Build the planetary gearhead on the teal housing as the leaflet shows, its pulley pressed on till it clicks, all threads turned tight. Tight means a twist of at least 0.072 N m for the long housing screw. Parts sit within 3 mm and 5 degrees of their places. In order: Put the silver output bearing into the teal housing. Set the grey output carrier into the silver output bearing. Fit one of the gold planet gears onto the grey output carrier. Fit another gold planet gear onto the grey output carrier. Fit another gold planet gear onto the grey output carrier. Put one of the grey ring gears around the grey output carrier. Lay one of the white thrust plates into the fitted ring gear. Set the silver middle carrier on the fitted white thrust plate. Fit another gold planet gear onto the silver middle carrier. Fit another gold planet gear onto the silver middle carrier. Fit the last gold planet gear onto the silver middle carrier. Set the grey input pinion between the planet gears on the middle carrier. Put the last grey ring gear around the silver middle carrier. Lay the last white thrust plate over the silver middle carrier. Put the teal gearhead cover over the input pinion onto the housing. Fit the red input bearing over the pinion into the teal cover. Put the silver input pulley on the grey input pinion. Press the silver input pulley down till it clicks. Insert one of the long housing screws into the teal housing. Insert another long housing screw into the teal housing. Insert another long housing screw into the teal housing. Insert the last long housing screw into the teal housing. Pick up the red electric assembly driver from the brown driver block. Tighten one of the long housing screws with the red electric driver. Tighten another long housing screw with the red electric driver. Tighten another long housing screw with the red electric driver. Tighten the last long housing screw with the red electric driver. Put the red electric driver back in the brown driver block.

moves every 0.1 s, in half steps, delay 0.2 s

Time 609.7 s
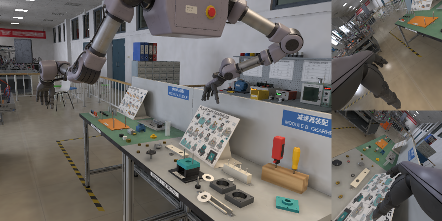C512 R564561623500600500448500585096t515488623i526605624m505606625r484606622l460602603e638482557 L349569592500600500552500415096t515512623i526395624m505394625r484394622l460398603e421519516

hold
L503486495
L507462488500502500500
L510438478501504503500
L517416470501504503500
L527406465499506502500
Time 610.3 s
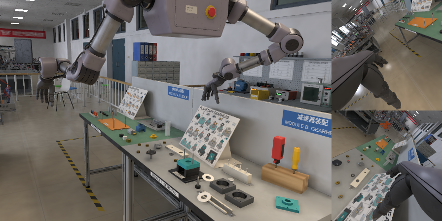C512 R564561623500600500448500585096t515488623i526605624m505606625r484606622l460602603e638482557 L351559589498600500551501414096t515512623i526395624m505394625r484394622l460398603e420519512

L537398463497508501500
L548404460496508502500
L557410461495508501500
L565420459492510502500
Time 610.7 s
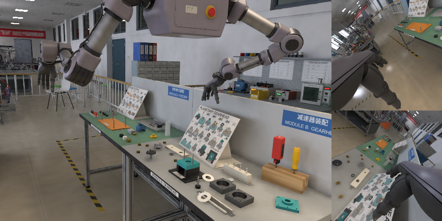C512 R564561623500600500448500585096t515488623i526605624m505606625r484606622l460602603e638482557 L359539581496600499546501411096t515512623i526395624m505394625r484394622l460398603e417518499

L571422455492512502500
L569436456492512502500
L561446461491512504500
L553456468491510504500
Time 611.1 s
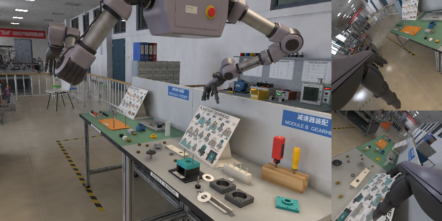C512 R564561623500600500448500585096t515488623i526605624m505606625r484606622l460602603e638482557 L373524572492600494539498408096t515512623i526395624m505394625r484394622l460398603e414515488

L543466474492508502500
L528480484496506500500
hold
hold
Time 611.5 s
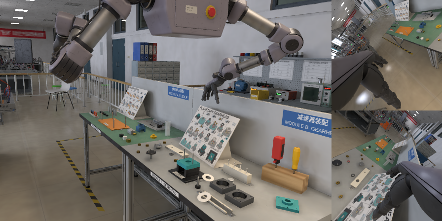C512 R564561623500600500448500585096t515488623i526605624m505606625r484606622l460602603e638482557 L381518567489599490534495406096t515512623i526395624m505394625r484394622l460398603e413513483

hold
hold
B500502498
B501506493
B503513486
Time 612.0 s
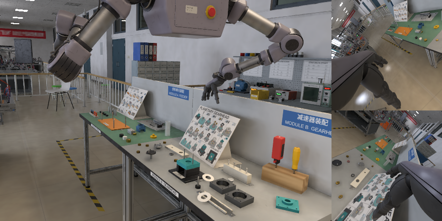C512 R564561623500600500448500585096t515488623i526605624m505606625r484606622l460602603e638482557 L381518567490599490534494406096t515512623i526395624m505394625r484394622l460398603e412513483

B505520478
L498498499 B507526471
B509532463
B511538457
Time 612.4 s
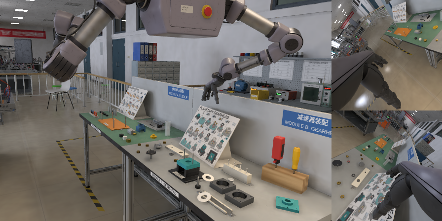C512 R563561618500600500452500588096t515488623i526605624m505606625r484606622l460602603e632482547 L377518571490599491530494405096t515512623i526395624m505394625r484394622l460398603e402513487

B512544450
B514549445
B515554439
B517558435
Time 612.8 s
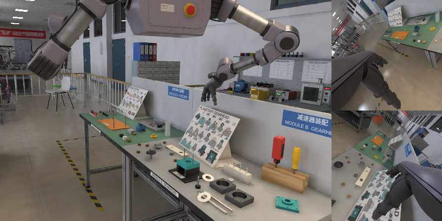C512 R559561607500600500464500593096t515488623i526605624m505606625r484606622l460602603e617482526 L369518585488599492517494402096t515512623i526395624m505394625r484394622l460398603e381513499

B518561431
B519563428
B520567423
B521570420
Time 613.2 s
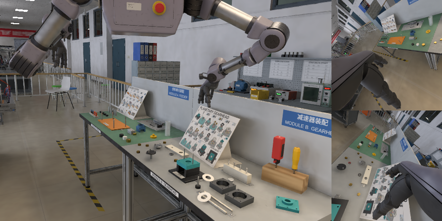C512 R549561592500600500483500599096t515488623i526605624m505606625r484606622l460602603e590482500 L359518607487599494497494400096t515512623i526395624m505394625r484394622l460398603e353513521

B522571419
B522570420
B522571419
B522572417
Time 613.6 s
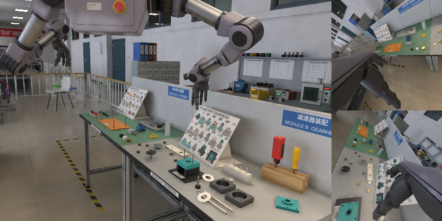C512 R533561574500600500509500600096t515488623i526605624m505606625r484606622l460602603e553482477 L353518639486599498471494404096t515512623i526395624m505394625r484394622l460398603e328513553

B522570420
B522569421
B520567424
B519564428
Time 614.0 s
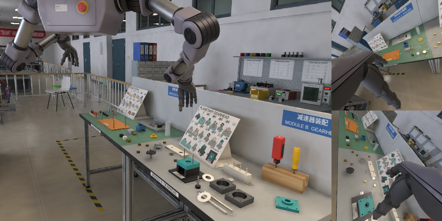C512 R514561562500600500533500594096t515488623i526605624m505606625r484606622l460602603e510482464 L355518668486599501449494414096t515512623i526395624m505394625r484394622l460398603e310513591

B518562429
B517558434
B515553439
B514548445
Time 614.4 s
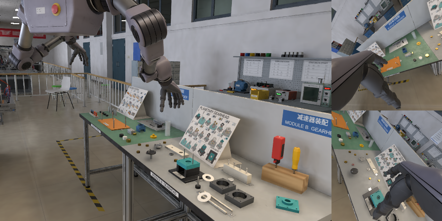C512 R498561557500600500550500587096t515488623i526605624m505606625r484606622l460602603e472482460 L361518690486599504434494425096t515512623i526395624m505394625r484394622l460398603e302513626

B512544450
B510538458
B508532464
B507526471
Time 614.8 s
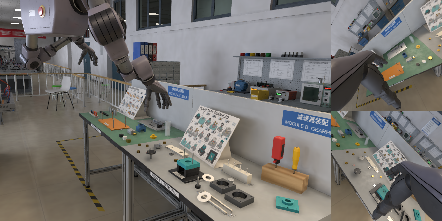C512 R484561554500600500563500578096t515488623i526605624m505606625r484606622l460602603e445482463 L369518707487599506423494436096t515512623i526395624m505394625r484394622l460398603e301513652

B505520478
B503513486
B501506492
hold
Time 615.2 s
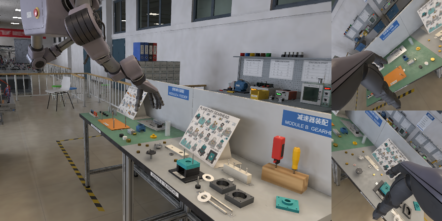C512 R476561554500600500569500572096t515488623i526605624m505606625r484606622l460602603e432482465 L375518716488599507418494443096t515512623i526395624m505394625r484394622l460398603e302513664

hold
hold
hold
hold
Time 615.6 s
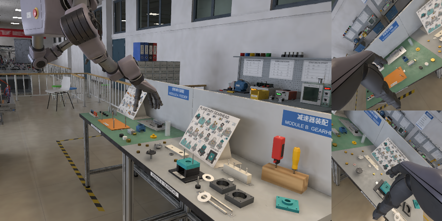C512 R476561553500600500569500572096t515488623i526605624m505606625r484606622l460602603e432482465 L375518716488599507418494443096t515512623i526395624m505394625r484394622l460398603e302512665

R500502500 L500502500
R500508500e500508500 L500508500e500508500
R500518500e503516499 L500518500e500518500
R500530500e503528499 L500530500e499530502
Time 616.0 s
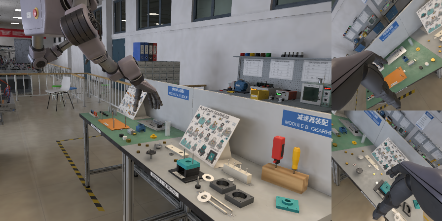C512 R476562553500600500569500572096t515488623i526605624m505606625r484606622l460602603e431483465 L375518716488599507418494443096t515512623i526395624m505394625r484394622l460398603e302513665

R500540500e497542501 L500538500e500538500
R500550500e482560504 L500550500e500546496
R499552502e476564505 L500552500e501548494
R499548502e486556504 L500548500e500546496
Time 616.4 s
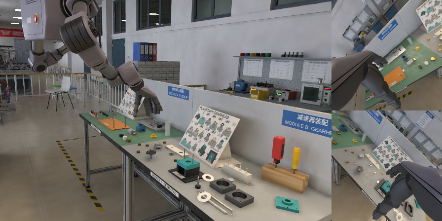C512 R476572553500600500569500572096t515488623i526605624m505606625r484606622l460602603e430492466 L375528716488599507418494443096t515512623i526395624m505394625r484394622l460398603e302521664

R500546500e497548501 L500546500e501546498
R500540500e503540499 L500542500e500542500
R500544500e500544500 L500544500e500544500
R500544500e497546501 L500544500e500544500
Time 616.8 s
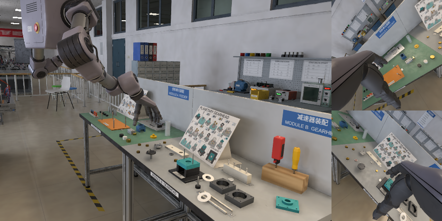C512 R476581553500600500569500572096t515488623i526605624m505606625r484606622l460602603e428502466 L375538716488599507418494443096t515512623i526395624m505394625r484394622l460398603e302531664

R500540500e503540499 L500540500e502540501
R500540500e503540499 L500540500e500542500
R500542500e500542500 L500540500e500542500
R500542500e500544500 L500542500e500542500
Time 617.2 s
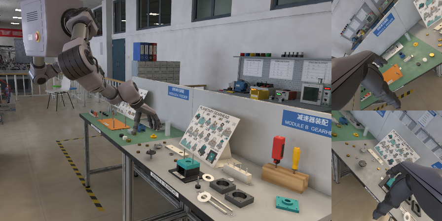C512 R476589553500600500569500572096t515488623i526605624m505606625r484606622l460602603e428511466 L375546716488599507418494443096t515512623i526395624m505394625r484394622l460398603e302540664

R500542500e502542501 L500542500e500542500
R500542500e499544502 L500542500e500542500
R500542500e500542500 L500540500e500542500
R500540500e500542500 L500540500e500542500
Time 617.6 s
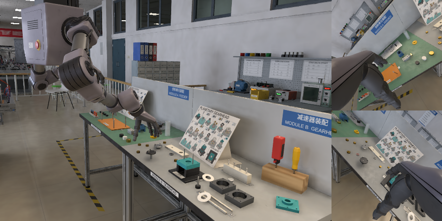C512 R476598553500600500569500572096t515488623i526605624m505606625r484606622l460602603e427521466 L375555716488599507418494443096t515512623i526395624m505394625r484394622l460398603e302549664

R500540500e503538499 L500540500e500540500
R500536500e508534498 L500538500e501540503
R500530500e524520495 L500530500e501536507
R500520500e526508494 L500518500e500526509
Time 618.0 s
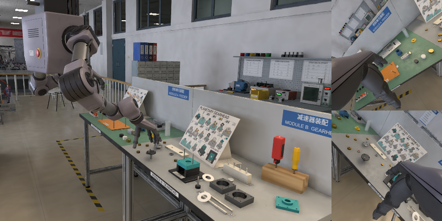C512 R476607553500600500569500572096t515488623i526605624m505606625r484606622l460602603e428529466 L375563716488599507418494443096t515512623i526395624m505394625r484394622l460398603e302557664

L500508500
hold
hold
hold
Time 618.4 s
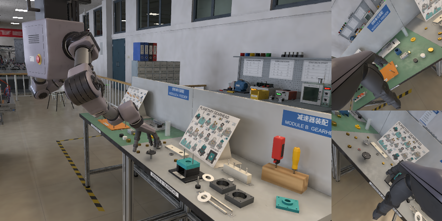C512 R476609554500600500569500572096t515488623i526605624m505606625r484606622l460602603e432529465 L375565716488599507418494443096t515512623i526395624m505394625r484394622l460398603e302560665

hold
L500502500
Rm500493500r500499500
Rm500467494r502480500l502492504
Rm500445473r504448487l508464505
Ri500499500m500451457r505439457l512440485
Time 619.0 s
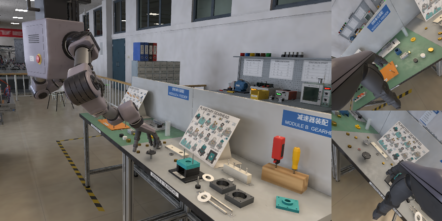C512 R476609553500600500569500572091t515488623i526605624m505581622r485591622l462596606e432530465 L375566716488599507418494443096t515512623i526395624m505394625r484394622l460398603e302560665

Rm500475462r502461448l510449457
Rm500493480r500489464l504477455
Ri500501500m500498493l500498476
Rm500500495r500500495l500500493
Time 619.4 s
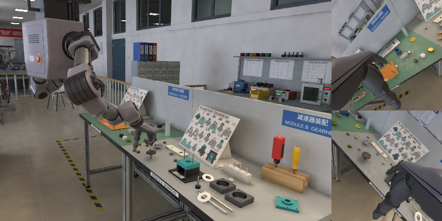C512 R476609553500600500569500572071t515488623i526604625m505544579r489540571l473536569e432530465 L375566716488599507418494443096t515512623i526395624m505394625r484394622l460398603e302560665

R502502504t500501500i499494501m500500496l500500496
R511506520500494500500t500505501i499490501l500500497
R522512542500488500500t500508501i499489500
R534520570500480500500t500510501i499490499
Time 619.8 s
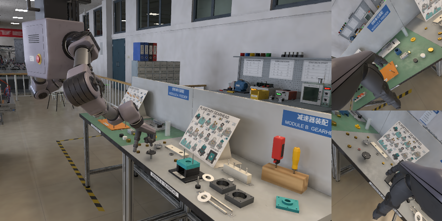C512 R477610555500600500568500573066t515490623i525598626m505544574r489540566l473537560e429533467 L375566716488599507418494443096t515512623i526395624m505394625r484394622l460398603e302560665

R540524587500474500500t500510500i499490494
R545526599500470500500t500510497i499490490
R547526600500470500500t500510491i499491487
R547528600500470500500t500510487i499491490
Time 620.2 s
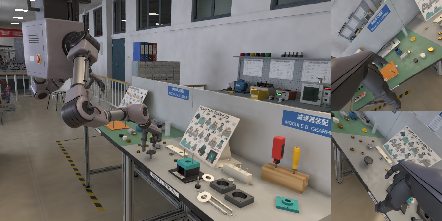C512 R485615572500600500555500584045t515503624i524583619m505543574r489540566l473537560e423559487 L375566716488599507418494443096t515512623i526395624m505394625r484394622l460398603e302561665

R548528598499472497500t500510488i500496495
R549526599499472497500t500510493i500497499
R548526598500470500500t500504497i500497500
R549528599500470500500t500502499
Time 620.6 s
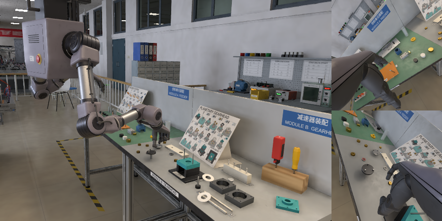C512 R495621593500600500536500593027t515517610i523575610m505543574r489540566l473537560e428575515 L375566716488599507418494443096t515512623i526395624m505394625r484394622l460398603e302561665

R548526598501472498500t500503499i500499499
R546526597501472498500t500506499i500497499m500500498r500500498l500500499
R543524591500474500500t500501500i500499500m500500501r500501500l500501500
R538522579500478500500t500501500i500497500m500500499r500500499l500500499
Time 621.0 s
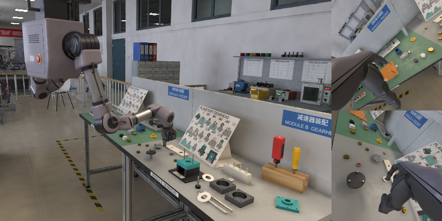C512 R505627614500600500515500599021t515522608i523572609m505543574r489540565l473537559e439576542 L375566716488599507418494443096t515512623i526395624m505394625r484394622l460398603e302561665

R532518564501480498500t500498500i500501500m500500501r500500501l500500501
R524514551501484498500t500499500i500501500
R519510536499490497500
R510506519
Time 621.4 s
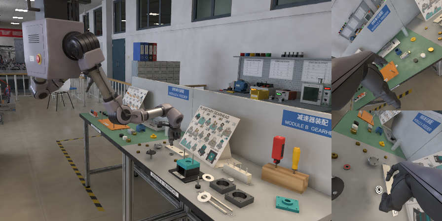C512 R512631630500600500499500600021t515521608i523572609m505543574r489540566l473538560e449570560 L375566716488599507418494443096t515512623i526395624m505394625r484394622l460398603e302561665

R501502505
R498500499500500500500
R500500500
hold
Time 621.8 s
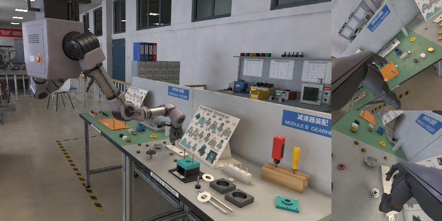C512 R513632631500600500498500600022t515521608i523572609m505543574r489540566l473538560e450568563 L375566716488599507418494443096t515512623i526395624m505394625r484394622l460398603e302560665

R501500498
hold
hold
hold
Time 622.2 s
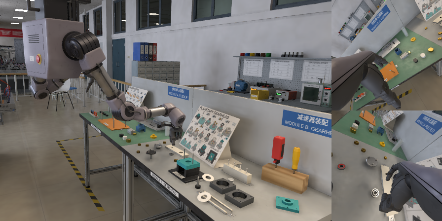C512 R513632631500600500498500600022t515521608i523572609m505543574r489540566l473538560e450568563 L375566716488599507418494443096t515512623i526395624m505394625r484394622l460398603e302560665

R500524500500492500500
R500550500500482500500
R501562503500482500500
R501560503500486500500
R497548501500492500500
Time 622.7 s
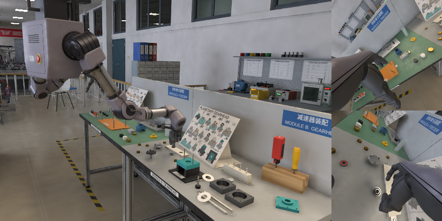C512 R513640631500600500488500599022t515521608i523572609m505543574r489540566l473538560e455565567 L375566716488599507418494443096t515512623i526395624m505394625r484394622l460398603e302560665

R498534499
R500518500
hold
hold
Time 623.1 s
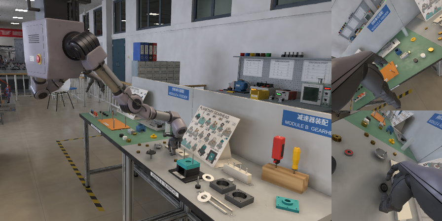C512 R512648631500600500485500599022t515521608i523572609m505543574r489540566l473538560e459559573 L375566716488599507418494443096t515512623i526395624m505394625r484394622l460398603e302560665

hold
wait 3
Rt500504500i500497500
Rt500505500i499495500
hold
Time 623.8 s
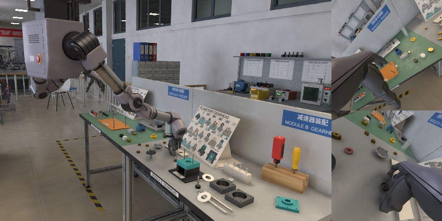C512 R513648631500600500485500599021t515521608i523572609m505543574r489540566l473538560e459559573 L375566716488599507418494443096t515512623i526395624m505394625r484394622l460398603e302560665

Ri499495500
Rt500501500i500495500
Rt500501500i500495500
Rt500503500i500495500
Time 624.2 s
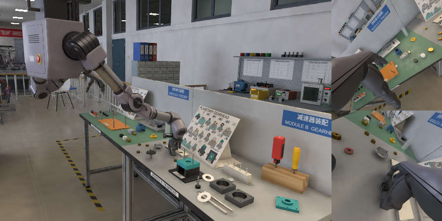C512 R513648631500600500485500599013t515526608i523565609m505543574r489540566l473538560e459559573 L375566716488599507418494443096t515512623i526395624m505394625r484394622l460398603e302560665

Rt500501499i500499499l500500499
Rt501503498i500498498m500500498r500500498l500500498
Rm500500497r500500497l500500497
R501490498t501506499i500495499m500500497r500500497
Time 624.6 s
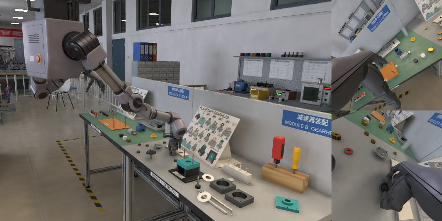C512 R513648631500600500485500599012t515526608i522563609m505543574r489540566l473538559e459559573 L375566716488599507418494443096t515512623i526395624m505394625r484394622l460398603e302560665

R501474498t500506498i499493498m500500497r500500497l500500498
R503454486m500500497r500500497l500500498
R508436470t501508497i499492496m500500497l500500498
R514430451500504500500t502509497i499491496m500500497r500501498l500501498
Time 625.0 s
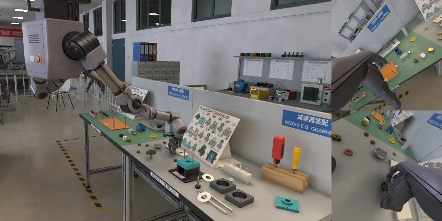C512 R513644631500600500485500599012t515527608i522563610m505543570r489540562l473538556e456563568 L375566716488599507418494443096t515512623i526395624m505394625r484394622l460398603e302560665

R519430435500512500500
R521436422500516500500t502510496i499490495m500500497r500501498l500501498
R524444413501516503500
R527448407501518503500m500501498r500501498l500501498
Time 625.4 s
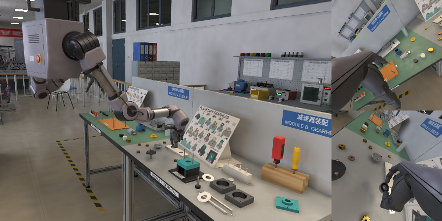C512 R517628618501600500492500600012t514527609i522563610m505544566r488541559l473539554e453569552 L375566716488599507418494443096t515512623i526395624m505394625r484394622l460398603e302560665

R528452410500518500500
R525452411500516500500m500501498r500501498l500501499
R525452411501516503500
R528452410501518503500
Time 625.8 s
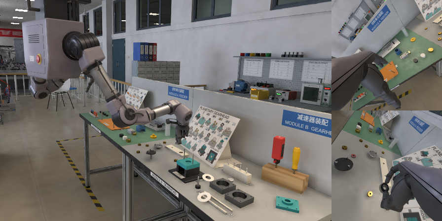C512 R521619601501600500503500600012t514527609i522563610m505544564r488542557l472540552e456567529 L375566716488599507418494443096t515512623i526395624m505394625r484394622l460398603e302560665

R528452410500518500500
R527458407500516500500
R527472407500516500500
R525500415502514501500
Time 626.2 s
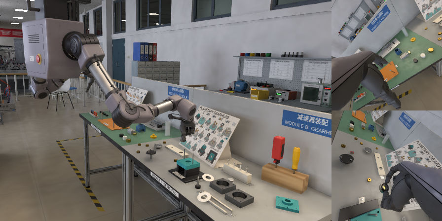C512 R527608582501600500516500599012t514527609i522563610m505545563r488543556l472540551e462555506 L375566716488599507418494443096t515512623i526395624m505394625r484394622l460398603e302560665

R520540433502508501500
R512566459
R503570483
R501558494
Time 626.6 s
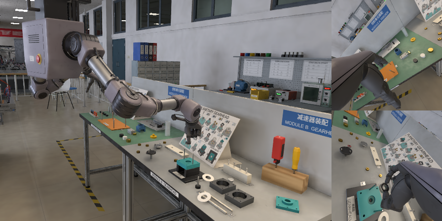C512 R532612566500600500524500597012t514527609i522563610m505545563r488543556l472540551e463548497 L375566716488599507418494443096t515512623i526395624m505394625r484394622l460398603e302560665

R501546498t503511496l500500499
R500528500
R499512502
hold
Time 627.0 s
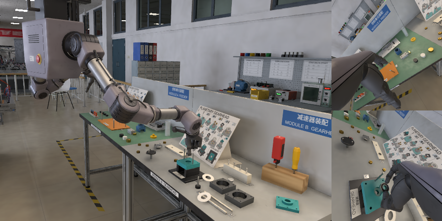C512 R532624564500600501523499597012t514527609i522563610m505545563r488543556l472540551e461554502 L375566716488599507418494443096t515512623i526395624m505394625r484394622l460398603e302560665

hold
hold
hold
hold
hold
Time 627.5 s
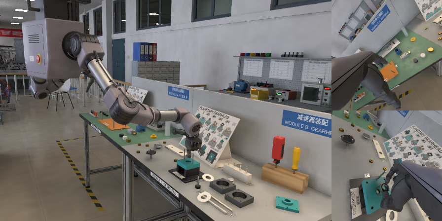C512 R532624564500600500524500597012t515527609i522563610m505545563r488543556l472540551e460554503 L375566716488599507418494443096t515512623i526395624m505394625r484394622l460398603e302560665

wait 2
R500502500
R500508500
R500510500501500498500
R500512500
R500512500503500499500
R502512501
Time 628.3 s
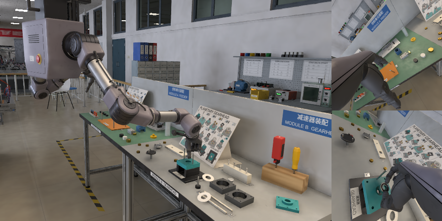C512 R532626564501600501523499597012t515527609i522563610m505545563r488543556l472540551e460555503 L375566716488599507418494443096t515512623i526395624m505394625r484394622l460398603e302560665

R500512500
R500512500501500498500
R500510500
R500510500
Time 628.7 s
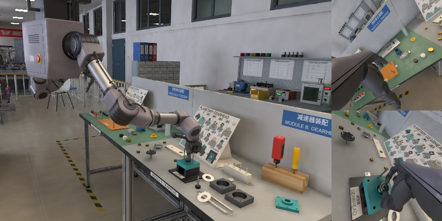C512 R533628564501600502523498597012t515527609i522563610m505545563r488543556l472540551e460556505 L375566716488599507418494443096t515512623i526395624m505394625r484394622l460398603e302560665

R500512500
R500512500
R500508500t504511496
R500504500
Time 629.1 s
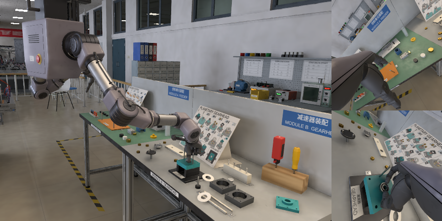C512 R533631564502600502523497597012t515527609i522563610m505545563r488543556l472540551e459557506 L375566716488599507418494443096t515512623i526395624m505394625r484394622l460398603e302560665

hold
hold
hold
Rt501506498i500494497
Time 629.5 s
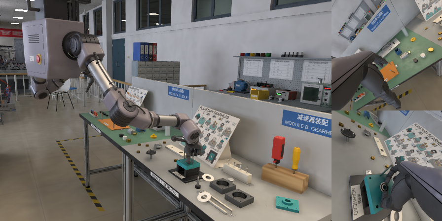C512 R533631564502600502523497597013t516526609i522563610m505545563r488543556l472540551e459557507 L375566716488599507418494443096t515512623i526395624m505394625r484394622l460398603e302560665

Rt499500500i500499500
R500498500t500499500i500501500
hold
Rt500498500i500502500
Rt500496500i501506500m500499505r500498504l500499504
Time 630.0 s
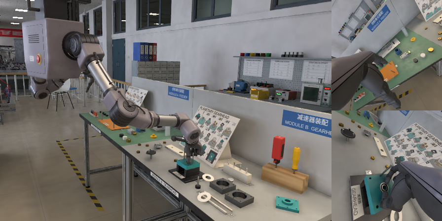C512 R533631564502600502523497597014t516525609i522563610m505545563r488543556l472540551e459557507 L375566716488599507418494443096t515512623i526395624m505394625r484394622l460398603e302560665

Rt500498500m500499506r500497506l501498505
Rt500500499i500503500m500500506r500498507l501498506
Rm500500506r500500506l500499505
R500498500t500501500m500500505r500500504
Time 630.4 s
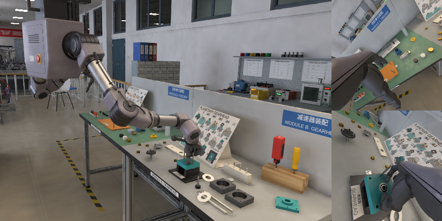C512 R533631564502600502523497597018t516523608i523569610m505544569r489540563l473538557e459557507 L375566716488599507418494443096t515512623i526395624m505394625r484394622l460398603e302560665

R500490500l500500502
R500478500m500500502
R500464500
R500450500
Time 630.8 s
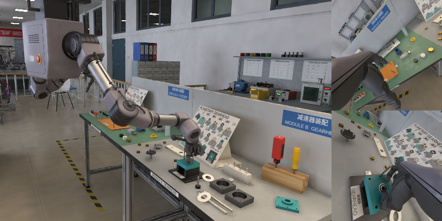C512 R533628565502600502523497597017t516524609i523569610m505544574r489540566l473538559e459556505 L375566716488599507418494443096t515512623i526395624m505394625r484394622l460398603e302560665

R500442500
R501442498
R500450500
R500458500
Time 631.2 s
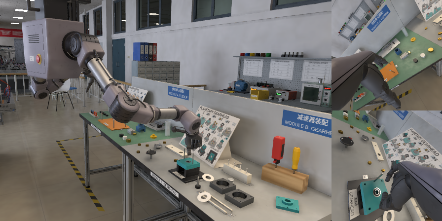C512 R533617564502600502523497597017t516524609i523569610m505544574r489540566l473538559e462550498 L375566716488599507418494443096t515512623i526395624m505394625r484394622l460398603e302560665

R499472502
R500486500
hold
hold
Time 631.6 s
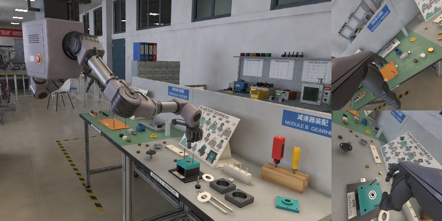C512 R533611565502600502523497597017t516524609i523569610m505544574r489540566l473538559e463545494 L375566716488599507418494443096t515512623i526395624m505394625r484394622l460398603e302560665

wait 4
Rt500500501i500501502m500500501
Rt499494508i501509510m500501512
Rt499482514i502522515m500512532
Rt500472513i502529511m500541546
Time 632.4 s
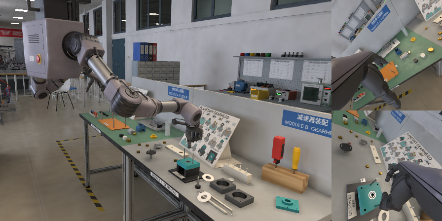C512 R533611565502600502523497597020t515522612i523572615m505543578r489540566l473538559e463545494 L375566716488599507418494443096t515512623i526395624m505394625r484394622l460398603e302560665

Rt500472506i502522504m500554535
Rm500542516
Rt500492498i501505498m500525501
Ri500503499m500511499
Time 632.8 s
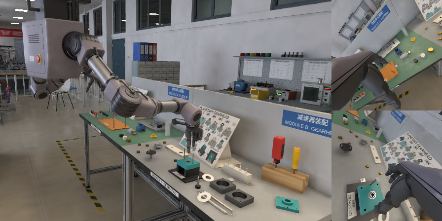C512 R533611565502600502523497597096t515490624i526603625m505598626r489540566l473538559e463545494 L375566716488599507418494443096t515512623i526395624m505394625r484394622l460398603e302560665

hold
hold
R485504514500502500500t500507502i499495501m500498500
R466506531499506502500t500510502i499492501m500495500
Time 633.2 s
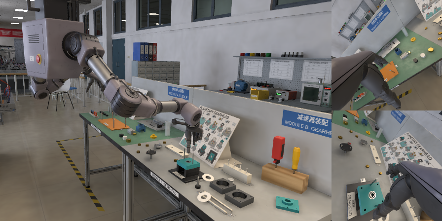C512 R533611565502600502523497597096t515488623i526606624m505606625r489540566l473538559e463545494 L375566716488599507418494443096t515512623i526395624m505394625r484394622l460398603e302560665

R446512550499508502500t500511501i499490500m500492500
R435514562500510500500t500505500i500495500m500490500
R425516570500510500500t500504500i500495500m500495500
R424516574499510502500t500504500i500496500m500495500
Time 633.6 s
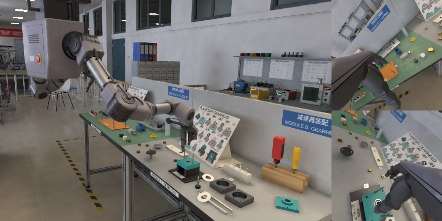C512 R523613574501600502529498596082t515499624i525595625m505597625r489540566l473538559e456553497 L375566716488599507418494443096t515512623i526395624m505394625r484394622l460398603e302560665

R424516574499512502500t500503500i500498500m500499500
R424516577500512500500t500507500i500496500m500495500r500500499l500500499
R424516572500510500500t500501500i500499500m500497500r500500501l500500501
R424516574499510502500t500504500i500497500r500501500l500501500
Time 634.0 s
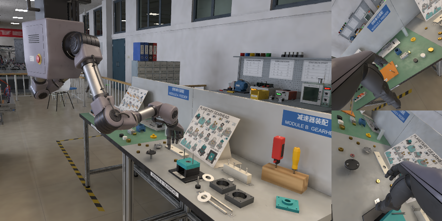C512 R507617589501600501537498593073t515504624i525591625m505593625r489540566l473538559e440569510 L375566716488599507418494443096t515512623i526395624m505394625r484394622l460398603e302561665

R428516570497510501500t500498500i500501500r500500501l500500501
R433514565497510501500
R440512558500510500500
R449510549500508500500
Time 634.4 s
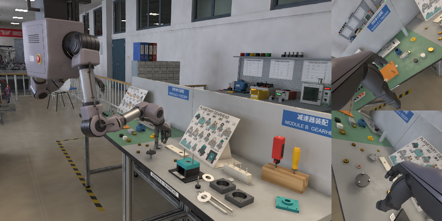C512 R489620606500600500545500590072t515504625i524590625m505591625r489540566l473538560e420579530 L375566716488599507418494443096t515512623i526395624m505394625r484394622l460398603e302561665

R462508534
R474506526499502502500
R485504514500502500500
hold
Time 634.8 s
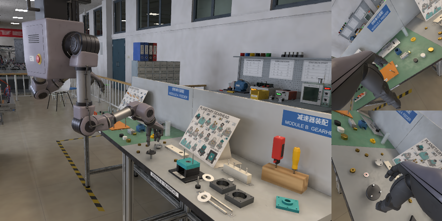C512 R482622612500600500547500588072t515503625i524590625m505591625r489540566l473538560e408580542 L375566716488599507418494443096t515512623i526395624m505394625r484394622l460398603e302560665

hold
hold
hold
hold
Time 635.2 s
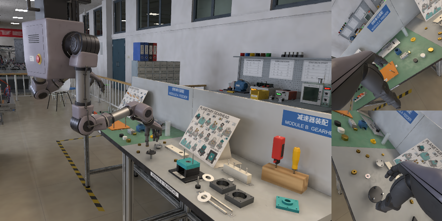C512 R482622613500600500548500588072t515503625i524590625m505591625r489540566l473538560e407580543 L375566716488599507418494443096t515512623i526395624m505394625r484394622l460398603e302560665

hold
R500522500500510500500
R499546502500518500500
R496558502499518502500
R499556502498514499500
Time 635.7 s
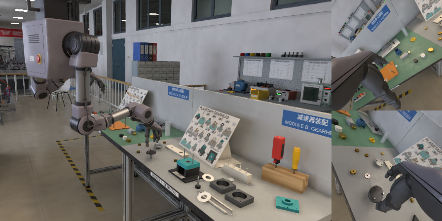C512 R482628613500600500555500584072t515503625i524590625m505591625r489540566l473538560e406580544 L375566716488599507418494443096t515512623i526395624m505394625r484394622l460398603e302560665

R500546500498510499500
R497534501500504500500
R500516500
hold
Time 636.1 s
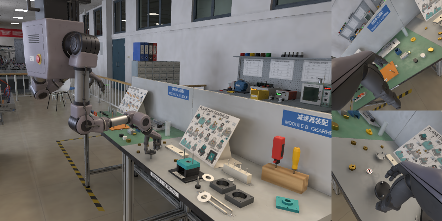C512 R481636613499600500559501581072t515503625i524590625m505591625r489540566l473538560e404580545 L375566716488599507418494443096t515512623i526395624m505394625r484394622l460398603e302560665

R500500500
hold
hold
hold
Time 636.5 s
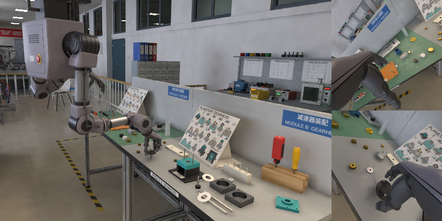C512 R481637613500600500559500581072t515503625i524590625m505591625r489540566l473538560e404580545 L375566716488599507418494443096t515512623i526395624m505394625r484394622l460398603e302560665

hold
Rt500503500i500496500m500496500
Rt500504500i499495500m500495500
Rt500504500i499494500m500495500
Rt500504500i499495500m500495500
Rt500504500i499495500m500495500
Rt500504500i500495500m500495500
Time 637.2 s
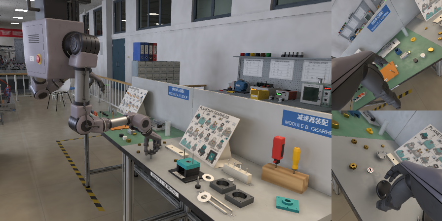C512 R481637613500600500559500581063t515507625i524584625m505585625r489540566l473538560e404580545 L375566716488599507418494443096t515512623i526395624m505394625r484394622l460398603e302560665

Rt500504500i500495500m500495500
Rt500504500i500495500m500495500
Rt500504500i500495500m500495500
Rt500501500i500499500m500499500
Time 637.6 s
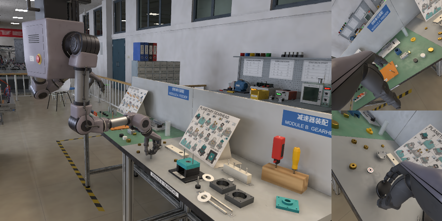C512 R481637613500600500559500581051t515512625i523578625m505579625r489540566l473538560e404580545 L375566716488599507418494443096t515512623i526395624m505394625r484394622l460398603e302560665

Rt500506499i500498499m500498499r500500499l500500499
Rt501512499i500496500m500496499r500500497l500500497
Rt501515498i500494499m500493498
Ri500493499r500500497l500500497
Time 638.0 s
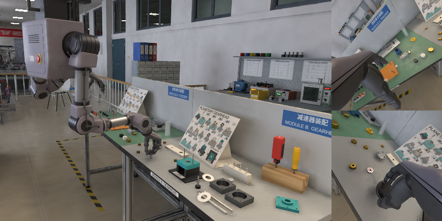C512 R481637613500600500559500581050t515513624i523577625m505578625r489540566l473538559e404580545 L375566716488599507418494443096t515512623i526395624m505394625r484394622l460398603e302560665

R503490499t501515498i499491499m500491498r500500497
R504470498r500500497l500500498
R514446487r500500497l500500498
R529426473500498500500r500501497l500500498
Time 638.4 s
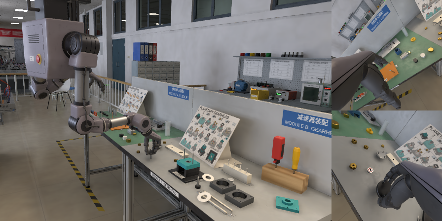C512 R482634613500600500559500581048t515514624i523576625m505577625r489540561l473538556e404580545 L375566716488599507418494443096t515512623i526395624m505394625r484394622l460398603e302560665

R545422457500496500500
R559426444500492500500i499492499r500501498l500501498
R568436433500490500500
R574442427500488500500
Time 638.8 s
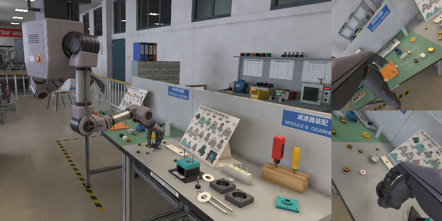C512 R488621606500600500557500582048t515514624i523576625m505577625r488541558l473538554e414580535 L375566716488599507418494443096t515512623i526395624m505394625r484394622l460398603e302560665

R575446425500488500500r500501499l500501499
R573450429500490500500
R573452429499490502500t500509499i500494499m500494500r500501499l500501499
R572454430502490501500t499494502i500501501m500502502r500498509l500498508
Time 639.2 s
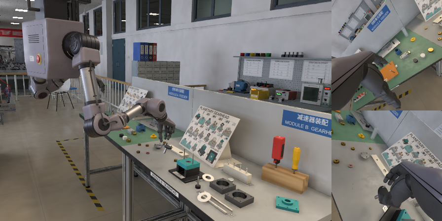C512 R504609591500600500550500587028t516527623i522569625m505570623r488542557l473539552e439570510 L375566716488599507418494443096t515512623i526395624m505394625r484394622l460398603e302560665

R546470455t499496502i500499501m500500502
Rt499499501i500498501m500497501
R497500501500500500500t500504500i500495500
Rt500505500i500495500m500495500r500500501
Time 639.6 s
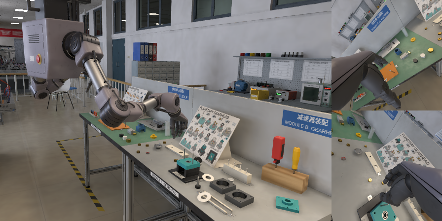C512 R516601580500600500545500589028t515525624i522567625m505569625r489540565l473537559e453554495 L376566716488599507418494443096t515512623i526395624m505394625r484394622l460398603e302560665

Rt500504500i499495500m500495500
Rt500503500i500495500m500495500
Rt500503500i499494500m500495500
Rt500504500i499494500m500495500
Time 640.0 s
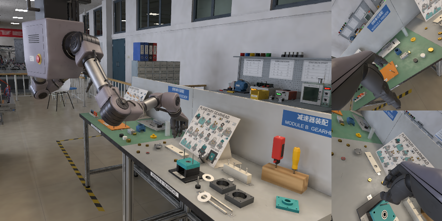C512 R515601580500600500545500589015t515531624i522561626m505562625r489540566l473537560e453554495 L375566716488599507418494443096t515512623i526395624m505394625r484394622l460398603e302560665

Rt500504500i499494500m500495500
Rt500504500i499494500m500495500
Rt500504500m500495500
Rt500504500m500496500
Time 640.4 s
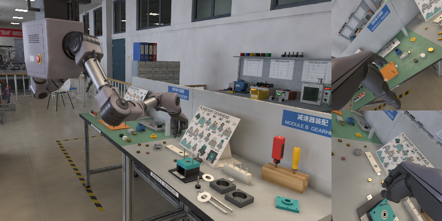C512 R515601580500600500545500589004t515535624i521554626m505555625r489540566l473537560e453554495 L375566716488599507418494443096t515512623i526395624m505394625r484394622l460398603e302560665

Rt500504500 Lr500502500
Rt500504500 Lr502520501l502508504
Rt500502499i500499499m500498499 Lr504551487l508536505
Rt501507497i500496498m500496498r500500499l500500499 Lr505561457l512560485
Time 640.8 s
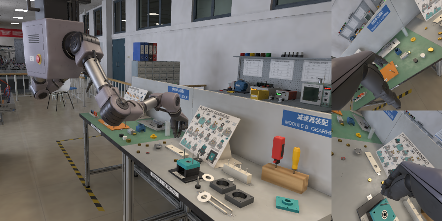C512 R515601580500600500545500589000t515539625i521551626m505551625r489540566l473537560e453554495 L375566716488599507418494443096t515512623i526395624m505394625r485401622l461400604e302560665

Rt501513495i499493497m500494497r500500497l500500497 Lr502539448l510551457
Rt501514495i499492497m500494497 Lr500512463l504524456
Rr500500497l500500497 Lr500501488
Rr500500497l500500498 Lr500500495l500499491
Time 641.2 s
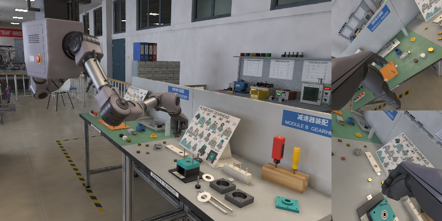C512 R515601580500600500545500589000t515542623i521551625m505548624r489540564l473537558e453554495 L375566716488599507418494443096t515512623i526395624m505394625r489460575l474463576e302560665

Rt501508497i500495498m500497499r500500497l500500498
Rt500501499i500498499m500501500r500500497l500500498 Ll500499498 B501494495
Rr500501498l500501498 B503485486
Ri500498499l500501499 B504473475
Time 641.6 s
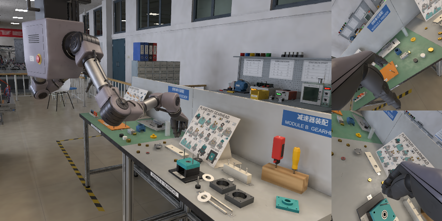C512 R515601580500600500545500589000t515542623i521551626m505548625r489540560l473537555e454554494 L375566716488599507418494443096t515512623i526395624m505394625r489460566l473463560e303560665

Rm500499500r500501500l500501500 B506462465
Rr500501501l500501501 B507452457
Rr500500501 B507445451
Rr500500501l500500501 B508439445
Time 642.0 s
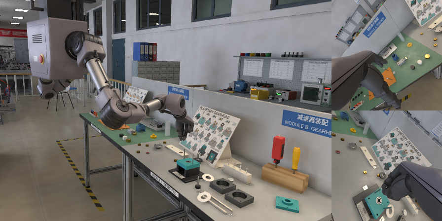C512 R525601560500600500553500585000t515541623i521551625m505549625r488541559l473538554e458554477 L397566708489599508414494450096t515512623i526395624m505394625r489460566l473462560e324560661

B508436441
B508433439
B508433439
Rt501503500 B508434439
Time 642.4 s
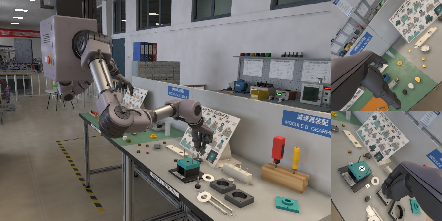C512 R542601518500600500566500575000t515541623i521551625m505549625r488541560l473539555e461554446 L440566684490599510407494465096t515512623i526395624m505394625r489460566l473462560e361561650

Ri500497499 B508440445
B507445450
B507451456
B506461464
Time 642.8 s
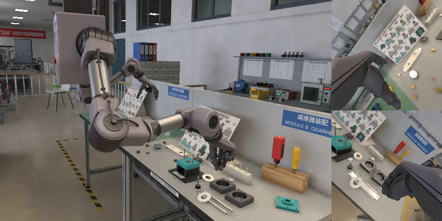C512 R552601467500600500579500562000t515541624i521551625m505549625r488541560l473539555e460554415 L483566649492599512402494483096t515512623i526395624m505394625r489460566l473462560e395561633

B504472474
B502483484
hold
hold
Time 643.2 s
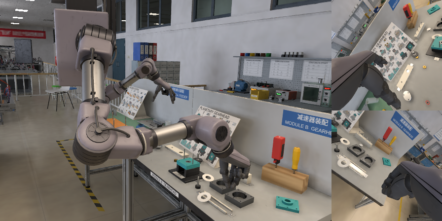C512 R553601444500600500583500555000t515541624i521551625m505549625r488541560l473539555e457554400 L499566632493599512401494491096t515512623i526395624m505394625r489460566l473462560e410561623

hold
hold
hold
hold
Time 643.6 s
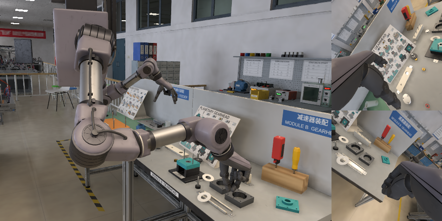C512 R553601443500600500584500555000t515541624i521551625m505549625r488541560l473539555e457554400 L499566631493599512401494491096t515512623i526395624m505394625r489460566l473462560e410560623

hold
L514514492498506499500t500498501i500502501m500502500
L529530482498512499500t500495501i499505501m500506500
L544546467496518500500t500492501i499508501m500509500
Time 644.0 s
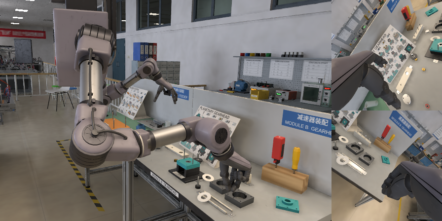C512 R553601443500600500584500555000t515541624i521551625m505549625r488541560l473539555e457554400 L500566631493599512401494492096t515512623i526395624m505394625r489460566l473462560e411562621

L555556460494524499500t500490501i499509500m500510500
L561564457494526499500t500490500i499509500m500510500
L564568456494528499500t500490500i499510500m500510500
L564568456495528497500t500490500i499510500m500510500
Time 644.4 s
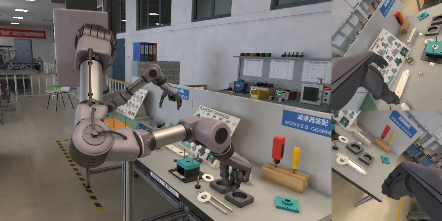C512 R553601443500600500584500555000t515541624i521551625m505549625r488541560l473539555e457554400 L509576624495599509400495507082t515502625i525406626m505405625r489460566l473462560e424572604

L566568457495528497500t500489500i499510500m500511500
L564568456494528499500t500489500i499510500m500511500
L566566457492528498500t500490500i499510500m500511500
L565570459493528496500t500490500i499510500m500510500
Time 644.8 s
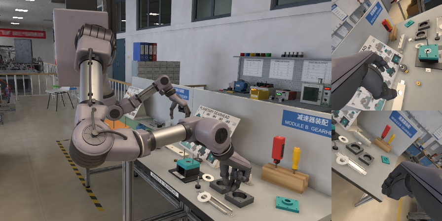C512 R553601443500600500584500555000t515541624i521551625m505549625r488541560l473539555e457554400 L523591615498600505404496527055t515488625i524418626m505419625r489460566l473462560e436574591

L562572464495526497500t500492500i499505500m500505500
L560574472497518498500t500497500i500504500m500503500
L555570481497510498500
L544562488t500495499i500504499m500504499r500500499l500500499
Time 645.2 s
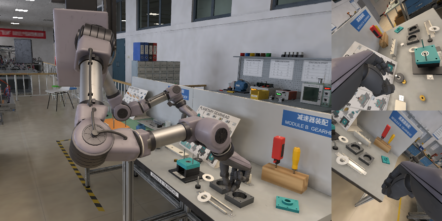C512 R553601443500600500584500555000t515541624i521551625m505549625r488541560l473539555e457554400 L537606606499600501411499546033t515477625i523429626m505429625r489460566l473462560e447571585

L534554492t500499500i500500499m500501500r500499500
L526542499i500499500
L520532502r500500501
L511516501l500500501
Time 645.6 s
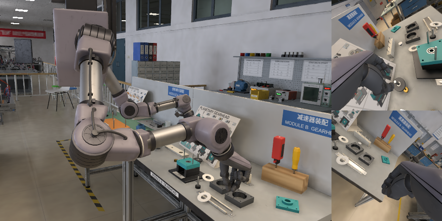C512 R553601443500600500584500555000t515541624i521551625m505549625r488541560l473539555e457554400 L546619603499600499412500548029t515475624i522431625m505432625r489460566l473462559e455568583

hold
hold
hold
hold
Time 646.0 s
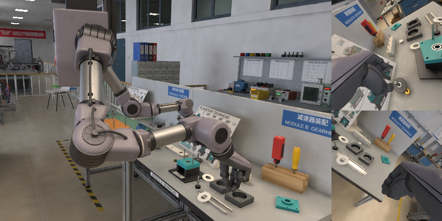C512 R553601443500600500584500555000t515541624i521551625m505549625r488541560l473539555e457554400 L548622604500600500412500548030t515476625i523430625m505431625r489460566l473462560e456567583

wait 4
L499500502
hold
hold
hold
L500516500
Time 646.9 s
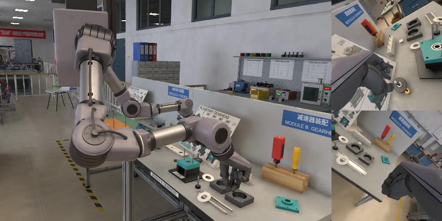C512 R553601443500600500584500555000t515541624i521551625m505549625r488541560l473539555e457554400 L548622604500600500412500548030t515476625i523430625m505431625r489460567l473462560e456568583

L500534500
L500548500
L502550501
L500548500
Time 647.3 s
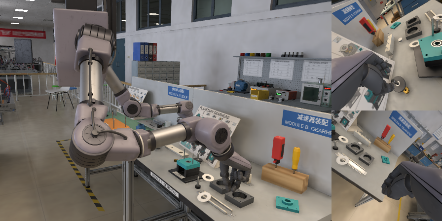C512 R553601443500600500584500555000t515541624i521551625m505549625r488541560l473539555e457554400 L548628604500600499412500548030t515476625i523430625m505431625r489460567l473462560e457567584

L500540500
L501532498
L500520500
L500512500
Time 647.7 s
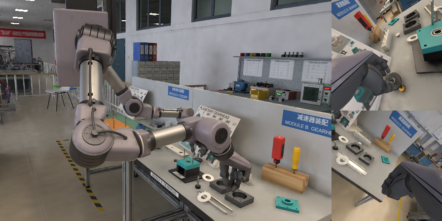C512 R553601443500600500584500555000t515541624i521551625m505549625r488541560l473539555e457554400 L548637604500600499412500548030t515476625i523430625m505431625r489460567l473462560e459565584

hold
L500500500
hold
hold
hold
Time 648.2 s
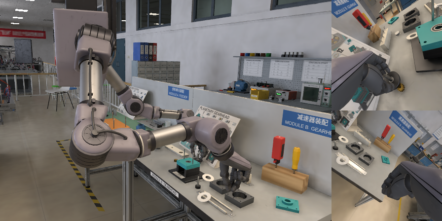C512 R553601443500600500584500555000t515541624i521551625m505549625r488541560l473539555e457554400 L548638604500600500412500548030t515476625i523430625m505431625r489460567l473462560e459565584

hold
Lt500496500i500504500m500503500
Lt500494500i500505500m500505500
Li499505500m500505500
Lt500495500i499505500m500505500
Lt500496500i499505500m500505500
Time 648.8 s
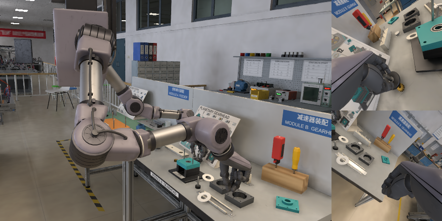C512 R553601443500600500584500555000t515541624i521551625m505549625r488541560l473539555e457554400 L548638604500600500412500548021t515471625i522435625m505435625r489460567l473462560e459565584

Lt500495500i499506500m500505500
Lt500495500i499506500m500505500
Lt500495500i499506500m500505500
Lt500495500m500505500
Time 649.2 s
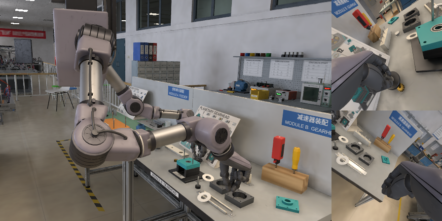C512 R553601443500600500584500555000t515541624i521551625m505549625r488541560l473539555e457554400 L548638604500600500412500548008t515465625i521442626m505443625r489460567l473462560e459565584

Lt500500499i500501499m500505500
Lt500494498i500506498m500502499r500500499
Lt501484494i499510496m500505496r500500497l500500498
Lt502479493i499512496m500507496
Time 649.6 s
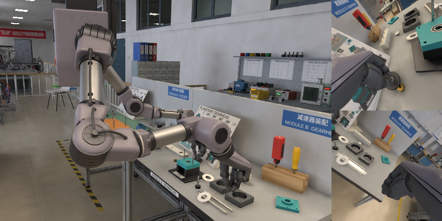C512 R553601443500600500584500555000t515541624i521551625m505549625r488541560l473539555e457554400 L548638604500600500412500548005t515464625i521444626m505446625r489460566l473462560e459565584

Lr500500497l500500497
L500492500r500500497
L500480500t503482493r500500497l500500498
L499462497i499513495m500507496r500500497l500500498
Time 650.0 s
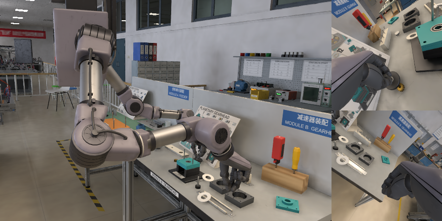C512 R553601443500600500584500555000t515541624i521551625m505549625r488541560l473539555e457554400 L548638604500600500412500548002t515462624i521443626m505446625r489460562l473462557e459565584

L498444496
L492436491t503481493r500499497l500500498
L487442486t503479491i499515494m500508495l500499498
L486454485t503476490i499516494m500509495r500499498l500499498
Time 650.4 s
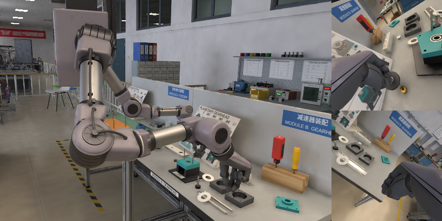C512 R553601443500600500584500555000t515541624i521551625m505549625r488541560l473539555e457554400 L547627603500600500412500548002t515462624i521443626m505447625r489460559l473462555e455568583

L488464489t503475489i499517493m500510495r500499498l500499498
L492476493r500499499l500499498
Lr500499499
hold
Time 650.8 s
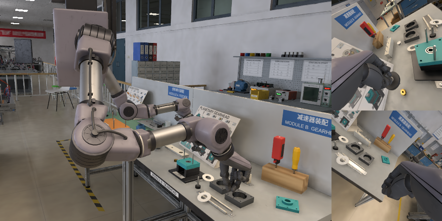C512 R553601443500600500584500555000t515541624i521551625m505549625r488541560l473539555e457554400 L544619600500600500412500548002t515462624i521443626m505447625r488458556l472461551e452570580

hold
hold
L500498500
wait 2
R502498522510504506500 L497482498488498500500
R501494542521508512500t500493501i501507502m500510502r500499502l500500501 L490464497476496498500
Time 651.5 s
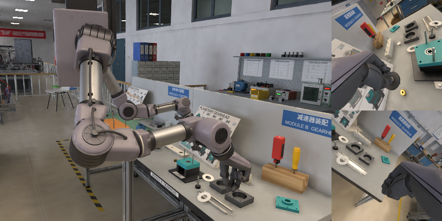C512 R553601443500600501584500554000t515541624i521551625m505549625r488541560l473539555e457554400 L544619600500600499412500548002t515461624i521443626m505447625r488457556l472461551e452570580

R502492557527510518500t500476502i502521503m500527503r500499504l500499503 L488454498467492497500
R501494558529512519500t500465501i503536500m500536501r500499505l500499504 L488454493463492497500
R502492561531512518500t500471499m500525498 L488454484462492499500
R501492563533512519500i502518497m500516497r500500502l500500502 L489454482462492499500
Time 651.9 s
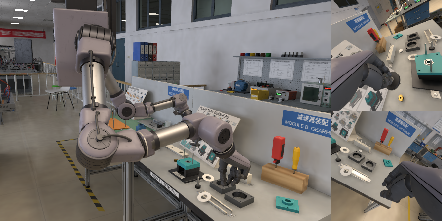C512 R553600454490598518587500548039t515519626i523573628m505575628r489540564l473538558e460559406 L542611598502598479410511542002t515461624i521443626m505447625r488457556l472461551e448571587

R502494561532512521500m500507499 L492458477460492498500
R503496559530512520500 L495462472463492497500
R502494561531512518500 L496466466463492497500
R500494560531512518500 L497472464463492497500
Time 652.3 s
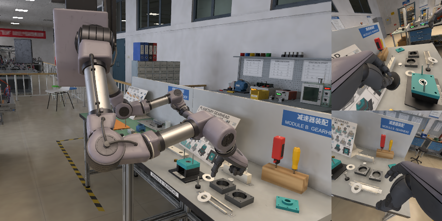C512 R553598470478587544592503540072t515503624i524591625m505590625r489540566l473538559e463564414 L541601591506587451408524531002t515462624i521443626m505447625r488457556l472461551e443571592

R502494561531512518500 L499478461460492498500t504476490i499518493m500509495l500499500
R501496563530512520500 L504482456460492498500
R499496562530512520500 L505486455463492497500
R499496562531512518500 L506490453463492497500
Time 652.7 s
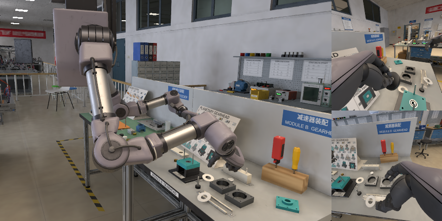C512 R552597482472574561594507534072t515503624i525591625m505590625r489540566l473538559e464568422 L541596583510572431407532519002t515462624i521443626m505447625r488457556l472460551e439573592

R500496560530512517500 L506494453463492497500
R501496563530512520500 L509496452463492497500
R501496563530512520500 L509496452463492497500
R498498564531514518500 L509498452462492499500
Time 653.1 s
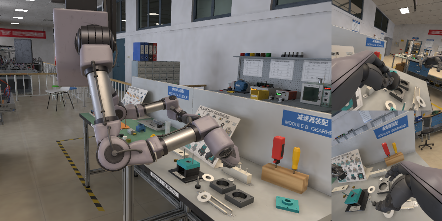C512 R552595496469554578595513528072t515503624i525591625m505590625r489540566l473538559e464573431 L542594572516551415407537504001t515462624i521443626m505447625r488457556l472460551e437575588

R498498564531514518500 L507498451462492499500
R498498564530512520500 L508498449463490497500
R498496564530512520500 L509498448463490497500
R498496564531512518500 L510498450464492498500
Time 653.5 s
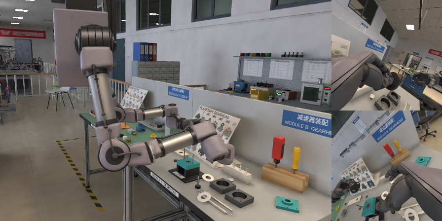C512 R552593511472527592595522523072t515503624i525591625m505590625r489540566l473538559e462576442 L545592560523522405408537486001t515462624i521443626m505447625r488457556l472460551e436576581

R498498564531512518500 L507498456467494497500
R498498561530512517500 L504498465473494499500
R498498552523510516500 L503498479485496498500
R498498540518508513500
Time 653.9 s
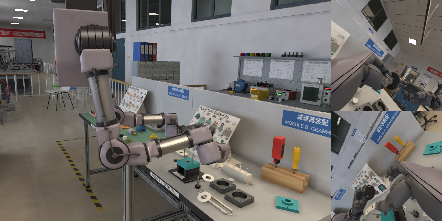C512 R552592523477505597594529520072t515503624i525591625m505590625r489540566l473538559e459579453 L546591552528502404410535475001t515462624i521443626m505447625r488457556l472460551e436577575

R501498523 L502500501500500500500
R501500507503502502500
hold
hold
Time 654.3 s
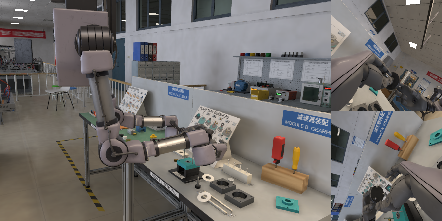C512 R552591529481496598593532520072t515503624i525591625m505590625r489540566l473538559e458579458 L547591551528500404410534474001t515462624i521443626m505447625r488457556l472460551e436577574

hold
hold
R497502521502500504500 Li498519492m500508496
R493502544506498506500
R490500559508498507500
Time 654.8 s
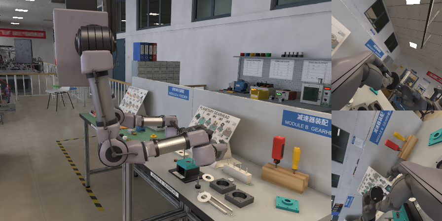C512 R551592531481494598592534520072t515503624i525591625m505590625r489540566l473538559e457579460 L547591551528500404410534474001t515462624i521443626m505447625r488457556l472460551e436577574

R491500557506500506500
R491500543
R495498529
R498498515
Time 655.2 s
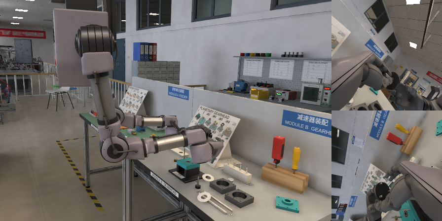C512 R549591541481490598591536522072t515503624i525591625m505590625r489540566l473538559e456579470 L546591551528500404410534474001t515462624i521443626m505447625r488457556l472460551e436577574

hold
hold
hold
hold
hold
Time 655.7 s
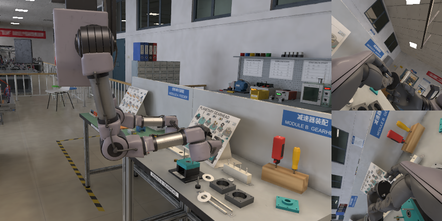C512 R549591543481491598591536522072t515503624i525591625m505590625r489540566l473538559e456579472 L547591551528500404410534474001t515462624i521443626m505447625r488457556l472460551e436577574

hold
Rt500505500i500495500m500497500
Rt500506500i499494500m500495500
Rt500506500i499494500m500495500
Rt500505500i499494500m500495500
Rt500505500i499494500m500495500 Lt502477490i498519491m500507496
Rt500504500i499495500m500495500
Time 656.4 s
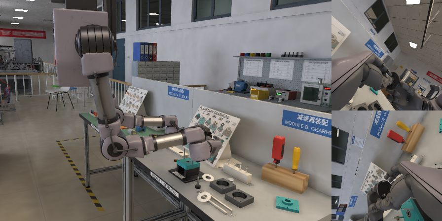C512 R549591543481491598591536522059t515510624i524583625m505584625r489540566l473538559e456579472 L547591551528500404410534474001t515462624i521443626m505447625r488457556l472460551e436577574

Rt500504500i500495500m500495500
Rt500499500i500495500m500495500
Ri500495500m500495500
Rt500504500i500499500m500499499
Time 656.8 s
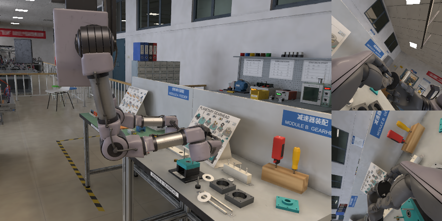C512 R549591543481491598591536522051t515512624i523577625m505579626r489540566l473538559e456579472 L547591551528501404410534474001t515462624i521444626m505447624r488457556l472460551e436577574

Rt501512499i500498500m500497499r500500498l500500498
Rt501519498i500495499m500494498r500500497
Rt501519497i499493499m500492498r500500497l500500497
Rt501519497i499490499m500491498r500500497
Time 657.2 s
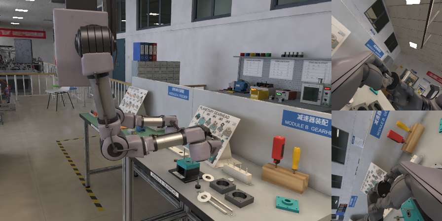C512 R549591543481491598591536522048t515514624i523577625m505578625r489540563l473538558e456579472 L547591551528501404410534474002t515462624i521444626m505447624r488457556l472460551e436577574

Rr500500497l500500498
Rm500490498r500500497l500500498
R500500500r500501497l500500498
Lt502488496i499510497m500504499
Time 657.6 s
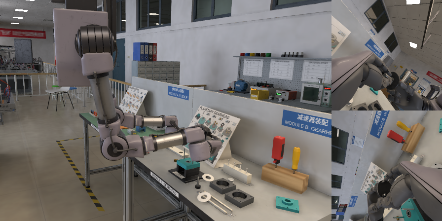C512 R549591543481490598591536522048t515514624i523576626m505577625r489541559l473538555e456579472 L547591551528501404410534474002t515462624i521444626m505447624r488457556l472460551e436577574

Rt502518497m500491498r500501497l500501498 Lt500499500i500501500m500501500
Lt500501500i500499500m500499500
hold
Rr500501499l500501498 Lt500500499i500500499m500499499
Lt500501500i500500499m500498500
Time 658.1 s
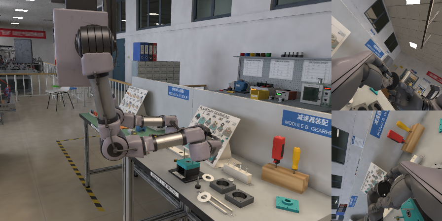C512 R549591543481490598591536522048t515514624i523576626m505578625r488542556l473539553e456579472 L547591551528500404410534474005t515464625i521442626m505446625r488457556l472460551e436577574

Lt500504500i500495499m500494500
Lt500509500i501491499m500489500r500502505l500502504
Lt500511500i501490500m500486500r500501505l501503505
Lt500511500i501491500m500488501r500500506l501502506
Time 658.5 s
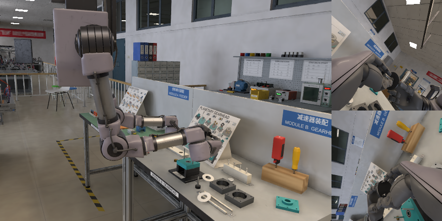C512 R549591543481491598591536522048t515514624i523576626m505578625r488542556l472540551e456579472 L547591551528500404410534474015t515468624i522437625m505439624r488458557l472460552e436577574

Lt500506500m500494501r500501505l500501504
Lr500501505l500500503
Lr500501503
hold
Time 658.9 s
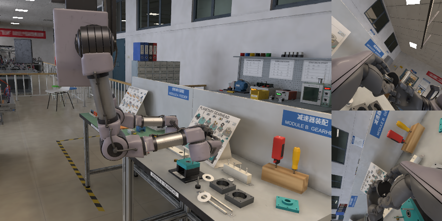C512 R549591543481491598591536522048t515514624i523576626m505578625r488542556l472540551e456579472 L547591551528500404410534474035t515478624i523428625m505428625r489459564l473463558e436577574

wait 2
L498500508
L494498527
L488494549502500501500
L479488569503500502500
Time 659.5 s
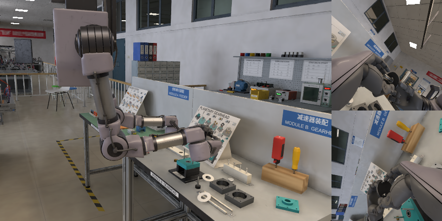C512 R549591543481491598591536522048t515514624i523576626m505578625r488542556l472540551e456579472 L546591552528500404410534474036t515479624i523428625m505428625r489460566l473462559e436577576

R502500492 L472484574513500505500
R505502475 L470480566525498509500
R507502451493498496500 L470478557533498512500
R506500432481494489500 L469476551536498514500
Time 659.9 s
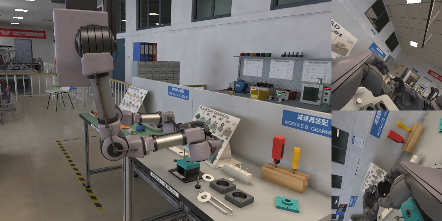C512 R549591542480490598591536522048t515514624i523576626m505578625r488542556l472540551e456579470 L541589566528508404409533476036t515479624i523428625m505428625r489460566l473462559e429577586

R506498425472490484500 L467476550536498514500
R505498422469488482500 L466474552536498514500
R505498422469490482500 L467476550534498513500
R504498424469490482500 L468476548534498513500
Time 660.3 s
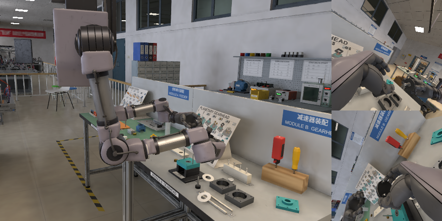C512 R551592528475507597593531521048t514514624i523576626m505578625r488542556l472540551e459579456 L534585578528536411406529483036t515479624i523428625m505428625r489460566l473462559e420576594

R505498422469490482500 L467476550536498514500
R505498422469490482500 L467476550536498514500
R504498424469490482500 L468478548536498514500
R501500425469488482500t503518497l500501500 L469480547536498514500
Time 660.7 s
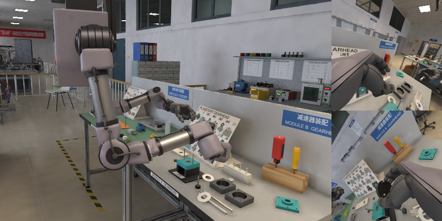C512 R552593509471536589595523522048t514514624i523576626m505578625r488542556l472540551e461576442 L526580590524563426403523488036t515479624i523428625m505428625r489460566l473462559e414573603

R501500425469488482500 L468478548536498514500
R504498424469490482500 L468478548536500514500
R503500426469490482500 L468478548536500514500
R501498425467490481500 L468478548536498514500
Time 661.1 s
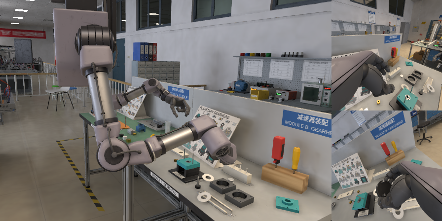C512 R552594494470556577596517524048t515514624i523576626m505578625r488542556l472540551e463572429 L520577600519580443402517491036t515479624i523428625m505428625r489460566l473462559e411568612

R500500427469490482500 L469480547536498514500
R501500425469488482500 L468480548538498515500
R504500424468488484500 L468480548538498515500
R501500425468490484500 L468480548536498514500
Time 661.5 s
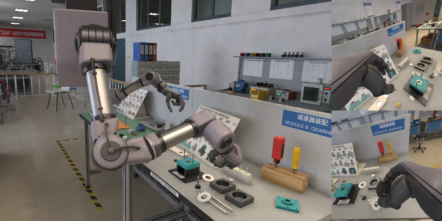C512 R552595478474576560595510528048t515514624i523577626m505578625r488542556l472540551e463566416 L512573611510594466401509493036t515479624i523428625m505428625r489460566l473462559e409564619

R499500428469490482500 L469482547536500514500
R500502427469490482500 L469482547536500514500
R501502425467490481500 L471482543533498514500
R501502425467490481500 L472484541532498513500
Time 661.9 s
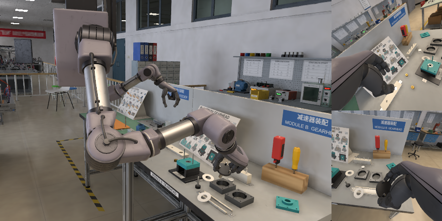C512 R553595461481590538594505534048t516514624i523577626m505577625r488542556l472540551e462557405 L505569622501600492400501493036t515479624i523428625m505428625r489460566l473462559e409561623

R499502428469490482500 L479490529525498509500
R499502428469490482500 L489496515
R500502436472490484500 L498500503
R500502447477492487500
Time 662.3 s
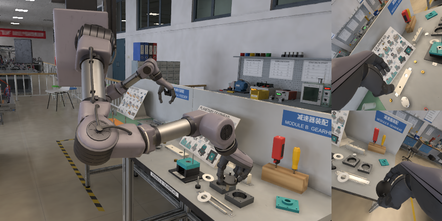C512 R553596442494599512591501541048t516514624i523577626m505577625r488542556l472540551e459547395 L500566631494599512401495491036t515479624i523428625m505428625r489460566l473462559e411561622

R501502466484496491500
R500500484t500518497i499490498
hold
hold
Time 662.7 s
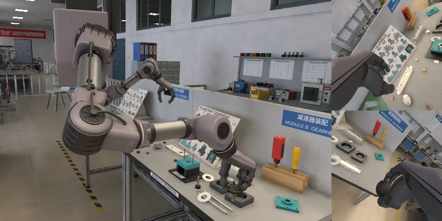C512 R554597434500600500590500544048t516514624i523577626m505577625r488542556l472540551e458541390 L500566631494599512401495491036t515479624i523428625m505428625r489460566l473462559e411561622

hold
B499501503
B498504510
B496507522
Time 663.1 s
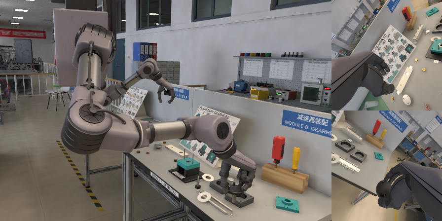C512 R554597435500600500590500545048t514514624i523576625m505577625r488542556l472540551e458541390 L499566631494599512401495491036t515479624i523428625m505428625r489460566l473462559e411561622

B493510534
B490514545
B488517555
B486519564
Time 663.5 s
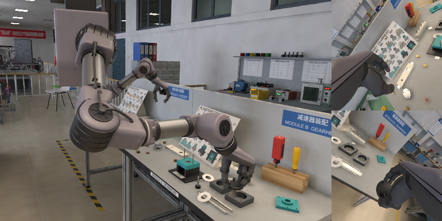C512 R557597450500600500585500552048t514514624i523576625m505577625r488542556l472540551e465541397 L485566641493599511402495482036t515479624i523428625m505428625r489460566l473462559e397561624

Rt503518497 B485521570
B484522574
B482523579
B482523580
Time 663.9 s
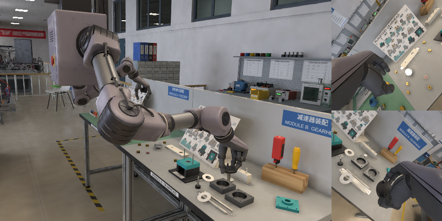C512 R558597480500600500575500566048t515514624i523576625m505577625r488542556l472540551e478541415 L454566655491599510406495465036t515479624i523428625m505428625r489460566l473462559e366561624

B482524581
B483523579
B483522576
B485520568
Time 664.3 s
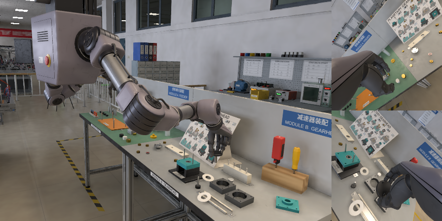C512 R549597525500600500555500584048t516514624i523576625m505577625r488542556l472540551e489541438 L403566667489599507419495442036t515479624i523428625m505428625r489460566l473462559e331561615

B486519563
Rt500518497m500492498 B488517555
B491514545
L501500498499500502500 B493510533
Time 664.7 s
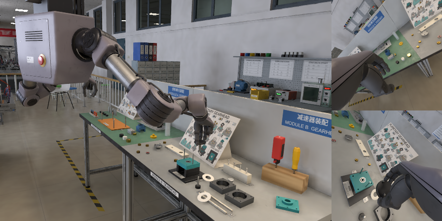C512 R538597552500600500540500592048t516514624i523576625m505577625r488542556l472540551e493541458 L370566668488599505430495429036t515479624i523428625m505428625r489460566l473462559e305561602

L503500499 B495506522
B498503510
hold
hold
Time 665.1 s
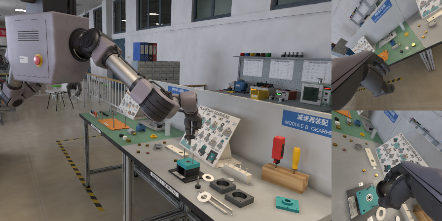C512 R530597565500600500532500595048t514514624i523576625m505577625r488542556l472540551e494541466 L352566665487599503436494423036t515479624i523428625m505428625r489460566l473462559e296561596

hold
hold
hold
R500516500t502518497
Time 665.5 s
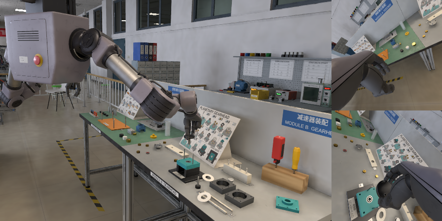C512 R530597565500600500532500595048t514514624i523576625m505577625r488542556l472540551e494541466 L353566665486599503436494423036t515479624i523428625m505428625r489460566l473462559e297561596

R501534498
R500550500
R500556500
R501554498
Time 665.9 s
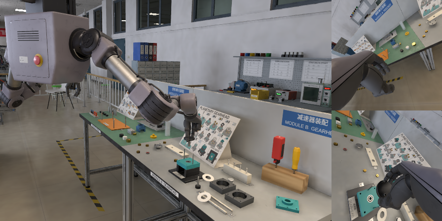C512 R530602565500600500532500595048t515514624i523576625m505577625r488542556l472540551e489548468 L353566665486599504436494423036t515479624i523428625m505428625r489460566l473462559e297561596

R501548498
R503536499
R502526501
R501514498
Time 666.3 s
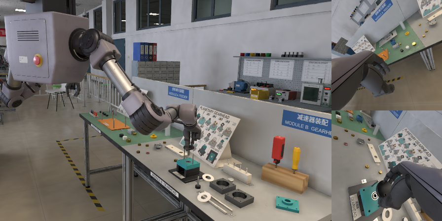C512 R530613565500600500532500595048t515514624i523576625m505577625r488542556l472540551e483556472 L353566665486599504436494423036t515479624i523428625m505428625r489460566l473462559e297561596

hold
hold
hold
hold
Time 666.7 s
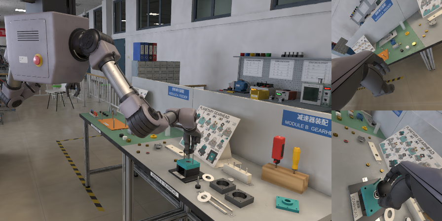C512 R531616565500600500532500595048t515514624i523576625m505577625r488542556l472540551e482557472 L353566665486599503436494423036t515479624i523428625m505428625r489460566l473462559e297561596

R500500500
hold
Rt503518497
hold
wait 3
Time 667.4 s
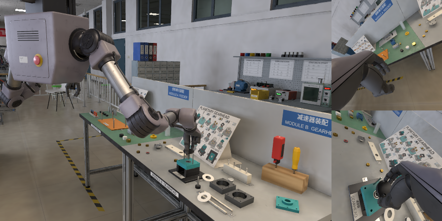C512 R531616565500600500532500595048t516514624i523576625m505577625r488542556l472540551e482558473 L353566665486599503436494423036t515479624i523428625m505428625r489460566l473462559e297561596

R502496501
hold
R503498499t501518497
hold
hold
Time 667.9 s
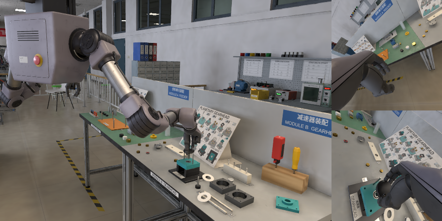C512 R531616565500600500532500595048t516514624i523576625m505577625r488542556l472540551e482557473 L353566665486599503436494423036t515479624i523428625m505428625r489460566l473462559e297561596

hold
R500502500502500501500
R501508498
R501510498502500504500
R500510500
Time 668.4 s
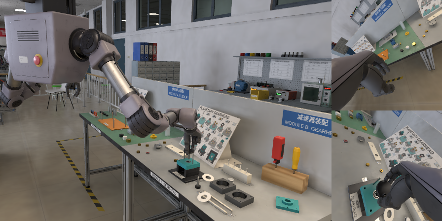C512 R531616565499600501532499595048t516514624i523576625m505577625r488542556l472540551e482557472 L353566665486599503436494423036t515479624i523428625m505428625r489460566l473462559e297561596

R500508500
R500510500
R500510500t500518497
R500510500
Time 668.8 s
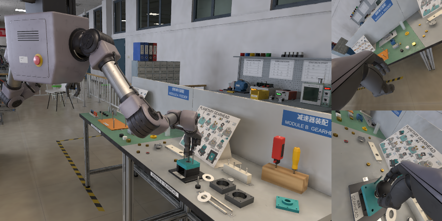C512 R531618565498600502532499595048t516514624i523576625m505577625r488542556l472540551e481558473 L353566665486599504436494423036t515479624i523428625m505428625r489460566l473462559e297561596

R500510500
R500510500
R500510500
R500510500
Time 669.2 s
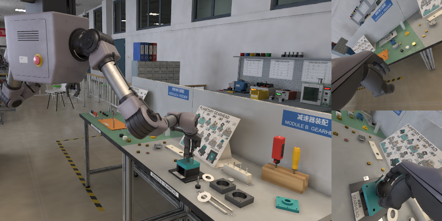C512 R531621564498600502532499595048t514514624i523576625m505577625r488542556l472540551e480560474 L353566665486599503436494423036t515479624i523428625m505428625r489460566l473462559e297561596

R500510500
R500510500
R502510501
R502510501
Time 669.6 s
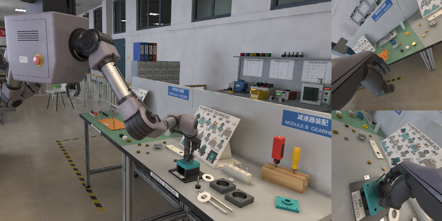C512 R531623564498600502532499595048t514514624i523576625m505577625r488542556l472540551e479561475 L353566665486599504436494423036t515479624i523428625m505428625r489460566l473462559e297561596

R500510500t503518498
R500510500
R500510500
R500508500
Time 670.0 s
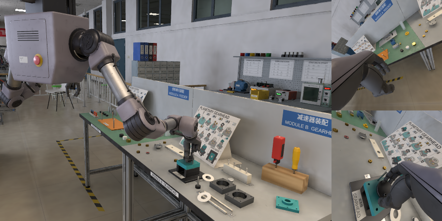C512 R531626564498600502532499595048t515514624i523576625m505577625r488542556l472540551e478562476 L353566665486599504436494423036t515479624i523428625m505428625r489460566l473462559e297561596

R500504500
hold
hold
Rt500509499i500495499m500496499
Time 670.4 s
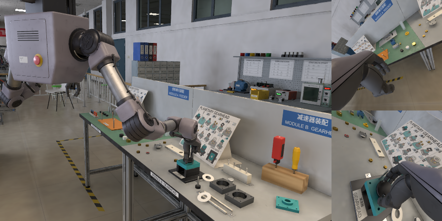C512 R531627565498600502532499595048t515514624i523576625m505577625r488542556l472540551e477563477 L353566665486599503436494423036t515479624i523428625m505428625r489460566l473462559e297561596

Rt499500500i500499500m500499500
Rt500499500i500501500m500501500
hold
Rt501500500i500501500m500501500
Ri500501500m500501500
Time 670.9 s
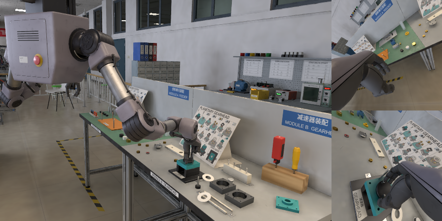C512 R531627565498600502532499595052t515512625i523578625m505579625r488542556l472540551e477563477 L353566665486599503436494423036t515479624i523428625m505428625r489460566l473462559e297561596

Rt500496500i500505500m500505500
Rt500493500i501508500m500507500r500498505l500499504
Rt500495500r500499505l501497505
Rt500499500r500500506l501498506
Rr500499505l500499504
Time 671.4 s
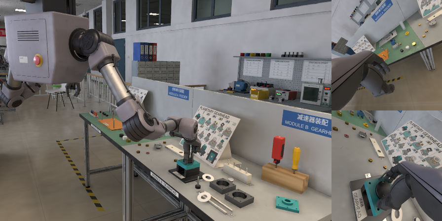C512 R531627565498600502532499595065t515506625i524585625m505586625r488541560l473538555e477563477 L353566665486599503436494423036t515479624i523428625m505428625r489460566l473462559e297561596

Rr500499505l500500503
R500494500
R500480500
R500462500
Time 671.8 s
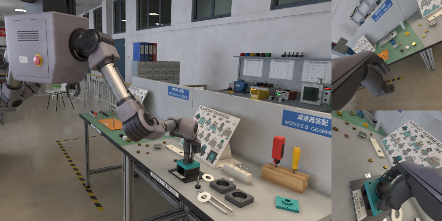C512 R531627565498600502532499595064t515507625i524586625m505586625r489540566l473538559e477563477 L353566665486599503436494423036t515479624i523428625m505428625r489460566l473462559e297561596

R500446500
R501440498
R503442499
R500448500
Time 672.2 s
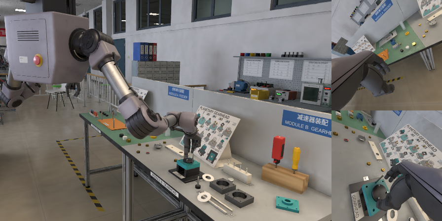C512 R531617564498600502532499595064t515507625i524586625m505586625r489540566l473538559e482557472 L353566665486599503436494423036t515479624i523428625m505428625r489460566l473462559e297561596

R499458502
R499472502
R500486500
hold
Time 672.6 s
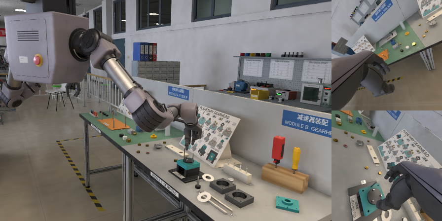C512 R531608565498600502532499595064t515507625i524586625m505586625r489540566l473538559e488550468 L353566665486599503436494423036t515479624i523428625m505428625r489460566l473462559e297561596

hold
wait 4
Ri500501500
Rt500496500i501506501m500488496
Rt499489500i501513501m500470482
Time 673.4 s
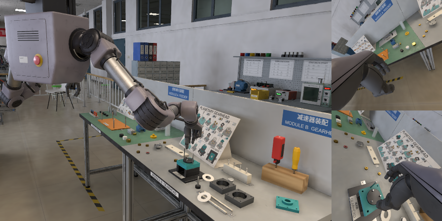C512 R531607565498600502532499595064t515507625i524586625m505586625r489540566l473538559e488550468 L353566665486599504436494423036t515479624i523428625m505428625r489460566l473462559e297561596

Rt500484499i502515500m500464464
Rt500486498i501511498m500474461
Rm500488473
Rm500496489
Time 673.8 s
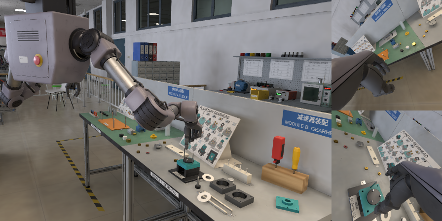C512 R531607565498600502532499595069t515490623i526602625m505545584r489540566l473538559e488550468 L353566665486599503436494423036t515479624i523428625m505428625r489460566l473462559e297561596

Rm500499494
Rm500500496
hold
hold
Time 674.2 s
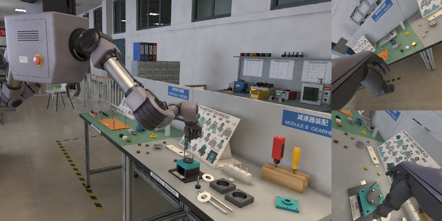C512 R531607565498600502532499595070t515488623i526602626m505543576r489540566l473538559e488550468 L353566665486599503436494423036t515479624i523428625m505428625r489460566l473462559e297561596

Rm500500499
R501500503t500507502i500499500
R504494516t500510501i500496500
R511490534t500512501i499494500
R517496558500506500500t500511498i499494499
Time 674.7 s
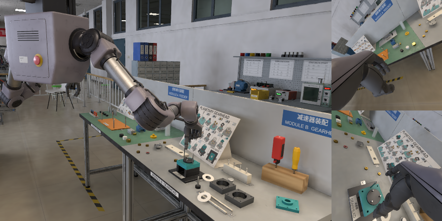C512 R531607566498600502532499595061t515494624i525597627m505543574r489540566l473538559e488551470 L353566665486599503436494423036t515479624i523428625m505428625r489460566l473462559e297561596

R523506577499510497500t500511492
R524516592499514497500t500511488i499495496
R525524597497516498500t500510487i499493493
R525536594497516498500t500509492i499491489
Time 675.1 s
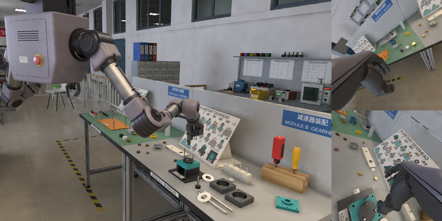C512 R536608580499600502537499593041t515510617i524590625m505543574r489540566l473538559e482564490 L353566665486599504436494423036t515479624i523428625m505428625r489460566l473462559e297561596

R522548591498516496500t500510496i499491487
R519560573499512497500t500510499i499491491
R513570554499506497500t500506499i499491496
R511572534i499490499
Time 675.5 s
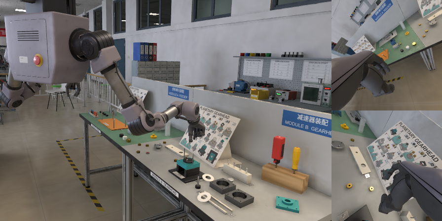C512 R540617599499600501547500588022t515523609i524577610m505543574r489540566l473538559e475569517 L353566666486599504436494423036t515479624i523428625m505428625r489460566l473462559e297561596

R505564519i499495500
R502554508t500499500i499495500
R501540503t500500501
R502524501t500502500
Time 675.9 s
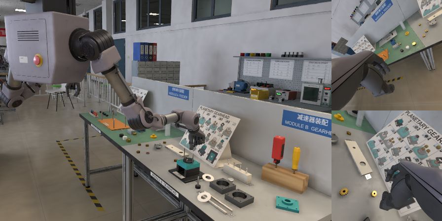C512 R542632604500600500547500588015t515525608i523567610m505543574r489540566l473538559e474568527 L353566665486599504436494423036t515479624i523428625m505428625r489460566l473462559e297561596

Rt500500499i500498499
Rt501504498i500495498m500500498r500500498l500500499
R499500497t500501500i500501500m500501500r500499500l500500501
Ri500502501m500500501r500500501l500500501
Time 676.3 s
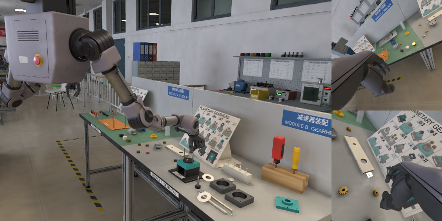C512 R542634604500600500548500588011t516528607i522563608m505543573r489540565l473538559e474568529 L353566665486599503436494423036t515479624i523428625m505428625r489460566l473462559e297561596

Rm500500501r500500501
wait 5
R500502500
hold
hold
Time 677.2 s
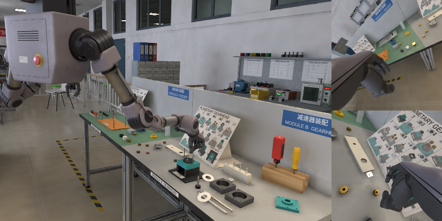C512 R542634604500600500548500588012t516527608i523565610m505544574r489540566l473538560e474568528 L353566665486599503436494423036t515479624i523428625m505428625r489460566l473462559e297561596

hold
R499522502
R499544502
R496558502
R499556502
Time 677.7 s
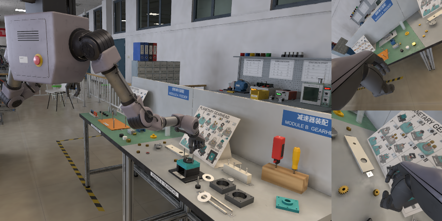C512 R542637604500600500548500588012t516527608i523565610m505544574r489540566l473538560e474567531 L353566665486599503436494423036t515479624i523428625m505428625r489460566l473462559e297561596

R499544502
R500532500
R500516500
hold
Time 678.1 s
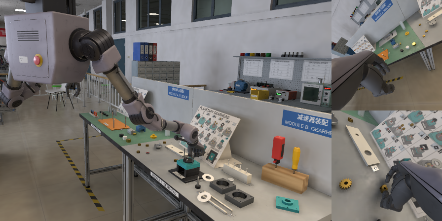C512 R541647605500600500548500588012t516527608i523565610m505544574r489540566l473538560e475564537 L353566665486599504436494423036t515479624i523428625m505428625r489460566l473462559e297561596

hold
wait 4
Rt500504500i500497500
Rt500506500i500495500
Ri500495500
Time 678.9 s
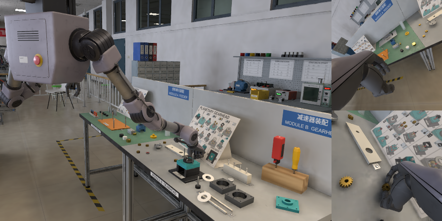C512 R541649605500600500548500588012t515527608i523565610m505544574r489540566l473538560e475564538 L353566665486599503436494423036t515479624i523428625m505428625r489460566l473462559e297561596

Ri500495500
Rt500498499i500499499
Rt501501498i500497497m500500498r500500498l500500498
Rt501503498i500496497m500500497r500500497
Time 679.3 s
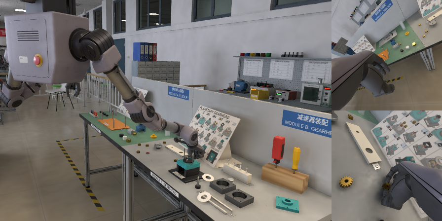C512 R541649605500600500548500588006t515531609i522561610m505544574r489540566l473538560e475564538 L353566665486599504436494423036t515479624i523428625m505428625r489460566l473462559e297561596

Rt501505499i500496499m500500497r500500497l500500497
R500490500m500500497r500500497
R501472498i500496499m500500497r500500497l500500498
R499452490t501505499i500495498m500500497r500500497l500500498
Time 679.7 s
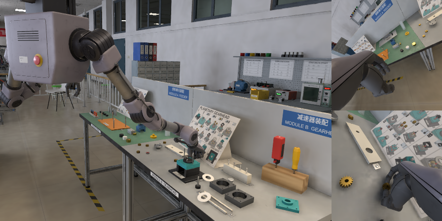C512 R541648605500600500548500588005t516531608i522560609m505544571r489540562l473538557e475564537 L353566665486599504436494423036t515479624i523428625m505428625r489460566l473462559e297561596

R498432478m500500497r500500497l500500498
R497430469499494502500m500500497r500501497l500500498
R497442464499482502500
R496456463500472500500m500500497r500501498l500501498
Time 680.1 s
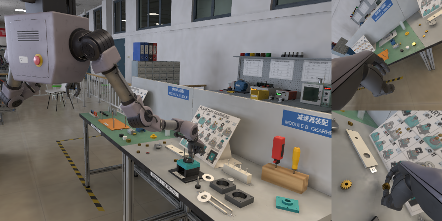C512 R541637602500600500547500588005t515532608i522560609m505544567r489540559l473538554e473569525 L353566665486599503436494423036t515479624i523428625m505428625r489460566l473462559e297561597

R496464463500466500500
R495472460499464502500
R496474459501462503500m500501499r500501499l500501499
R495476456501462503500
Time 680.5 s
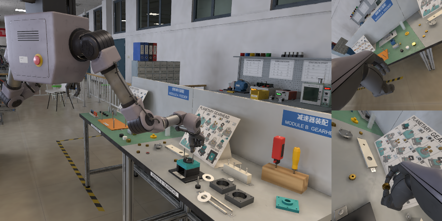C512 R540628594501600500529500596005t515532608i522560609m505544564r488541557l473539552e478568513 L353566665486599503436494423036t515479624i523428625m505428625r489460566l473462559e297561596

R496478454501462503500
R496480454501462503500
R496482454500464500500
R496482454500464500500
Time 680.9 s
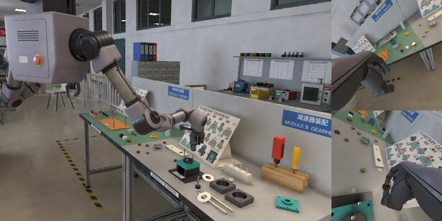C512 R539623585500600500502500600006t515532608i522560609m505545563r488542556l472540552e485564503 L353566665487599503436494423036t515479624i523428625m505428625r489460566l473462559e297561596

R495484451501462503500
R496486450501464503500
R497488452499472502500
R495494456499480502500
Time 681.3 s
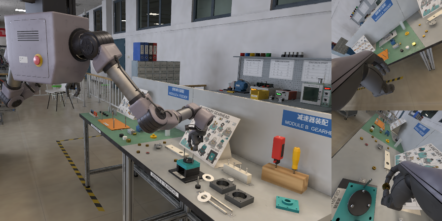C512 R538619573500600500472500596006t515532608i522560609m505545563r488542556l472540552e490559495 L353566665487599503436494423036t515479624i523428625m505428625r489460566l473462559e297561597

R497502464
R498508476
hold
hold
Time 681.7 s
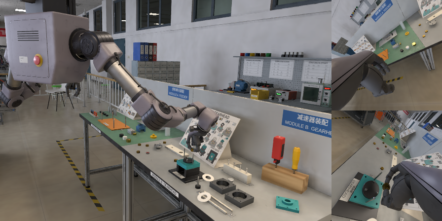C512 R537619566500600500464500593006t515532608i522560609m505545563r488542556l472540552e492555488 L353566665487599503436494423036t515479624i523428625m505428625r489460566l473462559e297561596

hold
hold
hold
hold
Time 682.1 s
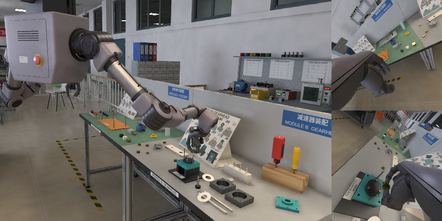C512 R537619566500600500464500593006t515532608i522560609m505545563r488542556l472540552e492555488 L353566665486599503436494423036t515479624i523428625m505428625r489460566l473462559e297561596

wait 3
R501502498
R501506498
R500510500501500498500
R500512500
R499512497
R499512497
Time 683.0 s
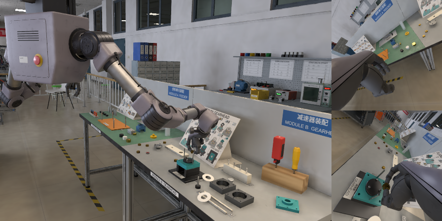C512 R537621566500600500464500593006t515532608i522560609m505545563r488542556l472540552e492556489 L353566665486599504436494423036t515479624i523428625m505428625r489460566l473462559e297561596

R498512499
R500510500501500498500
R500510500
R501512498
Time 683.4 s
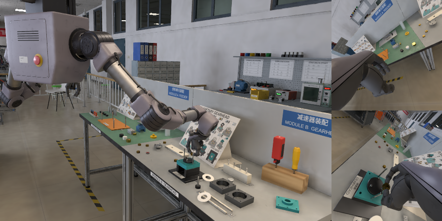C512 R537623565501600501464500593006t515532608i522560609m505545563r488542556l472540552e491557489 L353566665486599504436494423036t515479624i523428625m505428625r489460566l473462559e297561596

R500512500
R500510500
R500510500
R500512500
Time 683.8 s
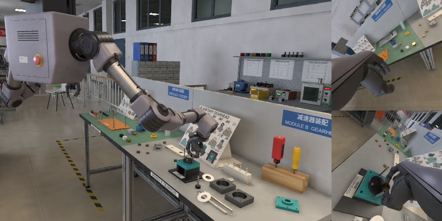C512 R537626565501600501464500593006t515532608i522560609m505545563r488542556l472540552e490558490 L353566665486599504436494423036t515479624i523428625m505428625r489460566l473462559e297561596

R500512500
R500510500
R502508501
hold
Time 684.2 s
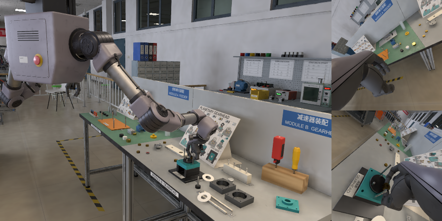C512 R537628565501600501464500593006t515532608i522560609m505545563r488542556l472540552e490559492 L353566665486599504436494423036t515479624i523428625m505428625r489460566l473462559e297561596

hold
hold
Rt500503499i500498499
Rt500499500i500499500
Ri500501500
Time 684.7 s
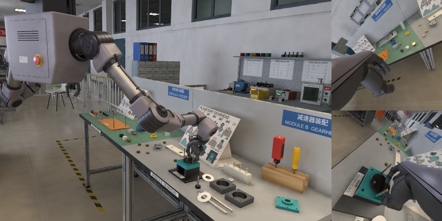C512 R537629565501600501464500593006t515532608i522560609m505545563r488542556l472540552e490559492 L353566665486599503436494423036t515479624i523428625m505428625r489460566l473462559e297561596

hold
Rt500499500i500501500
Ri500501500
Rt500496500i500504500
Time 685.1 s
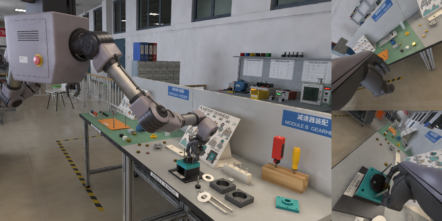C512 R537629565501600501464500593008t515530608i522561610m505545563r488542556l472540552e490559492 L353566665486599503436494423036t515479624i523428625m505428625r489460566l473462559e297561596

hold
Rt500498500i500503500m500499504r500499504l500499503
Rm500498507r500499505l500499504
R500490500m500499507r500499505l500499505
R498472499m500500506r500499505l500499504
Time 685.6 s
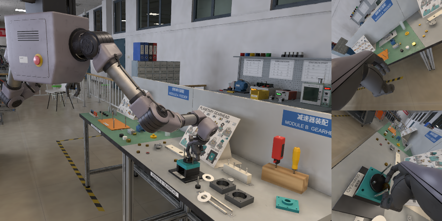C512 R537629565501600501464500593013t515527608i523565610m505544565r488542558l473539553e490559492 L353566665486599503436494423036t515479624i523428625m505428625r489460566l473462559e297561596

R499448502m500501504r500499505l500499503
R497426510l500500502
R487432532
R471460564501504503500m500500501r500500501l500500501
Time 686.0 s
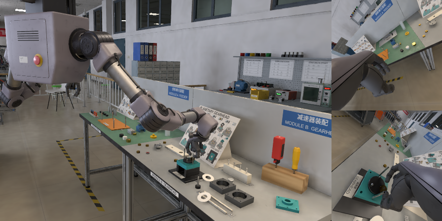C512 R537621566501600501464500593013t515527608i523565610m505544573r489540565l473538558e492555487 L353566665486599503436494423036t515479624i523428625m505428625r489460566l473462559e297561596

R457490593501506503500
R453506602499506502500
R453514602500506500500
R455516599500506500500
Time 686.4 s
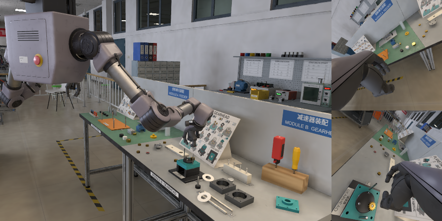C512 R530614580500600501467499594013t515527608i523565610m505544574r489540566l473538559e487562500 L353566665486599504436494423036t515479624i523428625m505428625r489460566l473462559e297561596

R458526594498506499500
R463538585498506499500
R472552562
R484562532
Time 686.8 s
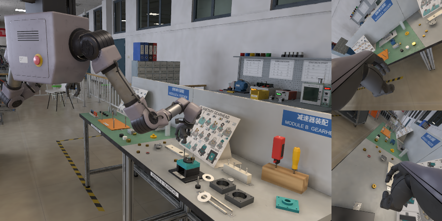C512 R521619600500600500471500596013t515527608i523565610m505544574r489540566l473538559e476568520 L353566665486599504436494423036t515479624i523428625m505428625r489460566l473462559e297561596

R495560509
R500550500
R500530500
R500514500
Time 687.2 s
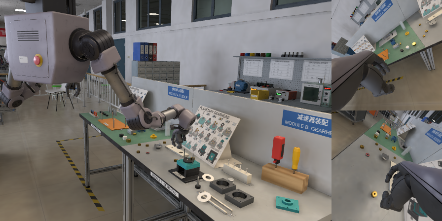C512 R518631606500600500472500596013t515527608i523565610m505544574r489540566l473538559e473568527 L353566665486599504436494423036t515479624i523428625m505428625r489460566l473462559e297561596

hold
hold
hold
hold
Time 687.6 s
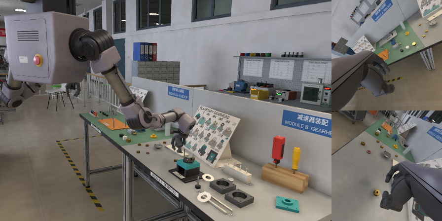C512 R518634606500600500472500596013t515527608i523565610m505544574r489540566l473538559e473568528 L353566665486599503436494423036t515479624i523428625m505428625r489460566l473462559e297561596

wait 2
R500522500
R499546502
R497556501
R499556502
R502546501
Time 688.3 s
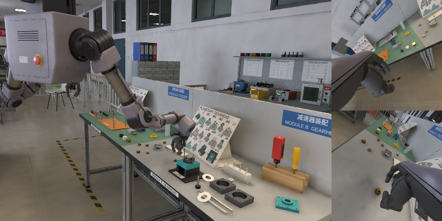C512 R518641607500600500472500596013t515527608i523565610m505544574r489540566l473538559e473567531 L353566665486599504436494423036t515479624i523428625m505428625r489460566l473462559e297561596

R499532502
R500516500
hold
hold
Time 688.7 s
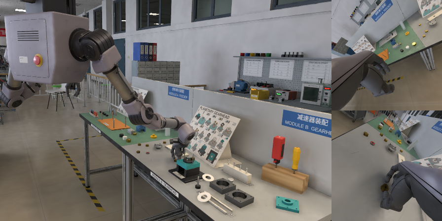C512 R518648607500600500472500596013t515527608i523565610m505544574r489540566l473538559e474565536 L353566665486599504436494423036t515479624i523428625m505428625r489460566l473462559e297561596

hold
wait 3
Rt501504500i500496500
Rt500505500i499495500
Ri499495500
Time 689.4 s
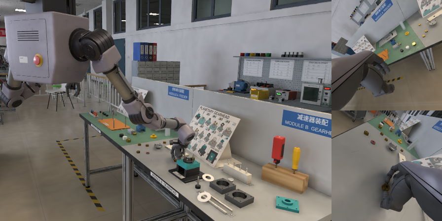C512 R518649607500600500472500596012t515528608i522564610m505544574r489540566l473538559e474565536 L353566665486599503436494423036t515479624i523428625m505428625r489460566l473462559e297561596

Rt500503500i500495500
Rt500498499i500499499
Rt501501499i500497498m500500499r500500499l500500499
Rt501503498i500496497m500500497r500500497l500500497
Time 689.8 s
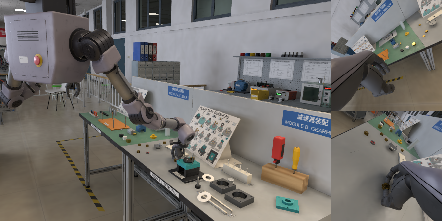C512 R518649607500600500472500596007t515530609i522560610m505544574r489540566l473538559e474565536 L353566665486599504436494423036t515479624i523428625m505428625r489460566l473462559e297561596

hold
R500488500t501505498i500495498m500500497r500500497l500500498
R499470497m500500497r500500497l500500498
R497446489m500500497l500500498
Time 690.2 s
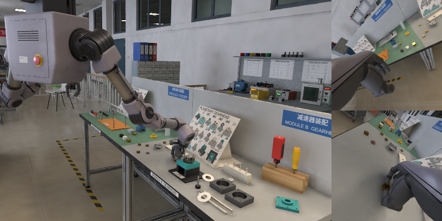C512 R518648607500600500472500596006t516531608i522559609m505544571r489540563l473538557e474565535 L353566665486599504436494423036t515479624i523428625m505428625r489460566l473462559e297561596

R492426474t500505499m500500497r500500497l500500498
R487420454502498501500m500500497l500501498
R482428430502494501500m500500497r500501497l500501498
R479442412499490502500
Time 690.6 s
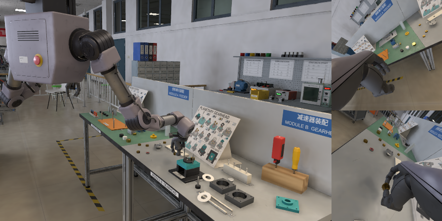C512 R516634602501600500471500596005t515531608i522559609m505544567r489540559l473538554e472570522 L353566666486599503436494423036t515479624i523428625m505428625r489460566l473462559e297561597

R477456399499488502500m500500497r500501498l500501498
R489462397499488502500
R508462397499488502500
R535460407501490503500m500501499r500501499l500501499
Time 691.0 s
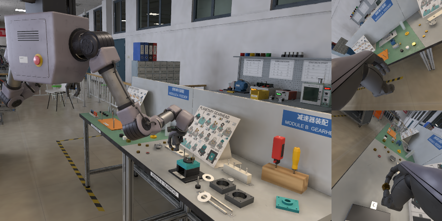C512 R512623582501600500464500593005t515531608i522559609m505544563r488542557l472539552e475569496 L353566665487599503436494423036t515479624i523428625m505428625r489460566l473462559e297561597

R556462421501490503500
R567472439499490502500
R563488453499492502500
R549506466
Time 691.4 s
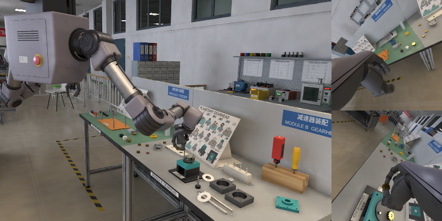C512 R524615564501600500457500590006t515531608i522559609m505545562r488542556l472540551e489555479 L353566665487599503436494423036t515479624i523428625m505428625r489460566l473462559e297561596

R530522480
R511524493
R501514498
hold
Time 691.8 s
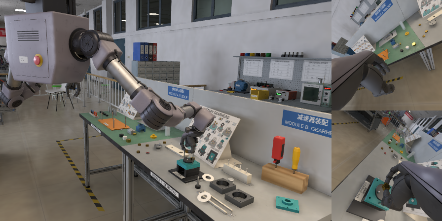C512 R529619560500600500456500590006t515531608i522559609m505545562r488543556l472540551e492552480 L353566665486599503436494423036t515479624i523428625m505428625r489460566l473462559e297561596

hold
hold
hold
hold
hold
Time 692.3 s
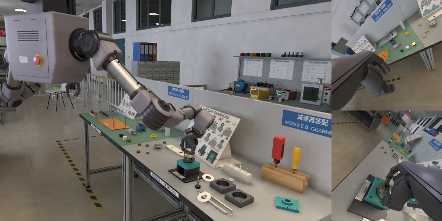C512 R529619560500600500456500590006t515531608i522559609m505545562r488543556l472540551e492553480 L353566665486599503436494423036t515479624i523428625m505428625r489460566l473462559e297561596

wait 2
R502502501
R502506501
R500510500
R500512500
R500512500
R500512500502500501500
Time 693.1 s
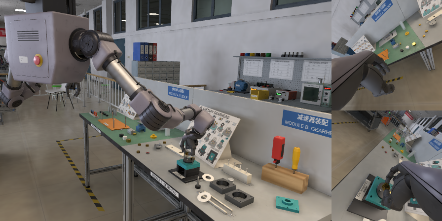C512 R529621560500600500456500590006t515531608i522559609m505545562r488543556l472540551e491554481 L353566665486599503436494423036t515479624i523428625m505428625r489460566l473462559e297561596

R500510500
R502510501
R502510501t502505498
R500512500
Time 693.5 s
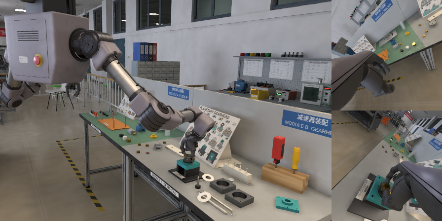C512 R530624560499600501456499590006t515531608i522559609m505545562r488543556l472540551e490555482 L353566665486599503436494423036t515479624i523428625m505428625r489460566l473462559e297561596

R500512500
R500512500
R500510500
R500510500
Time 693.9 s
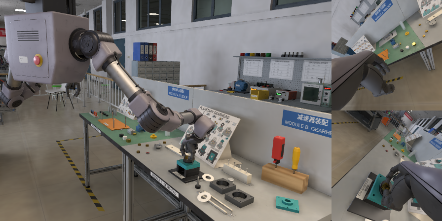C512 R530626560499600501456499590006t515531608i522559609m505545562r488543556l472540551e489556484 L353566665486599504436494423036t515479624i523428625m505428625r489460566l473462559e297561596

R500510500
R500512500
R500510500
hold
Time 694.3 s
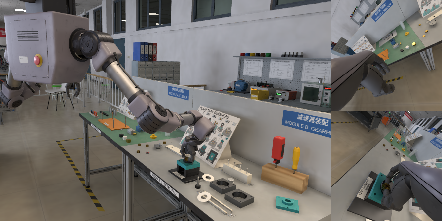C512 R530628560499600501456499590006t515531608i522559609m505545562r488543556l472540551e489557485 L353566665486599504436494423036t515479624i523428625m505428625r489460566l473462559e297561596

hold
hold
Rt501502499i500498499
Rt500499500i500499500
Ri500501500
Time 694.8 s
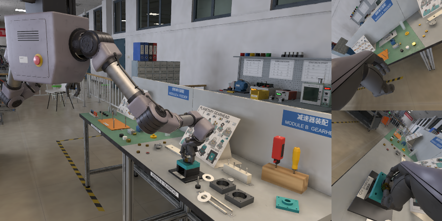C512 R530629560499600501456499590006t515531608i522559609m505545562r488543556l472540551e488558485 L353566665486599503436494423036t515479624i523428625m505428625r489460566l473462559e297561596

hold
Rt500499500i500501500
Ri500501500
Rt500496500i500504499
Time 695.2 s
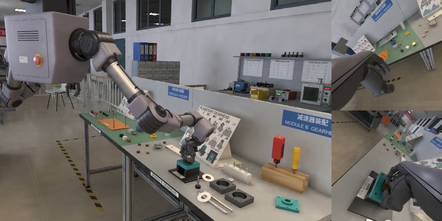C512 R530629560499600501456499590008t515529608i522560610m505545562r488543556l472540551e488558485 L353566665486599503436494423036t515479624i523428625m505428625r489460566l473462559e297561596

Ri500503500
Rt500499500i500504500m500499504r500499504l500499503
Rm500499506r500498506l500499504
R500490500m500500507r500498507l500499504
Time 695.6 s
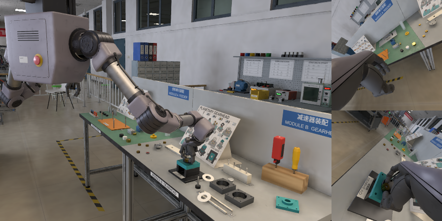C512 R530629560499600501456499590013t515526608i523565609m505544565r488542558l472540552e488558485 L353566665486599503436494423036t515479624i523428625m505428625r489460566l473462559e297561596

R500472500m500500506r500499505l500499505
R501452498m500500505r500500504
R501436498l500499503
R500434500m500500502l500499502
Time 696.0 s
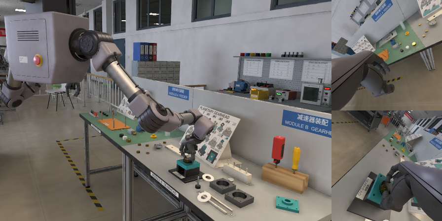C512 R530623560500600501456499590013t515527608i523566609m505544572r489540564l473538558e490555482 L353566665486599503436494423036t515479624i523428625m505428625r489460566l473462559e297561596

R500442500
R497462501
R500482500
hold
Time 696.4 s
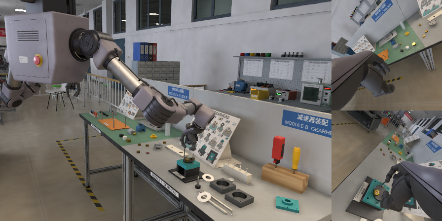C512 R530612560500600501456499590013t515527608i523566609m505544574r489540566l473537559e495547476 L353566665486599503436494423036t515479624i523428625m505428625r489460566l473462559e297561597

hold
R500500500 B501503500
B502513500
B504527500
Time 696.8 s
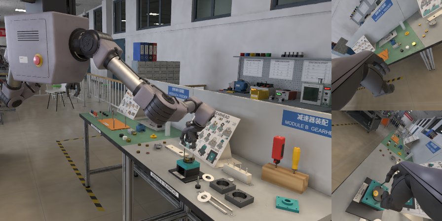C512 R530611560499600501456499590013t515527608i523566609m505544574r489540566l473537559e496547476 L353566665486599503436494423036t515479624i523428625m505428625r489460566l473462559e297561597

B507540500
B509551499
B510558499
B510561500
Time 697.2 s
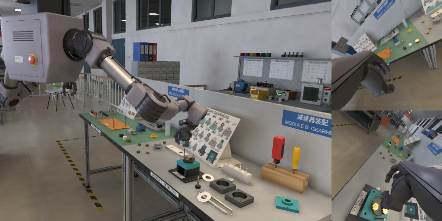C512 R515611572499600501456499590013t515527608i523566609m505544574r489540566l473537559e483546486 L338566677486599504436494423036t515479624i523428625m505428625r489460566l473462559e285561606

B510560500
B510555500
B509549500
B506539500
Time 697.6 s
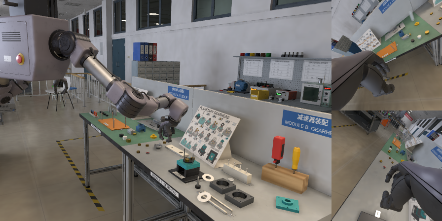C512 R497611586499600501456499590013t515527608i523566609m505544574r489540566l473537559e463547502 L320566691486599504436494423036t515479624i523428625m505428625r489460566l473462559e264561622

B504525499
B502511500
hold
hold
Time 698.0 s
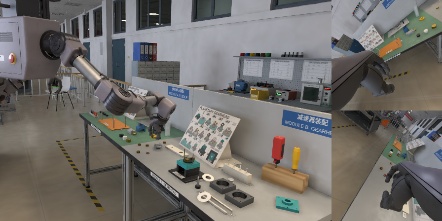C512 R487611593499600501456499590013t515527608i523566609m505544574r489540566l473537559e453547509 L310566699486599504436494423036t515479624i523428625m505428625r489460566l473462559e255561630

hold
hold
hold
R500500500
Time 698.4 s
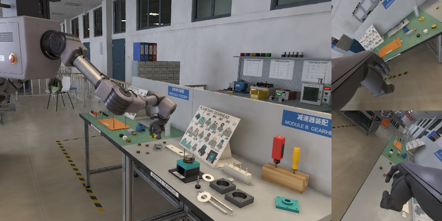C512 R488611593499600501456499590013t515527608i523566609m505544574r489540566l473537559e454547509 L311566698486599504436494423036t515479624i523428625m505428625r489460566l473462559e255561629

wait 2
R490510517500510500500
R480518535500522500500
R468526548500532500500
R467528555500536500500
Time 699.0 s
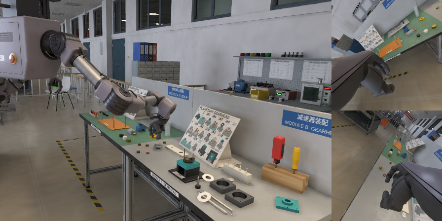C512 R487612595499600501460499592013t515527608i523566609m505544574r489540566l473537559e451551510 L311566698486599503436494423036t515479624i523428625m505428625r489460566l473462559e255561630

R466528556500536500500
R465530558500536500500
R466530556499536497500
R465530558499538497500
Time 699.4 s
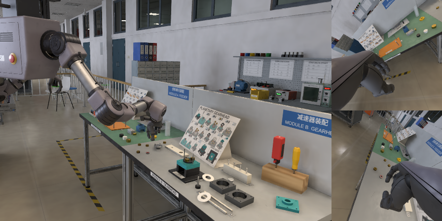C512 R480618607499600501485499599013t515527608i523566609m505544574r489540566l473537559e438564518 L311566698486599504436494423036t515479624i523428625m505428625r489460566l473462559e255561630

R465530558501536498500
R466530556500536500500
R466532556498538499500
R466530556498536499500
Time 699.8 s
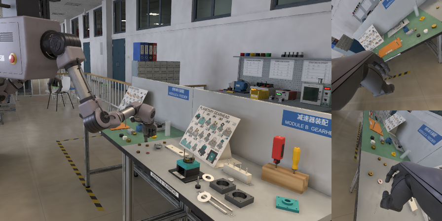C512 R472625620499600501515499599013t515527608i523566609m505544574r489540566l473537559e422575531 L311566698486599504436494423036t515479624i523428625m505428625r489460566l473462559e255561630

R464530555499534497500
R469528551499532497500
R475522541500526500500
R483516530500520500500
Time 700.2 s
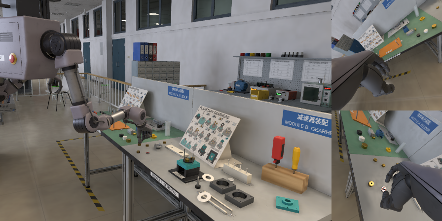C512 R464631631500600500539500592013t515527608i523566609m505544574r489540566l473537559e407579545 L311566698486599504436494423036t515479624i523428625m505428625r489460566l473462559e255561630

R491508516
R494504506499504497500
hold
R501502498500500500500
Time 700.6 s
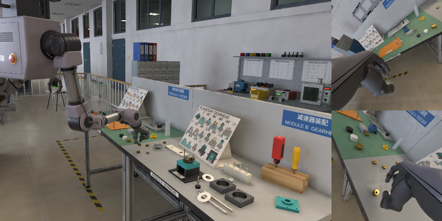C512 R462633636499600500547500588013t515527608i523566609m505544574r489540566l473537559e402579550 L311566698486599504436494423036t515479624i523428625m505428625r489460566l473462559e255561630

hold
hold
hold
R500522500
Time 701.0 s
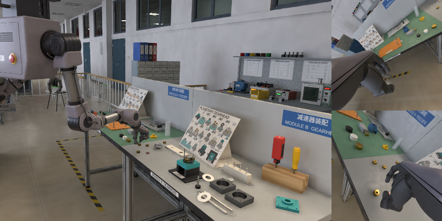C512 R462634636500600500548500588013t515527608i523566609m505544574r489540566l473537559e402579550 L311566698486599503436494423036t515479624i523428625m505428625r489460566l473462559e255561630

R499544502
R497558501
R499556502
R500546500
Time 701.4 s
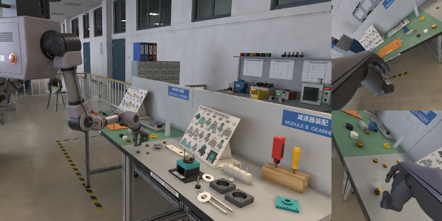C512 R462640636500600500548500588013t515527608i523566609m505544574r489540566l473537559e402579552 L311566698486599504436494423036t515479624i523428625m505428625r489460566l473462559e255561630

R500532500
R498516499
hold
R500500500
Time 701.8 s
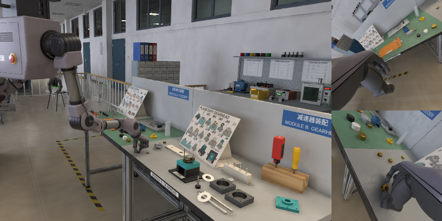C512 R462649636500600500548500588013t515527608i523566609m505544574r489540566l473537559e403578553 L311566698486599504436494423036t515479624i523428625m505428625r489460566l473462559e255561630

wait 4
Rt500503500i500497500
Rt500505500i499495500
hold
Ri499495500
Rt500497500i500499500
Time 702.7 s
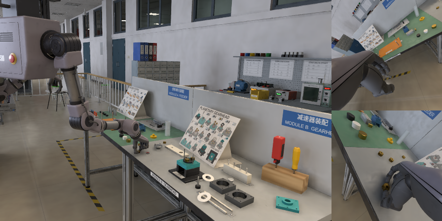C512 R462649636500600500548500588007t515531608i522562609m505544574r489540566l473537559e403578553 L311566698486599504436494423036t515479624i523428625m505428625r489460566l473462559e255561630

Rt501500499i500498498m500500499l500500499
Rt501504498i500497497m500500497r500500497l500500497
Rt501504498i500497498
R500490500t500504499i499496499m500500497r500500497l500500497
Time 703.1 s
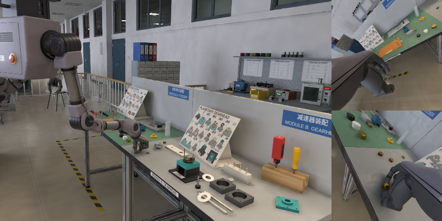C512 R462649636500600500548500588007t516530608i522560609m505544573r489540565l473538559e403578553 L311566698486599504436494423036t515479624i523428625m505428625r489460566l473462559e255561630

R500472500m500500497r500500497
R500452500m500500497l500500498
R500438500t501505499i500495499m500500497r500500497l500500498
R500434500m500500497r500501497l500501498
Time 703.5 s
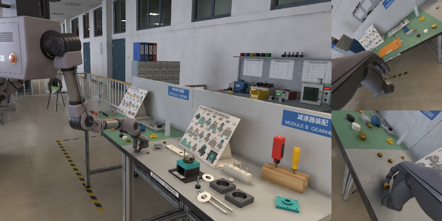C512 R462645636500600500548500588006t515531608i522559609m505544569r489541561l473538555e402579552 L311566698486599503436494423036t515479624i523428625m505428625r489460566l473462559e255561630

R502442501
R500462500i500495497m500500497r500501498l500501498
hold
hold
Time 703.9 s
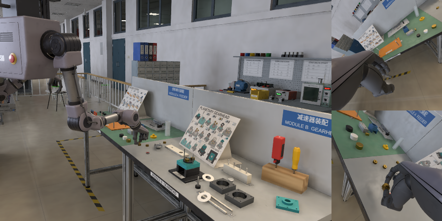C512 R462632636500600501548499588005t515531608i522559610m505544566r488541558l473538553e402579550 L311566698486599503436494423036t515479624i523428625m505428625r489460566l473462559e255561630

R500500500m500501499r500501499l500501499
hold
B501496497
B505486488
B511473474
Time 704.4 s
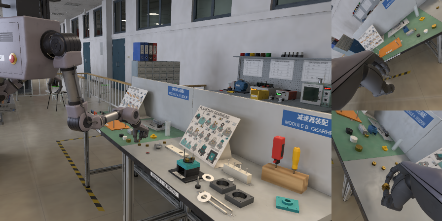C512 R462631636500600500548500588006t515531608i522559609m505545563r488543556l472540551e402579550 L311566698486599504436494423036t515479624i523428625m505428625r489460566l473462559e256561630

B515459462
B518449453
B520444448
B520445449
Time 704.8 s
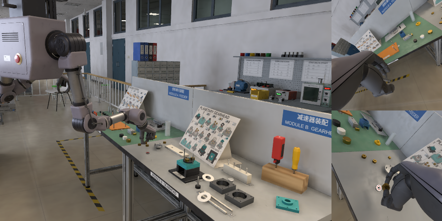C512 R481631624500600501555500584006t515531608i522559609m505545563r488543556l472540551e417579541 L336565699487599505430494429036t515479624i523428625m505428625r489460566l473462559e280561635

B518450453
B515458461
B511469471
B506484485
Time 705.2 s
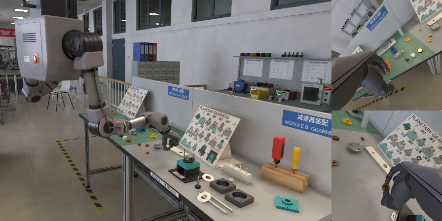C512 R516631595500600500567500574006t515531608i522559609m505545563r488543556l472540551e437579526 L385566692488599507420494441036t515479624i523428625m505428625r489460566l473462559e314561638

hold
hold
hold
hold
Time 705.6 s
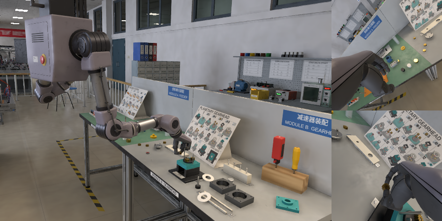C512 R521631590500600501569500572006t515531608i522559609m505545563r488543556l472540551e440579523 L392566690488599507418494443036t515479624i523428625m505428625r489460566l473462559e320561638

hold
hold
R500496500
R501480498
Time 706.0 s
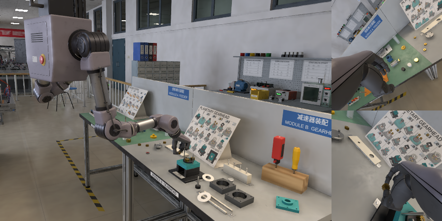C512 R521631590500600500569500572006t515531608i522559609m505545563r488543556l472540551e440579523 L392566690488599507418494443036t515479624i523428625m505428625r489460566l473462559e320561639

R502460497
R504438489
R508424477
R518428457500494500500
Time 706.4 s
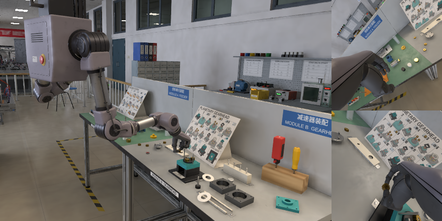C512 R521623589500600501569500572006t515531608i522559609m505545563r488543556l472540551e441579522 L392566690488599507418494443036t515479624i523428625m505428625r489460566l473462559e320561639

R524440438500488500500
R528466426499488502500
R527492428499490502500
R521518447500492500500
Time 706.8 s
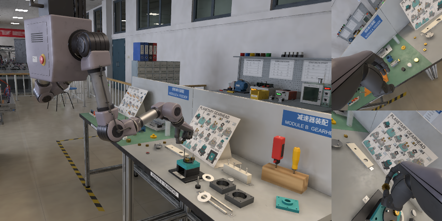C512 R526611577500600500565500576006t515531608i522559609m505545563r488543556l472540551e449577507 L392566690488599507418494443036t515479624i523428625m505428625r489460566l473462559e320561639

R514536464
R506540481
R502532492
R501518498
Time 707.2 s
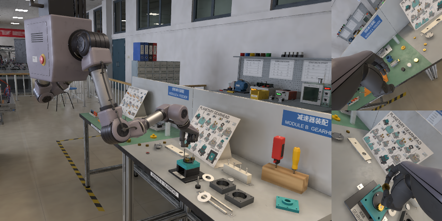C512 R529616568500600500562500578006t515531608i522559609m505545563r488543556l472540551e453575497 L392566690488599507418494443036t515479624i523428625m505428625r489460566l473462559e320561639

hold
hold
hold
hold
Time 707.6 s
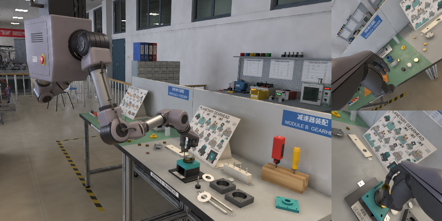C512 R529619568500600500562500578006t515531608i522559609m505545563r488543556l472540551e452575497 L392566690488599507418494443036t515479624i523428625m505428625r489460566l473462559e320561639

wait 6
R499500502
hold
hold
hold
R500502500
R500506500502500501500
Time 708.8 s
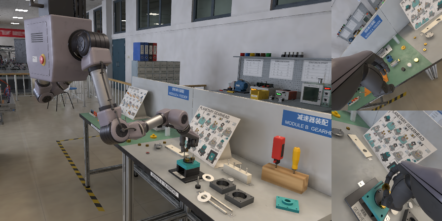C512 R529619568500600500562500578006t515531608i522559609m505545563r488543556l472540551e452575497 L392566690488599507418494443036t515479624i523428625m505428625r489460566l473462559e320561639

R500510500
R500512500
R499512502
R500510500503500499500
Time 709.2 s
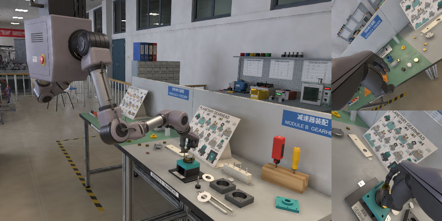C512 R529621568500600501562499578006t515531608i522559609m505545563r488543556l472540551e452575497 L392566690488599507418494443036t515479624i523428625m505428625r489460566l473462559e320561639

R500510500
R499512497
R500512500
R500512500
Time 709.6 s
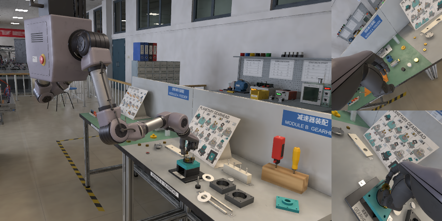C512 R529623568500600502562498578006t515531608i522559609m505545563r488543556l472540551e451575497 L392566690488599507418494443036t515479624i523428625m505428625r489460566l473462559e320561638

R500510500
R500510500
R500512500
R500512500
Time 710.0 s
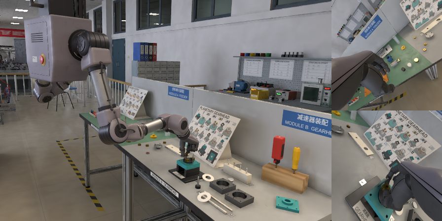C512 R529626568500600502562498578006t515531608i522559609m505545563r488543556l472540551e451576498 L392566690488599507418494443036t515479624i523428625m505428625r489460566l473462559e320561639

R500510500
R499510502
R499508502
hold
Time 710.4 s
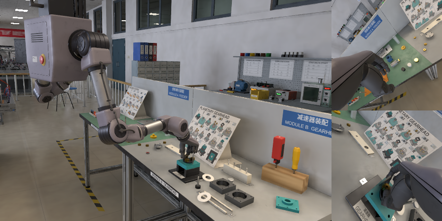C512 R529628568500600502562498578006t515531608i522559609m505545563r488543556l472540551e450576499 L392566690488599507418494443036t515479624i523428625m505428625r489460566l473462559e320561639

R500502500
hold
R500500500
Rt501503499i500497499
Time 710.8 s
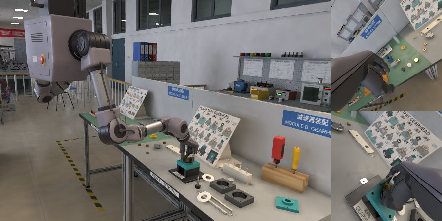C512 R529629568500600502562498578006t515531608i522559609m505545563r488543556l472540551e450576499 L392566690488599507418494443036t515479624i523428625m505428625r489460566l473462559e320561639

Rt501500500i500499500
Rt500499500i500501500
hold
Rt500499500i500501500
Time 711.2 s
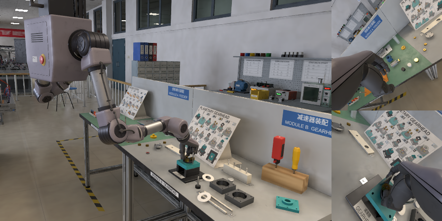C512 R529629568500600502562498578008t515530608i522559610m505545563r488543556l472540551e450576499 L392566690488599507418494443036t515479624i523428625m505428625r489460566l473462559e320561639

Rt500499500i500501500
Rt500495500i500504499
Rt500496500
Rt500499500i500504500m500499504r500499503l500499503
Rm500500506r500499505l500499504
R500490500m500500506r500499505l500499505
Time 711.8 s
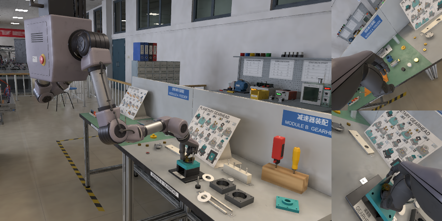C512 R529629568500600502562498578014t515525608i522564609m505545563r488543556l472540551e450576499 L392566690488599507418494443036t515479624i523428625m505428625r489460566l473462559e320561639

R500472500t500501500m500500506r500499505l500499505
R500452500m500499505r500499505
R500436500r500499504l500499502
R500436500l500500501
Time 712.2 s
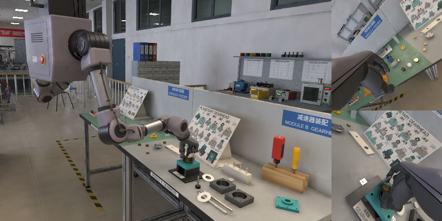C512 R529625568500600502562498578013t515527608i523565609m505544572r489541563l473538558e451575497 L392566690488599507418494443036t515479624i523428625m505428625r489460566l473462559e320561639

R500442500m500500501l500500501
R500462500
hold
hold
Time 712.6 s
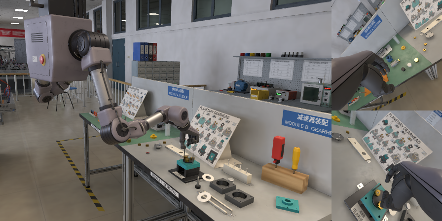C512 R529612568500600502562498578012t515527608i523565609m505543574r489540566l473538559e454574495 L392566690488599507418494443036t515479624i523428625m505428625r489460566l473462559e320561639

R501500498
hold
hold
hold
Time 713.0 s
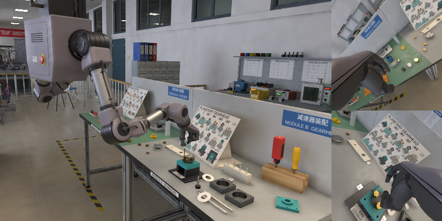C512 R529611568500600502562498578012t515527608i523565609m505544574r489540566l473538559e454574494 L392566690488599507418494443036t515479624i523428625m505428625r489460566l473462559e320561639

hold
Rt500499501i500502502m500500501
Rt500493508i501509510m500501511
Rt500480515i502524516m500509531
Rt500468513i503532512m500537546
Rt500471506i502526503m500559536
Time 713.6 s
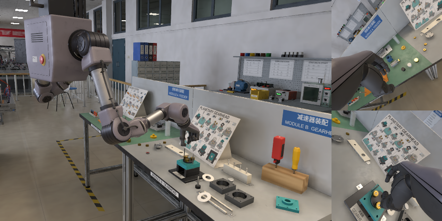C512 R529611568500600502562498578028t515518618i523578622m505544590r489540566l473538559e454574494 L392566690488599507418494443036t515479624i523428625m505428625r489460566l473462559e320561639

Ri501511499m500544516
Rt500492498i500505498m500527501
hold
hold
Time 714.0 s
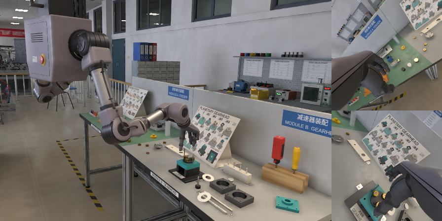C512 R529611568500600502562498578095t515490624i526602626m505598626r489540566l473538559e454574494 L392566690488599507418494443036t515479624i523428625m505428625r489460566l473462559e320561639

hold
hold
R515506486500504500500
R533510470500508500500
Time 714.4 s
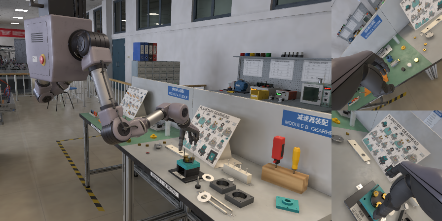C512 R529611568500600502562498578096t515488623i526602626m505606625r489540566l473538559e454574494 L392566690488599507418494443036t515479624i523428625m505428625r489460566l473462559e320561639

R550516453500512500500
R561520441500516500500
R571526432500518500500
R574524431498518499500
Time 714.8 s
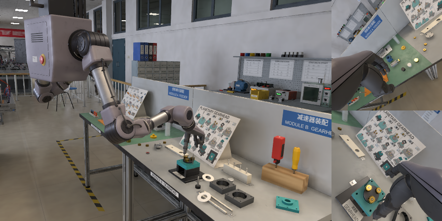C512 R538615559500600502569499573096t515488623i526602626m505606625r489540566l473538559e460569487 L392566690488599507418494443036t515479624i523428625m505428625r489460566l473462559e320561639

R575524430498518499500
R573524429498518499500
R568524433498518499500
R565522438498516499500
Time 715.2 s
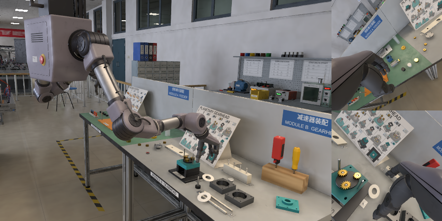C512 R554620544500600501577499563096t515488623i526602626m505606625r489540566l473538559e469563483 L392566690488599507418494443036t515479624i523428625m505428625r489460566l473462559e320561639

R556518449500514500500
R546516455500512500500
R536514465498510499500
R525510475498506499500
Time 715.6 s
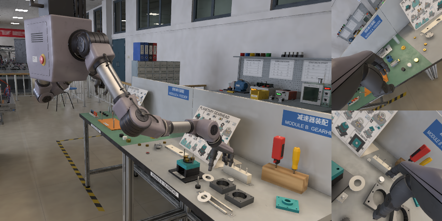C512 R566624533499600501584500555096t515488623i526602626m505606625r489540566l473538559e475560484 L392566690488599507418494443036t515479624i523428625m505428625r489460566l473462559e320561639

R514506487
hold
R500500500
hold
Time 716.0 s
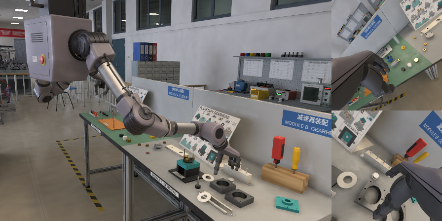C512 R570625529500600500585500553096t515488623i526602626m505606625r489540566l473538559e476559485 L392566690488599507418494443036t515479624i523428625m505428625r489460566l473462559e320561639

hold
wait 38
R497516501
R495534504
R492550507
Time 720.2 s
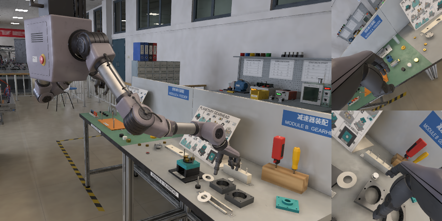C512 R570627529500600500585500552096t515488623i526603625m505606625r489540566l473538559e476560486 L392566690488599507418494443036t515479624i523428625m505428625r489460566l473462559e320561639

R493556508
R494550506
R495544504
R497532501
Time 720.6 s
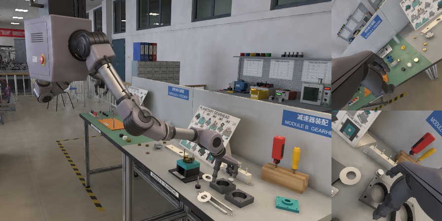C512 R568637531500600501585500553096t515488623i526603625m505606625r489540566l473538559e475563493 L392566690488599507418494443036t515479624i523428625m505428625r489460566l473462559e320561638

R499522502
R500512500
hold
hold
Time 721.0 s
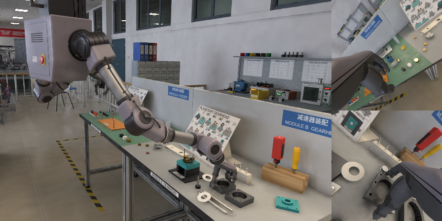C512 R568642531500600500585500553096t515488623i526603625m505606625r489540566l473538559e476564497 L392566690488599507418494443036t515479624i523428625m505428625r489460566l473462559e320561638

hold
hold
hold
hold
Ri500503499
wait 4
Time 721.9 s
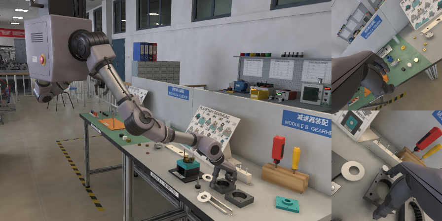C512 R568642531500600500585500553096t515488623i526604625m505606625r489540566l473538559e475564497 L392566690488599507418494443036t515479624i523428625m505428625r489460566l473462559e320561639

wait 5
Rt500509502i500496501m500496501
Rt500511502i499495501m500494501
Rm500495500
Rt500505500i500501499m500496500
Rt500499500i501507498m500496500
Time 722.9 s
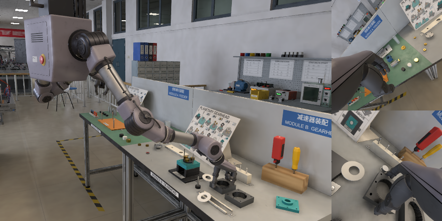C512 R568642531500600500585500553087t515497624i525597627m505601626r489540566l473538559e475564497 L392566690488599507418494443036t515479624i523428625m505428625r489460566l473462559e320561639

Rm500496500
Rm500496499
Rm500496500
Rm500495500
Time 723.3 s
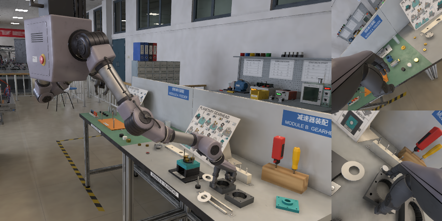C512 R568642531500600500585500553088t515496624i526602625m505594625r489540566l473538559e475564497 L392566690488599507418494443036t515479624i523428625m505428625r489460566l473462559e320561639

Rm500495500
Rt500507501i500498501m500497500
Rt501516502i500494502m500493500r500500497l500500498
Rt501524501i499490502m500489499
Rt501521501r500500497l500500497
R502492501t501521501m500487499r500500497
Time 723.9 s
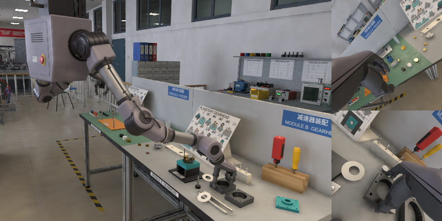C512 R568642531500600500585500553081t515499625i525597627m505594625r489540564l473538558e475564497 L392566690488599507418494443036t515479624i523428625m505428625r489460566l473462559e320561639

R500476500i500496501l500500498
R502452501i500496501r500500497l500500498
R507420499r500501497l500500498
R502406504t501519499i500496500l500501498
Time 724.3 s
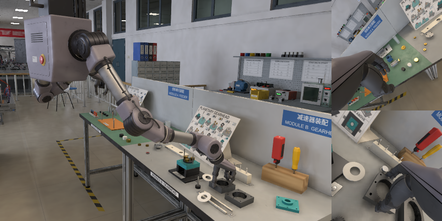C512 R567638531500600500585500552073t515504626i525594628m505588625r489540560l473538555e475563493 L392566690488599507418494443036t515479624i523428625m505428625r489460566l473462559e320561639

R490402510t500510497i500494499m500496499r500501498l500501498
R474408522t499502499i501506498m500500501r500499505l500500504
R477442519t499502499i501511497m500498501r500499508l500499506
Ri501506498m500496501
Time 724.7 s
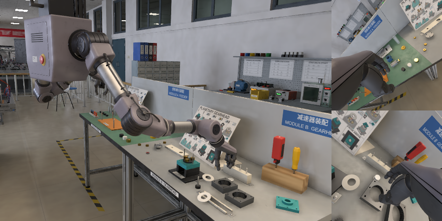C512 R566618533500600500585500552046t515524624i524590627m505580624r488541559l473538554e474558481 L392566690488599507418494443036t515479624i523428625m505428625r489460566l473462559e320561639

R497500501t500502500i500498499
Ri500495500m500495500l500500501
Rt500501500i499495500m500495500
Rt500502500i499494500m500495500
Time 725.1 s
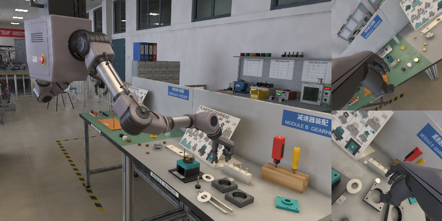C512 R564615534500600500585500552043t515525624i525593625m505574625r489540566l473538559e474557479 L392566690488599507418494443036t515479624i523428625m505428625r489460566l473462559e320561639

Ri499495500m500495500
Rt500502500i499495500m500495500
Rt500502500i499495500m500495500
Rt500502500i500495500m500495500
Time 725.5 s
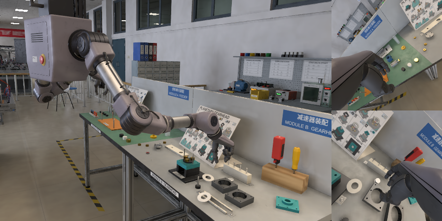C512 R564615534500600500585500553036t515527624i524587625m505568625r489540566l473538560e474557479 L392566690488599507418494443036t515479624i523428625m505428625r489460566l473462559e320561639

Rt500502500i500495500m500495500
Rt500503500i500495500m500495500
Rt500503500i500495500m500495500
Rt500503500i500495500m500495500
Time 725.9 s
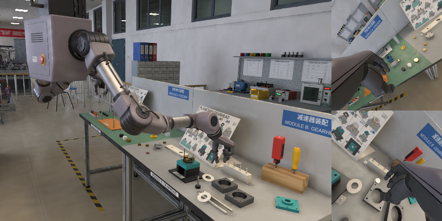C512 R564615534500600500585500553025t515530624i523579625m505561625r489540566l473538560e474557479 L392566690488599507418494443036t515479624i523428625m505428625r489460566l473462559e320561639

Rt500503500i500495500m500495500
Rt500503500i500495500m500495500
Rt500503500i500495500m500495500
Rt500503500i500495500m500495500
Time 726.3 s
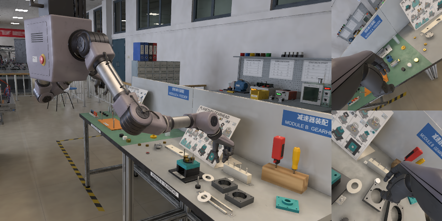C512 R564615534500600500585500553016t515533624i523574625m505556625r489540566l473538560e474557479 L392566690488599507418494443036t515479624i523428625m505428625r489460566l473462559e320561639

Rt500504500i500495500
Rt500504500i500495500
Rt500504500i500495500
Rt500504500i500495500
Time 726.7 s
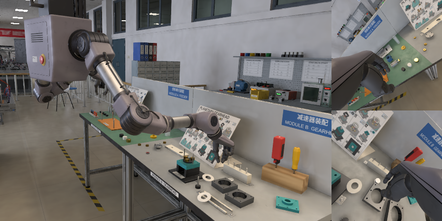C512 R564615534500600500585500553006t515538624i522567625m505551625r489540566l473538560e474557479 L392566690488599507418494443036t515479624i523428625m505428625r489460566l473462559e320561639

Rt500498500i499493500m500507500
R505510499500502500500t500492500i500498500m500511500
R515524495500504500500t500488500i500503500m500513500
R522534494500506500500t500488500i501508500m500512500
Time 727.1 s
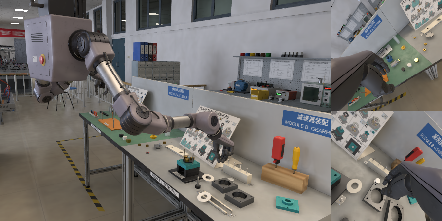C512 R565616534500600500586500552010t515535624i522561625m505559625r489540566l473538560e474558480 L392566690488599507418494443036t515479624i523428625m505428625r489460566l473462559e320561639

R525536493500508500500t500488500i501510500m500511500
R520532493498506499500t500489500i501511500m500511500
R516526496498504499500t500489500i501511500m500511500
R511514497t500489500i501510500m500511500
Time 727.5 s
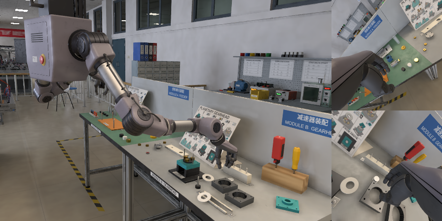C512 R570623533500600500588500548039t515520624i523574625m505574625r489540566l473538560e476560487 L392566690488599507418494443036t515479624i523428625m505428625r489460566l473462559e320561639

R504506498500502500500t500489500i501510500m500510500
Rt500489500i501510500m500510500
Rt500489500i501511500m500510500
Rt500489500i501511500m500511500
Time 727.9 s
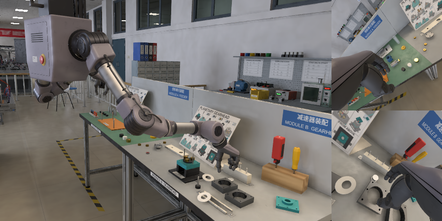C512 R570625532499600500588500547066t515506625i524588626m505588625r489540566l473538560e476561489 L392566690488599507418494443036t515479624i523428625m505428625r489460566l473462559e320561638

Rt500489500i501510500m500511500
Rt500489499i501510500m500511500
Rt500491499m500510500
Ri501505499
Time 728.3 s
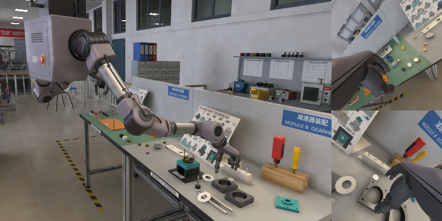C512 R570625532500600500588500547096t515492624i526602625m505602626r489540566l473538560e476561489 L392566690488599507418494443036t515479624i523428625m505428625r489460566l473462559e320561639

Rt500498499
hold
R500512500
R500530500
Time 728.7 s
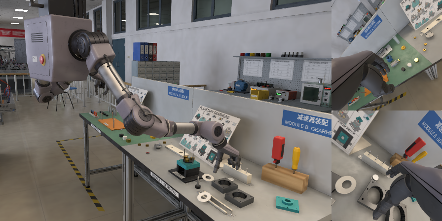C512 R570625532500600500588500547096t515488623i526606624m505607626r489540566l473538560e476561489 L392566690488599507418494443036t515479624i523428625m505428625r489460566l473462559e320561639

R499548502
R499556502
R501554503
R500544500
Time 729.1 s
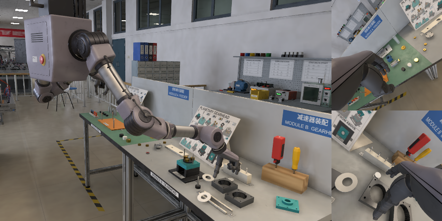C512 R570634532499600500588501547096t515488623i526606624m505607626r489540566l473538560e476563494 L392566690488599507418494443036t515479624i523428625m505428625r489460566l473462559e320561638

R500534500
R500524500
R500514500
hold
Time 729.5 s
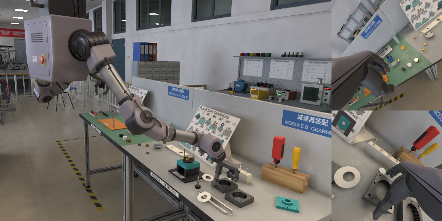C512 R570642532499600500588501547096t515488623i526606624m505607626r489540566l473538560e477564500 L392566690488599507418494443036t515479624i523428625m505428625r489460566l473462559e320561638

hold
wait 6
R501502498
hold
hold
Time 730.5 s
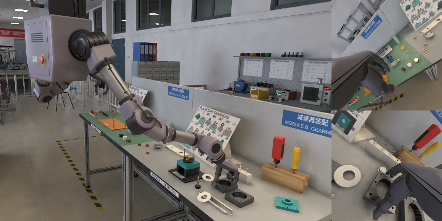C512 R570642532500600500588500547096t515488623i526606624m505607626r489540566l473538560e477564501 L392566690488599507418494443036t515479624i523428625m505428625r489460566l473462559e320561639

R500500500
hold
Rt500504502i500499501m500499500
Rt500508502i500496501m500495500
Ri499495501
Ri499493501m500496500
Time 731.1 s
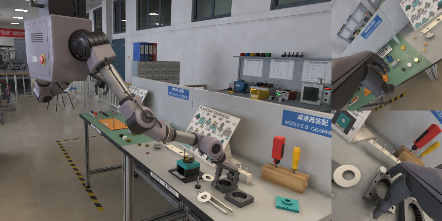C512 R571642532500600500588500547095t515493624i526602625m505603625r489540566l473538560e477564501 L392566690488599507418494443036t515479624i523428625m505428625r489460566l473462559e320561639

Rt500499500m500495500
Rt500497500i500496500
Ri500497500m500495500
Ri500497500m500495500
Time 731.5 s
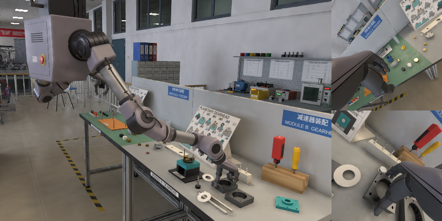C512 R571642532500600500588500547089t515493624i525596626m505598625r489540566l473538560e477564501 L392566690488599507418494443036t515479624i523428625m505428625r489460566l473462559e320561639

Ri500497500m500495500
Ri500500499m500495500
R500500500t500501500i500501500m500500499
Rt500506502i500499501m500498500l500500499
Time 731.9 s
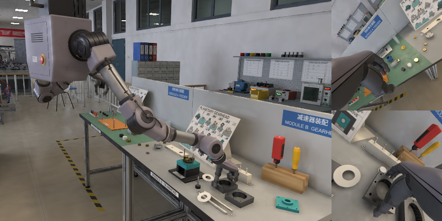C512 R571642532500600500588500547087t515492624i525594625m505593625r489540566l473538560e477564501 L392566690488599507418494443036t515479624i523428625m505428625r489460566l473462559e320561639

Rt500513503i500495501m500494500r500500497l500500498
Rt500521503i499490501m500490500l500500497
Rt501521502i499490500m500489499r500500497
R500486500r500500497l500500498
R500468500l500500498
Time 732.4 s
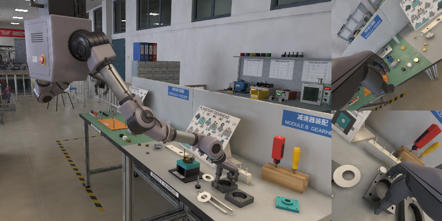C512 R571642532499600500588500547081t515497626i525593626m505593625r489540563l473538557e477564501 L392566690488599507418494443036t515479624i523428625m505428625r489460566l473462559e320561639

R504436500i499490501m500489499r500500497l500500498
R506406501r500501497l500500498
R499390506
R488390514t500518502r500501498l500501498
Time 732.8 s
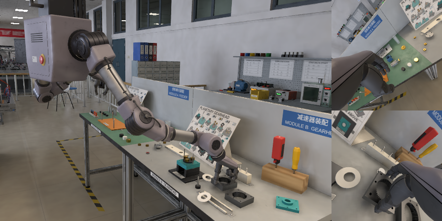C512 R570634532499600500588501547080t515498626i525593626m505593625r489540560l473538555e476563493 L392566690488599507418494443036t515479624i523428625m505428625r489460566l473462559e320561639

R468400528
R453412542500498500500r500501498l500501498
R436434556500496500500
R425452563502494501500
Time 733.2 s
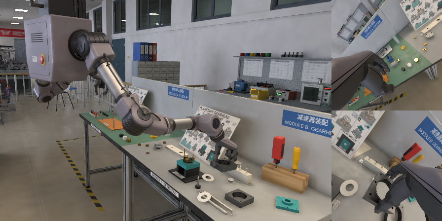C512 R566613536500600500588500547080t514498626i525592626m505592625r488542557l473538552e474559481 L392566690488599507418494443036t515479624i523428625m505428625r489460566l473462559e320561639

R420468567t502518502r500501500l500501499
R419474569500496500500
R421480570500496500500
R425486563500494500500
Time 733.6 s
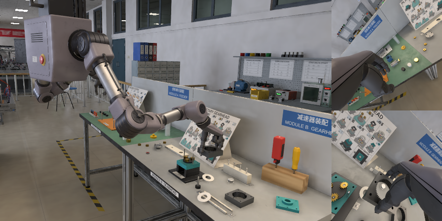C512 R550605549500600500587500549080t515498626i525592626m505592625r488543556l472539551e466565484 L392566690488599507418494443036t515479624i523428625m505428625r489460566l473462559e320561639

R436494556
R447506546
R465516533
R481522517
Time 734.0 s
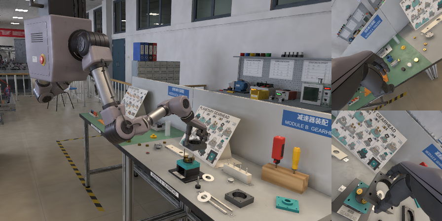C512 R533604562501600500586499552080t515498626i525592626m505592625r488543556l472540551e454574496 L392566690488599507418494443036t515479624i523428625m505428625r489460566l473462559e320561638

R494514506
R499504502
hold
hold
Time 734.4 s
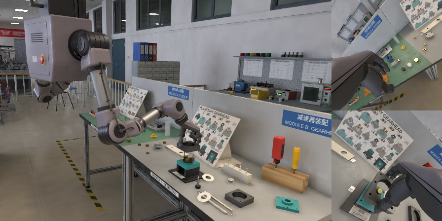C512 R530608565501600500586500552080t515498626i525592626m505592625r488543556l472540551e449576499 L392566690488599507418494443036t515479624i523428625m505428625r489460566l473462559e320561639

Rt499518502l500501500
hold
hold
hold
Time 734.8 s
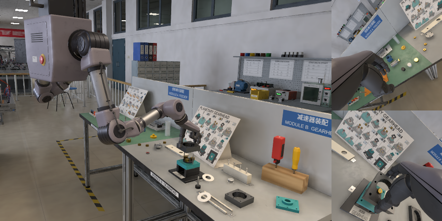C512 R530608565500600500585500552080t514497626i525592626m505592625r488543556l472540551e449576499 L392566690488599507418494443036t515479624i523428625m505428625r489460566l473462559e320561639

hold
R502496501
R504500500498500499500
R504504500497500498500
R504504500t502518502
R502504501
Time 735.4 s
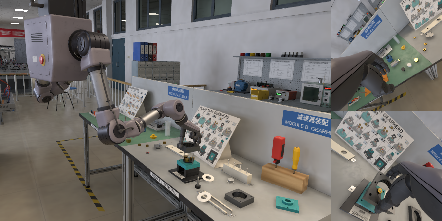C512 R531609565501600499585500552080t514497626i525592626m505592625r488543556l472541551e449576500 L392566690488599507418494443036t515479624i523428625m505428625r489460566l473462559e320561639

R502506501
R500508500
R500508500
R500506500
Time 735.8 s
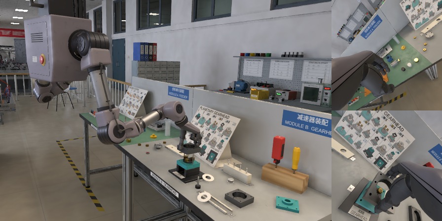C512 R531611565501600498585500552080t515498626i525592626m505592625r488543556l472541551e449577501 L392566690488599507418494443036t515479624i523428625m505428625r489460566l473462559e320561639

R500506500
R500508500
R500508500
R500506500
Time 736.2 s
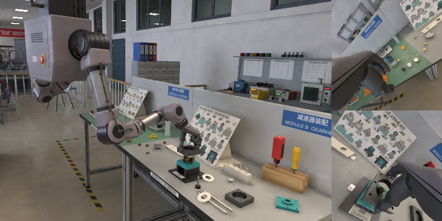C512 R531613565501600498585500552080t515498626i525592626m505592625r488543556l472541551e448577501 L392566690488599507418494443036t515479624i523428625m505428625r489460566l473462559e320561639

R500506500
R500508500
R500508500
R500508500
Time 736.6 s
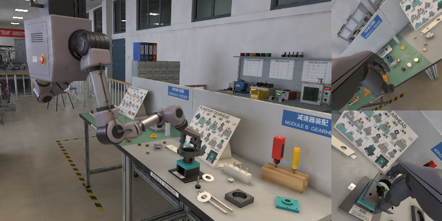C512 R531616565501600498585500552080t515498626i525592626m505592625r488543556l472541551e447577501 L392566690488599507418494443036t515479624i523428625m505428625r489460566l473462559e320561639

R500506500
R500506500
R500508500
R500508500
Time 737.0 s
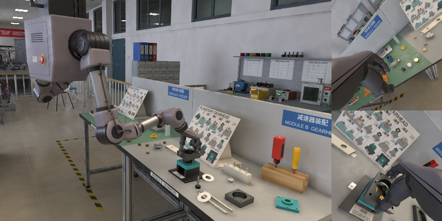C512 R531618565501600498585500552080t515498626i525592626m505592625r488543556l472541551e447577502 L392566690488599507418494443036t515479624i523428625m505428625r489460566l473462559e320561639

R500506500
R500506500
R500508500
R500508500
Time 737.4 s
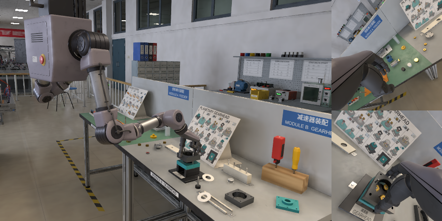C512 R531621565501600498585500552080t515498626i525592626m505592625r488543556l472541551e446577502 L392566690488599507418494443036t515479624i523428625m505428625r489460566l473462559e320561638

R500508500
R500506500
R500506500
R500506500
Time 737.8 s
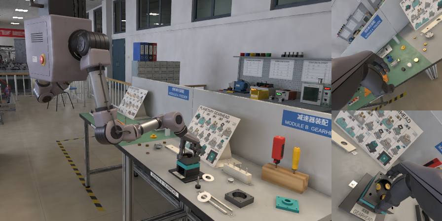C512 R531623565501600498585500552080t515498626i525592626m505592625r488543556l472541551e446577502 L392566690488599507418494443036t515479624i523428625m505428625r489460566l473462559e320561639

hold
hold
hold
R500502500t501510502i500494501m500494500
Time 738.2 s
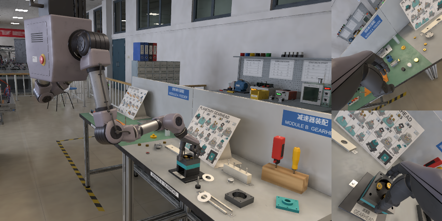C512 R531625565501600498585500552081t515497625i525592626m505592625r488543556l472541551e446578503 L392566690488599507418494443036t515479624i523428625m505428625r489460566l473462559e320561638

Rt500502500i500499500m500499500
R500500500500500500500t500501500i500501500m500501500
Rt500501500i500501500m500501500
Rt501500500i500501500m500501500
Rt500499500i500501500m500501500
Rt500497499i500504500m500504500
hold
Ri500503500m500503500r500499501l500500501
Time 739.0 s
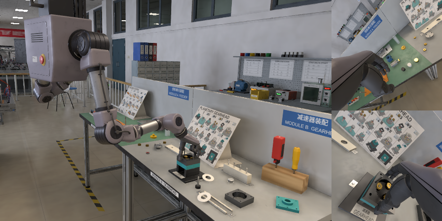C512 R531625565502600499585499552085t515494625i525595626m505595625r488543556l472541551e445578503 L392566690488599507418494443036t515479624i523428625m505428625r489460566l473462559e320561638

Rt500497500i500504500m500505500r500498504l500499504
Rm500506500r500497506l501497505
Ri500503500m500504500r500498506l501498506
R500494500r500499505
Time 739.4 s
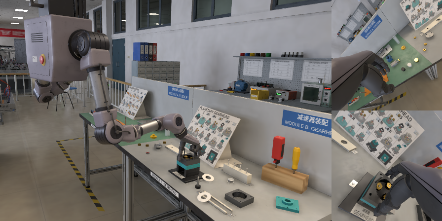C512 R531625565502600498585500552096t515491624i525601626m505602625r488541560l473539554e445578503 L392566690488599507418494443036t515479624i523428625m505428625r489460566l473462559e320561638

R500476500r500500504l500500503
R500456500
R500440500
R500434500
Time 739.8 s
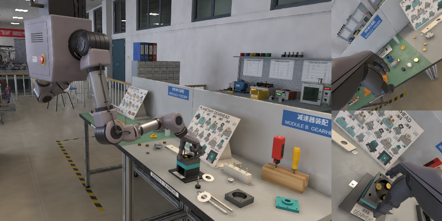C512 R531621565502600499585499552096t515491624i525601626m505603625r489540565l473538559e446577502 L392566690488599507418494443036t515479624i523428625m505428625r489460566l473462559e320561639

R500442500
R500458500
R500478500
hold
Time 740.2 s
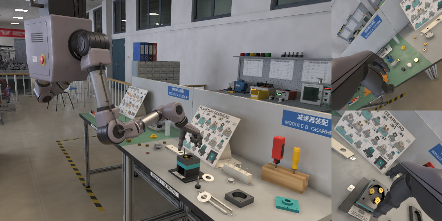C512 R531609565502600499585499552096t515491624i525601626m505603625r489540566l473538559e449576500 L392566690488599507418494443036t515479624i523428625m505428625r489460566l473462559e320561639

hold
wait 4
Ri500502499
Rm500488499
Rt500499500i500504499m500465490
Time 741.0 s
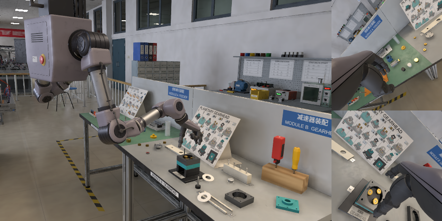C512 R531607565501600498585500552096t515491624i525601626m505603625r489540566l473538559e450576500 L392566690488599507418494443036t515479624i523428625m505428625r489460566l473462559e320561638

Rt501498499m500448468
Rt501498499m500458455
Rm500480463
Rt500499500m500495482
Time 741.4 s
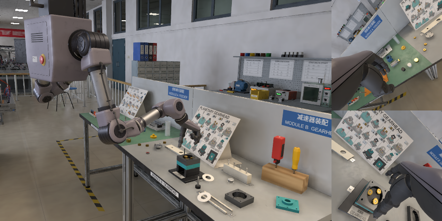C512 R531607565502600498585500552075t515489623i526603625m505554603r489540566l473538559e450576500 L392566690488599507418494443036t515479624i523428625m505428625r489460566l473462559e320561638

Rm500499494
hold
hold
R503502499t500503501i500499500
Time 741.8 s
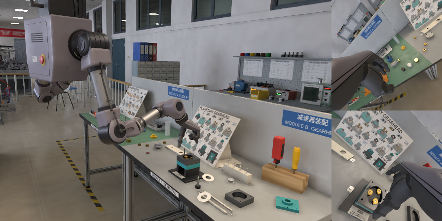C512 R531607565502600498585500552071t515488623i526604625m505544575r489540566l473538559e450576500 L392566690488599507418494443036t515479624i523428625m505428625r489460566l473462559e320561638

R519508490t500508502i500496501
R539518481502500501500t500509501i500496500
R562528468i500499499
R574538459502500501500t499504500i500502499
R578548457502500501500t499504500
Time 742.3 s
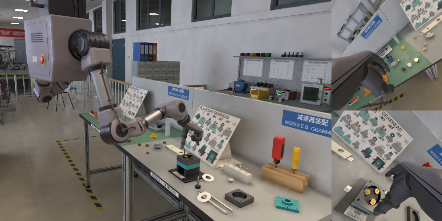C512 R538611561501600499585500552057t516497625i525595627m505544574r489540566l473538559e456574496 L392566690488599507418494443036t515479624i523428625m505428625r489460566l473462559e320561639

R571556460t500505500
R553558472i500505498
R536556481t500504500i501509498
R519550490t500504500
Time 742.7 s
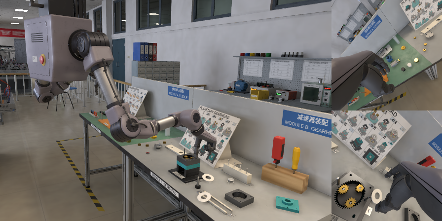C512 R552621554500600500585500552052t515502625i525594628m505544574r489540566l473538559e465570495 L392566690488599507418494443036t515479624i523428625m505428625r489460566l473462559e320561639

R509538496t500504500
R501522498t500504500
Rt500504500
Rt500504500
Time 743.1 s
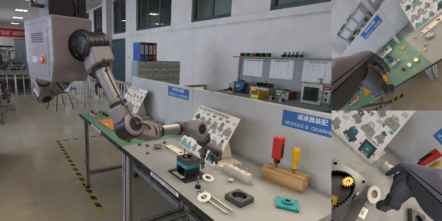C512 R556630552500600500585500552051t515507625i525601626m505544574r489540566l473538559e466570498 L392566690488599507418494443036t515479624i523428625m505428625r489460566l473462559e320561638

Rt500503500
Rt500503500
Rt500503500
Rt500503500
hold
Rt500502500
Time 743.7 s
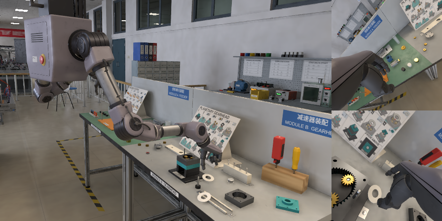C512 R556630552500600500585500552043t515515625i525601626m505544574r489540566l473538559e465570498 L392566690488599507418494443036t515479624i523428625m505428625r489460566l473462559e320561639

hold
hold
Rt500501500
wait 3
Rt500501500i500497501m500500499
Rt500497500i500501500m500500499
Rt500501500i500498500m500499500
Rt500501500m500500501
R502508501t500501500i500499499
R502526501
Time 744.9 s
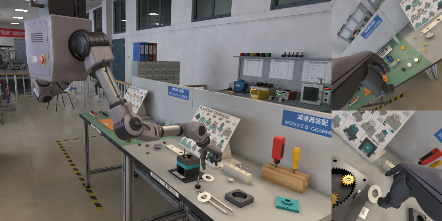C512 R556630552500600500585500552040t515515625i525596627m505543574r489540566l473538559e465570498 L392566690488599507418494443036t515479624i523428625m505428625r489460566l473462559e320561639

R499538502i500504498
R499544502i501508498
R499540502i501509498
R501530503t500501500
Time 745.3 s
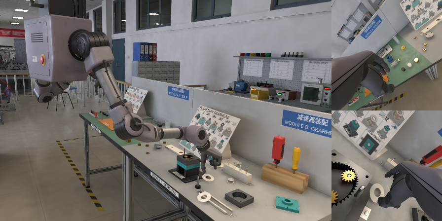C512 R556638552500600500585500552041t515515625i525598627m505544575r489540566l473538559e465571502 L392566690488599507418494443036t515479624i523428625m505428625r489460566l473462559e320561638

R501518503
R500510500t500498500i500499500
Rt500506499i499491502m500500498r500500498l500500499
Rt501515498i499483503m500500497r500500497l500500497
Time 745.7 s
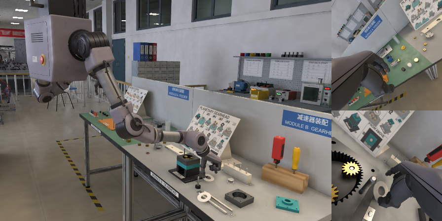C512 R556642552500600500585500552041t515515625i525598627m505544575r489540566l473538559e465571505 L392566690488599507418494443036t515479624i523428625m505428625r489460566l473462559e320561638

Rt501518497i499483502m500500497r500500497
Rt499494501i501512497m500500501r500500502l500500502
Rt499490501i502517496
Rt499494501i502516496m500500502
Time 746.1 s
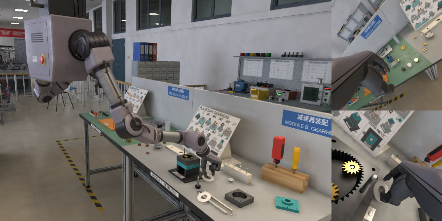C512 R556642552500600500585500552020t516528623i524582629m505544572r489540564l473538557e465571505 L392566690488599507418494443036t515479624i523428625m505428625r489460566l473462559e320561639

R500502500t500502500i501507497
R500504500t500504500i501505498
Rt500503500i501505498
R500504500
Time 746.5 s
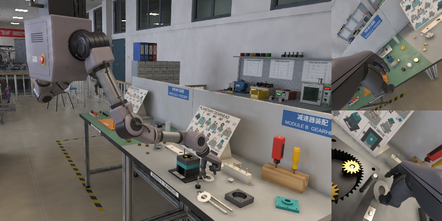C512 R556642552500600500585500552031t515523624i525594628m505544574r489540566l473538560e465571505 L392566690488599507418494443036t515479624i523428625m505428625r489460566l473462559e320561639

hold
Ri501509498
hold
Rt500501500
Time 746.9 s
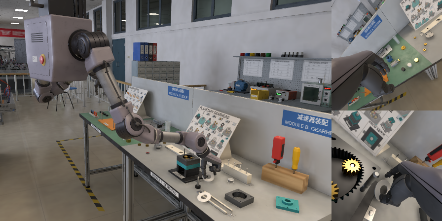C512 R556643552500600500585500552031t515524624i525596627m505544574r489540566l473538560e465571505 L392566690488599507418494443036t515479624i523428625m505428625r489460566l473462559e320561639

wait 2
Rt500497500
R499502493t501504499i500494502m500500499r500500499l500500499
R500502484502500501500t501512497i499485503m500500497r500500497l500500497
R500502475t502518495i499480503
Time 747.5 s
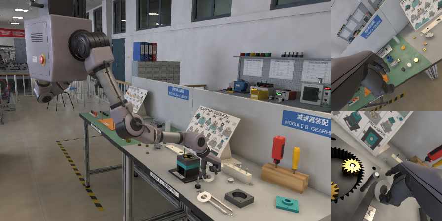C512 R556643552500600500585500552034t515523624i525601626m505544574r489540566l473538560e465571505 L392566690488599507418494443036t515479624i523428625m505428625r489460566l473462559e320561638

R501502473i499486501m500500497r500500497l500500498
R502502476i500493500m500500497r500500497l500500498
R500502479t498484505i501512499m500500503r500500502l500500502
R499502486t498486505i498480496r500500504l500500503
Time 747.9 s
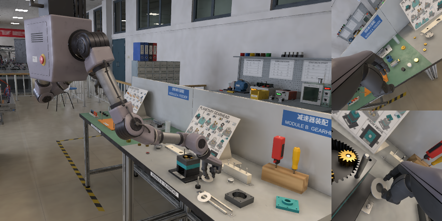C512 R556643547500600500585500552005t517540619i523576630m505544570r489540562l473538556e466570501 L392566690488599507418494443036t515479624i523428625m505428625r489460566l473462559e320561639

Rt499493503m500500504r500500504
Rt500502500i501512498
Rt500504500i503534498
Ri503526498
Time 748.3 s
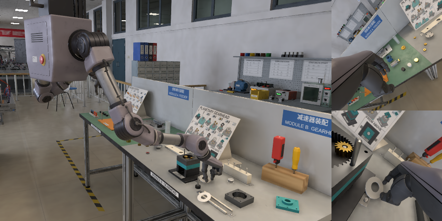C512 R556644545500600501585500552010t515529624i522565628m505544574r489540566l473538559e465570499 L392566690488599507418494443036t515479624i523428625m505428625r489460566l473462559e320561639

Rt500502501i501509498
R500498500t500503500i500498499
R500486500t500504500i500495500
R500470500t500504500i500495500
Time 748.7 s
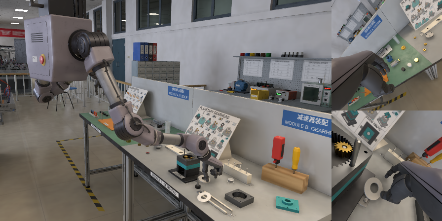C512 R556643545500600500585500552020t515532625i524591626m505544574r489540566l473538559e465570499 L392566690488599507418494443036t515479624i523428625m505428625r489460566l473462559e320561639

R500464500i500494500
R500468500t500502500i500495500
R500482500t500502500i500495500
Ri500495500
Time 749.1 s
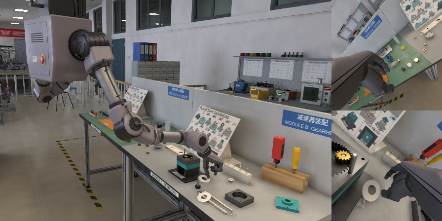C512 R556638545500600500585500552012t515536624i524584625m505544574r489540566l473538559e465569495 L392566690488599507418494443036t515479624i523428625m505428625r489460566l473462559e320561639

Ri500495500
Ri500495500
Ri500495500
Ri500495500
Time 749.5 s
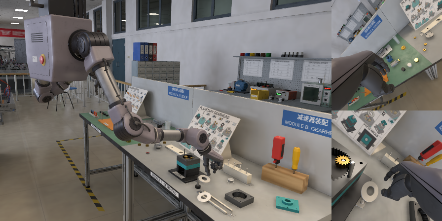C512 R556636545500600500585500552008t515538625i523577626m505544574r489540566l473538559e465569495 L392566690488599507418494443036t515479624i523428625m505428625r489460566l473462559e320561639

Ri500495500
Ri500495500
Ri500495500
Ri500495500
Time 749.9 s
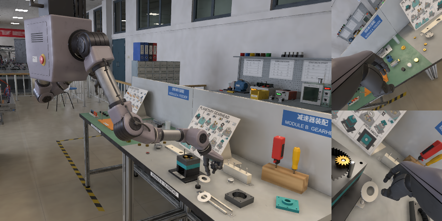C512 R556636545500600500585500552004t515538625i523571626m505544574r489540566l473538559e465569495 L392566690488599507418494443036t515479624i523428625m505428625r489460566l473462559e320561639

Ri500495500
Ri500496500
Rt499496501i500503501
Rt499482503i502517503
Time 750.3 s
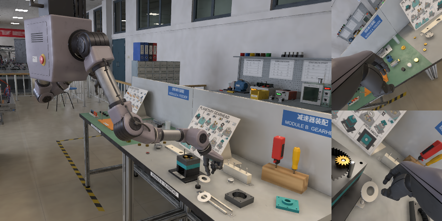C512 R556636545500600500585500552001t515538624i522565626m505544574r489540566l473538559e465569495 L392566690488599507418494443036t515479624i523428625m505428625r489460566l473462559e320561639

Rt500466502i503530502
Rt501462499i503530499
Rt500469496i502522496
Rt500482496
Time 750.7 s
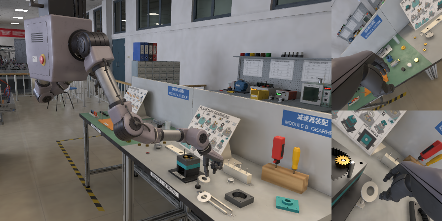C512 R556636545500600500585500552039t515513628i524589629m505544574r489540566l473538559e465569495 L392566690488599507418494443036t515479624i523428625m505428625r489460566l473462559e320561639

hold
hold
R500484500500498500500t500501500i500499500
R500472500500494500500t500505501i500495501
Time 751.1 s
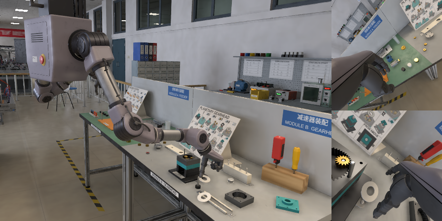C512 R556636545500600500585500552070t515489623i526604625m505544574r489540566l473538559e465569495 L392566690488599507418494443036t515479624i523428625m505428625r489460566l473462559e320561639

R501474498500482500500t500508501i499492501
R501484498500472500500t500510501i499491501
R502488501500468500500t500510499i499491500
R502488501500466500500t500511494i499490495
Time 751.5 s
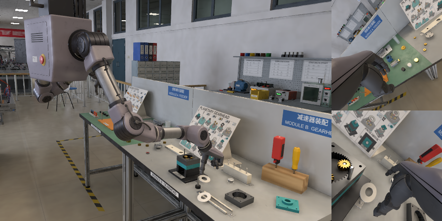C512 R556631544500600500578500562058t515497625i525596626m505544574r489540566l473538559e468567491 L392566690488599507418494443036t515479624i523428625m505428625r489460566l473462559e320561639

R500488500500466500500t500511489i499490491
R501490498500470500500t500505493i500496494
R500494500502482501500t500502496i500498495
Rt500503500i500496499m500500499r500500499
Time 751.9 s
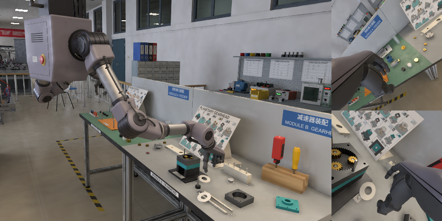C512 R556629545501600500563500577038t515511617i524583619m505544574r489540566l473538559e472563488 L392566690488599507418494443036t515479624i523428625m505428625r489460566l473462559e320561639

R500500500500498500500t500501498i500499498m500500501r500500501
Rt500502500i500498500m500499500r500499500
Rt500507499i499493499m500500498r500500498l500500498
Rt500499499i500500498m500501500r500501500l500500501
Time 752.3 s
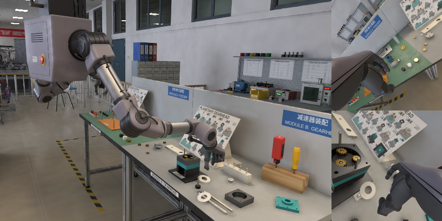C512 R556629545501600500559499581035t516513614i524581617m505543574r489540566l473538559e473563488 L392566690488599507418494443036t515479624i523428625m505428625r489460566l473462559e320561639

Ri500503498m500500501r500500501
Rm500500501
hold
hold
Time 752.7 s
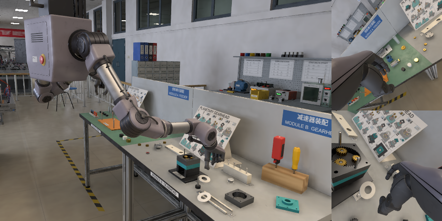C512 R556629545501600500559499581036t515512613i524581615m505544574r489540566l473538560e473563488 L392566690488599507418494443036t515479624i523428625m505428625r489460566l473462559e320561639

Rt500499501i500501502
Rt500495506i501506507
Rt499487510i501515510
Rt500482508i502519507
Rt500483503i501514502
hold
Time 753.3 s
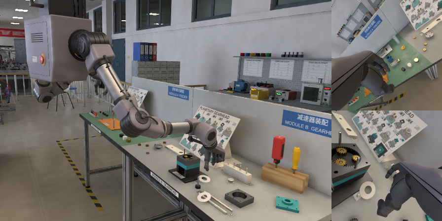C512 R556629545501600500559499581052t515502622i525595624m505544574r489540566l473538560e473563488 L392566690488599507418494443036t515479624i523428625m505428625r489460566l473462559e320561639

Ri500502500
hold
Rt500499500
hold
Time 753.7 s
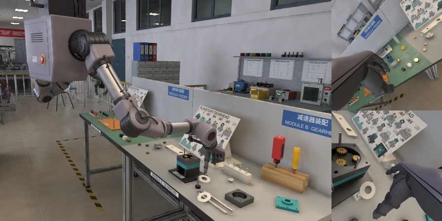C512 R556629545501600500559499581071t515488623i526605625m505544574r489540566l473538560e473563488 L392566690488599507418494443036t515479624i523428625m505428625r489460566l473462559e320561639

R497500501499502502500t500504501i500498500
R493502505499516502500t500506502i499495501
R485504510500528500500t500507501i500496500
R480506514500534500500t500505500i500500499
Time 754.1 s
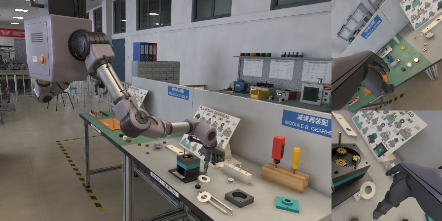C512 R556629545500600500562500578065t515491624i525598627m505544574r489540566l473538560e472564488 L392566690488599507418494443036t515479624i523428625m505428625r489460566l473462559e320561639

R480506514500536500500i500503498
R485504514500536500500i500504498
R484504512500532500500t500502500i501509498
R489502507500520500500t500505500
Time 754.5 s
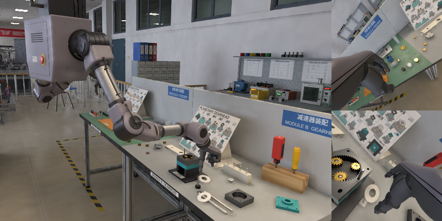C512 R552630548499600500582500557058t515496624i525594628m505544574r489540566l473538560e465569491 L392566690488599507418494443036t515479624i523428625m505428625r489460566l473462559e320561639

Rt500505500
R502500501499502497500t500504500
Rt500505500
R499500502500500500500t500505500
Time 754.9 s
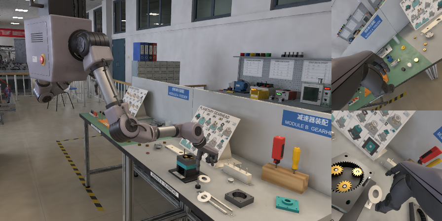C512 R551630549500600500585500552056t515502624i525601626m505544574r489540566l473538560e462570493 L392566690488599507418494443036t515479624i523428625m505428625r489460566l473462559e320561639

Rt500504500
Rt500504500
R500500500t500504500
Rt500504500
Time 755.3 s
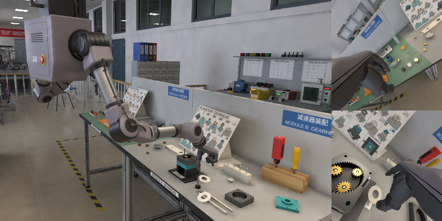C512 R551630549500600500586500552048t515510624i525601626m505544574r489540566l473538560e462570493 L392566690488599507418494443036t515479624i523428625m505428625r489460566l473462559e320561639

Rt500504500
Rt500503500
Rt500503500
hold
Rt499502500
hold
Rt500502500
hold
R500502500
R500516500t500501500
R500534500
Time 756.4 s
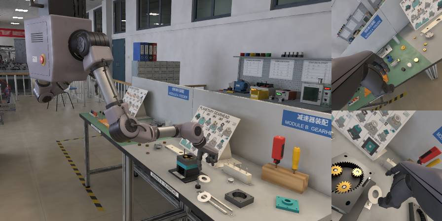C512 R551630549500600500585500552043t515515625i525601626m505544574r489540566l473538560e462570493 L392566690488599507418494443036t515479624i523428625m505428625r489460566l473462559e320561639

R498544499i500497501r500500499l500500499
R498544499t500497500i500501500r500501500
R500536500t500500499i500498500
R500526500t500501500
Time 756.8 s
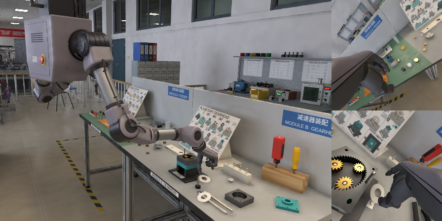C512 R551637549500600500585500552041t515516625i525600626m505544574r489540566l473538559e461572497 L392566690488599507418494443036t515479624i523428625m505428625r489460566l473462559e320561639

R500512500t500501500i500499499
Rt500501500i500503498r500499500
R500500500i500504498
Ri501506498
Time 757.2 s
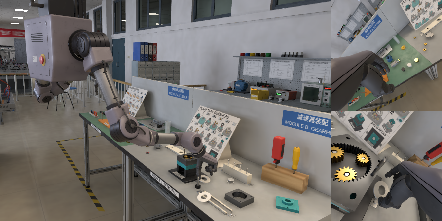C512 R551642549500600500585500552038t515516624i525594628m505544574r489540566l473538559e461572499 L392566690488599507418494443036t515479624i523428625m505428625r489460566l473462559e320561639

Ri501509498
Rt500501500
hold
R500502500
R500504500
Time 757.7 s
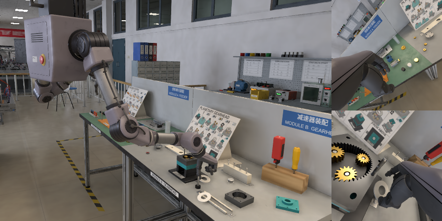C512 R551642549500600500585500552041t515517624i525601626m505544574r489540566l473538559e461572499 L392566690488599507418494443036t515479624i523428625m505428625r489460566l473462559e320561639

hold
R500502500t500496500
R500504500t500503500i500494502m500500499r500500499
Rt501512498i499485503m500500497r500500497l500500498
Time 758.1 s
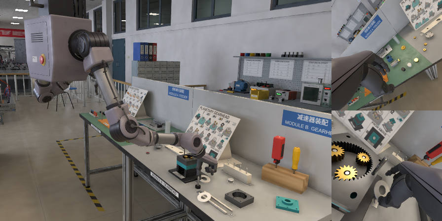C512 R551642549500600500585500552041t515516624i525601626m505544574r489540566l473538559e461572499 L392566690488599507418494443036t515479624i523428625m505428625r489460566l473462559e320561639

Rt501520497i498480503m500500497
Rt500494501i501510498m500500501r500500501l500499501
Rt500494501i502515497
Rt500503499i500504499m500500501r500501500l500500501
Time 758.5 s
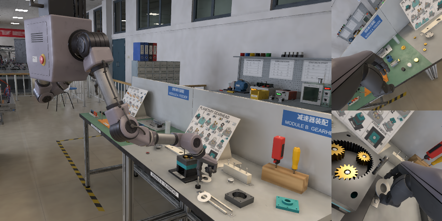C512 R551643549500600500585500552024t515525623i524586629m505544571r489540564l473538557e461572499 L392566690488599507418494443036t515479624i523428625m505428625r489460566l473462559e320561639

Rt501516497i499487502m500500497r500500497l500500498
R501500498t500498500i501505498m500500501r500500501l500500501
R505502491t499493501i501511497l500500501
R510504483t500501500i501506499m500500501r500500501
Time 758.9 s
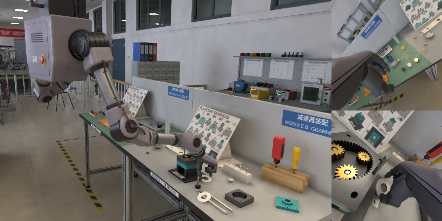C512 R551643549500600500585500552023t516528623i524588629m505544572r489540564l473537558e461572499 L392566690488599507418494443036t515479624i523428625m505428625r489460566l473462559e320561639

R515502478t500507499i501500500m500500498r500501498l500501498
R515500478t500508499i500498500m500500497r500500497l500500497
R514502480t500496501i501506498m500500501r500500501l500500501
R510504483t500497502i501504498
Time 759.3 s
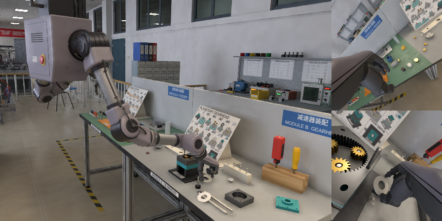C512 R553643545500600500585500552026t515528623i525594628m505544572r489540564l473538558e463571498 L392566690488599507418494443036t515479624i523428625m505428625r489460566l473462559e320561639

R506502490t500498501i500501498
Ri500497499m500500501r500500501
Rt500503500i500496500
Rt500502500i500494500
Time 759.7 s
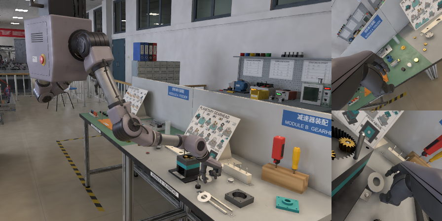C512 R555644542500600500585500552029t515526624i525595626m505544574r489540566l473538560e464570497 L392566690488599507418494443036t515479624i523428625m505428625r489460566l473462559e320561639

Ri500494500
Rt500501500i500495500
R500490500i500494500
R500474500t500502500i500494500
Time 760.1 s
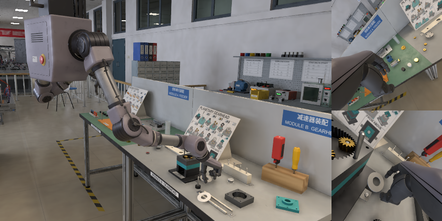C512 R555644542500600500585500552023t515528624i524589625m505543574r489540566l473538560e464570497 L392566690488599507418494443036t515479624i523428625m505428625r489460566l473462559e320561639

R500466500t500502500i500495500
R500466500t500503500i500495500
R500474500i500495500
Rt500502500i500495500
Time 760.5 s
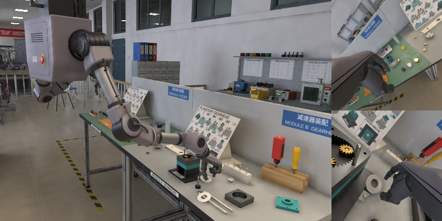C512 R554639542500600500585500552018t515530624i524582626m505543574r489540566l473538560e464569493 L392566690488599507418494443036t515479624i523428625m505428625r489460566l473462559e320561639

Rt500502500i500495500
Rt500503500i500495500
Rt500503500i500495500
Rt500503500i500495500
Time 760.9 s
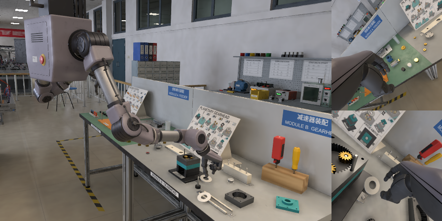C512 R554636542500600500586500552012t516533624i523575626m505543574r489540566l473538560e464569492 L392566690488599507418494443036t515479624i523428625m505428625r489460566l473462559e320561639

Rt500503500i500495500
Rt499503500i499495500
Ri499495500
Ri500495500
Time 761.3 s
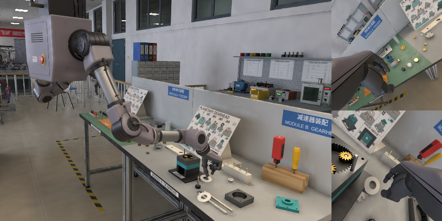C512 R554636542500600500585500552005t516536624i522569626m505543574r489540566l473538560e464569492 L392566690488599507418494443036t515479624i523428625m505428625r489460566l473462559e320561639

Rt500501500i499495500
Ri499495500
Rt501500500i500498500
Rt500491502i501508502
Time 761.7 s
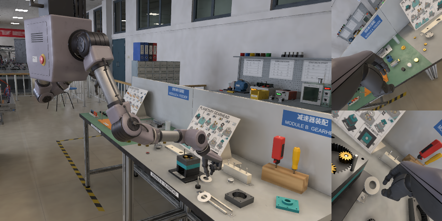C512 R554636542500600500585500552000t515538624i522563626m505543574r489540566l473538560e464569492 L392566690488599507418494443036t515479624i523428625m505428625r489460566l473462559e320561639

Rt499474503i502524503
Rt500465501i503536500
Rt501464497i503529497
Rt501474496i502519496
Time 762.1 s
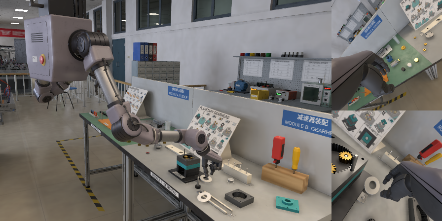C512 R554636542500600500585500552026t514521627i523579629m505543574r489540566l473538560e464569492 L392566690488599507418494443036t515479624i523428625m505428625r489460566l473462559e320561639

Rt500485497
hold
hold
R500484500500496500500t500503501i500495501
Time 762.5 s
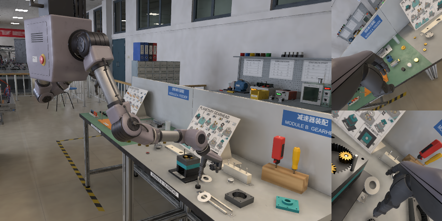C512 R554636542500600500585500552071t515489623i526605625m505543574r489540566l473538560e464569492 L392566690488599507418494443036t515479624i523428625m505428625r489460566l473462559e320561639

R502472501500492500500t500507501i499491501
R503474499500484500500t500510501i499490501
R503484499500474500500t500510500i499491500
R500490500500466500500t500510497i499490495
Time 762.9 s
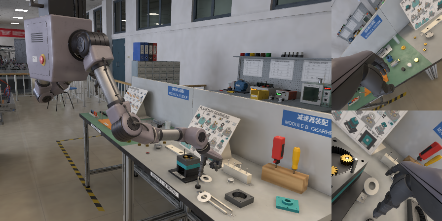C512 R555633543500600500583500555062t515494624i525597626m505543574r489540566l473538560e465567489 L392566690488599507418494443036t515479624i523428625m505428625r489460566l473462559e320561639

R502490501500464500500t500510492i499490491
R502490501501466503500t500506494i500495494
R502490501501466503500t500504493i500497494
R501492498500466500500t500502500i500498499
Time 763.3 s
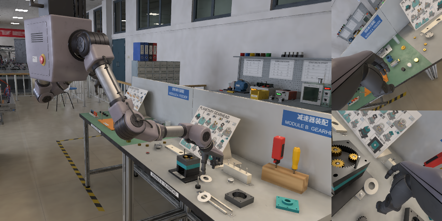C512 R555630543500600500565500576040t516509618i524583618m505543574r489540566l473538560e470564486 L392566690488599507418494443036t515479624i523428625m505428625r489460566l473462559e320561639

R501492498500468500500t500508500i499493499m500500498r500500498l500500498
R500494500502480501500t500501499i500499500m500500501r500499500l500500499
Rt500505498i500496498m500500499r500500499l500500499
Rt500509498i499492498m500500497r500500497l500500498
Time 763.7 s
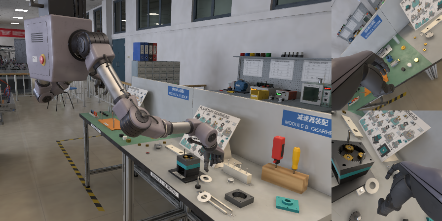C512 R555629542500600500549500587032t516514617i524578617m505544573r489540565l473538559e474561486 L392566690488599507418494443036t515479624i523428625m505428625r489460566l473462559e320561639

Rt500497498i501503499m500500501r500500501l500500501
Rt500494498m500500502r500500502
hold
hold
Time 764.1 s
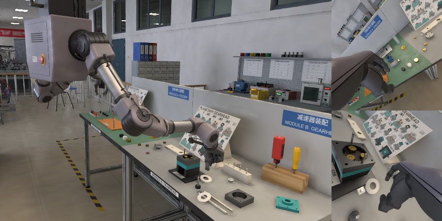C512 R555629543500600501548500588030t516516614i524577615m505543573r489540565l473538558e475561486 L392566690488599507418494443036t515479624i523428625m505428625r489460566l473462559e320561639

hold
Rt500498503i500503504
Rt500492508i501511509
Rt500484510i502518509
Rt500481506i502517505
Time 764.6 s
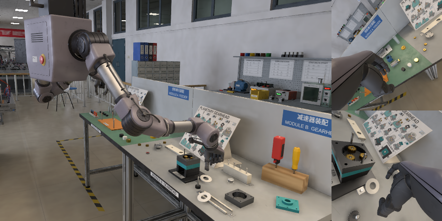C512 R555629543500600501548500588042t515508617i524587620m505544574r489540566l473538559e475561486 L392566690488599507418494443036t515479624i523428625m505428625r489460566l473462559e320561639

Ri501508501
Ri500504499
Rt500497499
Ri500502500
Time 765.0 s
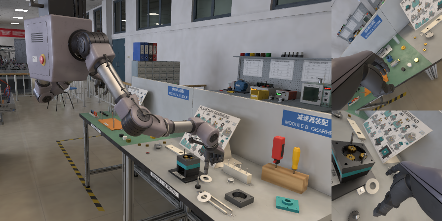C512 R555629543500600501548500588071t515488623i526605624m505544574r489540566l473538559e475561486 L392566690488599507418494443036t515479624i523428625m505428625r489460566l473462559e320561639

hold
hold
R497504514498514499500t500508501i499492501
R493508528498530499500t500510501
R488508537500536500500t500509501i499493500
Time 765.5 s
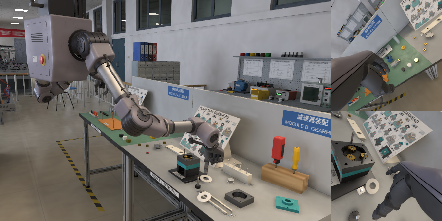C512 R555629543500600500551500586068t515490623i526602625m505544574r489540566l473538559e474562486 L392566690488599507418494443036t515479624i523428625m505428625r489460566l473462559e320561639

R490506534500534500500t500507500i500495500
R495504520500520500500t500507500i500494500
Rt500507500i500494500
Rt500507500i500494500
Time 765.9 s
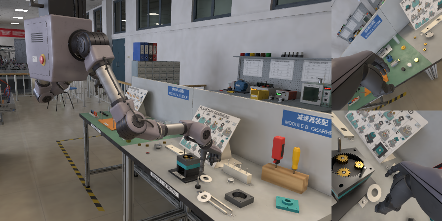C512 R553630550499600500569500573050t515503624i525592625m505544574r489540566l473538559e468567492 L392566690488599507418494443036t515479624i523428625m505428625r489460566l473462559e320561638

Rt500507500i500494500
Rt500506500i500494500
Rt500505500i500494500
Rt500504500i500494500
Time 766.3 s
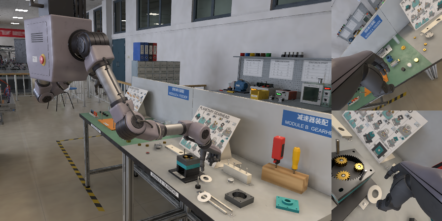C512 R553630550500600500569500573040t515510624i524585625m505544574r489540566l473538559e468567492 L392566690488599507418494443036t515479624i523428625m505428625r489460566l473462559e320561639

Rt500503500i500495500
Ri500495500
Rt500502500i500495500
Rt500503500i500495500
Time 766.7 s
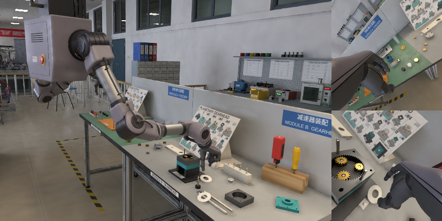C512 R553630550500600500569500573032t515514624i523578625m505544574r489540566l473538559e468567492 L392566690488599507418494443036t515479624i523428625m505428625r489460566l473462559e320561639

Rt500504500i500496500
Rt500504500i500496500
Rt500504500i500496500
Rt500504500i500496500
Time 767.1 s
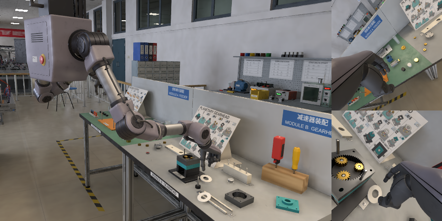C512 R553630550500600500569500573025t516518624i523572625m505544574r489540566l473538559e468567492 L392566690488599507418494443036t515479624i523428625m505428625r489460566l473462559e320561639

Rt500504500i500496500
Rt500504500i500496500
R500510500t500504500i500496500
R500526500t499504500i499496500
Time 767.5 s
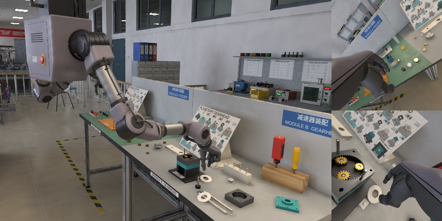C512 R553630550500600500569500573018t516522624i522567625m505544574r489540566l473538559e468567492 L392566690488599507418494443036t515479624i523428625m505428625r489460566l473462559e320561639

R499538502t499504500i499496500
R499544502t500504500i500496500
R500540500t500504500i499495500
R500530500t500504500i499495500
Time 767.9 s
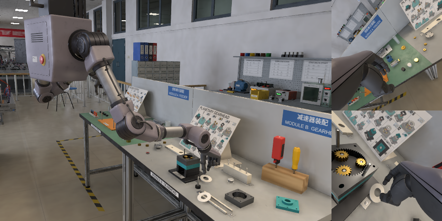C512 R553637550499600500569500573011t515527624i522562626m505544574r489540566l473538559e468568496 L392566690488599507418494443036t515479624i523428625m505428625r489460566l473462559e320561638

R500518500t500504500i500495500
Rt500504500i500496500
R498502499t500504500
Rt500504500
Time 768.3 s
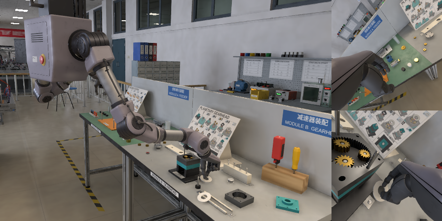C512 R553642550500600500569500573003t515532624i521556626m505544574r489540566l473538559e468569499 L392566690488599507418494443036t515479624i523428625m505428625r489460566l473462559e320561638

Rt500504500
Rt500501500i500498500
R500502500t500507498i499492497m500500498r500500499l500500499
R500504500t500502500i500501500m500500499r500501500l500499500
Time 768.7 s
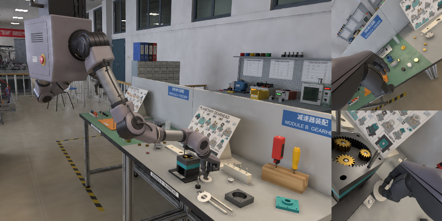C512 R553642550500600500569500573000t515536624i521554626m505544574r489540566l473538559e467569498 L392566690488599507418494443036t515479624i523428625m505428625r489460566l473462559e320561639

R500504500i500503501m500500501r500500501l500500501
Rm500500501r500500501l500500501
R500502500i500501500
hold
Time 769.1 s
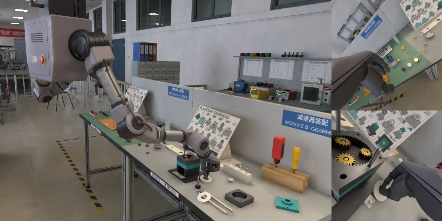C512 R553642550500600500569500573000t515538624i521555626m505544574r489540567l473537560e467569499 L392566690488599507418494443036t515479624i523428625m505428625r489460566l473462559e320561639

R502502501
hold
hold
hold
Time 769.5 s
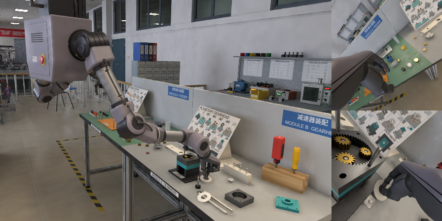C512 R553643550500600500569500573000t515538624i521555625m505544574r489540567l473537560e468569499 L392566690488599507418494443036t515479624i523428625m505428625r489460566l473462559e320561639

R500502496
R507502488500502500500
R511502481
R514502480
R510502483
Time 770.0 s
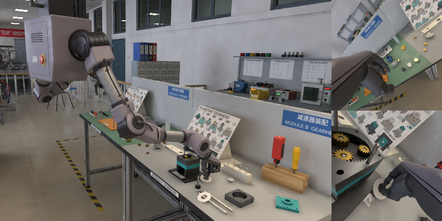C512 R554643548500600500569500572000t515538624i521555625m505544574r489540567l473537560e468569498 L392566690488599507418494443036t515479624i523428625m505428625r489460566l473462559e320561639

hold
hold
hold
hold
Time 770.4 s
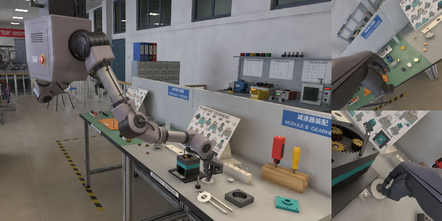C512 R555643546500600500569500572000t515538624i521555625m505544574r489540567l473537560e470568498 L392566690488599507418494443036t515479624i523428625m505428625r489460566l473462559e320561639

hold
R500484500
R500470500
R501464498
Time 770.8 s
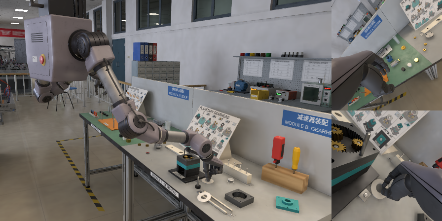C512 R555642546500600500569500572000t515538624i521555625m505544574r489540567l473537560e469568497 L392566690488599507418494443036t515479624i523428625m505428625r489460566l473462559e320561639

R500468500
R501480503
hold
hold
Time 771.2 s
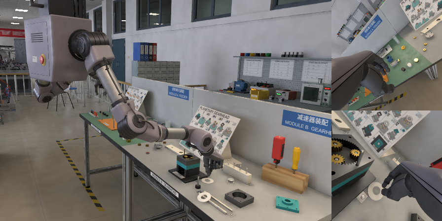C512 R555636546500600500569500572000t515538624i521555625m505544574r489540567l473537560e469567493 L392566690488599507418494443036t515479624i523428625m505428625r489460566l473462559e320561639

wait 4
Rt500498501i500503501
Rt499488502i501515503
Rt499471503i503532503
Rt500460500i504540499
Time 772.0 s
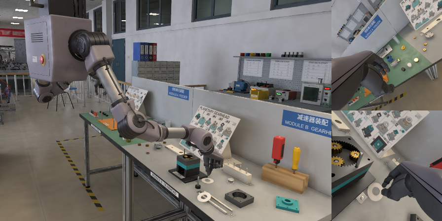C512 R555636546500600500569500572009t515531626i522565628m505544574r489540567l473537560e469567493 L392566690488599507418494443036t515479624i523428625m505428625r489460566l473462559e320561639

Rt501466497i503533496
Rt501477495
hold
hold
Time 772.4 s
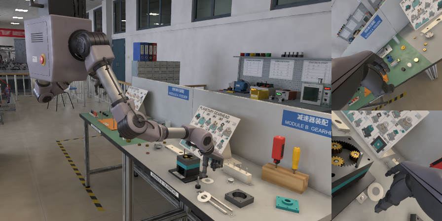C512 R555636546500600500569500572066t515493624i526603625m505544574r489540567l473537560e469567493 L392566690488599507418494443036t515479624i523428625m505428625r489460566l473462559e320561639

hold
hold
R500498500500498500500t500502501i500497501
R501484498500490500500t500510502i499494501
R501470498500484500500t500513502i499491501
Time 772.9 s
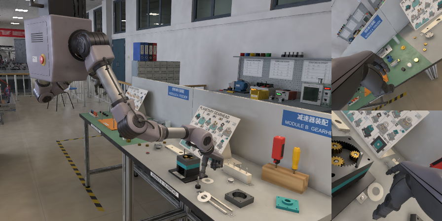C512 R555636546500600500568500573070t515489623i526603625m505544574r489540567l473537560e469567493 L392566690488599507418494443036t515479624i523428625m505428625r489460566l473462559e320561639

R502466497500482500500t500514499i499491500
R501472498500486500500t500510495i499491499
R500482500500492500500t500509491i499490494
R500494500500496500500t500505493i499490489
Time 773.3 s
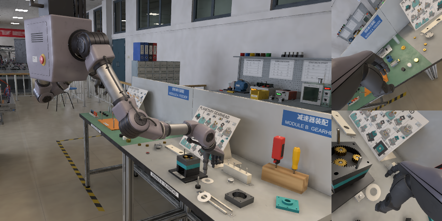C512 R556630545500600500560500580048t515505623i525591626m505544574r489540567l473537560e472564489 L392566690488599507418494443036t515479624i523428625m505428625r489460566l473462559e320561639

Rt500504494i500496493
Rt500501499i500501500
Rt500507498i500495501m500500499r500500498l500500498
Rt500502500i500497499m500500499r500500499l500500499
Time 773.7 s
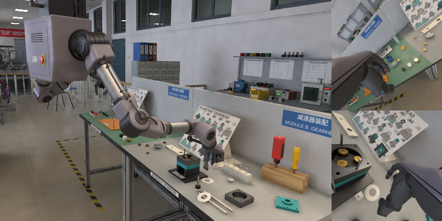C512 R556629545500600500559500581037t516511615i524583618m505544574r489540567l473537560e472563489 L392566690488599507418494443036t515479624i523428625m505428625r489460566l473462559e320561639

Rt500505499i499493497m500500498r500500498l500500499
Rt500508499i499491497m500500497r500500497l500500498
Rt500509499i499491498m500500497
Rt500494500i501507500m500500502r500500502l500500502
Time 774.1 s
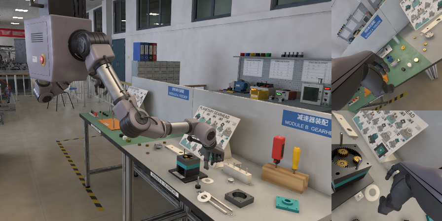C512 R556629545500600500559500581024t516520614i523572615m505544571r489540563l473538557e472563489 L392566690488599507418494443036t515479624i523428625m505428625r489460566l473462559e320561639

R500502500i501510500
R499518502500506500500m500500503l500500502
R497536505500512500500
R494554506500516500500i500501500
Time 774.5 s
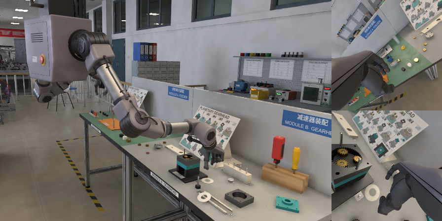C512 R556630545500600500560500580034t515513614i524580615m505544574r489540566l473537560e472564489 L392566690488599507418494443036t515479624i523428625m505428625r489460566l473462559e320561639

R494560506500518500500
R495556504500512500500
R498548503498506499500
R499536502
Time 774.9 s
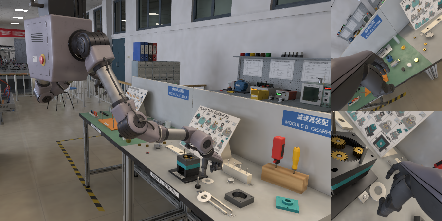C512 R555642547499600500568500573036t515512614i524581615m505544574r489540566l473537560e469568497 L392566690488599507418494443036t515479624i523428625m505428625r489460566l473462559e320561638

R499526502
hold
R500504500
R498502499
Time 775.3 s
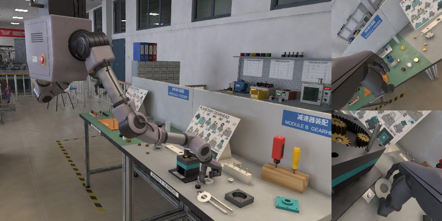C512 R555647547500600500569500572036t515512614i524581615m505544574r489540566l473537560e469569501 L392566690488599507418494443036t515479624i523428625m505428625r489460566l473462559e320561638

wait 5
R498504499
Rt500499499
hold
hold
R498504499500500500500
Rt500500501
hold
hold
Rt500504495i500496495
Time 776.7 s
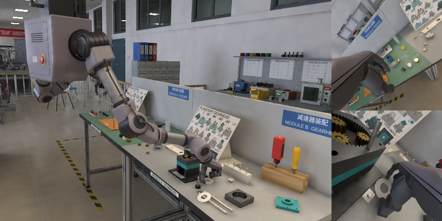C512 R555648547500600500569500572036t515511613i524581615m505544574r489540566l473537560e469569501 L392566690488599507418494443036t515479624i523428625m505428625r489460566l473462559e320561638

Rt500505495i500495495
Rt500505496i500495496
Rt500501500i500499500
R502500501t500503501i499495500m500500498r500500499l500500499
R500504500t500504500i499494499m500500497r500500497l500500497
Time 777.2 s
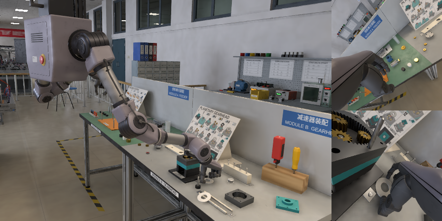C512 R554648547500600500569500572032t515515609i524579610m505544574r489540566l473537560e469569501 L392566690488599507418494443036t515479624i523428625m505428625r489460566l473462559e320561639

Rm500500497
R498506499m500500497r500500497l500500497
Rm500500497r500500497
Rm500500497l500500498
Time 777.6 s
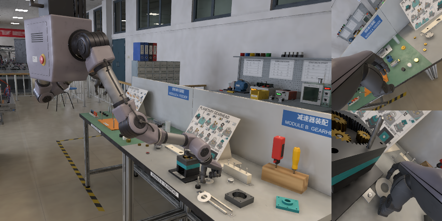C512 R555648547500600500569500572032t515514610i524578610m505544570r489540563l473537556e469569501 L392566690488599507418494443036t515479624i523428625m505428625r489460566l473462559e320561639

Rm500500497r500500497l500500498
hold
Rm500500497r500501498l500501498
hold
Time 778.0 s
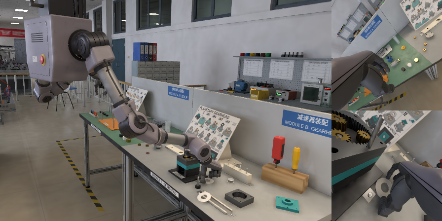C512 R555648547500600500569500572032t515514610i524578610m505544567r489540559l473537554e469569501 L392566690488599507418494443036t515479624i523428625m505428625r489460566l473462559e320561638

hold
R498500499
R498494499m500501500r500501499l500501499
R500480500
R502462501
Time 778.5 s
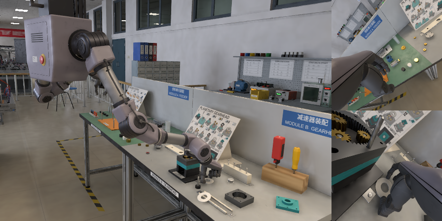C512 R554648547500600500569500572032t515514610i524578611m505544564r488542558l473539552e469569501 L392566690488599507418494443036t515479624i523428625m505428625r489460566l473462559e320561639

R500438500
R500418500
R500404500
R496398502
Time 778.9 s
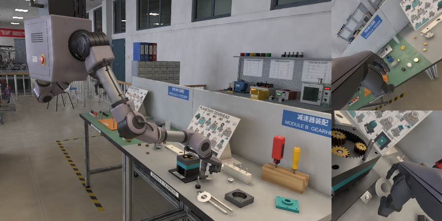C512 R554638547500600500569500572033t515514610i524578611m505545565r488542557l472539552e468567493 L392566690488599507418494443036t515479624i523428625m505428625r489460566l473462559e320561639

R484402512502496501500
R471410523502492501500
R457434535499480502500
R446460543499468502500
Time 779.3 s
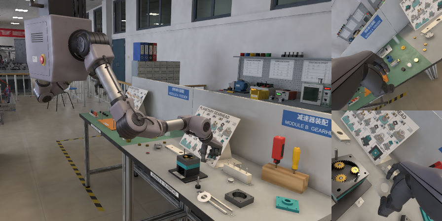C512 R552617548501600500568500573032t515514610i524578611m505545565r488542557l472539552e470562483 L392566690488599507418494443036t515479624i523428625m505428625r489460566l473462559e320561639

R437486549502464501500
R437506549502464501500
R443522544501472503500
R456530537501482503500
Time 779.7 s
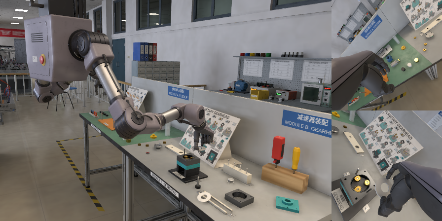C512 R541610557501600500551500586032t515514610i524578611m505545565r488542557l472539552e467564484 L392566690488599507418494443036t515479624i523428625m505428625r489460566l473462559e320561639

R473534524500490500500
R484532512500496500500
R494520503t502505499
hold
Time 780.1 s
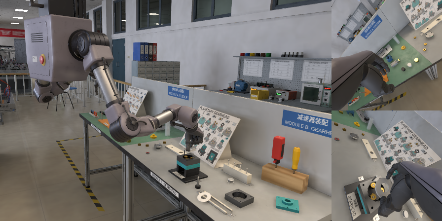C512 R532617564500600500540500592032t515514610i524578611m505545565r488542557l472539552e462569490 L392566690488599507418494443036t515479624i523428625m505428625r489460566l473462559e320561638

hold
hold
hold
hold
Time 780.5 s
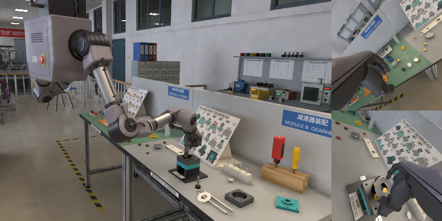C512 R532618564500600500540500592033t516514610i524578611m505545565r488542557l472539552e461570490 L392566690488599507418494443036t515479624i523428625m505428625r489460566l473462559e320561639

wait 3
R500504500
R500508500
R500510500
R501510498
R501512498
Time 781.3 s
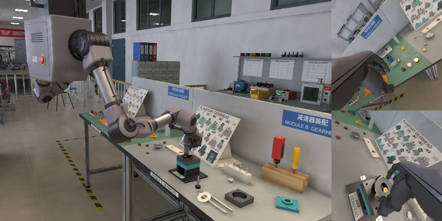C512 R532619564500600500540500592033t516514610i524578611m505545565r488542557l472539552e461570490 L392566690488599507418494443036t515479624i523428625m505428625r489460566l473462559e320561639

R500512500
R500512500
R500512500
R500512500
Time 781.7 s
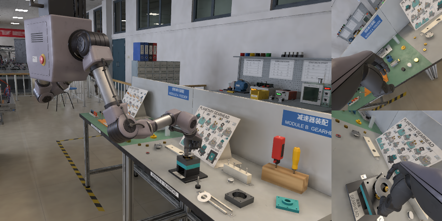C512 R532622564500600500540500592033t516514610i524578611m505545565r488542557l472539552e460570491 L392566690488599507418494443036t515479624i523428625m505428625r489460566l473462559e320561639

R500510500
R500510500
R500512500
R500510500
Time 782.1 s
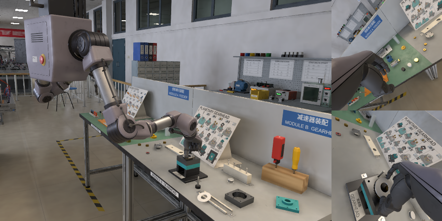C512 R532624564500600500540500592033t516514610i524578611m505545565r488542557l472539552e460571492 L392566690488599507418494443036t515479624i523428625m505428625r489460566l473462559e320561639

hold
R500500500t500505499
hold
hold
hold
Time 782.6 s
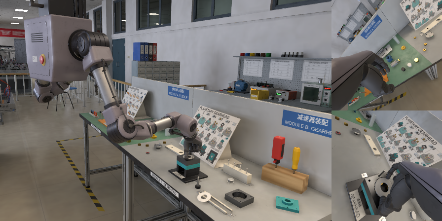C512 R532625564500600500540500592033t516514610i524578611m505545565r488542557l472539552e460571492 L392566690488599507418494443036t515479624i523428625m505428625r489460566l473462559e320561638

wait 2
Rt500503500i500497500
R500498500499500502500t500501500i500499500
Rt500499501i500501501
Ri500501501
Rt500498502i500502502
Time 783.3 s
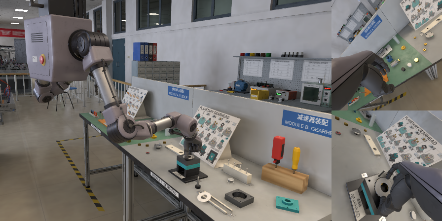C512 R532625564499600500540501592033t516514610i524578611m505545565r488542557l472539552e460571493 L392566690488599507418494443036t515479624i523428625m505428625r489460566l473462559e320561639

Rt500497503i500503504m500500502r500499502l500499502
Rt500498503i500504505
Rt500497503i500505504l500500501
Ri501507503
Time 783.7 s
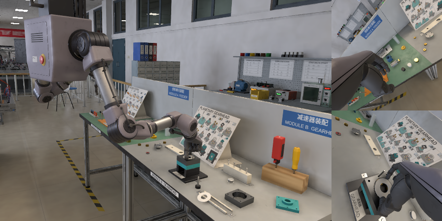C512 R532624564499600500540500592034t516512613i524578614m505545566r488541559l473539553e460571492 L392566690488599507418494443036t515479624i523428625m505428625r489460566l473462559e320561639

R499504497t500497502i501508503
R498504499t500496502
R498502499t499496501i501509502
R497498501i501509501
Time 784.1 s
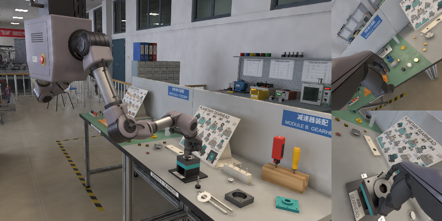C512 R532624564499600500540500592035t516512615i524579616m505545566r488541559l473539553e461571492 L392566690488599507418494443036t515479624i523428625m505428625r489460566l473462559e320561638

R498486499
R500472500t500501499
R502456501i500497499m500499503r500499503l500499502
R500452500i500495499m500499505r500499505l500499504
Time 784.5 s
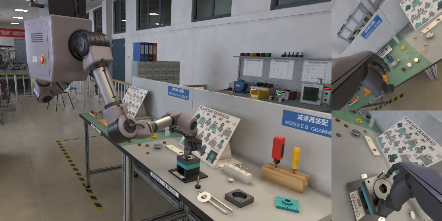C512 R532621564499600500540501592042t515509615i524587617m505545566r488541559l473539553e461570491 L392566690488599507418494443036t515479624i523428625m505428625r489460566l473462559e320561639

R500456500m500499505r500499505l500499505
R500468500m500500504
Rr500500502l500500502
R500496500m500500502l500500501
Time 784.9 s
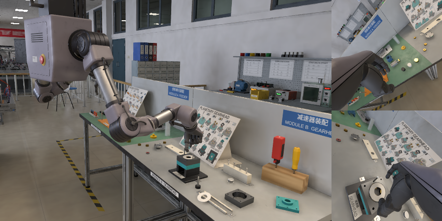C512 R532612564499600500540501592038t516510615i524583616m505543572r489540564l473538558e464568488 L392566690488599507418494443036t515479624i523428625m505428625r489460566l473462559e320561639

Rr500500501
hold
hold
hold
hold
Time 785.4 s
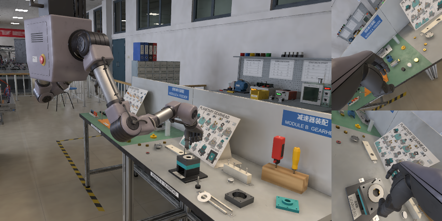C512 R532611564499600500540501592038t516510615i524583616m505543574r489540566l473538559e464567487 L392566690488599507418494443036t515479624i523428625m505428625r489460566l473462559e320561639

hold
Rt500497504i500504505m500500508
Rt499490508i501513508m500508528
Rt500482508i502518507m500535545
Rt500482504m500557539
Rm500551519
Ri500504500
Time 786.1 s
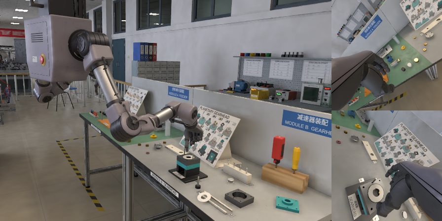C512 R532611564499600500540501592072t515495624i525600625m505564616r489540566l473538559e464567487 L392566690488599507418494443036t515479624i523428625m505428625r489460566l473462559e320561639

Rm500511500
Rm500504500
hold
B500502500
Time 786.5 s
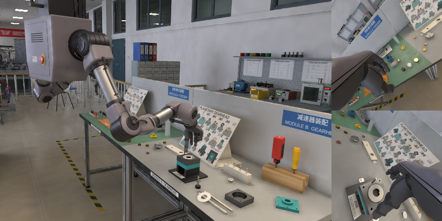C512 R532611564499600500540501592096t515488623i526605624m505606626r489540566l473538559e464567487 L392566690488599507418494443036t515479624i523428625m505428625r489460566l473462559e320561639

B501510500
B503524500
B505540501
B507551501
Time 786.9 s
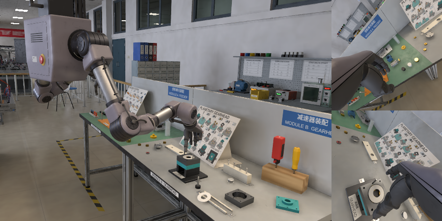C512 R528611568499600499540501592096t515488623i526605624m505606626r489540566l473538559e461567491 L388566695488599507418494443036t515479624i523428625m505428625r489460566l473462559e317561642

B508558501
B508559501
B507556501
B505546501
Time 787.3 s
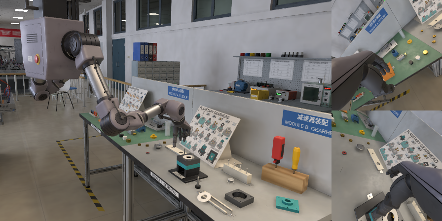C512 R512611589499600500540501592096t515488623i526605624m505606626r489540566l473538559e447567509 L372566715488599507418494442036t515479624i523428625m505428625r489460566l473462559e302561660

B504535501
B503519501
hold
hold
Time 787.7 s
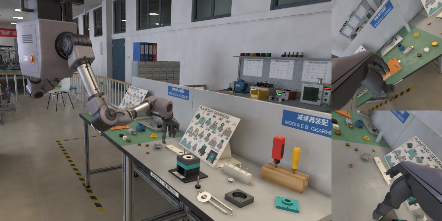C512 R504611599499600500539501592096t515488623i526605624m505606626r489540566l473538559e437568522 L363566725488599507419494442036t515479624i523428625m505428625r489460566l473462559e292561672

hold
hold
hold
hold
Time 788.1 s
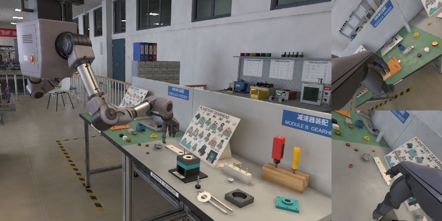C512 R505611599499600500539501592096t515488623i526605624m505606626r489540566l473538559e437567522 L364566724488599507419494442036t515479624i523428625m505428625r489460566l473462559e292561672

hold
hold
R500500504t500503501i500498501
R495506520500496500500t500508501i499494501m500496499
R490512542500490500500t500511501i499490501m500493500
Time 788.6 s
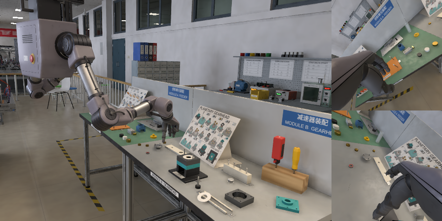C512 R505611599499600499539501592096t515490624i526604625m505606626r489540566l473538559e437568522 L364566724488599507419494442036t515479624i523428625m505428625r489460566l473462559e292561672

R483520571500484500500t500511500i499490500m500490500
R479524589500482500500t500504500m500490500
R475528601500480500500t500504500i500500499m500495500
R475528601500478500500i500498500m500496500
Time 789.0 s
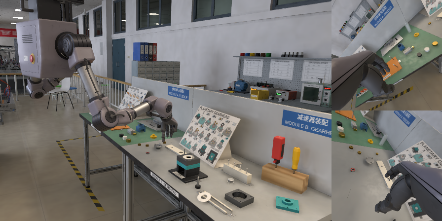C512 R502615612499600500530501595078t515501624i525592626m505595625r489540566l473538559e434573539 L364566724488599507419494442036t515479624i523428625m505428625r489460566l473462559e292561672

R475528601501478498500t500505500i500499500m500499500
R475526601501478498500t500508500i500496500m500497500r500500497l500500498
R474526598500478500500t499500500i500501500m500499500r500500501l500500501
R476526595500480500500t500497500i500499500m500498500r500500501l500500501
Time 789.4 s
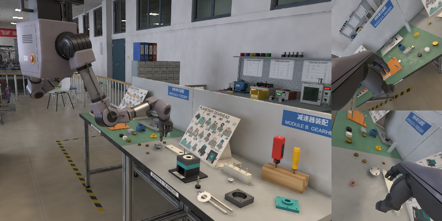C512 R496621633500600500515500599070t515506624i524591626m505592625r489540565l473538559e431574562 L364566724488599507419494442036t515479624i523428625m505428625r489460566l473462559e292561672

R481522581501484498500m500499500
R483518566501486498500i500499500
R488514549500488500500t500499500
R493508537500492500500
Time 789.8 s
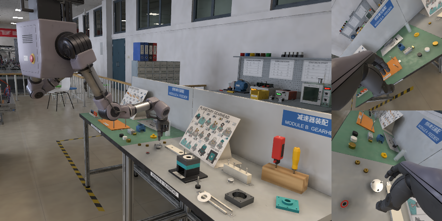C512 R492626651500600500501500600071t515504624i524590626m505590625r489540566l473538560e431570578 L364566724488599507419494442036t515479624i523428625m505428625r489460566l473462559e292561672

R495504520
hold
hold
hold
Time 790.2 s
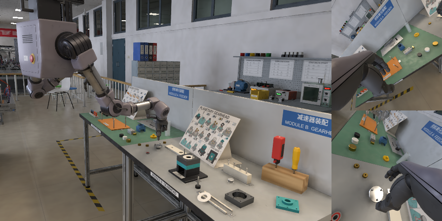C512 R490627656499600500498500600072t515503624i524590626m505590625r489540566l473538560e432568583 L364566724488599507419494442036t515479624i523428625m505428625r489460566l473462559e292561672

hold
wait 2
R500522500
R501546503
R499558502
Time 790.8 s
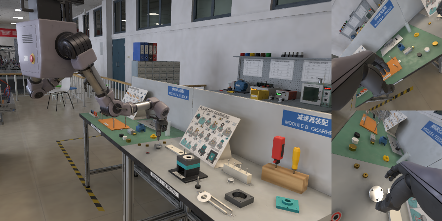C512 R491629656500600500498500600072t515503624i524590626m505590625r489540566l473538560e432567583 L364566724488599507419494442036t515479624i523428625m505428625r489460566l473462559e292561672

R499554502
R499544502
R499532502501500498500
R500516500
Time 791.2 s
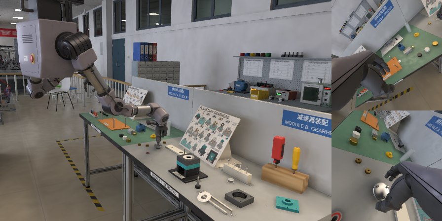C512 R490640656499600500498500600072t515503624i524590626m505590625r489540566l473538560e435565586 L364566724488599507419494442036t515479624i523428625m505428625r489460566l473462559e292561672

hold
hold
R500500500
hold
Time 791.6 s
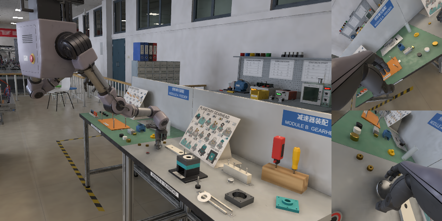C512 R490642656500600500498500600072t515503624i524590626m505590625r489540566l473538560e435565586 L364566724488599507419494442036t515479624i523428625m505428625r489460566l473462559e292561672

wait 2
Rt500503500i500497500m500497500
Rt500505500i500496500m500495500
Ri500496500m500495500
Rt500505500i500496500m500495500
Rt500504500i500496500m500495500
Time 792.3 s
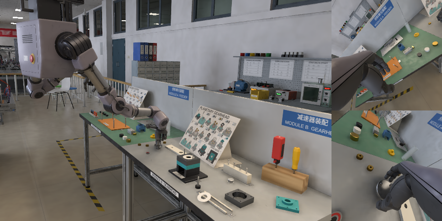C512 R490642656500600500498500600064t515507624i524586626m505586625r489540566l473538560e435565586 L364566724488599507419494442036t515479624i523428625m505428625r489460566l473462559e292561672

Rt500504500i500496500m500495500
Rt500504500i500495500m500495500
Rt500504500i500495500m500495500
Rt500499500i500495500m500495500
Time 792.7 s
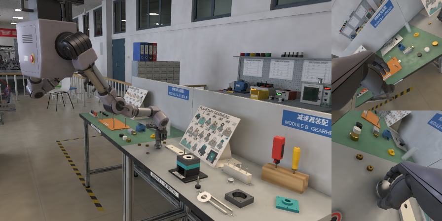C512 R490642656500600500498500600054t515512624i524581626m505580625r489540566l473538560e435565586 L364566724488599507419494442036t515479624i523428625m505428625r489460566l473462559e292561672

Ri500495500m500499500
Rt500503500i500499500m500499500
Rt500511499i500498499m500497499r500500498l500500499
Rt501516498i500496499m500494498r500500497l500500497
Rt501516498i500494499m500493498r500500497
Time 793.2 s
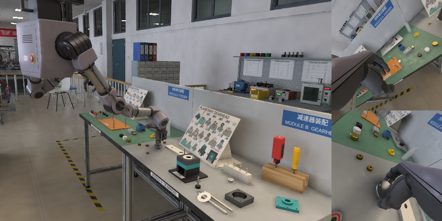C512 R490642656500600500498500600050t515512624i523577625m505577626r489540565l473538559e435565586 L364566724488599507419494442036t515479624i523428625m505428625r489460566l473462559e292561672

R502490497t501515498i499492499m500491498r500500497l500500498
R505474491r500500497l500500498
R513460477500502500500r500500497l500500498
R521448455500508500500t501515498r500500497l500500498
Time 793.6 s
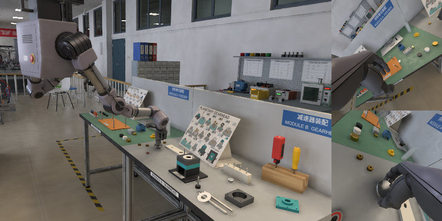C512 R491640656500600500498500600048t515514624i523577625m505577625r489540561l473538556e434566585 L364566724488599507419494442036t515479624i523428625m505428625r489460566l473462559e292561672

R530446432500518500500
R537452415500526500500r500501498l500501498
R541458408499530502500
R542460406499530502500
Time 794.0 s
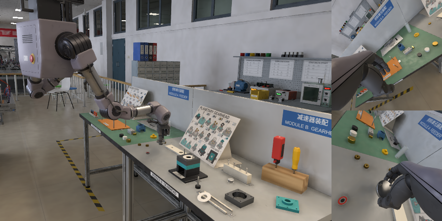C512 R498628640500600500512500599048t515514624i523577625m505577625r488541558l473538553e432572571 L364566724488599507419494442036t515479624i523428625m505428625r489460566l473462559e292561672

R542460406500530500500r500501499l500501498
R542464406500530500500
R542464406500532500500
R543462405500532500500r500501499l500501499
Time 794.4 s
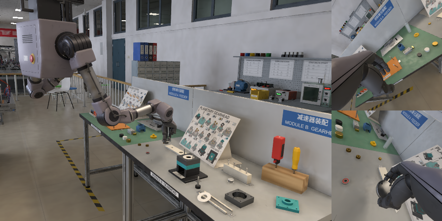C512 R505621623500600500531500595048t515514624i523577625m505577625r488542557l472539551e434574553 L364566724488599507419494442036t515479624i523428625m505428625r489460566l473462559e292561672

R542462406500530500500
R543462405500530500500
R541464408500530500500
R542462406500532500500
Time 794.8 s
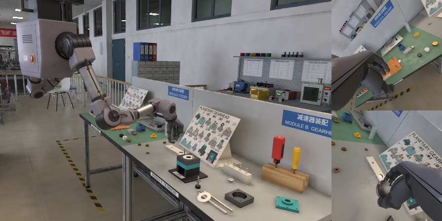C512 R514613603500600500552500585048t515514624i523577625m505577625r488543556l472540550e439570532 L364566724488599507419494442036t515479624i523428625m505428625r489460566l473462559e292561672

R543462405500532500500
R543462405500532500500
R542472406500530500500
R541486408500528500500
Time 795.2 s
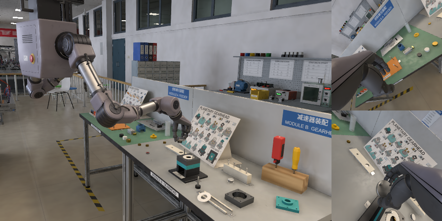C512 R523606583500600500570500571048t515514624i523577625m505577625r488543556l472540550e445558511 L364566724488599507419494442036t515479624i523428625m505428625r489460566l473462559e292561672

R534508425498522499500
R523532447
R513544468
R506542485500500500500
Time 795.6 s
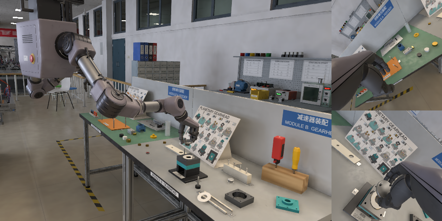C512 R530607567500600500581500559048t515514624i523577625m505577625r488543556l472540550e448548501 L364566724488599507419494442036t515479624i523428625m505428625r489460566l473462559e292561672

R503528495
hold
hold
hold
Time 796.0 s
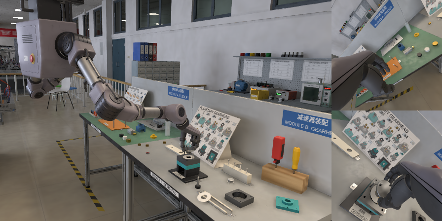C512 R531613565500600500581500559048t515514624i523577625m505577625r488543556l472540550e446551503 L364566724488599507419494442036t515479624i523428625m505428625r489460566l473462559e292561672

R500500500
hold
hold
hold
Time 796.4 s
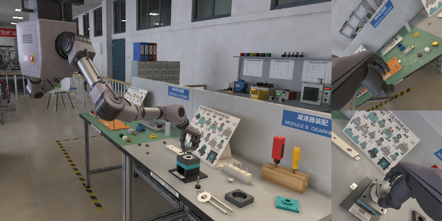C512 R531613565500600500581500559048t515514624i523577625m505577625r488543556l472540550e446551503 L364566724488599507419494442036t515479624i523428625m505428625r489460566l473462559e292561672

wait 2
R500500500
R500504500
R500508500
R500510500
R501510498
R501508498
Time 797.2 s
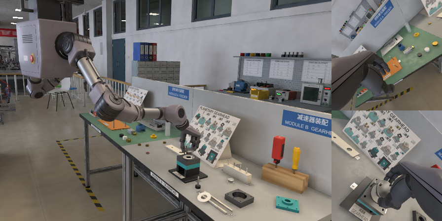C512 R531615565500600500581500559048t515514624i523577625m505577625r488543556l472540550e446552504 L364566724488599507419494442036t515479624i523428625m505428625r489460566l473462559e292561672

R500508500
R500508500
R500510500
R502508501
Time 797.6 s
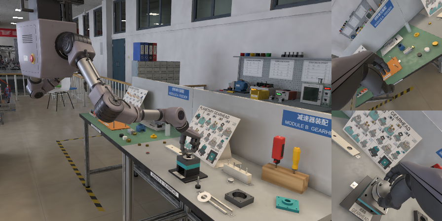C512 R531617565500600500581500559048t515514624i523577625m505577625r488543556l472540550e445554505 L364566724488599507419494442036t515479624i523428625m505428625r489460566l473462559e292561672

R502508501
R500508500
R500510500
R500510500
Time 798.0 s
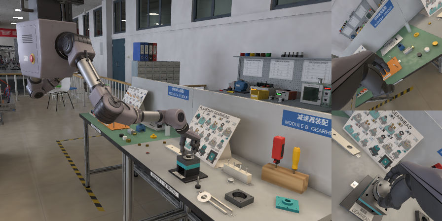C512 R531619565500600500580500559048t515514624i523577625m505577625r488543556l472540550e444555506 L364566724488599507419494442036t515479624i523428625m505428625r489460566l473462559e292561672

R500506500
R501502498
hold
hold
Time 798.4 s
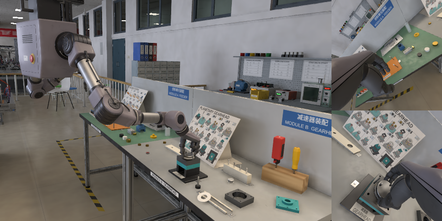C512 R531621565500600500581500559048t515514624i523577625m505577625r488543556l472540550e444556507 L364566724488599507419494442036t515479624i523428625m505428625r489460566l473462559e292561672

hold
Rt501508499i500496499m500496499
Rt499500500i500499500m500499500
Rt500499500i500501500m500501500
Ri500501500
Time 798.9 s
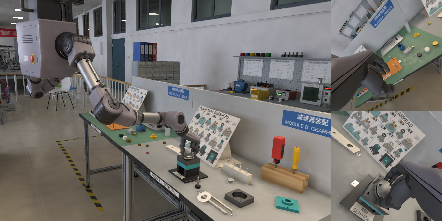C512 R531621565500600500581500559050t515512624i523577625m505577625r488543556l472540550e444556507 L364566724488599507419494442036t515479624i523428625m505428625r489460566l473462559e292561672

R500500500t501500500i500501500m500501500
Rt500499500i500502500m500502500
Rt500495500i501505500m500505500
Rt500494500i501508500m500508500r500498505l500499504
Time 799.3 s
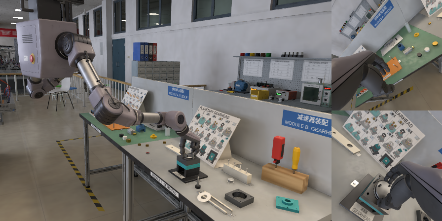C512 R531621565500600500581500559053t515511624i523578625m505579625r488543556l472540550e444556507 L364566724488599507419494442036t515479624i523428625m505428625r489460566l473462559e292561672

Rt500496500m500506500r500499505
Rt500499500r500499505l500499504
Rt500501500r500499505l500499504
Rr500499505l500499504
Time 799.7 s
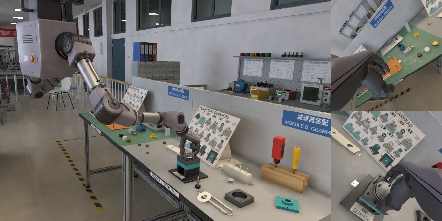C512 R531621565500600500581500559065t515506624i524586625m505586625r488541561l473539555e444556507 L364566724488599507419494442036t515479624i523428625m505428625r489460566l473462559e292561672

R500490500l500499504
R500474500
R500456500
R500442500
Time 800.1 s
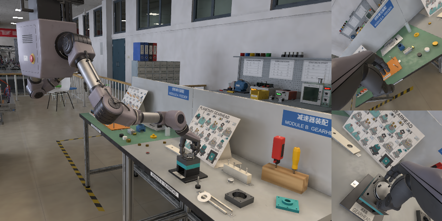C512 R531618565500600500580500559064t515507624i524586625m505586625r489540566l473538559e445555506 L364566724488599507419494442036t515479624i523428625m505428625r489460566l473462559e292561672

R500438500
R500448500
R500464500
R500484500
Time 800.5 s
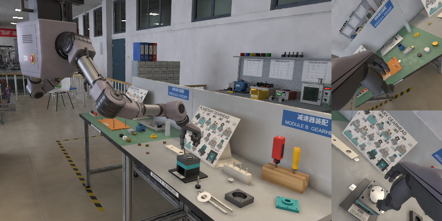C512 R531607565501600500581500559064t515507624i524586625m505586625r489540566l473538560e449545499 L364566724488599507419494442036t515479624i523428625m505428625r489460566l473462559e292561672

hold
hold
hold
hold
hold
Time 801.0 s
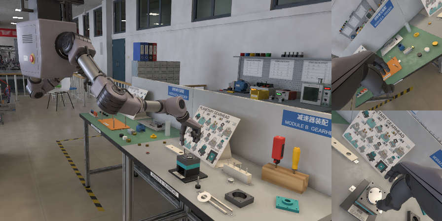C512 R531605565500600500581500559064t515507624i524586625m505586625r489540566l473538560e450543497 L364566724488599507419494442036t515479624i523428625m505428625r489460566l473462559e292561672

hold
Ri500501500m500499500
Rt500495501i501506501m500488496
Rt500489500i501512501m500467479
Rt500484499i501514500m500462461
Rt500486498i501511498m500475461
Rm500491476
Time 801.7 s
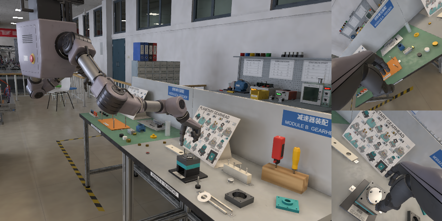C512 R531605565500600500581500559065t515496625i525599626m505552602r489540566l473538560e450543498 L364566724488599507419494442036t515479624i523428625m505428625r489460566l473462559e292561672

Rm500497491
Rm500499494
hold
hold
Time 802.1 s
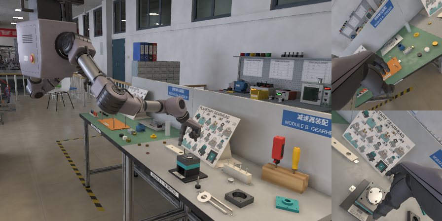C512 R531605565500600500581500559069t515488623i525601626m505543577r489540566l473538560e450543498 L364566724488599507419494442036t515479624i523428625m505428625r489460566l473462559e292561672

B499499502
B496496513
R500500500 B491492531
B487487549
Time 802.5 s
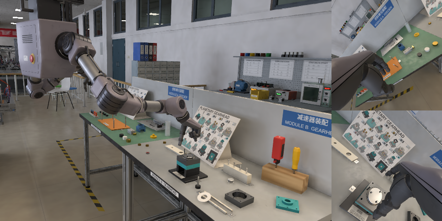C512 R531605566500600500580500560069t515488623i525601626m505543575r489540566l473538560e451543498 L362566724488599507419494441036t515479624i523428625m505428625r489460566l473462559e291561670

B484484560
B483484561
B484486555
B488489542
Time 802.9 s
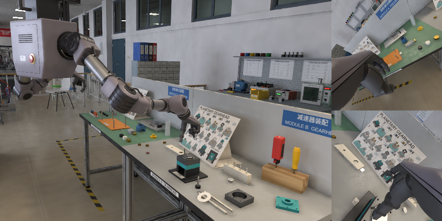C512 R531605586500600500569500572069t515488623i525601626m505543575r489540566l473538560e463544506 L339566714487599505430494429036t515479624i523428625m505428625r489460566l473462559e277561650

B493494525
hold
hold
hold
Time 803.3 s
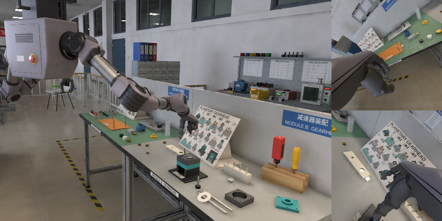C512 R530605596500600500563500578069t515488623i525601626m505543575r489540566l473538560e469543511 L328566707487599504436494423036t515479624i523428625m505428625r489460566l473462559e271561639

hold
hold
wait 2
R487506515500494500500t500506502i500501500
R470514536500486500500t500509502i500498500
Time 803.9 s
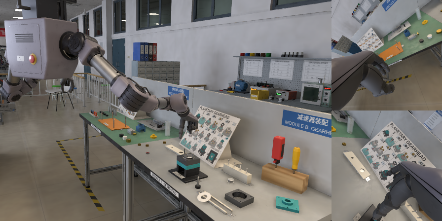C512 R530605596500600500563500578069t515488623i525601626m505543575r489540566l473538560e468543511 L328566708486599504436494424036t515479624i523428625m505428625r489460566l473462559e272561639

R455524559500478500500t500512501i499494500
R446528571500474500500t500511499i499491499
R439530578500470500500t500509495i499491497
R436532581500468500500t500509491i499491493
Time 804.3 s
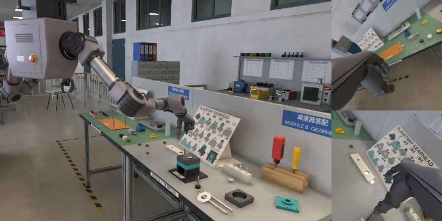C512 R523608605500600500553500585055t515499625i525595626m505543575r489540566l473538560e462555519 L328566708486599504436494424036t515479624i523428625m505428625r489460566l473462559e272561639

R435534582500468500500t500509488i499491490
R435532582500468500500t500509488i499491487
R436532581500468500500t500509493i499491491
R437532579500470500500t500510497i499491496
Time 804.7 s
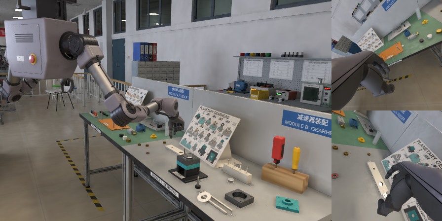C512 R510615622500600500533500595035t515512614i524581617m505543575r489540566l473538560e452568537 L328566708486599504436494424036t515479624i523428625m505428625r489460566l473462559e272561639

R435534582500468500500t500508499i499490499
R436532581500468500500i499495500
R435532582500468500500i499495500
R437532579499470502500i500497500
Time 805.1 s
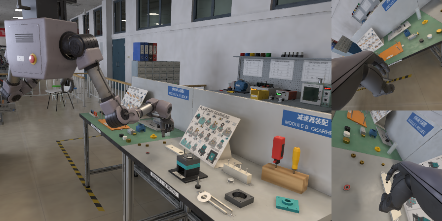C512 R496622639501600500510500600018t515523608i523569610m505543575r489540566l473538560e442573555 L328566708486599504436494424036t515479624i523428625m505428625r489460566l473462559e272561639

R439530578500470500500t500501500
R445528572500472500500t500502500
R447526564502476501500t500500499i500498499m500500499
R457520551502480501500t501503499i500495498m500500498r500500498l500500498
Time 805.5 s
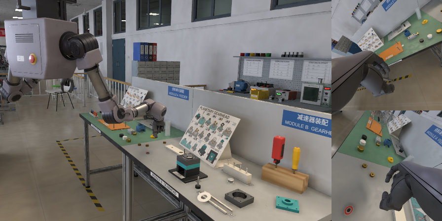C512 R483629655500600500487500599014t515525608i523566610m505543575r489540566l473538560e436572573 L328566708486599504436494424036t515479624i523428625m505428625r489460566l473462559e272561639

R468516540500484500500t500499500i500501500m500501500r500500501l500499500
R478512531500488500500t500501501i500502501r500500501
R487506518m500500501l500500501
R494502506500498500500
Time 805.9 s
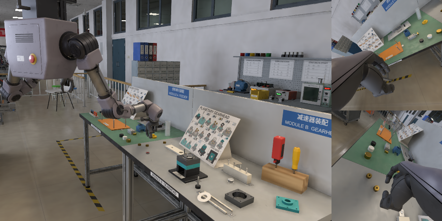C512 R474633666500600500474500596012t516527608i522564609m505544574r489540566l473537559e434569583 L328566708486599504436494424036t515479624i523428625m505428625r489460566l473462559e272561639

hold
hold
hold
hold
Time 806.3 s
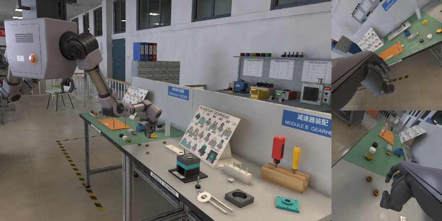C512 R473634667500600500472500596012t516527609i523565610m505543574r489540566l473538560e433569584 L328566708486599504436494424036t515479624i523428625m505428625r489460566l473462559e272561639

hold
R501522498
R500546500
R498558499
R497556501
R499546502
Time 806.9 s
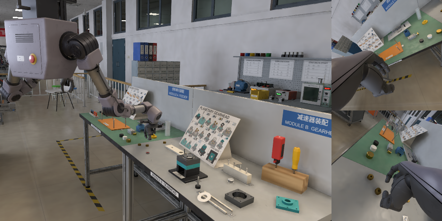C512 R473640667500600500472500596012t516527609i523565610m505543574r489540566l473538560e435567586 L328566708486599504436494424036t515479624i523428625m505428625r489460566l473462559e272561639

R499532502
R500516500
hold
hold
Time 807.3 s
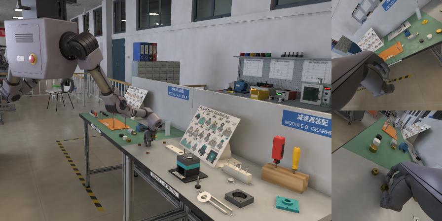C512 R473649667500600500472500596012t516527609i523565610m505543574r489540566l473538560e436565590 L328566708486599504436494424036t515479624i523428625m505428625r489460566l473462559e272561639

hold
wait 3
Rt500504500i500496500
Rt500506500i500495500
Ri500495500
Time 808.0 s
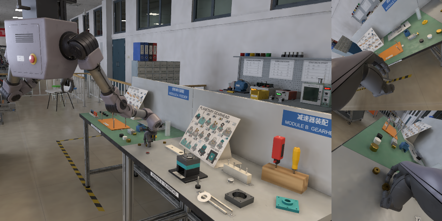C512 R473649667500600500472500596011t516528609i522564610m505543574r489540566l473538560e436565590 L328566708486599504436494424036t515479624i523428625m505428625r489460566l473462559e272561639

Ri500495500
Rt500499499i500498499r500500499
Rt501502498i500496497m500500497r500500497l500500498
R500490500
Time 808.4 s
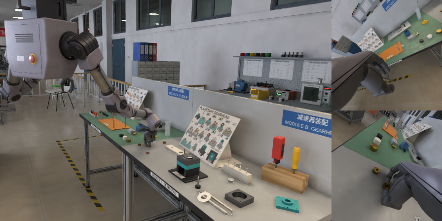C512 R473649667500600500472500596006t515530609i522560610m505543574r489540566l473538560e436565590 L328566708486599504436494424036t515479624i523428625m505428625r489460566l473462559e272561639

R500470500t501506498i500495498m500500497r500500497l500500497
R500458500m500500497r500500497
R501454498t500505498m500500497r500500497l500500498
R500464500m500500497r500500497l500500498
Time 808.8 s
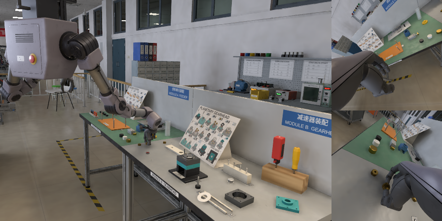C512 R473643667500600500472500596005t516531608i522559609m505543570r489540562l473538557e435567587 L328566708486599504436494424036t515479624i523428625m505428625r489460566l473462559e272561639

R500482500m500500497r500501497l500500498
hold
R500500500m500500497r500501498l500501498
hold
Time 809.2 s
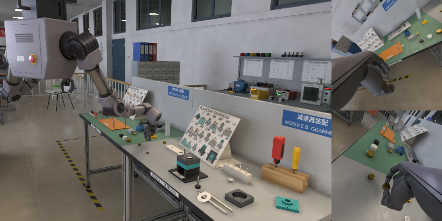C512 R473639667500600500472500596005t515532608i522559610m505544566r488541558l473538554e434568585 L328566708486599504436494424036t515479624i523428625m505428625r489460566l473462559e272561639

Rm500501497r500501498l500501498 B497497500
B488489500
B476479501
Rr500501500l500501499 B469472501
B469472501
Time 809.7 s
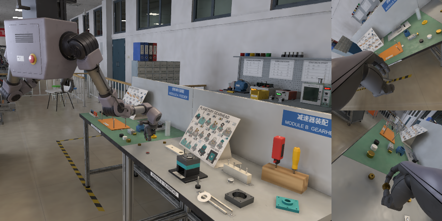C512 R474638662500600500472500596005t515532608i522559610m505545563r488542556l473539552e435568579 L329565702486599504436494423036t515479624i523428625m505428625r489460566l473462559e273561633

B477479501
B489491501
hold
hold
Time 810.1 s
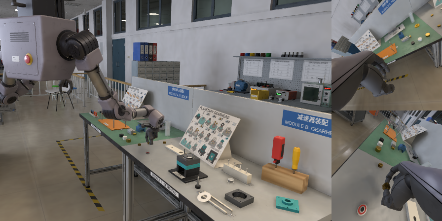C512 R478639647500600500471500596005t515532608i522559610m505545563r488543556l472540551e438568566 L332566688487599503436494423036t515479624i523428625m505428625r489460566l473462559e276561620

hold
hold
hold
hold
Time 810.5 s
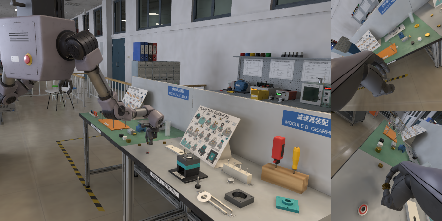C512 R477639649500600500471500596005t515532608i522559610m505545563r488543556l472540551e438568567 L332566689486599504436494423036t515479624i523428625m505428625r489460566l473462559e276561620

hold
hold
R513492482
R527484460500498500500
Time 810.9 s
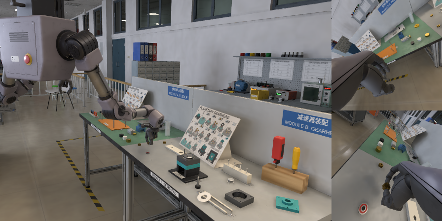C512 R477639649500600500471500596005t515532608i522559610m505545563r488543556l472540551e438568567 L332566689486599504436494423036t515479624i523428625m505428625r489460566l473462559e276561620

R545478438
R554472425500498500500
R560468419
R563466414500498500500t502504499i499495497l500501500
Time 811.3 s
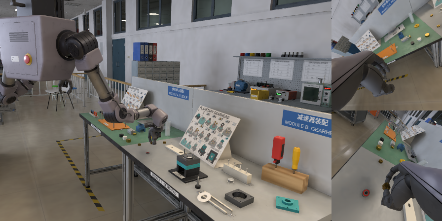C512 R487633635500600500470500595005t515532608i522559610m505545563r488543556l472540551e443571556 L332566689487599504436494423036t515479624i523428625m505428625r489460566l473462559e276561620

R563466414499496502500
R561466413
R562468416
R560468415500498500500
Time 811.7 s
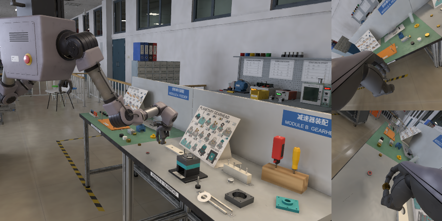C512 R498627619500600500468500595006t516531608i522559609m505545563r488543556l472541551e454569539 L332566689487599503436494423036t515479624i523428625m505428625r489460566l473462559e276561620

R563466414500496500500
R562468416
R562468416501498503500
R561466413501498503500
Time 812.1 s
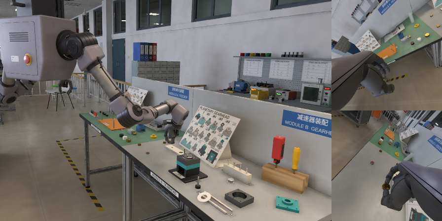C512 R511620601501600500467500594006t516531608i522559609m505545563r488543556l472541551e466562522 L332566689487599503436494423036t515479624i523428625m505428625r489460566l473462559e276561620

R563466414500496500500
R562468416
R559472416
R557474420500498500500
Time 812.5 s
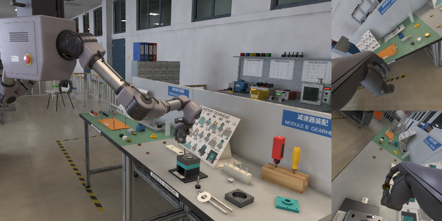C512 R524613583500600500465500594006t516531608i522559609m505545563r488543556l472541551e476549509 L332566689487599503436494423036t515479624i523428625m505428625r489460566l473462559e276561620

R551488430
R542500443
R525516464
R515524478
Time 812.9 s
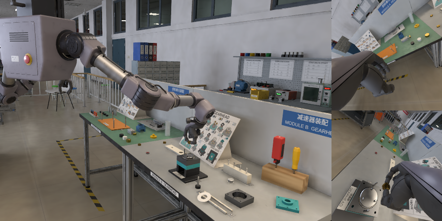C512 R535610568500600500464500593006t516531608i522559609m505545563r488543556l472541551e482540504 L332566689487599503436494423036t515479624i523428625m505428625r489460566l473462559e276561620

R504520493
hold
hold
hold
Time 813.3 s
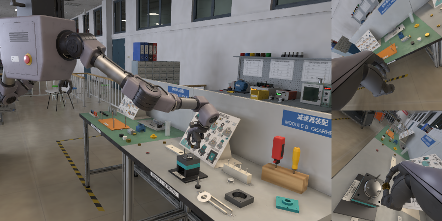C512 R537613566500600500464500593006t516531608i522559609m505545563r488543556l472541551e482541507 L332566689486599504436494423036t515479624i523428625m505428625r489460566l473462559e276561620

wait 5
R500502500
R500506500
R500510500
R501512498502500501500
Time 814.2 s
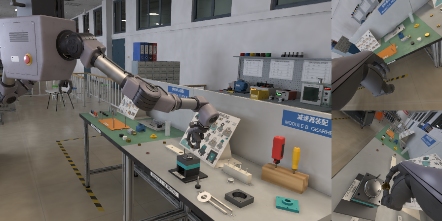C512 R537614566500600500464500593006t516531608i522559609m505545563r488543556l472541551e481541507 L332566689486599504436494423036t515479624i523428625m505428625r489460566l473462559e276561620

R501512498
R500510500
R500510500
R500512500
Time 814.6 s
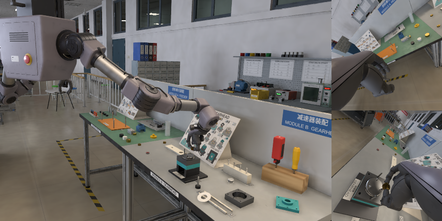C512 R537617565500600501464499593006t516531608i522559609m505545563r488543556l472541551e481543509 L332566689486599504436494423036t515479624i523428625m505428625r489460566l473462559e276561620

R498512499502500501500
R498512499
R500510500
R502510501
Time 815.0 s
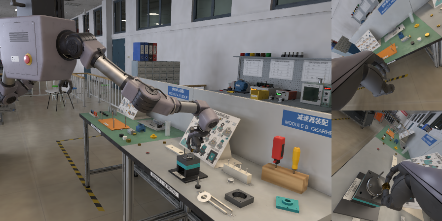C512 R537619565499600502464498593006t516531608i522559609m505545563r488543556l472541551e481544510 L332566689486599504436494423036t515479624i523428625m505428625r489460566l473462559e276561620

R502512501
R500512500
R498512499
R500510500
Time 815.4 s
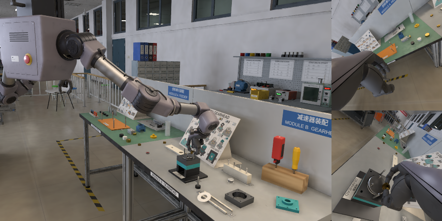C512 R537621565499600502464498593006t516531608i522559609m505545563r488543556l472541551e480545512 L332566689486599504436494423036t515479624i523428625m505428625r489460566l473462559e276561620

R500508500
hold
hold
hold
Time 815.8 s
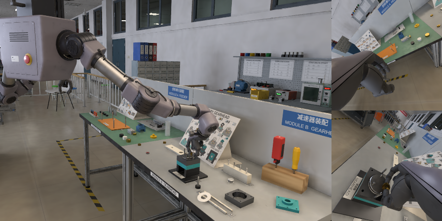C512 R537623565499600502464498593006t516531608i522559609m505545563r488543556l472541551e480546514 L332566689486599504436494423036t515479624i523428625m505428625r489460566l473462559e276561620

Rt500502499i500497499
Rt501500500i500499500
Rt500499500i500501500
hold
Rt500499500i500501500
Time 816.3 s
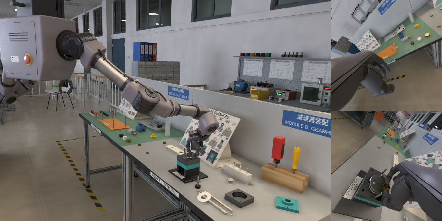C512 R537623565499600502464498593008t516530608i522560610m505545563r488543556l472541551e480546514 L332566689486599504436494423036t515479624i523428625m505428625r489460566l473462559e276561620

Rt500499500i500501500
Rt500496500i500504500
hold
Rt500499500i500503500m500499504r500498504l500498503
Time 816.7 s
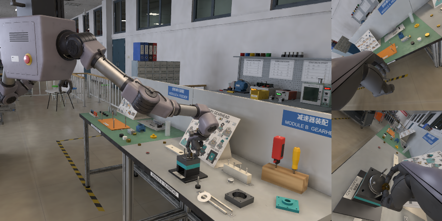C512 R537623565499600502464498593010t516528608i522562610m505545563r488543556l472541551e480546514 L332566689486599504436494423036t515479624i523428625m505428625r489460566l473462559e276561620

Rm500499507r500499505l501498505
R500494500i500501500m500499507r500499505l501498506
R500482500m500500506r500499505
R503468499m500500504r500499504l500499503
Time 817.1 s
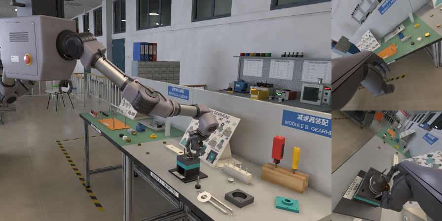C512 R537622565499600501464498593012t516527608i523565610m505543570r488542562l473538557e480546513 L332566689486599504436494423036t515479624i523428625m505428625r489460566l473462559e276561620

R503456499m500500503r500499503
R500456500r500499502
R497460501
R500474500
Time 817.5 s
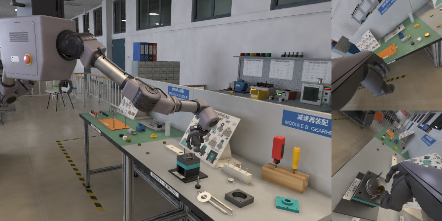C512 R537615565500600501464499593012t516527608i523566610m505543574r489540565l473537559e481542507 L332566689487599504436494423036t515479624i523428625m505428625r489460566l473462559e276561620

R500488500
hold
hold
hold
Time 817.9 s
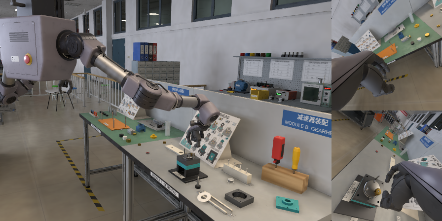C512 R537611565499600501464498593012t516527608i523566610m505543574r489540566l473537559e482539505 L332566689486599504436494423036t515479624i523428625m505428625r489460566l473462559e276561620

B504501500
B515502500
B530504500
B544507500
B554508500
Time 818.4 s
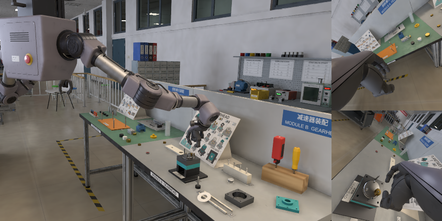C512 R538611568499600501464498593012t516527608i523566610m505543574r489540566l473537559e484539510 L333566692486599503436494423036t515479624i523428625m505428625r489460566l473462559e278561626

B557508500
B555508500
B549508500
B537506500
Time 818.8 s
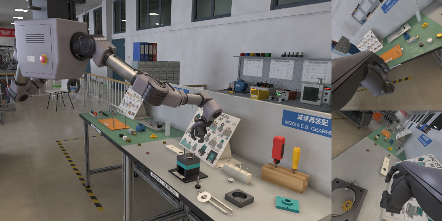C512 R546611590499600502464498593012t516527608i523566610m505543574r489540566l473537559e492539533 L341566714486599504436494423036t515479624i523428625m505428625r489460566l473462559e286561648

B522503500
hold
hold
hold
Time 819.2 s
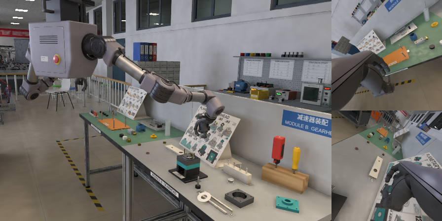C512 R551611604499600502464498593012t516527608i523566610m505543574r489540566l473537559e496539543 L346565728486599504436494423036t515479624i523428625m505428625r489460566l473462559e290561659

hold
hold
hold
R489506519500504500500
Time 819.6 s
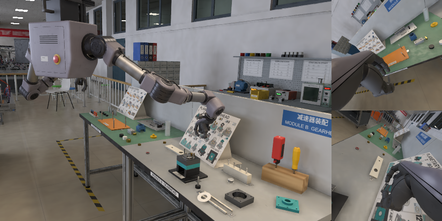C512 R551611603499600502464498593012t516527608i523566610m505543574r489540566l473537559e496539542 L346566727486599504436494423036t515479624i523428625m505428625r489460566l473462559e290561658

R476512542500506500500
R461518565500510500500
R453522579500514500500
R445524588500516500500
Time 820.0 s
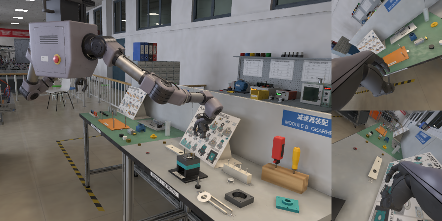C512 R546613611499600501468498595012t516527608i523566610m505543574r489540566l473537559e494543544 L346566727486599504436494423036t515479624i523428625m505428625r489460566l473462559e290561658

R445524593500514500500
R444526595500514500500
R444526595499516497500
R446524591499516497500
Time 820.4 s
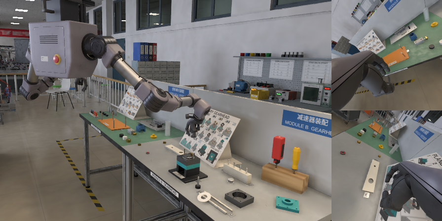C512 R536618627499600501477499597012t516527608i523566610m505543574r489540566l473537559e485556552 L346566727486599504436494423036t515479624i523428625m505428625r489460566l473462559e290561658

R446524591500516500500
R444526595500516500500
R445526593500516500500
R446524591499514497500
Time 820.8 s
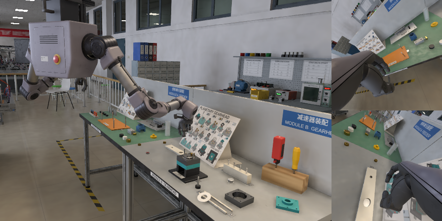C512 R524623647499600501489499599012t516527608i523566610m505543574r489540566l473537559e473567567 L346566727486599504436494423036t515479624i523428625m505428625r489460566l473462559e290561658

R447524589499514497500
R445524588500514500500
R450524584500514500500
R456520574499512497500
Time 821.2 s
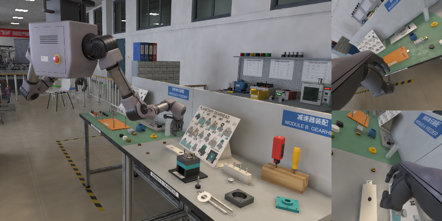C512 R513629666499600500500500600012t516527608i523566610m505543574r489540566l473537559e460572585 L346566727486599504436494423036t515479624i523428625m505428625r489460566l473462559e290561658

R463516562499510497500
R472512546500508500500
R480510535500506500500
R489506519
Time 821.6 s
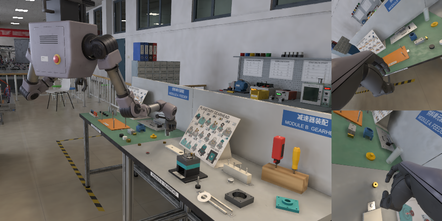C512 R504633681500600500508500600012t516527608i523566610m505543574r489540566l473537559e452571597 L346566727486599504436494423036t515479624i523428625m505428625r489460566l473462559e290561658

hold
hold
hold
hold
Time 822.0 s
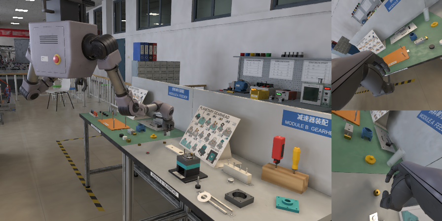C512 R502634684500600500510500599012t516527608i523566610m505543574r489540566l473537559e451571599 L346566727486599504436494423036t515479624i523428625m505428625r489460566l473462559e290561658

hold
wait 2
R500522500
R499546502
R498556503
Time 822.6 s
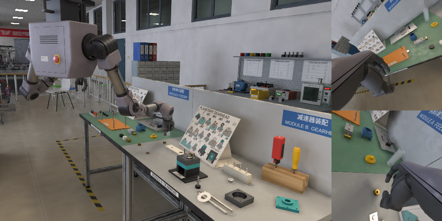C512 R502635684500600500510500599012t516527608i523566610m505543574r489540566l473537559e451570600 L346566727486599504436494423036t515479624i523428625m505428625r489460566l473462559e290561658

R500554504
R499546502
R500532500
R500516500
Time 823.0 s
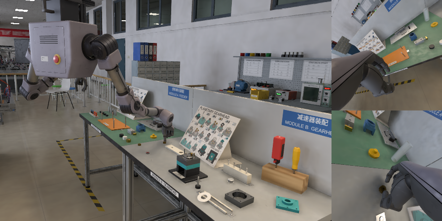C512 R502647685499600500510500599012t516527608i523566610m505543574r489540566l473537559e453568604 L346566727486599504436494423036t515479624i523428625m505428625r489460566l473462559e290561658

hold
hold
hold
hold
hold
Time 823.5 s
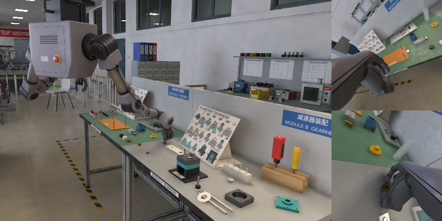C512 R502649685500600500510500599012t516527608i523566610m505543574r489540566l473537559e453567605 L346566727486599504436494423036t515479624i523428625m505428625r489460566l473462559e290561658

hold
Rt500503500i500496500
Rt500505500i500495500
Ri500495500
Ri500495500
Rt500499499i500498499
Rt500501498i500497497m500500498r500500498l500501499
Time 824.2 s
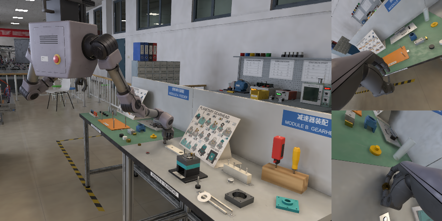C512 R502649685500600500510500599006t516531609i522561610m505543574r489540566l473537559e453567605 L346566727486599504436494423036t515479624i523428625m505428625r489460566l473462559e290561658

Rt501504498i500496497m500500497r500500497l500500497
Ri500497498m500500497r500500497
R500494500t501505499i500496499m500500497r500500497l500500498
R500480500m500500497r500500497l500500498
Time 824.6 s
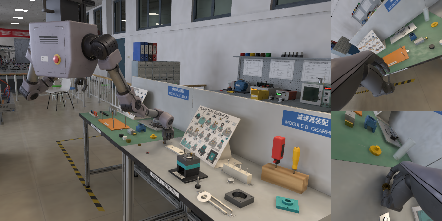C512 R502649685500600500510500599006t516530608i522559609m505543572r489540564l473538557e453567605 L346566727486599504436494423036t515479624i523428625m505428625r489460566l473462559e290561658

R500466500m500500497r500500497l500500498
R500456500t501505498i500495498m500500497r500500497l500500498
R500454500
R500460500m500500497r500501498l500501498
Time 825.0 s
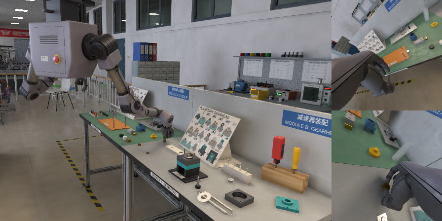C512 R502644685500600500510500599005t516531608i522559609m505543568r489540560l473538554e452569602 L346566727486599504436494423036t515479624i523428625m505428625r489460566l473462559e290561658

R501472498
R500488500
Rm500501498r500501499l500501499
hold
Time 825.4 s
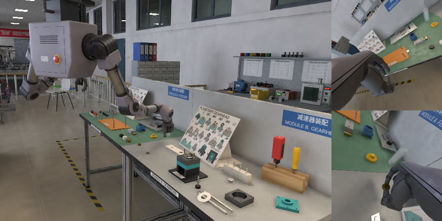C512 R502636685500600500510500599005t515531608i522559609m505543565r488541557l473538552e451570600 L346566727486599504436494423036t515479624i523428625m505428625r489460566l473462559e290561658

R500500500
Rm500501499r500501499l500501499 B496499500
B486498500
B472495500
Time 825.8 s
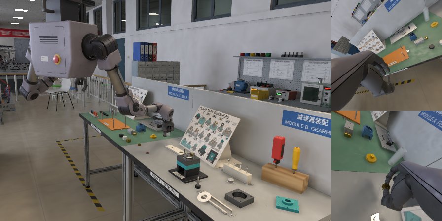C512 R502636685500600500510500599006t515531608i522559609m505545563r488542556l472540551e451570600 L346566727486599504436494423036t515479624i523428625m505428625r489460566l473462559e290561658

B459493500
B448491500
B442490500
B439489500
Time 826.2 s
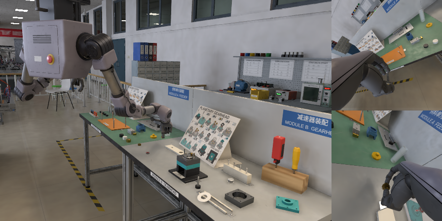C512 R497636669500600500510500599006t515531608i522559609m505545562r488543556l472540551e446570585 L341566711486599503436494423036t515479624i523428625m505428625r489460566l473462559e285561643

B441490500
B447491500
B456493500
B469495500
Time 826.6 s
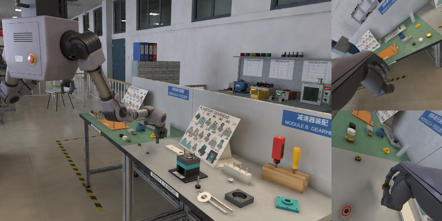C512 R488636645500600500510500599006t515531608i522559609m505545562r488543556l472540551e438570561 L332566687486599503436494423036t515479624i523428625m505428625r489460566l473462559e276561619

B483497500
hold
hold
hold
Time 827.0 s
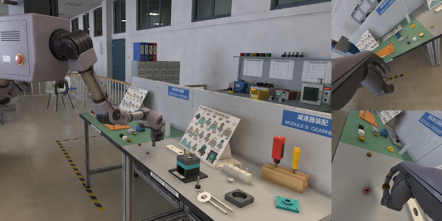C512 R485636637500600500510500599006t515531608i522559609m505545562r488543556l472540551e435570552 L329566679486599504436494423036t515479624i523428625m505428625r489460566l473462559e273561610

hold
hold
hold
hold
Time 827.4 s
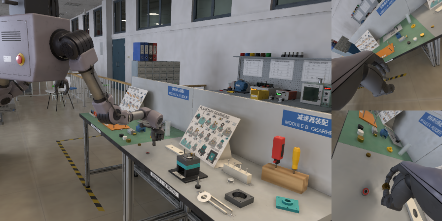C512 R485636637500600500510500599006t515531608i522559609m505545562r488543556l472540551e435570553 L330566679486599504436494423036t515479624i523428625m505428625r489460566l473462559e274561611

R511492481500496500500
R523484460500490500500
R537476436500486500500
R544472422500484500500
R548468415500482500500
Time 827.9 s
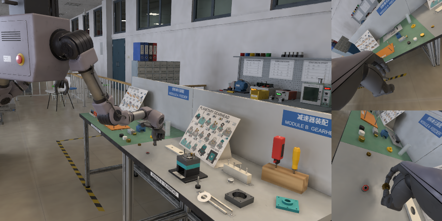C512 R490633630500600500504500600006t515531608i522559609m505545562r488543556l472540551e439571546 L329566679487599504436494423036t515479624i523428625m505428625r489460566l473462559e273561610

R553466411499480502500
R553464411499480502500
R554464409500480500500
R551466410501480503500
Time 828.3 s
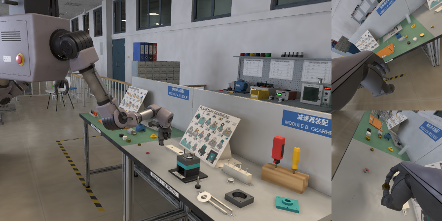C512 R499627614500600500492500600006t515531608i522559609m505545562r488543556l472540551e450570529 L329566679487599503436494423036t515479624i523428625m505428625r489460566l473462559e273561610

R552466408501480503500
R554464409499480502500
R550464411500480500500
R550466411500480500500
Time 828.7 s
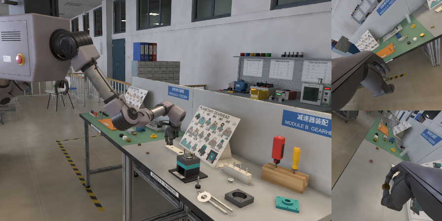C512 R511619592500600500476500597006t515531608i522559609m505545562r488543556l472540551e464561512 L330566679487599503436494423036t515479624i523428625m505428625r489460566l473462559e273561610

R553466411499480502500
R552468412499480502500
R549474418499482502500
R542488427499488502500
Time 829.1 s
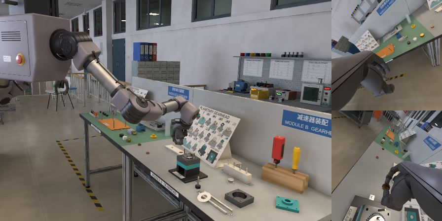C512 R521612576500600500463500593006t515531608i522559609m505545562r488543556l472540551e475548500 L330566679487599503436494423036t515479624i523428625m505428625r489460566l473462559e273561610

R535502439500492500500
R520516461
R509524480
R504518493
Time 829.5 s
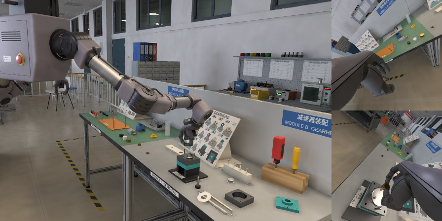C512 R529611561500600500456500590006t515531608i522559609m505545562r488543556l472540551e478542497 L330566679487599503436494423036t515479624i523428625m505428625r489460566l473462559e273561610

hold
hold
hold
hold
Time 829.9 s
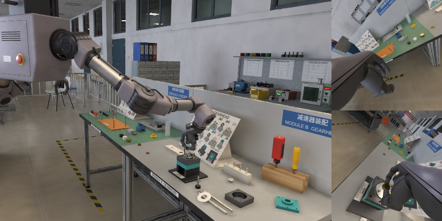C512 R530614560500600500456500590006t515531608i522559609m505545562r488543556l472540551e478543498 L329566679486599504436494423036t515479624i523428625m505428625r489460566l473462559e273561610

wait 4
R500502500
R500506500502500501500
R500510500
R500512500502500501500
R500510500502500501500
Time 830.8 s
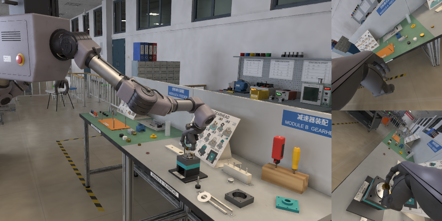C512 R530615560500600501456499590006t515531608i522559609m505545562r488543556l472540551e478544499 L329566679486599504436494423036t515479624i523428625m505428625r489460566l473462559e274561610

R501510498502500501500
R501510498502500501500
R500512500
R500512500502500501500
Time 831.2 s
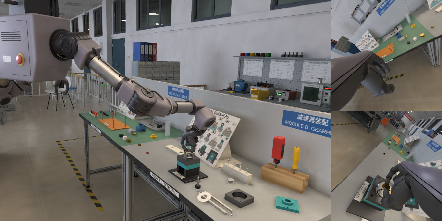C512 R530617560499600502456498590006t515531608i522559609m505545562r488543556l472540551e478545501 L329566679486599504436494423036t515479624i523428625m505428625r489460566l473462559e274561610

R500512500
R500510500
R500510500
R500512500
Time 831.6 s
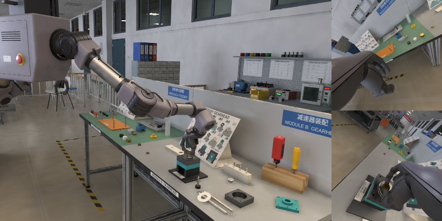C512 R530619560498600503456497590006t515531608i522559609m505545562r488543556l472540551e477546502 L329566679486599504436494423036t515479624i523428625m505428625r489460566l473462559e274561610

R500512500
R500510500
R500510500
R500508500
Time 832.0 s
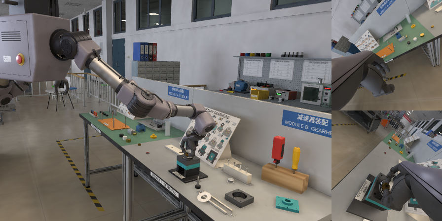C512 R530622560498600503456497590006t515531608i522559609m505545562r488543556l472540551e477547504 L329566679486599504436494423036t515479624i523428625m505428625r489460566l473462559e274561610

R500504500
hold
hold
Rt501502500i500497499
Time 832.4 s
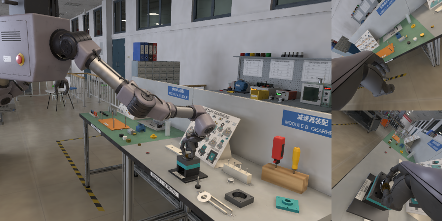C512 R530623560498600503456497590006t515531608i522559609m505545562r488543556l472540551e477548505 L329566679486599504436494423036t515479624i523428625m505428625r489460566l473462559e274561610

Rt500501500i500499500
Rt500499500i500501500
hold
Rt500499499i500501499
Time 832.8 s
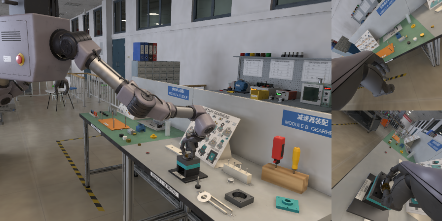C512 R530623560498600503456497590008t515530608i522561610m505545562r488543556l472540551e477548505 L329566679486599504436494423036t515479624i523428625m505428625r489460566l473462559e273561610

Rt500499500i500501500
Rt500496500i500504500
Ri500503500
Rt500499500i500503500m500499504r500499504l500499503
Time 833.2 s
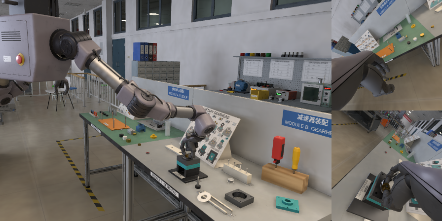C512 R530623560498600503456497590011t515528608i522562610m505545562r488543556l472540551e477548505 L329566679486599504436494423036t515479624i523428625m505428625r489460566l473462559e273561610

Rm500498507r500498506l500499504
R500494500m500499508r500498507l500499504
R500482500m500500506r500499505l500499505
R500468500m500500505r500500504
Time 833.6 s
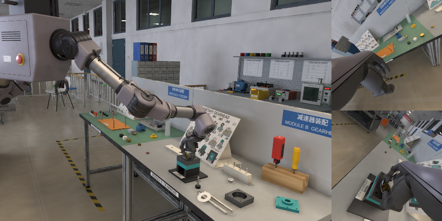C512 R530623560498600503456497590012t515527608i523565610m505543569r489540562l473539554e477548505 L329566679486599504436494423036t515479624i523428625m505428625r489460566l473462559e273561610

R503456499l500499503
R501456498
R500460500
R497474501l500500501
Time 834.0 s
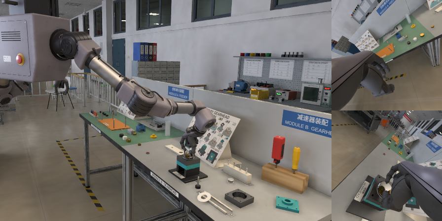C512 R530615560499600502456497590012t515527608i523565610m505543574r489540566l473538559e478544499 L330566679486599504436494423036t515479624i523428625m505428625r489460566l473462559e273561610

R499488502
R500498500
hold
hold
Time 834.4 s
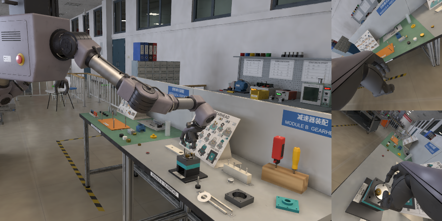C512 R530611560499600503456497590012t515527608i523565610m505543574r489540566l473538560e479541497 L329566679486599504436494423036t515479624i523428625m505428625r489460566l473462559e273561610

B501504500
B504515500
B507530500
B510544500
B512553500
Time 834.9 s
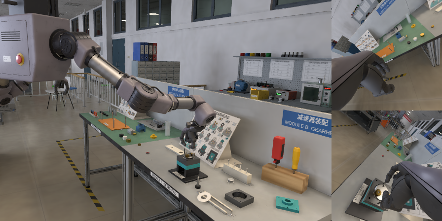C512 R528611562499600503456497590012t515527608i523565610m505543574r489540566l473538560e475541501 L327566681487599503436494423036t515479624i523428625m505428625r489460566l473462559e269561614

B513557500
B512554500
B511547501
B508536501
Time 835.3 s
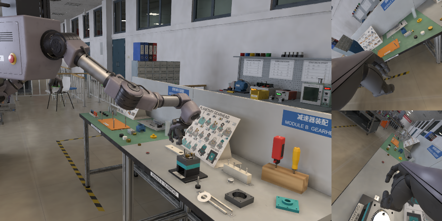C512 R510611578498600503456497590012t515527608i523565610m505543574r489540566l473538560e457541516 L309566697486599504436494423036t515479624i523428625m505428625r489460566l473462559e251561630

B505521500
hold
hold
hold
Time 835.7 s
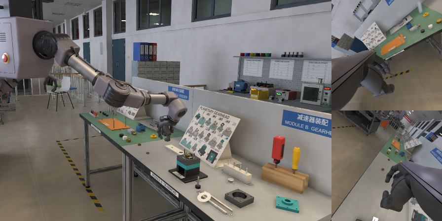C512 R499611587498600503456497590012t515527608i523565610m505543574r489540566l473538560e449542524 L299566706486599504436494423036t515479624i523428625m505428625r489460566l473462559e243561637

hold
hold
hold
hold
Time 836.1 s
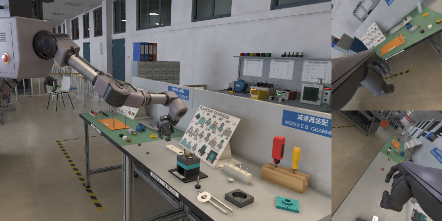C512 R500611586498600503456497590012t515527608i523565610m505543574r489540566l473538560e449541523 L300566705486599504436494423036t515479624i523428625m505428625r489460566l473462559e244561637

R491506520500508500500
R481512542500516500500
R468518565500524500500
R461522581500530500500
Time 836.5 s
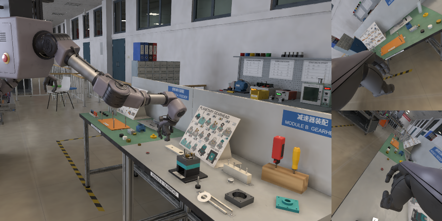C512 R498612590499600503461497592012t515527608i523565610m505543574r489540566l473538560e448543523 L300566706486599504436494423036t515479624i523428625m505428625r489460566l473462559e244561637

R456524590498534499500
R456524594498536499500
R456524594500536500500
R455526596500536500500
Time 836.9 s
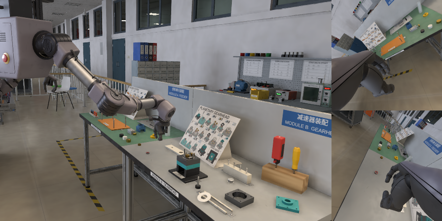C512 R488618611499600502487498599012t515527608i523565610m505543574r489540566l473538560e439555529 L300566706486599504436494423036t515479624i523428625m505428625r489460566l473462559e244561637

R456526594499536497500
R455526596499536497500
R456524594498534499500
R455526596498534499500
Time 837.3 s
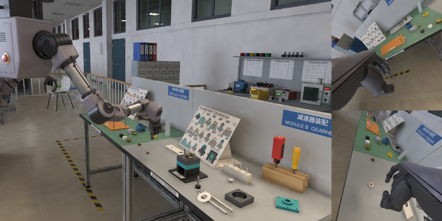C512 R479623631499600502513499599012t515527608i523565610m505543574r489540566l473538560e425568544 L300566705486599504436494423036t515479624i523428625m505428625r489460566l473462559e244561637

R456526594499536497500
R455526592499536497500
R456526590498534499500
R460524587498532499500
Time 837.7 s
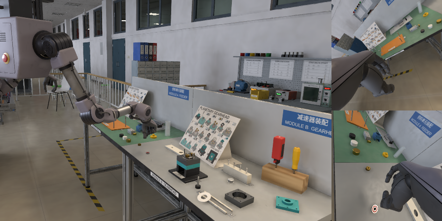C512 R471628648499600501535499594012t515527608i523565610m505543574r489540566l473538560e411573564 L300566706486599504436494423036t515479624i523428625m505428625r489460566l473462559e244561637

R464520576498528499500
R469518563499524497500
R477516549499518497500
R483512534498512499500
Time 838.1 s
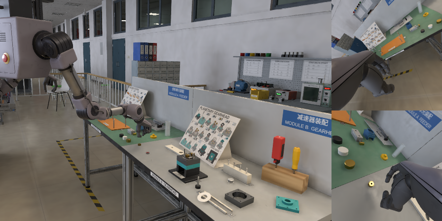C512 R463632665500600501554500584012t515527608i523565610m505543574r489540566l473538560e401570581 L300566706486599504436494423036t515479624i523428625m505428625r489460566l473462559e244561637

R492506518
R497502505500502500500
hold
hold
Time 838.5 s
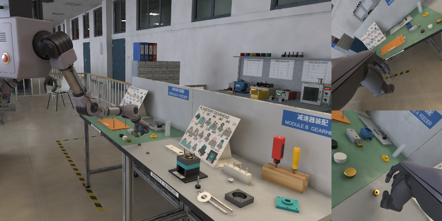C512 R461633669500600500559500581012t515527608i523565610m505543574r489540566l473538560e400568586 L300566706486599504436494423036t515479624i523428625m505428625r489460566l473462559e244561637

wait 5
R501500498
hold
hold
hold
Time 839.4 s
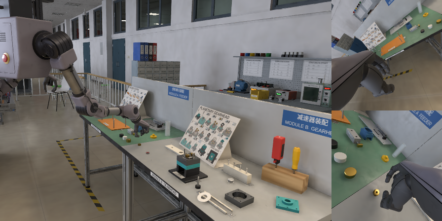C512 R461634669500600500559500581012t515527608i523565610m505543574r489540566l473538560e400569586 L300566706486599504436494423036t515479624i523428625m505428625r489460566l473462559e244561637

R500524500
R499546502
R499558502
R498554503
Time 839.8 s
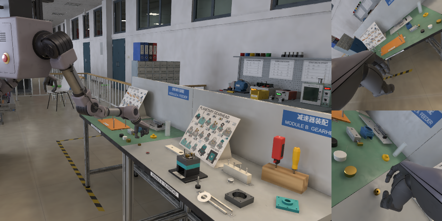C512 R461638669500600500559500581012t515527608i523565610m505543574r489540566l473538560e400568587 L300566706486599504436494423036t515479624i523428625m505428625r489460566l473462559e244561637

R499544502
R500532500
R500516500
R500506500
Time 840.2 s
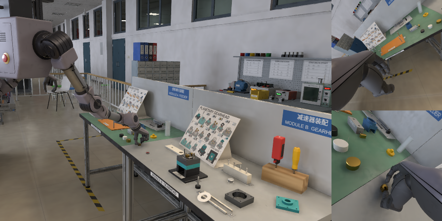C512 R460648670500600500558500581012t515527608i523565610m505543574r489540566l473538560e403564592 L300566706486599504436494423036t515479624i523428625m505428625r489460566l473462559e244561637

hold
R500500500
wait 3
Rt500503501i499496500
Rt500505501i499495500
Rt500504500i499495500
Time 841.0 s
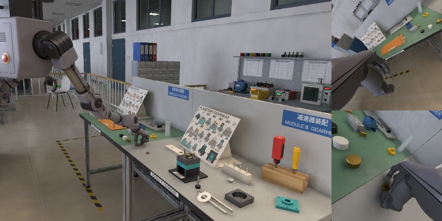C512 R460649670500600500559500581012t515527608i523565610m505543574r489540566l473538560e403564592 L300566706486599504436494423036t515479624i523428625m505428625r489460566l473462559e244561637

Rt500503500i499495500
Rt501499499i500499499
Rt501502498i500497497m500500498r500500498l500500498
Rt501504498i500496497m500500497r500500497
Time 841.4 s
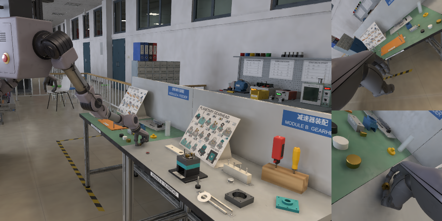C512 R460649670500600500559500581006t515531609i522560610m505543574r489540566l473538560e403564592 L300566706486599504436494423036t515479624i523428625m505428625r489460566l473462559e244561637

Rm500500497r500500497l500500497
R500490500t500505499i499496499m500500497r500500497
R500474500m500500497r500500497l500500498
R500454500i500495499m500500497r500500497l500500498
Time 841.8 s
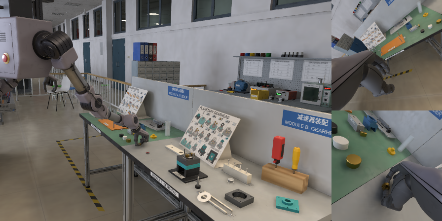C512 R460648670500600500559500581005t515531608i522559609m505543570r489541562l473538557e403564592 L300566706486599504436494423036t515479624i523428625m505428625r489460566l473462559e244561637

R500434500m500500497r500501497l500500498
R500416500
R500408500i500495497m500500497r500501497l500501498
R499412502
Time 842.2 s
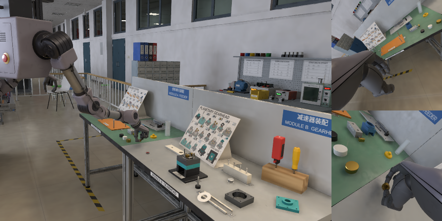C512 R460637669500600500559500581005t515531608i522559610m505543567r488541559l473538554e400568586 L300566706486599503436494423036t515479624i523428625m505428625r489460566l473462559e244561637

R499422502
R500434500t502505498m500501498r500501499l500501498
R500450500
R500468500
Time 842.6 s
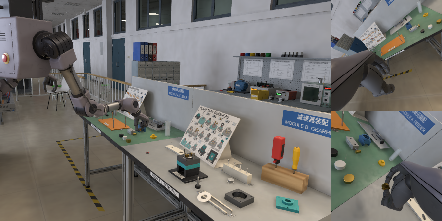C512 R460619669500600501559499581005t515531608i522559609m505543564r488542556l473539553e398570585 L300566706486599504436494423036t515479624i523428625m505428625r489460566l473462559e244561637

R500484500
hold
hold
hold
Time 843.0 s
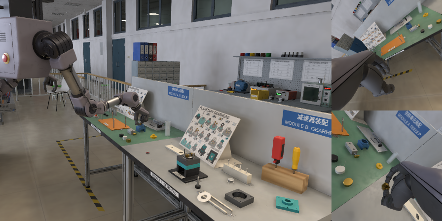C512 R460614669500600500559500581005t515531608i522559609m505544563r488543556l472539551e398569585 L300566706486599504436494423036t515479624i523428625m505428625r489460566l473462559e244561637

B499497500
B496492500
R503500499 B493483500
B489474500
B485465500
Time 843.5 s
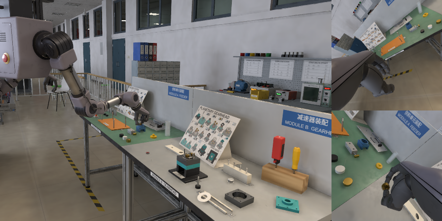C512 R462614668500600500559500581005t515531608i522559609m505544563r488543556l472539551e401569582 L301566704486599504436494423036t515479624i523428625m505428625r489460566l473462559e246561634

B481457499
B479451499
B477446499
B475441500
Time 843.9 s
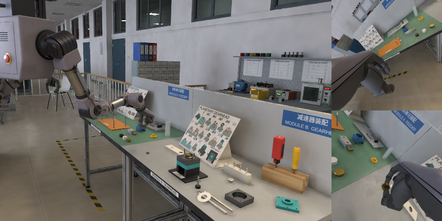C512 R472614654500600500559500581005t515531608i522559609m505544563r488543556l472539551e412569567 L312566690486599503436494423036t515479624i523428625m505428625r489460566l473462559e258561619

B473438500
B472436499
B472434499
B473436499
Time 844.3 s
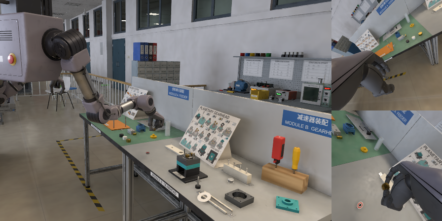C512 R489614632500600500559500581005t515531608i522559609m505544563r488543556l472539551e430569545 L329566669486599504436494423036t515479624i523428625m505428625r489460566l473462559e275561597

B473437500
B474441500
B476444500
B478449499
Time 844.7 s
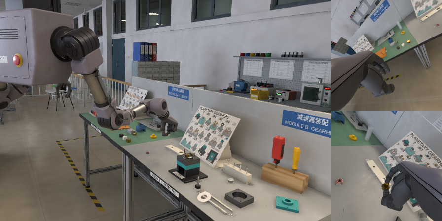C512 R510614606500600500559500581005t515531608i522559609m505544563r488543556l472539551e447569522 L349566643486599504436494423036t515479624i523428625m505428625r489460566l473462559e293561575

B482457499
B485464500
B488472500
B491481500
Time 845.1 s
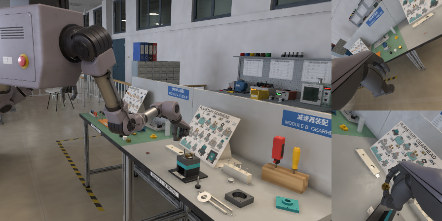C512 R523614589500600500559500581005t515531608i522559609m505544563r488543556l472539551e460569505 L363566626486599504436494424036t515479624i523428625m505428625r489460566l473462559e306561558

B495490500
hold
hold
hold
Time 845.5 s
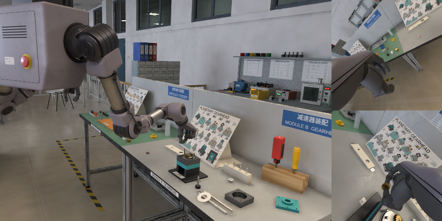C512 R527614584500600500559500581005t515531608i522559609m505544563r488543556l472539551e464569501 L366566622486599504436494424036t515479624i523428625m505428625r489460566l473462559e310561553

hold
hold
hold
R501488489500502500500
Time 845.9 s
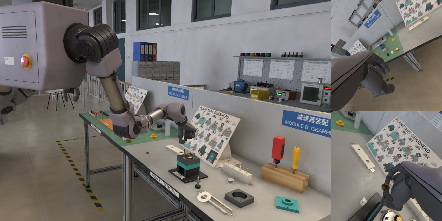C512 R526614585500600500559500581005t515531608i522559609m505544563r488543556l472539551e464569501 L366566622486599504436494424036t515479624i523428625m505428625r489460566l473462559e309561554

R504478477500506500500
R505480466500518500500
R506488462500528500500
R504496461500534500500
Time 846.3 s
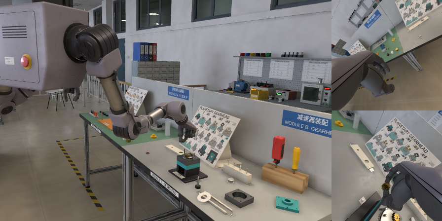C512 R527611582500600500562500579005t515531608i522559609m505544563r488543556l472539551e463571498 L366566622486599504436494424036t515479624i523428625m505428625r489460566l473462559e309561554

R504500461500534500500
R505506459498534499500
R506510462498530499500
R502514471499518502500
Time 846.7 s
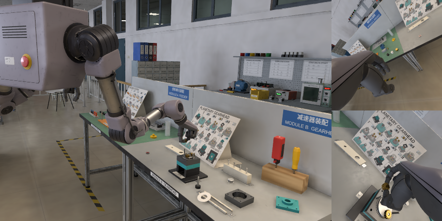C512 R528610572500600500581500559005t515531608i522559609m505544563r488543556l472539551e460573494 L366566622486599504436494424036t515479624i523428625m505428625r489460566l473462559e309561553

R502518480
R501514489
hold
hold
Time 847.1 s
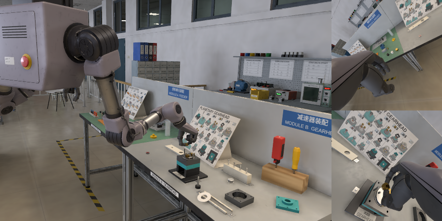C512 R529613568499600500585500552005t515531608i522559609m505544563r488543556l472539551e459575490 L366566622486599504436494424036t515479624i523428625m505428625r489460566l473462559e309561554

R502500501
hold
R500500500
hold
hold
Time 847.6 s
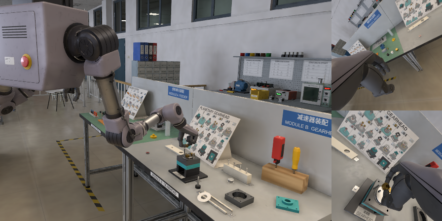C512 R529614567499600500585500552005t515531608i522559609m505544563r488543556l472539551e459575491 L366566622486599504436494424036t515479624i523428625m505428625r489460566l473462559e309561553

hold
hold
hold
R499500502
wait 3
R500502500
R500506500501500498500
R500510500
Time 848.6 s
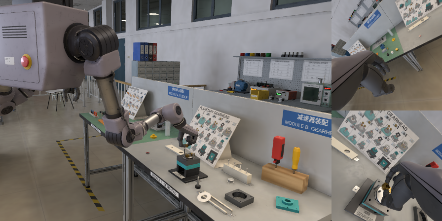C512 R529614568500600500585500552005t515531608i522559609m505544563r488543556l472539551e459575491 L366566622486599504436494424036t515479624i523428625m505428625r489460566l473462559e309561553

R500512500
R500512500
R501510498
R501510498
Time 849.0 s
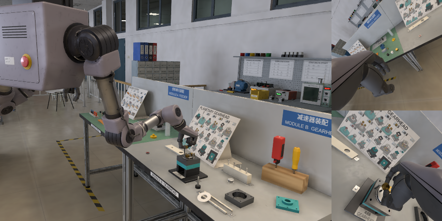C512 R529616568500600500585500552005t515531608i522559609m505544563r488543556l472539551e458575490 L366566622486599504436494424036t515479624i523428625m505428625r489460566l473462559e309561553

R501512498503500499500
R500512500
R498512499
R500510500
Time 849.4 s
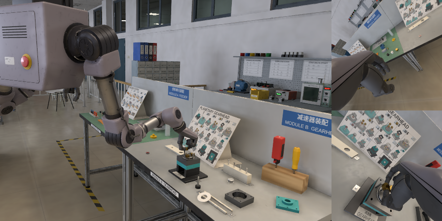C512 R529619568501600501585499552005t515531608i522559609m505544563r488543556l472539551e458575489 L366566622486599504436494424036t515479624i523428625m505428625r489460566l473462559e309561554

R500512500
R500512500
R500510500
R500510500t500505499m500501500l500501500
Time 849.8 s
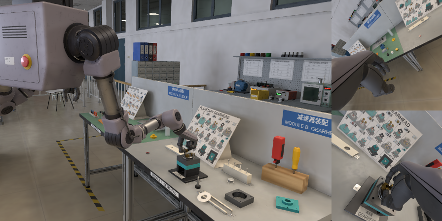C512 R529621568501600502585499552005t515531608i522559609m505544563r488543556l472539551e458575489 L366566622486599504436494424036t515479624i523428625m505428625r489460566l473462559e309561554

R500512500
R500510500
hold
hold
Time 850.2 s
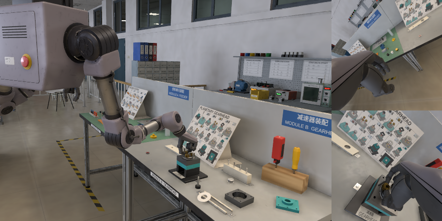C512 R529623568501600501585499552006t514531609i522559609m505545563r488543556l472540551e458575489 L366566622486599504436494424036t515479624i523428625m505428625r489460566l473462559e310561553

hold
Rt501503499i500498499
Rt500500499i500499500
Rt500499500i500501500
Rt500499500
Rt500499500i500501499
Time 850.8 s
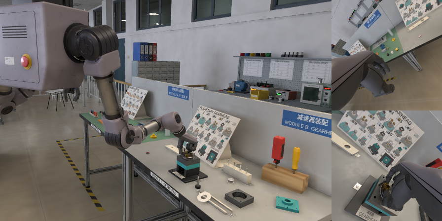C512 R529623568501600501585499552007t514530609i522559610m505545563r488543556l472540551e458575489 L366566622486599504436494424036t515479624i523428625m505428625r489460566l473462559e309561553

Rt500499500i500501500
Rt500495500i500505500
Rt500496500i500504500
Rt501498500i500503500m500499504r500499504l500499503
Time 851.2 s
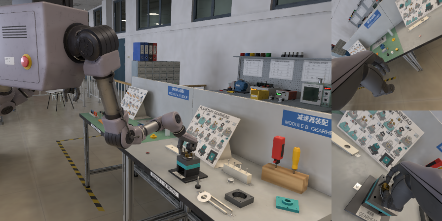C512 R529623568501600501585499552013t514527609i522563609m505545563r488543556l472540551e458575489 L366566622486599504436494424036t515479624i523428625m505428625r489460566l473462559e309561553

Rt501501500m500498507r500499505l500499504
R500490500t501501500i500501500m500498507r500499505l500499504
R501474498t501501500m500500506r500499505l500499504
R504456489m500500504r500499505l500499504
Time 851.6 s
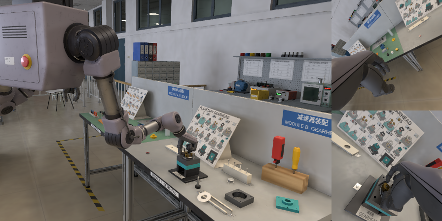C512 R529622568501600502585499552013t515527609i523565609m505543570r488541561l473539555e458575489 L366566622486599504436494424036t515479624i523428625m505428625r489460566l473462559e309561553

R509442473m500500503r500499504l500499503
R517448450498494499500
R525468427497484501500
R528494410497478501500
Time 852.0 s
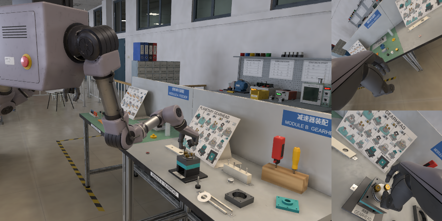C512 R531612562501600502584498553012t515527609i523565609m505543574r489540566l473538559e460576484 L366566622486599504436494424036t515479624i523428625m505428625r489460566l473462559e309561554

R531512405499476502500
R529526408499476502500
R528532419499478502500
R523536430500484500500
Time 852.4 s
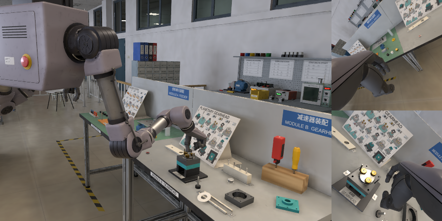C512 R537613543500600500574500567012t515527609i523565609m505543574r489540566l473538559e470577462 L366566622487599503436494424036t515479624i523428625m505428625r489460566l473462559e309561554

R517540445500492500500
R511538465
R506534481
R503524490
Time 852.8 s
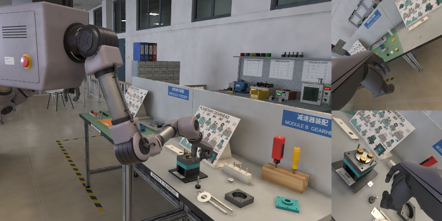C512 R541621531500600500569500572012t515527609i523565609m505543574r489540566l473538559e475574448 L366566622487599504436494424036t515479624i523428625m505428625r489460566l473462559e309561553

R500514496500498500500
hold
R502500501500500500500
hold
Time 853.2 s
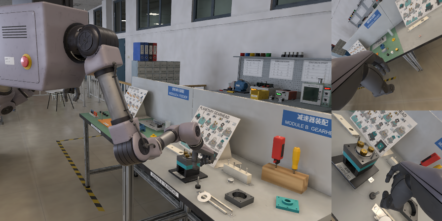C512 R541625530500600500568500573012t515527609i523565609m505543574r489540566l473538559e475574447 L366566622486599504436494424036t515479624i523428625m505428625r489460566l473462559e309561553

hold
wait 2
R500522500t500502499i500499499
R500544500t501504499i500496499m500500498r500500498l500500499
R498556499t500501499i500499500m500501500r500500501l500500501
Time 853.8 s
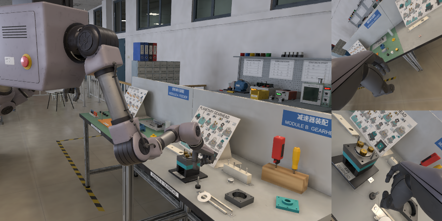C512 R541628530500600500569500573011t515528608i523565609m505543574r489540566l473538559e475574448 L366566622486599504436494424036t515479624i523428625m505428625r489460566l473462559e310561553

R498556499t500503499i500498499m500500499r500500499l500500499
R500546500t500499501i500502501m500500501r500500501l500500501
R500534500m500500501
R500516500
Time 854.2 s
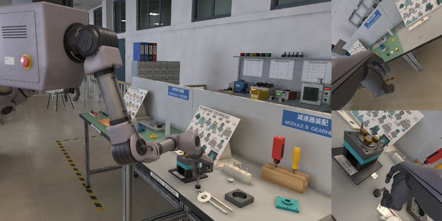C512 R541637530500600500569500573008t516530608i522563609m505543573r489540565l473538559e472575451 L366566622486599504436494424036t515479624i523428625m505428625r489460566l473462559e310561553

Rt500499500
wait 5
Rt500504500i500497500
Rt500505500i500495500
Ri500495500
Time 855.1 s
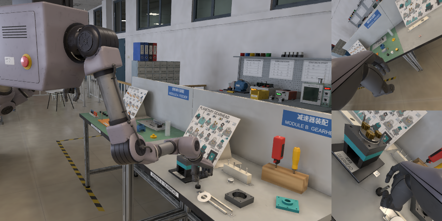C512 R541639530500600500569500573011t516529608i522565610m505544574r489540566l473538560e472576452 L366566622486599504436494424036t515479624i523428625m505428625r489460566l473462559e309561553

Ri500495500
Rt500502500i500495500
Rt500502500i500495500
Rt500503500i500495500
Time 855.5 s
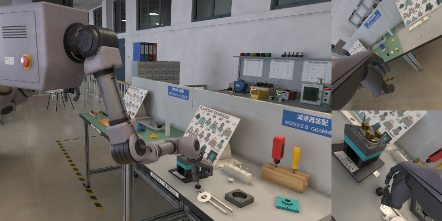C512 R541639530500600500569500573002t516534608i522557610m505544574r489540566l473538560e472576452 L366566622486599504436494424036t515479624i523428625m505428625r489460566l473462559e309561553

Rt500504500i500495500
Rt500500499i500499499
Rt501503498i500497497m500500499r500500499l500500499
Rt501506497i500495496m500500497r500500497l500500497
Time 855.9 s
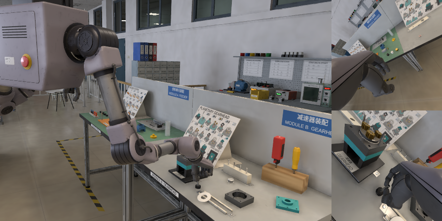C512 R541639530500600500569500573000t515535609i521554611m505544574r489540566l473538560e472576452 L366566622486599504436494424036t515479624i523428625m505428625r489460566l473462559e309561553

Rt501506497
R500490500t501507497i500494497m500500497r500500497l500500498
R500476500m500500497r500500497l500500498
R500454500m500500497l500500498
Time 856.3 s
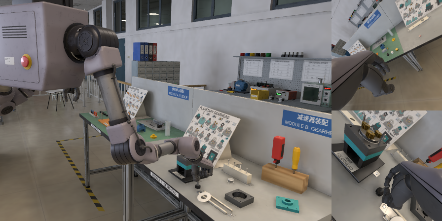C512 R541639530500600500569500573000t515536608i521553609m505544571r489540563l473538557e472576452 L366566622486599504436494424036t515479624i523428625m505428625r489460566l473462559e309561553

R502430501m500500497r500500497l500500498
R500412504
R498404512m500500497r500501497l500501498
R493404528
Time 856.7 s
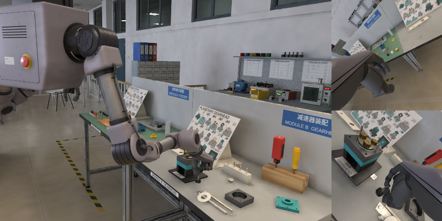C512 R541625530500600500569500573000t515536608i521553609m505544567r489540559l473538554e475574448 L366566622487599504436494424036t515479624i523428625m505428625r489460566l473462559e309561554

R489410547m500500497r500501498l500501498
R484426565
R479444582
R476462590m500501499r500502499l500501499
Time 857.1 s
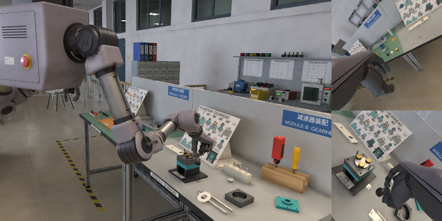C512 R539607539500600500569500573000t515536608i521553609m505544564r488541557l472539552e477574455 L366566622486599504436494424036t515479624i523428625m505428625r489460566l473462559e310561553

R476476590
R480490580
R481504570
R486516549
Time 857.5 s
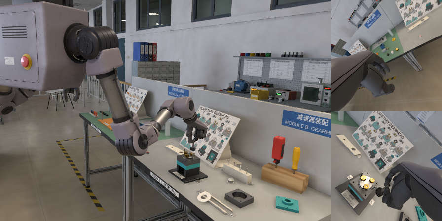C512 R534601557500600500569500573000t515536608i521553609m505545563r488543556l472540551e470575478 L366566622486599504436494424036t515479624i523428625m505428625r489460566l473462559e310561553

R493524528
R498522512
hold
hold
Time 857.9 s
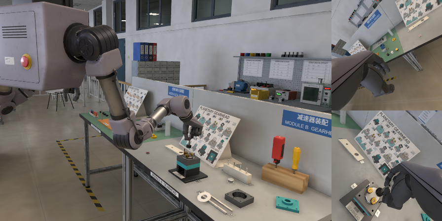C512 R532605565500600500569500573000t515536608i521553609m505545563r488543556l472540551e467575485 L366566622486599504436494424036t515479624i523428625m505428625r489460566l473462559e310561553

hold
hold
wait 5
R500502500501500498500
R499506497505500496500
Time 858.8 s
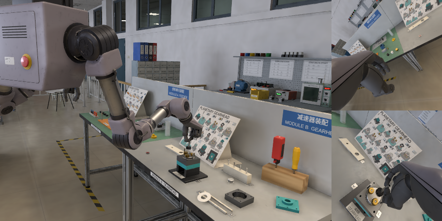C512 R532606565500600500569500573000t515536608i521553609m505545563r488543556l472540551e466575485 L366566622486599504436494424036t515479624i523428625m505428625r489460566l473462559e309561553

R498510496507500492500
R498512496507500492500
R498512499507500492500
R499512497506500494500
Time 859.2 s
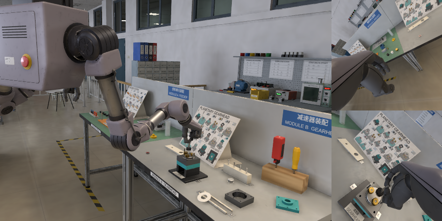C512 R532607564504600504569494573000t515536608i521553609m505545563r488543556l472540551e464576482 L366566622486599504436494424036t515479624i523428625m505428625r489460566l473462559e309561553

R498512499505500496500
R500512500
R500512500
R500510500
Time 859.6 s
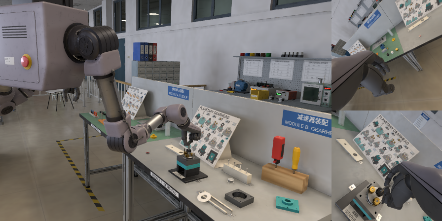C512 R532610564508599507568490572000t515536608i521553609m505545563r488543556l472540551e462577480 L366566622486599504436494424036t515479624i523428625m505428625r489460566l473462559e309561554

R500510500
R500512500
R500512500
R500512500
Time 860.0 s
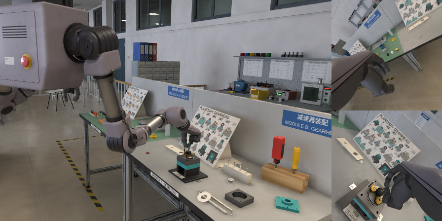C512 R532613564508599507568490572000t515536608i521553609m505545563r488543556l472540551e462577480 L366566622486599504436494424036t515479624i523428625m505428625r489460566l473462559e309561553

R500508500
Rt503506498i500493496
hold
hold
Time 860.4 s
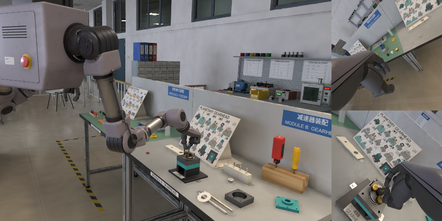C512 R532614564508599507568490572000t515536608i521553609m505545563r488543556l472540551e462577480 L366566622486599504436494424036t515479624i523428625m505428625r489460566l473462559e310561553

Rt501503499i500497498
Rt499500500i500501500
hold
Rt500499500
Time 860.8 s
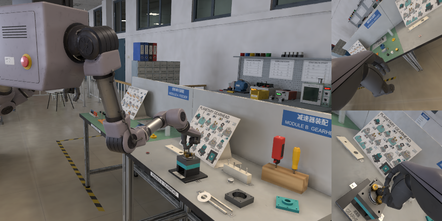C512 R532614564508599507568490572000t515536608i521554610m505545563r488543556l472540551e462577480 L366566622486599504436494424036t515479624i523428625m505428625r489460566l473462559e309561553

Rt500499500i500501500
Rt500498500
Rt500494500i500505499m500500501
Rt501492500i501509499m500499505r500498504l500499504
Rt501495500i501508500m500498507r500499505
Rm500499507r500499505l500499505
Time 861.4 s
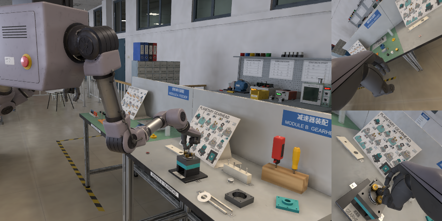C512 R532614564508599507568490572005t515531608i522558609m505545563r488543556l472540551e462577480 L366566622486599504436494424036t515479624i523428625m505428625r489460566l473462559e309561553

Rt500501500m500500506r500499505l500499504
Rr500499505l500499504
R500494500r500499504
R500484500m500500501r500499502
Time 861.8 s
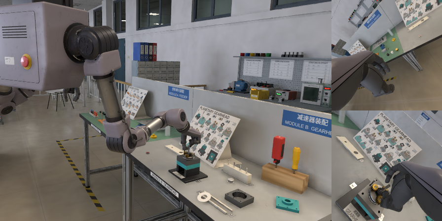C512 R532614564508599507568490572011t515528608i522564609m505543573r489541564l473538558e462577480 L366566622486599504436494424036t515479624i523428625m505428625r489460566l473462559e309561553

R502472501
R502464501498500503500
R502462501493500508500
R501466503489500512500
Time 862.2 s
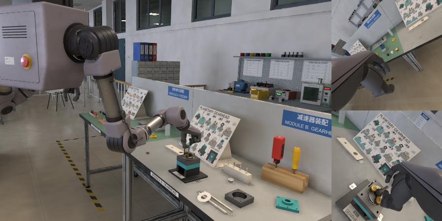C512 R532610564507599507568490572010t515529608i522564609m505543574r489540566l473538559e463577480 L366566622486599504436494424036t515479624i523428625m505428625r489460566l473462559e309561553

R501476503489500512500
R502488501
hold
hold
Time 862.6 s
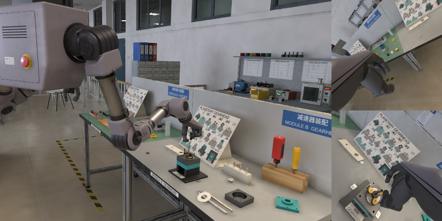C512 R532604564500600500569500573010t515529608i522564609m505543574r489540566l473538559e466575485 L366566622486599504436494424036t515479624i523428625m505428625r489460566l473462559e309561553

hold
hold
hold
hold
Rt500499501i500502502m500500501
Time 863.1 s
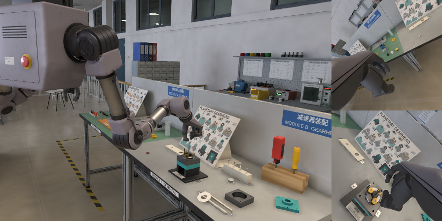C512 R532604564500600500569500573010t515529608i522564609m505543574r489540566l473538559e467575485 L366566622486599504436494424036t515479624i523428625m505428625r489460566l473462559e309561553

Rt500493508i501510511m500501512
Rt499479515i502525516m500514535
Rt500468514i503533511m500537546
Rt500470506i502526503m500557535
Rt501482499i501512499m500546514
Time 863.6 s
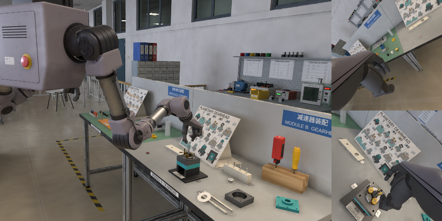C512 R532604564500600500569500573052t515507624i525591626m505558611r489540566l473538559e467575485 L366566622486599504436494424036t515479624i523428625m505428625r489460566l473462559e309561554

Rt500492498i501505499m500527501
Rt500496499
hold
hold
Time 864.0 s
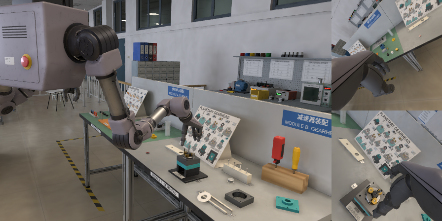C512 R532604564500600500569500573096t515488623i526605625m505606625r489540566l473538559e467575485 L366566622486599504436494424036t515479624i523428625m505428625r489460566l473462559e309561553

R513504485500502500500
R529512466
R544520447500504500500
R554522434500506500500
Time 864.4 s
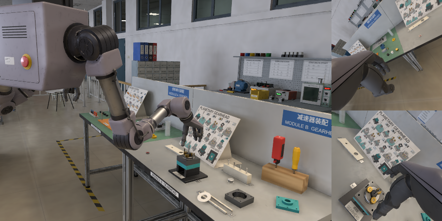C512 R536606560500600500569500572096t515488623i526605624m505607625r489540566l473538559e469575481 L366566622486599504436494424036t515479624i523428625m505428625r489460566l473462559e309561554

R558524427500508500500
R562526423500508500500
R563528421500508500500
R562526423500508500500
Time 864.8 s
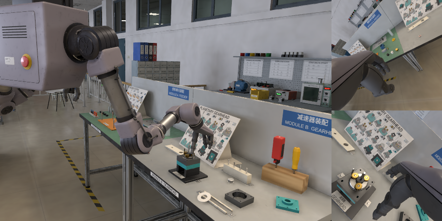C512 R547610546500600500573500568096t515488623i526605624m505607625r489540566l473538559e479574466 L366566622487599504436494424036t515479624i523428625m505428625r489460566l473462559e309561554

R562528423500508500500
R563528421500508500500
R563528421501508498500
R562526423501508498500
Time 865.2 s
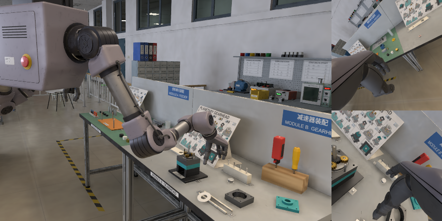C512 R560616530500600500577501564096t515488623i526605624m505607625r489540566l473538559e489568452 L366566622487599504436494424036t515479624i523428625m505428625r489460566l473462559e309561554

R558526427500508500500
R555524432500506500500
R547520442500506500500
R540516449
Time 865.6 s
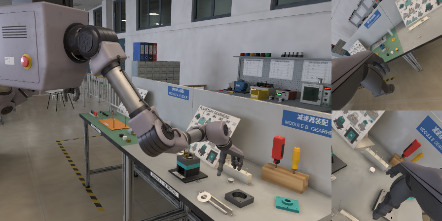C512 R574622513500600500580500560096t515488623i526605624m505607625r489540566l473538559e496562443 L366566622487599504436494424036t515479624i523428625m505428625r489460566l473462559e309561554

R531514462500504500500
R522510473
R512506486
hold
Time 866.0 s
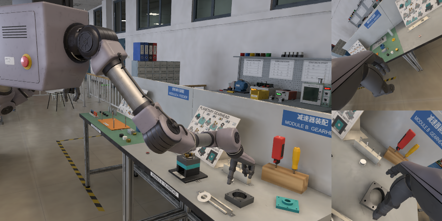C512 R580625505499600500582500558096t515488623i526605624m505607625r489540566l473538559e499559440 L366566622486599504436494424036t515479624i523428625m505428625r489460566l473462559e309561553

R500500500
hold
hold
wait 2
R498518499
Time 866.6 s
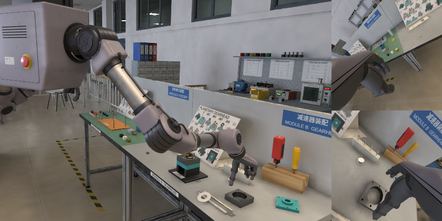C512 R580625505499600500582500558096t515488623i526605624m505607625r489540566l473538559e499558440 L366566622486599504436494424036t515479624i523428625m505428625r489460566l473462559e309561554

R498536499
R497552501
R502554501499502497500
R500552500
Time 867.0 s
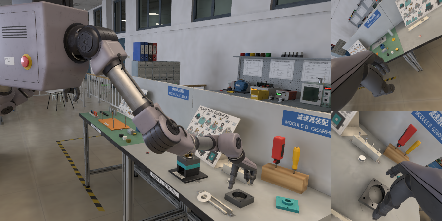C512 R580633505499600500582501558096t515488623i526605624m505607625r489540566l473538559e497561444 L366566622486599504436494424036t515479624i523428625m505428625r489460566l473462559e310561553

R500544500500500500500
R500534500
R502522501
R500512500
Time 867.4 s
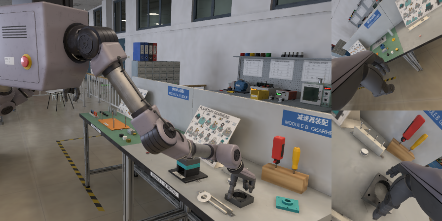C512 R580641505500600500582500558096t515488623i526605624m505607625r489540566l473538559e496564451 L366566622486599504436494424036t515479624i523428625m505428625r489460566l473462559e310561553

hold
hold
hold
hold
hold
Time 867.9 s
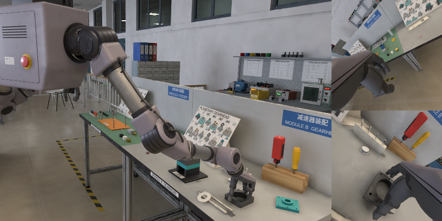C512 R580642505500600500582500557096t515488623i526605624m505607625r489540566l473538559e495564452 L366566622486599504436494424036t515479624i523428625m505428625r489460566l473462559e310561553

hold
Rt500503501i499494501m500496500
Rt500505501i499493501m500495500
Rt500504501i499493500m500495500
Rt500504501i500495500m500495500
Rt500506500i500495500m500495500
Ri499494500m500495500
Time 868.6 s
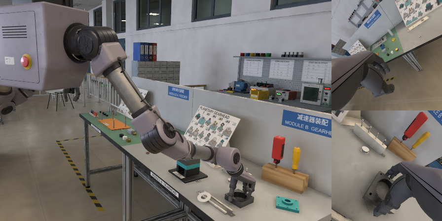C512 R580642505500600500582500557091t515493624i525596625m505600625r489540566l473538559e495564452 L366566622486599504436494424036t515479624i523428625m505428625r489460566l473462559e309561553

Rt500504500m500495500
Rt500499500i500500501m500495500
Ri500501500m500495500
Rt500502500i500499500m500499500
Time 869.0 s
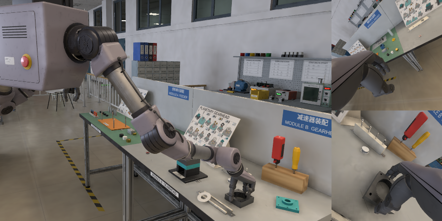C512 R580642505500600500582500557083t515496624i525594626m505594625r489540566l473538559e495564452 L366566622486599504436494424036t515479624i523428625m505428625r489460566l473462559e309561553

Rt500511501i500494500m500496500r500500499l500500499
Rt500519501i499490501m500492500r500500497l500500497
Rt501524501i499487501m500488500
Rr500500497l500500498
R497490501t501523500i499487500m500488499r500500497l500500498
R494472506l500500498
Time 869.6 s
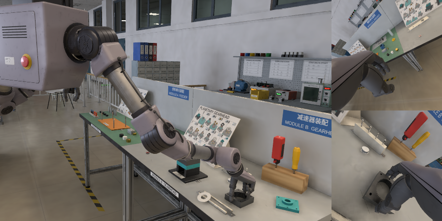C512 R580642505500600500582500557079t515499625i525593626m505593625r489540563l473538557e495564452 L366566622486599504436494424036t515479624i523428625m505428625r489460566l473462559e309561553

R487452518501496498500r500500497l500500498
R481436533501486498500
R472432541500476500500r500501497l500501498
R467440546500468500500
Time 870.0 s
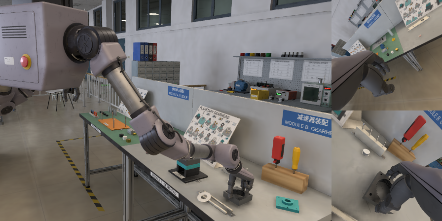C512 R578636507500600500581500559079t515499624i525592625m505592626r489540559l473538554e495563447 L366566622486599504436494424036t515479624i523428625m505428625r489460566l473462559e309561554

R466448547500462500500
R464454546500460500500r500501499l500501498
R462454550502460501500
R461456552501460503500
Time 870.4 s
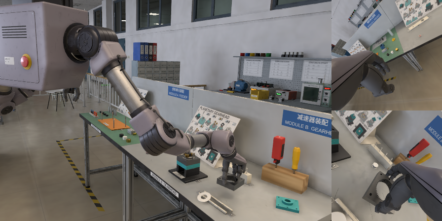C512 R570626516501600500564500576079t515499624i525592625m505592626r488541557l473539553e496562443 L366566622486599504436494424036t515479624i523428625m505428625r489460566l473462559e309561554

R464456551499460502500t502523501r500501499
R465454549500460500500
R464454551502460501500
R462456550502460501500
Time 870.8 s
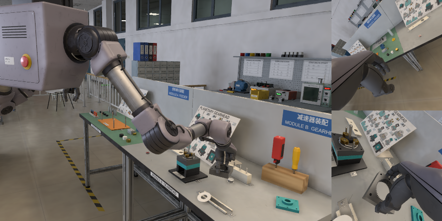C512 R561616528501600499536500593079t515499625i525592625m505592626r488543556l472540551e498561446 L366566622486599504436494424036t515479624i523428625m505428625r489460566l473462559e310561554

R461456552502458501500
R462456550500460500500
R462454550500460500500
R462456550499460502500
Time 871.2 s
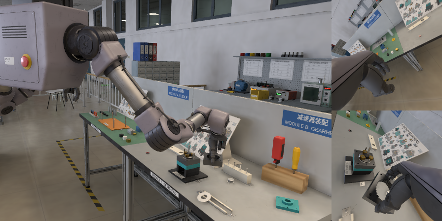C512 R553610536500600500511500599079t515499625i525592625m505592626r488543556l472540551e500561452 L366566622486599504436494424036t515479624i523428625m505428625r489460566l473462559e310561553

R462456550501460503500
R462456550502462501500
R461458552500460500500
R461460552500460500500
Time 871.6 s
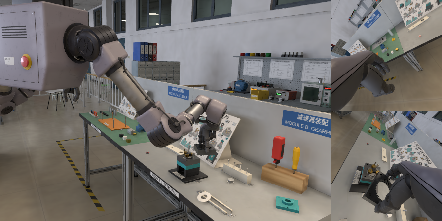C512 R545601547500600500482500598079t515499625i525592625m505592626r488543556l472540551e500562463 L366566622486599504436494424036t515479624i523428625m505428625r489460566l473462559e310561553

R458470554500462500500
R458490554500466500500
R462516547499474502500
R474540534
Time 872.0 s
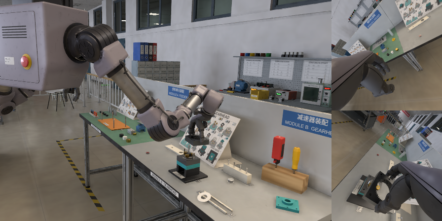C512 R536595557501600500455500590079t515499625i525592625m505592626r488543556l472540551e497562479 L366566622486599504436494424036t515479624i523428625m505428625r489460566l473462559e310561553

R487552518
R493546508500500500500
R498528503
R501510503
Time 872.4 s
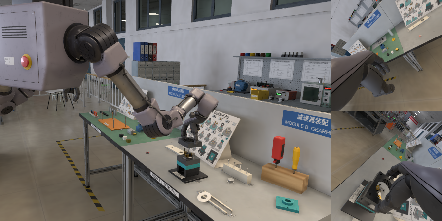C512 R531606564499600500448500585079t515499625i525592625m505592626r488543556l472540551e492563486 L366566622486599504436494424036t515479624i523428625m505428625r489460566l473462559e310561554

hold
R502494501
hold
hold
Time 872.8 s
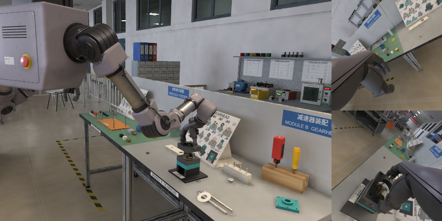C512 R531608564500600500448500585079t515499625i525592625m505592626r488543556l472540551e492563486 L366566622486599504436494424036t515479624i523428625m505428625r489460566l473462559e310561553

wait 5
R502494501
R503494502
hold
hold
hold
R502494501501500498500
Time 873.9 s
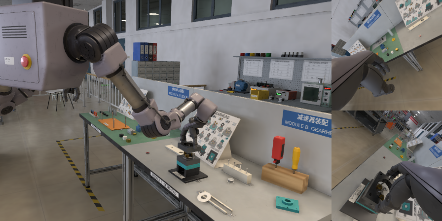C512 R531608564500600500448500585079t515499625i525592625m505592626r488543556l472540551e492563486 L366566622486599504436494424036t515479624i523428625m505428625r489460566l473462559e309561553

R499498502500500496500
R496502502500500491500
R495506504
R499506502
R502506501
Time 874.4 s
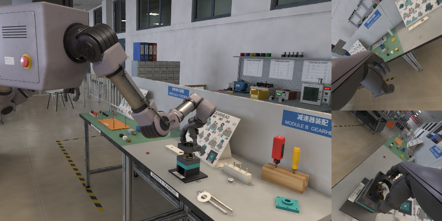C512 R530609564504600500448502586079t515499625i525592625m505592626r488543556l472540551e490565486 L366566622486599504436494424036t515479624i523428625m505428625r489460566l473462559e310561553

R502506501
R500508500
R502506501
R502506501
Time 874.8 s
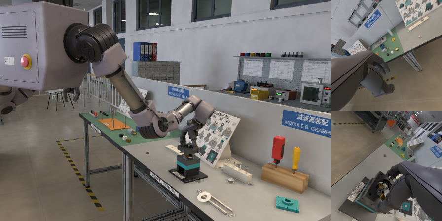C512 R530611564504600500448502585079t515499625i525592625m505592626r488543556l472540551e490565486 L366566622486599504436494424036t515479624i523428625m505428625r489460566l473462559e310561553

R502506501
R500508500
R502506501
R502506501
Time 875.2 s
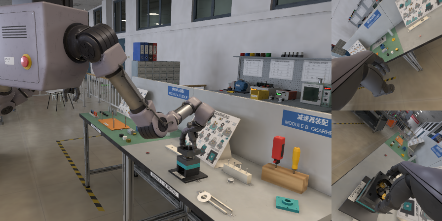C512 R530614564504600500448502585079t515499625i525592625m505592626r488543556l472540551e489565486 L366566622486599504436494424036t515479624i523428625m505428625r489460566l473462559e310561553

R502506501
R502506501
R502506501
R502506501
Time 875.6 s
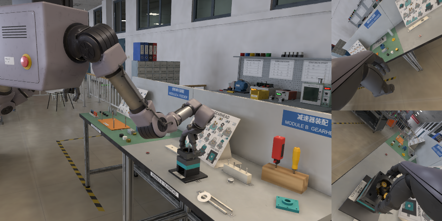C512 R530616564504600500448502585079t515499625i525592625m505592626r488543556l472540551e489565487 L366566622486599504436494424036t515479624i523428625m505428625r489460566l473462559e310561553

R502506501
hold
hold
hold
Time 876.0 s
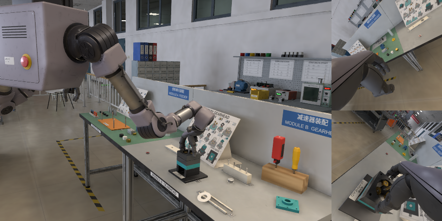C512 R530618564504600500448502585079t515499625i525592625m505592626r488543556l472540551e489565487 L366566622486599504436494424036t515479624i523428625m505428625r489460566l473462559e309561553

R502500501t502518501i499490501m500491499
Rt501506501i500497501m500497500
Rt500499500i500501500m500501500
hold
Ri500501500m500501500
Rt499500500i500501500m500501500
Rt500498500i500503500m500503500
Rt500493499i501508500m500508500r500499503l500499502
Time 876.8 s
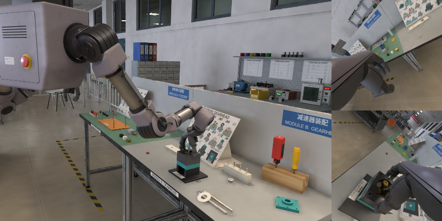C512 R531618565504600500448502585085t515495624i525595625m505595626r488543556l472540551e489565487 L366566622486599504436494424036t515479624i523428625m505428625r489460566l473462559e309561553

Rt500493499i500505501m500508500r500499505l500499504
Rt500496500i500504500r500499505l500499504
Rt500501500r500499506l500499505
Rr500499505l500499504
R498496499r500499504l500499503
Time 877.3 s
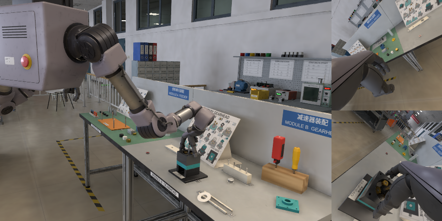C512 R531618565504600500448502585096t515489623i526602626m505603626r489541562l473538556e489565487 L366566622486599504436494424036t515479624i523428625m505428625r489460566l473462559e309561553

R498480499l500500502
R500460500l500500501
R502440501
R502430501
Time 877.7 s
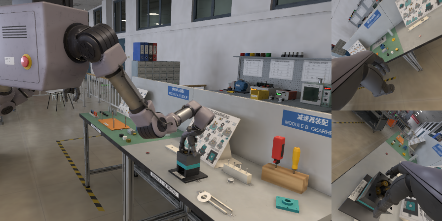C512 R530615564504600500448502586096t515491624i526603625m505603626r489540566l473538559e489565486 L366566622486599504436494424036t515479624i523428625m505428625r489460566l473462559e309561553

R500434500
R500450500
R500472500
hold
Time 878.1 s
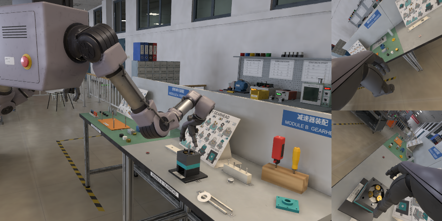C512 R531602564504600500448502586096t515491624i526603625m505603626r489540566l473538559e491564485 L366566622486599504436494424036t515479624i523428625m505428625r489460566l473462559e309561553

hold
hold
hold
hold
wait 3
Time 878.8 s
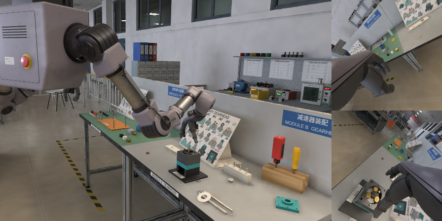C512 R531600564504600500448502585096t515491624i526603625m505603626r489540566l473538559e492564485 L366566622486599504436494424036t515479624i523428625m505428625r489460566l473462559e309561553

R498500499
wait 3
R508504482503514499500
R516508463504528500500
R519512451506534501500
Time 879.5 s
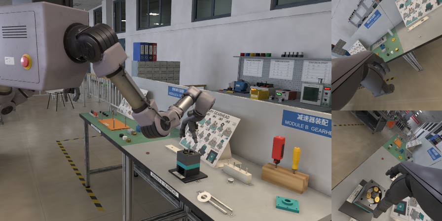C512 R530600564504600501449501586096t515491624i526603625m505603626r489540566l473538559e492564483 L366566622486599504436494424036t515479624i523428625m505428625r489460566l473462559e309561553

R519510454507536499500
R520510452509538500500
R519512451509538500500
R520512449507538499500
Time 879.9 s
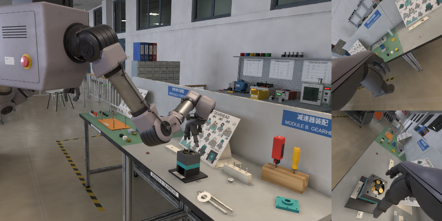C512 R535602555505600504472498596096t515491624i526603625m505603626r489540566l473538559e493567465 L366566622487599504436494424036t515479624i523428625m505428625r489460566l473462559e309561554

R520510452507538499500
R520510452507538499500
R520510452507536499500
R520512452509538500500
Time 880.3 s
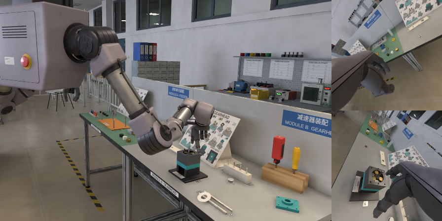C512 R540604543506599508503491600096t515491624i526603625m505603626r489540566l473538559e492566448 L366566622487599504436494424036t515479624i523428625m505428625r489460566l473462559e309561554

R520512452509538500500
R520512452507536499500
R519512454506536501500
R519516454506538501500
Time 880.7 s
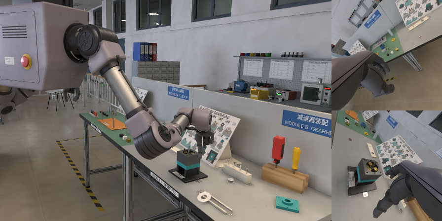C512 R544607533509599512530486594096t515491624i526603625m505603626r489540566l473538559e491562435 L366566622487599504436494424036t515479624i523428625m505428625r489460566l473462559e309561554

R519520455507538499500
R516526456507538499500
R516530461507536499500
R516544461505530499500
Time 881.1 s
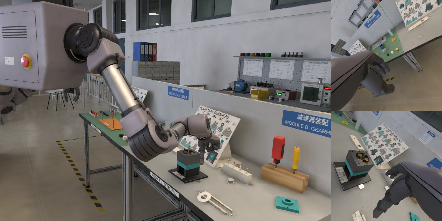C512 R548611524512598514555482581096t515491624i526603625m505603626r489540566l473538559e487561427 L366566622487599504436494424036t515479624i523428625m505428625r489460566l473462559e309561554

R517558462503522499500
R512564470
R508564482
R503556490
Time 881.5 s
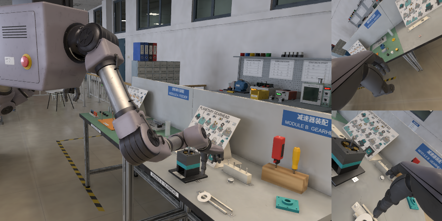C512 R551620517514598515567480571096t515491624i526603625m505603626r489540566l473538559e482564427 L366566622486599504436494424036t515479624i523428625m505428625r489460566l473462559e309561553

R500542496
R501522498
hold
hold
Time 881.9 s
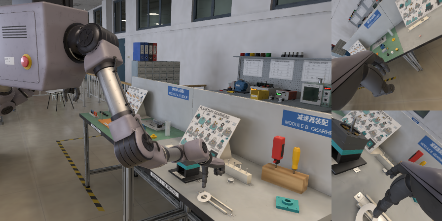C512 R552631515514598515567479571096t515491624i526603625m505603626r489540566l473538559e478567430 L366566622486599504436494424036t515479624i523428625m505428625r489460566l473462559e310561553

hold
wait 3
R498516499
R498534499
R498542499
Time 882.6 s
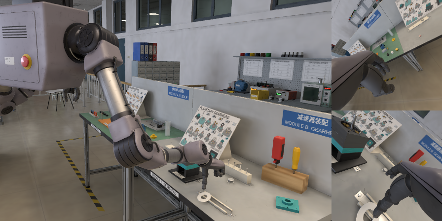C512 R552632514514598515567480571096t515491624i526603625m505603626r489540566l473538559e478567431 L366566622486599504436494424036t515479624i523428625m505428625r489460566l473462559e309561553

R500538500
R498530499
R497524501
R493514508
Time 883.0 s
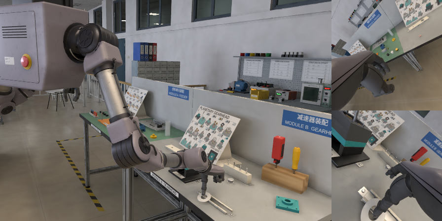C512 R552639514514598515567480571096t515491624i526603625m505603626r489540566l473538559e476570435 L366566622486599504436494424036t515479624i523428625m505428625r489460566l473462559e310561553

R488506516
R484506521
R482506524t502502501
R482504527503502499500
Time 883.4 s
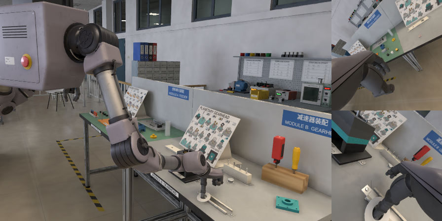C512 R550641517514598514567480572096t513488622i526603625m505603626r489540566l473538559e474572438 L366566622486599504436494424036t515479624i523428625m505428625r489460566l473462559e310561553

R481504529t504504502
R481504526t503504502
R483500525t500501501
R485500526t499499500
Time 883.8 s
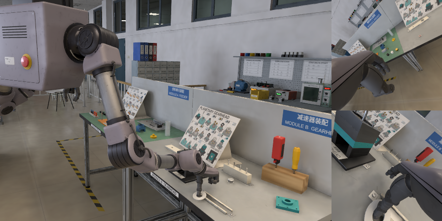C512 R546642522514598515567479571096t516492624i526603625m505603626r489540566l473538559e471574442 L366566622486599504436494424036t515479624i523428625m505428625r489460566l473462559e310561553

R485500526
R484500523
R484500523
R485500526
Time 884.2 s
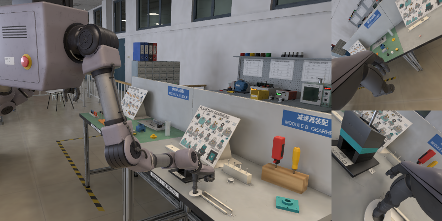C512 R543642527514598515568479571096t515491624i526603625m505603626r489540566l473538559e468576446 L366566622486599504436494424036t515479624i523428625m505428625r489460566l473462559e310561553

R485500526
R484500523
R484500523
R486500524
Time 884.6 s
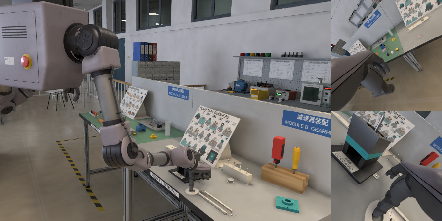C512 R540642533514598515568479571096t515491624i526603625m505603626r489540566l473538559e465577450 L366566622486599504436494424036t515479624i523428625m505428625r489460566l473462559e310561553

R488500521
hold
R498496499
R502482497
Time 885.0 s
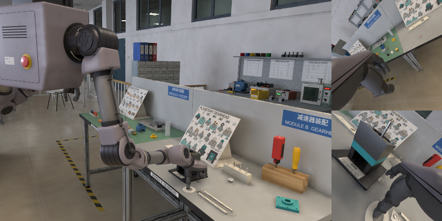C512 R537642537515598515568479571096t515491624i526603625m505603626r489540566l473538559e463578453 L366566622486599504436494424036t515479624i523428625m505428625r489460566l473462559e310561553

R502468497
R501460498
R501462498
R501476498
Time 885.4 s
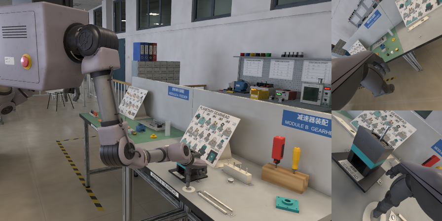C512 R537638536514598515568479571096t515491624i526603625m505603626r489540566l473538559e463578451 L366566622486599504436494424036t515479624i523428625m505428625r489460566l473462559e309561554

hold
hold
hold
Rm500499500
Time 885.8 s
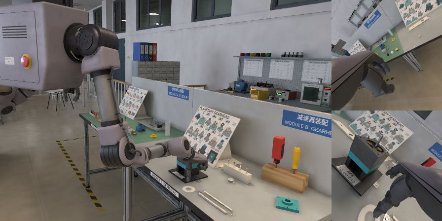C512 R537633536514598515568479571096t515491624i526603625m505603626r489540566l473538559e464577449 L366566622486599504436494424036t515479624i523428625m505428625r489460566l473462559e309561553

Rt500499500i500501500m500486499
Rt500498499m500457485
Rt500497499i500501499m500446461
Rm500463454
Rm500486468
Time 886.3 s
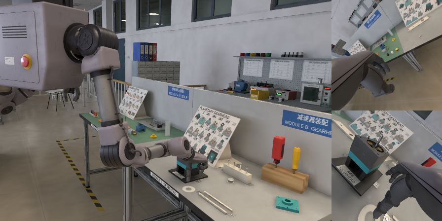C512 R537633536514598515568479571076t515489623i526602625m505558607r489540566l473538559e464577449 L366566622486599504436494424036t515479624i523428625m505428625r489460566l473462559e309561553

hold
Rm500499496
hold
hold
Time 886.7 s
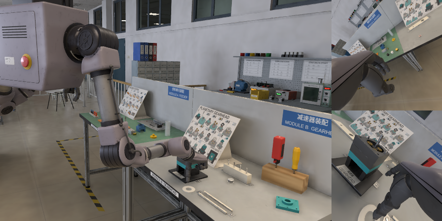C512 R537633536514598515568479571069t515488623i525600626m505544575r489540566l473538559e464577449 L366566622486599504436494424036t515479624i523428625m505428625r489460566l473462559e310561553

R492494486494500506500t500506501i500502499
R482488471487500511500t500509502i500498500
R477484459485500514500t500511501i499495499
R475484458484500516500t500511500i499494499
R479484465485500514500t500511494
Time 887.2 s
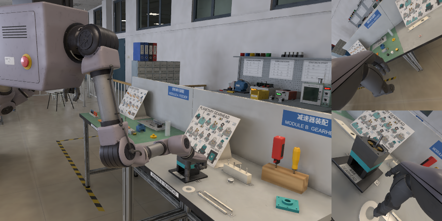C512 R534631531508599508569488572058t515497625i525596627m505544575r489540566l473538559e464576445 L366566622486599504436494424036t515479624i523428625m505428625r489460566l473462559e309561553

R484488475489500512500t500510490i499495496
R492494486t500504493i499492492
Rt500503494i500495494
Ri500496493
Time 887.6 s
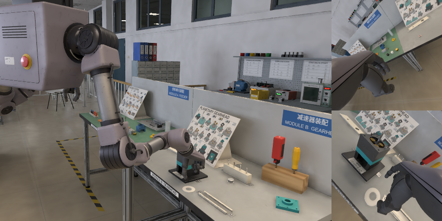C512 R530629525500600501569499572040t515510616i524586622m505544575r489540566l473538559e466575441 L366566622486599504436494424036t515479624i523428625m505428625r489460566l473462559e309561553

Rt500503499i500498500m500500499
R500500500t500508499i499493500m500500497r500500498l500500498
Rt500499500i500499498m500499500r500500501l500500501
Rm500500501r500500501l500500501
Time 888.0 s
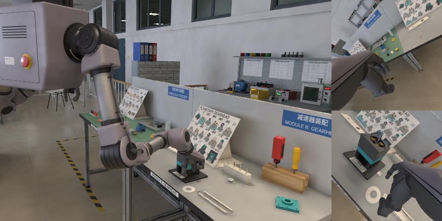C512 R530629525500600501569500572035t515513614i524582618m505544574r489540566l473538559e466575441 L366566622486599504436494424036t515479624i523428625m505428625r489460566l473462559e309561553

Rt500496500
hold
hold
R500518500
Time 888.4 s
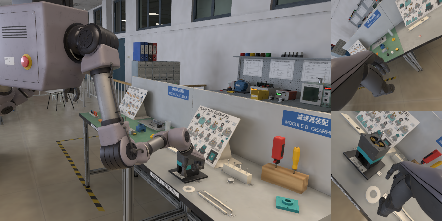C512 R530629524500600501569500572036t515512614i524581615m505544574r489540566l473538560e466575441 L366566622486599504436494424036t515479624i523428625m505428625r489460566l473462559e310561553

R499538502
R499554502
R499560502
R497556501498500499500
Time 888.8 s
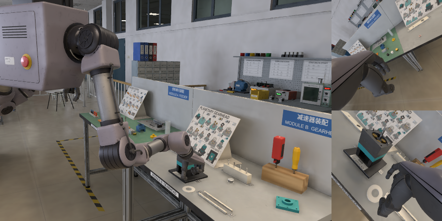C512 R530637525500600500569500572036t515511614i524581615m505544574r489540566l473538560e464576443 L366566622486599504436494424036t515479624i523428625m505428625r489460566l473462559e310561553

R497548501
R500536500
R501524498
R500512500
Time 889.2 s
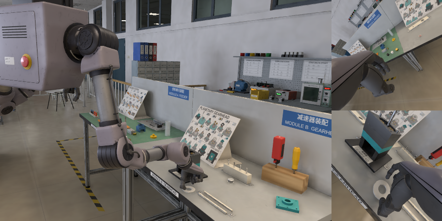C512 R530646525500600500569500572036t515511614i524581615m505544574r489540566l473538560e463577447 L366566622486599504436494424036t515479624i523428625m505428625r489460566l473462559e310561553

hold
hold
R498502499i500501500
hold
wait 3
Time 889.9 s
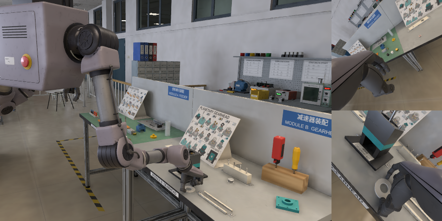C512 R530648525500600500569500572036t515511613i524581615m505544574r489540566l473538560e462577448 L366566622486599504436494424036t515479624i523428625m505428625r489460566l473462559e309561553

R500504500
hold
Rt500499501
hold
Ri500501501
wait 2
Rt500504495i500497495
Rt501505495i500496495
Rt500505496i499495496
Rt500501500i500499500
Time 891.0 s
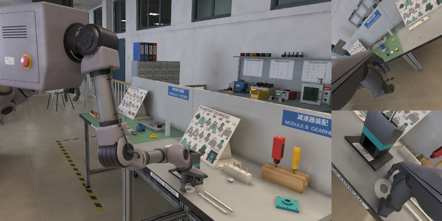C512 R530648525500600500569500572033t515514611i524579612m505544574r489540566l473538560e462577448 L366566622486599504436494424036t515479624i523428625m505428625r489460566l473462559e310561553

Rt500502501i500495500m500500499r500500499l500500499
R500502500t500504500i499494499m500500497r500500497l500500497
R500504500
R500506500m500500497r500500497l500500497
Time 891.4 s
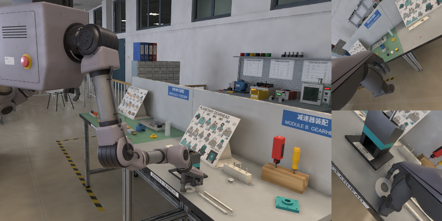C512 R530648525500600500569500572032t515514610i524578611m505544574r489540566l473538559e462577448 L366566622486599504436494424036t515479624i523428625m505428625r489460566l473462559e309561554

Ri500496499m500500497r500500497
Rm500500497r500500497l500500498
hold
Rm500500497r500501497l500501498
hold
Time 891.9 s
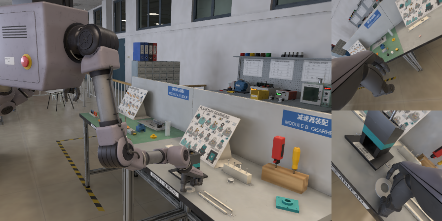C512 R530648525500600500569500572032t515514610i524578611m505544568r489540560l473538555e462577448 L366566622486599504436494424036t515479624i523428625m505428625r489460566l473462559e309561553

hold
R498500499m500501498r500501499l500501499
R498494499
R498478499
R500460500
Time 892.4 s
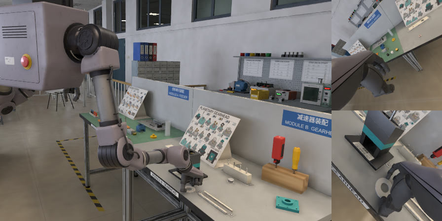C512 R530648525500600500569500572032t515514610i524578611m505544565r488542558l473539553e462577448 L366566622486599504436494424036t515479624i523428625m505428625r489460566l473462559e310561553

R501436503
R501414510
R503400523
R504398537
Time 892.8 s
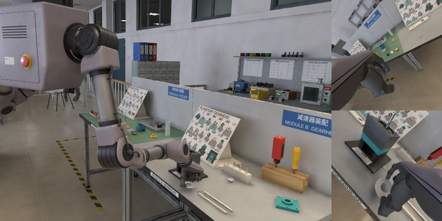C512 R530638525500600500569500572033t515514610i524578611m505545564r488542557l472539553e464576444 L366566622486599504436494424036t515479624i523428625m505428625r489460566l473462559e309561554

R505406556
R503416571
R503428584
R504440590
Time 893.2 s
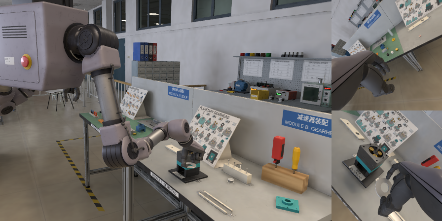C512 R531617534501600500569500572033t515514610i524578611m505545564r488542557l472539553e467577453 L366566622486599504436494424036t515479624i523428625m505428625r489460566l473462559e310561553

R505454593
R505468593
R502498577
R502528554
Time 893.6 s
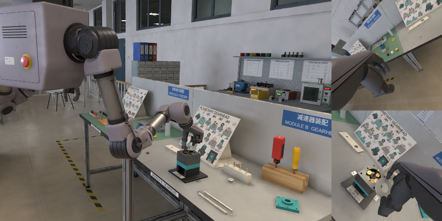C512 R531605553500600500569500572032t515514610i524578611m505545564r488542557l472539553e467577476 L366566622486599504436494424036t515479624i523428625m505428625r489460566l473462559e310561553

R500544528
R501538510
R502524501
hold
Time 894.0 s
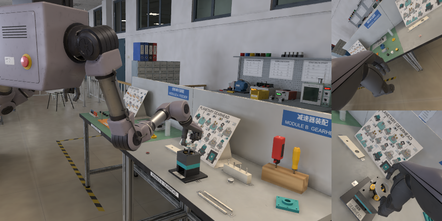C512 R532611563500600499569501572033t515514610i524578611m505545564r488542557l472539553e465575483 L366566622486599504436494424036t515479624i523428625m505428625r489460566l473462559e310561553

hold
hold
hold
hold
hold
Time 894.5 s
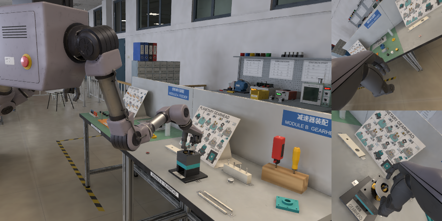C512 R532613563500600500569500572033t515514610i524578611m505545564r488542557l472539553e465576483 L366566622486599504436494424036t515479624i523428625m505428625r489460566l473462559e309561553

Rt502505499l500500499
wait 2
R500502500
R499506502
R499510502498500499500
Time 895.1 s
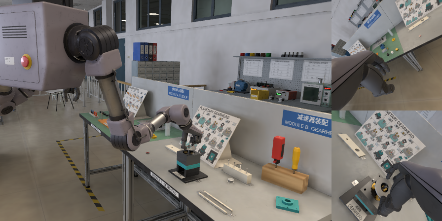C512 R532613563500600500569500572033t516514610i524578611m505545564r488542557l472539552e465576483 L366566622486599504436494424036t515479624i523428625m505428625r489460566l473462559e309561553

R499510502
R499510502499500497500
R499510502498500496500
R498512499
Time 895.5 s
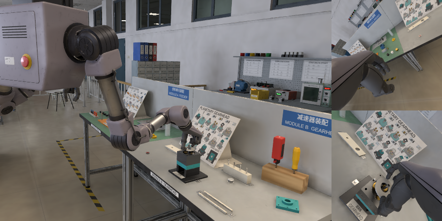C512 R532614564501600499569500572033t516514610i524578611m505545564r488542557l472539552e465576483 L366566622486599504436494424036t515479624i523428625m505428625r489460566l473462559e309561554

R500510500
R500510500
R500510500
R499512502
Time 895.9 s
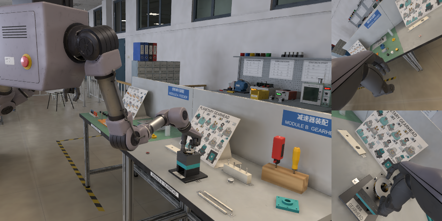C512 R532617564502600498569500572033t516514610i524578611m505545564r488542557l472539552e464576484 L366566622486599504436494424036t515479624i523428625m505428625r489460566l473462559e310561553

R500512500
R500508500
R500500500
Rt500505499
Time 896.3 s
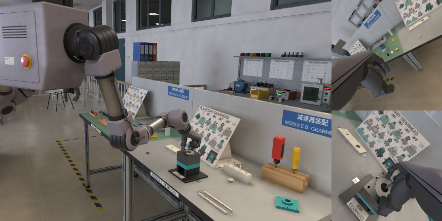C512 R532619564502600498569500572033t516514610i524578611m505545564r488542557l472539552e464576484 L366566622486599504436494424036t515479624i523428625m505428625r489460566l473462559e309561553

hold
hold
hold
hold
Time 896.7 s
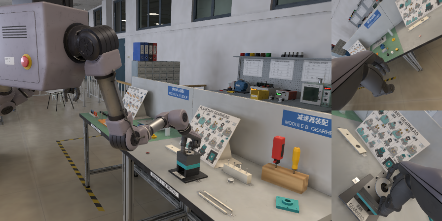C512 R532619564502600498569500572033t516514610i524578611m505545564r488542557l472539552e464576484 L366566622486599504436494424036t515479624i523428625m505428625r489460566l473462559e309561553

hold
Rt500502500i500498500
R500498500t500500501i500500501
Rt500499501i500501501
Rt500499502i500501502
Rt500498503i500502503
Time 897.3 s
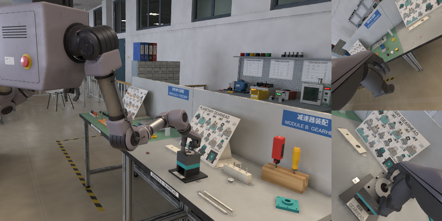C512 R532619564502600498569500572033t516514611i524578612m505545564r488542557l472539552e464576484 L366566622486599504436494424036t515479624i523428625m505428625r489460566l473462559e309561553

Rt500497504i500503504
Ri500505504
Rt500496502
Ri501507502
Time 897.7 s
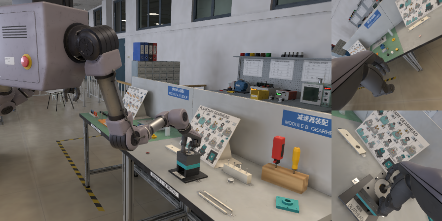C512 R532618564502600498569500572033t516513614i524577615m505545564r488542557l472539552e464576484 L366566622486599504436494424036t515479624i523428625m505428625r489460566l473462559e309561553

R497504498t500495501i501508502
R497502498t500494501i501509502
R498502496i501507501
R499494497
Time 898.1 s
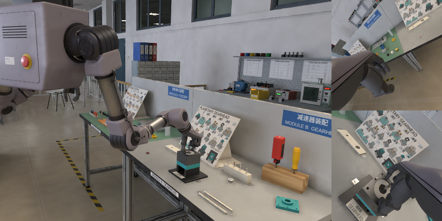C512 R532617564503600498569500572039t516510615i524582617m505545564r488542557l472539552e464576484 L366566622486599504436494424036t515479624i523428625m505428625r489460566l473462559e309561553

R500480500
R502462501t500502499i500498499m500499502r500499502l500499502
R500448500t500503499i500496499m500499505r500499505l500499504
R500448500m500499507r500499506l500499505
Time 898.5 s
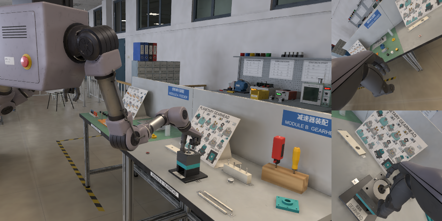C512 R532613564502600498569500572042t516508615i524586617m505544565r488542558l473539552e464576484 L366566622486599504436494424036t515479624i523428625m505428625r489460566l473462559e309561554

R500456500m500500506r500499505l500499505
R500472500i500499500m500500504r500499503
R500488500t499500500r500500502l500500502
Rm500500502l500500501
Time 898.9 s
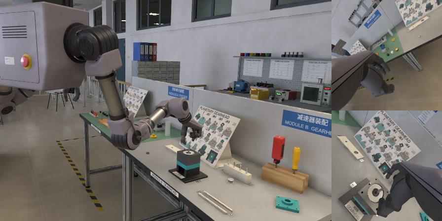C512 R532604564502600498569500572038t516510615i524583616m505543573r489540565l473538558e465575485 L366566622486599504436494424036t515479624i523428625m505428625r489460566l473462559e309561554

Rm500500501r500500501
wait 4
Rt500498503i500503504m500500506
Rt500491507i501511508m500503523
Rt500483509i501515509m500526543
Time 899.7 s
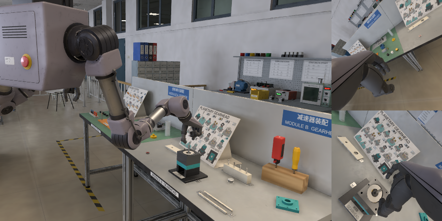C512 R532604564502600498569500572039t515510615i524583617m505543576r489540566l473538559e465575485 L366566622486599504436494424036t515479624i523428625m505428625r489460566l473462559e309561554

Rt500483505i501515504m500557541
Rt500488500m500557523
Rt500494499i501506499m500532505
Rm500512500
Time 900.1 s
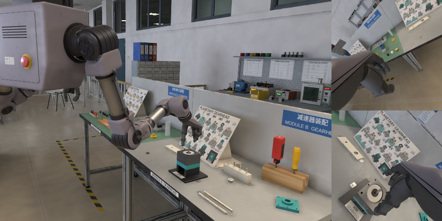C512 R532604564502600498569500572096t515490623i526603625m505600626r489540566l473538559e465575485 L366566622486599504436494424036t515479624i523428625m505428625r489460566l473462559e309561554

Rm500504500
hold
B500499500
B502493500
B505481500
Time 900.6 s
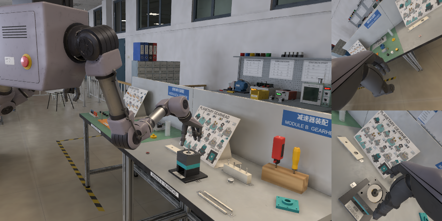C512 R532604564502600498569500572096t515488623i526606624m505606625r489540566l473538559e465575485 L366566622486599504436494424036t515479624i523428625m505428625r489460566l473462559e310561553

B509468500
B512457501
B514447501
B516441501
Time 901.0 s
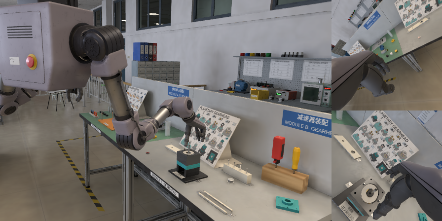C512 R541604561502600498569500572096t515488623i526606624m505606625r489540566l473538559e477575482 L375566620486599504436494424036t515479624i523428625m505428625r489460566l473462559e321561551

B517438500
B517439500
B516442501
B514447501
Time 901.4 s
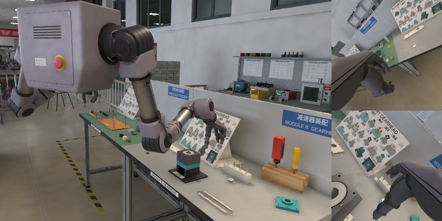C512 R570604555503600498569500572096t515488623i526606624m505606625r489540566l473538559e503575476 L404566613487599504436494423036t515479624i523428625m505428625r489460566l473462559e347561544

B512455501
B510465500
B506477500
B503489500
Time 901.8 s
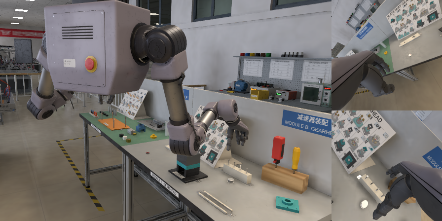C512 R590604550502600498569500573096t515488623i526606624m505606625r489540566l473538559e523575472 L423566608487599504436494423036t515479624i523428625m505428625r489460566l473462559e367561539

hold
hold
hold
hold
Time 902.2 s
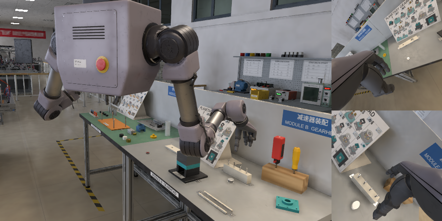C512 R592604550502600498569500573096t515488623i526606624m505606625r489540566l473538559e526575471 L426566607486599504436494423036t515479624i523428625m505428625r489460566l473462559e370561539

hold
hold
R512508484500496500500
R524516465500494500500
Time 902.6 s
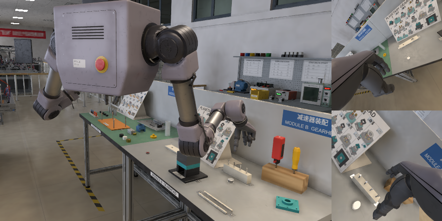C512 R592604550502600498569500573096t515488623i526606624m505606625r489540566l473538559e526575471 L426566607486599504436494423036t515479624i523428625m505428625r489460566l473462559e370561539

R539524444500490500500
R547528433502488501500
R556534421501486503500
R557534420501486503500
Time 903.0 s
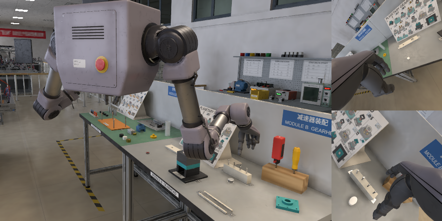C512 R598608542502600498565500576096t515488623i526606624m505606625r489540566l473538559e534575458 L426566607486599504436494423036t515479624i523428625m505428625r489460566l473462559e370561539

R556536417502484501500
R556536417502484501500
R556536417502484501500
R556534421502486501500
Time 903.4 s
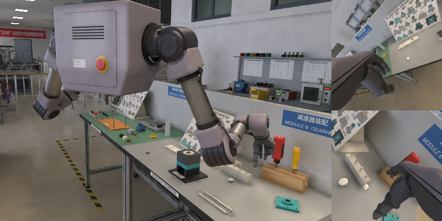C512 R609615525501600499556500583096t515488623i526606624m505606625r489540566l473538559e547570439 L426566607487599503436494423036t515479624i523428625m505428625r489460566l473462559e369561539

R552534424501488503500
R550532427501488503500
R544526440502488501500
R535522451500490500500
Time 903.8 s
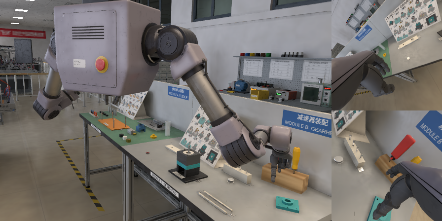C512 R621622508500600499547501588096t515488623i526606624m505606625r489540566l473538559e557561427 L426566607487599503436494423036t515479624i523428625m505428625r489460566l473462559e370561539

R526516462500494500500
R520512472500496500500
R511506485
R503502495500498500500
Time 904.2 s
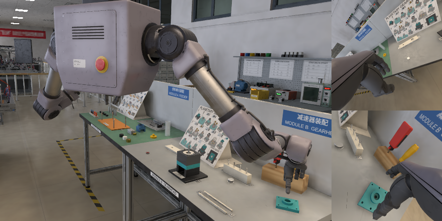C512 R628627498500600500541500591096t515488623i526606624m505606625r489540566l473538559e561557424 L426566607486599504436494423036t515479624i523428625m505428625r489460566l473462559e370561538

R500500500
hold
hold
hold
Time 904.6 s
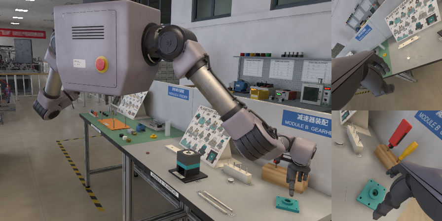C512 R629627497500600500540500592096t515488623i526606624m505606625r489540566l473538559e561556424 L426566607486599504436494423036t515479624i523428625m505428625r489460566l473462559e370561538

hold
R496516502
R494536503
R490550506
R493554505
R494552503
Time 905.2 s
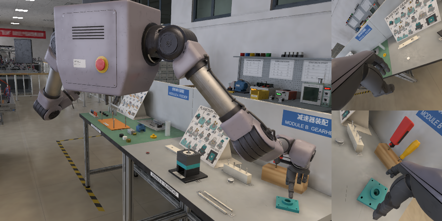C512 R628632497499600500540500592096t515488623i526606624m505606625r489540566l473538559e559559428 L426566607486599504436494423036t515479624i523428625m505428625r489460566l473462559e370561538

R495544504
R496532502
R497524501
R500512500
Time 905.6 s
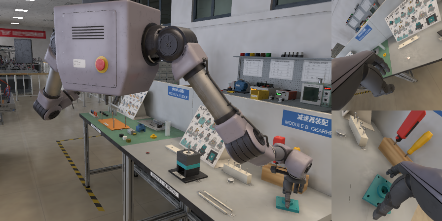C512 R627642498499600500540500592096t515488623i526606624m505606625r489540566l473538559e557563434 L426566607486599504436494423036t515479624i523428625m505428625r489460566l473462559e370561538

hold
hold
hold
hold
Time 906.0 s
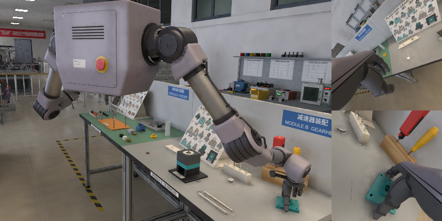C512 R627645498500600500540500592096t515488623i526606624m505606625r489540566l473538559e557563435 L426566607486599504436494423036t515479624i523428625m505428625r489460566l473462559e370561538

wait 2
Rt500503501i499494501m500497500
Rt500504501i499492501m500495500
Rt500504501i499493500m500495500
Rt500505501i500495500m500495500
Rt500506500i499495500m500495500
Rt500505500i499494500m500495500
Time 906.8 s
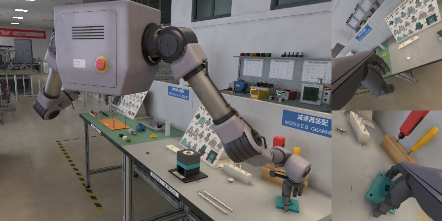C512 R627645498500600500540500592092t515492624i525597625m505601625r489540566l473538559e557563435 L426566607486599504436494423036t515479624i523428625m505428625r489460566l473462559e370561538

Rt500504500i499494500m500495500
Rt500499500i500500501m500495500
Ri500501500m500495500
Rm500499500
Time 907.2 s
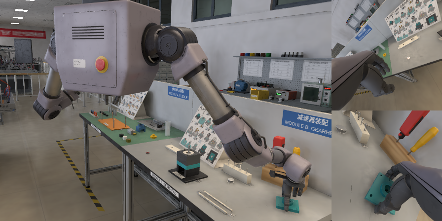C512 R627645498500600500540500592082t515496624i525593625m505594625r489540566l473538559e557563435 L426566607486599504436494423036t515479624i523428625m505428625r489460566l473462559e370561539

Rt500510501i500495500m500497500r500500499
Rt501519502i499491501m500493500r500500497l500500498
Rt501525501i499488501m500489499
Rt501523501m500489499r500500497l500500497
R500490500m500488499r500500497
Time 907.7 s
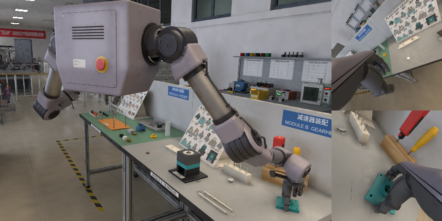C512 R627645498500600500540500592079t515498625i525592626m505592625r489540563l473538558e557563435 L426566607486599504436494423036t515479624i523428625m505428625r489460566l473462559e370561538

R500474500r500500497l500500498
R502450501r500500497l500500498
R502426501
R503408499m500489499r500501497l500501498
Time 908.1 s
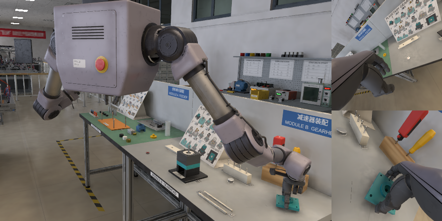C512 R627637498500600500540500592079t515498625i525592626m505592625r489540559l473538555e557562431 L426566607486599504436494423036t515479624i523428625m505428625r489460566l473462559e370561539

R503400499
R502396501r500501498l500501498
R502398501
R502408501r500502499l500501498
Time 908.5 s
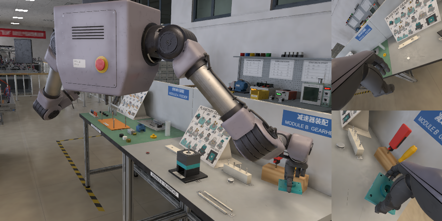C512 R627619498500600500540500592079t514498625i525592626m505592625r488541557l473539553e563553419 L426566607487599503436494423036t515479624i523428625m505428625r489460566l473462559e370561539

R500418500
R500432500
R500448500
R502464501
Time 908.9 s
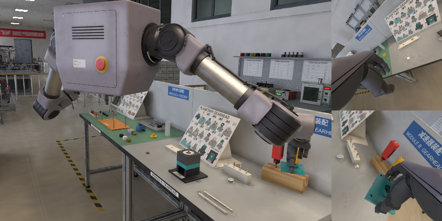C512 R627601498500600500540500592079t514498625i525592626m505592625r488543556l472540551e571538411 L426566607487599503436494423036t515479624i523428625m505428625r489460566l473462559e370561539

hold
R500496500
hold
hold
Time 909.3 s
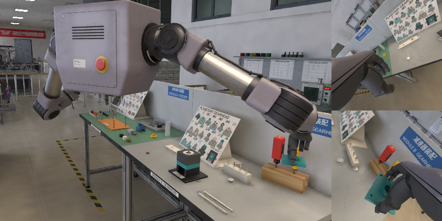C512 R627597498500600500540500592079t514498625i525592626m505592625r488543556l472540551e574532409 L426566607486599504436494423036t515479624i523428625m505428625r489460566l473462559e370561538

B500502500
B501508500
B503517500
B504526500
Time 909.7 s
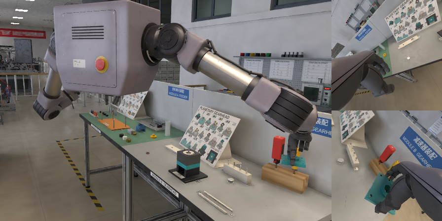C512 R626597499500600500540500592079t514498625i525592626m505592625r488543556l472540551e573532410 L425566608487599503436494423036t515479624i523428625m505428625r489460566l473462559e369561539

B505534500
B506542500
B507548500
B508555500
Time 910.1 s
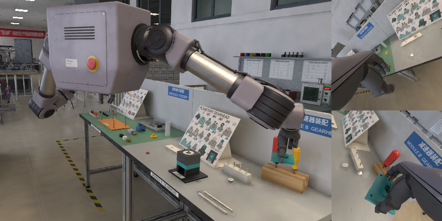C512 R615597507500600500540500592079t514498625i525592626m505592625r488543556l472540551e562532418 L414566616486599504436494423036t515479624i523428625m505428625r489460566l473462559e358561547

B509559500
B510565500
B511568500
B511570500
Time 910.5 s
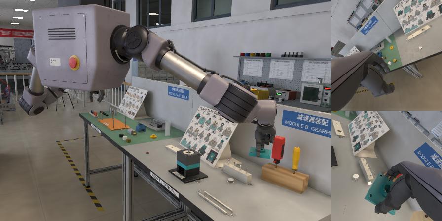C512 R595597523500600500540500592079t514498625i525592626m505592625r488543556l472540551e542532433 L394566631486599504436494423036t515479624i523428625m505428625r489460566l473462559e338561563

B511571500
B510570500
B510569500
B510568499
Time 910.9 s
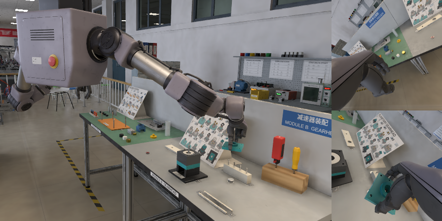C512 R571597541500600500540500592079t514498625i525592626m505592625r488543556l472540551e518532452 L370566650486599504436494423036t515479624i523428625m505428625r489460566l473462559e314561581

B510564500
B509559500
B508554500
B507548500
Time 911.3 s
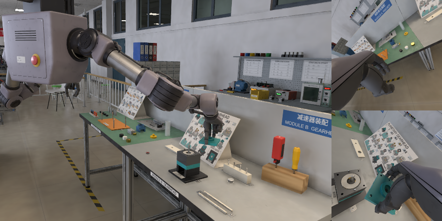C512 R548597558500600500540500592079t514498625i525592626m505592625r488543556l472540551e496532469 L347566667486599504436494423036t515479624i523428625m505428625r489460566l473462559e291561598

B506541500
B505533500
B504525500
B503516500
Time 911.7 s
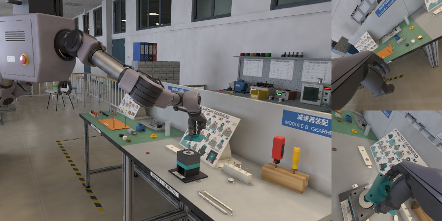C512 R534597569500600500540500592079t514498625i525592626m505592625r488543556l472540551e481532480 L333566678486599504436494423036t515479624i523428625m505428625r489460566l473462559e277561609

Rt503523500l500501500 B501508500
hold
hold
hold
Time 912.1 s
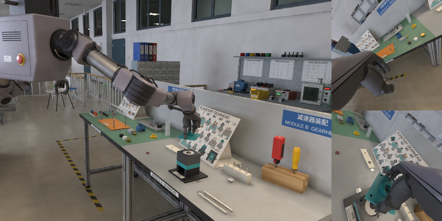C512 R530597572500600500540500592079t516499625i525592626m505592625r488543556l472540551e477532482 L329566680486599504436494423036t515479624i523428625m505428625r489460566l473462559e273561612

Rt500522500
hold
hold
R500502496500484500500
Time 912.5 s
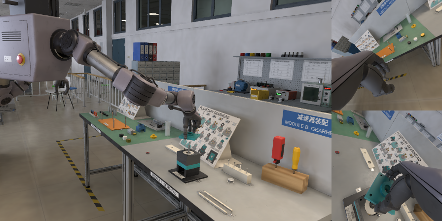C512 R531597571500600500540500592079t515498624i525592626m505592625r488543556l472540551e478532482 L329566680486599504436494423036t515479624i523428625m505428625r489460566l473462559e274561612

R499506493500470500500
R500504491500464500500
R500506491500464500500
R500506491500462500500
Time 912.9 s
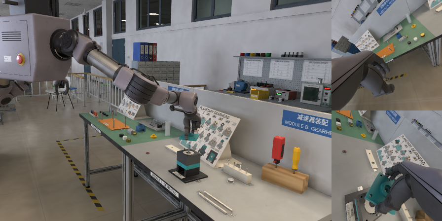C512 R530598570500600500524500597079t515498624i525592626m505592625r488543556l472540551e479530483 L329566680486599504436494423036t515479624i523428625m505428625r489460566l473462559e273561612

R500506491500462500500
R500504491500462500500
R500506491500464500500
R500506491500464500500
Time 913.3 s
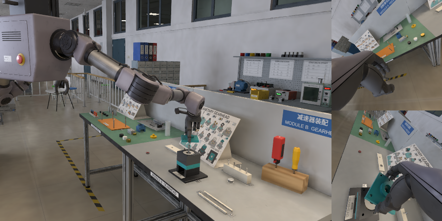C512 R530600568500600500496500600079t515499624i525592626m505592625r488543556l472540551e480532487 L329566680486599504436494423036t515479624i523428625m505428625r489460566l473462559e273561612

R500506491500462500500
R500506491500462500500
R499506493500464500500
R499506490497464501500
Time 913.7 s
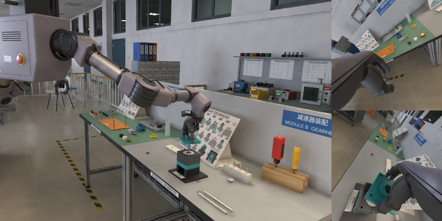C512 R530602566500600501466499594079t515499624i525592626m505592625r488543556l472540551e480536493 L329566680486599504436494423036t515479624i523428625m505428625r489460566l473462559e274561612

R500506491497466501500
R500502496500478500500
hold
hold
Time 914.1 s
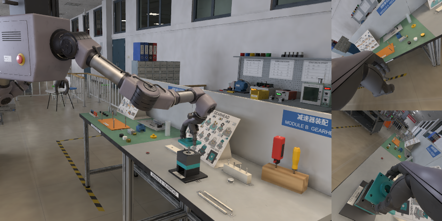C512 R530603565500600500448499586079t515499624i525592626m505592625r488543556l472540551e481540500 L329566680486599504436494423036t515479624i523428625m505428625r489460566l473462559e274561612

hold
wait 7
R503498499
hold
hold
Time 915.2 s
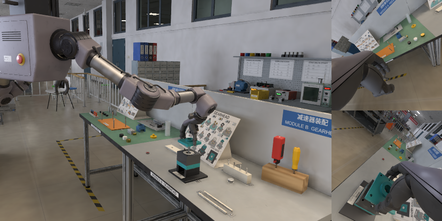C512 R530603564500600500448500586079t515499624i525592626m505592625r488543556l472540551e481540501 L329566680486599504436494423036t515479624i523428625m505428625r489460566l473462559e273561612

hold
R501502498
R500504496501500503500
R500508496
R499508497
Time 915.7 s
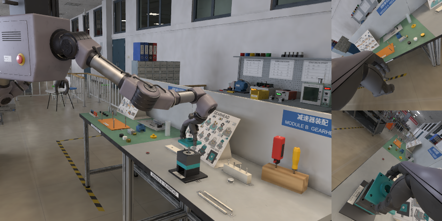C512 R530603564500600500448500586079t515499624i525592626m505592625r488543556l472540551e481540501 L329566680486599504436494423036t515479624i523428625m505428625r489460566l473462559e273561612

R500510500
R500510500
R502510501
R503510499
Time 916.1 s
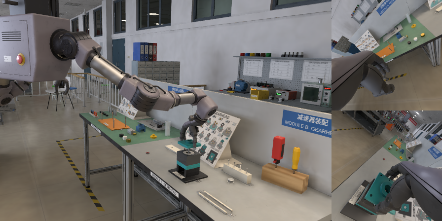C512 R530606564498600501448499586079t515499624i525592626m505592625r488543556l472540551e480541502 L329566680486599504436494423036t515479624i523428625m505428625r489460566l473462559e273561612

R501510498
R500510500
R500510500
R500508500
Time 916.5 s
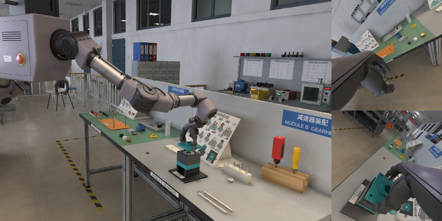C512 R530608564498600501448499586079t515499624i525592626m505592625r488543556l472540551e480543503 L329566680486599504436494423036t515479624i523428625m505428625r489460566l473462559e273561612

R500508500
R502510501
R502510501
R500510500
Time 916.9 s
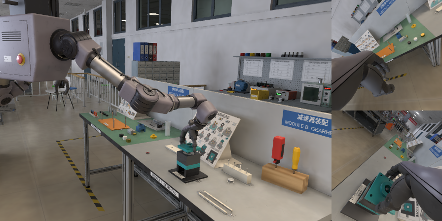C512 R530610564498600500448499586079t515499624i525592626m505592625r488543556l472540551e479544505 L329566680486599504436494423036t515479624i523428625m505428625r489460566l473462559e273561612

R500510500
R502510501
R503510499
R502512497
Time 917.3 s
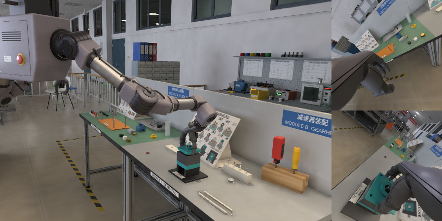C512 R530613564498600501448499586079t515499624i525592626m505592625r488543556l472540551e479545506 L329566680486599504436494423036t515479624i523428625m505428625r489460566l473462559e273561612

R501508498
hold
hold
R503500499
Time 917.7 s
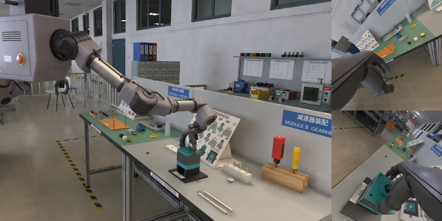C512 R530615564498600501448499586079t515499624i525592626m505593625r488543556l472540551e478546507 L329566680486599504436494423036t515479624i523428625m505428625r489460566l473462559e273561612

hold
hold
R501498498
hold
hold
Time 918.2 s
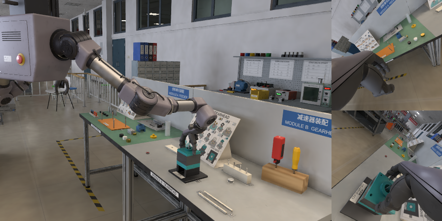C512 R530615564498600500448499585079t515499624i525592626m505593625r488543556l472540551e478546507 L329566680486599504436494423036t515479624i523428625m505428625r489460566l473462559e273561612

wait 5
R500500500t500515501i500492500m500491500
Rt500504500i500498500m500497500
Rt500499500i500501500m500501500
hold
Ri500501500m500501500
Rt500499500
Rt500497500i500503500m500503500
Rt500494500i501506501m500508500r500499503l500499503
Rt500492499i501506500m500510500r500499505l500499504
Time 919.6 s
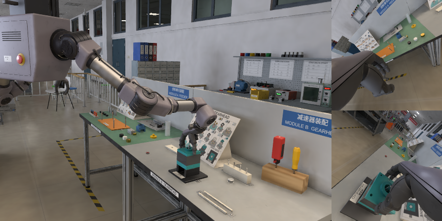C512 R530615564499600500448499586087t515495624i525597625m505597625r488543556l472540551e478546507 L330566680486599504436494423036t515479624i523428625m505428625r489460566l473462559e273561612

Rt500495499i501506499r500499505l500499504
Rr500499505l500499504
Rr500499505l500499504
R500496500r500499504l500499503
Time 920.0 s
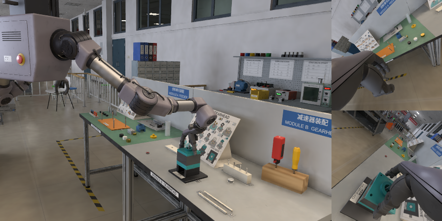C512 R530615564499600500448499586096t515488623i526603625m505605625r488542562l473539556e478546507 L330566680486599504436494423036t515479624i523428625m505428625r489460566l473462559e273561612

R501484498r500499502l500499502
R504468498
R504452498
R500442500
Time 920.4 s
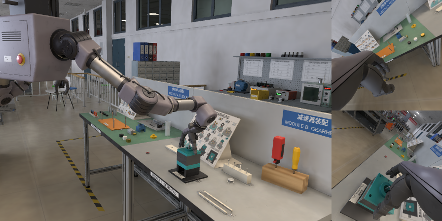C512 R530612564499600500448499586096t514488623i526604625m505605625r489540566l473538559e479544505 L329566680486599504436494423036t515479624i523428625m505428625r489460566l473462559e273561612

R500446500
R500460500
R500480500
hold
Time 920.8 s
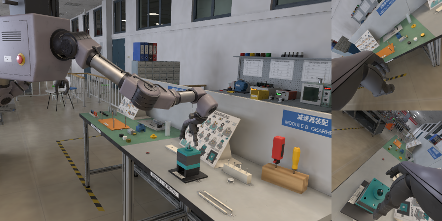C512 R530601564499600500448499586096t514488623i526604625m505605625r489540566l473538559e481538499 L330566680486599504436494423036t515479624i523428625m505428625r489460566l473462559e273561612

hold
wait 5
Rm500492500
Rm500469494
Rm500447473
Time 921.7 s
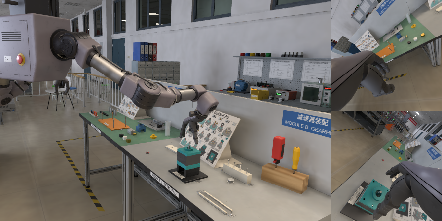C512 R530600564499600501448499586096t514488623i526604625m505603625r489540566l473538559e482538499 L330566680486599504436494423036t515479624i523428625m505428625r489460566l473462559e273561612

Rm500452458
Rm500474459
hold
hold
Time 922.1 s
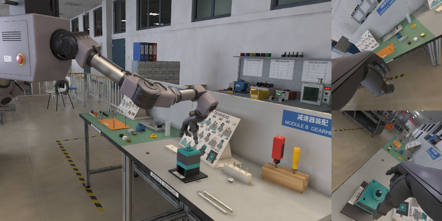C512 R530600564499600501448499586072t515488623i526604625m505547590r489540566l473538559e482538499 L330566680486599504436494423036t515479624i523428625m505428625r489460566l473462559e273561612

Rm500500497
R498496503t501501501i500498501m500500499
R490484513t500505501i499494501
R478478527500502500500t500508501i499491500
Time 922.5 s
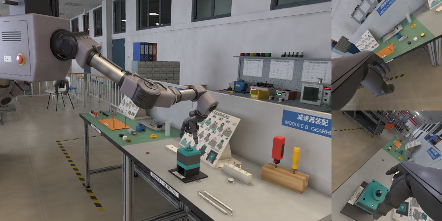C512 R530600564499600501448499586071t515488623i526604625m505544575r489540566l473538559e482538499 L330566680486599504436494423036t515479624i523428625m505428625r489460566l473462559e273561612

R461492552500508500500t500510501i499491500
R446516571500514500500t500511501i499491498
R438534580500516500500t500508500i499491493
R437542582500518500500i499490489
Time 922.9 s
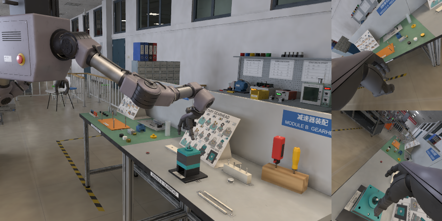C512 R524598571499600500452499587056t515497625i525593626m505543574r489540566l473538559e479541499 L330566680486599504436494423036t515479624i523428625m505428625r489460566l473462559e274561612

R440542581501518498500t500502496i499491487
R437544582501518498500t500505492i499491491
R436546583501518498500t500508488i499491495
R440546581500518500500t501509487i500496499
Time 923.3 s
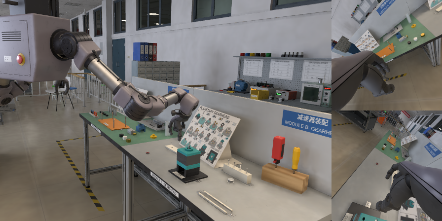C512 R511607589499600500463499593040t515506623i524578612m505543574r489540566l473538559e469556508 L330566680486599504436494423036t515479624i523428625m505428625r489460566l473462559e274561612

R437544582500518500500t500509491i499496500
R438544580501518498500t500510496i500496500
R437546582499518497500t500500501i500498499
R438544580498518499500t500504499i499493498m500500498r500500499l500500499
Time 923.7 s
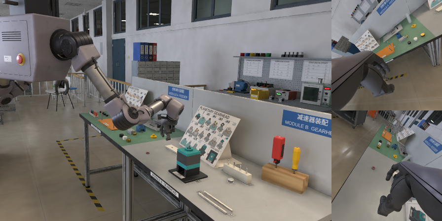C512 R497617608499600501478499597023t515519609i523570610m505543574r489540566l473538559e453569523 L330566680486599504436494423036t515479624i523428625m505428625r489460566l473462559e274561612

R442542578501516498500t500502499i500499500m500500499r500500501l500500501
R445540572501516498500i500500501r500500501l500500501
R451536562499514497500t501506498i500497499m500500499r500500499l500500499
R458530554499512497500t500501500i500501500m500500501r500499500l500500499
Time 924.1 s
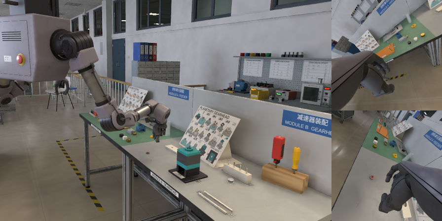C512 R486625622499600500488499599018t516522608i523567609m505543573r489540566l473538560e438574538 L329566680486599504436494423036t515479624i523428625m505428625r489460566l473462559e274561612

R467522541500510500500t499501501i500502501r500500501
R480514528500506500500t499499501r500500501l500500501
R490508513
R495504504
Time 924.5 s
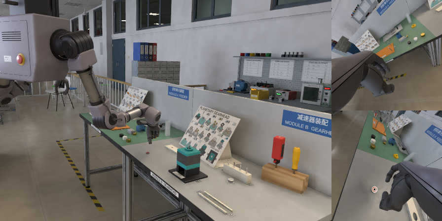C512 R477631633499600500497500600016t515524608i523568609m505543574r489540566l473538559e431574547 L329566680486599504436494423036t515479624i523428625m505428625r489460566l473462559e274561612

hold
hold
hold
hold
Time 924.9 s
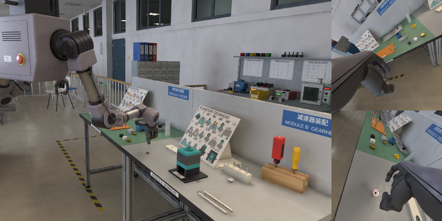C512 R477632634500600500497500600017t515524608i523568610m505543574r489540566l473538560e430574548 L329566680486599504436494423036t515479624i523428625m505428625r489460566l473462559e273561612

hold
R502524501
R502550501
R499564502500502500500
R497560501
R497548501
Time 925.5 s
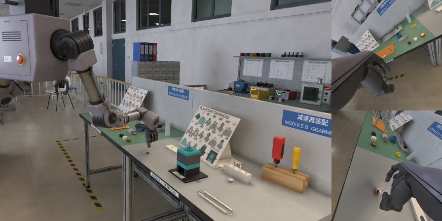C512 R477640634500600500498500600017t515524608i523568610m505543574r489540566l473538560e431573550 L329566680486599504436494423036t515479624i523428625m505428625r489460566l473462559e273561612

R500534500
R502518501
hold
hold
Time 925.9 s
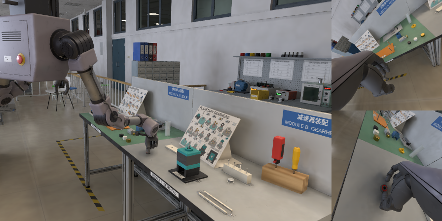C512 R477648634500600500498500600017t515524608i523568610m505543574r489540566l473538560e432572552 L330566680486599504436494423036t515479624i523428625m505428625r489460566l473462559e273561612

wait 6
R498500499
hold
hold
hold
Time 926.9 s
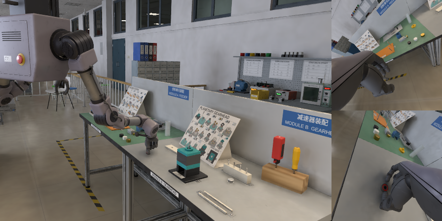C512 R476648634500600500498500600017t515524608i523568610m505543574r489540566l473538560e431572552 L329566680486599504436494423036t515479624i523428625m505428625r489460566l473462559e273561612

Rt500502500i500498500
Rt500505500i499495500
hold
Ri499495500
Ri499495500
Rt500501500i499495500
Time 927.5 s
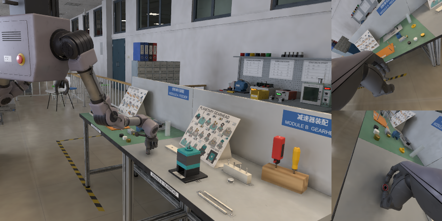C512 R476648634500600500498500600010t515528608i522564610m505543574r489540566l473538560e431572552 L329566680486599504436494423036t515479624i523428625m505428625r489460566l473462559e273561612

Ri500499500
Rt501502499i500497498m500500499r500500499l500500499
R500500500t501503498m500500497r500500497l500500498
R500490500t501505498i500495498l500500497
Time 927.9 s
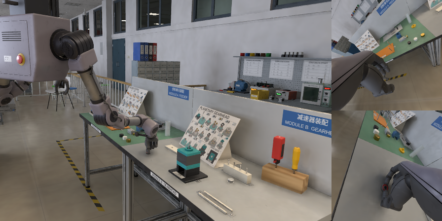C512 R476648634500600500498500600008t515529608i522560609m505543574r489540566l473538559e431572552 L330566680486599504436494423036t515479624i523428625m505428625r489460566l473462559e273561612

R500478500m500500497r500500497
R500466500t501506498i500494497m500500497r500500497l500500498
R500462500t501507498i500493497m500500497l500501498
R499464502t501508497m500500497r500501498
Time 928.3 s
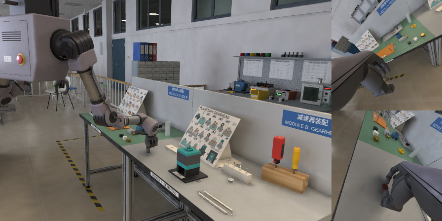C512 R476644634500600500498500600008t515529608i522559610m505544570r489540562l473538556e431573550 L330566680486599504436494423036t515479624i523428625m505428625r489460566l473462559e273561612

R500470500t501509497i499492496m500500497r500501498l500501498
R500482500
Rt502510496i499490495m500501498r500501498l500501498
hold
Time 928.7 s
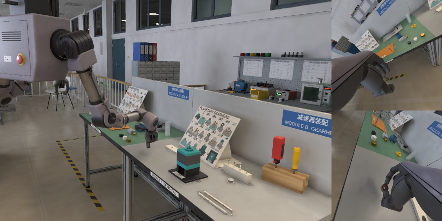C512 R476638634500600500498500600007t514529609i522559610m505544566r488541560l473539554e430573549 L330566680486599504436494423036t515479624i523428625m505428625r489460566l473462559e273561612

Rt502511496m500501498r500501498l500501498
hold
Rm500500498r500501498 B500492500
B500480500
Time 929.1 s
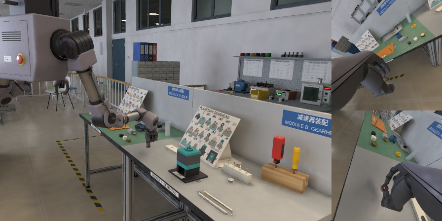C512 R476638634500600500498500600008t514529609i522559610m505545564r488542557l472540552e430573549 L329566680486599504436494423036t515479624i523428625m505428625r489460566l473462559e273561612

B500465500
B500453500
B499444500
B499438500
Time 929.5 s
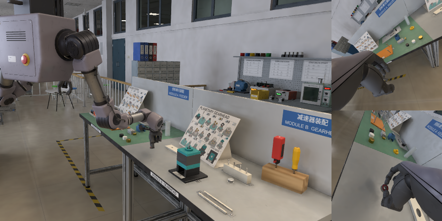C512 R487638628500600500498500600008t514530609i522559610m505545563r488543556l472540551e441573543 L341566674486599504436494423036t515479624i523428625m505428625r489460566l473462559e284561606

B500437500
B500441500
B500448500
B500458500
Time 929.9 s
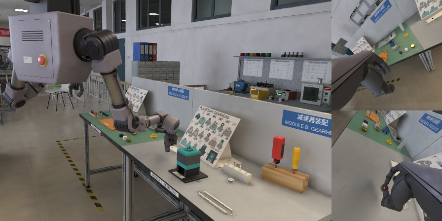C512 R513638614500600500498500600008t514530609i522559610m505545563r488543556l472540551e464573530 L366566660486599504436494423036t515479624i523428625m505428625r489460566l473462559e307561593

B500472500
B500486500
hold
hold
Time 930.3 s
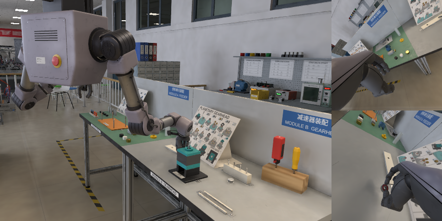C512 R522638609500600500498500600008t514530609i522559610m505545563r488543556l472540551e476573523 L376566655486599504436494423036t515479624i523428625m505428625r489460566l473462559e319561586

hold
hold
hold
hold
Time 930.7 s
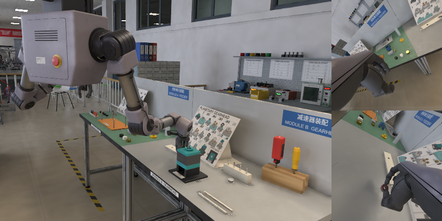C512 R521638609500600500498500600008t514530609i522559610m505545563r488543556l472540551e475573524 L375566655486599504436494423036t515479624i523428625m505428625r489460566l473462559e319561587

R501476498
R502450492
R506426478t503511495i499489494l500500499
R508414461
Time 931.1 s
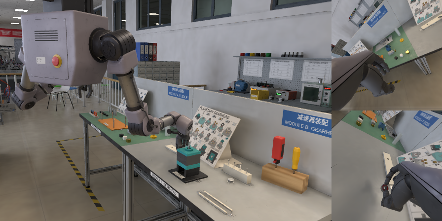C512 R522632609500600500498500600008t514530609i522559610m505545563r488543556l472540551e475574522 L375566655486599504436494423036t515479624i523428625m505428625r489460566l473462559e319561587

R513418441
R518424423
R522438409
R522448404
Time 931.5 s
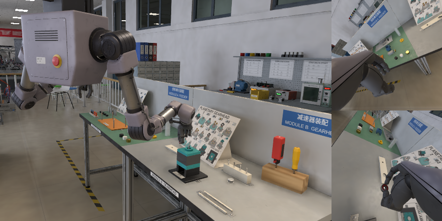C512 R524615597500600500498500600008t515529609i522559610m505545563r488543556l472540551e478576510 L375566655487599503436494423036t515479624i523428625m505428625r489460566l473462559e319561587

R522454404
R521458406
R519468419
R514478430
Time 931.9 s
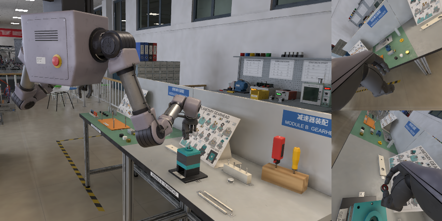C512 R529605577501600500498500600008t515529609i522559610m505545563r488543556l472540551e490572485 L375566655487599503436494423036t515479624i523428625m505428625r489460566l473462559e319561587

R512490447
R509502464
R504504481
hold
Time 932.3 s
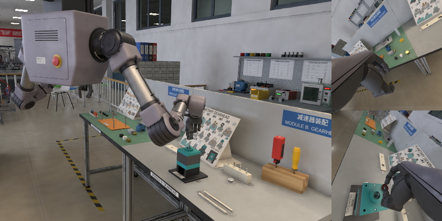C512 R532602565500600500498500600008t515529609i522559610m505545563r488543556l472540551e500562468 L375566655487599503436494423036t515479624i523428625m505428625r489460566l473462559e319561587

hold
hold
hold
hold
hold
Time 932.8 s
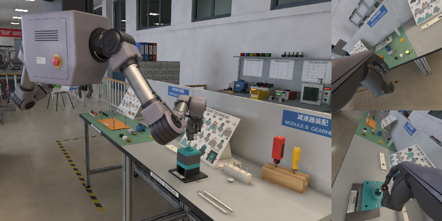C512 R532602565500600500498500600008t515529609i522559610m505545563r488543556l472540551e501562467 L375566655486599504436494423036t515479624i523428625m505428625r489460566l473462559e319561587

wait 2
R500504500
R502508501502500501500
R502510501502500504500
R500510500502500504500
R500512500503500502500
R500514500502500504500
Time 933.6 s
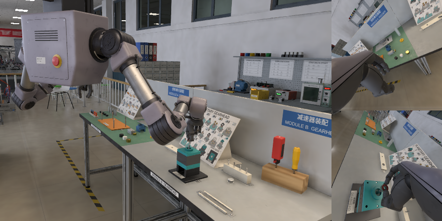C512 R532604565498600501498499600008t515529609i522559610m505545563r488543556l472540551e501562467 L375566655486599504436494423036t515479624i523428625m505428625r489460566l473462559e319561587

R500512500
R502510501
R500512500
R500512500
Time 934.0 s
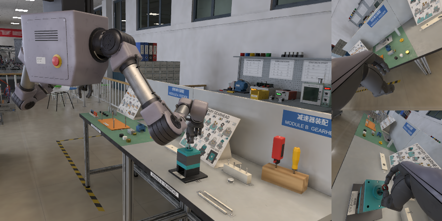C512 R532607565496600502498498600008t515529609i522559610m505545563r488543556l472540551e500562467 L375566655486599504436494423036t515479624i523428625m505428625r489460566l473462559e319561587

R500510500
R500510500
R500512500
R500512500
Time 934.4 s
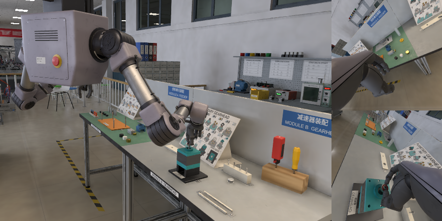C512 R532609565496600502498498600008t515529609i522559610m505545563r488543556l472540551e499563468 L375566655486599504436494423036t515479624i523428625m505428625r489460566l473462559e319561587

R500512500
R500510500
R500510500
R502512501
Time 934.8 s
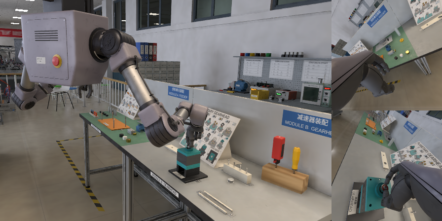C512 R532612565496600502498498600008t515529609i522559610m505545563r488543556l472540551e497565469 L375566655486599504436494423036t515479624i523428625m505428625r489460566l473462559e319561587

R502510501
R500504500
Rt503511496
hold
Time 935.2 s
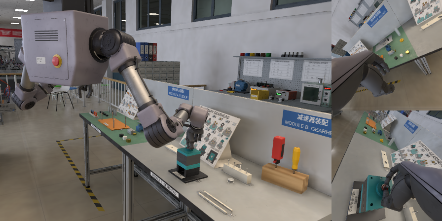C512 R532614565496600502498498600008t515529609i522559610m505545563r488543556l472540551e496565469 L375566655486599504436494423036t515479624i523428625m505428625r489460566l473462559e319561587

hold
Rt502506497i500495497
Rt500500499i500501500
hold
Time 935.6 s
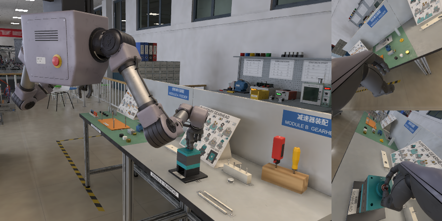C512 R532613565496600502498498600008t515529609i522559610m505545563r488543556l472540551e496565469 L375566655486599504436494423036t515479624i523428625m505428625r489460566l473462559e319561587

Rt499499500i500501500
Rt500498500i500502500
Rt500496500i500506500m500499505r500498504l500499504
Rt501496500i501506500m500498507r500497506
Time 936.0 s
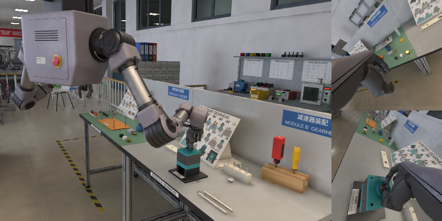C512 R532613565496600502498498600009t515529609i522560610m505545563r488543556l472540551e496565469 L375566655486599504436494423036t515479624i523428625m505428625r489460566l473462559e319561587

Rt500498500i500504499m500499507r500498507l500499504
Rt500501500m500500506r500499505l500499504
Rt500501500r500500504l500499504
R500498500m500500503l500499503
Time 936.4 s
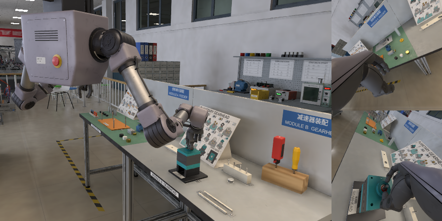C512 R532613565496600502498498600015t515525609i523566610m505543570r489540563l473539555e496565469 L375566655486599504436494423036t515479624i523428625m505428625r489460566l473462559e319561587

hold
R500488500l500500501
R500472500
R500460500
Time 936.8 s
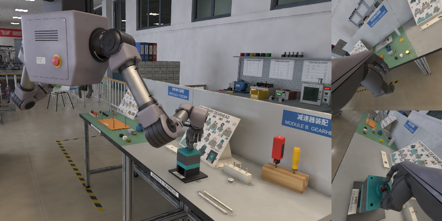C512 R532613565496600502498498600014t515526609i523566609m505543574r489540566l473538559e497565469 L375566655486599504436494423036t515479624i523428625m505428625r489460566l473462559e319561587

R500456500
R500468500
R500484500
hold
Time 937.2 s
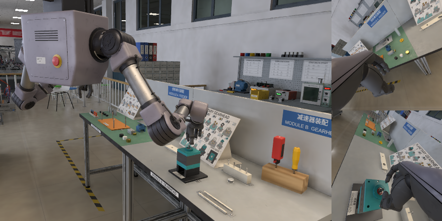C512 R532605565497600502498498600014t515526609i523566609m505543574r489540566l473538559e501561467 L375566655486599504436494423036t515479624i523428625m505428625r489460566l473462559e319561587

hold
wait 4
Rt500500501i500502502m500500501
Rt500494508i501509511m500501512
Rt499480515i502524516m500515535
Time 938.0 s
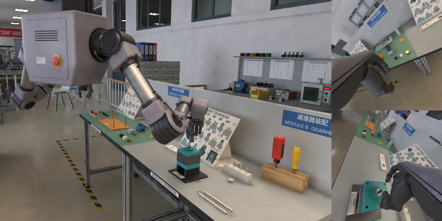C512 R532604565496600502498498600014t515526609i523567610m505543574r489540566l473538559e502561466 L375566655486599504436494423036t515479624i523428625m505428625r489460566l473462559e319561587

Rt500471513i503530511m500537545
Rt500470505i502525502m500557534
Ri501512500m500545515
Ri501506499m500527502
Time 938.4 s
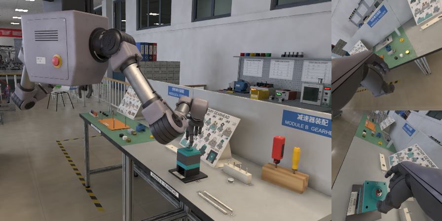C512 R532604565496600502498498600079t515496625i525599625m505580623r489540566l473538559e502561466 L375566655486599504436494423036t515479624i523428625m505428625r489460566l473462559e319561587

hold
hold
hold
R512504495500516500500t500503501i499494501m500497500
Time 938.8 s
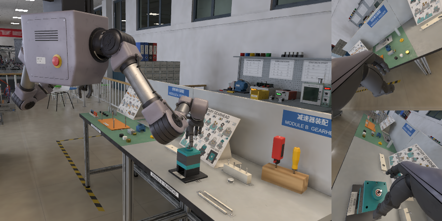C512 R532604565496600502498498600096t515488623i526606624m505606626r489540566l473538559e502561466 L375566655486599504436494423036t515479624i523428625m505428625r489460566l473462559e319561587

R524508491500532500500t500506501i499490501m500493500
R528510486500538500500t500509501i499489500m500490500
R529508489500538500500t500510501i499490500m500489500
R529508489498538499500t500510500i499490500m500490500
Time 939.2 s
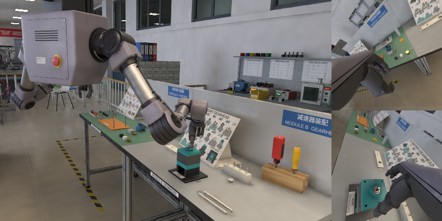C512 R537605563497600503520498598084t515496624i525593625m505598625r489540566l473538559e500561465 L375566655486599504436494423036t515479624i523428625m505428625r489460566l473462559e319561587

R529510489498538499500t500511500i499490500m500490500
R528512488498538499500t500510500i499490500m500490500
R528510488498536499500t500510500i500495500m500489500
R528510491498538499500t500508500i500495500m500495500
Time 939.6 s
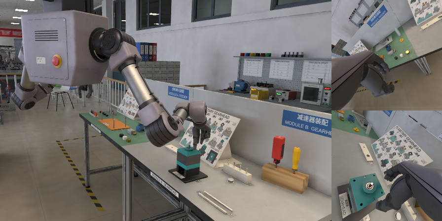C512 R542607561497600503543499590061t515508625i524582625m505586626r489540566l473538559e497563465 L375566655486599504436494423036t515479624i523428625m505428625r489460566l473462559e319561587

R529508489498538499500t500503500m500495500
R529510489500538500500t500503500i500498500
R529510489498538499500i500498500
R528510491498538499500t500500499i500499500
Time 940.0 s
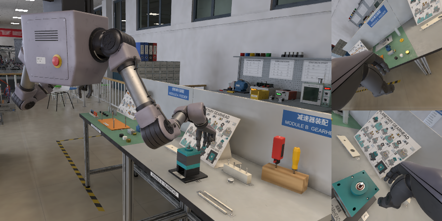C512 R549609558498600503569499573048t515515625i523577625m505578626r489540566l473538559e494566467 L375566655486599504436494423036t515479624i523428625m505428625r489460566l473462559e319561587

R527508490498538499500t500501500i500501500
R528510488498538499500i500501500
R529510489498538499500
R528508491498538499500
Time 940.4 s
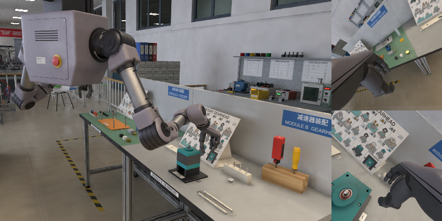C512 R554611556498600503584500554046t515516624i523577625m505577626r489540566l473538559e491569472 L375566655486599504436494423036t515479624i523428625m505428625r489460566l473462559e319561587

R528508491498538499500
R529510489498536499500
R529510489498538499500
R529510489498538499500
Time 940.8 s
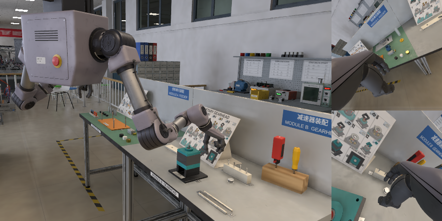C512 R561613554499600502596500529046t515517625i523577625m505577626r489540566l473538559e490571479 L375566655486599504436494423036t515479624i523428625m505428625r489460566l473462559e319561587

R528508491498538499500
R527510490498536499500
R527510490498536499500
R528512488498538499500
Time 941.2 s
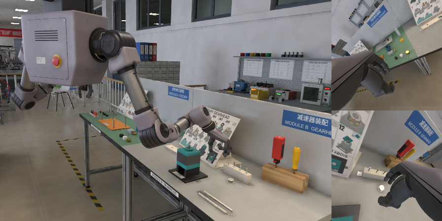C512 R567615552500600502600500501046t515517625i523577625m505577626r489540566l473538559e491572486 L375566655486599504436494423036t515479624i523428625m505428625r489460566l473462559e319561587

R528512491498538499500
R526514492499536502500
R526516492499538502500
R527518490498538499500
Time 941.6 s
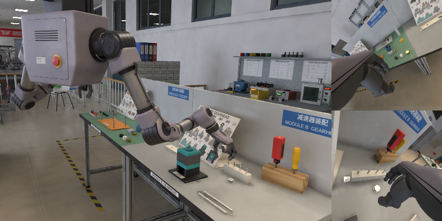C512 R572618550500600501597501474046t515517625i523577625m505577626r489540566l473538559e493572494 L375566655486599504436494423036t515479624i523428625m505428625r489460566l473462559e319561587

R527522490498534499500
R528534488498522499500
R530546487
R522548490
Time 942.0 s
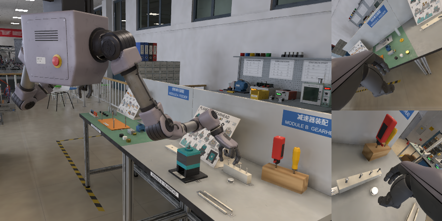C512 R578623548500600501588500452046t515517625i523577625m505577626r489540566l473538559e496570503 L375566655486599504436494423036t515479624i523428625m505428625r489460566l473462559e319561587

R511536497
R503522499
R500508500
hold
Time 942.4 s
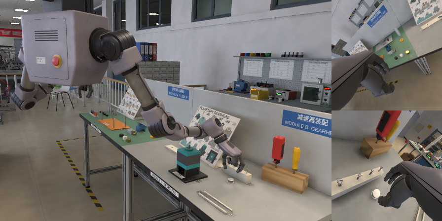C512 R581631546500600500588500452046t515517625i523577625m505577626r489540566l473538559e497569506 L375566655486599504436494423036t515479624i523428625m505428625r489460566l473462559e319561587

hold
hold
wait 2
R502520501
R501542503
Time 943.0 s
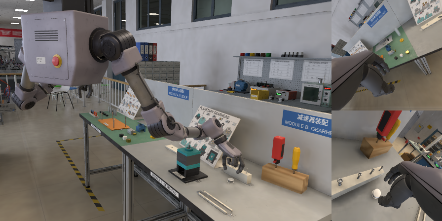C512 R581631546500600500588500452046t515517625i523577625m505577626r489540566l473538559e497569506 L375566655486599504436494423036t515479624i523428625m505428625r489460566l473462559e319561587

R501552503
R502550501
R502540501
R499530502
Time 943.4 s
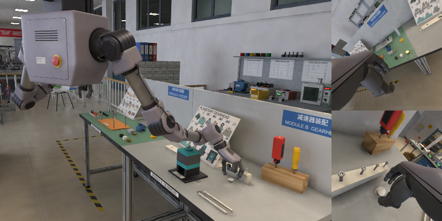C512 R582641547500600500588500452046t515517625i523577625m505577626r489540566l473538559e497568511 L375566655486599504436494423036t515479624i523428625m505428625r489460566l473462559e319561587

hold
R500504500
R501500498
hold
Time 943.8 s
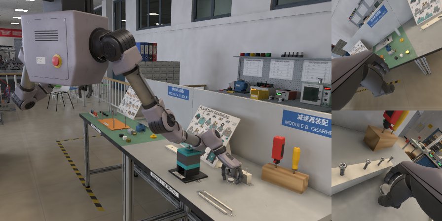C512 R582645547500600500588500452046t515517625i523577625m505577626r489540566l473538559e497568514 L375566655486599504436494423036t515479624i523428625m505428625r489460566l473462559e319561587

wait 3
Rt500504500i500497500m500496500
Rt500505500i500495500m500495500
Rt500505500i500495500m500494500
Rt500505500i500495500m500494500
Rt500505500i500495500m500494500
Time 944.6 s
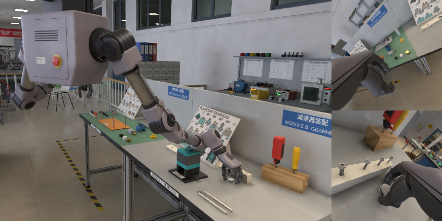C512 R582645547500600500588500452037t515521625i523573625m505572626r489540566l473538559e497568513 L375566655486599504436494423036t515479624i523428625m505428625r489460566l473462559e319561587

Rt500505500i500495500m500494500
Rt500505500i500495500m500494500
Rt500505500i500495500m500494500
Rt500500499i500495500m500500499
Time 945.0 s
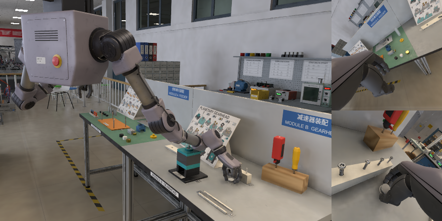C512 R582645547500600500588500452025t515526625i522567625m505565626r489540566l473538559e497568513 L375566655486599504436494423036t515479624i523428625m505428625r489460566l473462559e319561587

Rt500504499i500499500m500497499
Rt501511497i500497499m500495498r500500499l500500499
Rt501517496i500495498m500492497r500500497l500500497
R500490500t501517495i499493497m500491496
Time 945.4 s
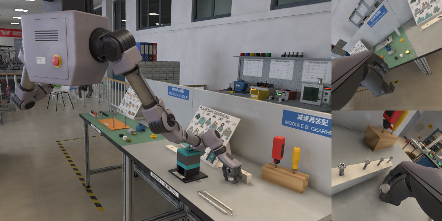C512 R582645547500600500588500452023t515526625i522565626m505564626r489540566l473538559e497568513 L375566655486599504436494423036t515479624i523428625m505428625r489460566l473462559e319561587

R500472500t501515496i499492498r500500497l500500498
R496448502r500500497l500500498
R491424504l500500498
R476410509499494502500r500500497l500500498
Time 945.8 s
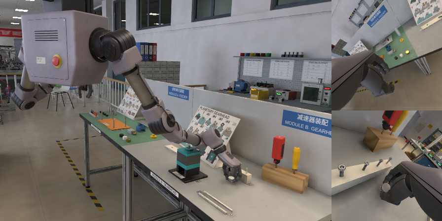C512 R582641547500600500588500452019t515529624i522564625m505563625r489540562l473538556e497569510 L375566655486599504436494423036t515479624i523428625m505428625r489460566l473462559e319561587

R460408514499486502500
R445416519499478502500m500492497r500501497l500501498
R434428522499470502500
R424440528500464500500
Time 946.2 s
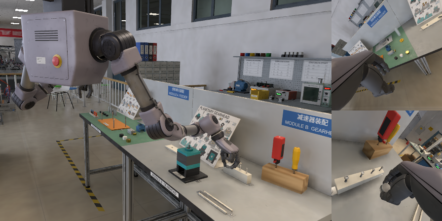C512 R575622549500600500590500457019t515529624i522564625m505563625r489540559l473538554e493572500 L375566655487599503436494423036t515479624i523428625m505428625r489460566l473462559e319561587

R419450530502460501500r500501499l500501498
R414454529501460503500
R413454531499460502500
R415456532499462502500r500501499l500501500
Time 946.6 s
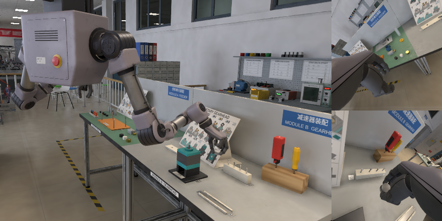C512 R559610555500600500598500483019t515529624i522564625m505563625r488542557l472539551e484576494 L375566655486599503436494423036t515479624i523428625m505428625r489460566l473462559e319561587

R413458531499462502500
R422468527502468501500
R431482525502476501500
R444498521500484500500
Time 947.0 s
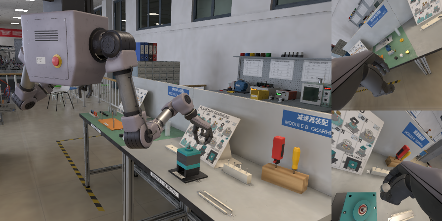C512 R541601561500600500599500510019t515529624i522564625m505563625r488543556l472540551e470579496 L375566655486599504436494423036t515479624i523428625m505428625r489460566l473462559e319561587

R464516514
R483520506
R495512501501500503500
hold
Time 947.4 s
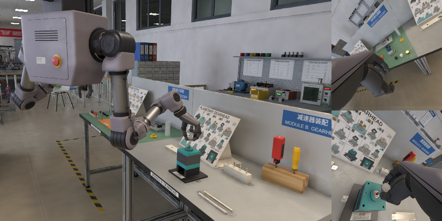C512 R531601564500600500598500519019t515529624i522564625m505563625r488543556l472540551e459580499 L375566655486599504436494423036t515479624i523428625m505428625r489460566l473462559e319561587

hold
hold
hold
hold
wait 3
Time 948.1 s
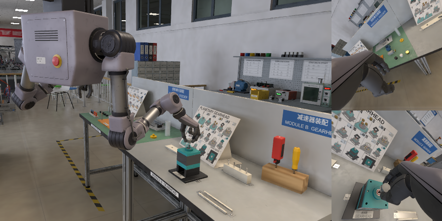C512 R531602564499600500598501519019t515529624i522564625m505563625r488543556l472540551e460580498 L375566655486599504436494423036t515479624i523428625m505428625r489460566l473462559e319561587

R500502500501500498500
R500506500501500494500
R498510499501500494500
R498510499502500497500
R501510498502500497500
R501510498
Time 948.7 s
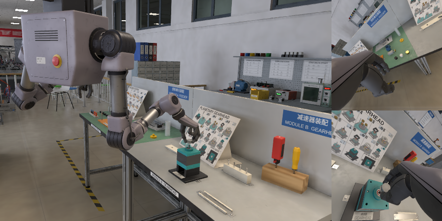C512 R531604564502600501598497519019t515529624i522564625m505563625r488543556l472540551e457580497 L375566655486599504436494423036t515479624i523428625m505428625r489460566l473462559e319561587

R500510500
R500510500
R500510500
R500510500
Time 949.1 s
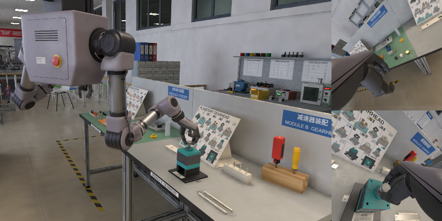C512 R531606564504600502598496519019t515529624i522564625m505563625r488543556l472540551e457580496 L375566655486599504436494423036t515479624i523428625m505428625r489460566l473462559e319561587

R500510500
R500510500
R500508500
hold
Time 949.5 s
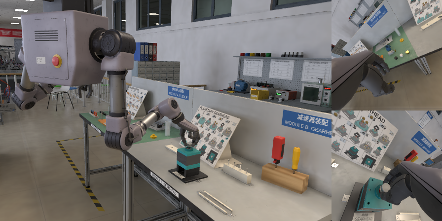C512 R531608564504600502598496519019t515529624i522564625m505563625r488543556l472540551e457580496 L375566655486599504436494423036t515479624i523428625m505428625r489460566l473462559e319561587

hold
Rt500511497i500494498m500494498
Rt500504499i500498499m500498499
Rt500499500i500501500m500501500
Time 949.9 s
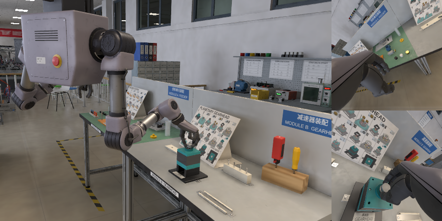C512 R531608564504600502598496519019t515529624i522564625m505563625r488543556l472540551e456580496 L375566655486599504436494423036t515479624i523428625m505428625r489460566l473462559e319561587

hold
Ri500501500m500501500
Rt500499500i500501500m500501500
Rt500497500i500503500m500503500
Rt500493500i501507500m500507500r500499503l500499502
Rt500493500i501508500m500508500r500499505l500499504
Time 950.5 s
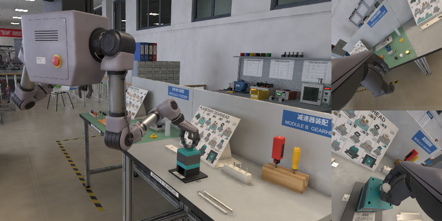C512 R531609564504600502598496519025t515526624i522566625m505566625r488543556l472540551e456580496 L375566655486599504436494423036t515479624i523428625m505428625r489460566l473462559e319561587

Rm500506500r500499505l500499504
Rr500499506l500499504
Rr500499505l500499504
R500498500r500499504l500499503
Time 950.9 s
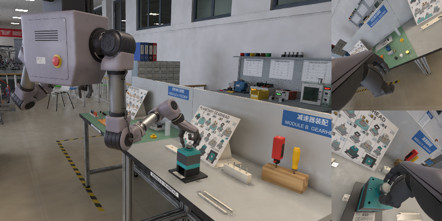C512 R531609564504600502598496519040t515520624i523574625m505574625r489541563l473539556e456580496 L375566655486599504436494423036t515479624i523428625m505428625r489460566l473462559e319561587

R500486500l500499502
R499474502499500497500
R499470502
R499476502
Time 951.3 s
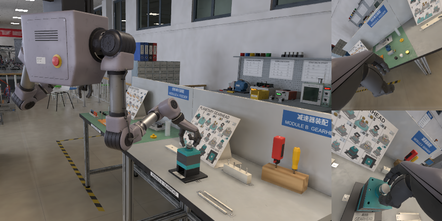C512 R531606564504600502598495519040t515519624i523574625m505574625r489540566l473538559e456580496 L375566655486599504436494423036t515479624i523428625m505428625r489460566l473462559e319561587

R500484500
hold
R500500500
hold
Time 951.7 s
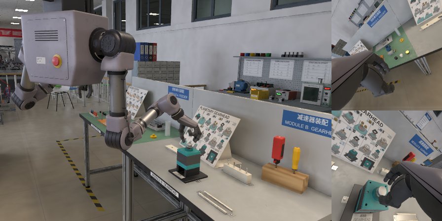C512 R531602565505600501598495519040t515519624i523574625m505574625r489540566l473538559e456580498 L375566655486599504436494423036t515479624i523428625m505428625r489460566l473462559e319561587

Rt500501500i500498500m500498500
Rt500505500i500495500m500495500
Rm500495500
Rt500504500i500495500m500495500
Rt500503500i500495500m500495500
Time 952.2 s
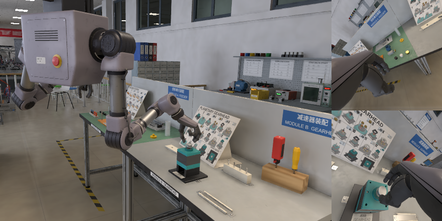C512 R531602565505600501598495519032t515523624i523570625m505570625r489540566l473538559e457580498 L375566655486599504436494423036t515479624i523428625m505428625r489460566l473462559e319561587

Rt500503500i500495500m500495500
Rt500504500i500495500m500495500
Rt500504500i500495500m500495500
Rt500504500i500495500m500495500
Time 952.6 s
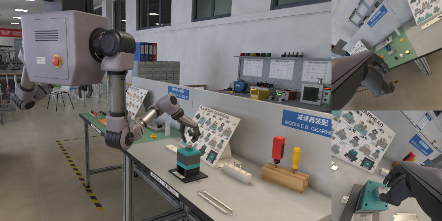C512 R531602565505600501598495519022t515527624i522564625m505564625r489540566l473538559e457580498 L375566655486599504436494423036t515479624i523428625m505428625r489460566l473462559e319561587

Rt500504500i500495500m500495500
Rt500504500i500495500m500496500
Rt500504500m500497500
Rt500504500
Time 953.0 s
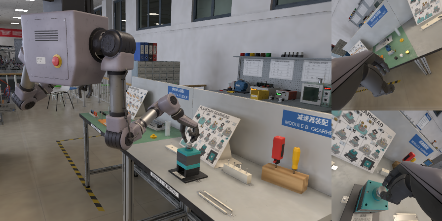C512 R531602565505600501598495519011t515532624i521558626m505558626r489540566l473538559e457580498 L375566655486599504436494423036t515479624i523428625m505428625r489460566l473462559e319561587

Rt500504500
Rt500503499i500498499m500498499
Rt500501500i500500499m500500499
Rt500501500i500501500m500501500
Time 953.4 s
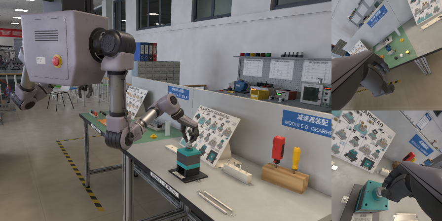C512 R531602565505600501598495519003t515537624i521555625m505555625r489540566l473538559e457580498 L375566655486599504436494423036t515479624i523428625m505428625r489460566l473462559e319561587

R500504500i500501501m500501501
R502510501498500499500
R502510501
R500508500
R500508500
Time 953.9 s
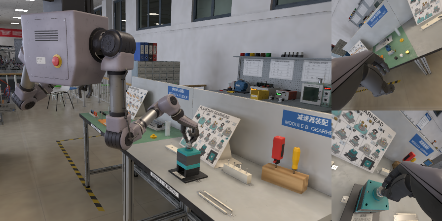C512 R531604565505600500598495520004t515538624i521556626m505556626r489540566l473538559e456580498 L375566655486599504436494423036t515479624i523428625m505428625r489460566l473462559e319561587

R498510499
R498514499
R498518499
R498520499
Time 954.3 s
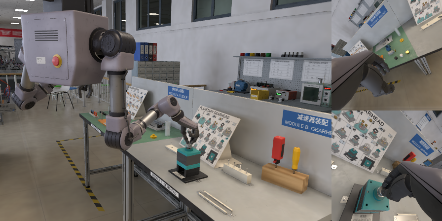C512 R531604565506600501598494520004t515537624i521556626m505556625r489540566l473538559e456580497 L375566655486599504436494423036t515479624i523428625m505428625r489460566l473462559e319561587

R497522498
R498526496500500500500t499501501
R498500499m500502501
hold
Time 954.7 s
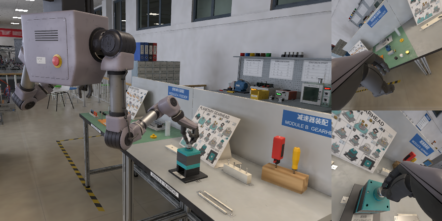C512 R531604565506600501598494519004t515537624i521556626m505555625r489540566l473538559e456580497 L375566655486599504436494423036t515479624i523428625m505428625r489460566l473462559e319561586

Rt500501500m500501500
hold
hold
Rt501501499m500499500
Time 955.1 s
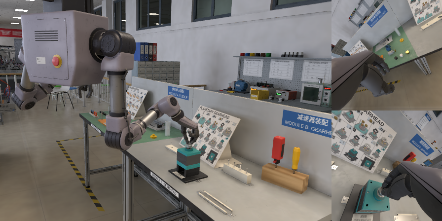C512 R531604565506600501598494520004t515538625i521556626m505557625r489540566l473538559e456580498 L375566655486599504436494423036t515479624i523428625m505428625r489460566l473462559e319561587

hold
R498498499
R498492499
R498484499
R500478500t500499500
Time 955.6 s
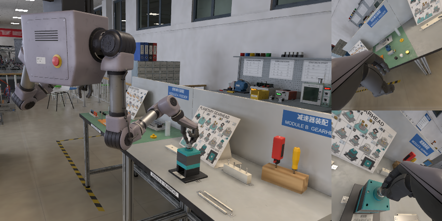C512 R531604565506600501598494519003t515538624i521556626m505556625r489540566l473538559e456580498 L375566655486599504436494423036t515479624i523428625m505428625r489460566l473462559e319561587

R500478500
R500482500
R500488500
hold
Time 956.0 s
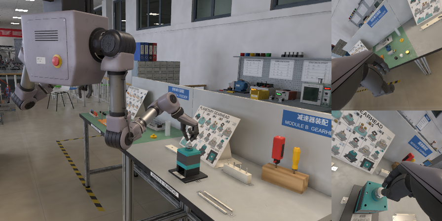C512 R531600565506600501598494519003t515538624i521556626m505556625r489540566l473538559e456580499 L375566655486599504436494423036t515479624i523428625m505428625r489460566l473462559e319561587

hold
hold
Rt500498501i501504501m500499499
Rt499485503i501518503m500491490
Rt500471503i503533503m500484471
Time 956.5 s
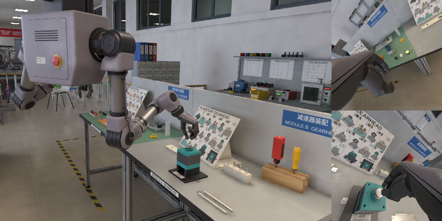C512 R531599565506600501598494519006t515536625i521559626m505554624r489540566l473538559e457580499 L375566655486599504436494423036t515479624i523428625m505428625r489460566l473462559e319561587

Rt500459499i504540498m500488462
Rt501468497i503530496m500498464
Rt500480495m500502481
Rt500491497m500502493
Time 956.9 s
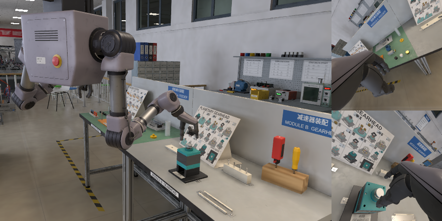C512 R531599565506600501598494519059t515497626i525600626m505540583r489540566l473538559e457580499 L375566655486599504436494423036t515479624i523428625m505428625r489460566l473462559e319561587

Rm500502497
Rt500498500
hold
hold
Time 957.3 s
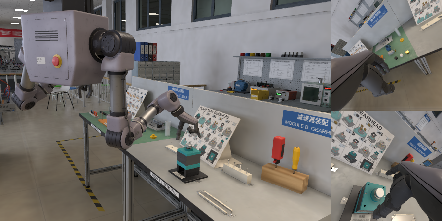C512 R531599565506600501598494519071t515488623i526603625m505543574r489540566l473538559e457580499 L375566655486599504436494423036t515479624i523428625m505428625r489460566l473462559e319561587

hold
R522502490499492502500t500501500i500499500
R548504481499484502500t500504501i500496500
R579502478499476502500t500507501i499494500
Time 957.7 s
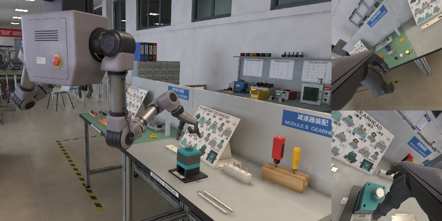C512 R533599564505600501597495523069t515488623i525600626m505544574r489540566l473538559e459580498 L374566656486599504436494423036t515479624i523428625m505428625r489460566l473462559e319561587

R592502488499470502500t500509501i499494499
R602502507499466502500t500510501i500494499
R606502524501466503500t500510498i499493497
R610502533501466503500t500511492i499492492
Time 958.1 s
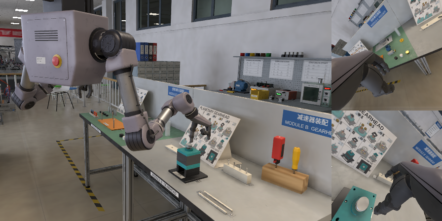C512 R553600563503600500590497544053t515500625i525591626m505544574r489540566l473538559e484575485 L375566655487599503436494423036t515479624i523428625m505428625r489460566l473462559e319561587

R612500534499464502500t500511488i499491489
R611500535499464502500t500510487i499491487
R605504534501466503500t500509492i499491492
R577532526502476501500t500510496i499491496
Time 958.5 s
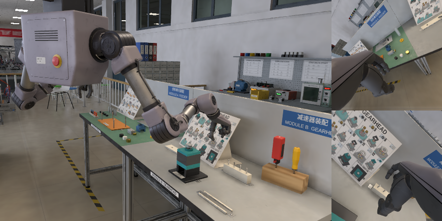C512 R573600569501600499578500563033t515513613i524579614m505544574r489540566l473538559e504565490 L375566655486599504436494423036t515479624i523428625m505428625r489460566l473462559e319561587

R548562516500486500500t500510498i499490499
R518578508501494498500t500510499i499490499
R504576505t500509500i499495500
R499560502i499495500
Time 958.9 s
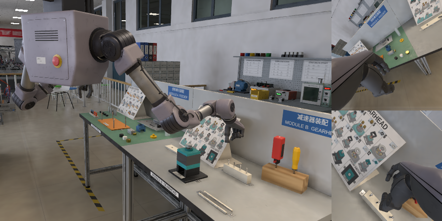C512 R585613572500600500569500572013t515527608i523565609m505544574r489540566l473538559e509562500 L375566655486599504436494423036t515479624i523428625m505428625r489460566l473462559e319561587

R496544502t500495499i500498499
R499522502t500493500i500499500
Rt500498500i500499500
R500502500t500503500
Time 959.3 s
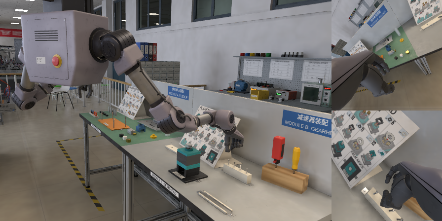C512 R585620573500600500569500572013t515525608i522563609m505544574r489540566l473538559e507563503 L375566655486599504436494423036t515479624i523428625m505428625r489460566l473462559e319561587

Rt500505500
Rt500502500i500498500
Rt501504498i500495498m500500498r500500498l500500499
Rt500502500i500500501m500499500r500500501l500500501
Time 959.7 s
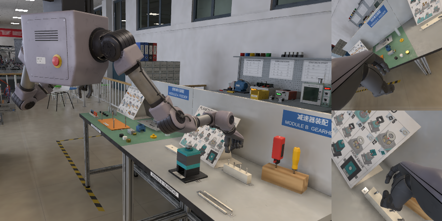C512 R585620573500600500569500572008t515529608i522561609m505544574r489540566l473538559e506564503 L375566655486599504436494423036t515479624i523428625m505428625r489460566l473462559e319561587

Rt500502500i500499500m500499500r500500501l500500501
Rt499500501i500503501m500500501
hold
R500504500
R499522502
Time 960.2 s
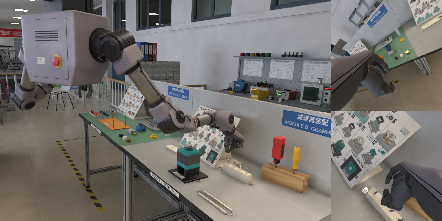C512 R585620573500600500569500572006t515531608i522561610m505543574r489540566l473538560e506564503 L375566655486599504436494423036t515479624i523428625m505428625r489460566l473462559e319561587

R499544502
R499554502t501500500
R499554502
R501544503
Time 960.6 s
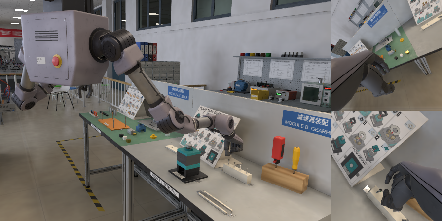C512 R585628573500600500569500572006t515531608i522562610m505543574r489540566l473538560e505564507 L375566655486599504436494423036t515479624i523428625m505428625r489460566l473462559e319561587

R500534500
R500516500
hold
R500500500
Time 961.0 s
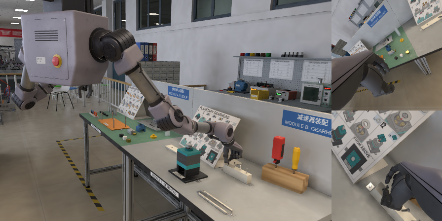C512 R585635573500600500569500572006t516531608i522562610m505543574r489540566l473538560e505563511 L375566655486599504436494423036t515479624i523428625m505428625r489460566l473462559e319561587

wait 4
Rt500503500i500497500
Rt500505500i500495500
Ri500495500
Rt500503500i500495500
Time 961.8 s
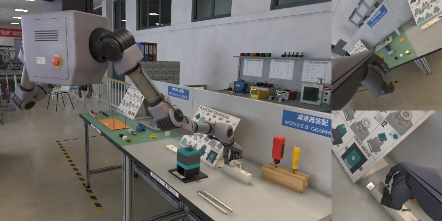C512 R585635573500600500569500572002t516534608i522559610m505543574r489540566l473538560e505563511 L375566655486599504436494423036t515479624i523428625m505428625r489460566l473462559e319561587

Rt500502500i500495500
Rt500503500i500495500
Rt500503500i500495500
Rt500500499i500499499
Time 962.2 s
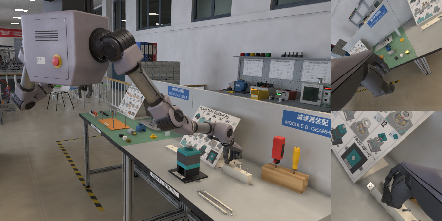C512 R585635573500600500569500572000t516537609i521553610m505543574r489540566l473538560e505563511 L375566655486599504436494423036t515479624i523428625m505428625r489460566l473462559e319561587

Rt501503497i500497497m500500499r500500498l500500499
Rt501506496i500495496m500500497r500500497l500500497
R500492500r500500497
R500474500t501506498i500494497m500500497r500500497l500500497
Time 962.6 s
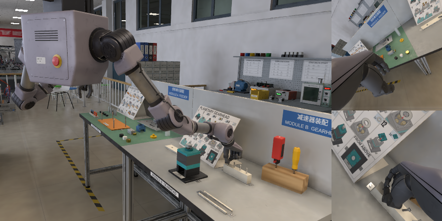C512 R585635573500600500569500572000t516538607i521552609m505543572r489540564l473538558e505563511 L375566655486599504436494423036t515479624i523428625m505428625r489460566l473462559e319561587

R500450500m500500497r500500497
R498428499m500500497r500500497l500500498
R487412495m500500497r500500497l500500498
R472406493
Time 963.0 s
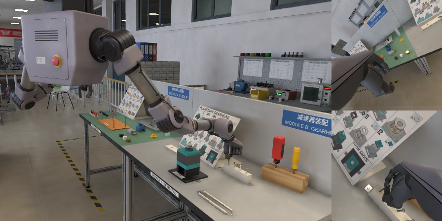C512 R585626573501600500569499572000t515538608i521552609m505543569r489540561l473538555e505564506 L375566655486599504436494423036t515479624i523428625m505428625r489460566l473462559e319561587

R450412487m500500497r500501497l500501498
R431428484
R415442479m500500497l500501498
R405460476m500501498r500501499
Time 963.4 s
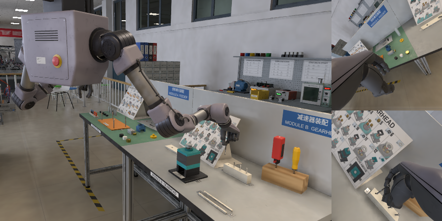C512 R573606570501600500569499572000t515538608i521551609m505543565r488541557l473539553e504565492 L375566655487599503436494423036t515479624i523428625m505428625r489460566l473462559e319561587

R401470476
R403476477m500501499r500502499l500501499
R415482479
R427490484498498503500
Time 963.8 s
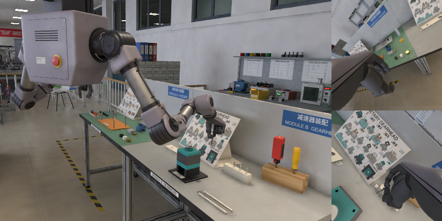C512 R553599565501600500569499572000t515538608i521551609m505545563r488543556l472539551e497568479 L375566655486599503436494423036t515479624i523428625m505428625r489460566l473462559e319561587

R441498487
R459508491
R476512493
hold
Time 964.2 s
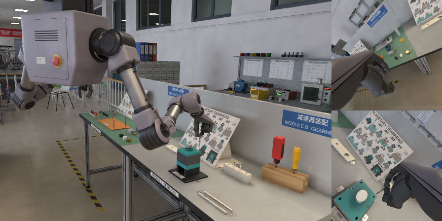C512 R542599562500600500569500573000t515538608i521551609m505545563r488543556l472540551e489570474 L375566655486599504436494423036t515479624i523428625m505428625r489460566l473462559e319561587

R497502501
hold
hold
hold
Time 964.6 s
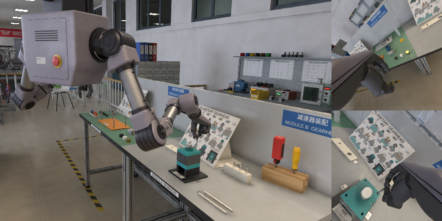C512 R541600562500600500569500573000t515538608i521551609m505545563r488543556l472540551e488571474 L375566655486599504436494423036t515479624i523428625m505428625r489460566l473462559e319561587

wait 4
R501502498504500498500
R503506495506500494500
R502508492508500493500
R504508493509500492500
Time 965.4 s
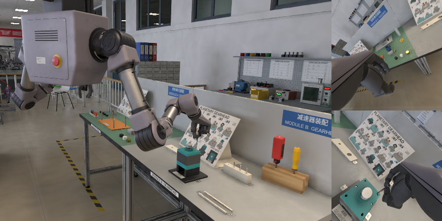C512 R542600562502600502569498573000t515538608i521551609m505545563r488543556l472540551e487571472 L375566655486599504436494423036t515479624i523428625m505428625r489460566l473462559e319561587

R503508495
R503508499504500498500
R503506502
hold
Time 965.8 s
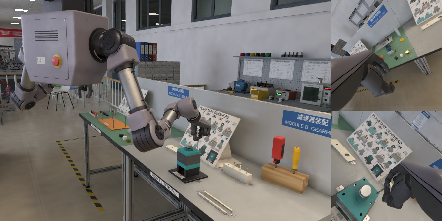C512 R543602561506600506568491572000t515538608i521551609m505545563r488543556l472540551e486570469 L375566655486599504436494423036t515479624i523428625m505428625r489460566l473462559e319561587

R503504499
hold
R502504501
hold
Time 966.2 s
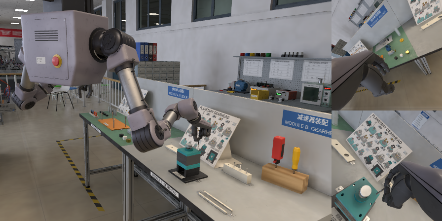C512 R543603561506600507568491572000t515538608i521551609m505545563r488543556l472540551e486570469 L375566655486599504436494423036t515479624i523428625m505428625r489460566l473462559e319561587

R502502501
R502502501
R500504500
R500504500
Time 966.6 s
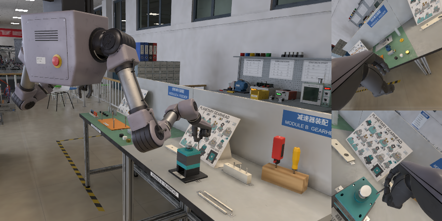C512 R543603561506600507568491572000t515538608i521551609m505545563r488543556l472540551e486570469 L375566655486599504436494423036t515479624i523428625m505428625r489460566l473462559e319561587

R500504500
R500504500
hold
hold
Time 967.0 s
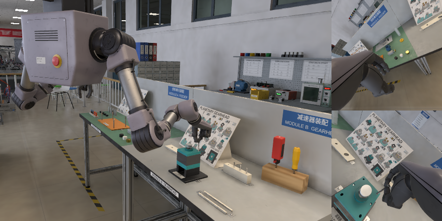C512 R543604562506600507568491572000t515538608i521551609m505545563r488543556l472540551e486570469 L375566655486599504436494423036t515479624i523428625m505428625r489460566l473462559e319561587

hold
R500516500
R500530500
R498538499
R500540500
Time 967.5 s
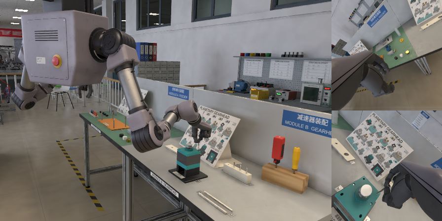C512 R543607561506600506568492572000t515538608i521551609m505545563r488543556l472540551e484571470 L375566655486599504436494423036t515479624i523428625m505428625r489460566l473462559e319561587

R500536500
R500528500
R498516499
hold
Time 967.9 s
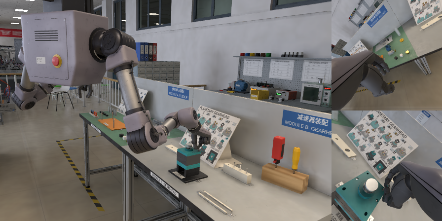C512 R543615561506600506568491572000t515538608i521551609m505545563r488543556l472540551e481573471 L375566655486599504436494423036t515479624i523428625m505428625r489460566l473462559e319561587

R500500500
hold
Rt502504498i500495497
Rt501501499i500498499
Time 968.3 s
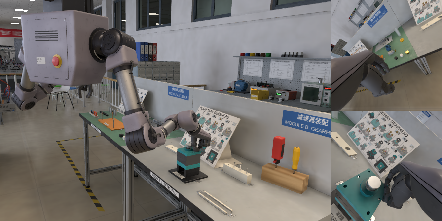C512 R543616561506600507568491572000t515538608i521551609m505545563r488543556l472540551e480573472 L375566655486599504436494423036t515479624i523428625m505428625r489460566l473462559e319561587

Rt500499500i500501500
hold
Rt500499500i500501500
Rt500499500i500501500
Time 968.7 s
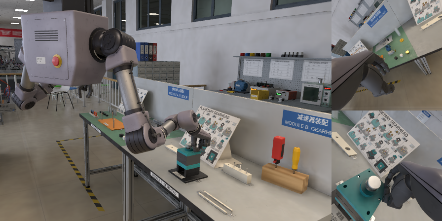C512 R543616561506600507568491572000t515537608i521552610m505545563r488543556l472540551e480573472 L375566655486599504436494423036t515479624i523428625m505428625r489460566l473462559e319561587

Rt500497500i500503500
Rt500495500i501507500m500499503r500499503l500499502
Rm500499507r500497506l500499504
Rm500498507r500497507l500499504
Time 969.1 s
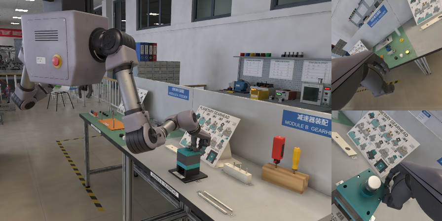C512 R543616561506600507568491572000t515535608i522555610m505545563r488543556l472540551e480573472 L375566655486599504436494423036t515479624i523428625m505428625r489460566l473462559e319561587

Rt501500500m500500506r500498506l500499505
Rt500501500m500500504r500500504l500499504
R503498499m500501503l500499503
R511486501m500500502r500500502l500500502
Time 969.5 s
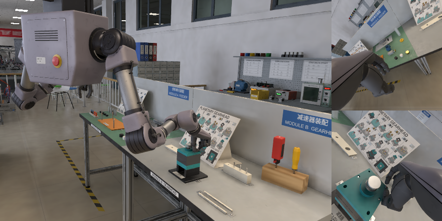C512 R543616561506600507568491572005t516532608i522560610m505543572r489540564l473538558e480573472 L375566655486599504436494423036t515479624i523428625m505428625r489460566l473462559e319561587

R526474503
R557478505497498501500
R587492506496494502500
R606508507496492502500
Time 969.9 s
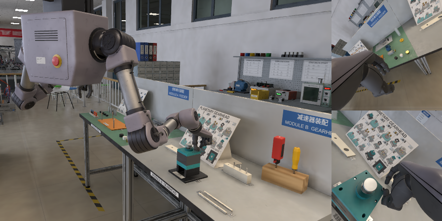C512 R549612562505600506568492573004t515532608i522560610m505543574r489540566l473538559e487571472 L375566655486599504436494423036t515479624i523428625m505428625r489460566l473462559e319561587

R611520508496492502500
R608526508495492504500
R602524507496490502500
R591522506495492501500
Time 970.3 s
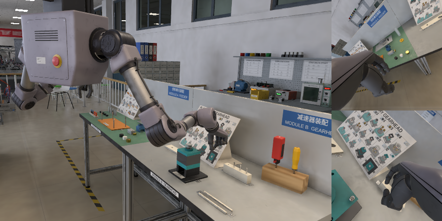C512 R569615563503600504564496576004t515532608i522560610m505543574r489540566l473538559e502565481 L375566655486599504436494423036t515479624i523428625m505428625r489460566l473462559e319561587

R576520504495494501500
R554516506497496501500
R539512504498496499500
R521506503
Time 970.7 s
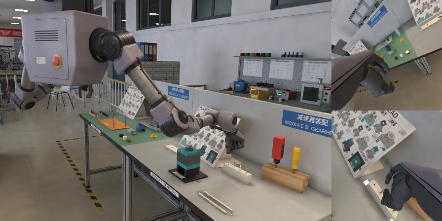C512 R587619564500600500560500580004t515532608i522560610m505543574r489540566l473538559e511561495 L375566655486599504436494423036t515479624i523428625m505428625r489460566l473462559e319561587

hold
R498502499500500500500
hold
hold
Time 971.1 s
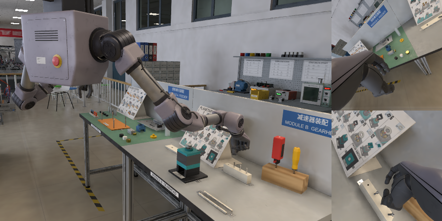C512 R590620565500600500559500581004t515532608i522560610m505543574r489540566l473538559e512560498 L375566655486599504436494423036t515479624i523428625m505428625r489460566l473462559e319561587

hold
hold
R500522500t500499500i500501500
R502546501
R501558503i500501500
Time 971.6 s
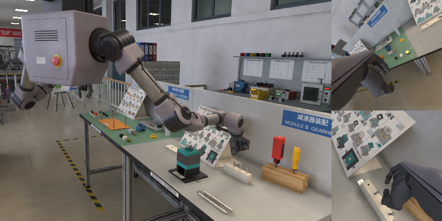C512 R591622564500600500559500581005t515532608i522560610m505543574r489540566l473538559e512560498 L375566655486599504436494423036t515479624i523428625m505428625r489460566l473462559e319561587

R500554500
R500546500
R500534500
hold
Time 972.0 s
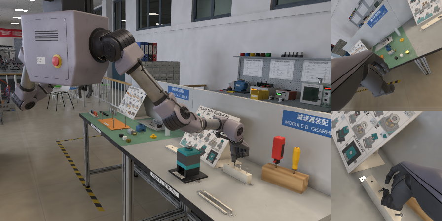C512 R590632565500600500559500581006t515532608i522561610m505543574r489540566l473538559e511560506 L375566655486599504436494423036t515479624i523428625m505428625r489460566l473462559e319561587

R500504500
hold
hold
hold
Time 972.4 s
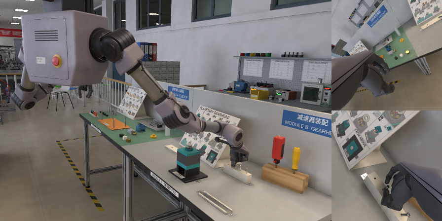C512 R591635565500600500559500581006t515532608i522561610m505543574r489540566l473538559e511559507 L375566655486599504436494423036t515479624i523428625m505428625r489460566l473462559e319561587

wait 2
Rt500504500i499496500
Rt500505500i499495500
Ri499495500
Rt500503500i499495500
Rt500502500i499495500
Rt500503500i499495499
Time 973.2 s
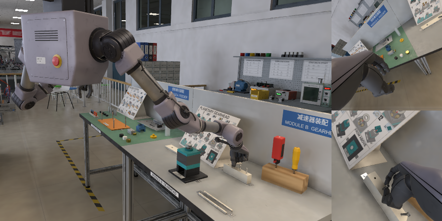C512 R591635565500600500559500581000t515536608i522556610m505543574r489540566l473538559e511559507 L375566655486599504436494423036t515479624i523428625m505428625r489460566l473462559e319561587

Rt500499500i500499499
Rt501502498i500498498r500500499
Rt502504497i500496497m500500497r500500497l500500498
Rt501506497i499494497
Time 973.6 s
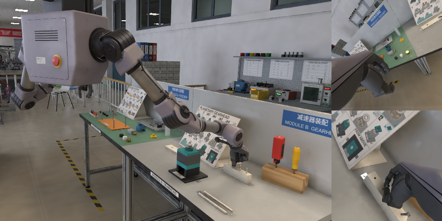C512 R591635565500600500559500581000t515537609i521552610m505543574r489540566l473538559e511559507 L375566655486599504436494423036t515479624i523428625m505428625r489460566l473462559e319561587

R500490500m500500497r500500497l500500497
R500472500t501506498m500500497r500500497
R498446499m500500497r500500497l500500498
R496420500m500500497r500500497l500500498
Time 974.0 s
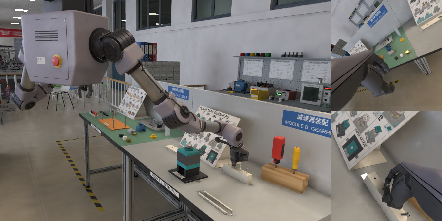C512 R590634565500600500559500581000t515538607i521551609m505543571r489540563l473538557e511560505 L375566655486599504436494423036t515479624i523428625m505428625r489460566l473462559e319561587

R484404500500498500500m500500497r500501497l500500498
R467400502500494500500
R446414502499484502500m500500497r500501498l500501498
R429426503501472503500
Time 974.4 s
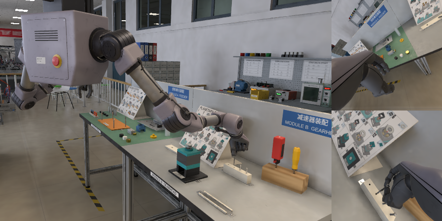C512 R588617565501600500558500581000t515538608i521551609m505543567r488541559l473538554e511560493 L375566655487599503436494423036t515479624i523428625m505428625r489460566l473462559e319561587

R418444502501464503500
R411458502501460503500m500501498r500501499l500501498
R408468503501460503500
R406470504499458502500
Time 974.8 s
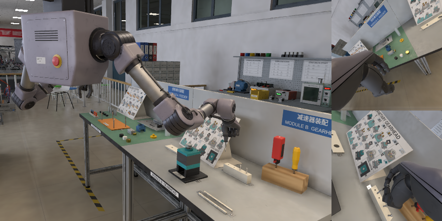C512 R573602565501600500541500591000t515538608i521551609m505543564r488541557l473539553e512557479 L375566655487599503436494423036t515479624i523428625m505428625r489460566l473462559e319561587

R406470504499458502500
R406470504501460503500
R404470503501460503500
R404470503501458503500
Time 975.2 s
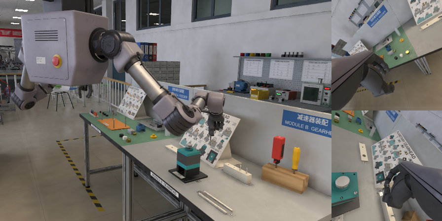C512 R553595566501600500512500599000t515538608i521551609m505544563r488542556l472540551e512554470 L375566655486599504436494423036t515479624i523428625m505428625r489460566l473462559e319561587

R405476506501458503500
R405488506499460502500
R413510503499468502500
R434534504501482503500
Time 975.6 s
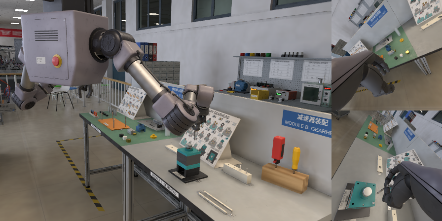C512 R531590567501600500480500598000t515538608i521551609m505544563r488542556l472540551e510555468 L375566655486599504436494423036t515479624i523428625m505428625r489460566l473462559e319561587

R460546502
R478546502
R493532501
hold
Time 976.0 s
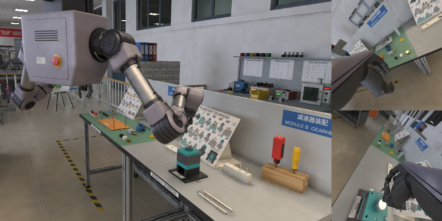C512 R520598567500600500472500596000t515538608i521551609m505544563r488542556l472540551e499564471 L375566655486599504436494423036t515479624i523428625m505428625r489460566l473462559e319561587

R502504501
R500500500
hold
hold
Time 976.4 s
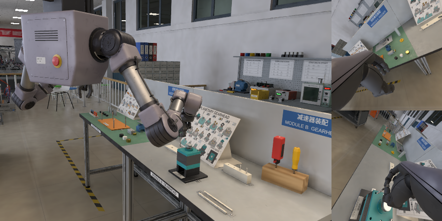C512 R520600567500600500472500596000t515538608i521551609m505544563r488542556l472540551e498565471 L375566655486599504436494423036t515479624i523428625m505428625r489460566l473462559e319561587

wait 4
R500502500
R500506500502500504500
R500508500503500506500
R501508498503500506500
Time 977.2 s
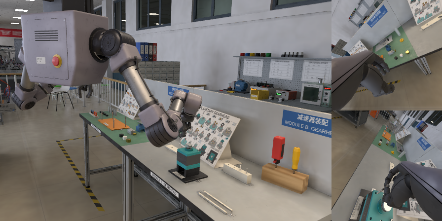C512 R520600567500600500472500596000t515538608i521551609m505544563r488542556l472540551e498565471 L375566655486599504436494423036t515479624i523428625m505428625r489460566l473462559e319561587

R501506498502500504500
R500506500
R499506502502500501500
R500506504
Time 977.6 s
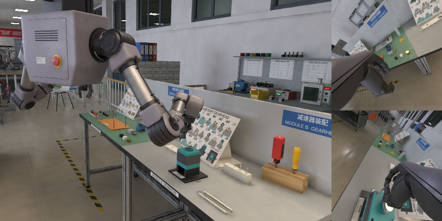C512 R520602567496600503472497596000t515538608i521551609m505544563r488542556l472540551e499564470 L375566655486599504436494423036t515479624i523428625m505428625r489460566l473462559e319561587

R501504503
R501504503
hold
R502502501
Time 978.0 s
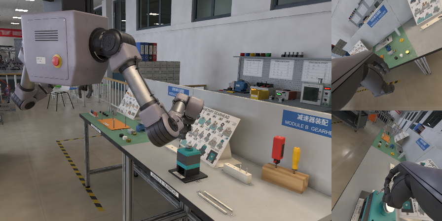C512 R520603568496600503472496596000t515538608i521551609m505544563r488542556l472540551e498565471 L375566655486599504436494423036t515479624i523428625m505428625r489460566l473462559e319561587

R502502501
R500504500
hold
R500504500
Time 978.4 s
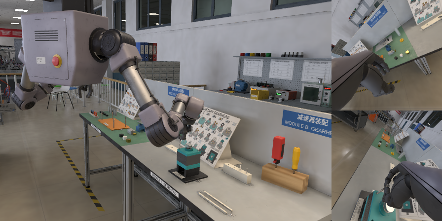C512 R520604568496600503472496596000t515538608i521551609m505544563r488542556l472540551e498565471 L375566655486599504436494423036t515479624i523428625m505428625r489460566l473462559e319561587

R500504500
R500504500
hold
hold
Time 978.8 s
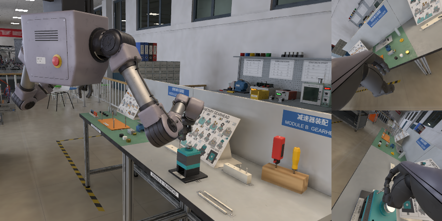C512 R520604568496600503472496596000t515538608i521551609m505544563r488542556l472540551e497565471 L375566655486599504436494423036t515479624i523428625m505428625r489460566l473462559e319561587

hold
R499516502
R499530502
R498538499
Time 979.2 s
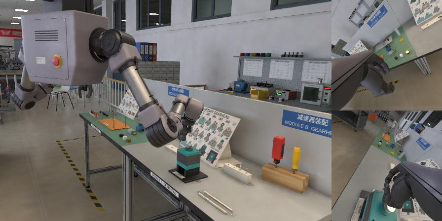C512 R520606568496600503472496596000t515538608i521551609m505544563r488542556l472540551e496566471 L375566655486599504436494423036t515479624i523428625m505428625r489460566l473462559e319561587

R501540498
R501536498
R499528502
R499516502
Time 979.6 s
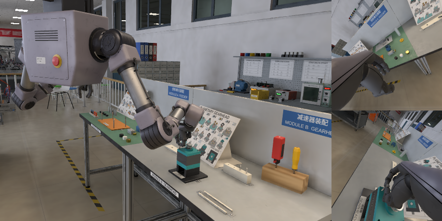C512 R520615568496600503472496596000t515538608i521551609m505544563r488542556l472540551e492569473 L375566655486599504436494423036t515479624i523428625m505428625r489460566l473462559e319561587

R500504500
hold
hold
Rt501505498i500496498
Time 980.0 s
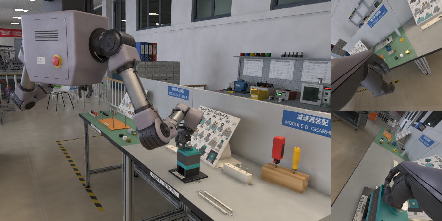C512 R520616568496600503472496596000t515538608i521551609m505544563r488542556l472540551e491569474 L375566655486599504436494423036t515479624i523428625m505428625r489460566l473462559e319561587

Rt500502499i500499499
Rt500499500i500501500
hold
Rt500499500i500501500
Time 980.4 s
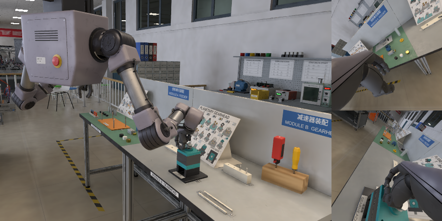C512 R520616568496600503472496596000t515537608i521553609m505544563r488542556l472540551e491569474 L375566655486599504436494423036t515479624i523428625m505428625r489460566l473462559e319561587

Rt500499500
Rt500496500i500503500
Rt501494500i501507500m500499503r500499503l500499502
Rm500499507r500499505l500499504
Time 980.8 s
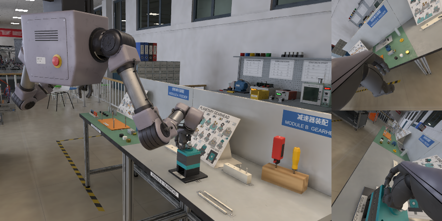C512 R520616568496600503472496596000t515535608i521554609m505544563r488542556l472540551e491569474 L375566655486599504436494423036t515479624i523428625m505428625r489460566l473462559e319561587

Rt500498500m500499508r500498506l501498505
R500498500t500501500m500500506r500499505l500499505
R503482499m500500504r500499504l500499504
R507462499m500500503r500500503l500500503
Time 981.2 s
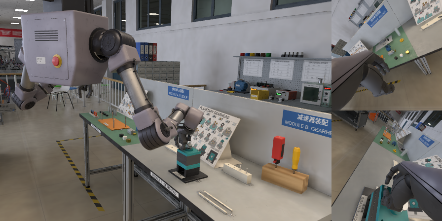C512 R520616568496600503472496596005t515531608i522560610m505543571r489540563l473537556e491569474 L375566655486599504436494423036t515479624i523428625m505428625r489460566l473462559e319561587

R524446495500502500500
R541440493500506500500
R558456491498518499500
R568480490498530499500
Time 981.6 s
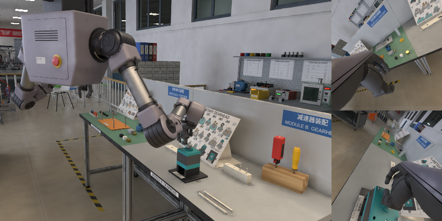C512 R525605567496600503474496596004t515532608i522560610m505543574r489540566l473537559e500563470 L375566655486599504436494423036t515479624i523428625m505428625r489460566l473462559e319561587

R570502489499538502500
R570512487500538500500
R570518487498538499500
R571520488498538499500
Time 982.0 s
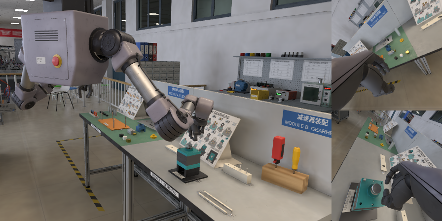C512 R539604565496600503498497600004t515532608i522560610m505543574r489540566l473538559e506558467 L375566655487599504436494423036t515479624i523428625m505428625r489460566l473462559e319561587

R569520491498538499500
R568522490499538497500
R567522487499538497500
R570522487498538496500
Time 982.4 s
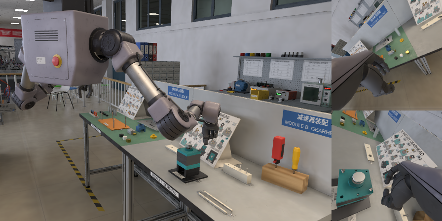C512 R554608563497600503525498597004t515532608i522560610m505543574r489540566l473538559e507558469 L375566655486599504436494423036t515479624i523428625m505428625r489460566l473462559e319561587

R570522489497536498500
R568522490498536499500
R569522488498538499500
R569522488498538496500
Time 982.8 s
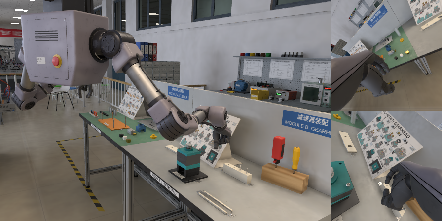C512 R571613560498600502553499585004t515532608i522560610m505543574r489540566l473538559e507560475 L375566655486599504436494423036t515479624i523428625m505428625r489460566l473462559e319561587

R569522491498538496500
R568522490497538498500
R565520491498536499500
R560518492499532497500
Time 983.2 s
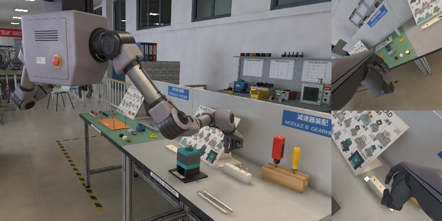C512 R584617558499600501572500569004t515532608i522560610m505543574r489540566l473538559e508562484 L375566655486599504436494423036t515479624i523428625m505428625r489460566l473462559e319561587

R548516493498528496500
R535514495497520498500
R518508496498510499500
hold
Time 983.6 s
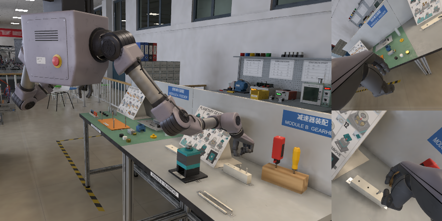C512 R595620556500600500585500553004t515532608i522560610m505543574r489540566l473538559e510561494 L375566655486599504436494423036t515479624i523428625m505428625r489460566l473462559e319561587

hold
hold
hold
hold
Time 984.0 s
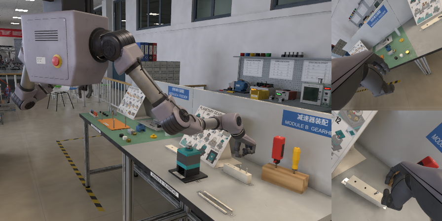C512 R595620556500600500585500552004t515532608i522560610m505543574r489540566l473538559e510561494 L375566655486599504436494423036t515479624i523428625m505428625r489460566l473462559e319561587

hold
R500524500t500499501i500501500
R502546501
R499558502i500501500
R500556500
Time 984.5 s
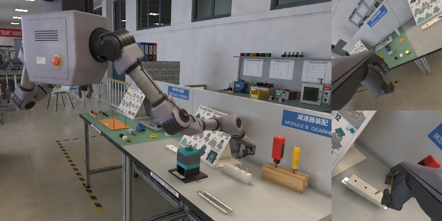C512 R596625556500600500585500552005t515532609i522561610m505543574r489540566l473538559e509562497 L375566655486599504436494423036t515479624i523428625m505428625r489460566l473462559e319561587

R500546500
R502532501
R502518501
hold
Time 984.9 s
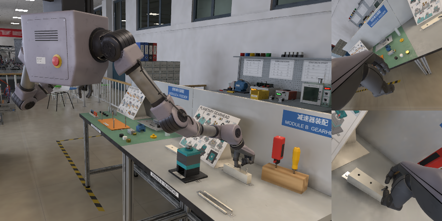C512 R596635556500600500585500552006t515532609i522561610m505543574r489540566l473538559e508562503 L375566655486599504436494423036t515479624i523428625m505428625r489460566l473462559e319561587

hold
hold
hold
hold
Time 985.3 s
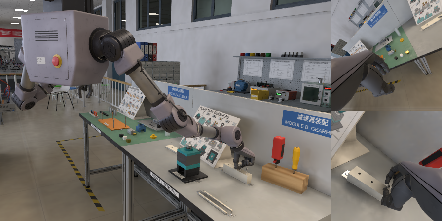C512 R596635556500600500585500552006t515532609i522561610m505543574r489540566l473538559e508562504 L375566655486599504436494423036t515479624i523428625m505428625r489460566l473462559e319561587

hold
hold
Rt500504500i500497500
Rt500506500i499495500
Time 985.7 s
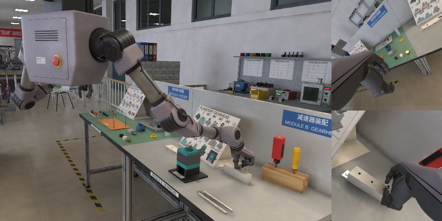C512 R596635556500600500585500552006t515532609i522561610m505543574r489540566l473538559e508562504 L375566655486599504436494423036t515479624i523428625m505428625r489460566l473462559e319561587

hold
Ri499495500
Rt500498500i499495500
Ri499495500
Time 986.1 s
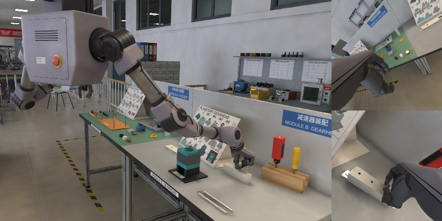C512 R596636556500600500585500552000t515537609i522556610m505543574r489540566l473538559e508562504 L375566655486599504436494423036t515479624i523428625m505428625r489460566l473462559e319561587

Rt500501499i500499499
Rt501506498i500497498m500500499r500500499l500500499
Rt501509497i500495497m500500497r500500497l500500497
Ri500494497
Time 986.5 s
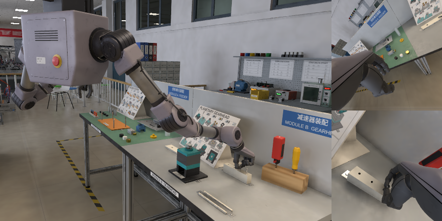C512 R596635556500600500585500552000t515537608i521552609m505543573r489540565l473538559e508562504 L375566655486599504436494423036t515479624i523428625m505428625r489460566l473462559e319561587

R500488500m500500497r500500497l500500498
R500470500m500500497r500500497l500500498
R498444499m500500497l500500498
R495420501m500500497r500500497l500500498
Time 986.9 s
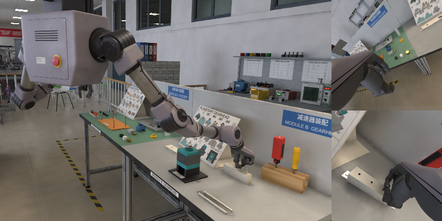C512 R596631556500600500585500552000t515538608i521552609m505543569r489540561l473538555e508562502 L375566655486599504436494423036t515479624i523428625m505428625r489460566l473462559e319561587

R480404507500502500500
R461402512m500500497r500501497l500501498
R436416519499504502500
R416436526499508502500
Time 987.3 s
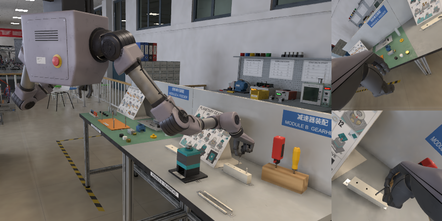C512 R590612558501600500586499551000t515538608i521552609m505543565r488541558l473538553e509562490 L375566655487599503436494423036t515479624i523428625m505428625r489460566l473462559e319561587

R399456532501510503500t502506497m500501498r500501499l500501499
R392472535501510503500
R390478536499510502500
R391480534499510502500m500501499r500501499l500501499
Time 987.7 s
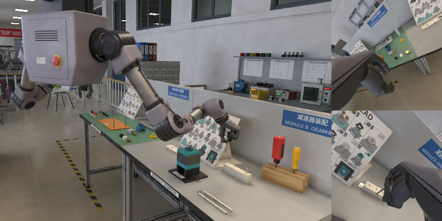C512 R572603563501600500589499546000t515539608i521552609m505544563r488542557l472539552e500567487 L375566655486599503436494423036t515479624i523428625m505428625r489460566l473462559e319561587

R393482534499510502500
R393484534499510502500
R403488532499508502500
R415492528499506502500
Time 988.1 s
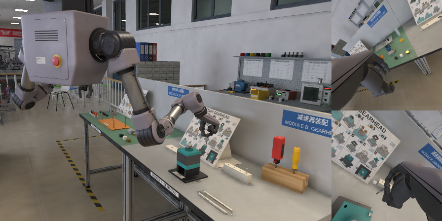C512 R547599571501600500592499538000t515539608i521552609m505545563r488543556l472540551e482576497 L375566655486599504436494423036t515479624i523428625m505428625r489460566l473462559e319561587

R435502521
R454512515
R473514510
R488506505
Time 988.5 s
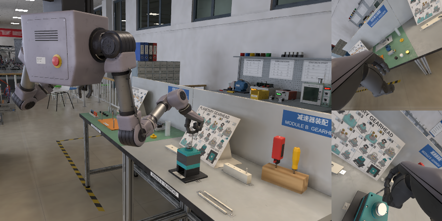C512 R535599575500600500593500536000t515539608i521552609m505545563r488543556l472540551e466579505 L375566655486599504436494423036t515479624i523428625m505428625r489460566l473462559e319561587

hold
R500500500
hold
hold
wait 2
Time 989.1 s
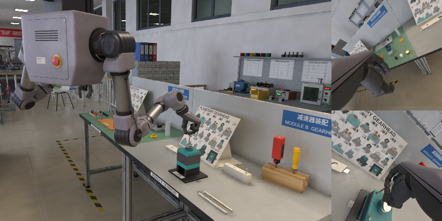C512 R533600575500600500593500537000t515539608i521552609m505545563r488543556l472540551e464579506 L375566655486599504436494423036t515479624i523428625m505428625r489460566l473462559e319561587

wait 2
R500502500502500497500
R499506502502500492500
R497508501502500488500
R496510500502500485500
R498508499501500487500
R500506500
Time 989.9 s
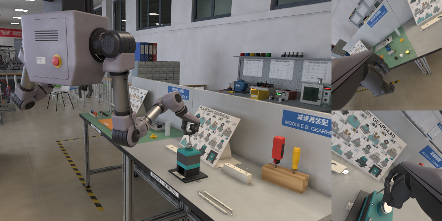C512 R534601575507600501593493537000t515539608i521552609m505545563r488543556l472540551e459580505 L375566655486599504436494423036t515479624i523428625m505428625r489460566l473462559e319561587

R504506500
R504506498
R503504499
R503504499
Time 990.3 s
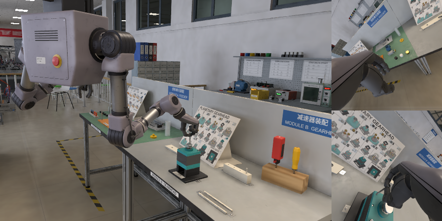C512 R534603575511599501592489537000t515539608i521552609m505545563r488543556l472540551e458580504 L375566655486599504436494423036t515479624i523428625m505428625r489460566l473462559e319561587

hold
R503504499
hold
R500502500
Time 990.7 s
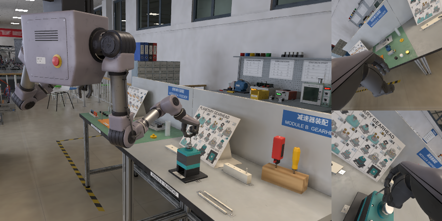C512 R534603575511599501592489537000t515539608i521552609m505545563r488543556l472540551e459580503 L375566655486599504436494423036t515479624i523428625m505428625r489460566l473462559e319561587

R500502500
R500504500i499494496
R500504500
R500504500
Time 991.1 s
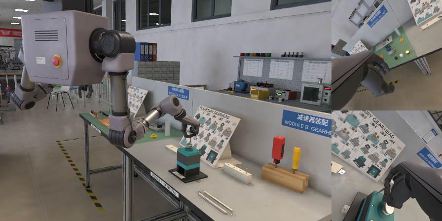C512 R535604575511599501592489537000t515539608i521552609m505545563r488543556l472540551e459580503 L375566655486599504436494423036t515479624i523428625m505428625r489460566l473462559e319561587

hold
R500502500
hold
hold
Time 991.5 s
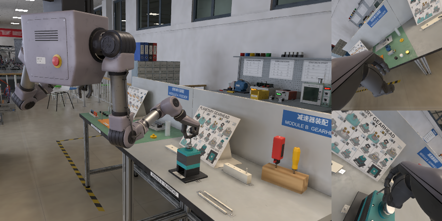C512 R535605575511599501592489537000t515539608i521552609m505545563r488543556l472540551e459580503 L375566655486599504436494423036t515479624i523428625m505428625r489460566l473462559e319561587

hold
R500514500
R500530500
R498538499
R498538499
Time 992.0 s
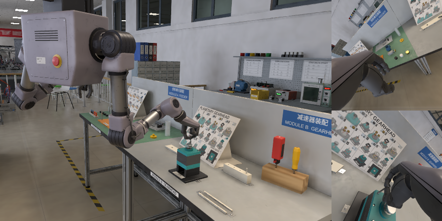C512 R535608575511599501592490537000t515539608i521552609m505545563r488543556l472540551e458580502 L375566655486599504436494423036t515479624i523428625m505428625r489460566l473462559e319561587

R500534500
R500530500
R500516500
hold
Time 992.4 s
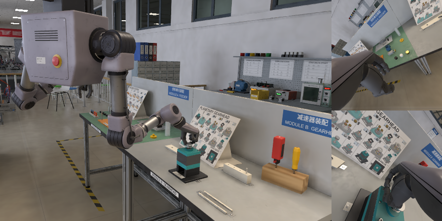C512 R534616575511599501592489537000t515539608i521552609m505545563r488543556l472540551e458580501 L375566655486599504436494423036t515479624i523428625m505428625r489460566l473462559e319561587

hold
Rt502504498i500495497
Rt501501499i500498499
Rt500499500i500501500
hold
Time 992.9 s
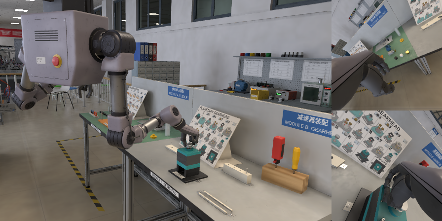C512 R534616575511599501592489537000t515538608i521552609m505545563r488543556l472540551e458580501 L375566655486599504436494423036t515479624i523428625m505428625r489460566l473462559e319561587

Rt500499500i500501500
Ri500501500
Rt500497500i500503500
Rt500495500i500507500m500499503r500499503l500499502
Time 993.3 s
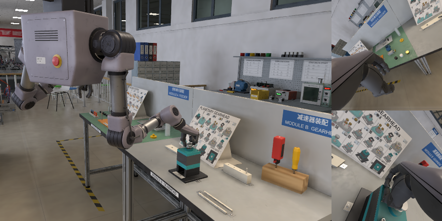C512 R534616575511599501592489537000t515537608i521553610m505545563r488543556l472540551e458580501 L375566655486599504436494423036t515479624i523428625m505428625r489460566l473462559e319561587

Rm500498507r500499505l501498505
Rt501498500m500498507r500499505l501498506
Rt501500500m500500506r500499505l500499505
Rm500501505r500499505l500500503
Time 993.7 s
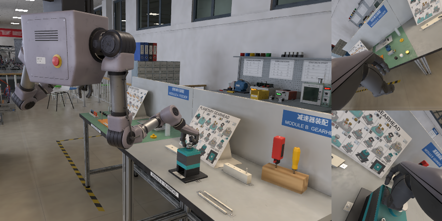C512 R534616575511599501592489537005t515532608i522560610m505543568r488542559l473538555e458580501 L375566655486599504436494423036t515479624i523428625m505428625r489460566l473462559e319561587

R500498500r500499504l500500502
R501482498m500500502
R506462497
R527444490
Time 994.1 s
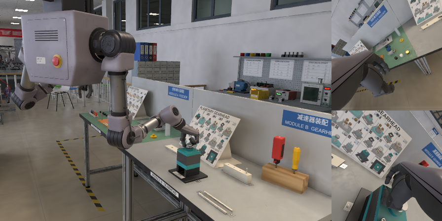C512 R534615575511599501592489537005t516532608i522560610m505544574r489540565l473538559e458580501 L375566655486599504436494423036t515479624i523428625m505428625r489460566l473462559e319561587

R548438481499502502500
R573458468500502504500
R591488462500504504500
R599514455500504504500
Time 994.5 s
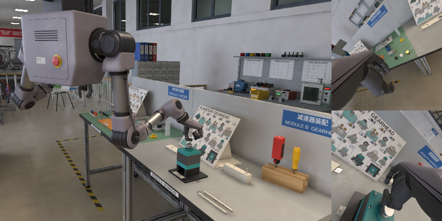C512 R541604572510599501593490536005t516532608i522560610m505543574r489540566l473538559e470579498 L375566655486599504436494423036t515479624i523428625m505428625r489460566l473462559e319561587

R597526459500504504500
R596532460500504504500
R597532459500504504500
R597530459500504504500
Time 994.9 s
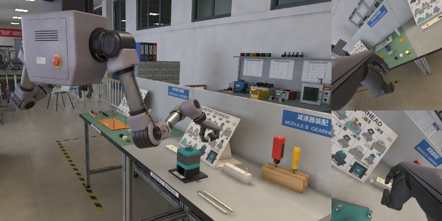C512 R562607564506600501594494533005t516532608i522560610m505543574r489540566l473538559e490573489 L375566655487599504436494423036t515479624i523428625m505428625r489460566l473462559e319561587

R594532459501504503500
R592530460501504503500
R586530462501504503500
R575524469499504502500
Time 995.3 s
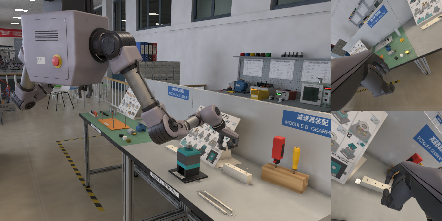C512 R584615554502600500595498530005t516532608i522560610m505543574r489540566l473538559e503566487 L375566655487599504436494423036t515479624i523428625m505428625r489460566l473462559e319561587

R563522474499504502500
R548518481
R534514485
R517506494500500500500
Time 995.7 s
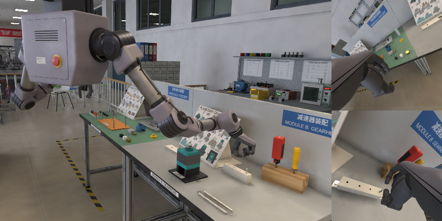C512 R597619548500600500596500528005t516532608i522560610m505543574r489540566l473538559e510561492 L375566655486599504436494423036t515479624i523428625m505428625r489460566l473462559e319561587

R505502499
hold
hold
hold
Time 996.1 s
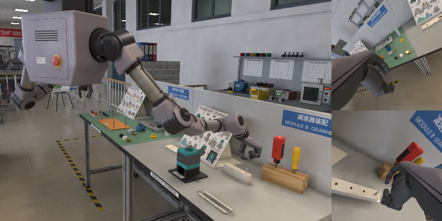C512 R601620547500600500596500528005t516532608i522560610m505543574r489540566l473538559e511561493 L375566655486599504436494423036t515479624i523428625m505428625r489460566l473462559e319561587

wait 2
R500522500t500499500i500501500
R500546500
R496558502i500501500
R497558501
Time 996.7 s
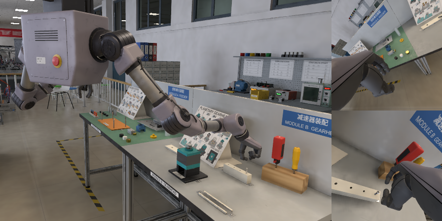C512 R601623547500600500596500528005t516532608i522561610m505543574r489540566l473538559e510561496 L375566655486599504436494423036t515479624i523428625m505428625r489460566l473462559e319561587

R500546500
R500530500
R502514501
R500506500
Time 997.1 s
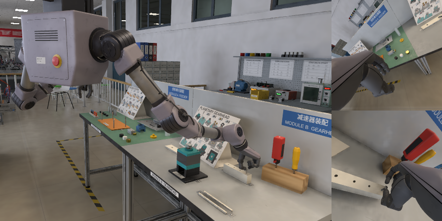C512 R601634547500600500596500528006t516532608i522561610m505543574r489540566l473538559e509562502 L375566655486599504436494423036t515479624i523428625m505428625r489460566l473462559e319561587

hold
hold
hold
hold
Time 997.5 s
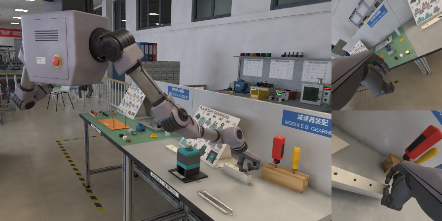C512 R601635547500600500596500528006t516532608i522561610m505543574r489540566l473538559e509562503 L375566655486599504436494423036t515479624i523428625m505428625r489460566l473462559e319561587

hold
Rt500504500i500496500
Rt500505500i500495500
Rt500505500i500495500
Rt500503500i500495500
Rt500503500i500495500
Rt500503500i500495500
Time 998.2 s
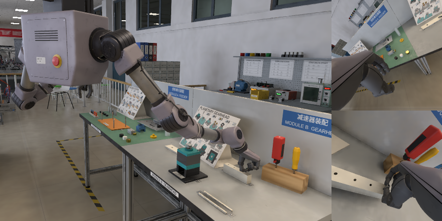C512 R600635547500600500596500528000t516537609i522554610m505543574r489540566l473538559e509562503 L375566655486599504436494423036t515479624i523428625m505428625r489460566l473462559e319561587

Rt500499500i500499500
Rt501501498i500498498
Rt501504497i500496496m500500497r500500498l500500498
Rt501507496i500494496r500500497
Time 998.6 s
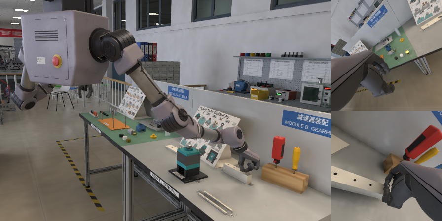C512 R601635547500600500596500528000t515537609i521553610m505543574r489540566l473538559e509562503 L375566655486599504436494423036t515479624i523428625m505428625r489460566l473462559e319561587

R500490500t501506497i500495497m500500497r500500497l500500497
R500472500t501506498m500500497r500500497
R498448499m500500497r500500497l500500498
R496426500m500500497r500500497l500500498
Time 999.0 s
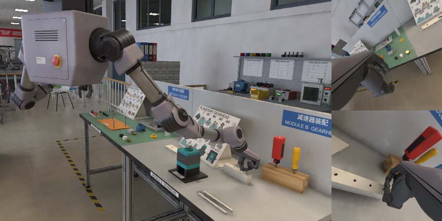C512 R601633547500600500596500528000t515538607i521552609m505544570r489540562l473538556e509562501 L375566655486599504436494423036t515479624i523428625m505428625r489460566l473462559e319561587

R486410501m500500497r500501497l500500498
R466406504
R440416508499502502500m500500497r500501498l500501498
R416432510
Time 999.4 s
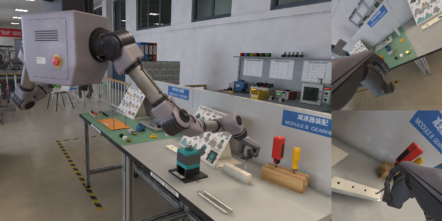C512 R597615547501600500596499528000t515539608i521552609m505544566r488541558l473538554e510561488 L375566655487599503436494423036t515479624i523428625m505428625r489460566l473462559e319561587

R402454511499504502500
R395472511501504503500m500501498r500501499l500501499
R392480512501504503500
R392482512499504502500
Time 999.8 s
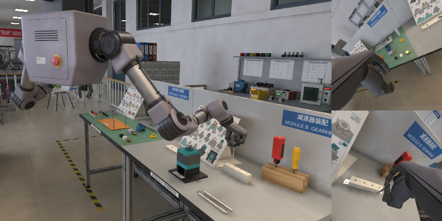C512 R578604549501600500597499525000t515539608i521552609m505544564r488542557l473539552e504563477 L375566655486599503436494423036t515479624i523428625m505428625r489460566l473462559e319561587

R389484513499504502500
R389484513501504503500
R392486512501504503500
R396486512499504502500
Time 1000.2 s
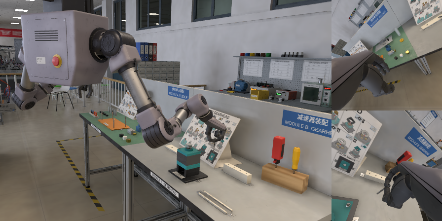C512 R555600552501600500597499522000t515539608i521552609m505545562r488543556l472539552e490571477 L375566655486599504436494423036t515479624i523428625m505428625r489460566l473462559e319561587

R405492513499504502500
R420496512
R438504508
R458512506
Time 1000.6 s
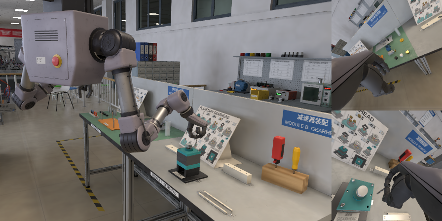C512 R533598554500600500598500520000t515539608i521552609m505545562r488543556l472539552e469578485 L375566655486599504436494423036t515479624i523428625m505428625r489460566l473462559e319561587

R475514504
hold
hold
R500500500
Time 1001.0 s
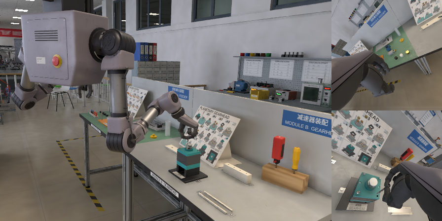C512 R529600555500600500598500520000t515539608i521552609m505545562r488543556l472539552e459580488 L375566655486599504436494423036t515479624i523428625m505428625r489460566l473462559e319561587

hold
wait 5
R499502497501502498500
R497504494501502494500
R495508493502500492500
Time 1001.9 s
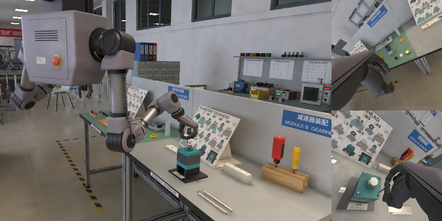C512 R529600555500600500598500520000t515539608i521552609m505545562r488543556l472539552e459580488 L375566655486599504436494423036t515479624i523428625m505428625r489460566l473462559e319561587

R495508493503498490500
R495508493503500490500
R497506494
R500508496502500497500
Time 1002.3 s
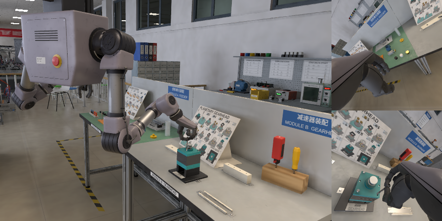C512 R528601553506600502598494520000t515539608i521552609m505545562r488543556l472539552e454579485 L375566655486599504436494423036t515479624i523428625m505428625r489460566l473462559e319561587

R504506498
R503504499
R503504499
R503504499
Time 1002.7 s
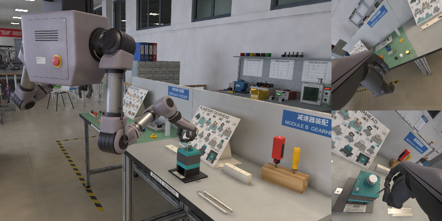C512 R528603552508600503598491519000t515539608i521552609m505545562r488543556l472539552e454579483 L375566655486599504436494423036t515479624i523428625m505428625r489460566l473462559e319561587

R503504499
hold
R500502500
R500504500
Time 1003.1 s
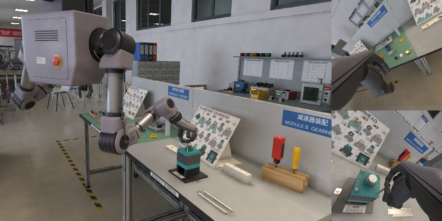C512 R529604552508600503598492519000t515539608i521552609m505545562r488543556l472539552e454579482 L375566655486599504436494423036t515479624i523428625m505428625r489460566l473462559e319561587

hold
R500504500
hold
R500504500
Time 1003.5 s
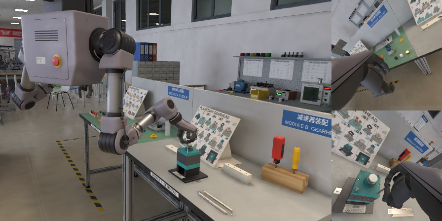C512 R529604552508600503598492519000t515539608i521552609m505545562r488543556l472539552e454579482 L375566655486599504436494423036t515479624i523428625m505428625r489460566l473462559e319561587

hold
hold
hold
R500514500
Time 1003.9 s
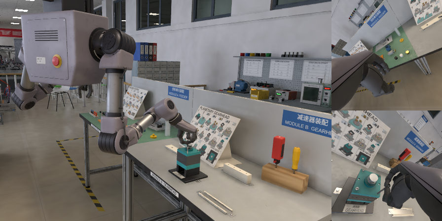C512 R529605552508600503598492519000t515539608i521552609m505545562r488543556l472539552e454579482 L375566655486599504436494423036t515479624i523428625m505428625r489460566l473462559e319561587

R500530500
R498540499
R500540500
R500536500
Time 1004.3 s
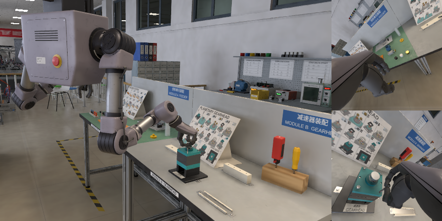C512 R529611552508600503598492519000t515539608i521552609m505545562r488543556l472539552e453579481 L375566655486599504436494423036t515479624i523428625m505428625r489460566l473462559e319561587

R500528500
R500516500
hold
R500500500
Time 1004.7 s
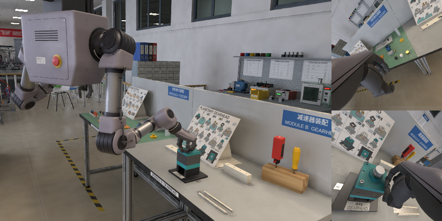C512 R529616552508600503598492519000t515539608i521552609m505545562r488543556l472539552e453579481 L375566655486599504436494423036t515479624i523428625m505428625r489460566l473462559e319561587

hold
Rt502504498i500496498l500501499
Rt501501499i500499499l500500499
Rt500499500i500501500l500499500
Rl500499501
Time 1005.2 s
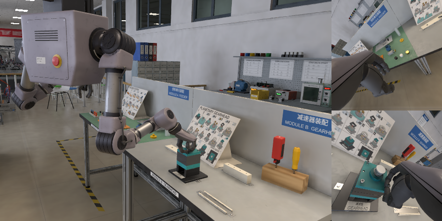C512 R529616552508600503598491519000t515539608i521552609m505545562r488543556l472540551e452579480 L375566655486599504436494423036t515479624i523428625m505428625r489460566l473462559e319561587

Rt500499500i500501500
Rt500499500i500501500
Rt500497500i500503500
Rt500495500i501506500m500499503r500499503l500500502
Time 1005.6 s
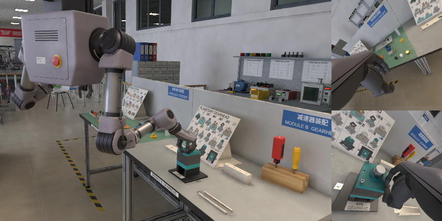C512 R529616552508600503598492519000t515537608i521554609m505545562r488543556l473539552e452579480 L375566655486599504436494423036t515479624i523428625m505428625r489460566l473462559e319561587

Rm500499506r500499505l500499505
Rm500500506r500499505
R500498500m500500506r500499505l500499504
R500486500i500501500m500500506r500499505l500499503
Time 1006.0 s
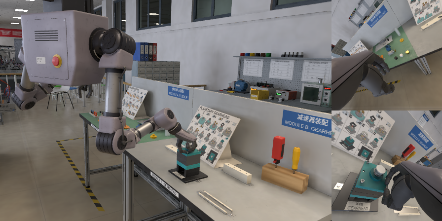C512 R529616552508600503598492519004t515532608i522559609m505544567r488542560l473538555e452579480 L375566655486599504436494423036t515479624i523428625m505428625r489460566l473462559e319561587

R500472500
R502458501
R500450500l500500501
R500452500
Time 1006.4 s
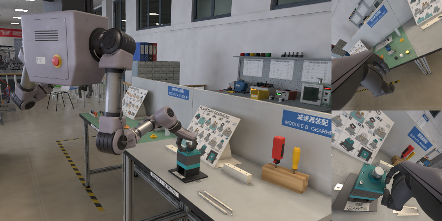C512 R529612552508600503598492519005t515532608i522561609m505544574r489540566l473537559e453579481 L375566655486599504436494423036t515479624i523428625m505428625r489460566l473462559e319561587

R500464500497500501500
R500480500
hold
hold
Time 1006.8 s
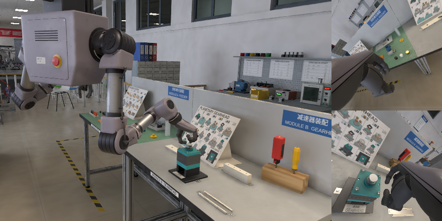C512 R529603552508600502598492520005t515532608i522561609m505544574r489540566l473537560e454579483 L375566655486599504436494423036t515479624i523428625m505428625r489460566l473462559e319561587

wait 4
Rt500500502i500501502m500500501
Rt500494508i501510511m500501512r500499505l500500501
Rt500477516i502527517m500512533r500500525l501498514
Rt500465513i503537511m500541546r499527550l498511538
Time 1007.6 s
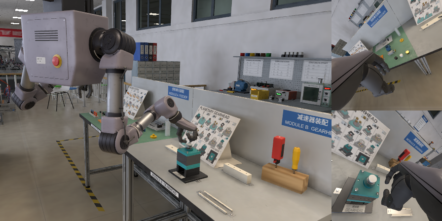C512 R529603552508600502598492519009t515530611i522564614m505543578r489540567l473537560e454579483 L375566655486599504436494423036t515479624i523428625m505428625r489460566l473462559e319561587

Rt501468506i503530502m500554536r496554548l492543546
Rt501479500i501514499m500542515r495562525l487563526
Rt500490498i501506498m500525501r497533505l491545505
Rt500495499r499516498l495521494
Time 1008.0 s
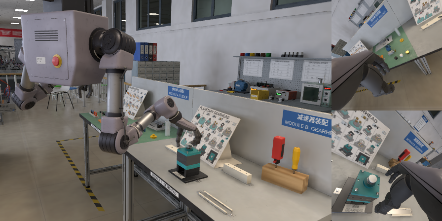C512 R529603552508600502598492519092t515492624i526604625m505595626r485589624l465578610e454579483 L375566655486599504436494423036t515479624i523428625m505428625r489460566l473462559e319561587

Rr499507499l498509496
Rm500502500
B501498500
B506488500
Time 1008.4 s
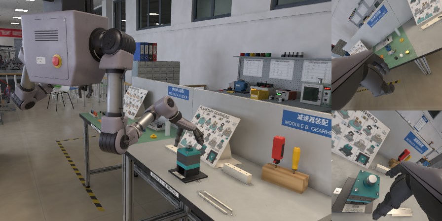C512 R529603552508600502598492520096t515487623i526601626m505606625r484606622l461600604e454579483 L375566655486599504436494423036t515479624i523428625m505428625r489460566l473462559e319561587

B514474500
B520462500
B521459500
B518465501
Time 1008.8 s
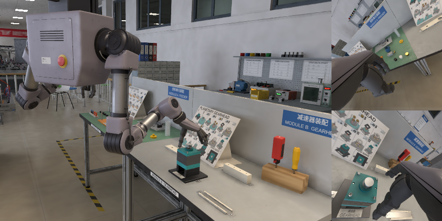C512 R542603552508600502598492519096t515487623i526601626m505606625r484606622l460601604e465579483 L388566655487599504436494423036t515479624i523428625m505428625r489460566l473462559e329561586

B512478501
hold
hold
hold
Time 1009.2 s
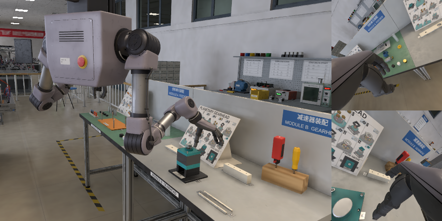C512 R551603552508600502598492520096t515487623i526601626m505606625r484606622l460601604e477579483 L397566655486599504436494423036t515479624i523428625m505428625r489460566l473462559e341561586

hold
hold
hold
hold
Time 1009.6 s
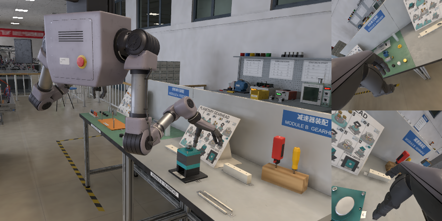C512 R551603552508600502598492520096t515487623i526601626m505606625r484606622l460601604e476579483 L397566655486599504436494423036t515479624i523428625m505428625r489460566l473462559e341561586

R525492500500496500500t500503501i500500499m500497500r500497500l501497501
R553484500499490502500t500506501i500496499m500493500r501494500l501495503
R581476500499484502500t500509501i499494499m500491500r501491500l501494503
R597472500498480503500t500510500i499493499m500490500r501490500l501496502
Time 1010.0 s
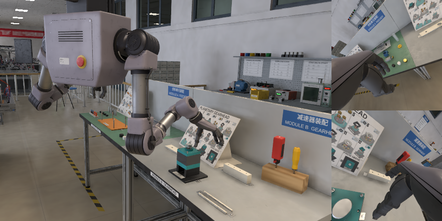C512 R558601552507600502597493524092t515492624i525597626m505601625r484601622l462596606e485579480 L397566655486599504436494423036t515479624i523428625m505428625r489460566l473462559e340561586

R607468499498478503500t500506500i500498500m500495500r501491500
R610464501499478502500t500505500i500497500m500495500r500496500l501496501
R610466501499478502500t500504500m500499500r500498500
R610468501499478502500t500509501i500495500m500498500r500499500
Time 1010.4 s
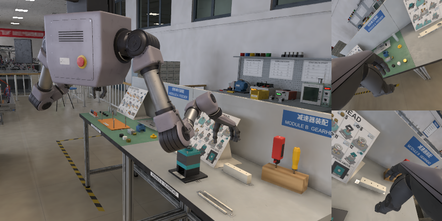C512 R577595552505600501592495538078t515500624i525593626m505594625r485592622l463592608e516567470 L397566655487599503436494423036t515479624i523428625m505428625r489460566l473462559e340561586

R610468501499480502500t500502500i500499500
R613466500499478502500m500498500l500498501
R610466501499478502500t499497500
R608468500499478502500
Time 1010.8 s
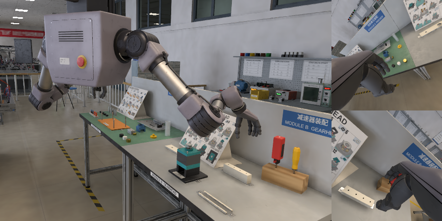C512 R601588553502600501585498552071t515505624i524590625m505592625r485591622l463590608e537550468 L397566655487599504436494423036t515479624i523428625m505428625r489460566l473462559e340561586

R607470501499480502500t500499500l500501500
R605474502500480500500
R590480503500484500500l500502500
R572490502498488499500
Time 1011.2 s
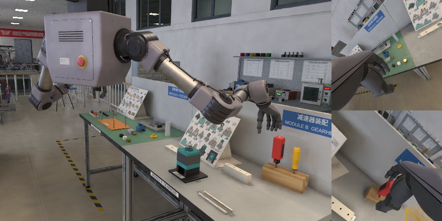C512 R624581553500600500576500565072t515503624i524590625m505591625r485591622l463590609e547544480 L397566655486599504436494423036t515479624i523428625m505428625r489460566l473462559e341561586

R554502503498492499500
R535512504
R517512503
hold
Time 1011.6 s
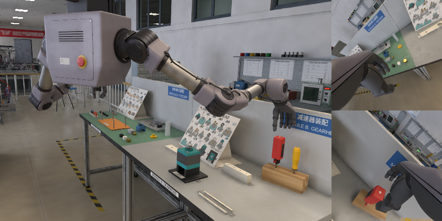C512 R636580553500600500572500569072t515503624i524590625m505591625r485591622l463589609e550541493 L397566655486599504436494423036t515479624i523428625m505428625r489460566l473462559e341561586

hold
hold
hold
R500502500
hold
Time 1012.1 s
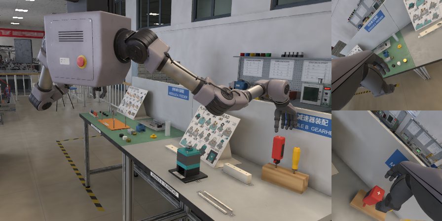C512 R637581553500600500572500569072t515503624i524590625m505591625r485591622l463589609e550541494 L397566655486599504436494423036t515479624i523428625m505428625r489460566l473462559e341561586

hold
hold
R496522500
R493548501
R492574502
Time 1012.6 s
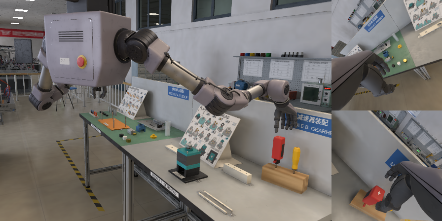C512 R637583553500600500572500569072t515503624i524590625m505591625r485591622l463589609e550542494 L397566655486599504436494423036t515479624i523428625m505428625r489460566l473462559e341561586

R496584502
R499582502
R500568500
R500552500
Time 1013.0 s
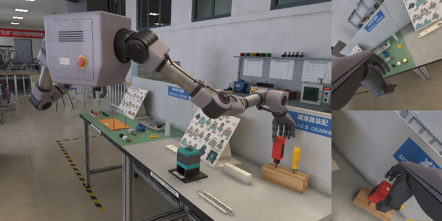C512 R635598553500600500572500569072t515503624i524590625m505591625r485591622l463588609e547546499 L397566655486599504436494423036t515479624i523428625m505428625r489460566l473462559e341561586

R500538500
R500520500
R500508500500502500500
hold
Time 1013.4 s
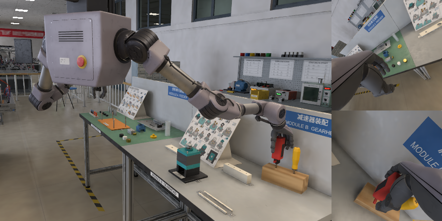C512 R635608553500600500572500569072t515503624i524590625m505591625r485591622l463588609e546547503 L397566655486599504436494423036t515479624i523428625m505428625r489460566l473462559e341561586

hold
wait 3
Rt500503500i500497500m500496500r500497500l501497500
Rt500505500i500495500m500495500r500496500l501496500
Rt500505500i500495500m500495500r500496500l501497500
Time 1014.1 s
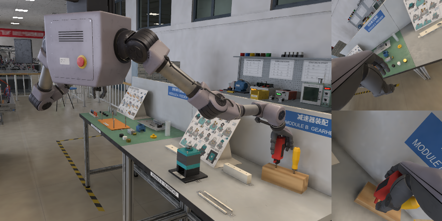C512 R635608553500600500573500569072t515503624i524590625m505591625r485591622l463588609e546547503 L397566655486599504436494423036t515479624i523428625m505428625r489460566l473462559e341561586

Rt500505500i500495500m500495500r500496500l500500499
Rt500504500i500495500m500495500r500495500l499502498
Rt500504500i500495500m500495500r500495500
Rt500504500i500495500m500495500r500495500
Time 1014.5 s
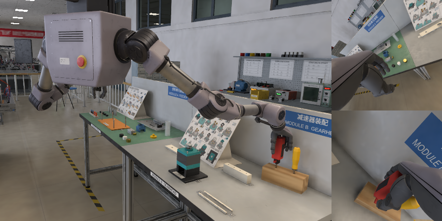C512 R635608553500600500573500569059t515509624i524583625m505584625r486585622l465580611e546547503 L397566655486599504436494423036t515479624i523428625m505428625r489460566l473462559e341561586

Rt500504500i500495500m500495500r500495500l500498499
Rt500504500i500495500m500495500r500495500l501495500
Rt500504500i500495500m500495500r500495500l501494500
Rt500504500i500495500m500495500r500495500l501494500
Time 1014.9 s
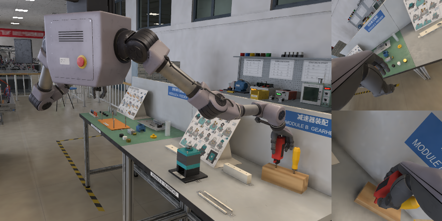C512 R635608553500600500573500569048t515514624i523577625m505577625r486579622l465581609e546547503 L397566655486599504436494423036t515479624i523428625m505428625r489460566l473462559e341561586

Rt500504500i500498500m500495500r500494500l501495500
Rt500504500i500501500m500501500r501494500l501495500
Rt500507499i500495499m500498499r500494500l501494500
Rt501523495i499485497m500493498r500496499
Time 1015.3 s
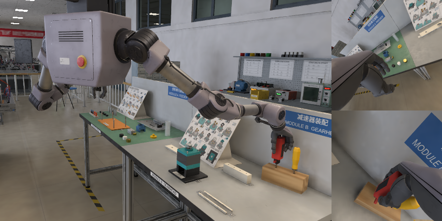C512 R636608553500600500573500569040t515518624i523573626m505573626r487572622l466574609e546547503 L397566655486599504436494423036t515479624i523428625m505428625r489460566l473462559e341561586

Rt502530491i499483496m500490497r500494498
hold
Rt503530491i499482496m500489497l501497500
R500498500r500495499
R500494500
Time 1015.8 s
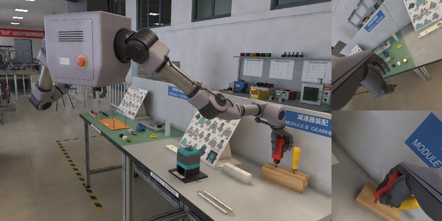C512 R636608553500600500573500569036t515521624i523572625m505572625r487570622l467568609e546547503 L397566655486599504436494423036t515479624i523428625m505428625r489460566l473462559e341561586

R500484500
R501470498t503534488i498480494m500488496
R503452499t504538486i498478493m500487496r500494498
R502436501t504542483i498476492m500486496
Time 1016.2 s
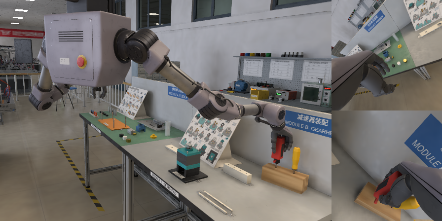C512 R635605553500600500573500569036t515521624i523572626m505572625r487570622l468566609e546547501 L396566655486599504436494423036t515479624i523428625m505428625r489460566l473462559e341561586

R502426501
R503426499
R501436498t505541483
R500450500
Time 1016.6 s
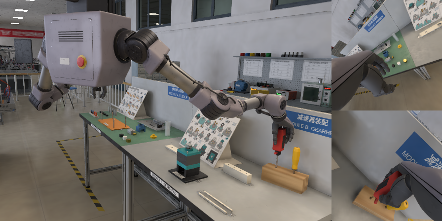C512 R635593553500600500573500569036t515521624i523571626m505572625r487570622l468566609e548545496 L396566655486599504436494423036t515479624i523428625m505428625r489460566l473462559e341561586

R499466502
R501482503
hold
hold
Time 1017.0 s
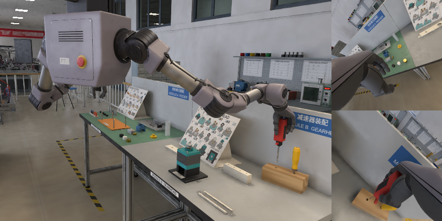C512 R635584553500600500573500569036t515521624i523572626m505572626r487570622l468566609e549543494 L396566655486599504436494423036t515479624i523428625m505428625r489460566l473462559e341561586

B499501500
B492503500
B479508500
B464513500
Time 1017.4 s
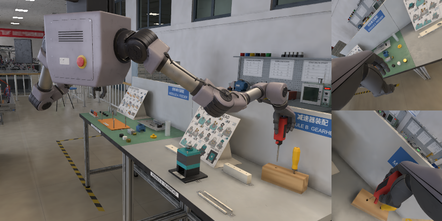C512 R635584553500600500573500569036t515521624i523572626m505572626r487570622l468566609e548543493 L396566655487599504436494423036t515479624i523428625m505428625r489460566l473462559e340561585

B453518500
B447520500
B448520500
B453518500
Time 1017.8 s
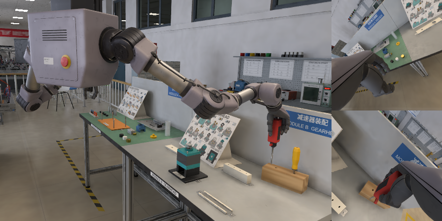C512 R618584538500600500573500569036t515521624i523572626m505572626r487570622l468566609e534543481 L379566640486599503436494423036t515479624i523428625m505428625r489460566l473462559e325561573

B464513500
B478508500
hold
hold
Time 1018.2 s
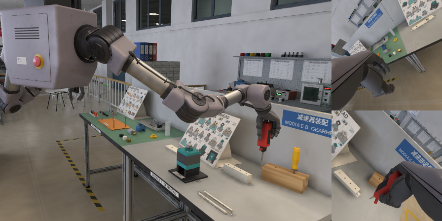C512 R606585528500600500573500569036t515521624i523572626m505572626r487570622l468566609e521543470 L367566630486599503436494423036t515479624i523428625m505428625r489460566l473462559e312561562

hold
hold
hold
hold
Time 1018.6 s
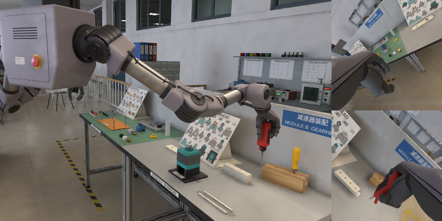C512 R607584529500600500573500569036t515521624i523572626m505572626r487570622l468566609e521543470 L368566631486599504436494423036t515479624i523428625m505428625r489460566l473462559e312561562

hold
hold
R480494511
R457488524
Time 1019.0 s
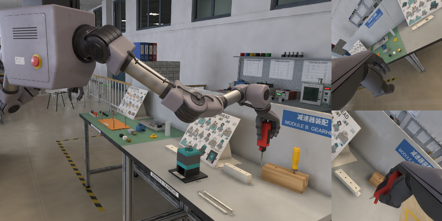C512 R607584529500600500573500569036t515521624i523572626m505572626r487570622l468566609e521543470 L368566631486599504436494423036t515479624i523428625m505428625r489460566l473462559e312561562

R432486535
R418482543
R410480550
R406480552
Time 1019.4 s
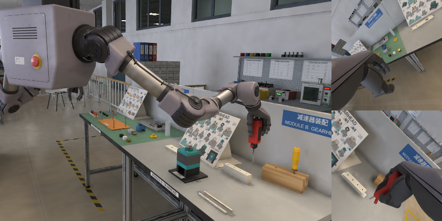C512 R594582536500600500573500569036t515521624i523572626m505572626r487570622l468566609e517547465 L368566631486599503436494423036t515479624i523428625m505428625r489460566l473462559e312561562

R404480551
R401478552
R402478555
R405480554
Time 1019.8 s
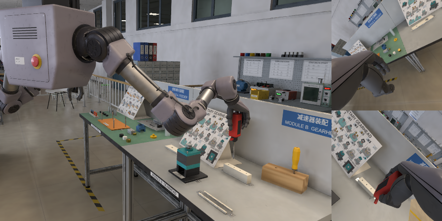C512 R571577547501600500573500568036t515521624i523572626m505572626r487570622l468566609e510555467 L368566631486599504436494423036t515479624i523428625m505428625r489460566l473462559e313561562

R406478552
R410480550
R422482543t506541483m500485495
R434484539
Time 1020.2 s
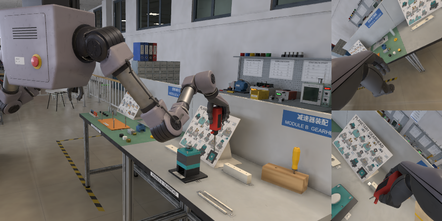C512 R552573558500600500573500568036t515521624i523572626m505572626r487570622l468566609e498565480 L368566631486599504436494423036t515479624i523428625m505428625r489460566l473462559e313561562

R449488529
R463492520
R480494511
Rm500486495r500495499
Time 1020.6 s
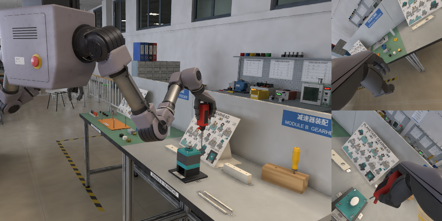C512 R543571563500600500573500568036t516521624i523572626m505572625r487570621l468566609e487569491 L368566631486599504436494423036t515479624i523428625m505428625r489460566l473462559e313561562

hold
hold
hold
hold
hold
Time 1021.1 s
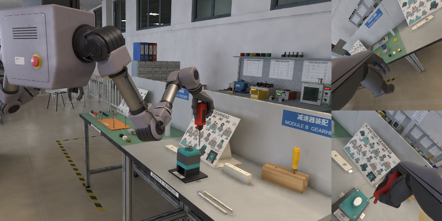C512 R542571563500600500573500569036t516521624i523572626m505572625r487570622l468566609e486569492 L368566631486599504436494423036t515479624i523428625m505428625r489460566l473462559e312561562

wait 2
R499498497499500502500
R499500495501500503500
R500504496
R501506498
hold
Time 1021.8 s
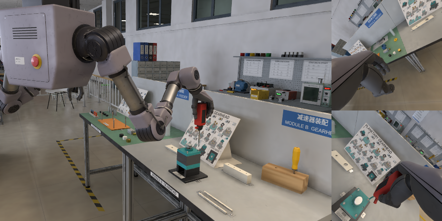C512 R542572562499600500573501569036t516521624i523572626m505572625r487570622l468566609e487569491 L368566631486599503436494423036t515479624i523428625m505428625r489460566l473462559e312561562

R499500502t503541483r500495499
hold
hold
hold
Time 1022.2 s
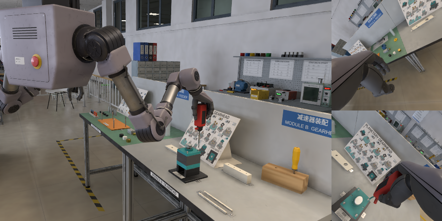C512 R542573562499600500573501569036t515521624i523572626m505572625r487570622l468566609e487570490 L368566631486599504436494423036t515479624i523428625m505428625r489460566l473462559e312561562

R502504501
R500512500
R500516500
R500516500
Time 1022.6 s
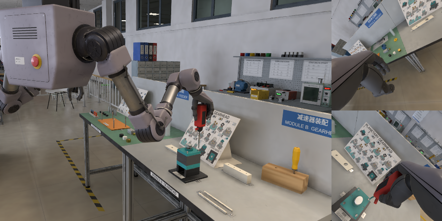C512 R542574563499600500573501569036t515521624i523571626m505572625r487570622l468566609e486570490 L368566631486599504436494423036t515479624i523428625m505428625r489460566l473462559e312561562

R500514500
R499518497
R499520497
R498520496
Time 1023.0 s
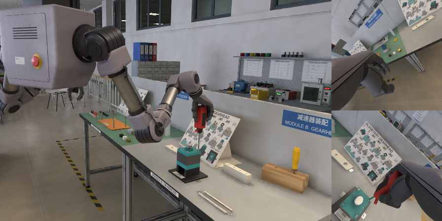C512 R542575563499600501573500569036t515521624i523571625m505572625r487570622l468566609e486570489 L369566631486599504436494423036t515479624i523428625m505428625r489460566l473462559e312561562

R497522498
R495522497499502502500
Rm500487496r500494498
R496522495
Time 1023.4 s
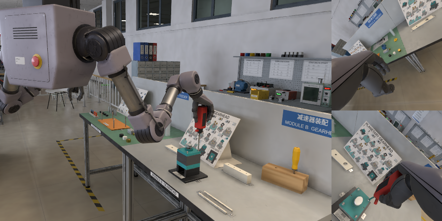C512 R542576563499600500573501568036t515521624i523571625m505572625r487570622l468566609e485570490 L369566631487599504436494423036t515479624i523428625m505428625r489460566l473462559e312561562

R496524495
hold
hold
hold
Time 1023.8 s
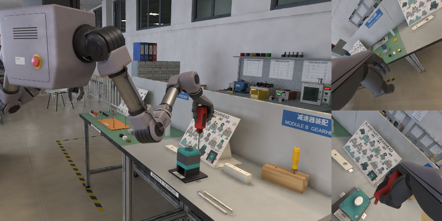C512 R542576563499600501573501568036t514521624i523571625m505572625r487570621l468566609e485570489 L369566631487599504436494423036t515479624i523428625m505428625r489460566l473462559e312561562

hold
hold
R496522495
hold
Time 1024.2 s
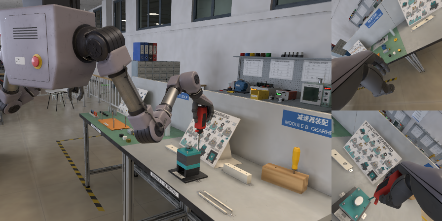C512 R542576563499600501573501568036t514521624i523571625m505572625r487570621l468566609e485571489 L369566631487599504436494423036t515479624i523428625m505428625r489460566l473462559e312561562

R496524495
R495524497499502502500
hold
hold
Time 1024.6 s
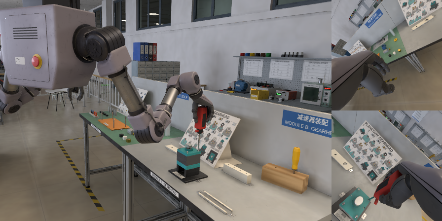C512 R542576563498600501574501567036t514521624i523571625m505572625r487570621l468566609e485571489 L369566631487599504436494423036t515479624i523428625m505428625r489460566l473462559e312561562

hold
R496524495
hold
hold
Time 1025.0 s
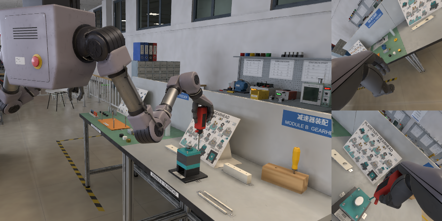C512 R542577563498600501574501567036t514521624i523571625m505572625r487570621l468566609e485571489 L369566631487599504436494423036t515479624i523428625m505428625r489460566l473462559e312561562

hold
R496524495
R496524495497502501500
hold
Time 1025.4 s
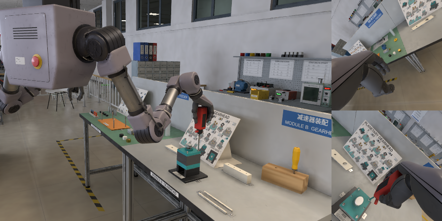C512 R542577563498600501574501567036t514521624i523571625m505572625r487570621l468566609e485571489 L369566631487599504436494423036t515479624i523428625m505428625r489460566l473462559e312561562

hold
hold
R495524497
R495524497t509542484r500494499
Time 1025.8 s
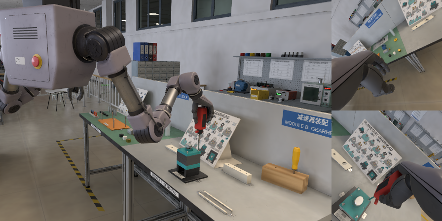C512 R542577563499600500574501567036t510521623i523570625m505572625r487572622l468566609e485571490 L369566631487599504436494423036t515479624i523428625m505428625r489460566l473462559e312561562

R498498499500502500500
R499498497499502502500t515542485r500494499
hold
hold
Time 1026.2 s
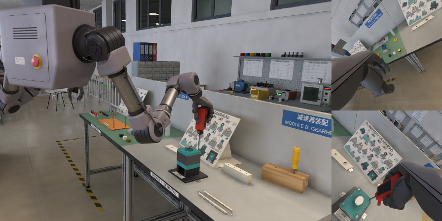C512 R542577563499600501573501568035t503520622i522567625m505573626r487574622l468566609e485571489 L368566631486599504436494423036t515479624i523428625m505428625r489460566l473462559e312561562

hold
R500500500500498500500
R498500499500488500500
R498500499499480502500
R498500499499478502500
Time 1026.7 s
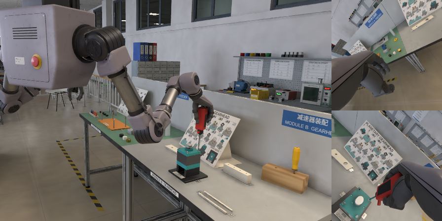C512 R542577563499600501571500570035t504520623i522567625m505573626r487574622l468566609e486570488 L368566631486599504436494423036t515479624i523428625m505428625r489460566l473462559e312561562

R498500499500482500500
R497498501500490500500t510542484i498478492r501493498
R499496502
R502494501t508541484
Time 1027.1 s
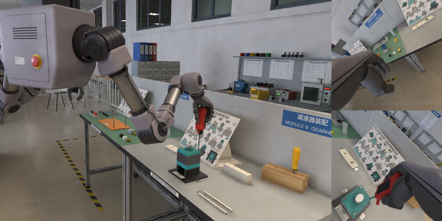C512 R542577563499600500560501580036t508520623i522569625m505573626r487573622l468566609e489569485 L368566631486599503436494423036t515479624i523428625m505428625r489460566l473462559e312561562

R502490501
R500488500
R500488500
R500486500
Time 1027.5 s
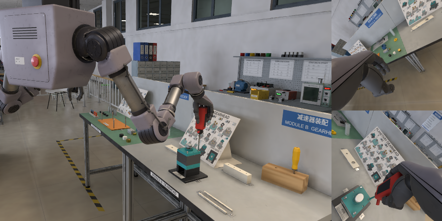C512 R542575563499600500560501580035t506520623i522569625m505573626r487573622l468566609e490569485 L368566631486599504436494423036t515479624i523428625m505428625r489460566l473462559e312561562

R502488501t508541485r501494499
hold
hold
hold
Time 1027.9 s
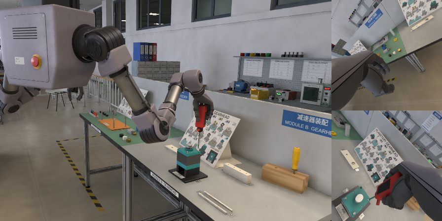C512 R542574563499600500560501580035t505521623i522568625m505573626r487574622l468566609e491569486 L368566631486599504436494423036t515479624i523428625m505428625r489460566l473462559e312561562

R495480501
R484462504
R461458512499508497500
R436464519498516496500
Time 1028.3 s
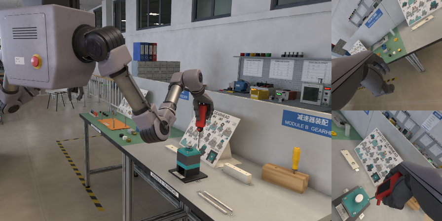C512 R541571563499600500560501580035t505521623i522568625m505573626r487574622l468566609e491568488 L368566631486599503436494423036t515479624i523428625m505428625r489460566l473462559e312561562

R420478523498520496500t508541485r501493498
R421492522499520495500
R431508516498516496500
R446522513497510498500
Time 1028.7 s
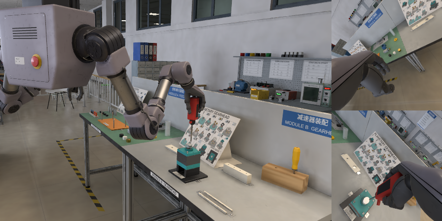C512 R528565567501600499569500573035t504521623i522568625m505573626r487574622l468566609e470571505 L368566631486599504436494423036t515479624i523428625m505428625r489460566l473462559e313561562

R470528508
R486526504500502500500
R496516500
R499504502
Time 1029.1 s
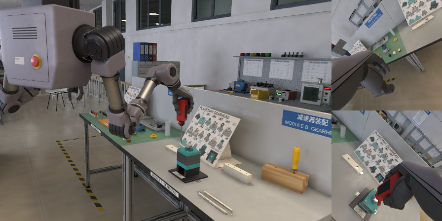C512 R518570569503600498573499568035t503521622i522568625m505573626r487574622l468566609e456572508 L368566631486599504436494423036t515479624i523428625m505428625r489460566l473462559e312561562

hold
hold
hold
hold
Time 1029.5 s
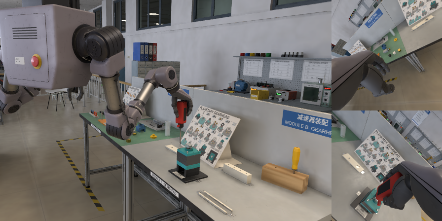C512 R518571569502600499574499568035t503521622i522568625m505573626r487574622l468566609e456572507 L368566631486599504436494423036t515479624i523428625m505428625r489460566l473462559e312561562

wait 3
R501502498503500499500
R499504497504500500500
R499506497
R500506500
hold
hold
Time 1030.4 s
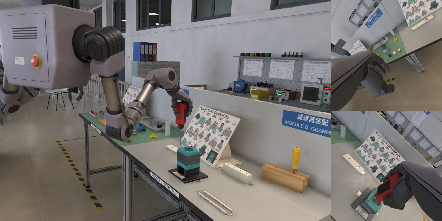C512 R518573569502600501574498568035t503521622i522568625m505573626r487574622l468566609e455573505 L368566631486599503436494423036t515479624i523428625m505428625r489460566l473462559e312561562

hold
R502502501
R502508501
R500514500
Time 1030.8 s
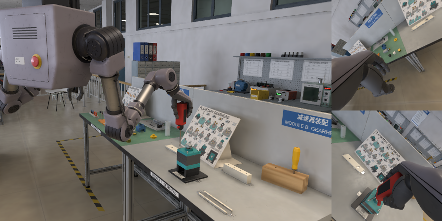C512 R518573569502600501574498568035t503521622i522568625m505573626r487574622l468566609e455573505 L368566631486599504436494423036t515479624i523428625m505428625r489460566l473462559e312561562

R500516500
R500516500
R500518500
R498518499
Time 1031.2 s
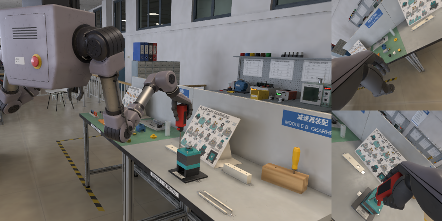C512 R518576569503600501574497567034t502521622i522568625m505573626r487575622l468566609e455574503 L369566631486599504436494423036t515479624i523428625m505428625r489460566l473462559e312561562

R497520498
R497520498
R497522498t517541486i498481494r500493499
hold
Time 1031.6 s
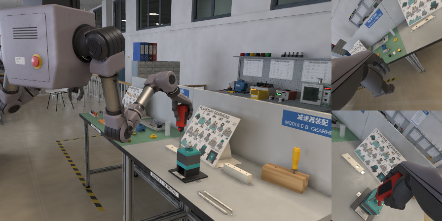C512 R518576569503600501574497567034t501521622i522567624m505573626r487575622l468566609e455574503 L369566631487599504436494423036t515479624i523428625m505428625r489460566l473462559e312561562

hold
hold
R495522497500502500500
hold
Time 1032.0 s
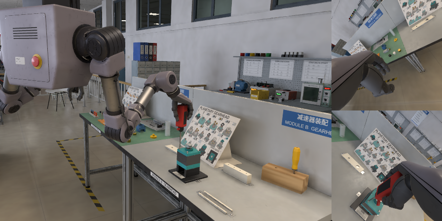C512 R519576569503600501574497567035t507521623i522569625m505573626r487574622l468566609e455574503 L369566631487599504436494423036t515479624i523428625m505428625r489460566l473462559e312561562

hold
hold
hold
R495522497
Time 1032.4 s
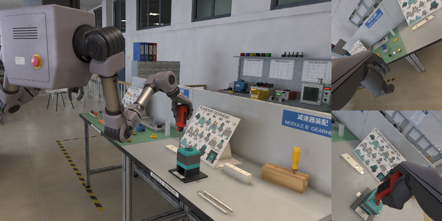C512 R519576569503600501575497567035t507521623i522569625m505573626r487573622l468566609e454574504 L369566631487599504436494423036t515479624i523428625m505428625r489460566l473462559e312561562

hold
R495522497499500502500
hold
hold
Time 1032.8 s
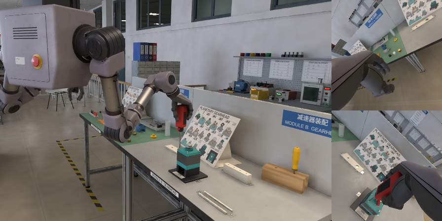C512 R518576569503600501575497566035t507521623i522569625m505573626r487573622l468566609e454574503 L369566631487599504436494423036t515479624i523428625m505428625r489460566l473462559e312561562

hold
R497522498
hold
R495522497
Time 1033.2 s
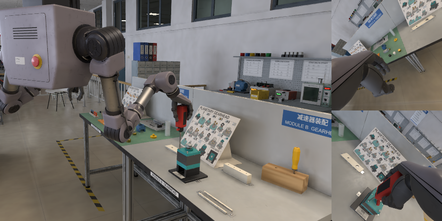C512 R519577569503600501575497566035t507521623i522569625m505573626r487573622l468566609e454574503 L369566631487599504436494423036t515479624i523428625m505428625r489460566l473462559e312561562

Rt511541485r500493498
R495522497
R497522498500502500500
hold
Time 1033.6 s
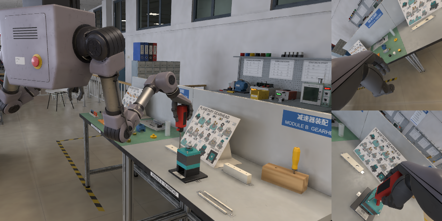C512 R518577569503600501575497566035t508521623i522569625m505573626r487573622l468566609e454574503 L369566631487599504436494423036t515479624i523428625m505428625r489460566l473462559e312561562

R495522497
R496522495
hold
R496522495499500502500
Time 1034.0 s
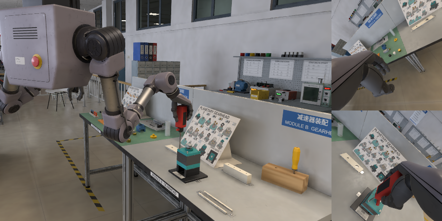C512 R518577569503600501575497566035t508521623i522569625m505573626r487573621l468566609e454574503 L369566631487599504436494423036t515479624i523428625m505428625r489460566l473462559e312561562

Rr500494499
R498498499500500500500
Rr500494499
hold
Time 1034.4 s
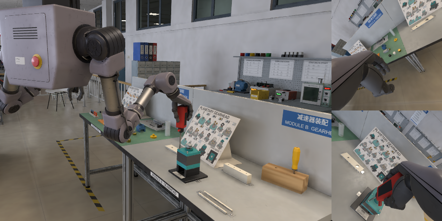C512 R518577569503600501574498567034t498521622i522565624m505573626r487575622l468566609e454574503 L368566631486599504436494423036t515479624i523428625m505428625r489460566l473462559e312561562

hold
hold
R500500500500502500500
R500500500500494500500
R498500499498484499500
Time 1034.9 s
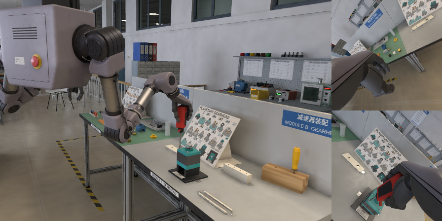C512 R518577569503600501574497567034t498521622i522565624m505573626r487575622l468566609e455574503 L368566631486599504436494423036t515479624i523428625m505428625r489460566l473462559e312561562

R498500499498480499500
R498500499500480500500
R498500499500480500500
R499500497501480498500t513542484i498480492
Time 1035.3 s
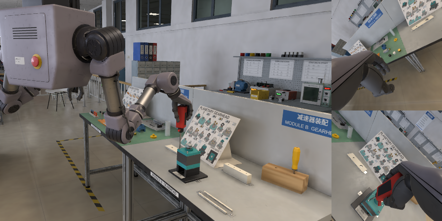C512 R518577569503600501565498576035t503520623i522567625m505573626r487574622l468566609e458575500 L368566631486599504436494423036t515479624i523428625m505428625r489460566l473462559e312561562

R500498500
R500496500t509541485i498477492
R502494501
R502490501
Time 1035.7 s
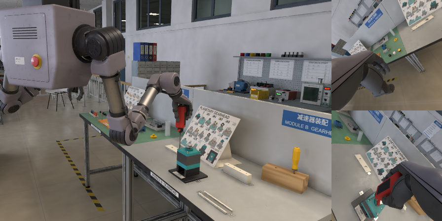C512 R518577569503600501556498583035t506521623i522569625m505573626r487574622l468566609e461575498 L368566631486599503436494423036t515479624i523428625m505428625r489460566l473462559e312561562

R502488501t508540485
R500488500
R500488500
R500490500
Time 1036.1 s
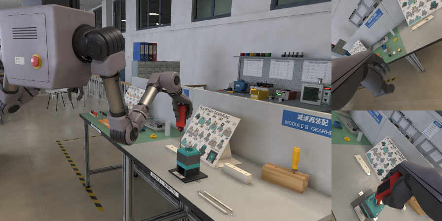C512 R518575569503600502556497583035t504521623i522568625m505573626r487574622l468566609e461575499 L368566631486599504436494423036t515479624i523428625m505428625r489460566l473462559e312561562

R502492501t508540485i498478492r501494499
hold
hold
hold
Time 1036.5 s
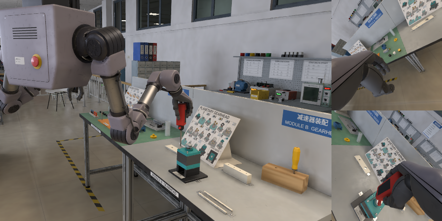C512 R518574569503600502556497583034t502522622i522568625m505574626r487575622l468566609e462575500 L368566631486599504436494423036t515479624i523428625m505428625r489460566l473462559e312561562

R519496511502508501500
R538492522502518501500
R553488532502524501500
R555488533503526499500
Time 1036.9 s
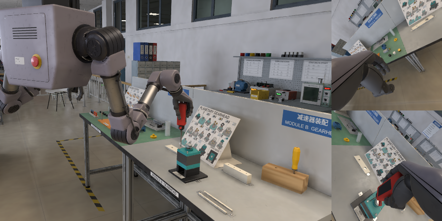C512 R520574570502600502559497581034t500522622i522567625m505574626r487576622l468566609e464574501 L368566631486599503436494423036t515479624i523428625m505428625r489460566l473462559e312561562

R545490526503522499500
R533492519500516500500
R519494511500508500500t511539487
R507496504501504498500
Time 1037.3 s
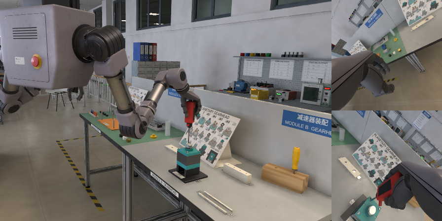C512 R530572576502600503572496569034t500522622i522567625m505574626r487576622l468566609e471570507 L368566631486599504436494423036t515479624i523428625m505428625r489460566l473462559e312561562

hold
hold
hold
hold
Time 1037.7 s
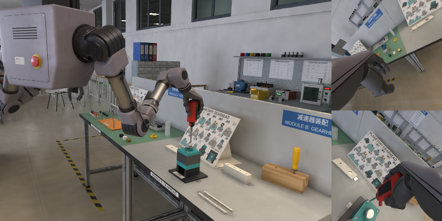C512 R532571577503600503574496567034t499521622i522567625m505574626r487576622l468566609e471570508 L368566631486599504436494423036t515479624i523428625m505428625r489460566l473462559e312561562

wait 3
R499502502
R501510503
R501518503
R501522503
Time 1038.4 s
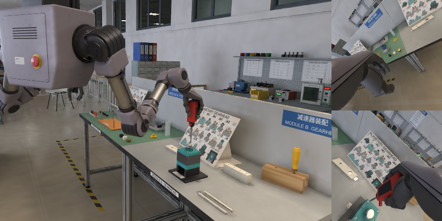C512 R532572577503600503574496567034t499521622i522567625m505574626r487576622l468566609e470570507 L368566631486599504436494423036t515479624i523428625m505428625r489460566l473462559e312561562

R499520502
R500516500
R500518500
R498520499t513539487i499481493
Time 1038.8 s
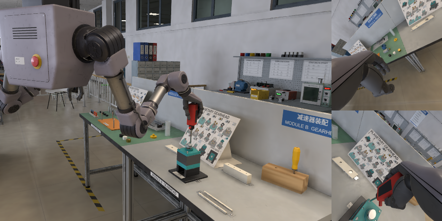C512 R532576578503600503574496567034t499521622i522566625m505573626r487576622l468566609e469571506 L368566631486599504436494423036t515479624i523428625m505428625r489460566l473462559e312561562

R497520498
R497522498
hold
R498522496t520541486i499483494
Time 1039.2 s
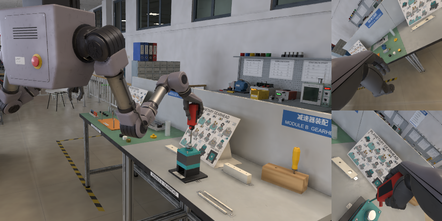C512 R532576578503600503574495567033t497521621i522565624m505573626r487576622l468566609e469570506 L369566631486599504436494423036t515479624i523428625m505428625r489460566l473462559e312561562

R496524495
R495522497500502500500
R495522497
hold
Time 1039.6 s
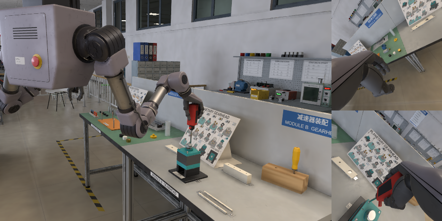C512 R533576578503600503574496567035t503521622i522568625m505573626r487575622l468566609e469571506 L369566631487599504436494423036t515479624i523428625m505428625r489460566l473462559e312561562

R496524495
hold
hold
hold
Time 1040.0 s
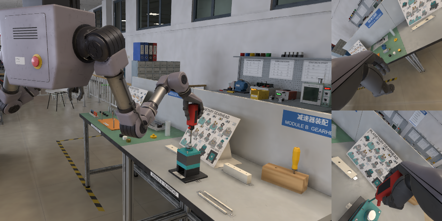C512 R533576578504600503575495567035t505522623i522569625m505574626r487574622l468566609e469571506 L369566631487599504436494423036t515479624i523428625m505428625r489460566l473462559e312561562

R497524498
hold
hold
R495522497501502503500
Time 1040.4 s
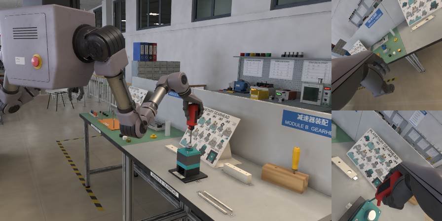C512 R533577578504600503575495567035t506522623i522569625m505574626r487574622l468566609e469571506 L369566631487599504436494423036t515479624i523428625m505428625r489460566l473462559e312561562

R495524497
hold
hold
R496524495500500500500
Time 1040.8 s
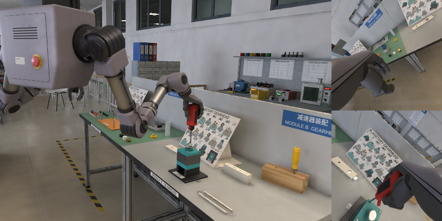C512 R533577578503600503575496566035t506522623i522569625m505574626r487574622l468566609e469571506 L369566631487599504436494423036t515479624i523428625m505428625r489460566l473462559e312561562

hold
R495524497
hold
hold
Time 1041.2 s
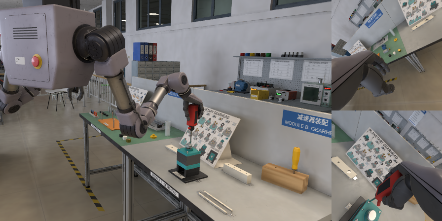C512 R533577578503600503575496566035t506522623i522569625m505574626r487574622l468566609e469571506 L369566631487599504436494423036t515479624i523428625m505428625r489460566l473462559e312561562

R495524497
hold
hold
R495524497
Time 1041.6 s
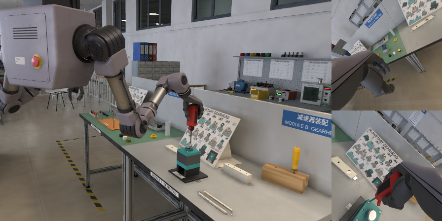C512 R533577578503600503575496566035t506522623i522569625m505574626r487574622l468566609e469571506 L369566631487599504436494423036t515479624i523428625m505428625r489460566l473462559e312561562

hold
R495524497502502501500
hold
R497500501500500500500
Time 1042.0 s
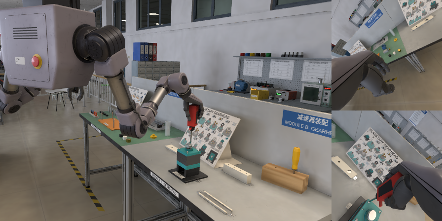C512 R533577578503600503575495566032t495521621i522563624m505573625r487575622l468566609e469571506 L369566631487599504436494423036t515479624i523428625m505428625r489460566l473462559e312561562

hold
hold
hold
hold
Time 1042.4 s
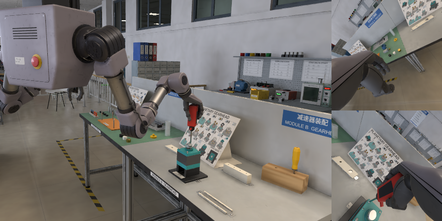C512 R532577578503600503573496568033t495521621i522564624m505573625r487575622l468566609e469571506 L368566631486599504436494423036t515479624i523428625m505428625r489460566l473462559e312561562

R501500498500502500500
R499500497500492500500
R498502499501480498500
R498502499501474498500
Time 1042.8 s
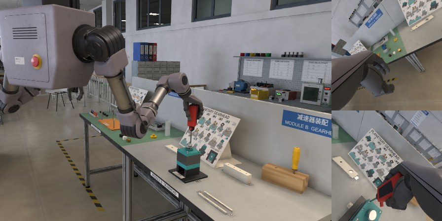C512 R532577578502600503571496570033t497521621i522564624m505573626r487575622l468566609e470571505 L368566631486599504436494423036t515479624i523428625m505428625r489460566l473462559e312561562

R498502499500474500500t517541486i499482493
R498500499500482500500
R500498500t512541485i498479492
R500496500t510541485
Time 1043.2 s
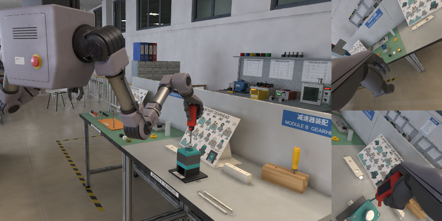C512 R532577578502600503558496581035t503521622i522567625m505573626r487574622l468566609e474571502 L368566631487599503436494423036t515479624i523428625m505428625r489460566l473462559e312561562

R502492501
R502490501t510540486
R502488501
R500488500
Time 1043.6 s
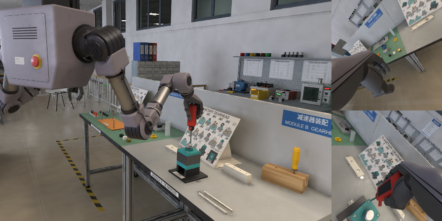C512 R532576578502600504558496582034t499521622i522566625m505573626r487575622l468566609e475571502 L368566631486599504436494423036t515479624i523428625m505428625r489460566l473462559e312561562

R500486500
hold
Rt511539487i499480493
R500498500
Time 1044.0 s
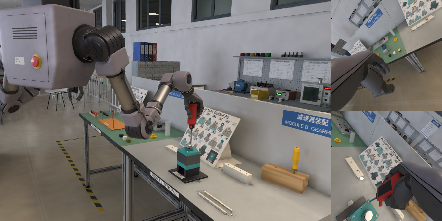C512 R532574578502600504558496582034t499521621i522566625m505573626r487575622l468566609e475570503 L368566631486599504436494423036t515479624i523428625m505428625r489460566l473462559e312561562

hold
R500496500
R499482495
R496466486500502500500
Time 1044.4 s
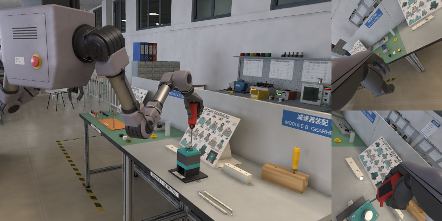C512 R532574577502600504558496582033t496522621i522565625m505573626r487575622l468566609e475570503 L368566631486599504436494423036t515479624i523428625m505428625r489460566l473462559e312561562

R492458466501508498500
R484460443501516498500
R477476427500522500500t512539488i499482493r501493499
R478492425500524500500
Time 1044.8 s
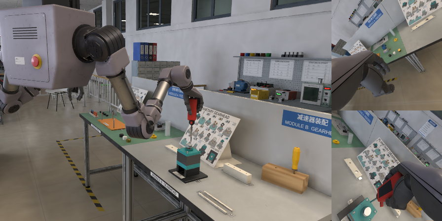C512 R529566569503600505564494577033t496522621i522565625m505573626r487575622l468566609e475571500 L368566631486599503436494423036t515479624i523428625m505428625r489460566l473462559e312561562

R482508435500520500500
R486520448500512500500
R493528468500506500500
R497528485
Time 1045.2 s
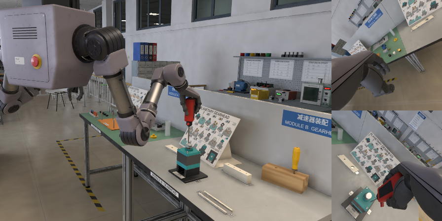C512 R526568557504600505573494568032t494522621i522564624m505573626r487575622l468566609e471575490 L368566631486599503436494423036t515479624i523428625m505428625r489460566l473462559e312561562

R499518495
hold
hold
hold
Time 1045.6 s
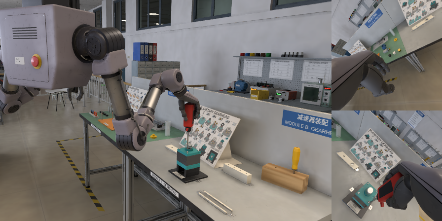C512 R525572555504600505573494568032t494522621i522564624m505573626r487575622l468566609e470577486 L368566631486599504436494423036t515479624i523428625m505428625r489460566l473462559e312561562

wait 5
R501500503501500498500t515538488
R502502504
R501506503
R502506501
R500504500
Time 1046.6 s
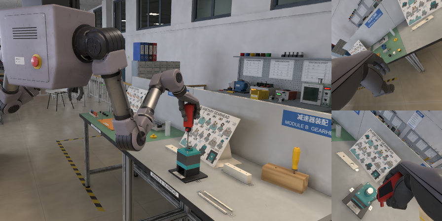C512 R525572555504600505573493568032t495522621i522564624m505573626r487575622l468566609e469577486 L368566631486599504436494423036t515479624i523428625m505428625r489460566l473462559e312561562

hold
hold
hold
R502502501
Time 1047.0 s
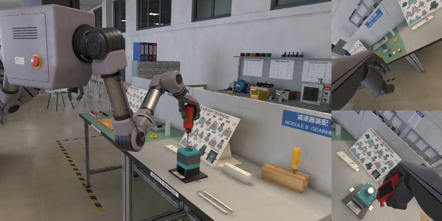C512 R525573555504600505573493568032t495522621i522564624m505573626r487575622l468566609e468577485 L368566631486599504436494423036t515479624i523428625m505428625r489460566l473462559e312561562

R502508501
R502514501
R500514500
R500514500
R500516500
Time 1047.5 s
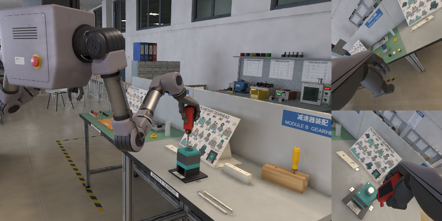C512 R526576556505600505573493568032t495522621i522564624m505573626r487575622l468566609e468577484 L368566631486599504436494423036t515479624i523428625m505428625r489460566l473462559e312561562

R500518500500502500500
R498520499
R498520499
R498522499t524541487i499485494
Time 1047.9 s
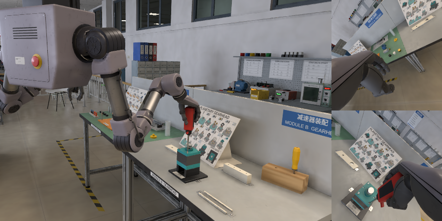C512 R526576556505600506574492567032t493522620i522564624m505573626r487575622l468566609e467577484 L369566631486599504436494423036t515479624i523428625m505428625r489460566l473462559e312561562

hold
hold
hold
hold
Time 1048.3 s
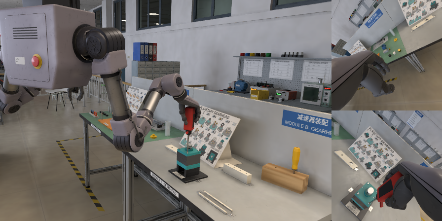C512 R526576556505600505574493567034t500521622i522567624m505573626r487575622l468566609e467577484 L369566631487599504436494423036t515479624i523428625m505428625r489460566l473462559e312561562

R496520500502500501500
hold
hold
R497520498
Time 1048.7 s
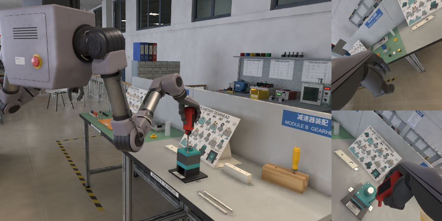C512 R526576556505600505574493567035t503522622i522568625m505574626r487574622l468566609e467578484 L369566631487599504436494423036t515479624i523428625m505428625r489460566l473462559e312561562

hold
R496522500
R496522500502502501500
hold
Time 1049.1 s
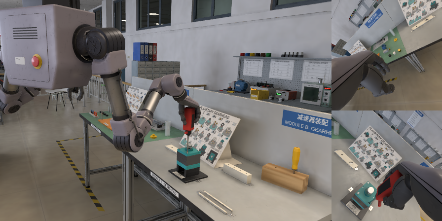C512 R526577556505600505574493567035t504522622i522568625m505574626r487574622l468566609e467578484 L369566631487599504436494423036t515479624i523428625m505428625r489460566l473462559e312561562

hold
hold
hold
hold
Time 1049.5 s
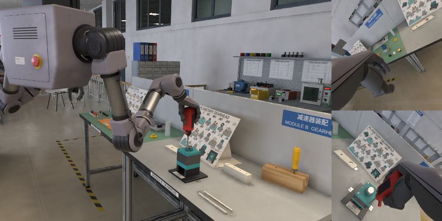C512 R526577556505600505575493566035t504522622i522568625m505574626r487574622l468566609e466578485 L369566631487599504436494423036t515479624i523428625m505428625r489460566l473462559e312561562

R497522498
hold
hold
R496522500
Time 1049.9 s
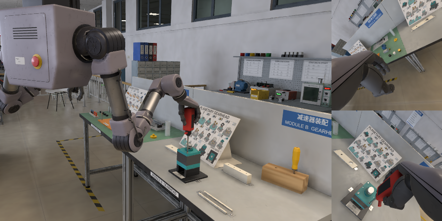C512 R526577556505600505575493566035t504522622i522568625m505574626r487574622l468566609e466578484 L369566631487599504436494423036t515479624i523428625m505428625r489460566l473462559e312561562

hold
hold
R497522498
R497522498502502501500
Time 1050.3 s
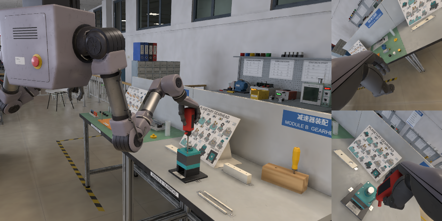C512 R526577556505600505575493566035t504522622i522568625m505574626r487574622l468566609e466578484 L369566631487599504436494423036t515479624i523428625m505428625r489460566l473462559e312561562

hold
R496522500
R498498499500500500500
R498498499
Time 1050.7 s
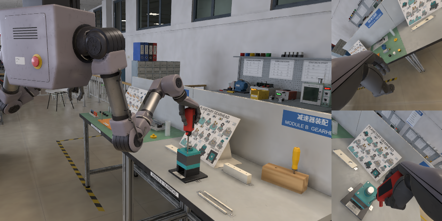C512 R526578556505600505575493566032t494522621i522564624m505574626r487575622l468566609e466578484 L369566631487599504436494423036t515479624i523428625m505428625r489460566l473462559e312561562

hold
hold
hold
R498500499501502498500
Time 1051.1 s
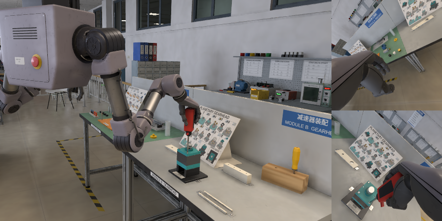C512 R526577556505600505574494567032t495522621i522564624m505574626r487575622l468566609e467578484 L368566631486599504436494423036t515479624i523428625m505428625r489460566l473462559e312561562

R498500499501490498500
R497500498500478500500
R498500496500472500500
R499500497500474500500t518540486i499481493
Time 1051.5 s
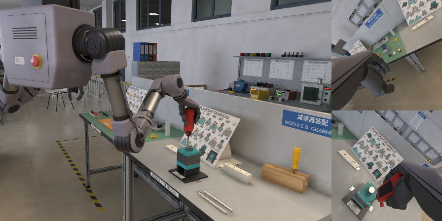C512 R526577555505600505567493574033t498522622i522566624m505574626r487574622l468566609e470577481 L368566631486599503436494423036t515479624i523428625m505428625r489460566l473462559e312561562

R498500499501484498500t515540486
R499498502t512540485
R499494502
R502492501502500501500t510540485i498479492
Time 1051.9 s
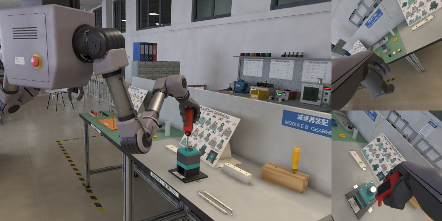C512 R525577555504600505557494582034t501521622i522567625m505574626r487573622l468566609e475576476 L368566631486599503436494423036t515479624i523428625m505428625r489460566l473462559e312561562

R502488501
R502488501
R500488500t511539486
R500488500
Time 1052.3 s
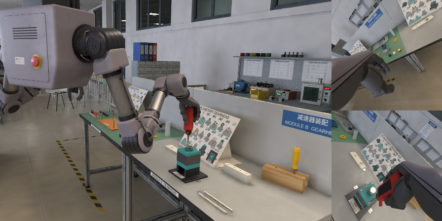C512 R525575555504600505557494582034t499522622i522567624m505574626r487574622l468566609e476576476 L368566631486599504436494423036t515479624i523428625m505428625r489460566l473462559e312561562

hold
hold
Rt512538487i499481493
hold
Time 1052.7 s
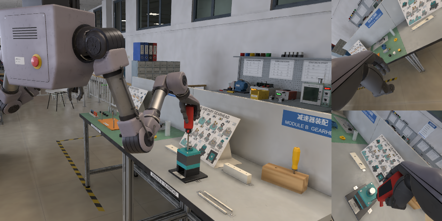C512 R525574555504600506557493582033t497522621i522566624m505574626r487575622l468566609e477576477 L368566631486599504436494423036t515479624i523428625m505428625r489460566l473462559e312561562

R502492501
R500474500
R501456498
R501452498
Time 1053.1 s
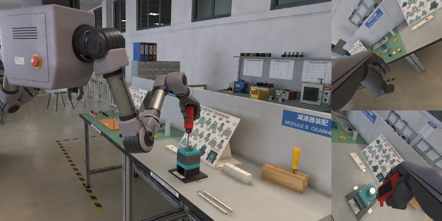C512 R525572555504600506557493582033t496522621i522566624m505574626r487575622l468566609e478575478 L368566631486599504436494423036t515479624i523428625m505428625r489460566l473462559e312561562

R502456501
R502476501
R500490500t512538487r501493498
hold
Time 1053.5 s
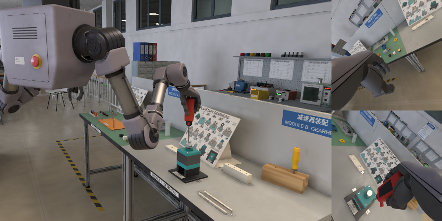C512 R526564555504600506557493582033t496522621i522566624m505574626r487575622l468566609e482573481 L368566631486599504436494423036t515479624i523428625m505428625r489460566l473462559e312561562

hold
B501499500
B509495500
Rt514537488r501494499 B522487500
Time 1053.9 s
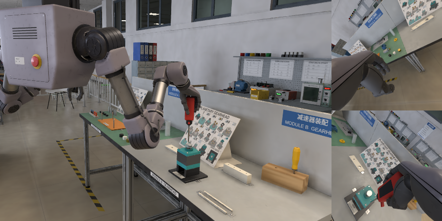C512 R525564555504600506557493582032t494523620i522565624m505574626r487575622l468566609e482573482 L368566631486599504436494423036t515479624i523428625m505428625r489460566l473462559e313561562

B536480500
B544475500
B546473500
B541476500
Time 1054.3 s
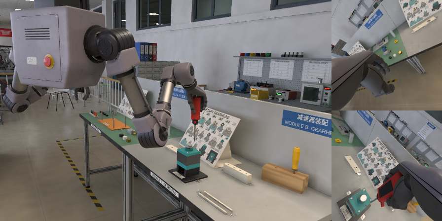C512 R538564563504600506557493582032t494523620i522565624m505574626r487575622l468566609e494574489 L381566639487599504436494423036t515479624i523428625m505428625r489460566l473462559e325561570

B530482500
B516491500
hold
hold
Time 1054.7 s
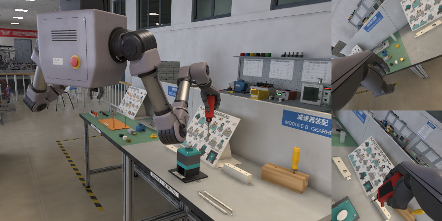C512 R552564572504600506557493582032t494523620i522565624m505574626r487575622l468566609e508573497 L395566647487599504436494423036t515479624i523428625m505428625r489460566l473462559e339561578

hold
hold
hold
hold
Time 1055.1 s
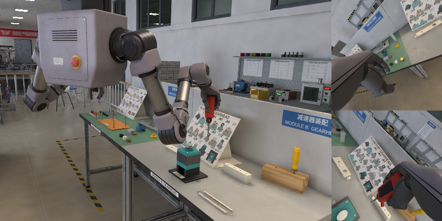C512 R551564571504600506557493582032t494523620i522565624m505574626r487575622l468566609e508573497 L394566646486599504436494423036t515479624i523428625m505428625r489460566l473462559e338561578

R524504495500506500500
R550510489500510500500
R576518483500516500500
R591522481501520498500
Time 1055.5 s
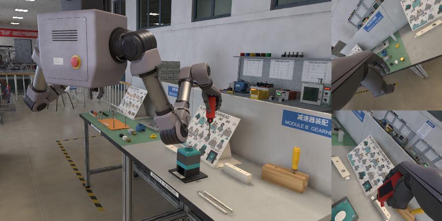C512 R556566570504600505560494579032t494523620i522565624m505574626r487575622l468566609e513572493 L394566647486599504436494423036t515479624i523428625m505428625r489460566l473462559e338561578

R602526478501524498500
R605526477501524498500
R605526477501524498500
R608526476501526498500
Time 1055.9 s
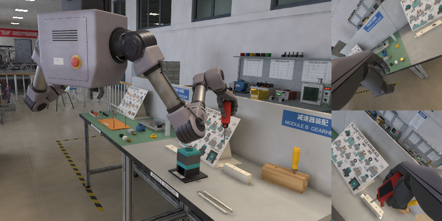C512 R577571566504600505572494569032t494523620i522565624m505574626r487575622l468566609e526564482 L394566646487599503436494423036t515479624i523428625m505428625r489460566l473462559e338561578

R608526476501526498500
R607526478501524498500
R607526478501524498500
R607526478501524498500
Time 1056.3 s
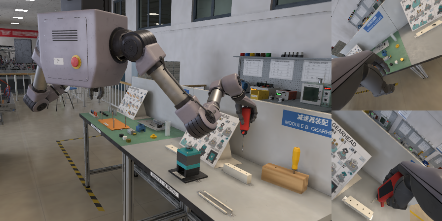C512 R599577561505600505583493555032t494523620i522565624m505574626r487575622l468566609e533558481 L394566646486599504436494423036t515479624i523428625m505428625r489460566l473462559e338561578

R604526479501524498500
R597524479502524497500
R586522482500520496500
R572516486499516497500
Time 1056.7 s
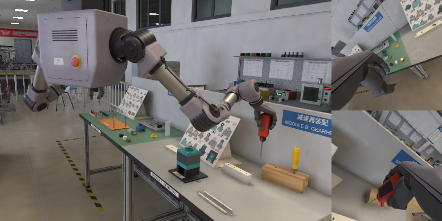C512 R623584556506600505592493538032t494523620i522565624m505574626r487575622l468566609e538554489 L394566647486599504436494423036t515479624i523428625m505428625r489460566l473462559e338561578

R556512490499514497500
R541508493499510497500
R520504497
hold
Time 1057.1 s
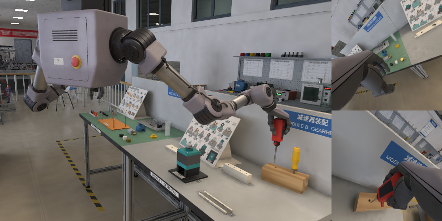C512 R634586554507600504595492531032t494523620i522565624m505574626r487575622l468566609e541550497 L394566647486599504436494423036t515479624i523428625m505428625r489460566l473462559e338561578

R502498501
hold
hold
hold
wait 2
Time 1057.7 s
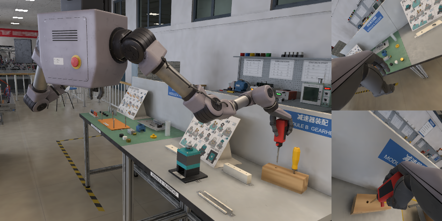C512 R634587554507600504595492530032t494523620i522565624m505574626r487575622l468566609e541550498 L394566647486599504436494423036t515479624i523428625m505428625r489460566l473462559e338561578

hold
R502500501
R501504503
R501506505
R501506505
R501506505
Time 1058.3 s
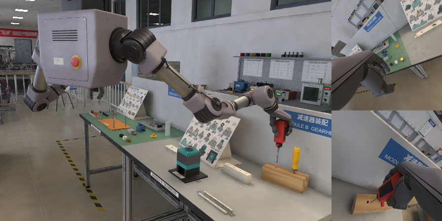C512 R634588554507600504595492530032t494523620i522565624m505574626r487575622l468566609e540550499 L394566647486599504436494423036t515479624i523428625m505428625r489460566l473462559e338561578

R502508504501502498500
R502508504
R501508503
R501506503
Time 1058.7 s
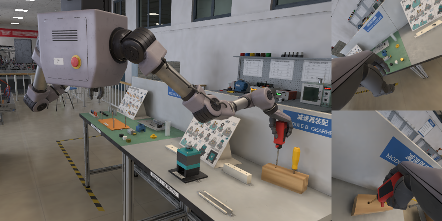C512 R635590555508600504595491529032t494523620i522565624m505574626r487575622l468566609e540550500 L394566647486599504436494423036t515479624i523428625m505428625r489460566l473462559e338561578

R502508501
R502508501
R500508500
R500508500
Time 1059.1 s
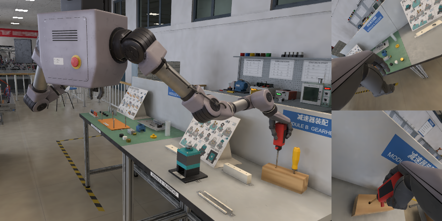C512 R635592555508600504595491529032t494523620i522565624m505574626r487575622l468566609e539551501 L394566647486599504436494423036t515479624i523428625m505428625r489460566l473462559e338561578

R500510500
R502508501
R502508501
R500506500
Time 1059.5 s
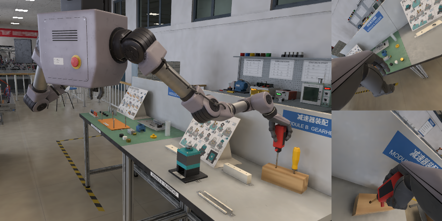C512 R635595555508600504595491529032t494523620i522565624m505574626r487575622l468566609e539551502 L394566647486599504436494423036t515479624i523428625m505428625r489460566l473462559e338561578

hold
hold
hold
R502508501
R502520501
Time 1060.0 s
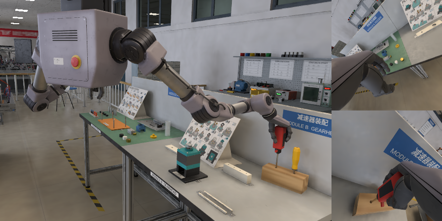C512 R635595555508600504595491529032t494523620i522565624m505574626r487575622l468566609e539551502 L394566647486599504436494423036t515479624i523428625m505428625r489460566l473462559e338561578

R500530500
R500534500
R502536501500498500500i499481493m500484495r501494499
R502532501
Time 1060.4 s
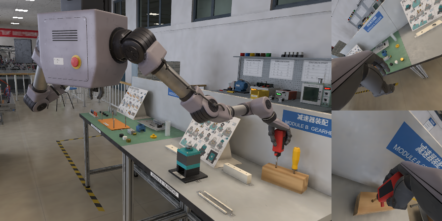C512 R635602555508600504595491529032t494523620i522565624m505574626r487575622l468566609e538552504 L394566647486599504436494423036t515479624i523428625m505428625r489460566l473462559e338561578

R502526501
R499518502
R499510502
hold
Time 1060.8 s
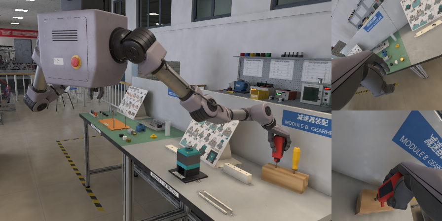C512 R635608556508600505595491530032t494523620i522564624m505574626r487575622l468566609e537551507 L394566647486599504436494423036t515479624i523428625m505428625r489460566l473462559e338561578

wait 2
R503498499t508520497i499490497m500492498r501497500
Rt500499500i500499500m500499500r500499500
R500498500i500501500m500501500r500501500l500501500
R500498500
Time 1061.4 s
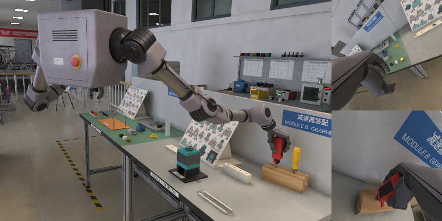C512 R635608556508600505595491530035t493520621i522565624m505574626r487576622l468566609e537551507 L394566647486599504436494423036t515479624i523428625m505428625r489460566l473462559e338561578

Rt500501500i500501500m500501500r500502500l500502500
Ri500501500m500501500r500502500l500502500
Rt501496500i500505500m500505500r499506500l499505500
Rt510493502i501510501m500508499r499509499l498511500
Rt515491503i501513501m500509499r499510499l497513500
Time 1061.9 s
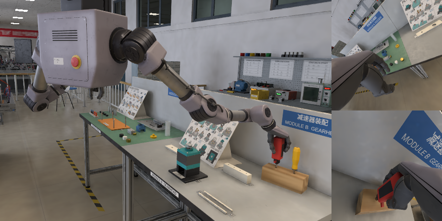C512 R635608556508600505595491530039t493519621i522568625m505578626r486579622l467569609e537551507 L394566647486599504436494423036t515479624i523428625m505428625r489460566l473462559e338561578

Rt514492502i501513500m500509499r499509500l498510500
Rt511491502i501512500m500509500r499509500l498510500
Rt507493501i501509500m500507500r499507500
Rm500503500r500503500
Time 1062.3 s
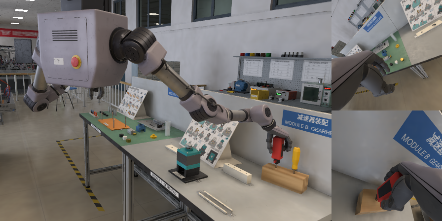C512 R635608556508600504595491530065t510508624i524585625m505590625r485592622l464585610e537551507 L394566647486599504436494423036t515479624i523428625m505428625r489460566l473462559e338561578

Rt502498500l500502499
R500490500i500501500m500498500r500498500
R500474500t501500500r500498500
R501450498m500498500r500497500
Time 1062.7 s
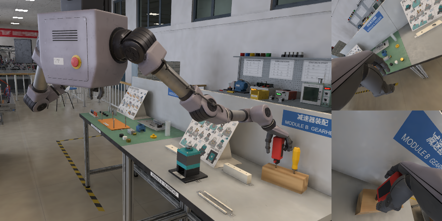C512 R635608556508600504595491530073t514503624i524589625m505593625r485595622l463589609e537551507 L394566647486599504436494423036t515479624i523428625m505428625r489460566l473462559e338561578

R501426498r500497500
R497408501
R495398501
R471412502499496502500
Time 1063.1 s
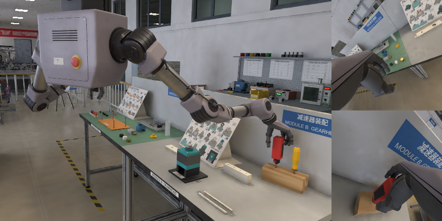C512 R635593555508600504595491530072t515503624i524590625m505591625r485591622l463590608e539551501 L394566647486599504436494423036t515479624i523428625m505428625r489460566l473462559e338561578

R436440500498488503500
R406468499498480503500
R394484500497476505500
R393492501497476505500
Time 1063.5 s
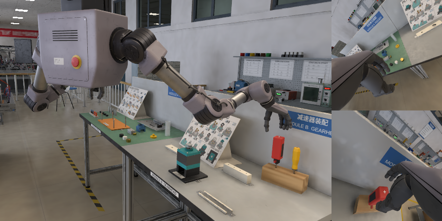C512 R626580556507600504593492535072t515503624i524590625m505590625r485591622l463590608e539553490 L394566647487599503436494423036t515479624i523428625m505428625r489460566l473462559e338561578

R392492503497476505500
R392494500497476505500
R392494500498474508500
R393494501498476508500
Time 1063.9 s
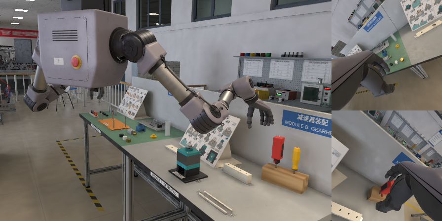C512 R603577556505600503586494551072t515503624i524590625m505590625r485591622l463590608e535556475 L394566647486599503436494423036t515479624i523428625m505428625r489460566l473462559e338561578

R401492501497478505500
R411494502497480505500
R423496502498482503500
R439496502498486503500
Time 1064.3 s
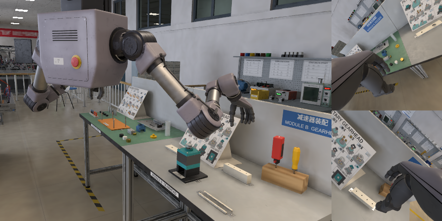C512 R580576556502600501576498565072t515503624i524590625m505590625r485591622l463590608e531557467 L394566647486599503436494423036t515479624i523428625m505428625r489460566l473462559e338561578

R455498502498490503500
R471498502499492502500
hold
hold
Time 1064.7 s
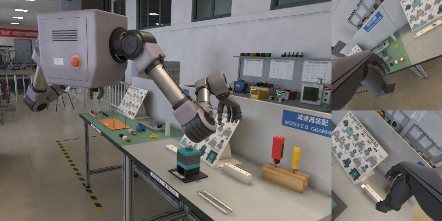C512 R570575556501600500570500571072t515503624i524590625m505590625r485591622l463590608e528559467 L394566647486599504436494423036t515479624i523428625m505428625r489460566l473462559e338561578

hold
hold
hold
hold
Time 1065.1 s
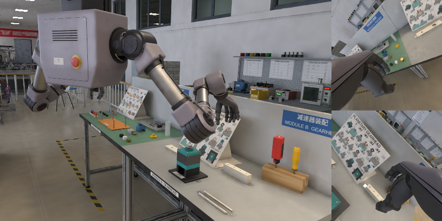C512 R569575556500600500570500572072t515503624i524590625m505590625r485591622l463590608e528559466 L394566647486599504436494423036t515479624i523428625m505428625r489460566l473462559e338561578

hold
hold
hold
hold
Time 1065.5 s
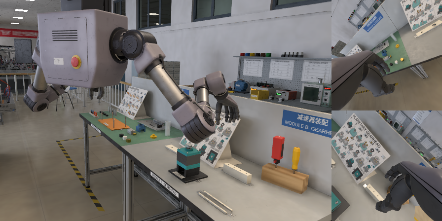C512 R569575556500600500570500572072t515503624i524590625m505590625r485591622l463590608e528559466 L394566647486599504436494423036t515479624i523428625m505428625r489460566l473462559e338561578

hold
hold
hold
hold
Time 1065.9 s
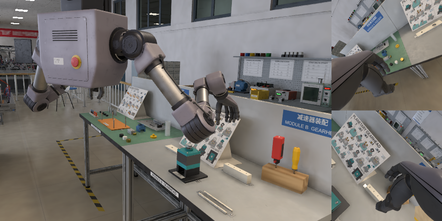C512 R569575556500600500570500572072t515503624i524590625m505590625r485591622l463590608e528559466 L394566647486599504436494423036t515479624i523428625m505428625r489460566l473462559e338561578

done
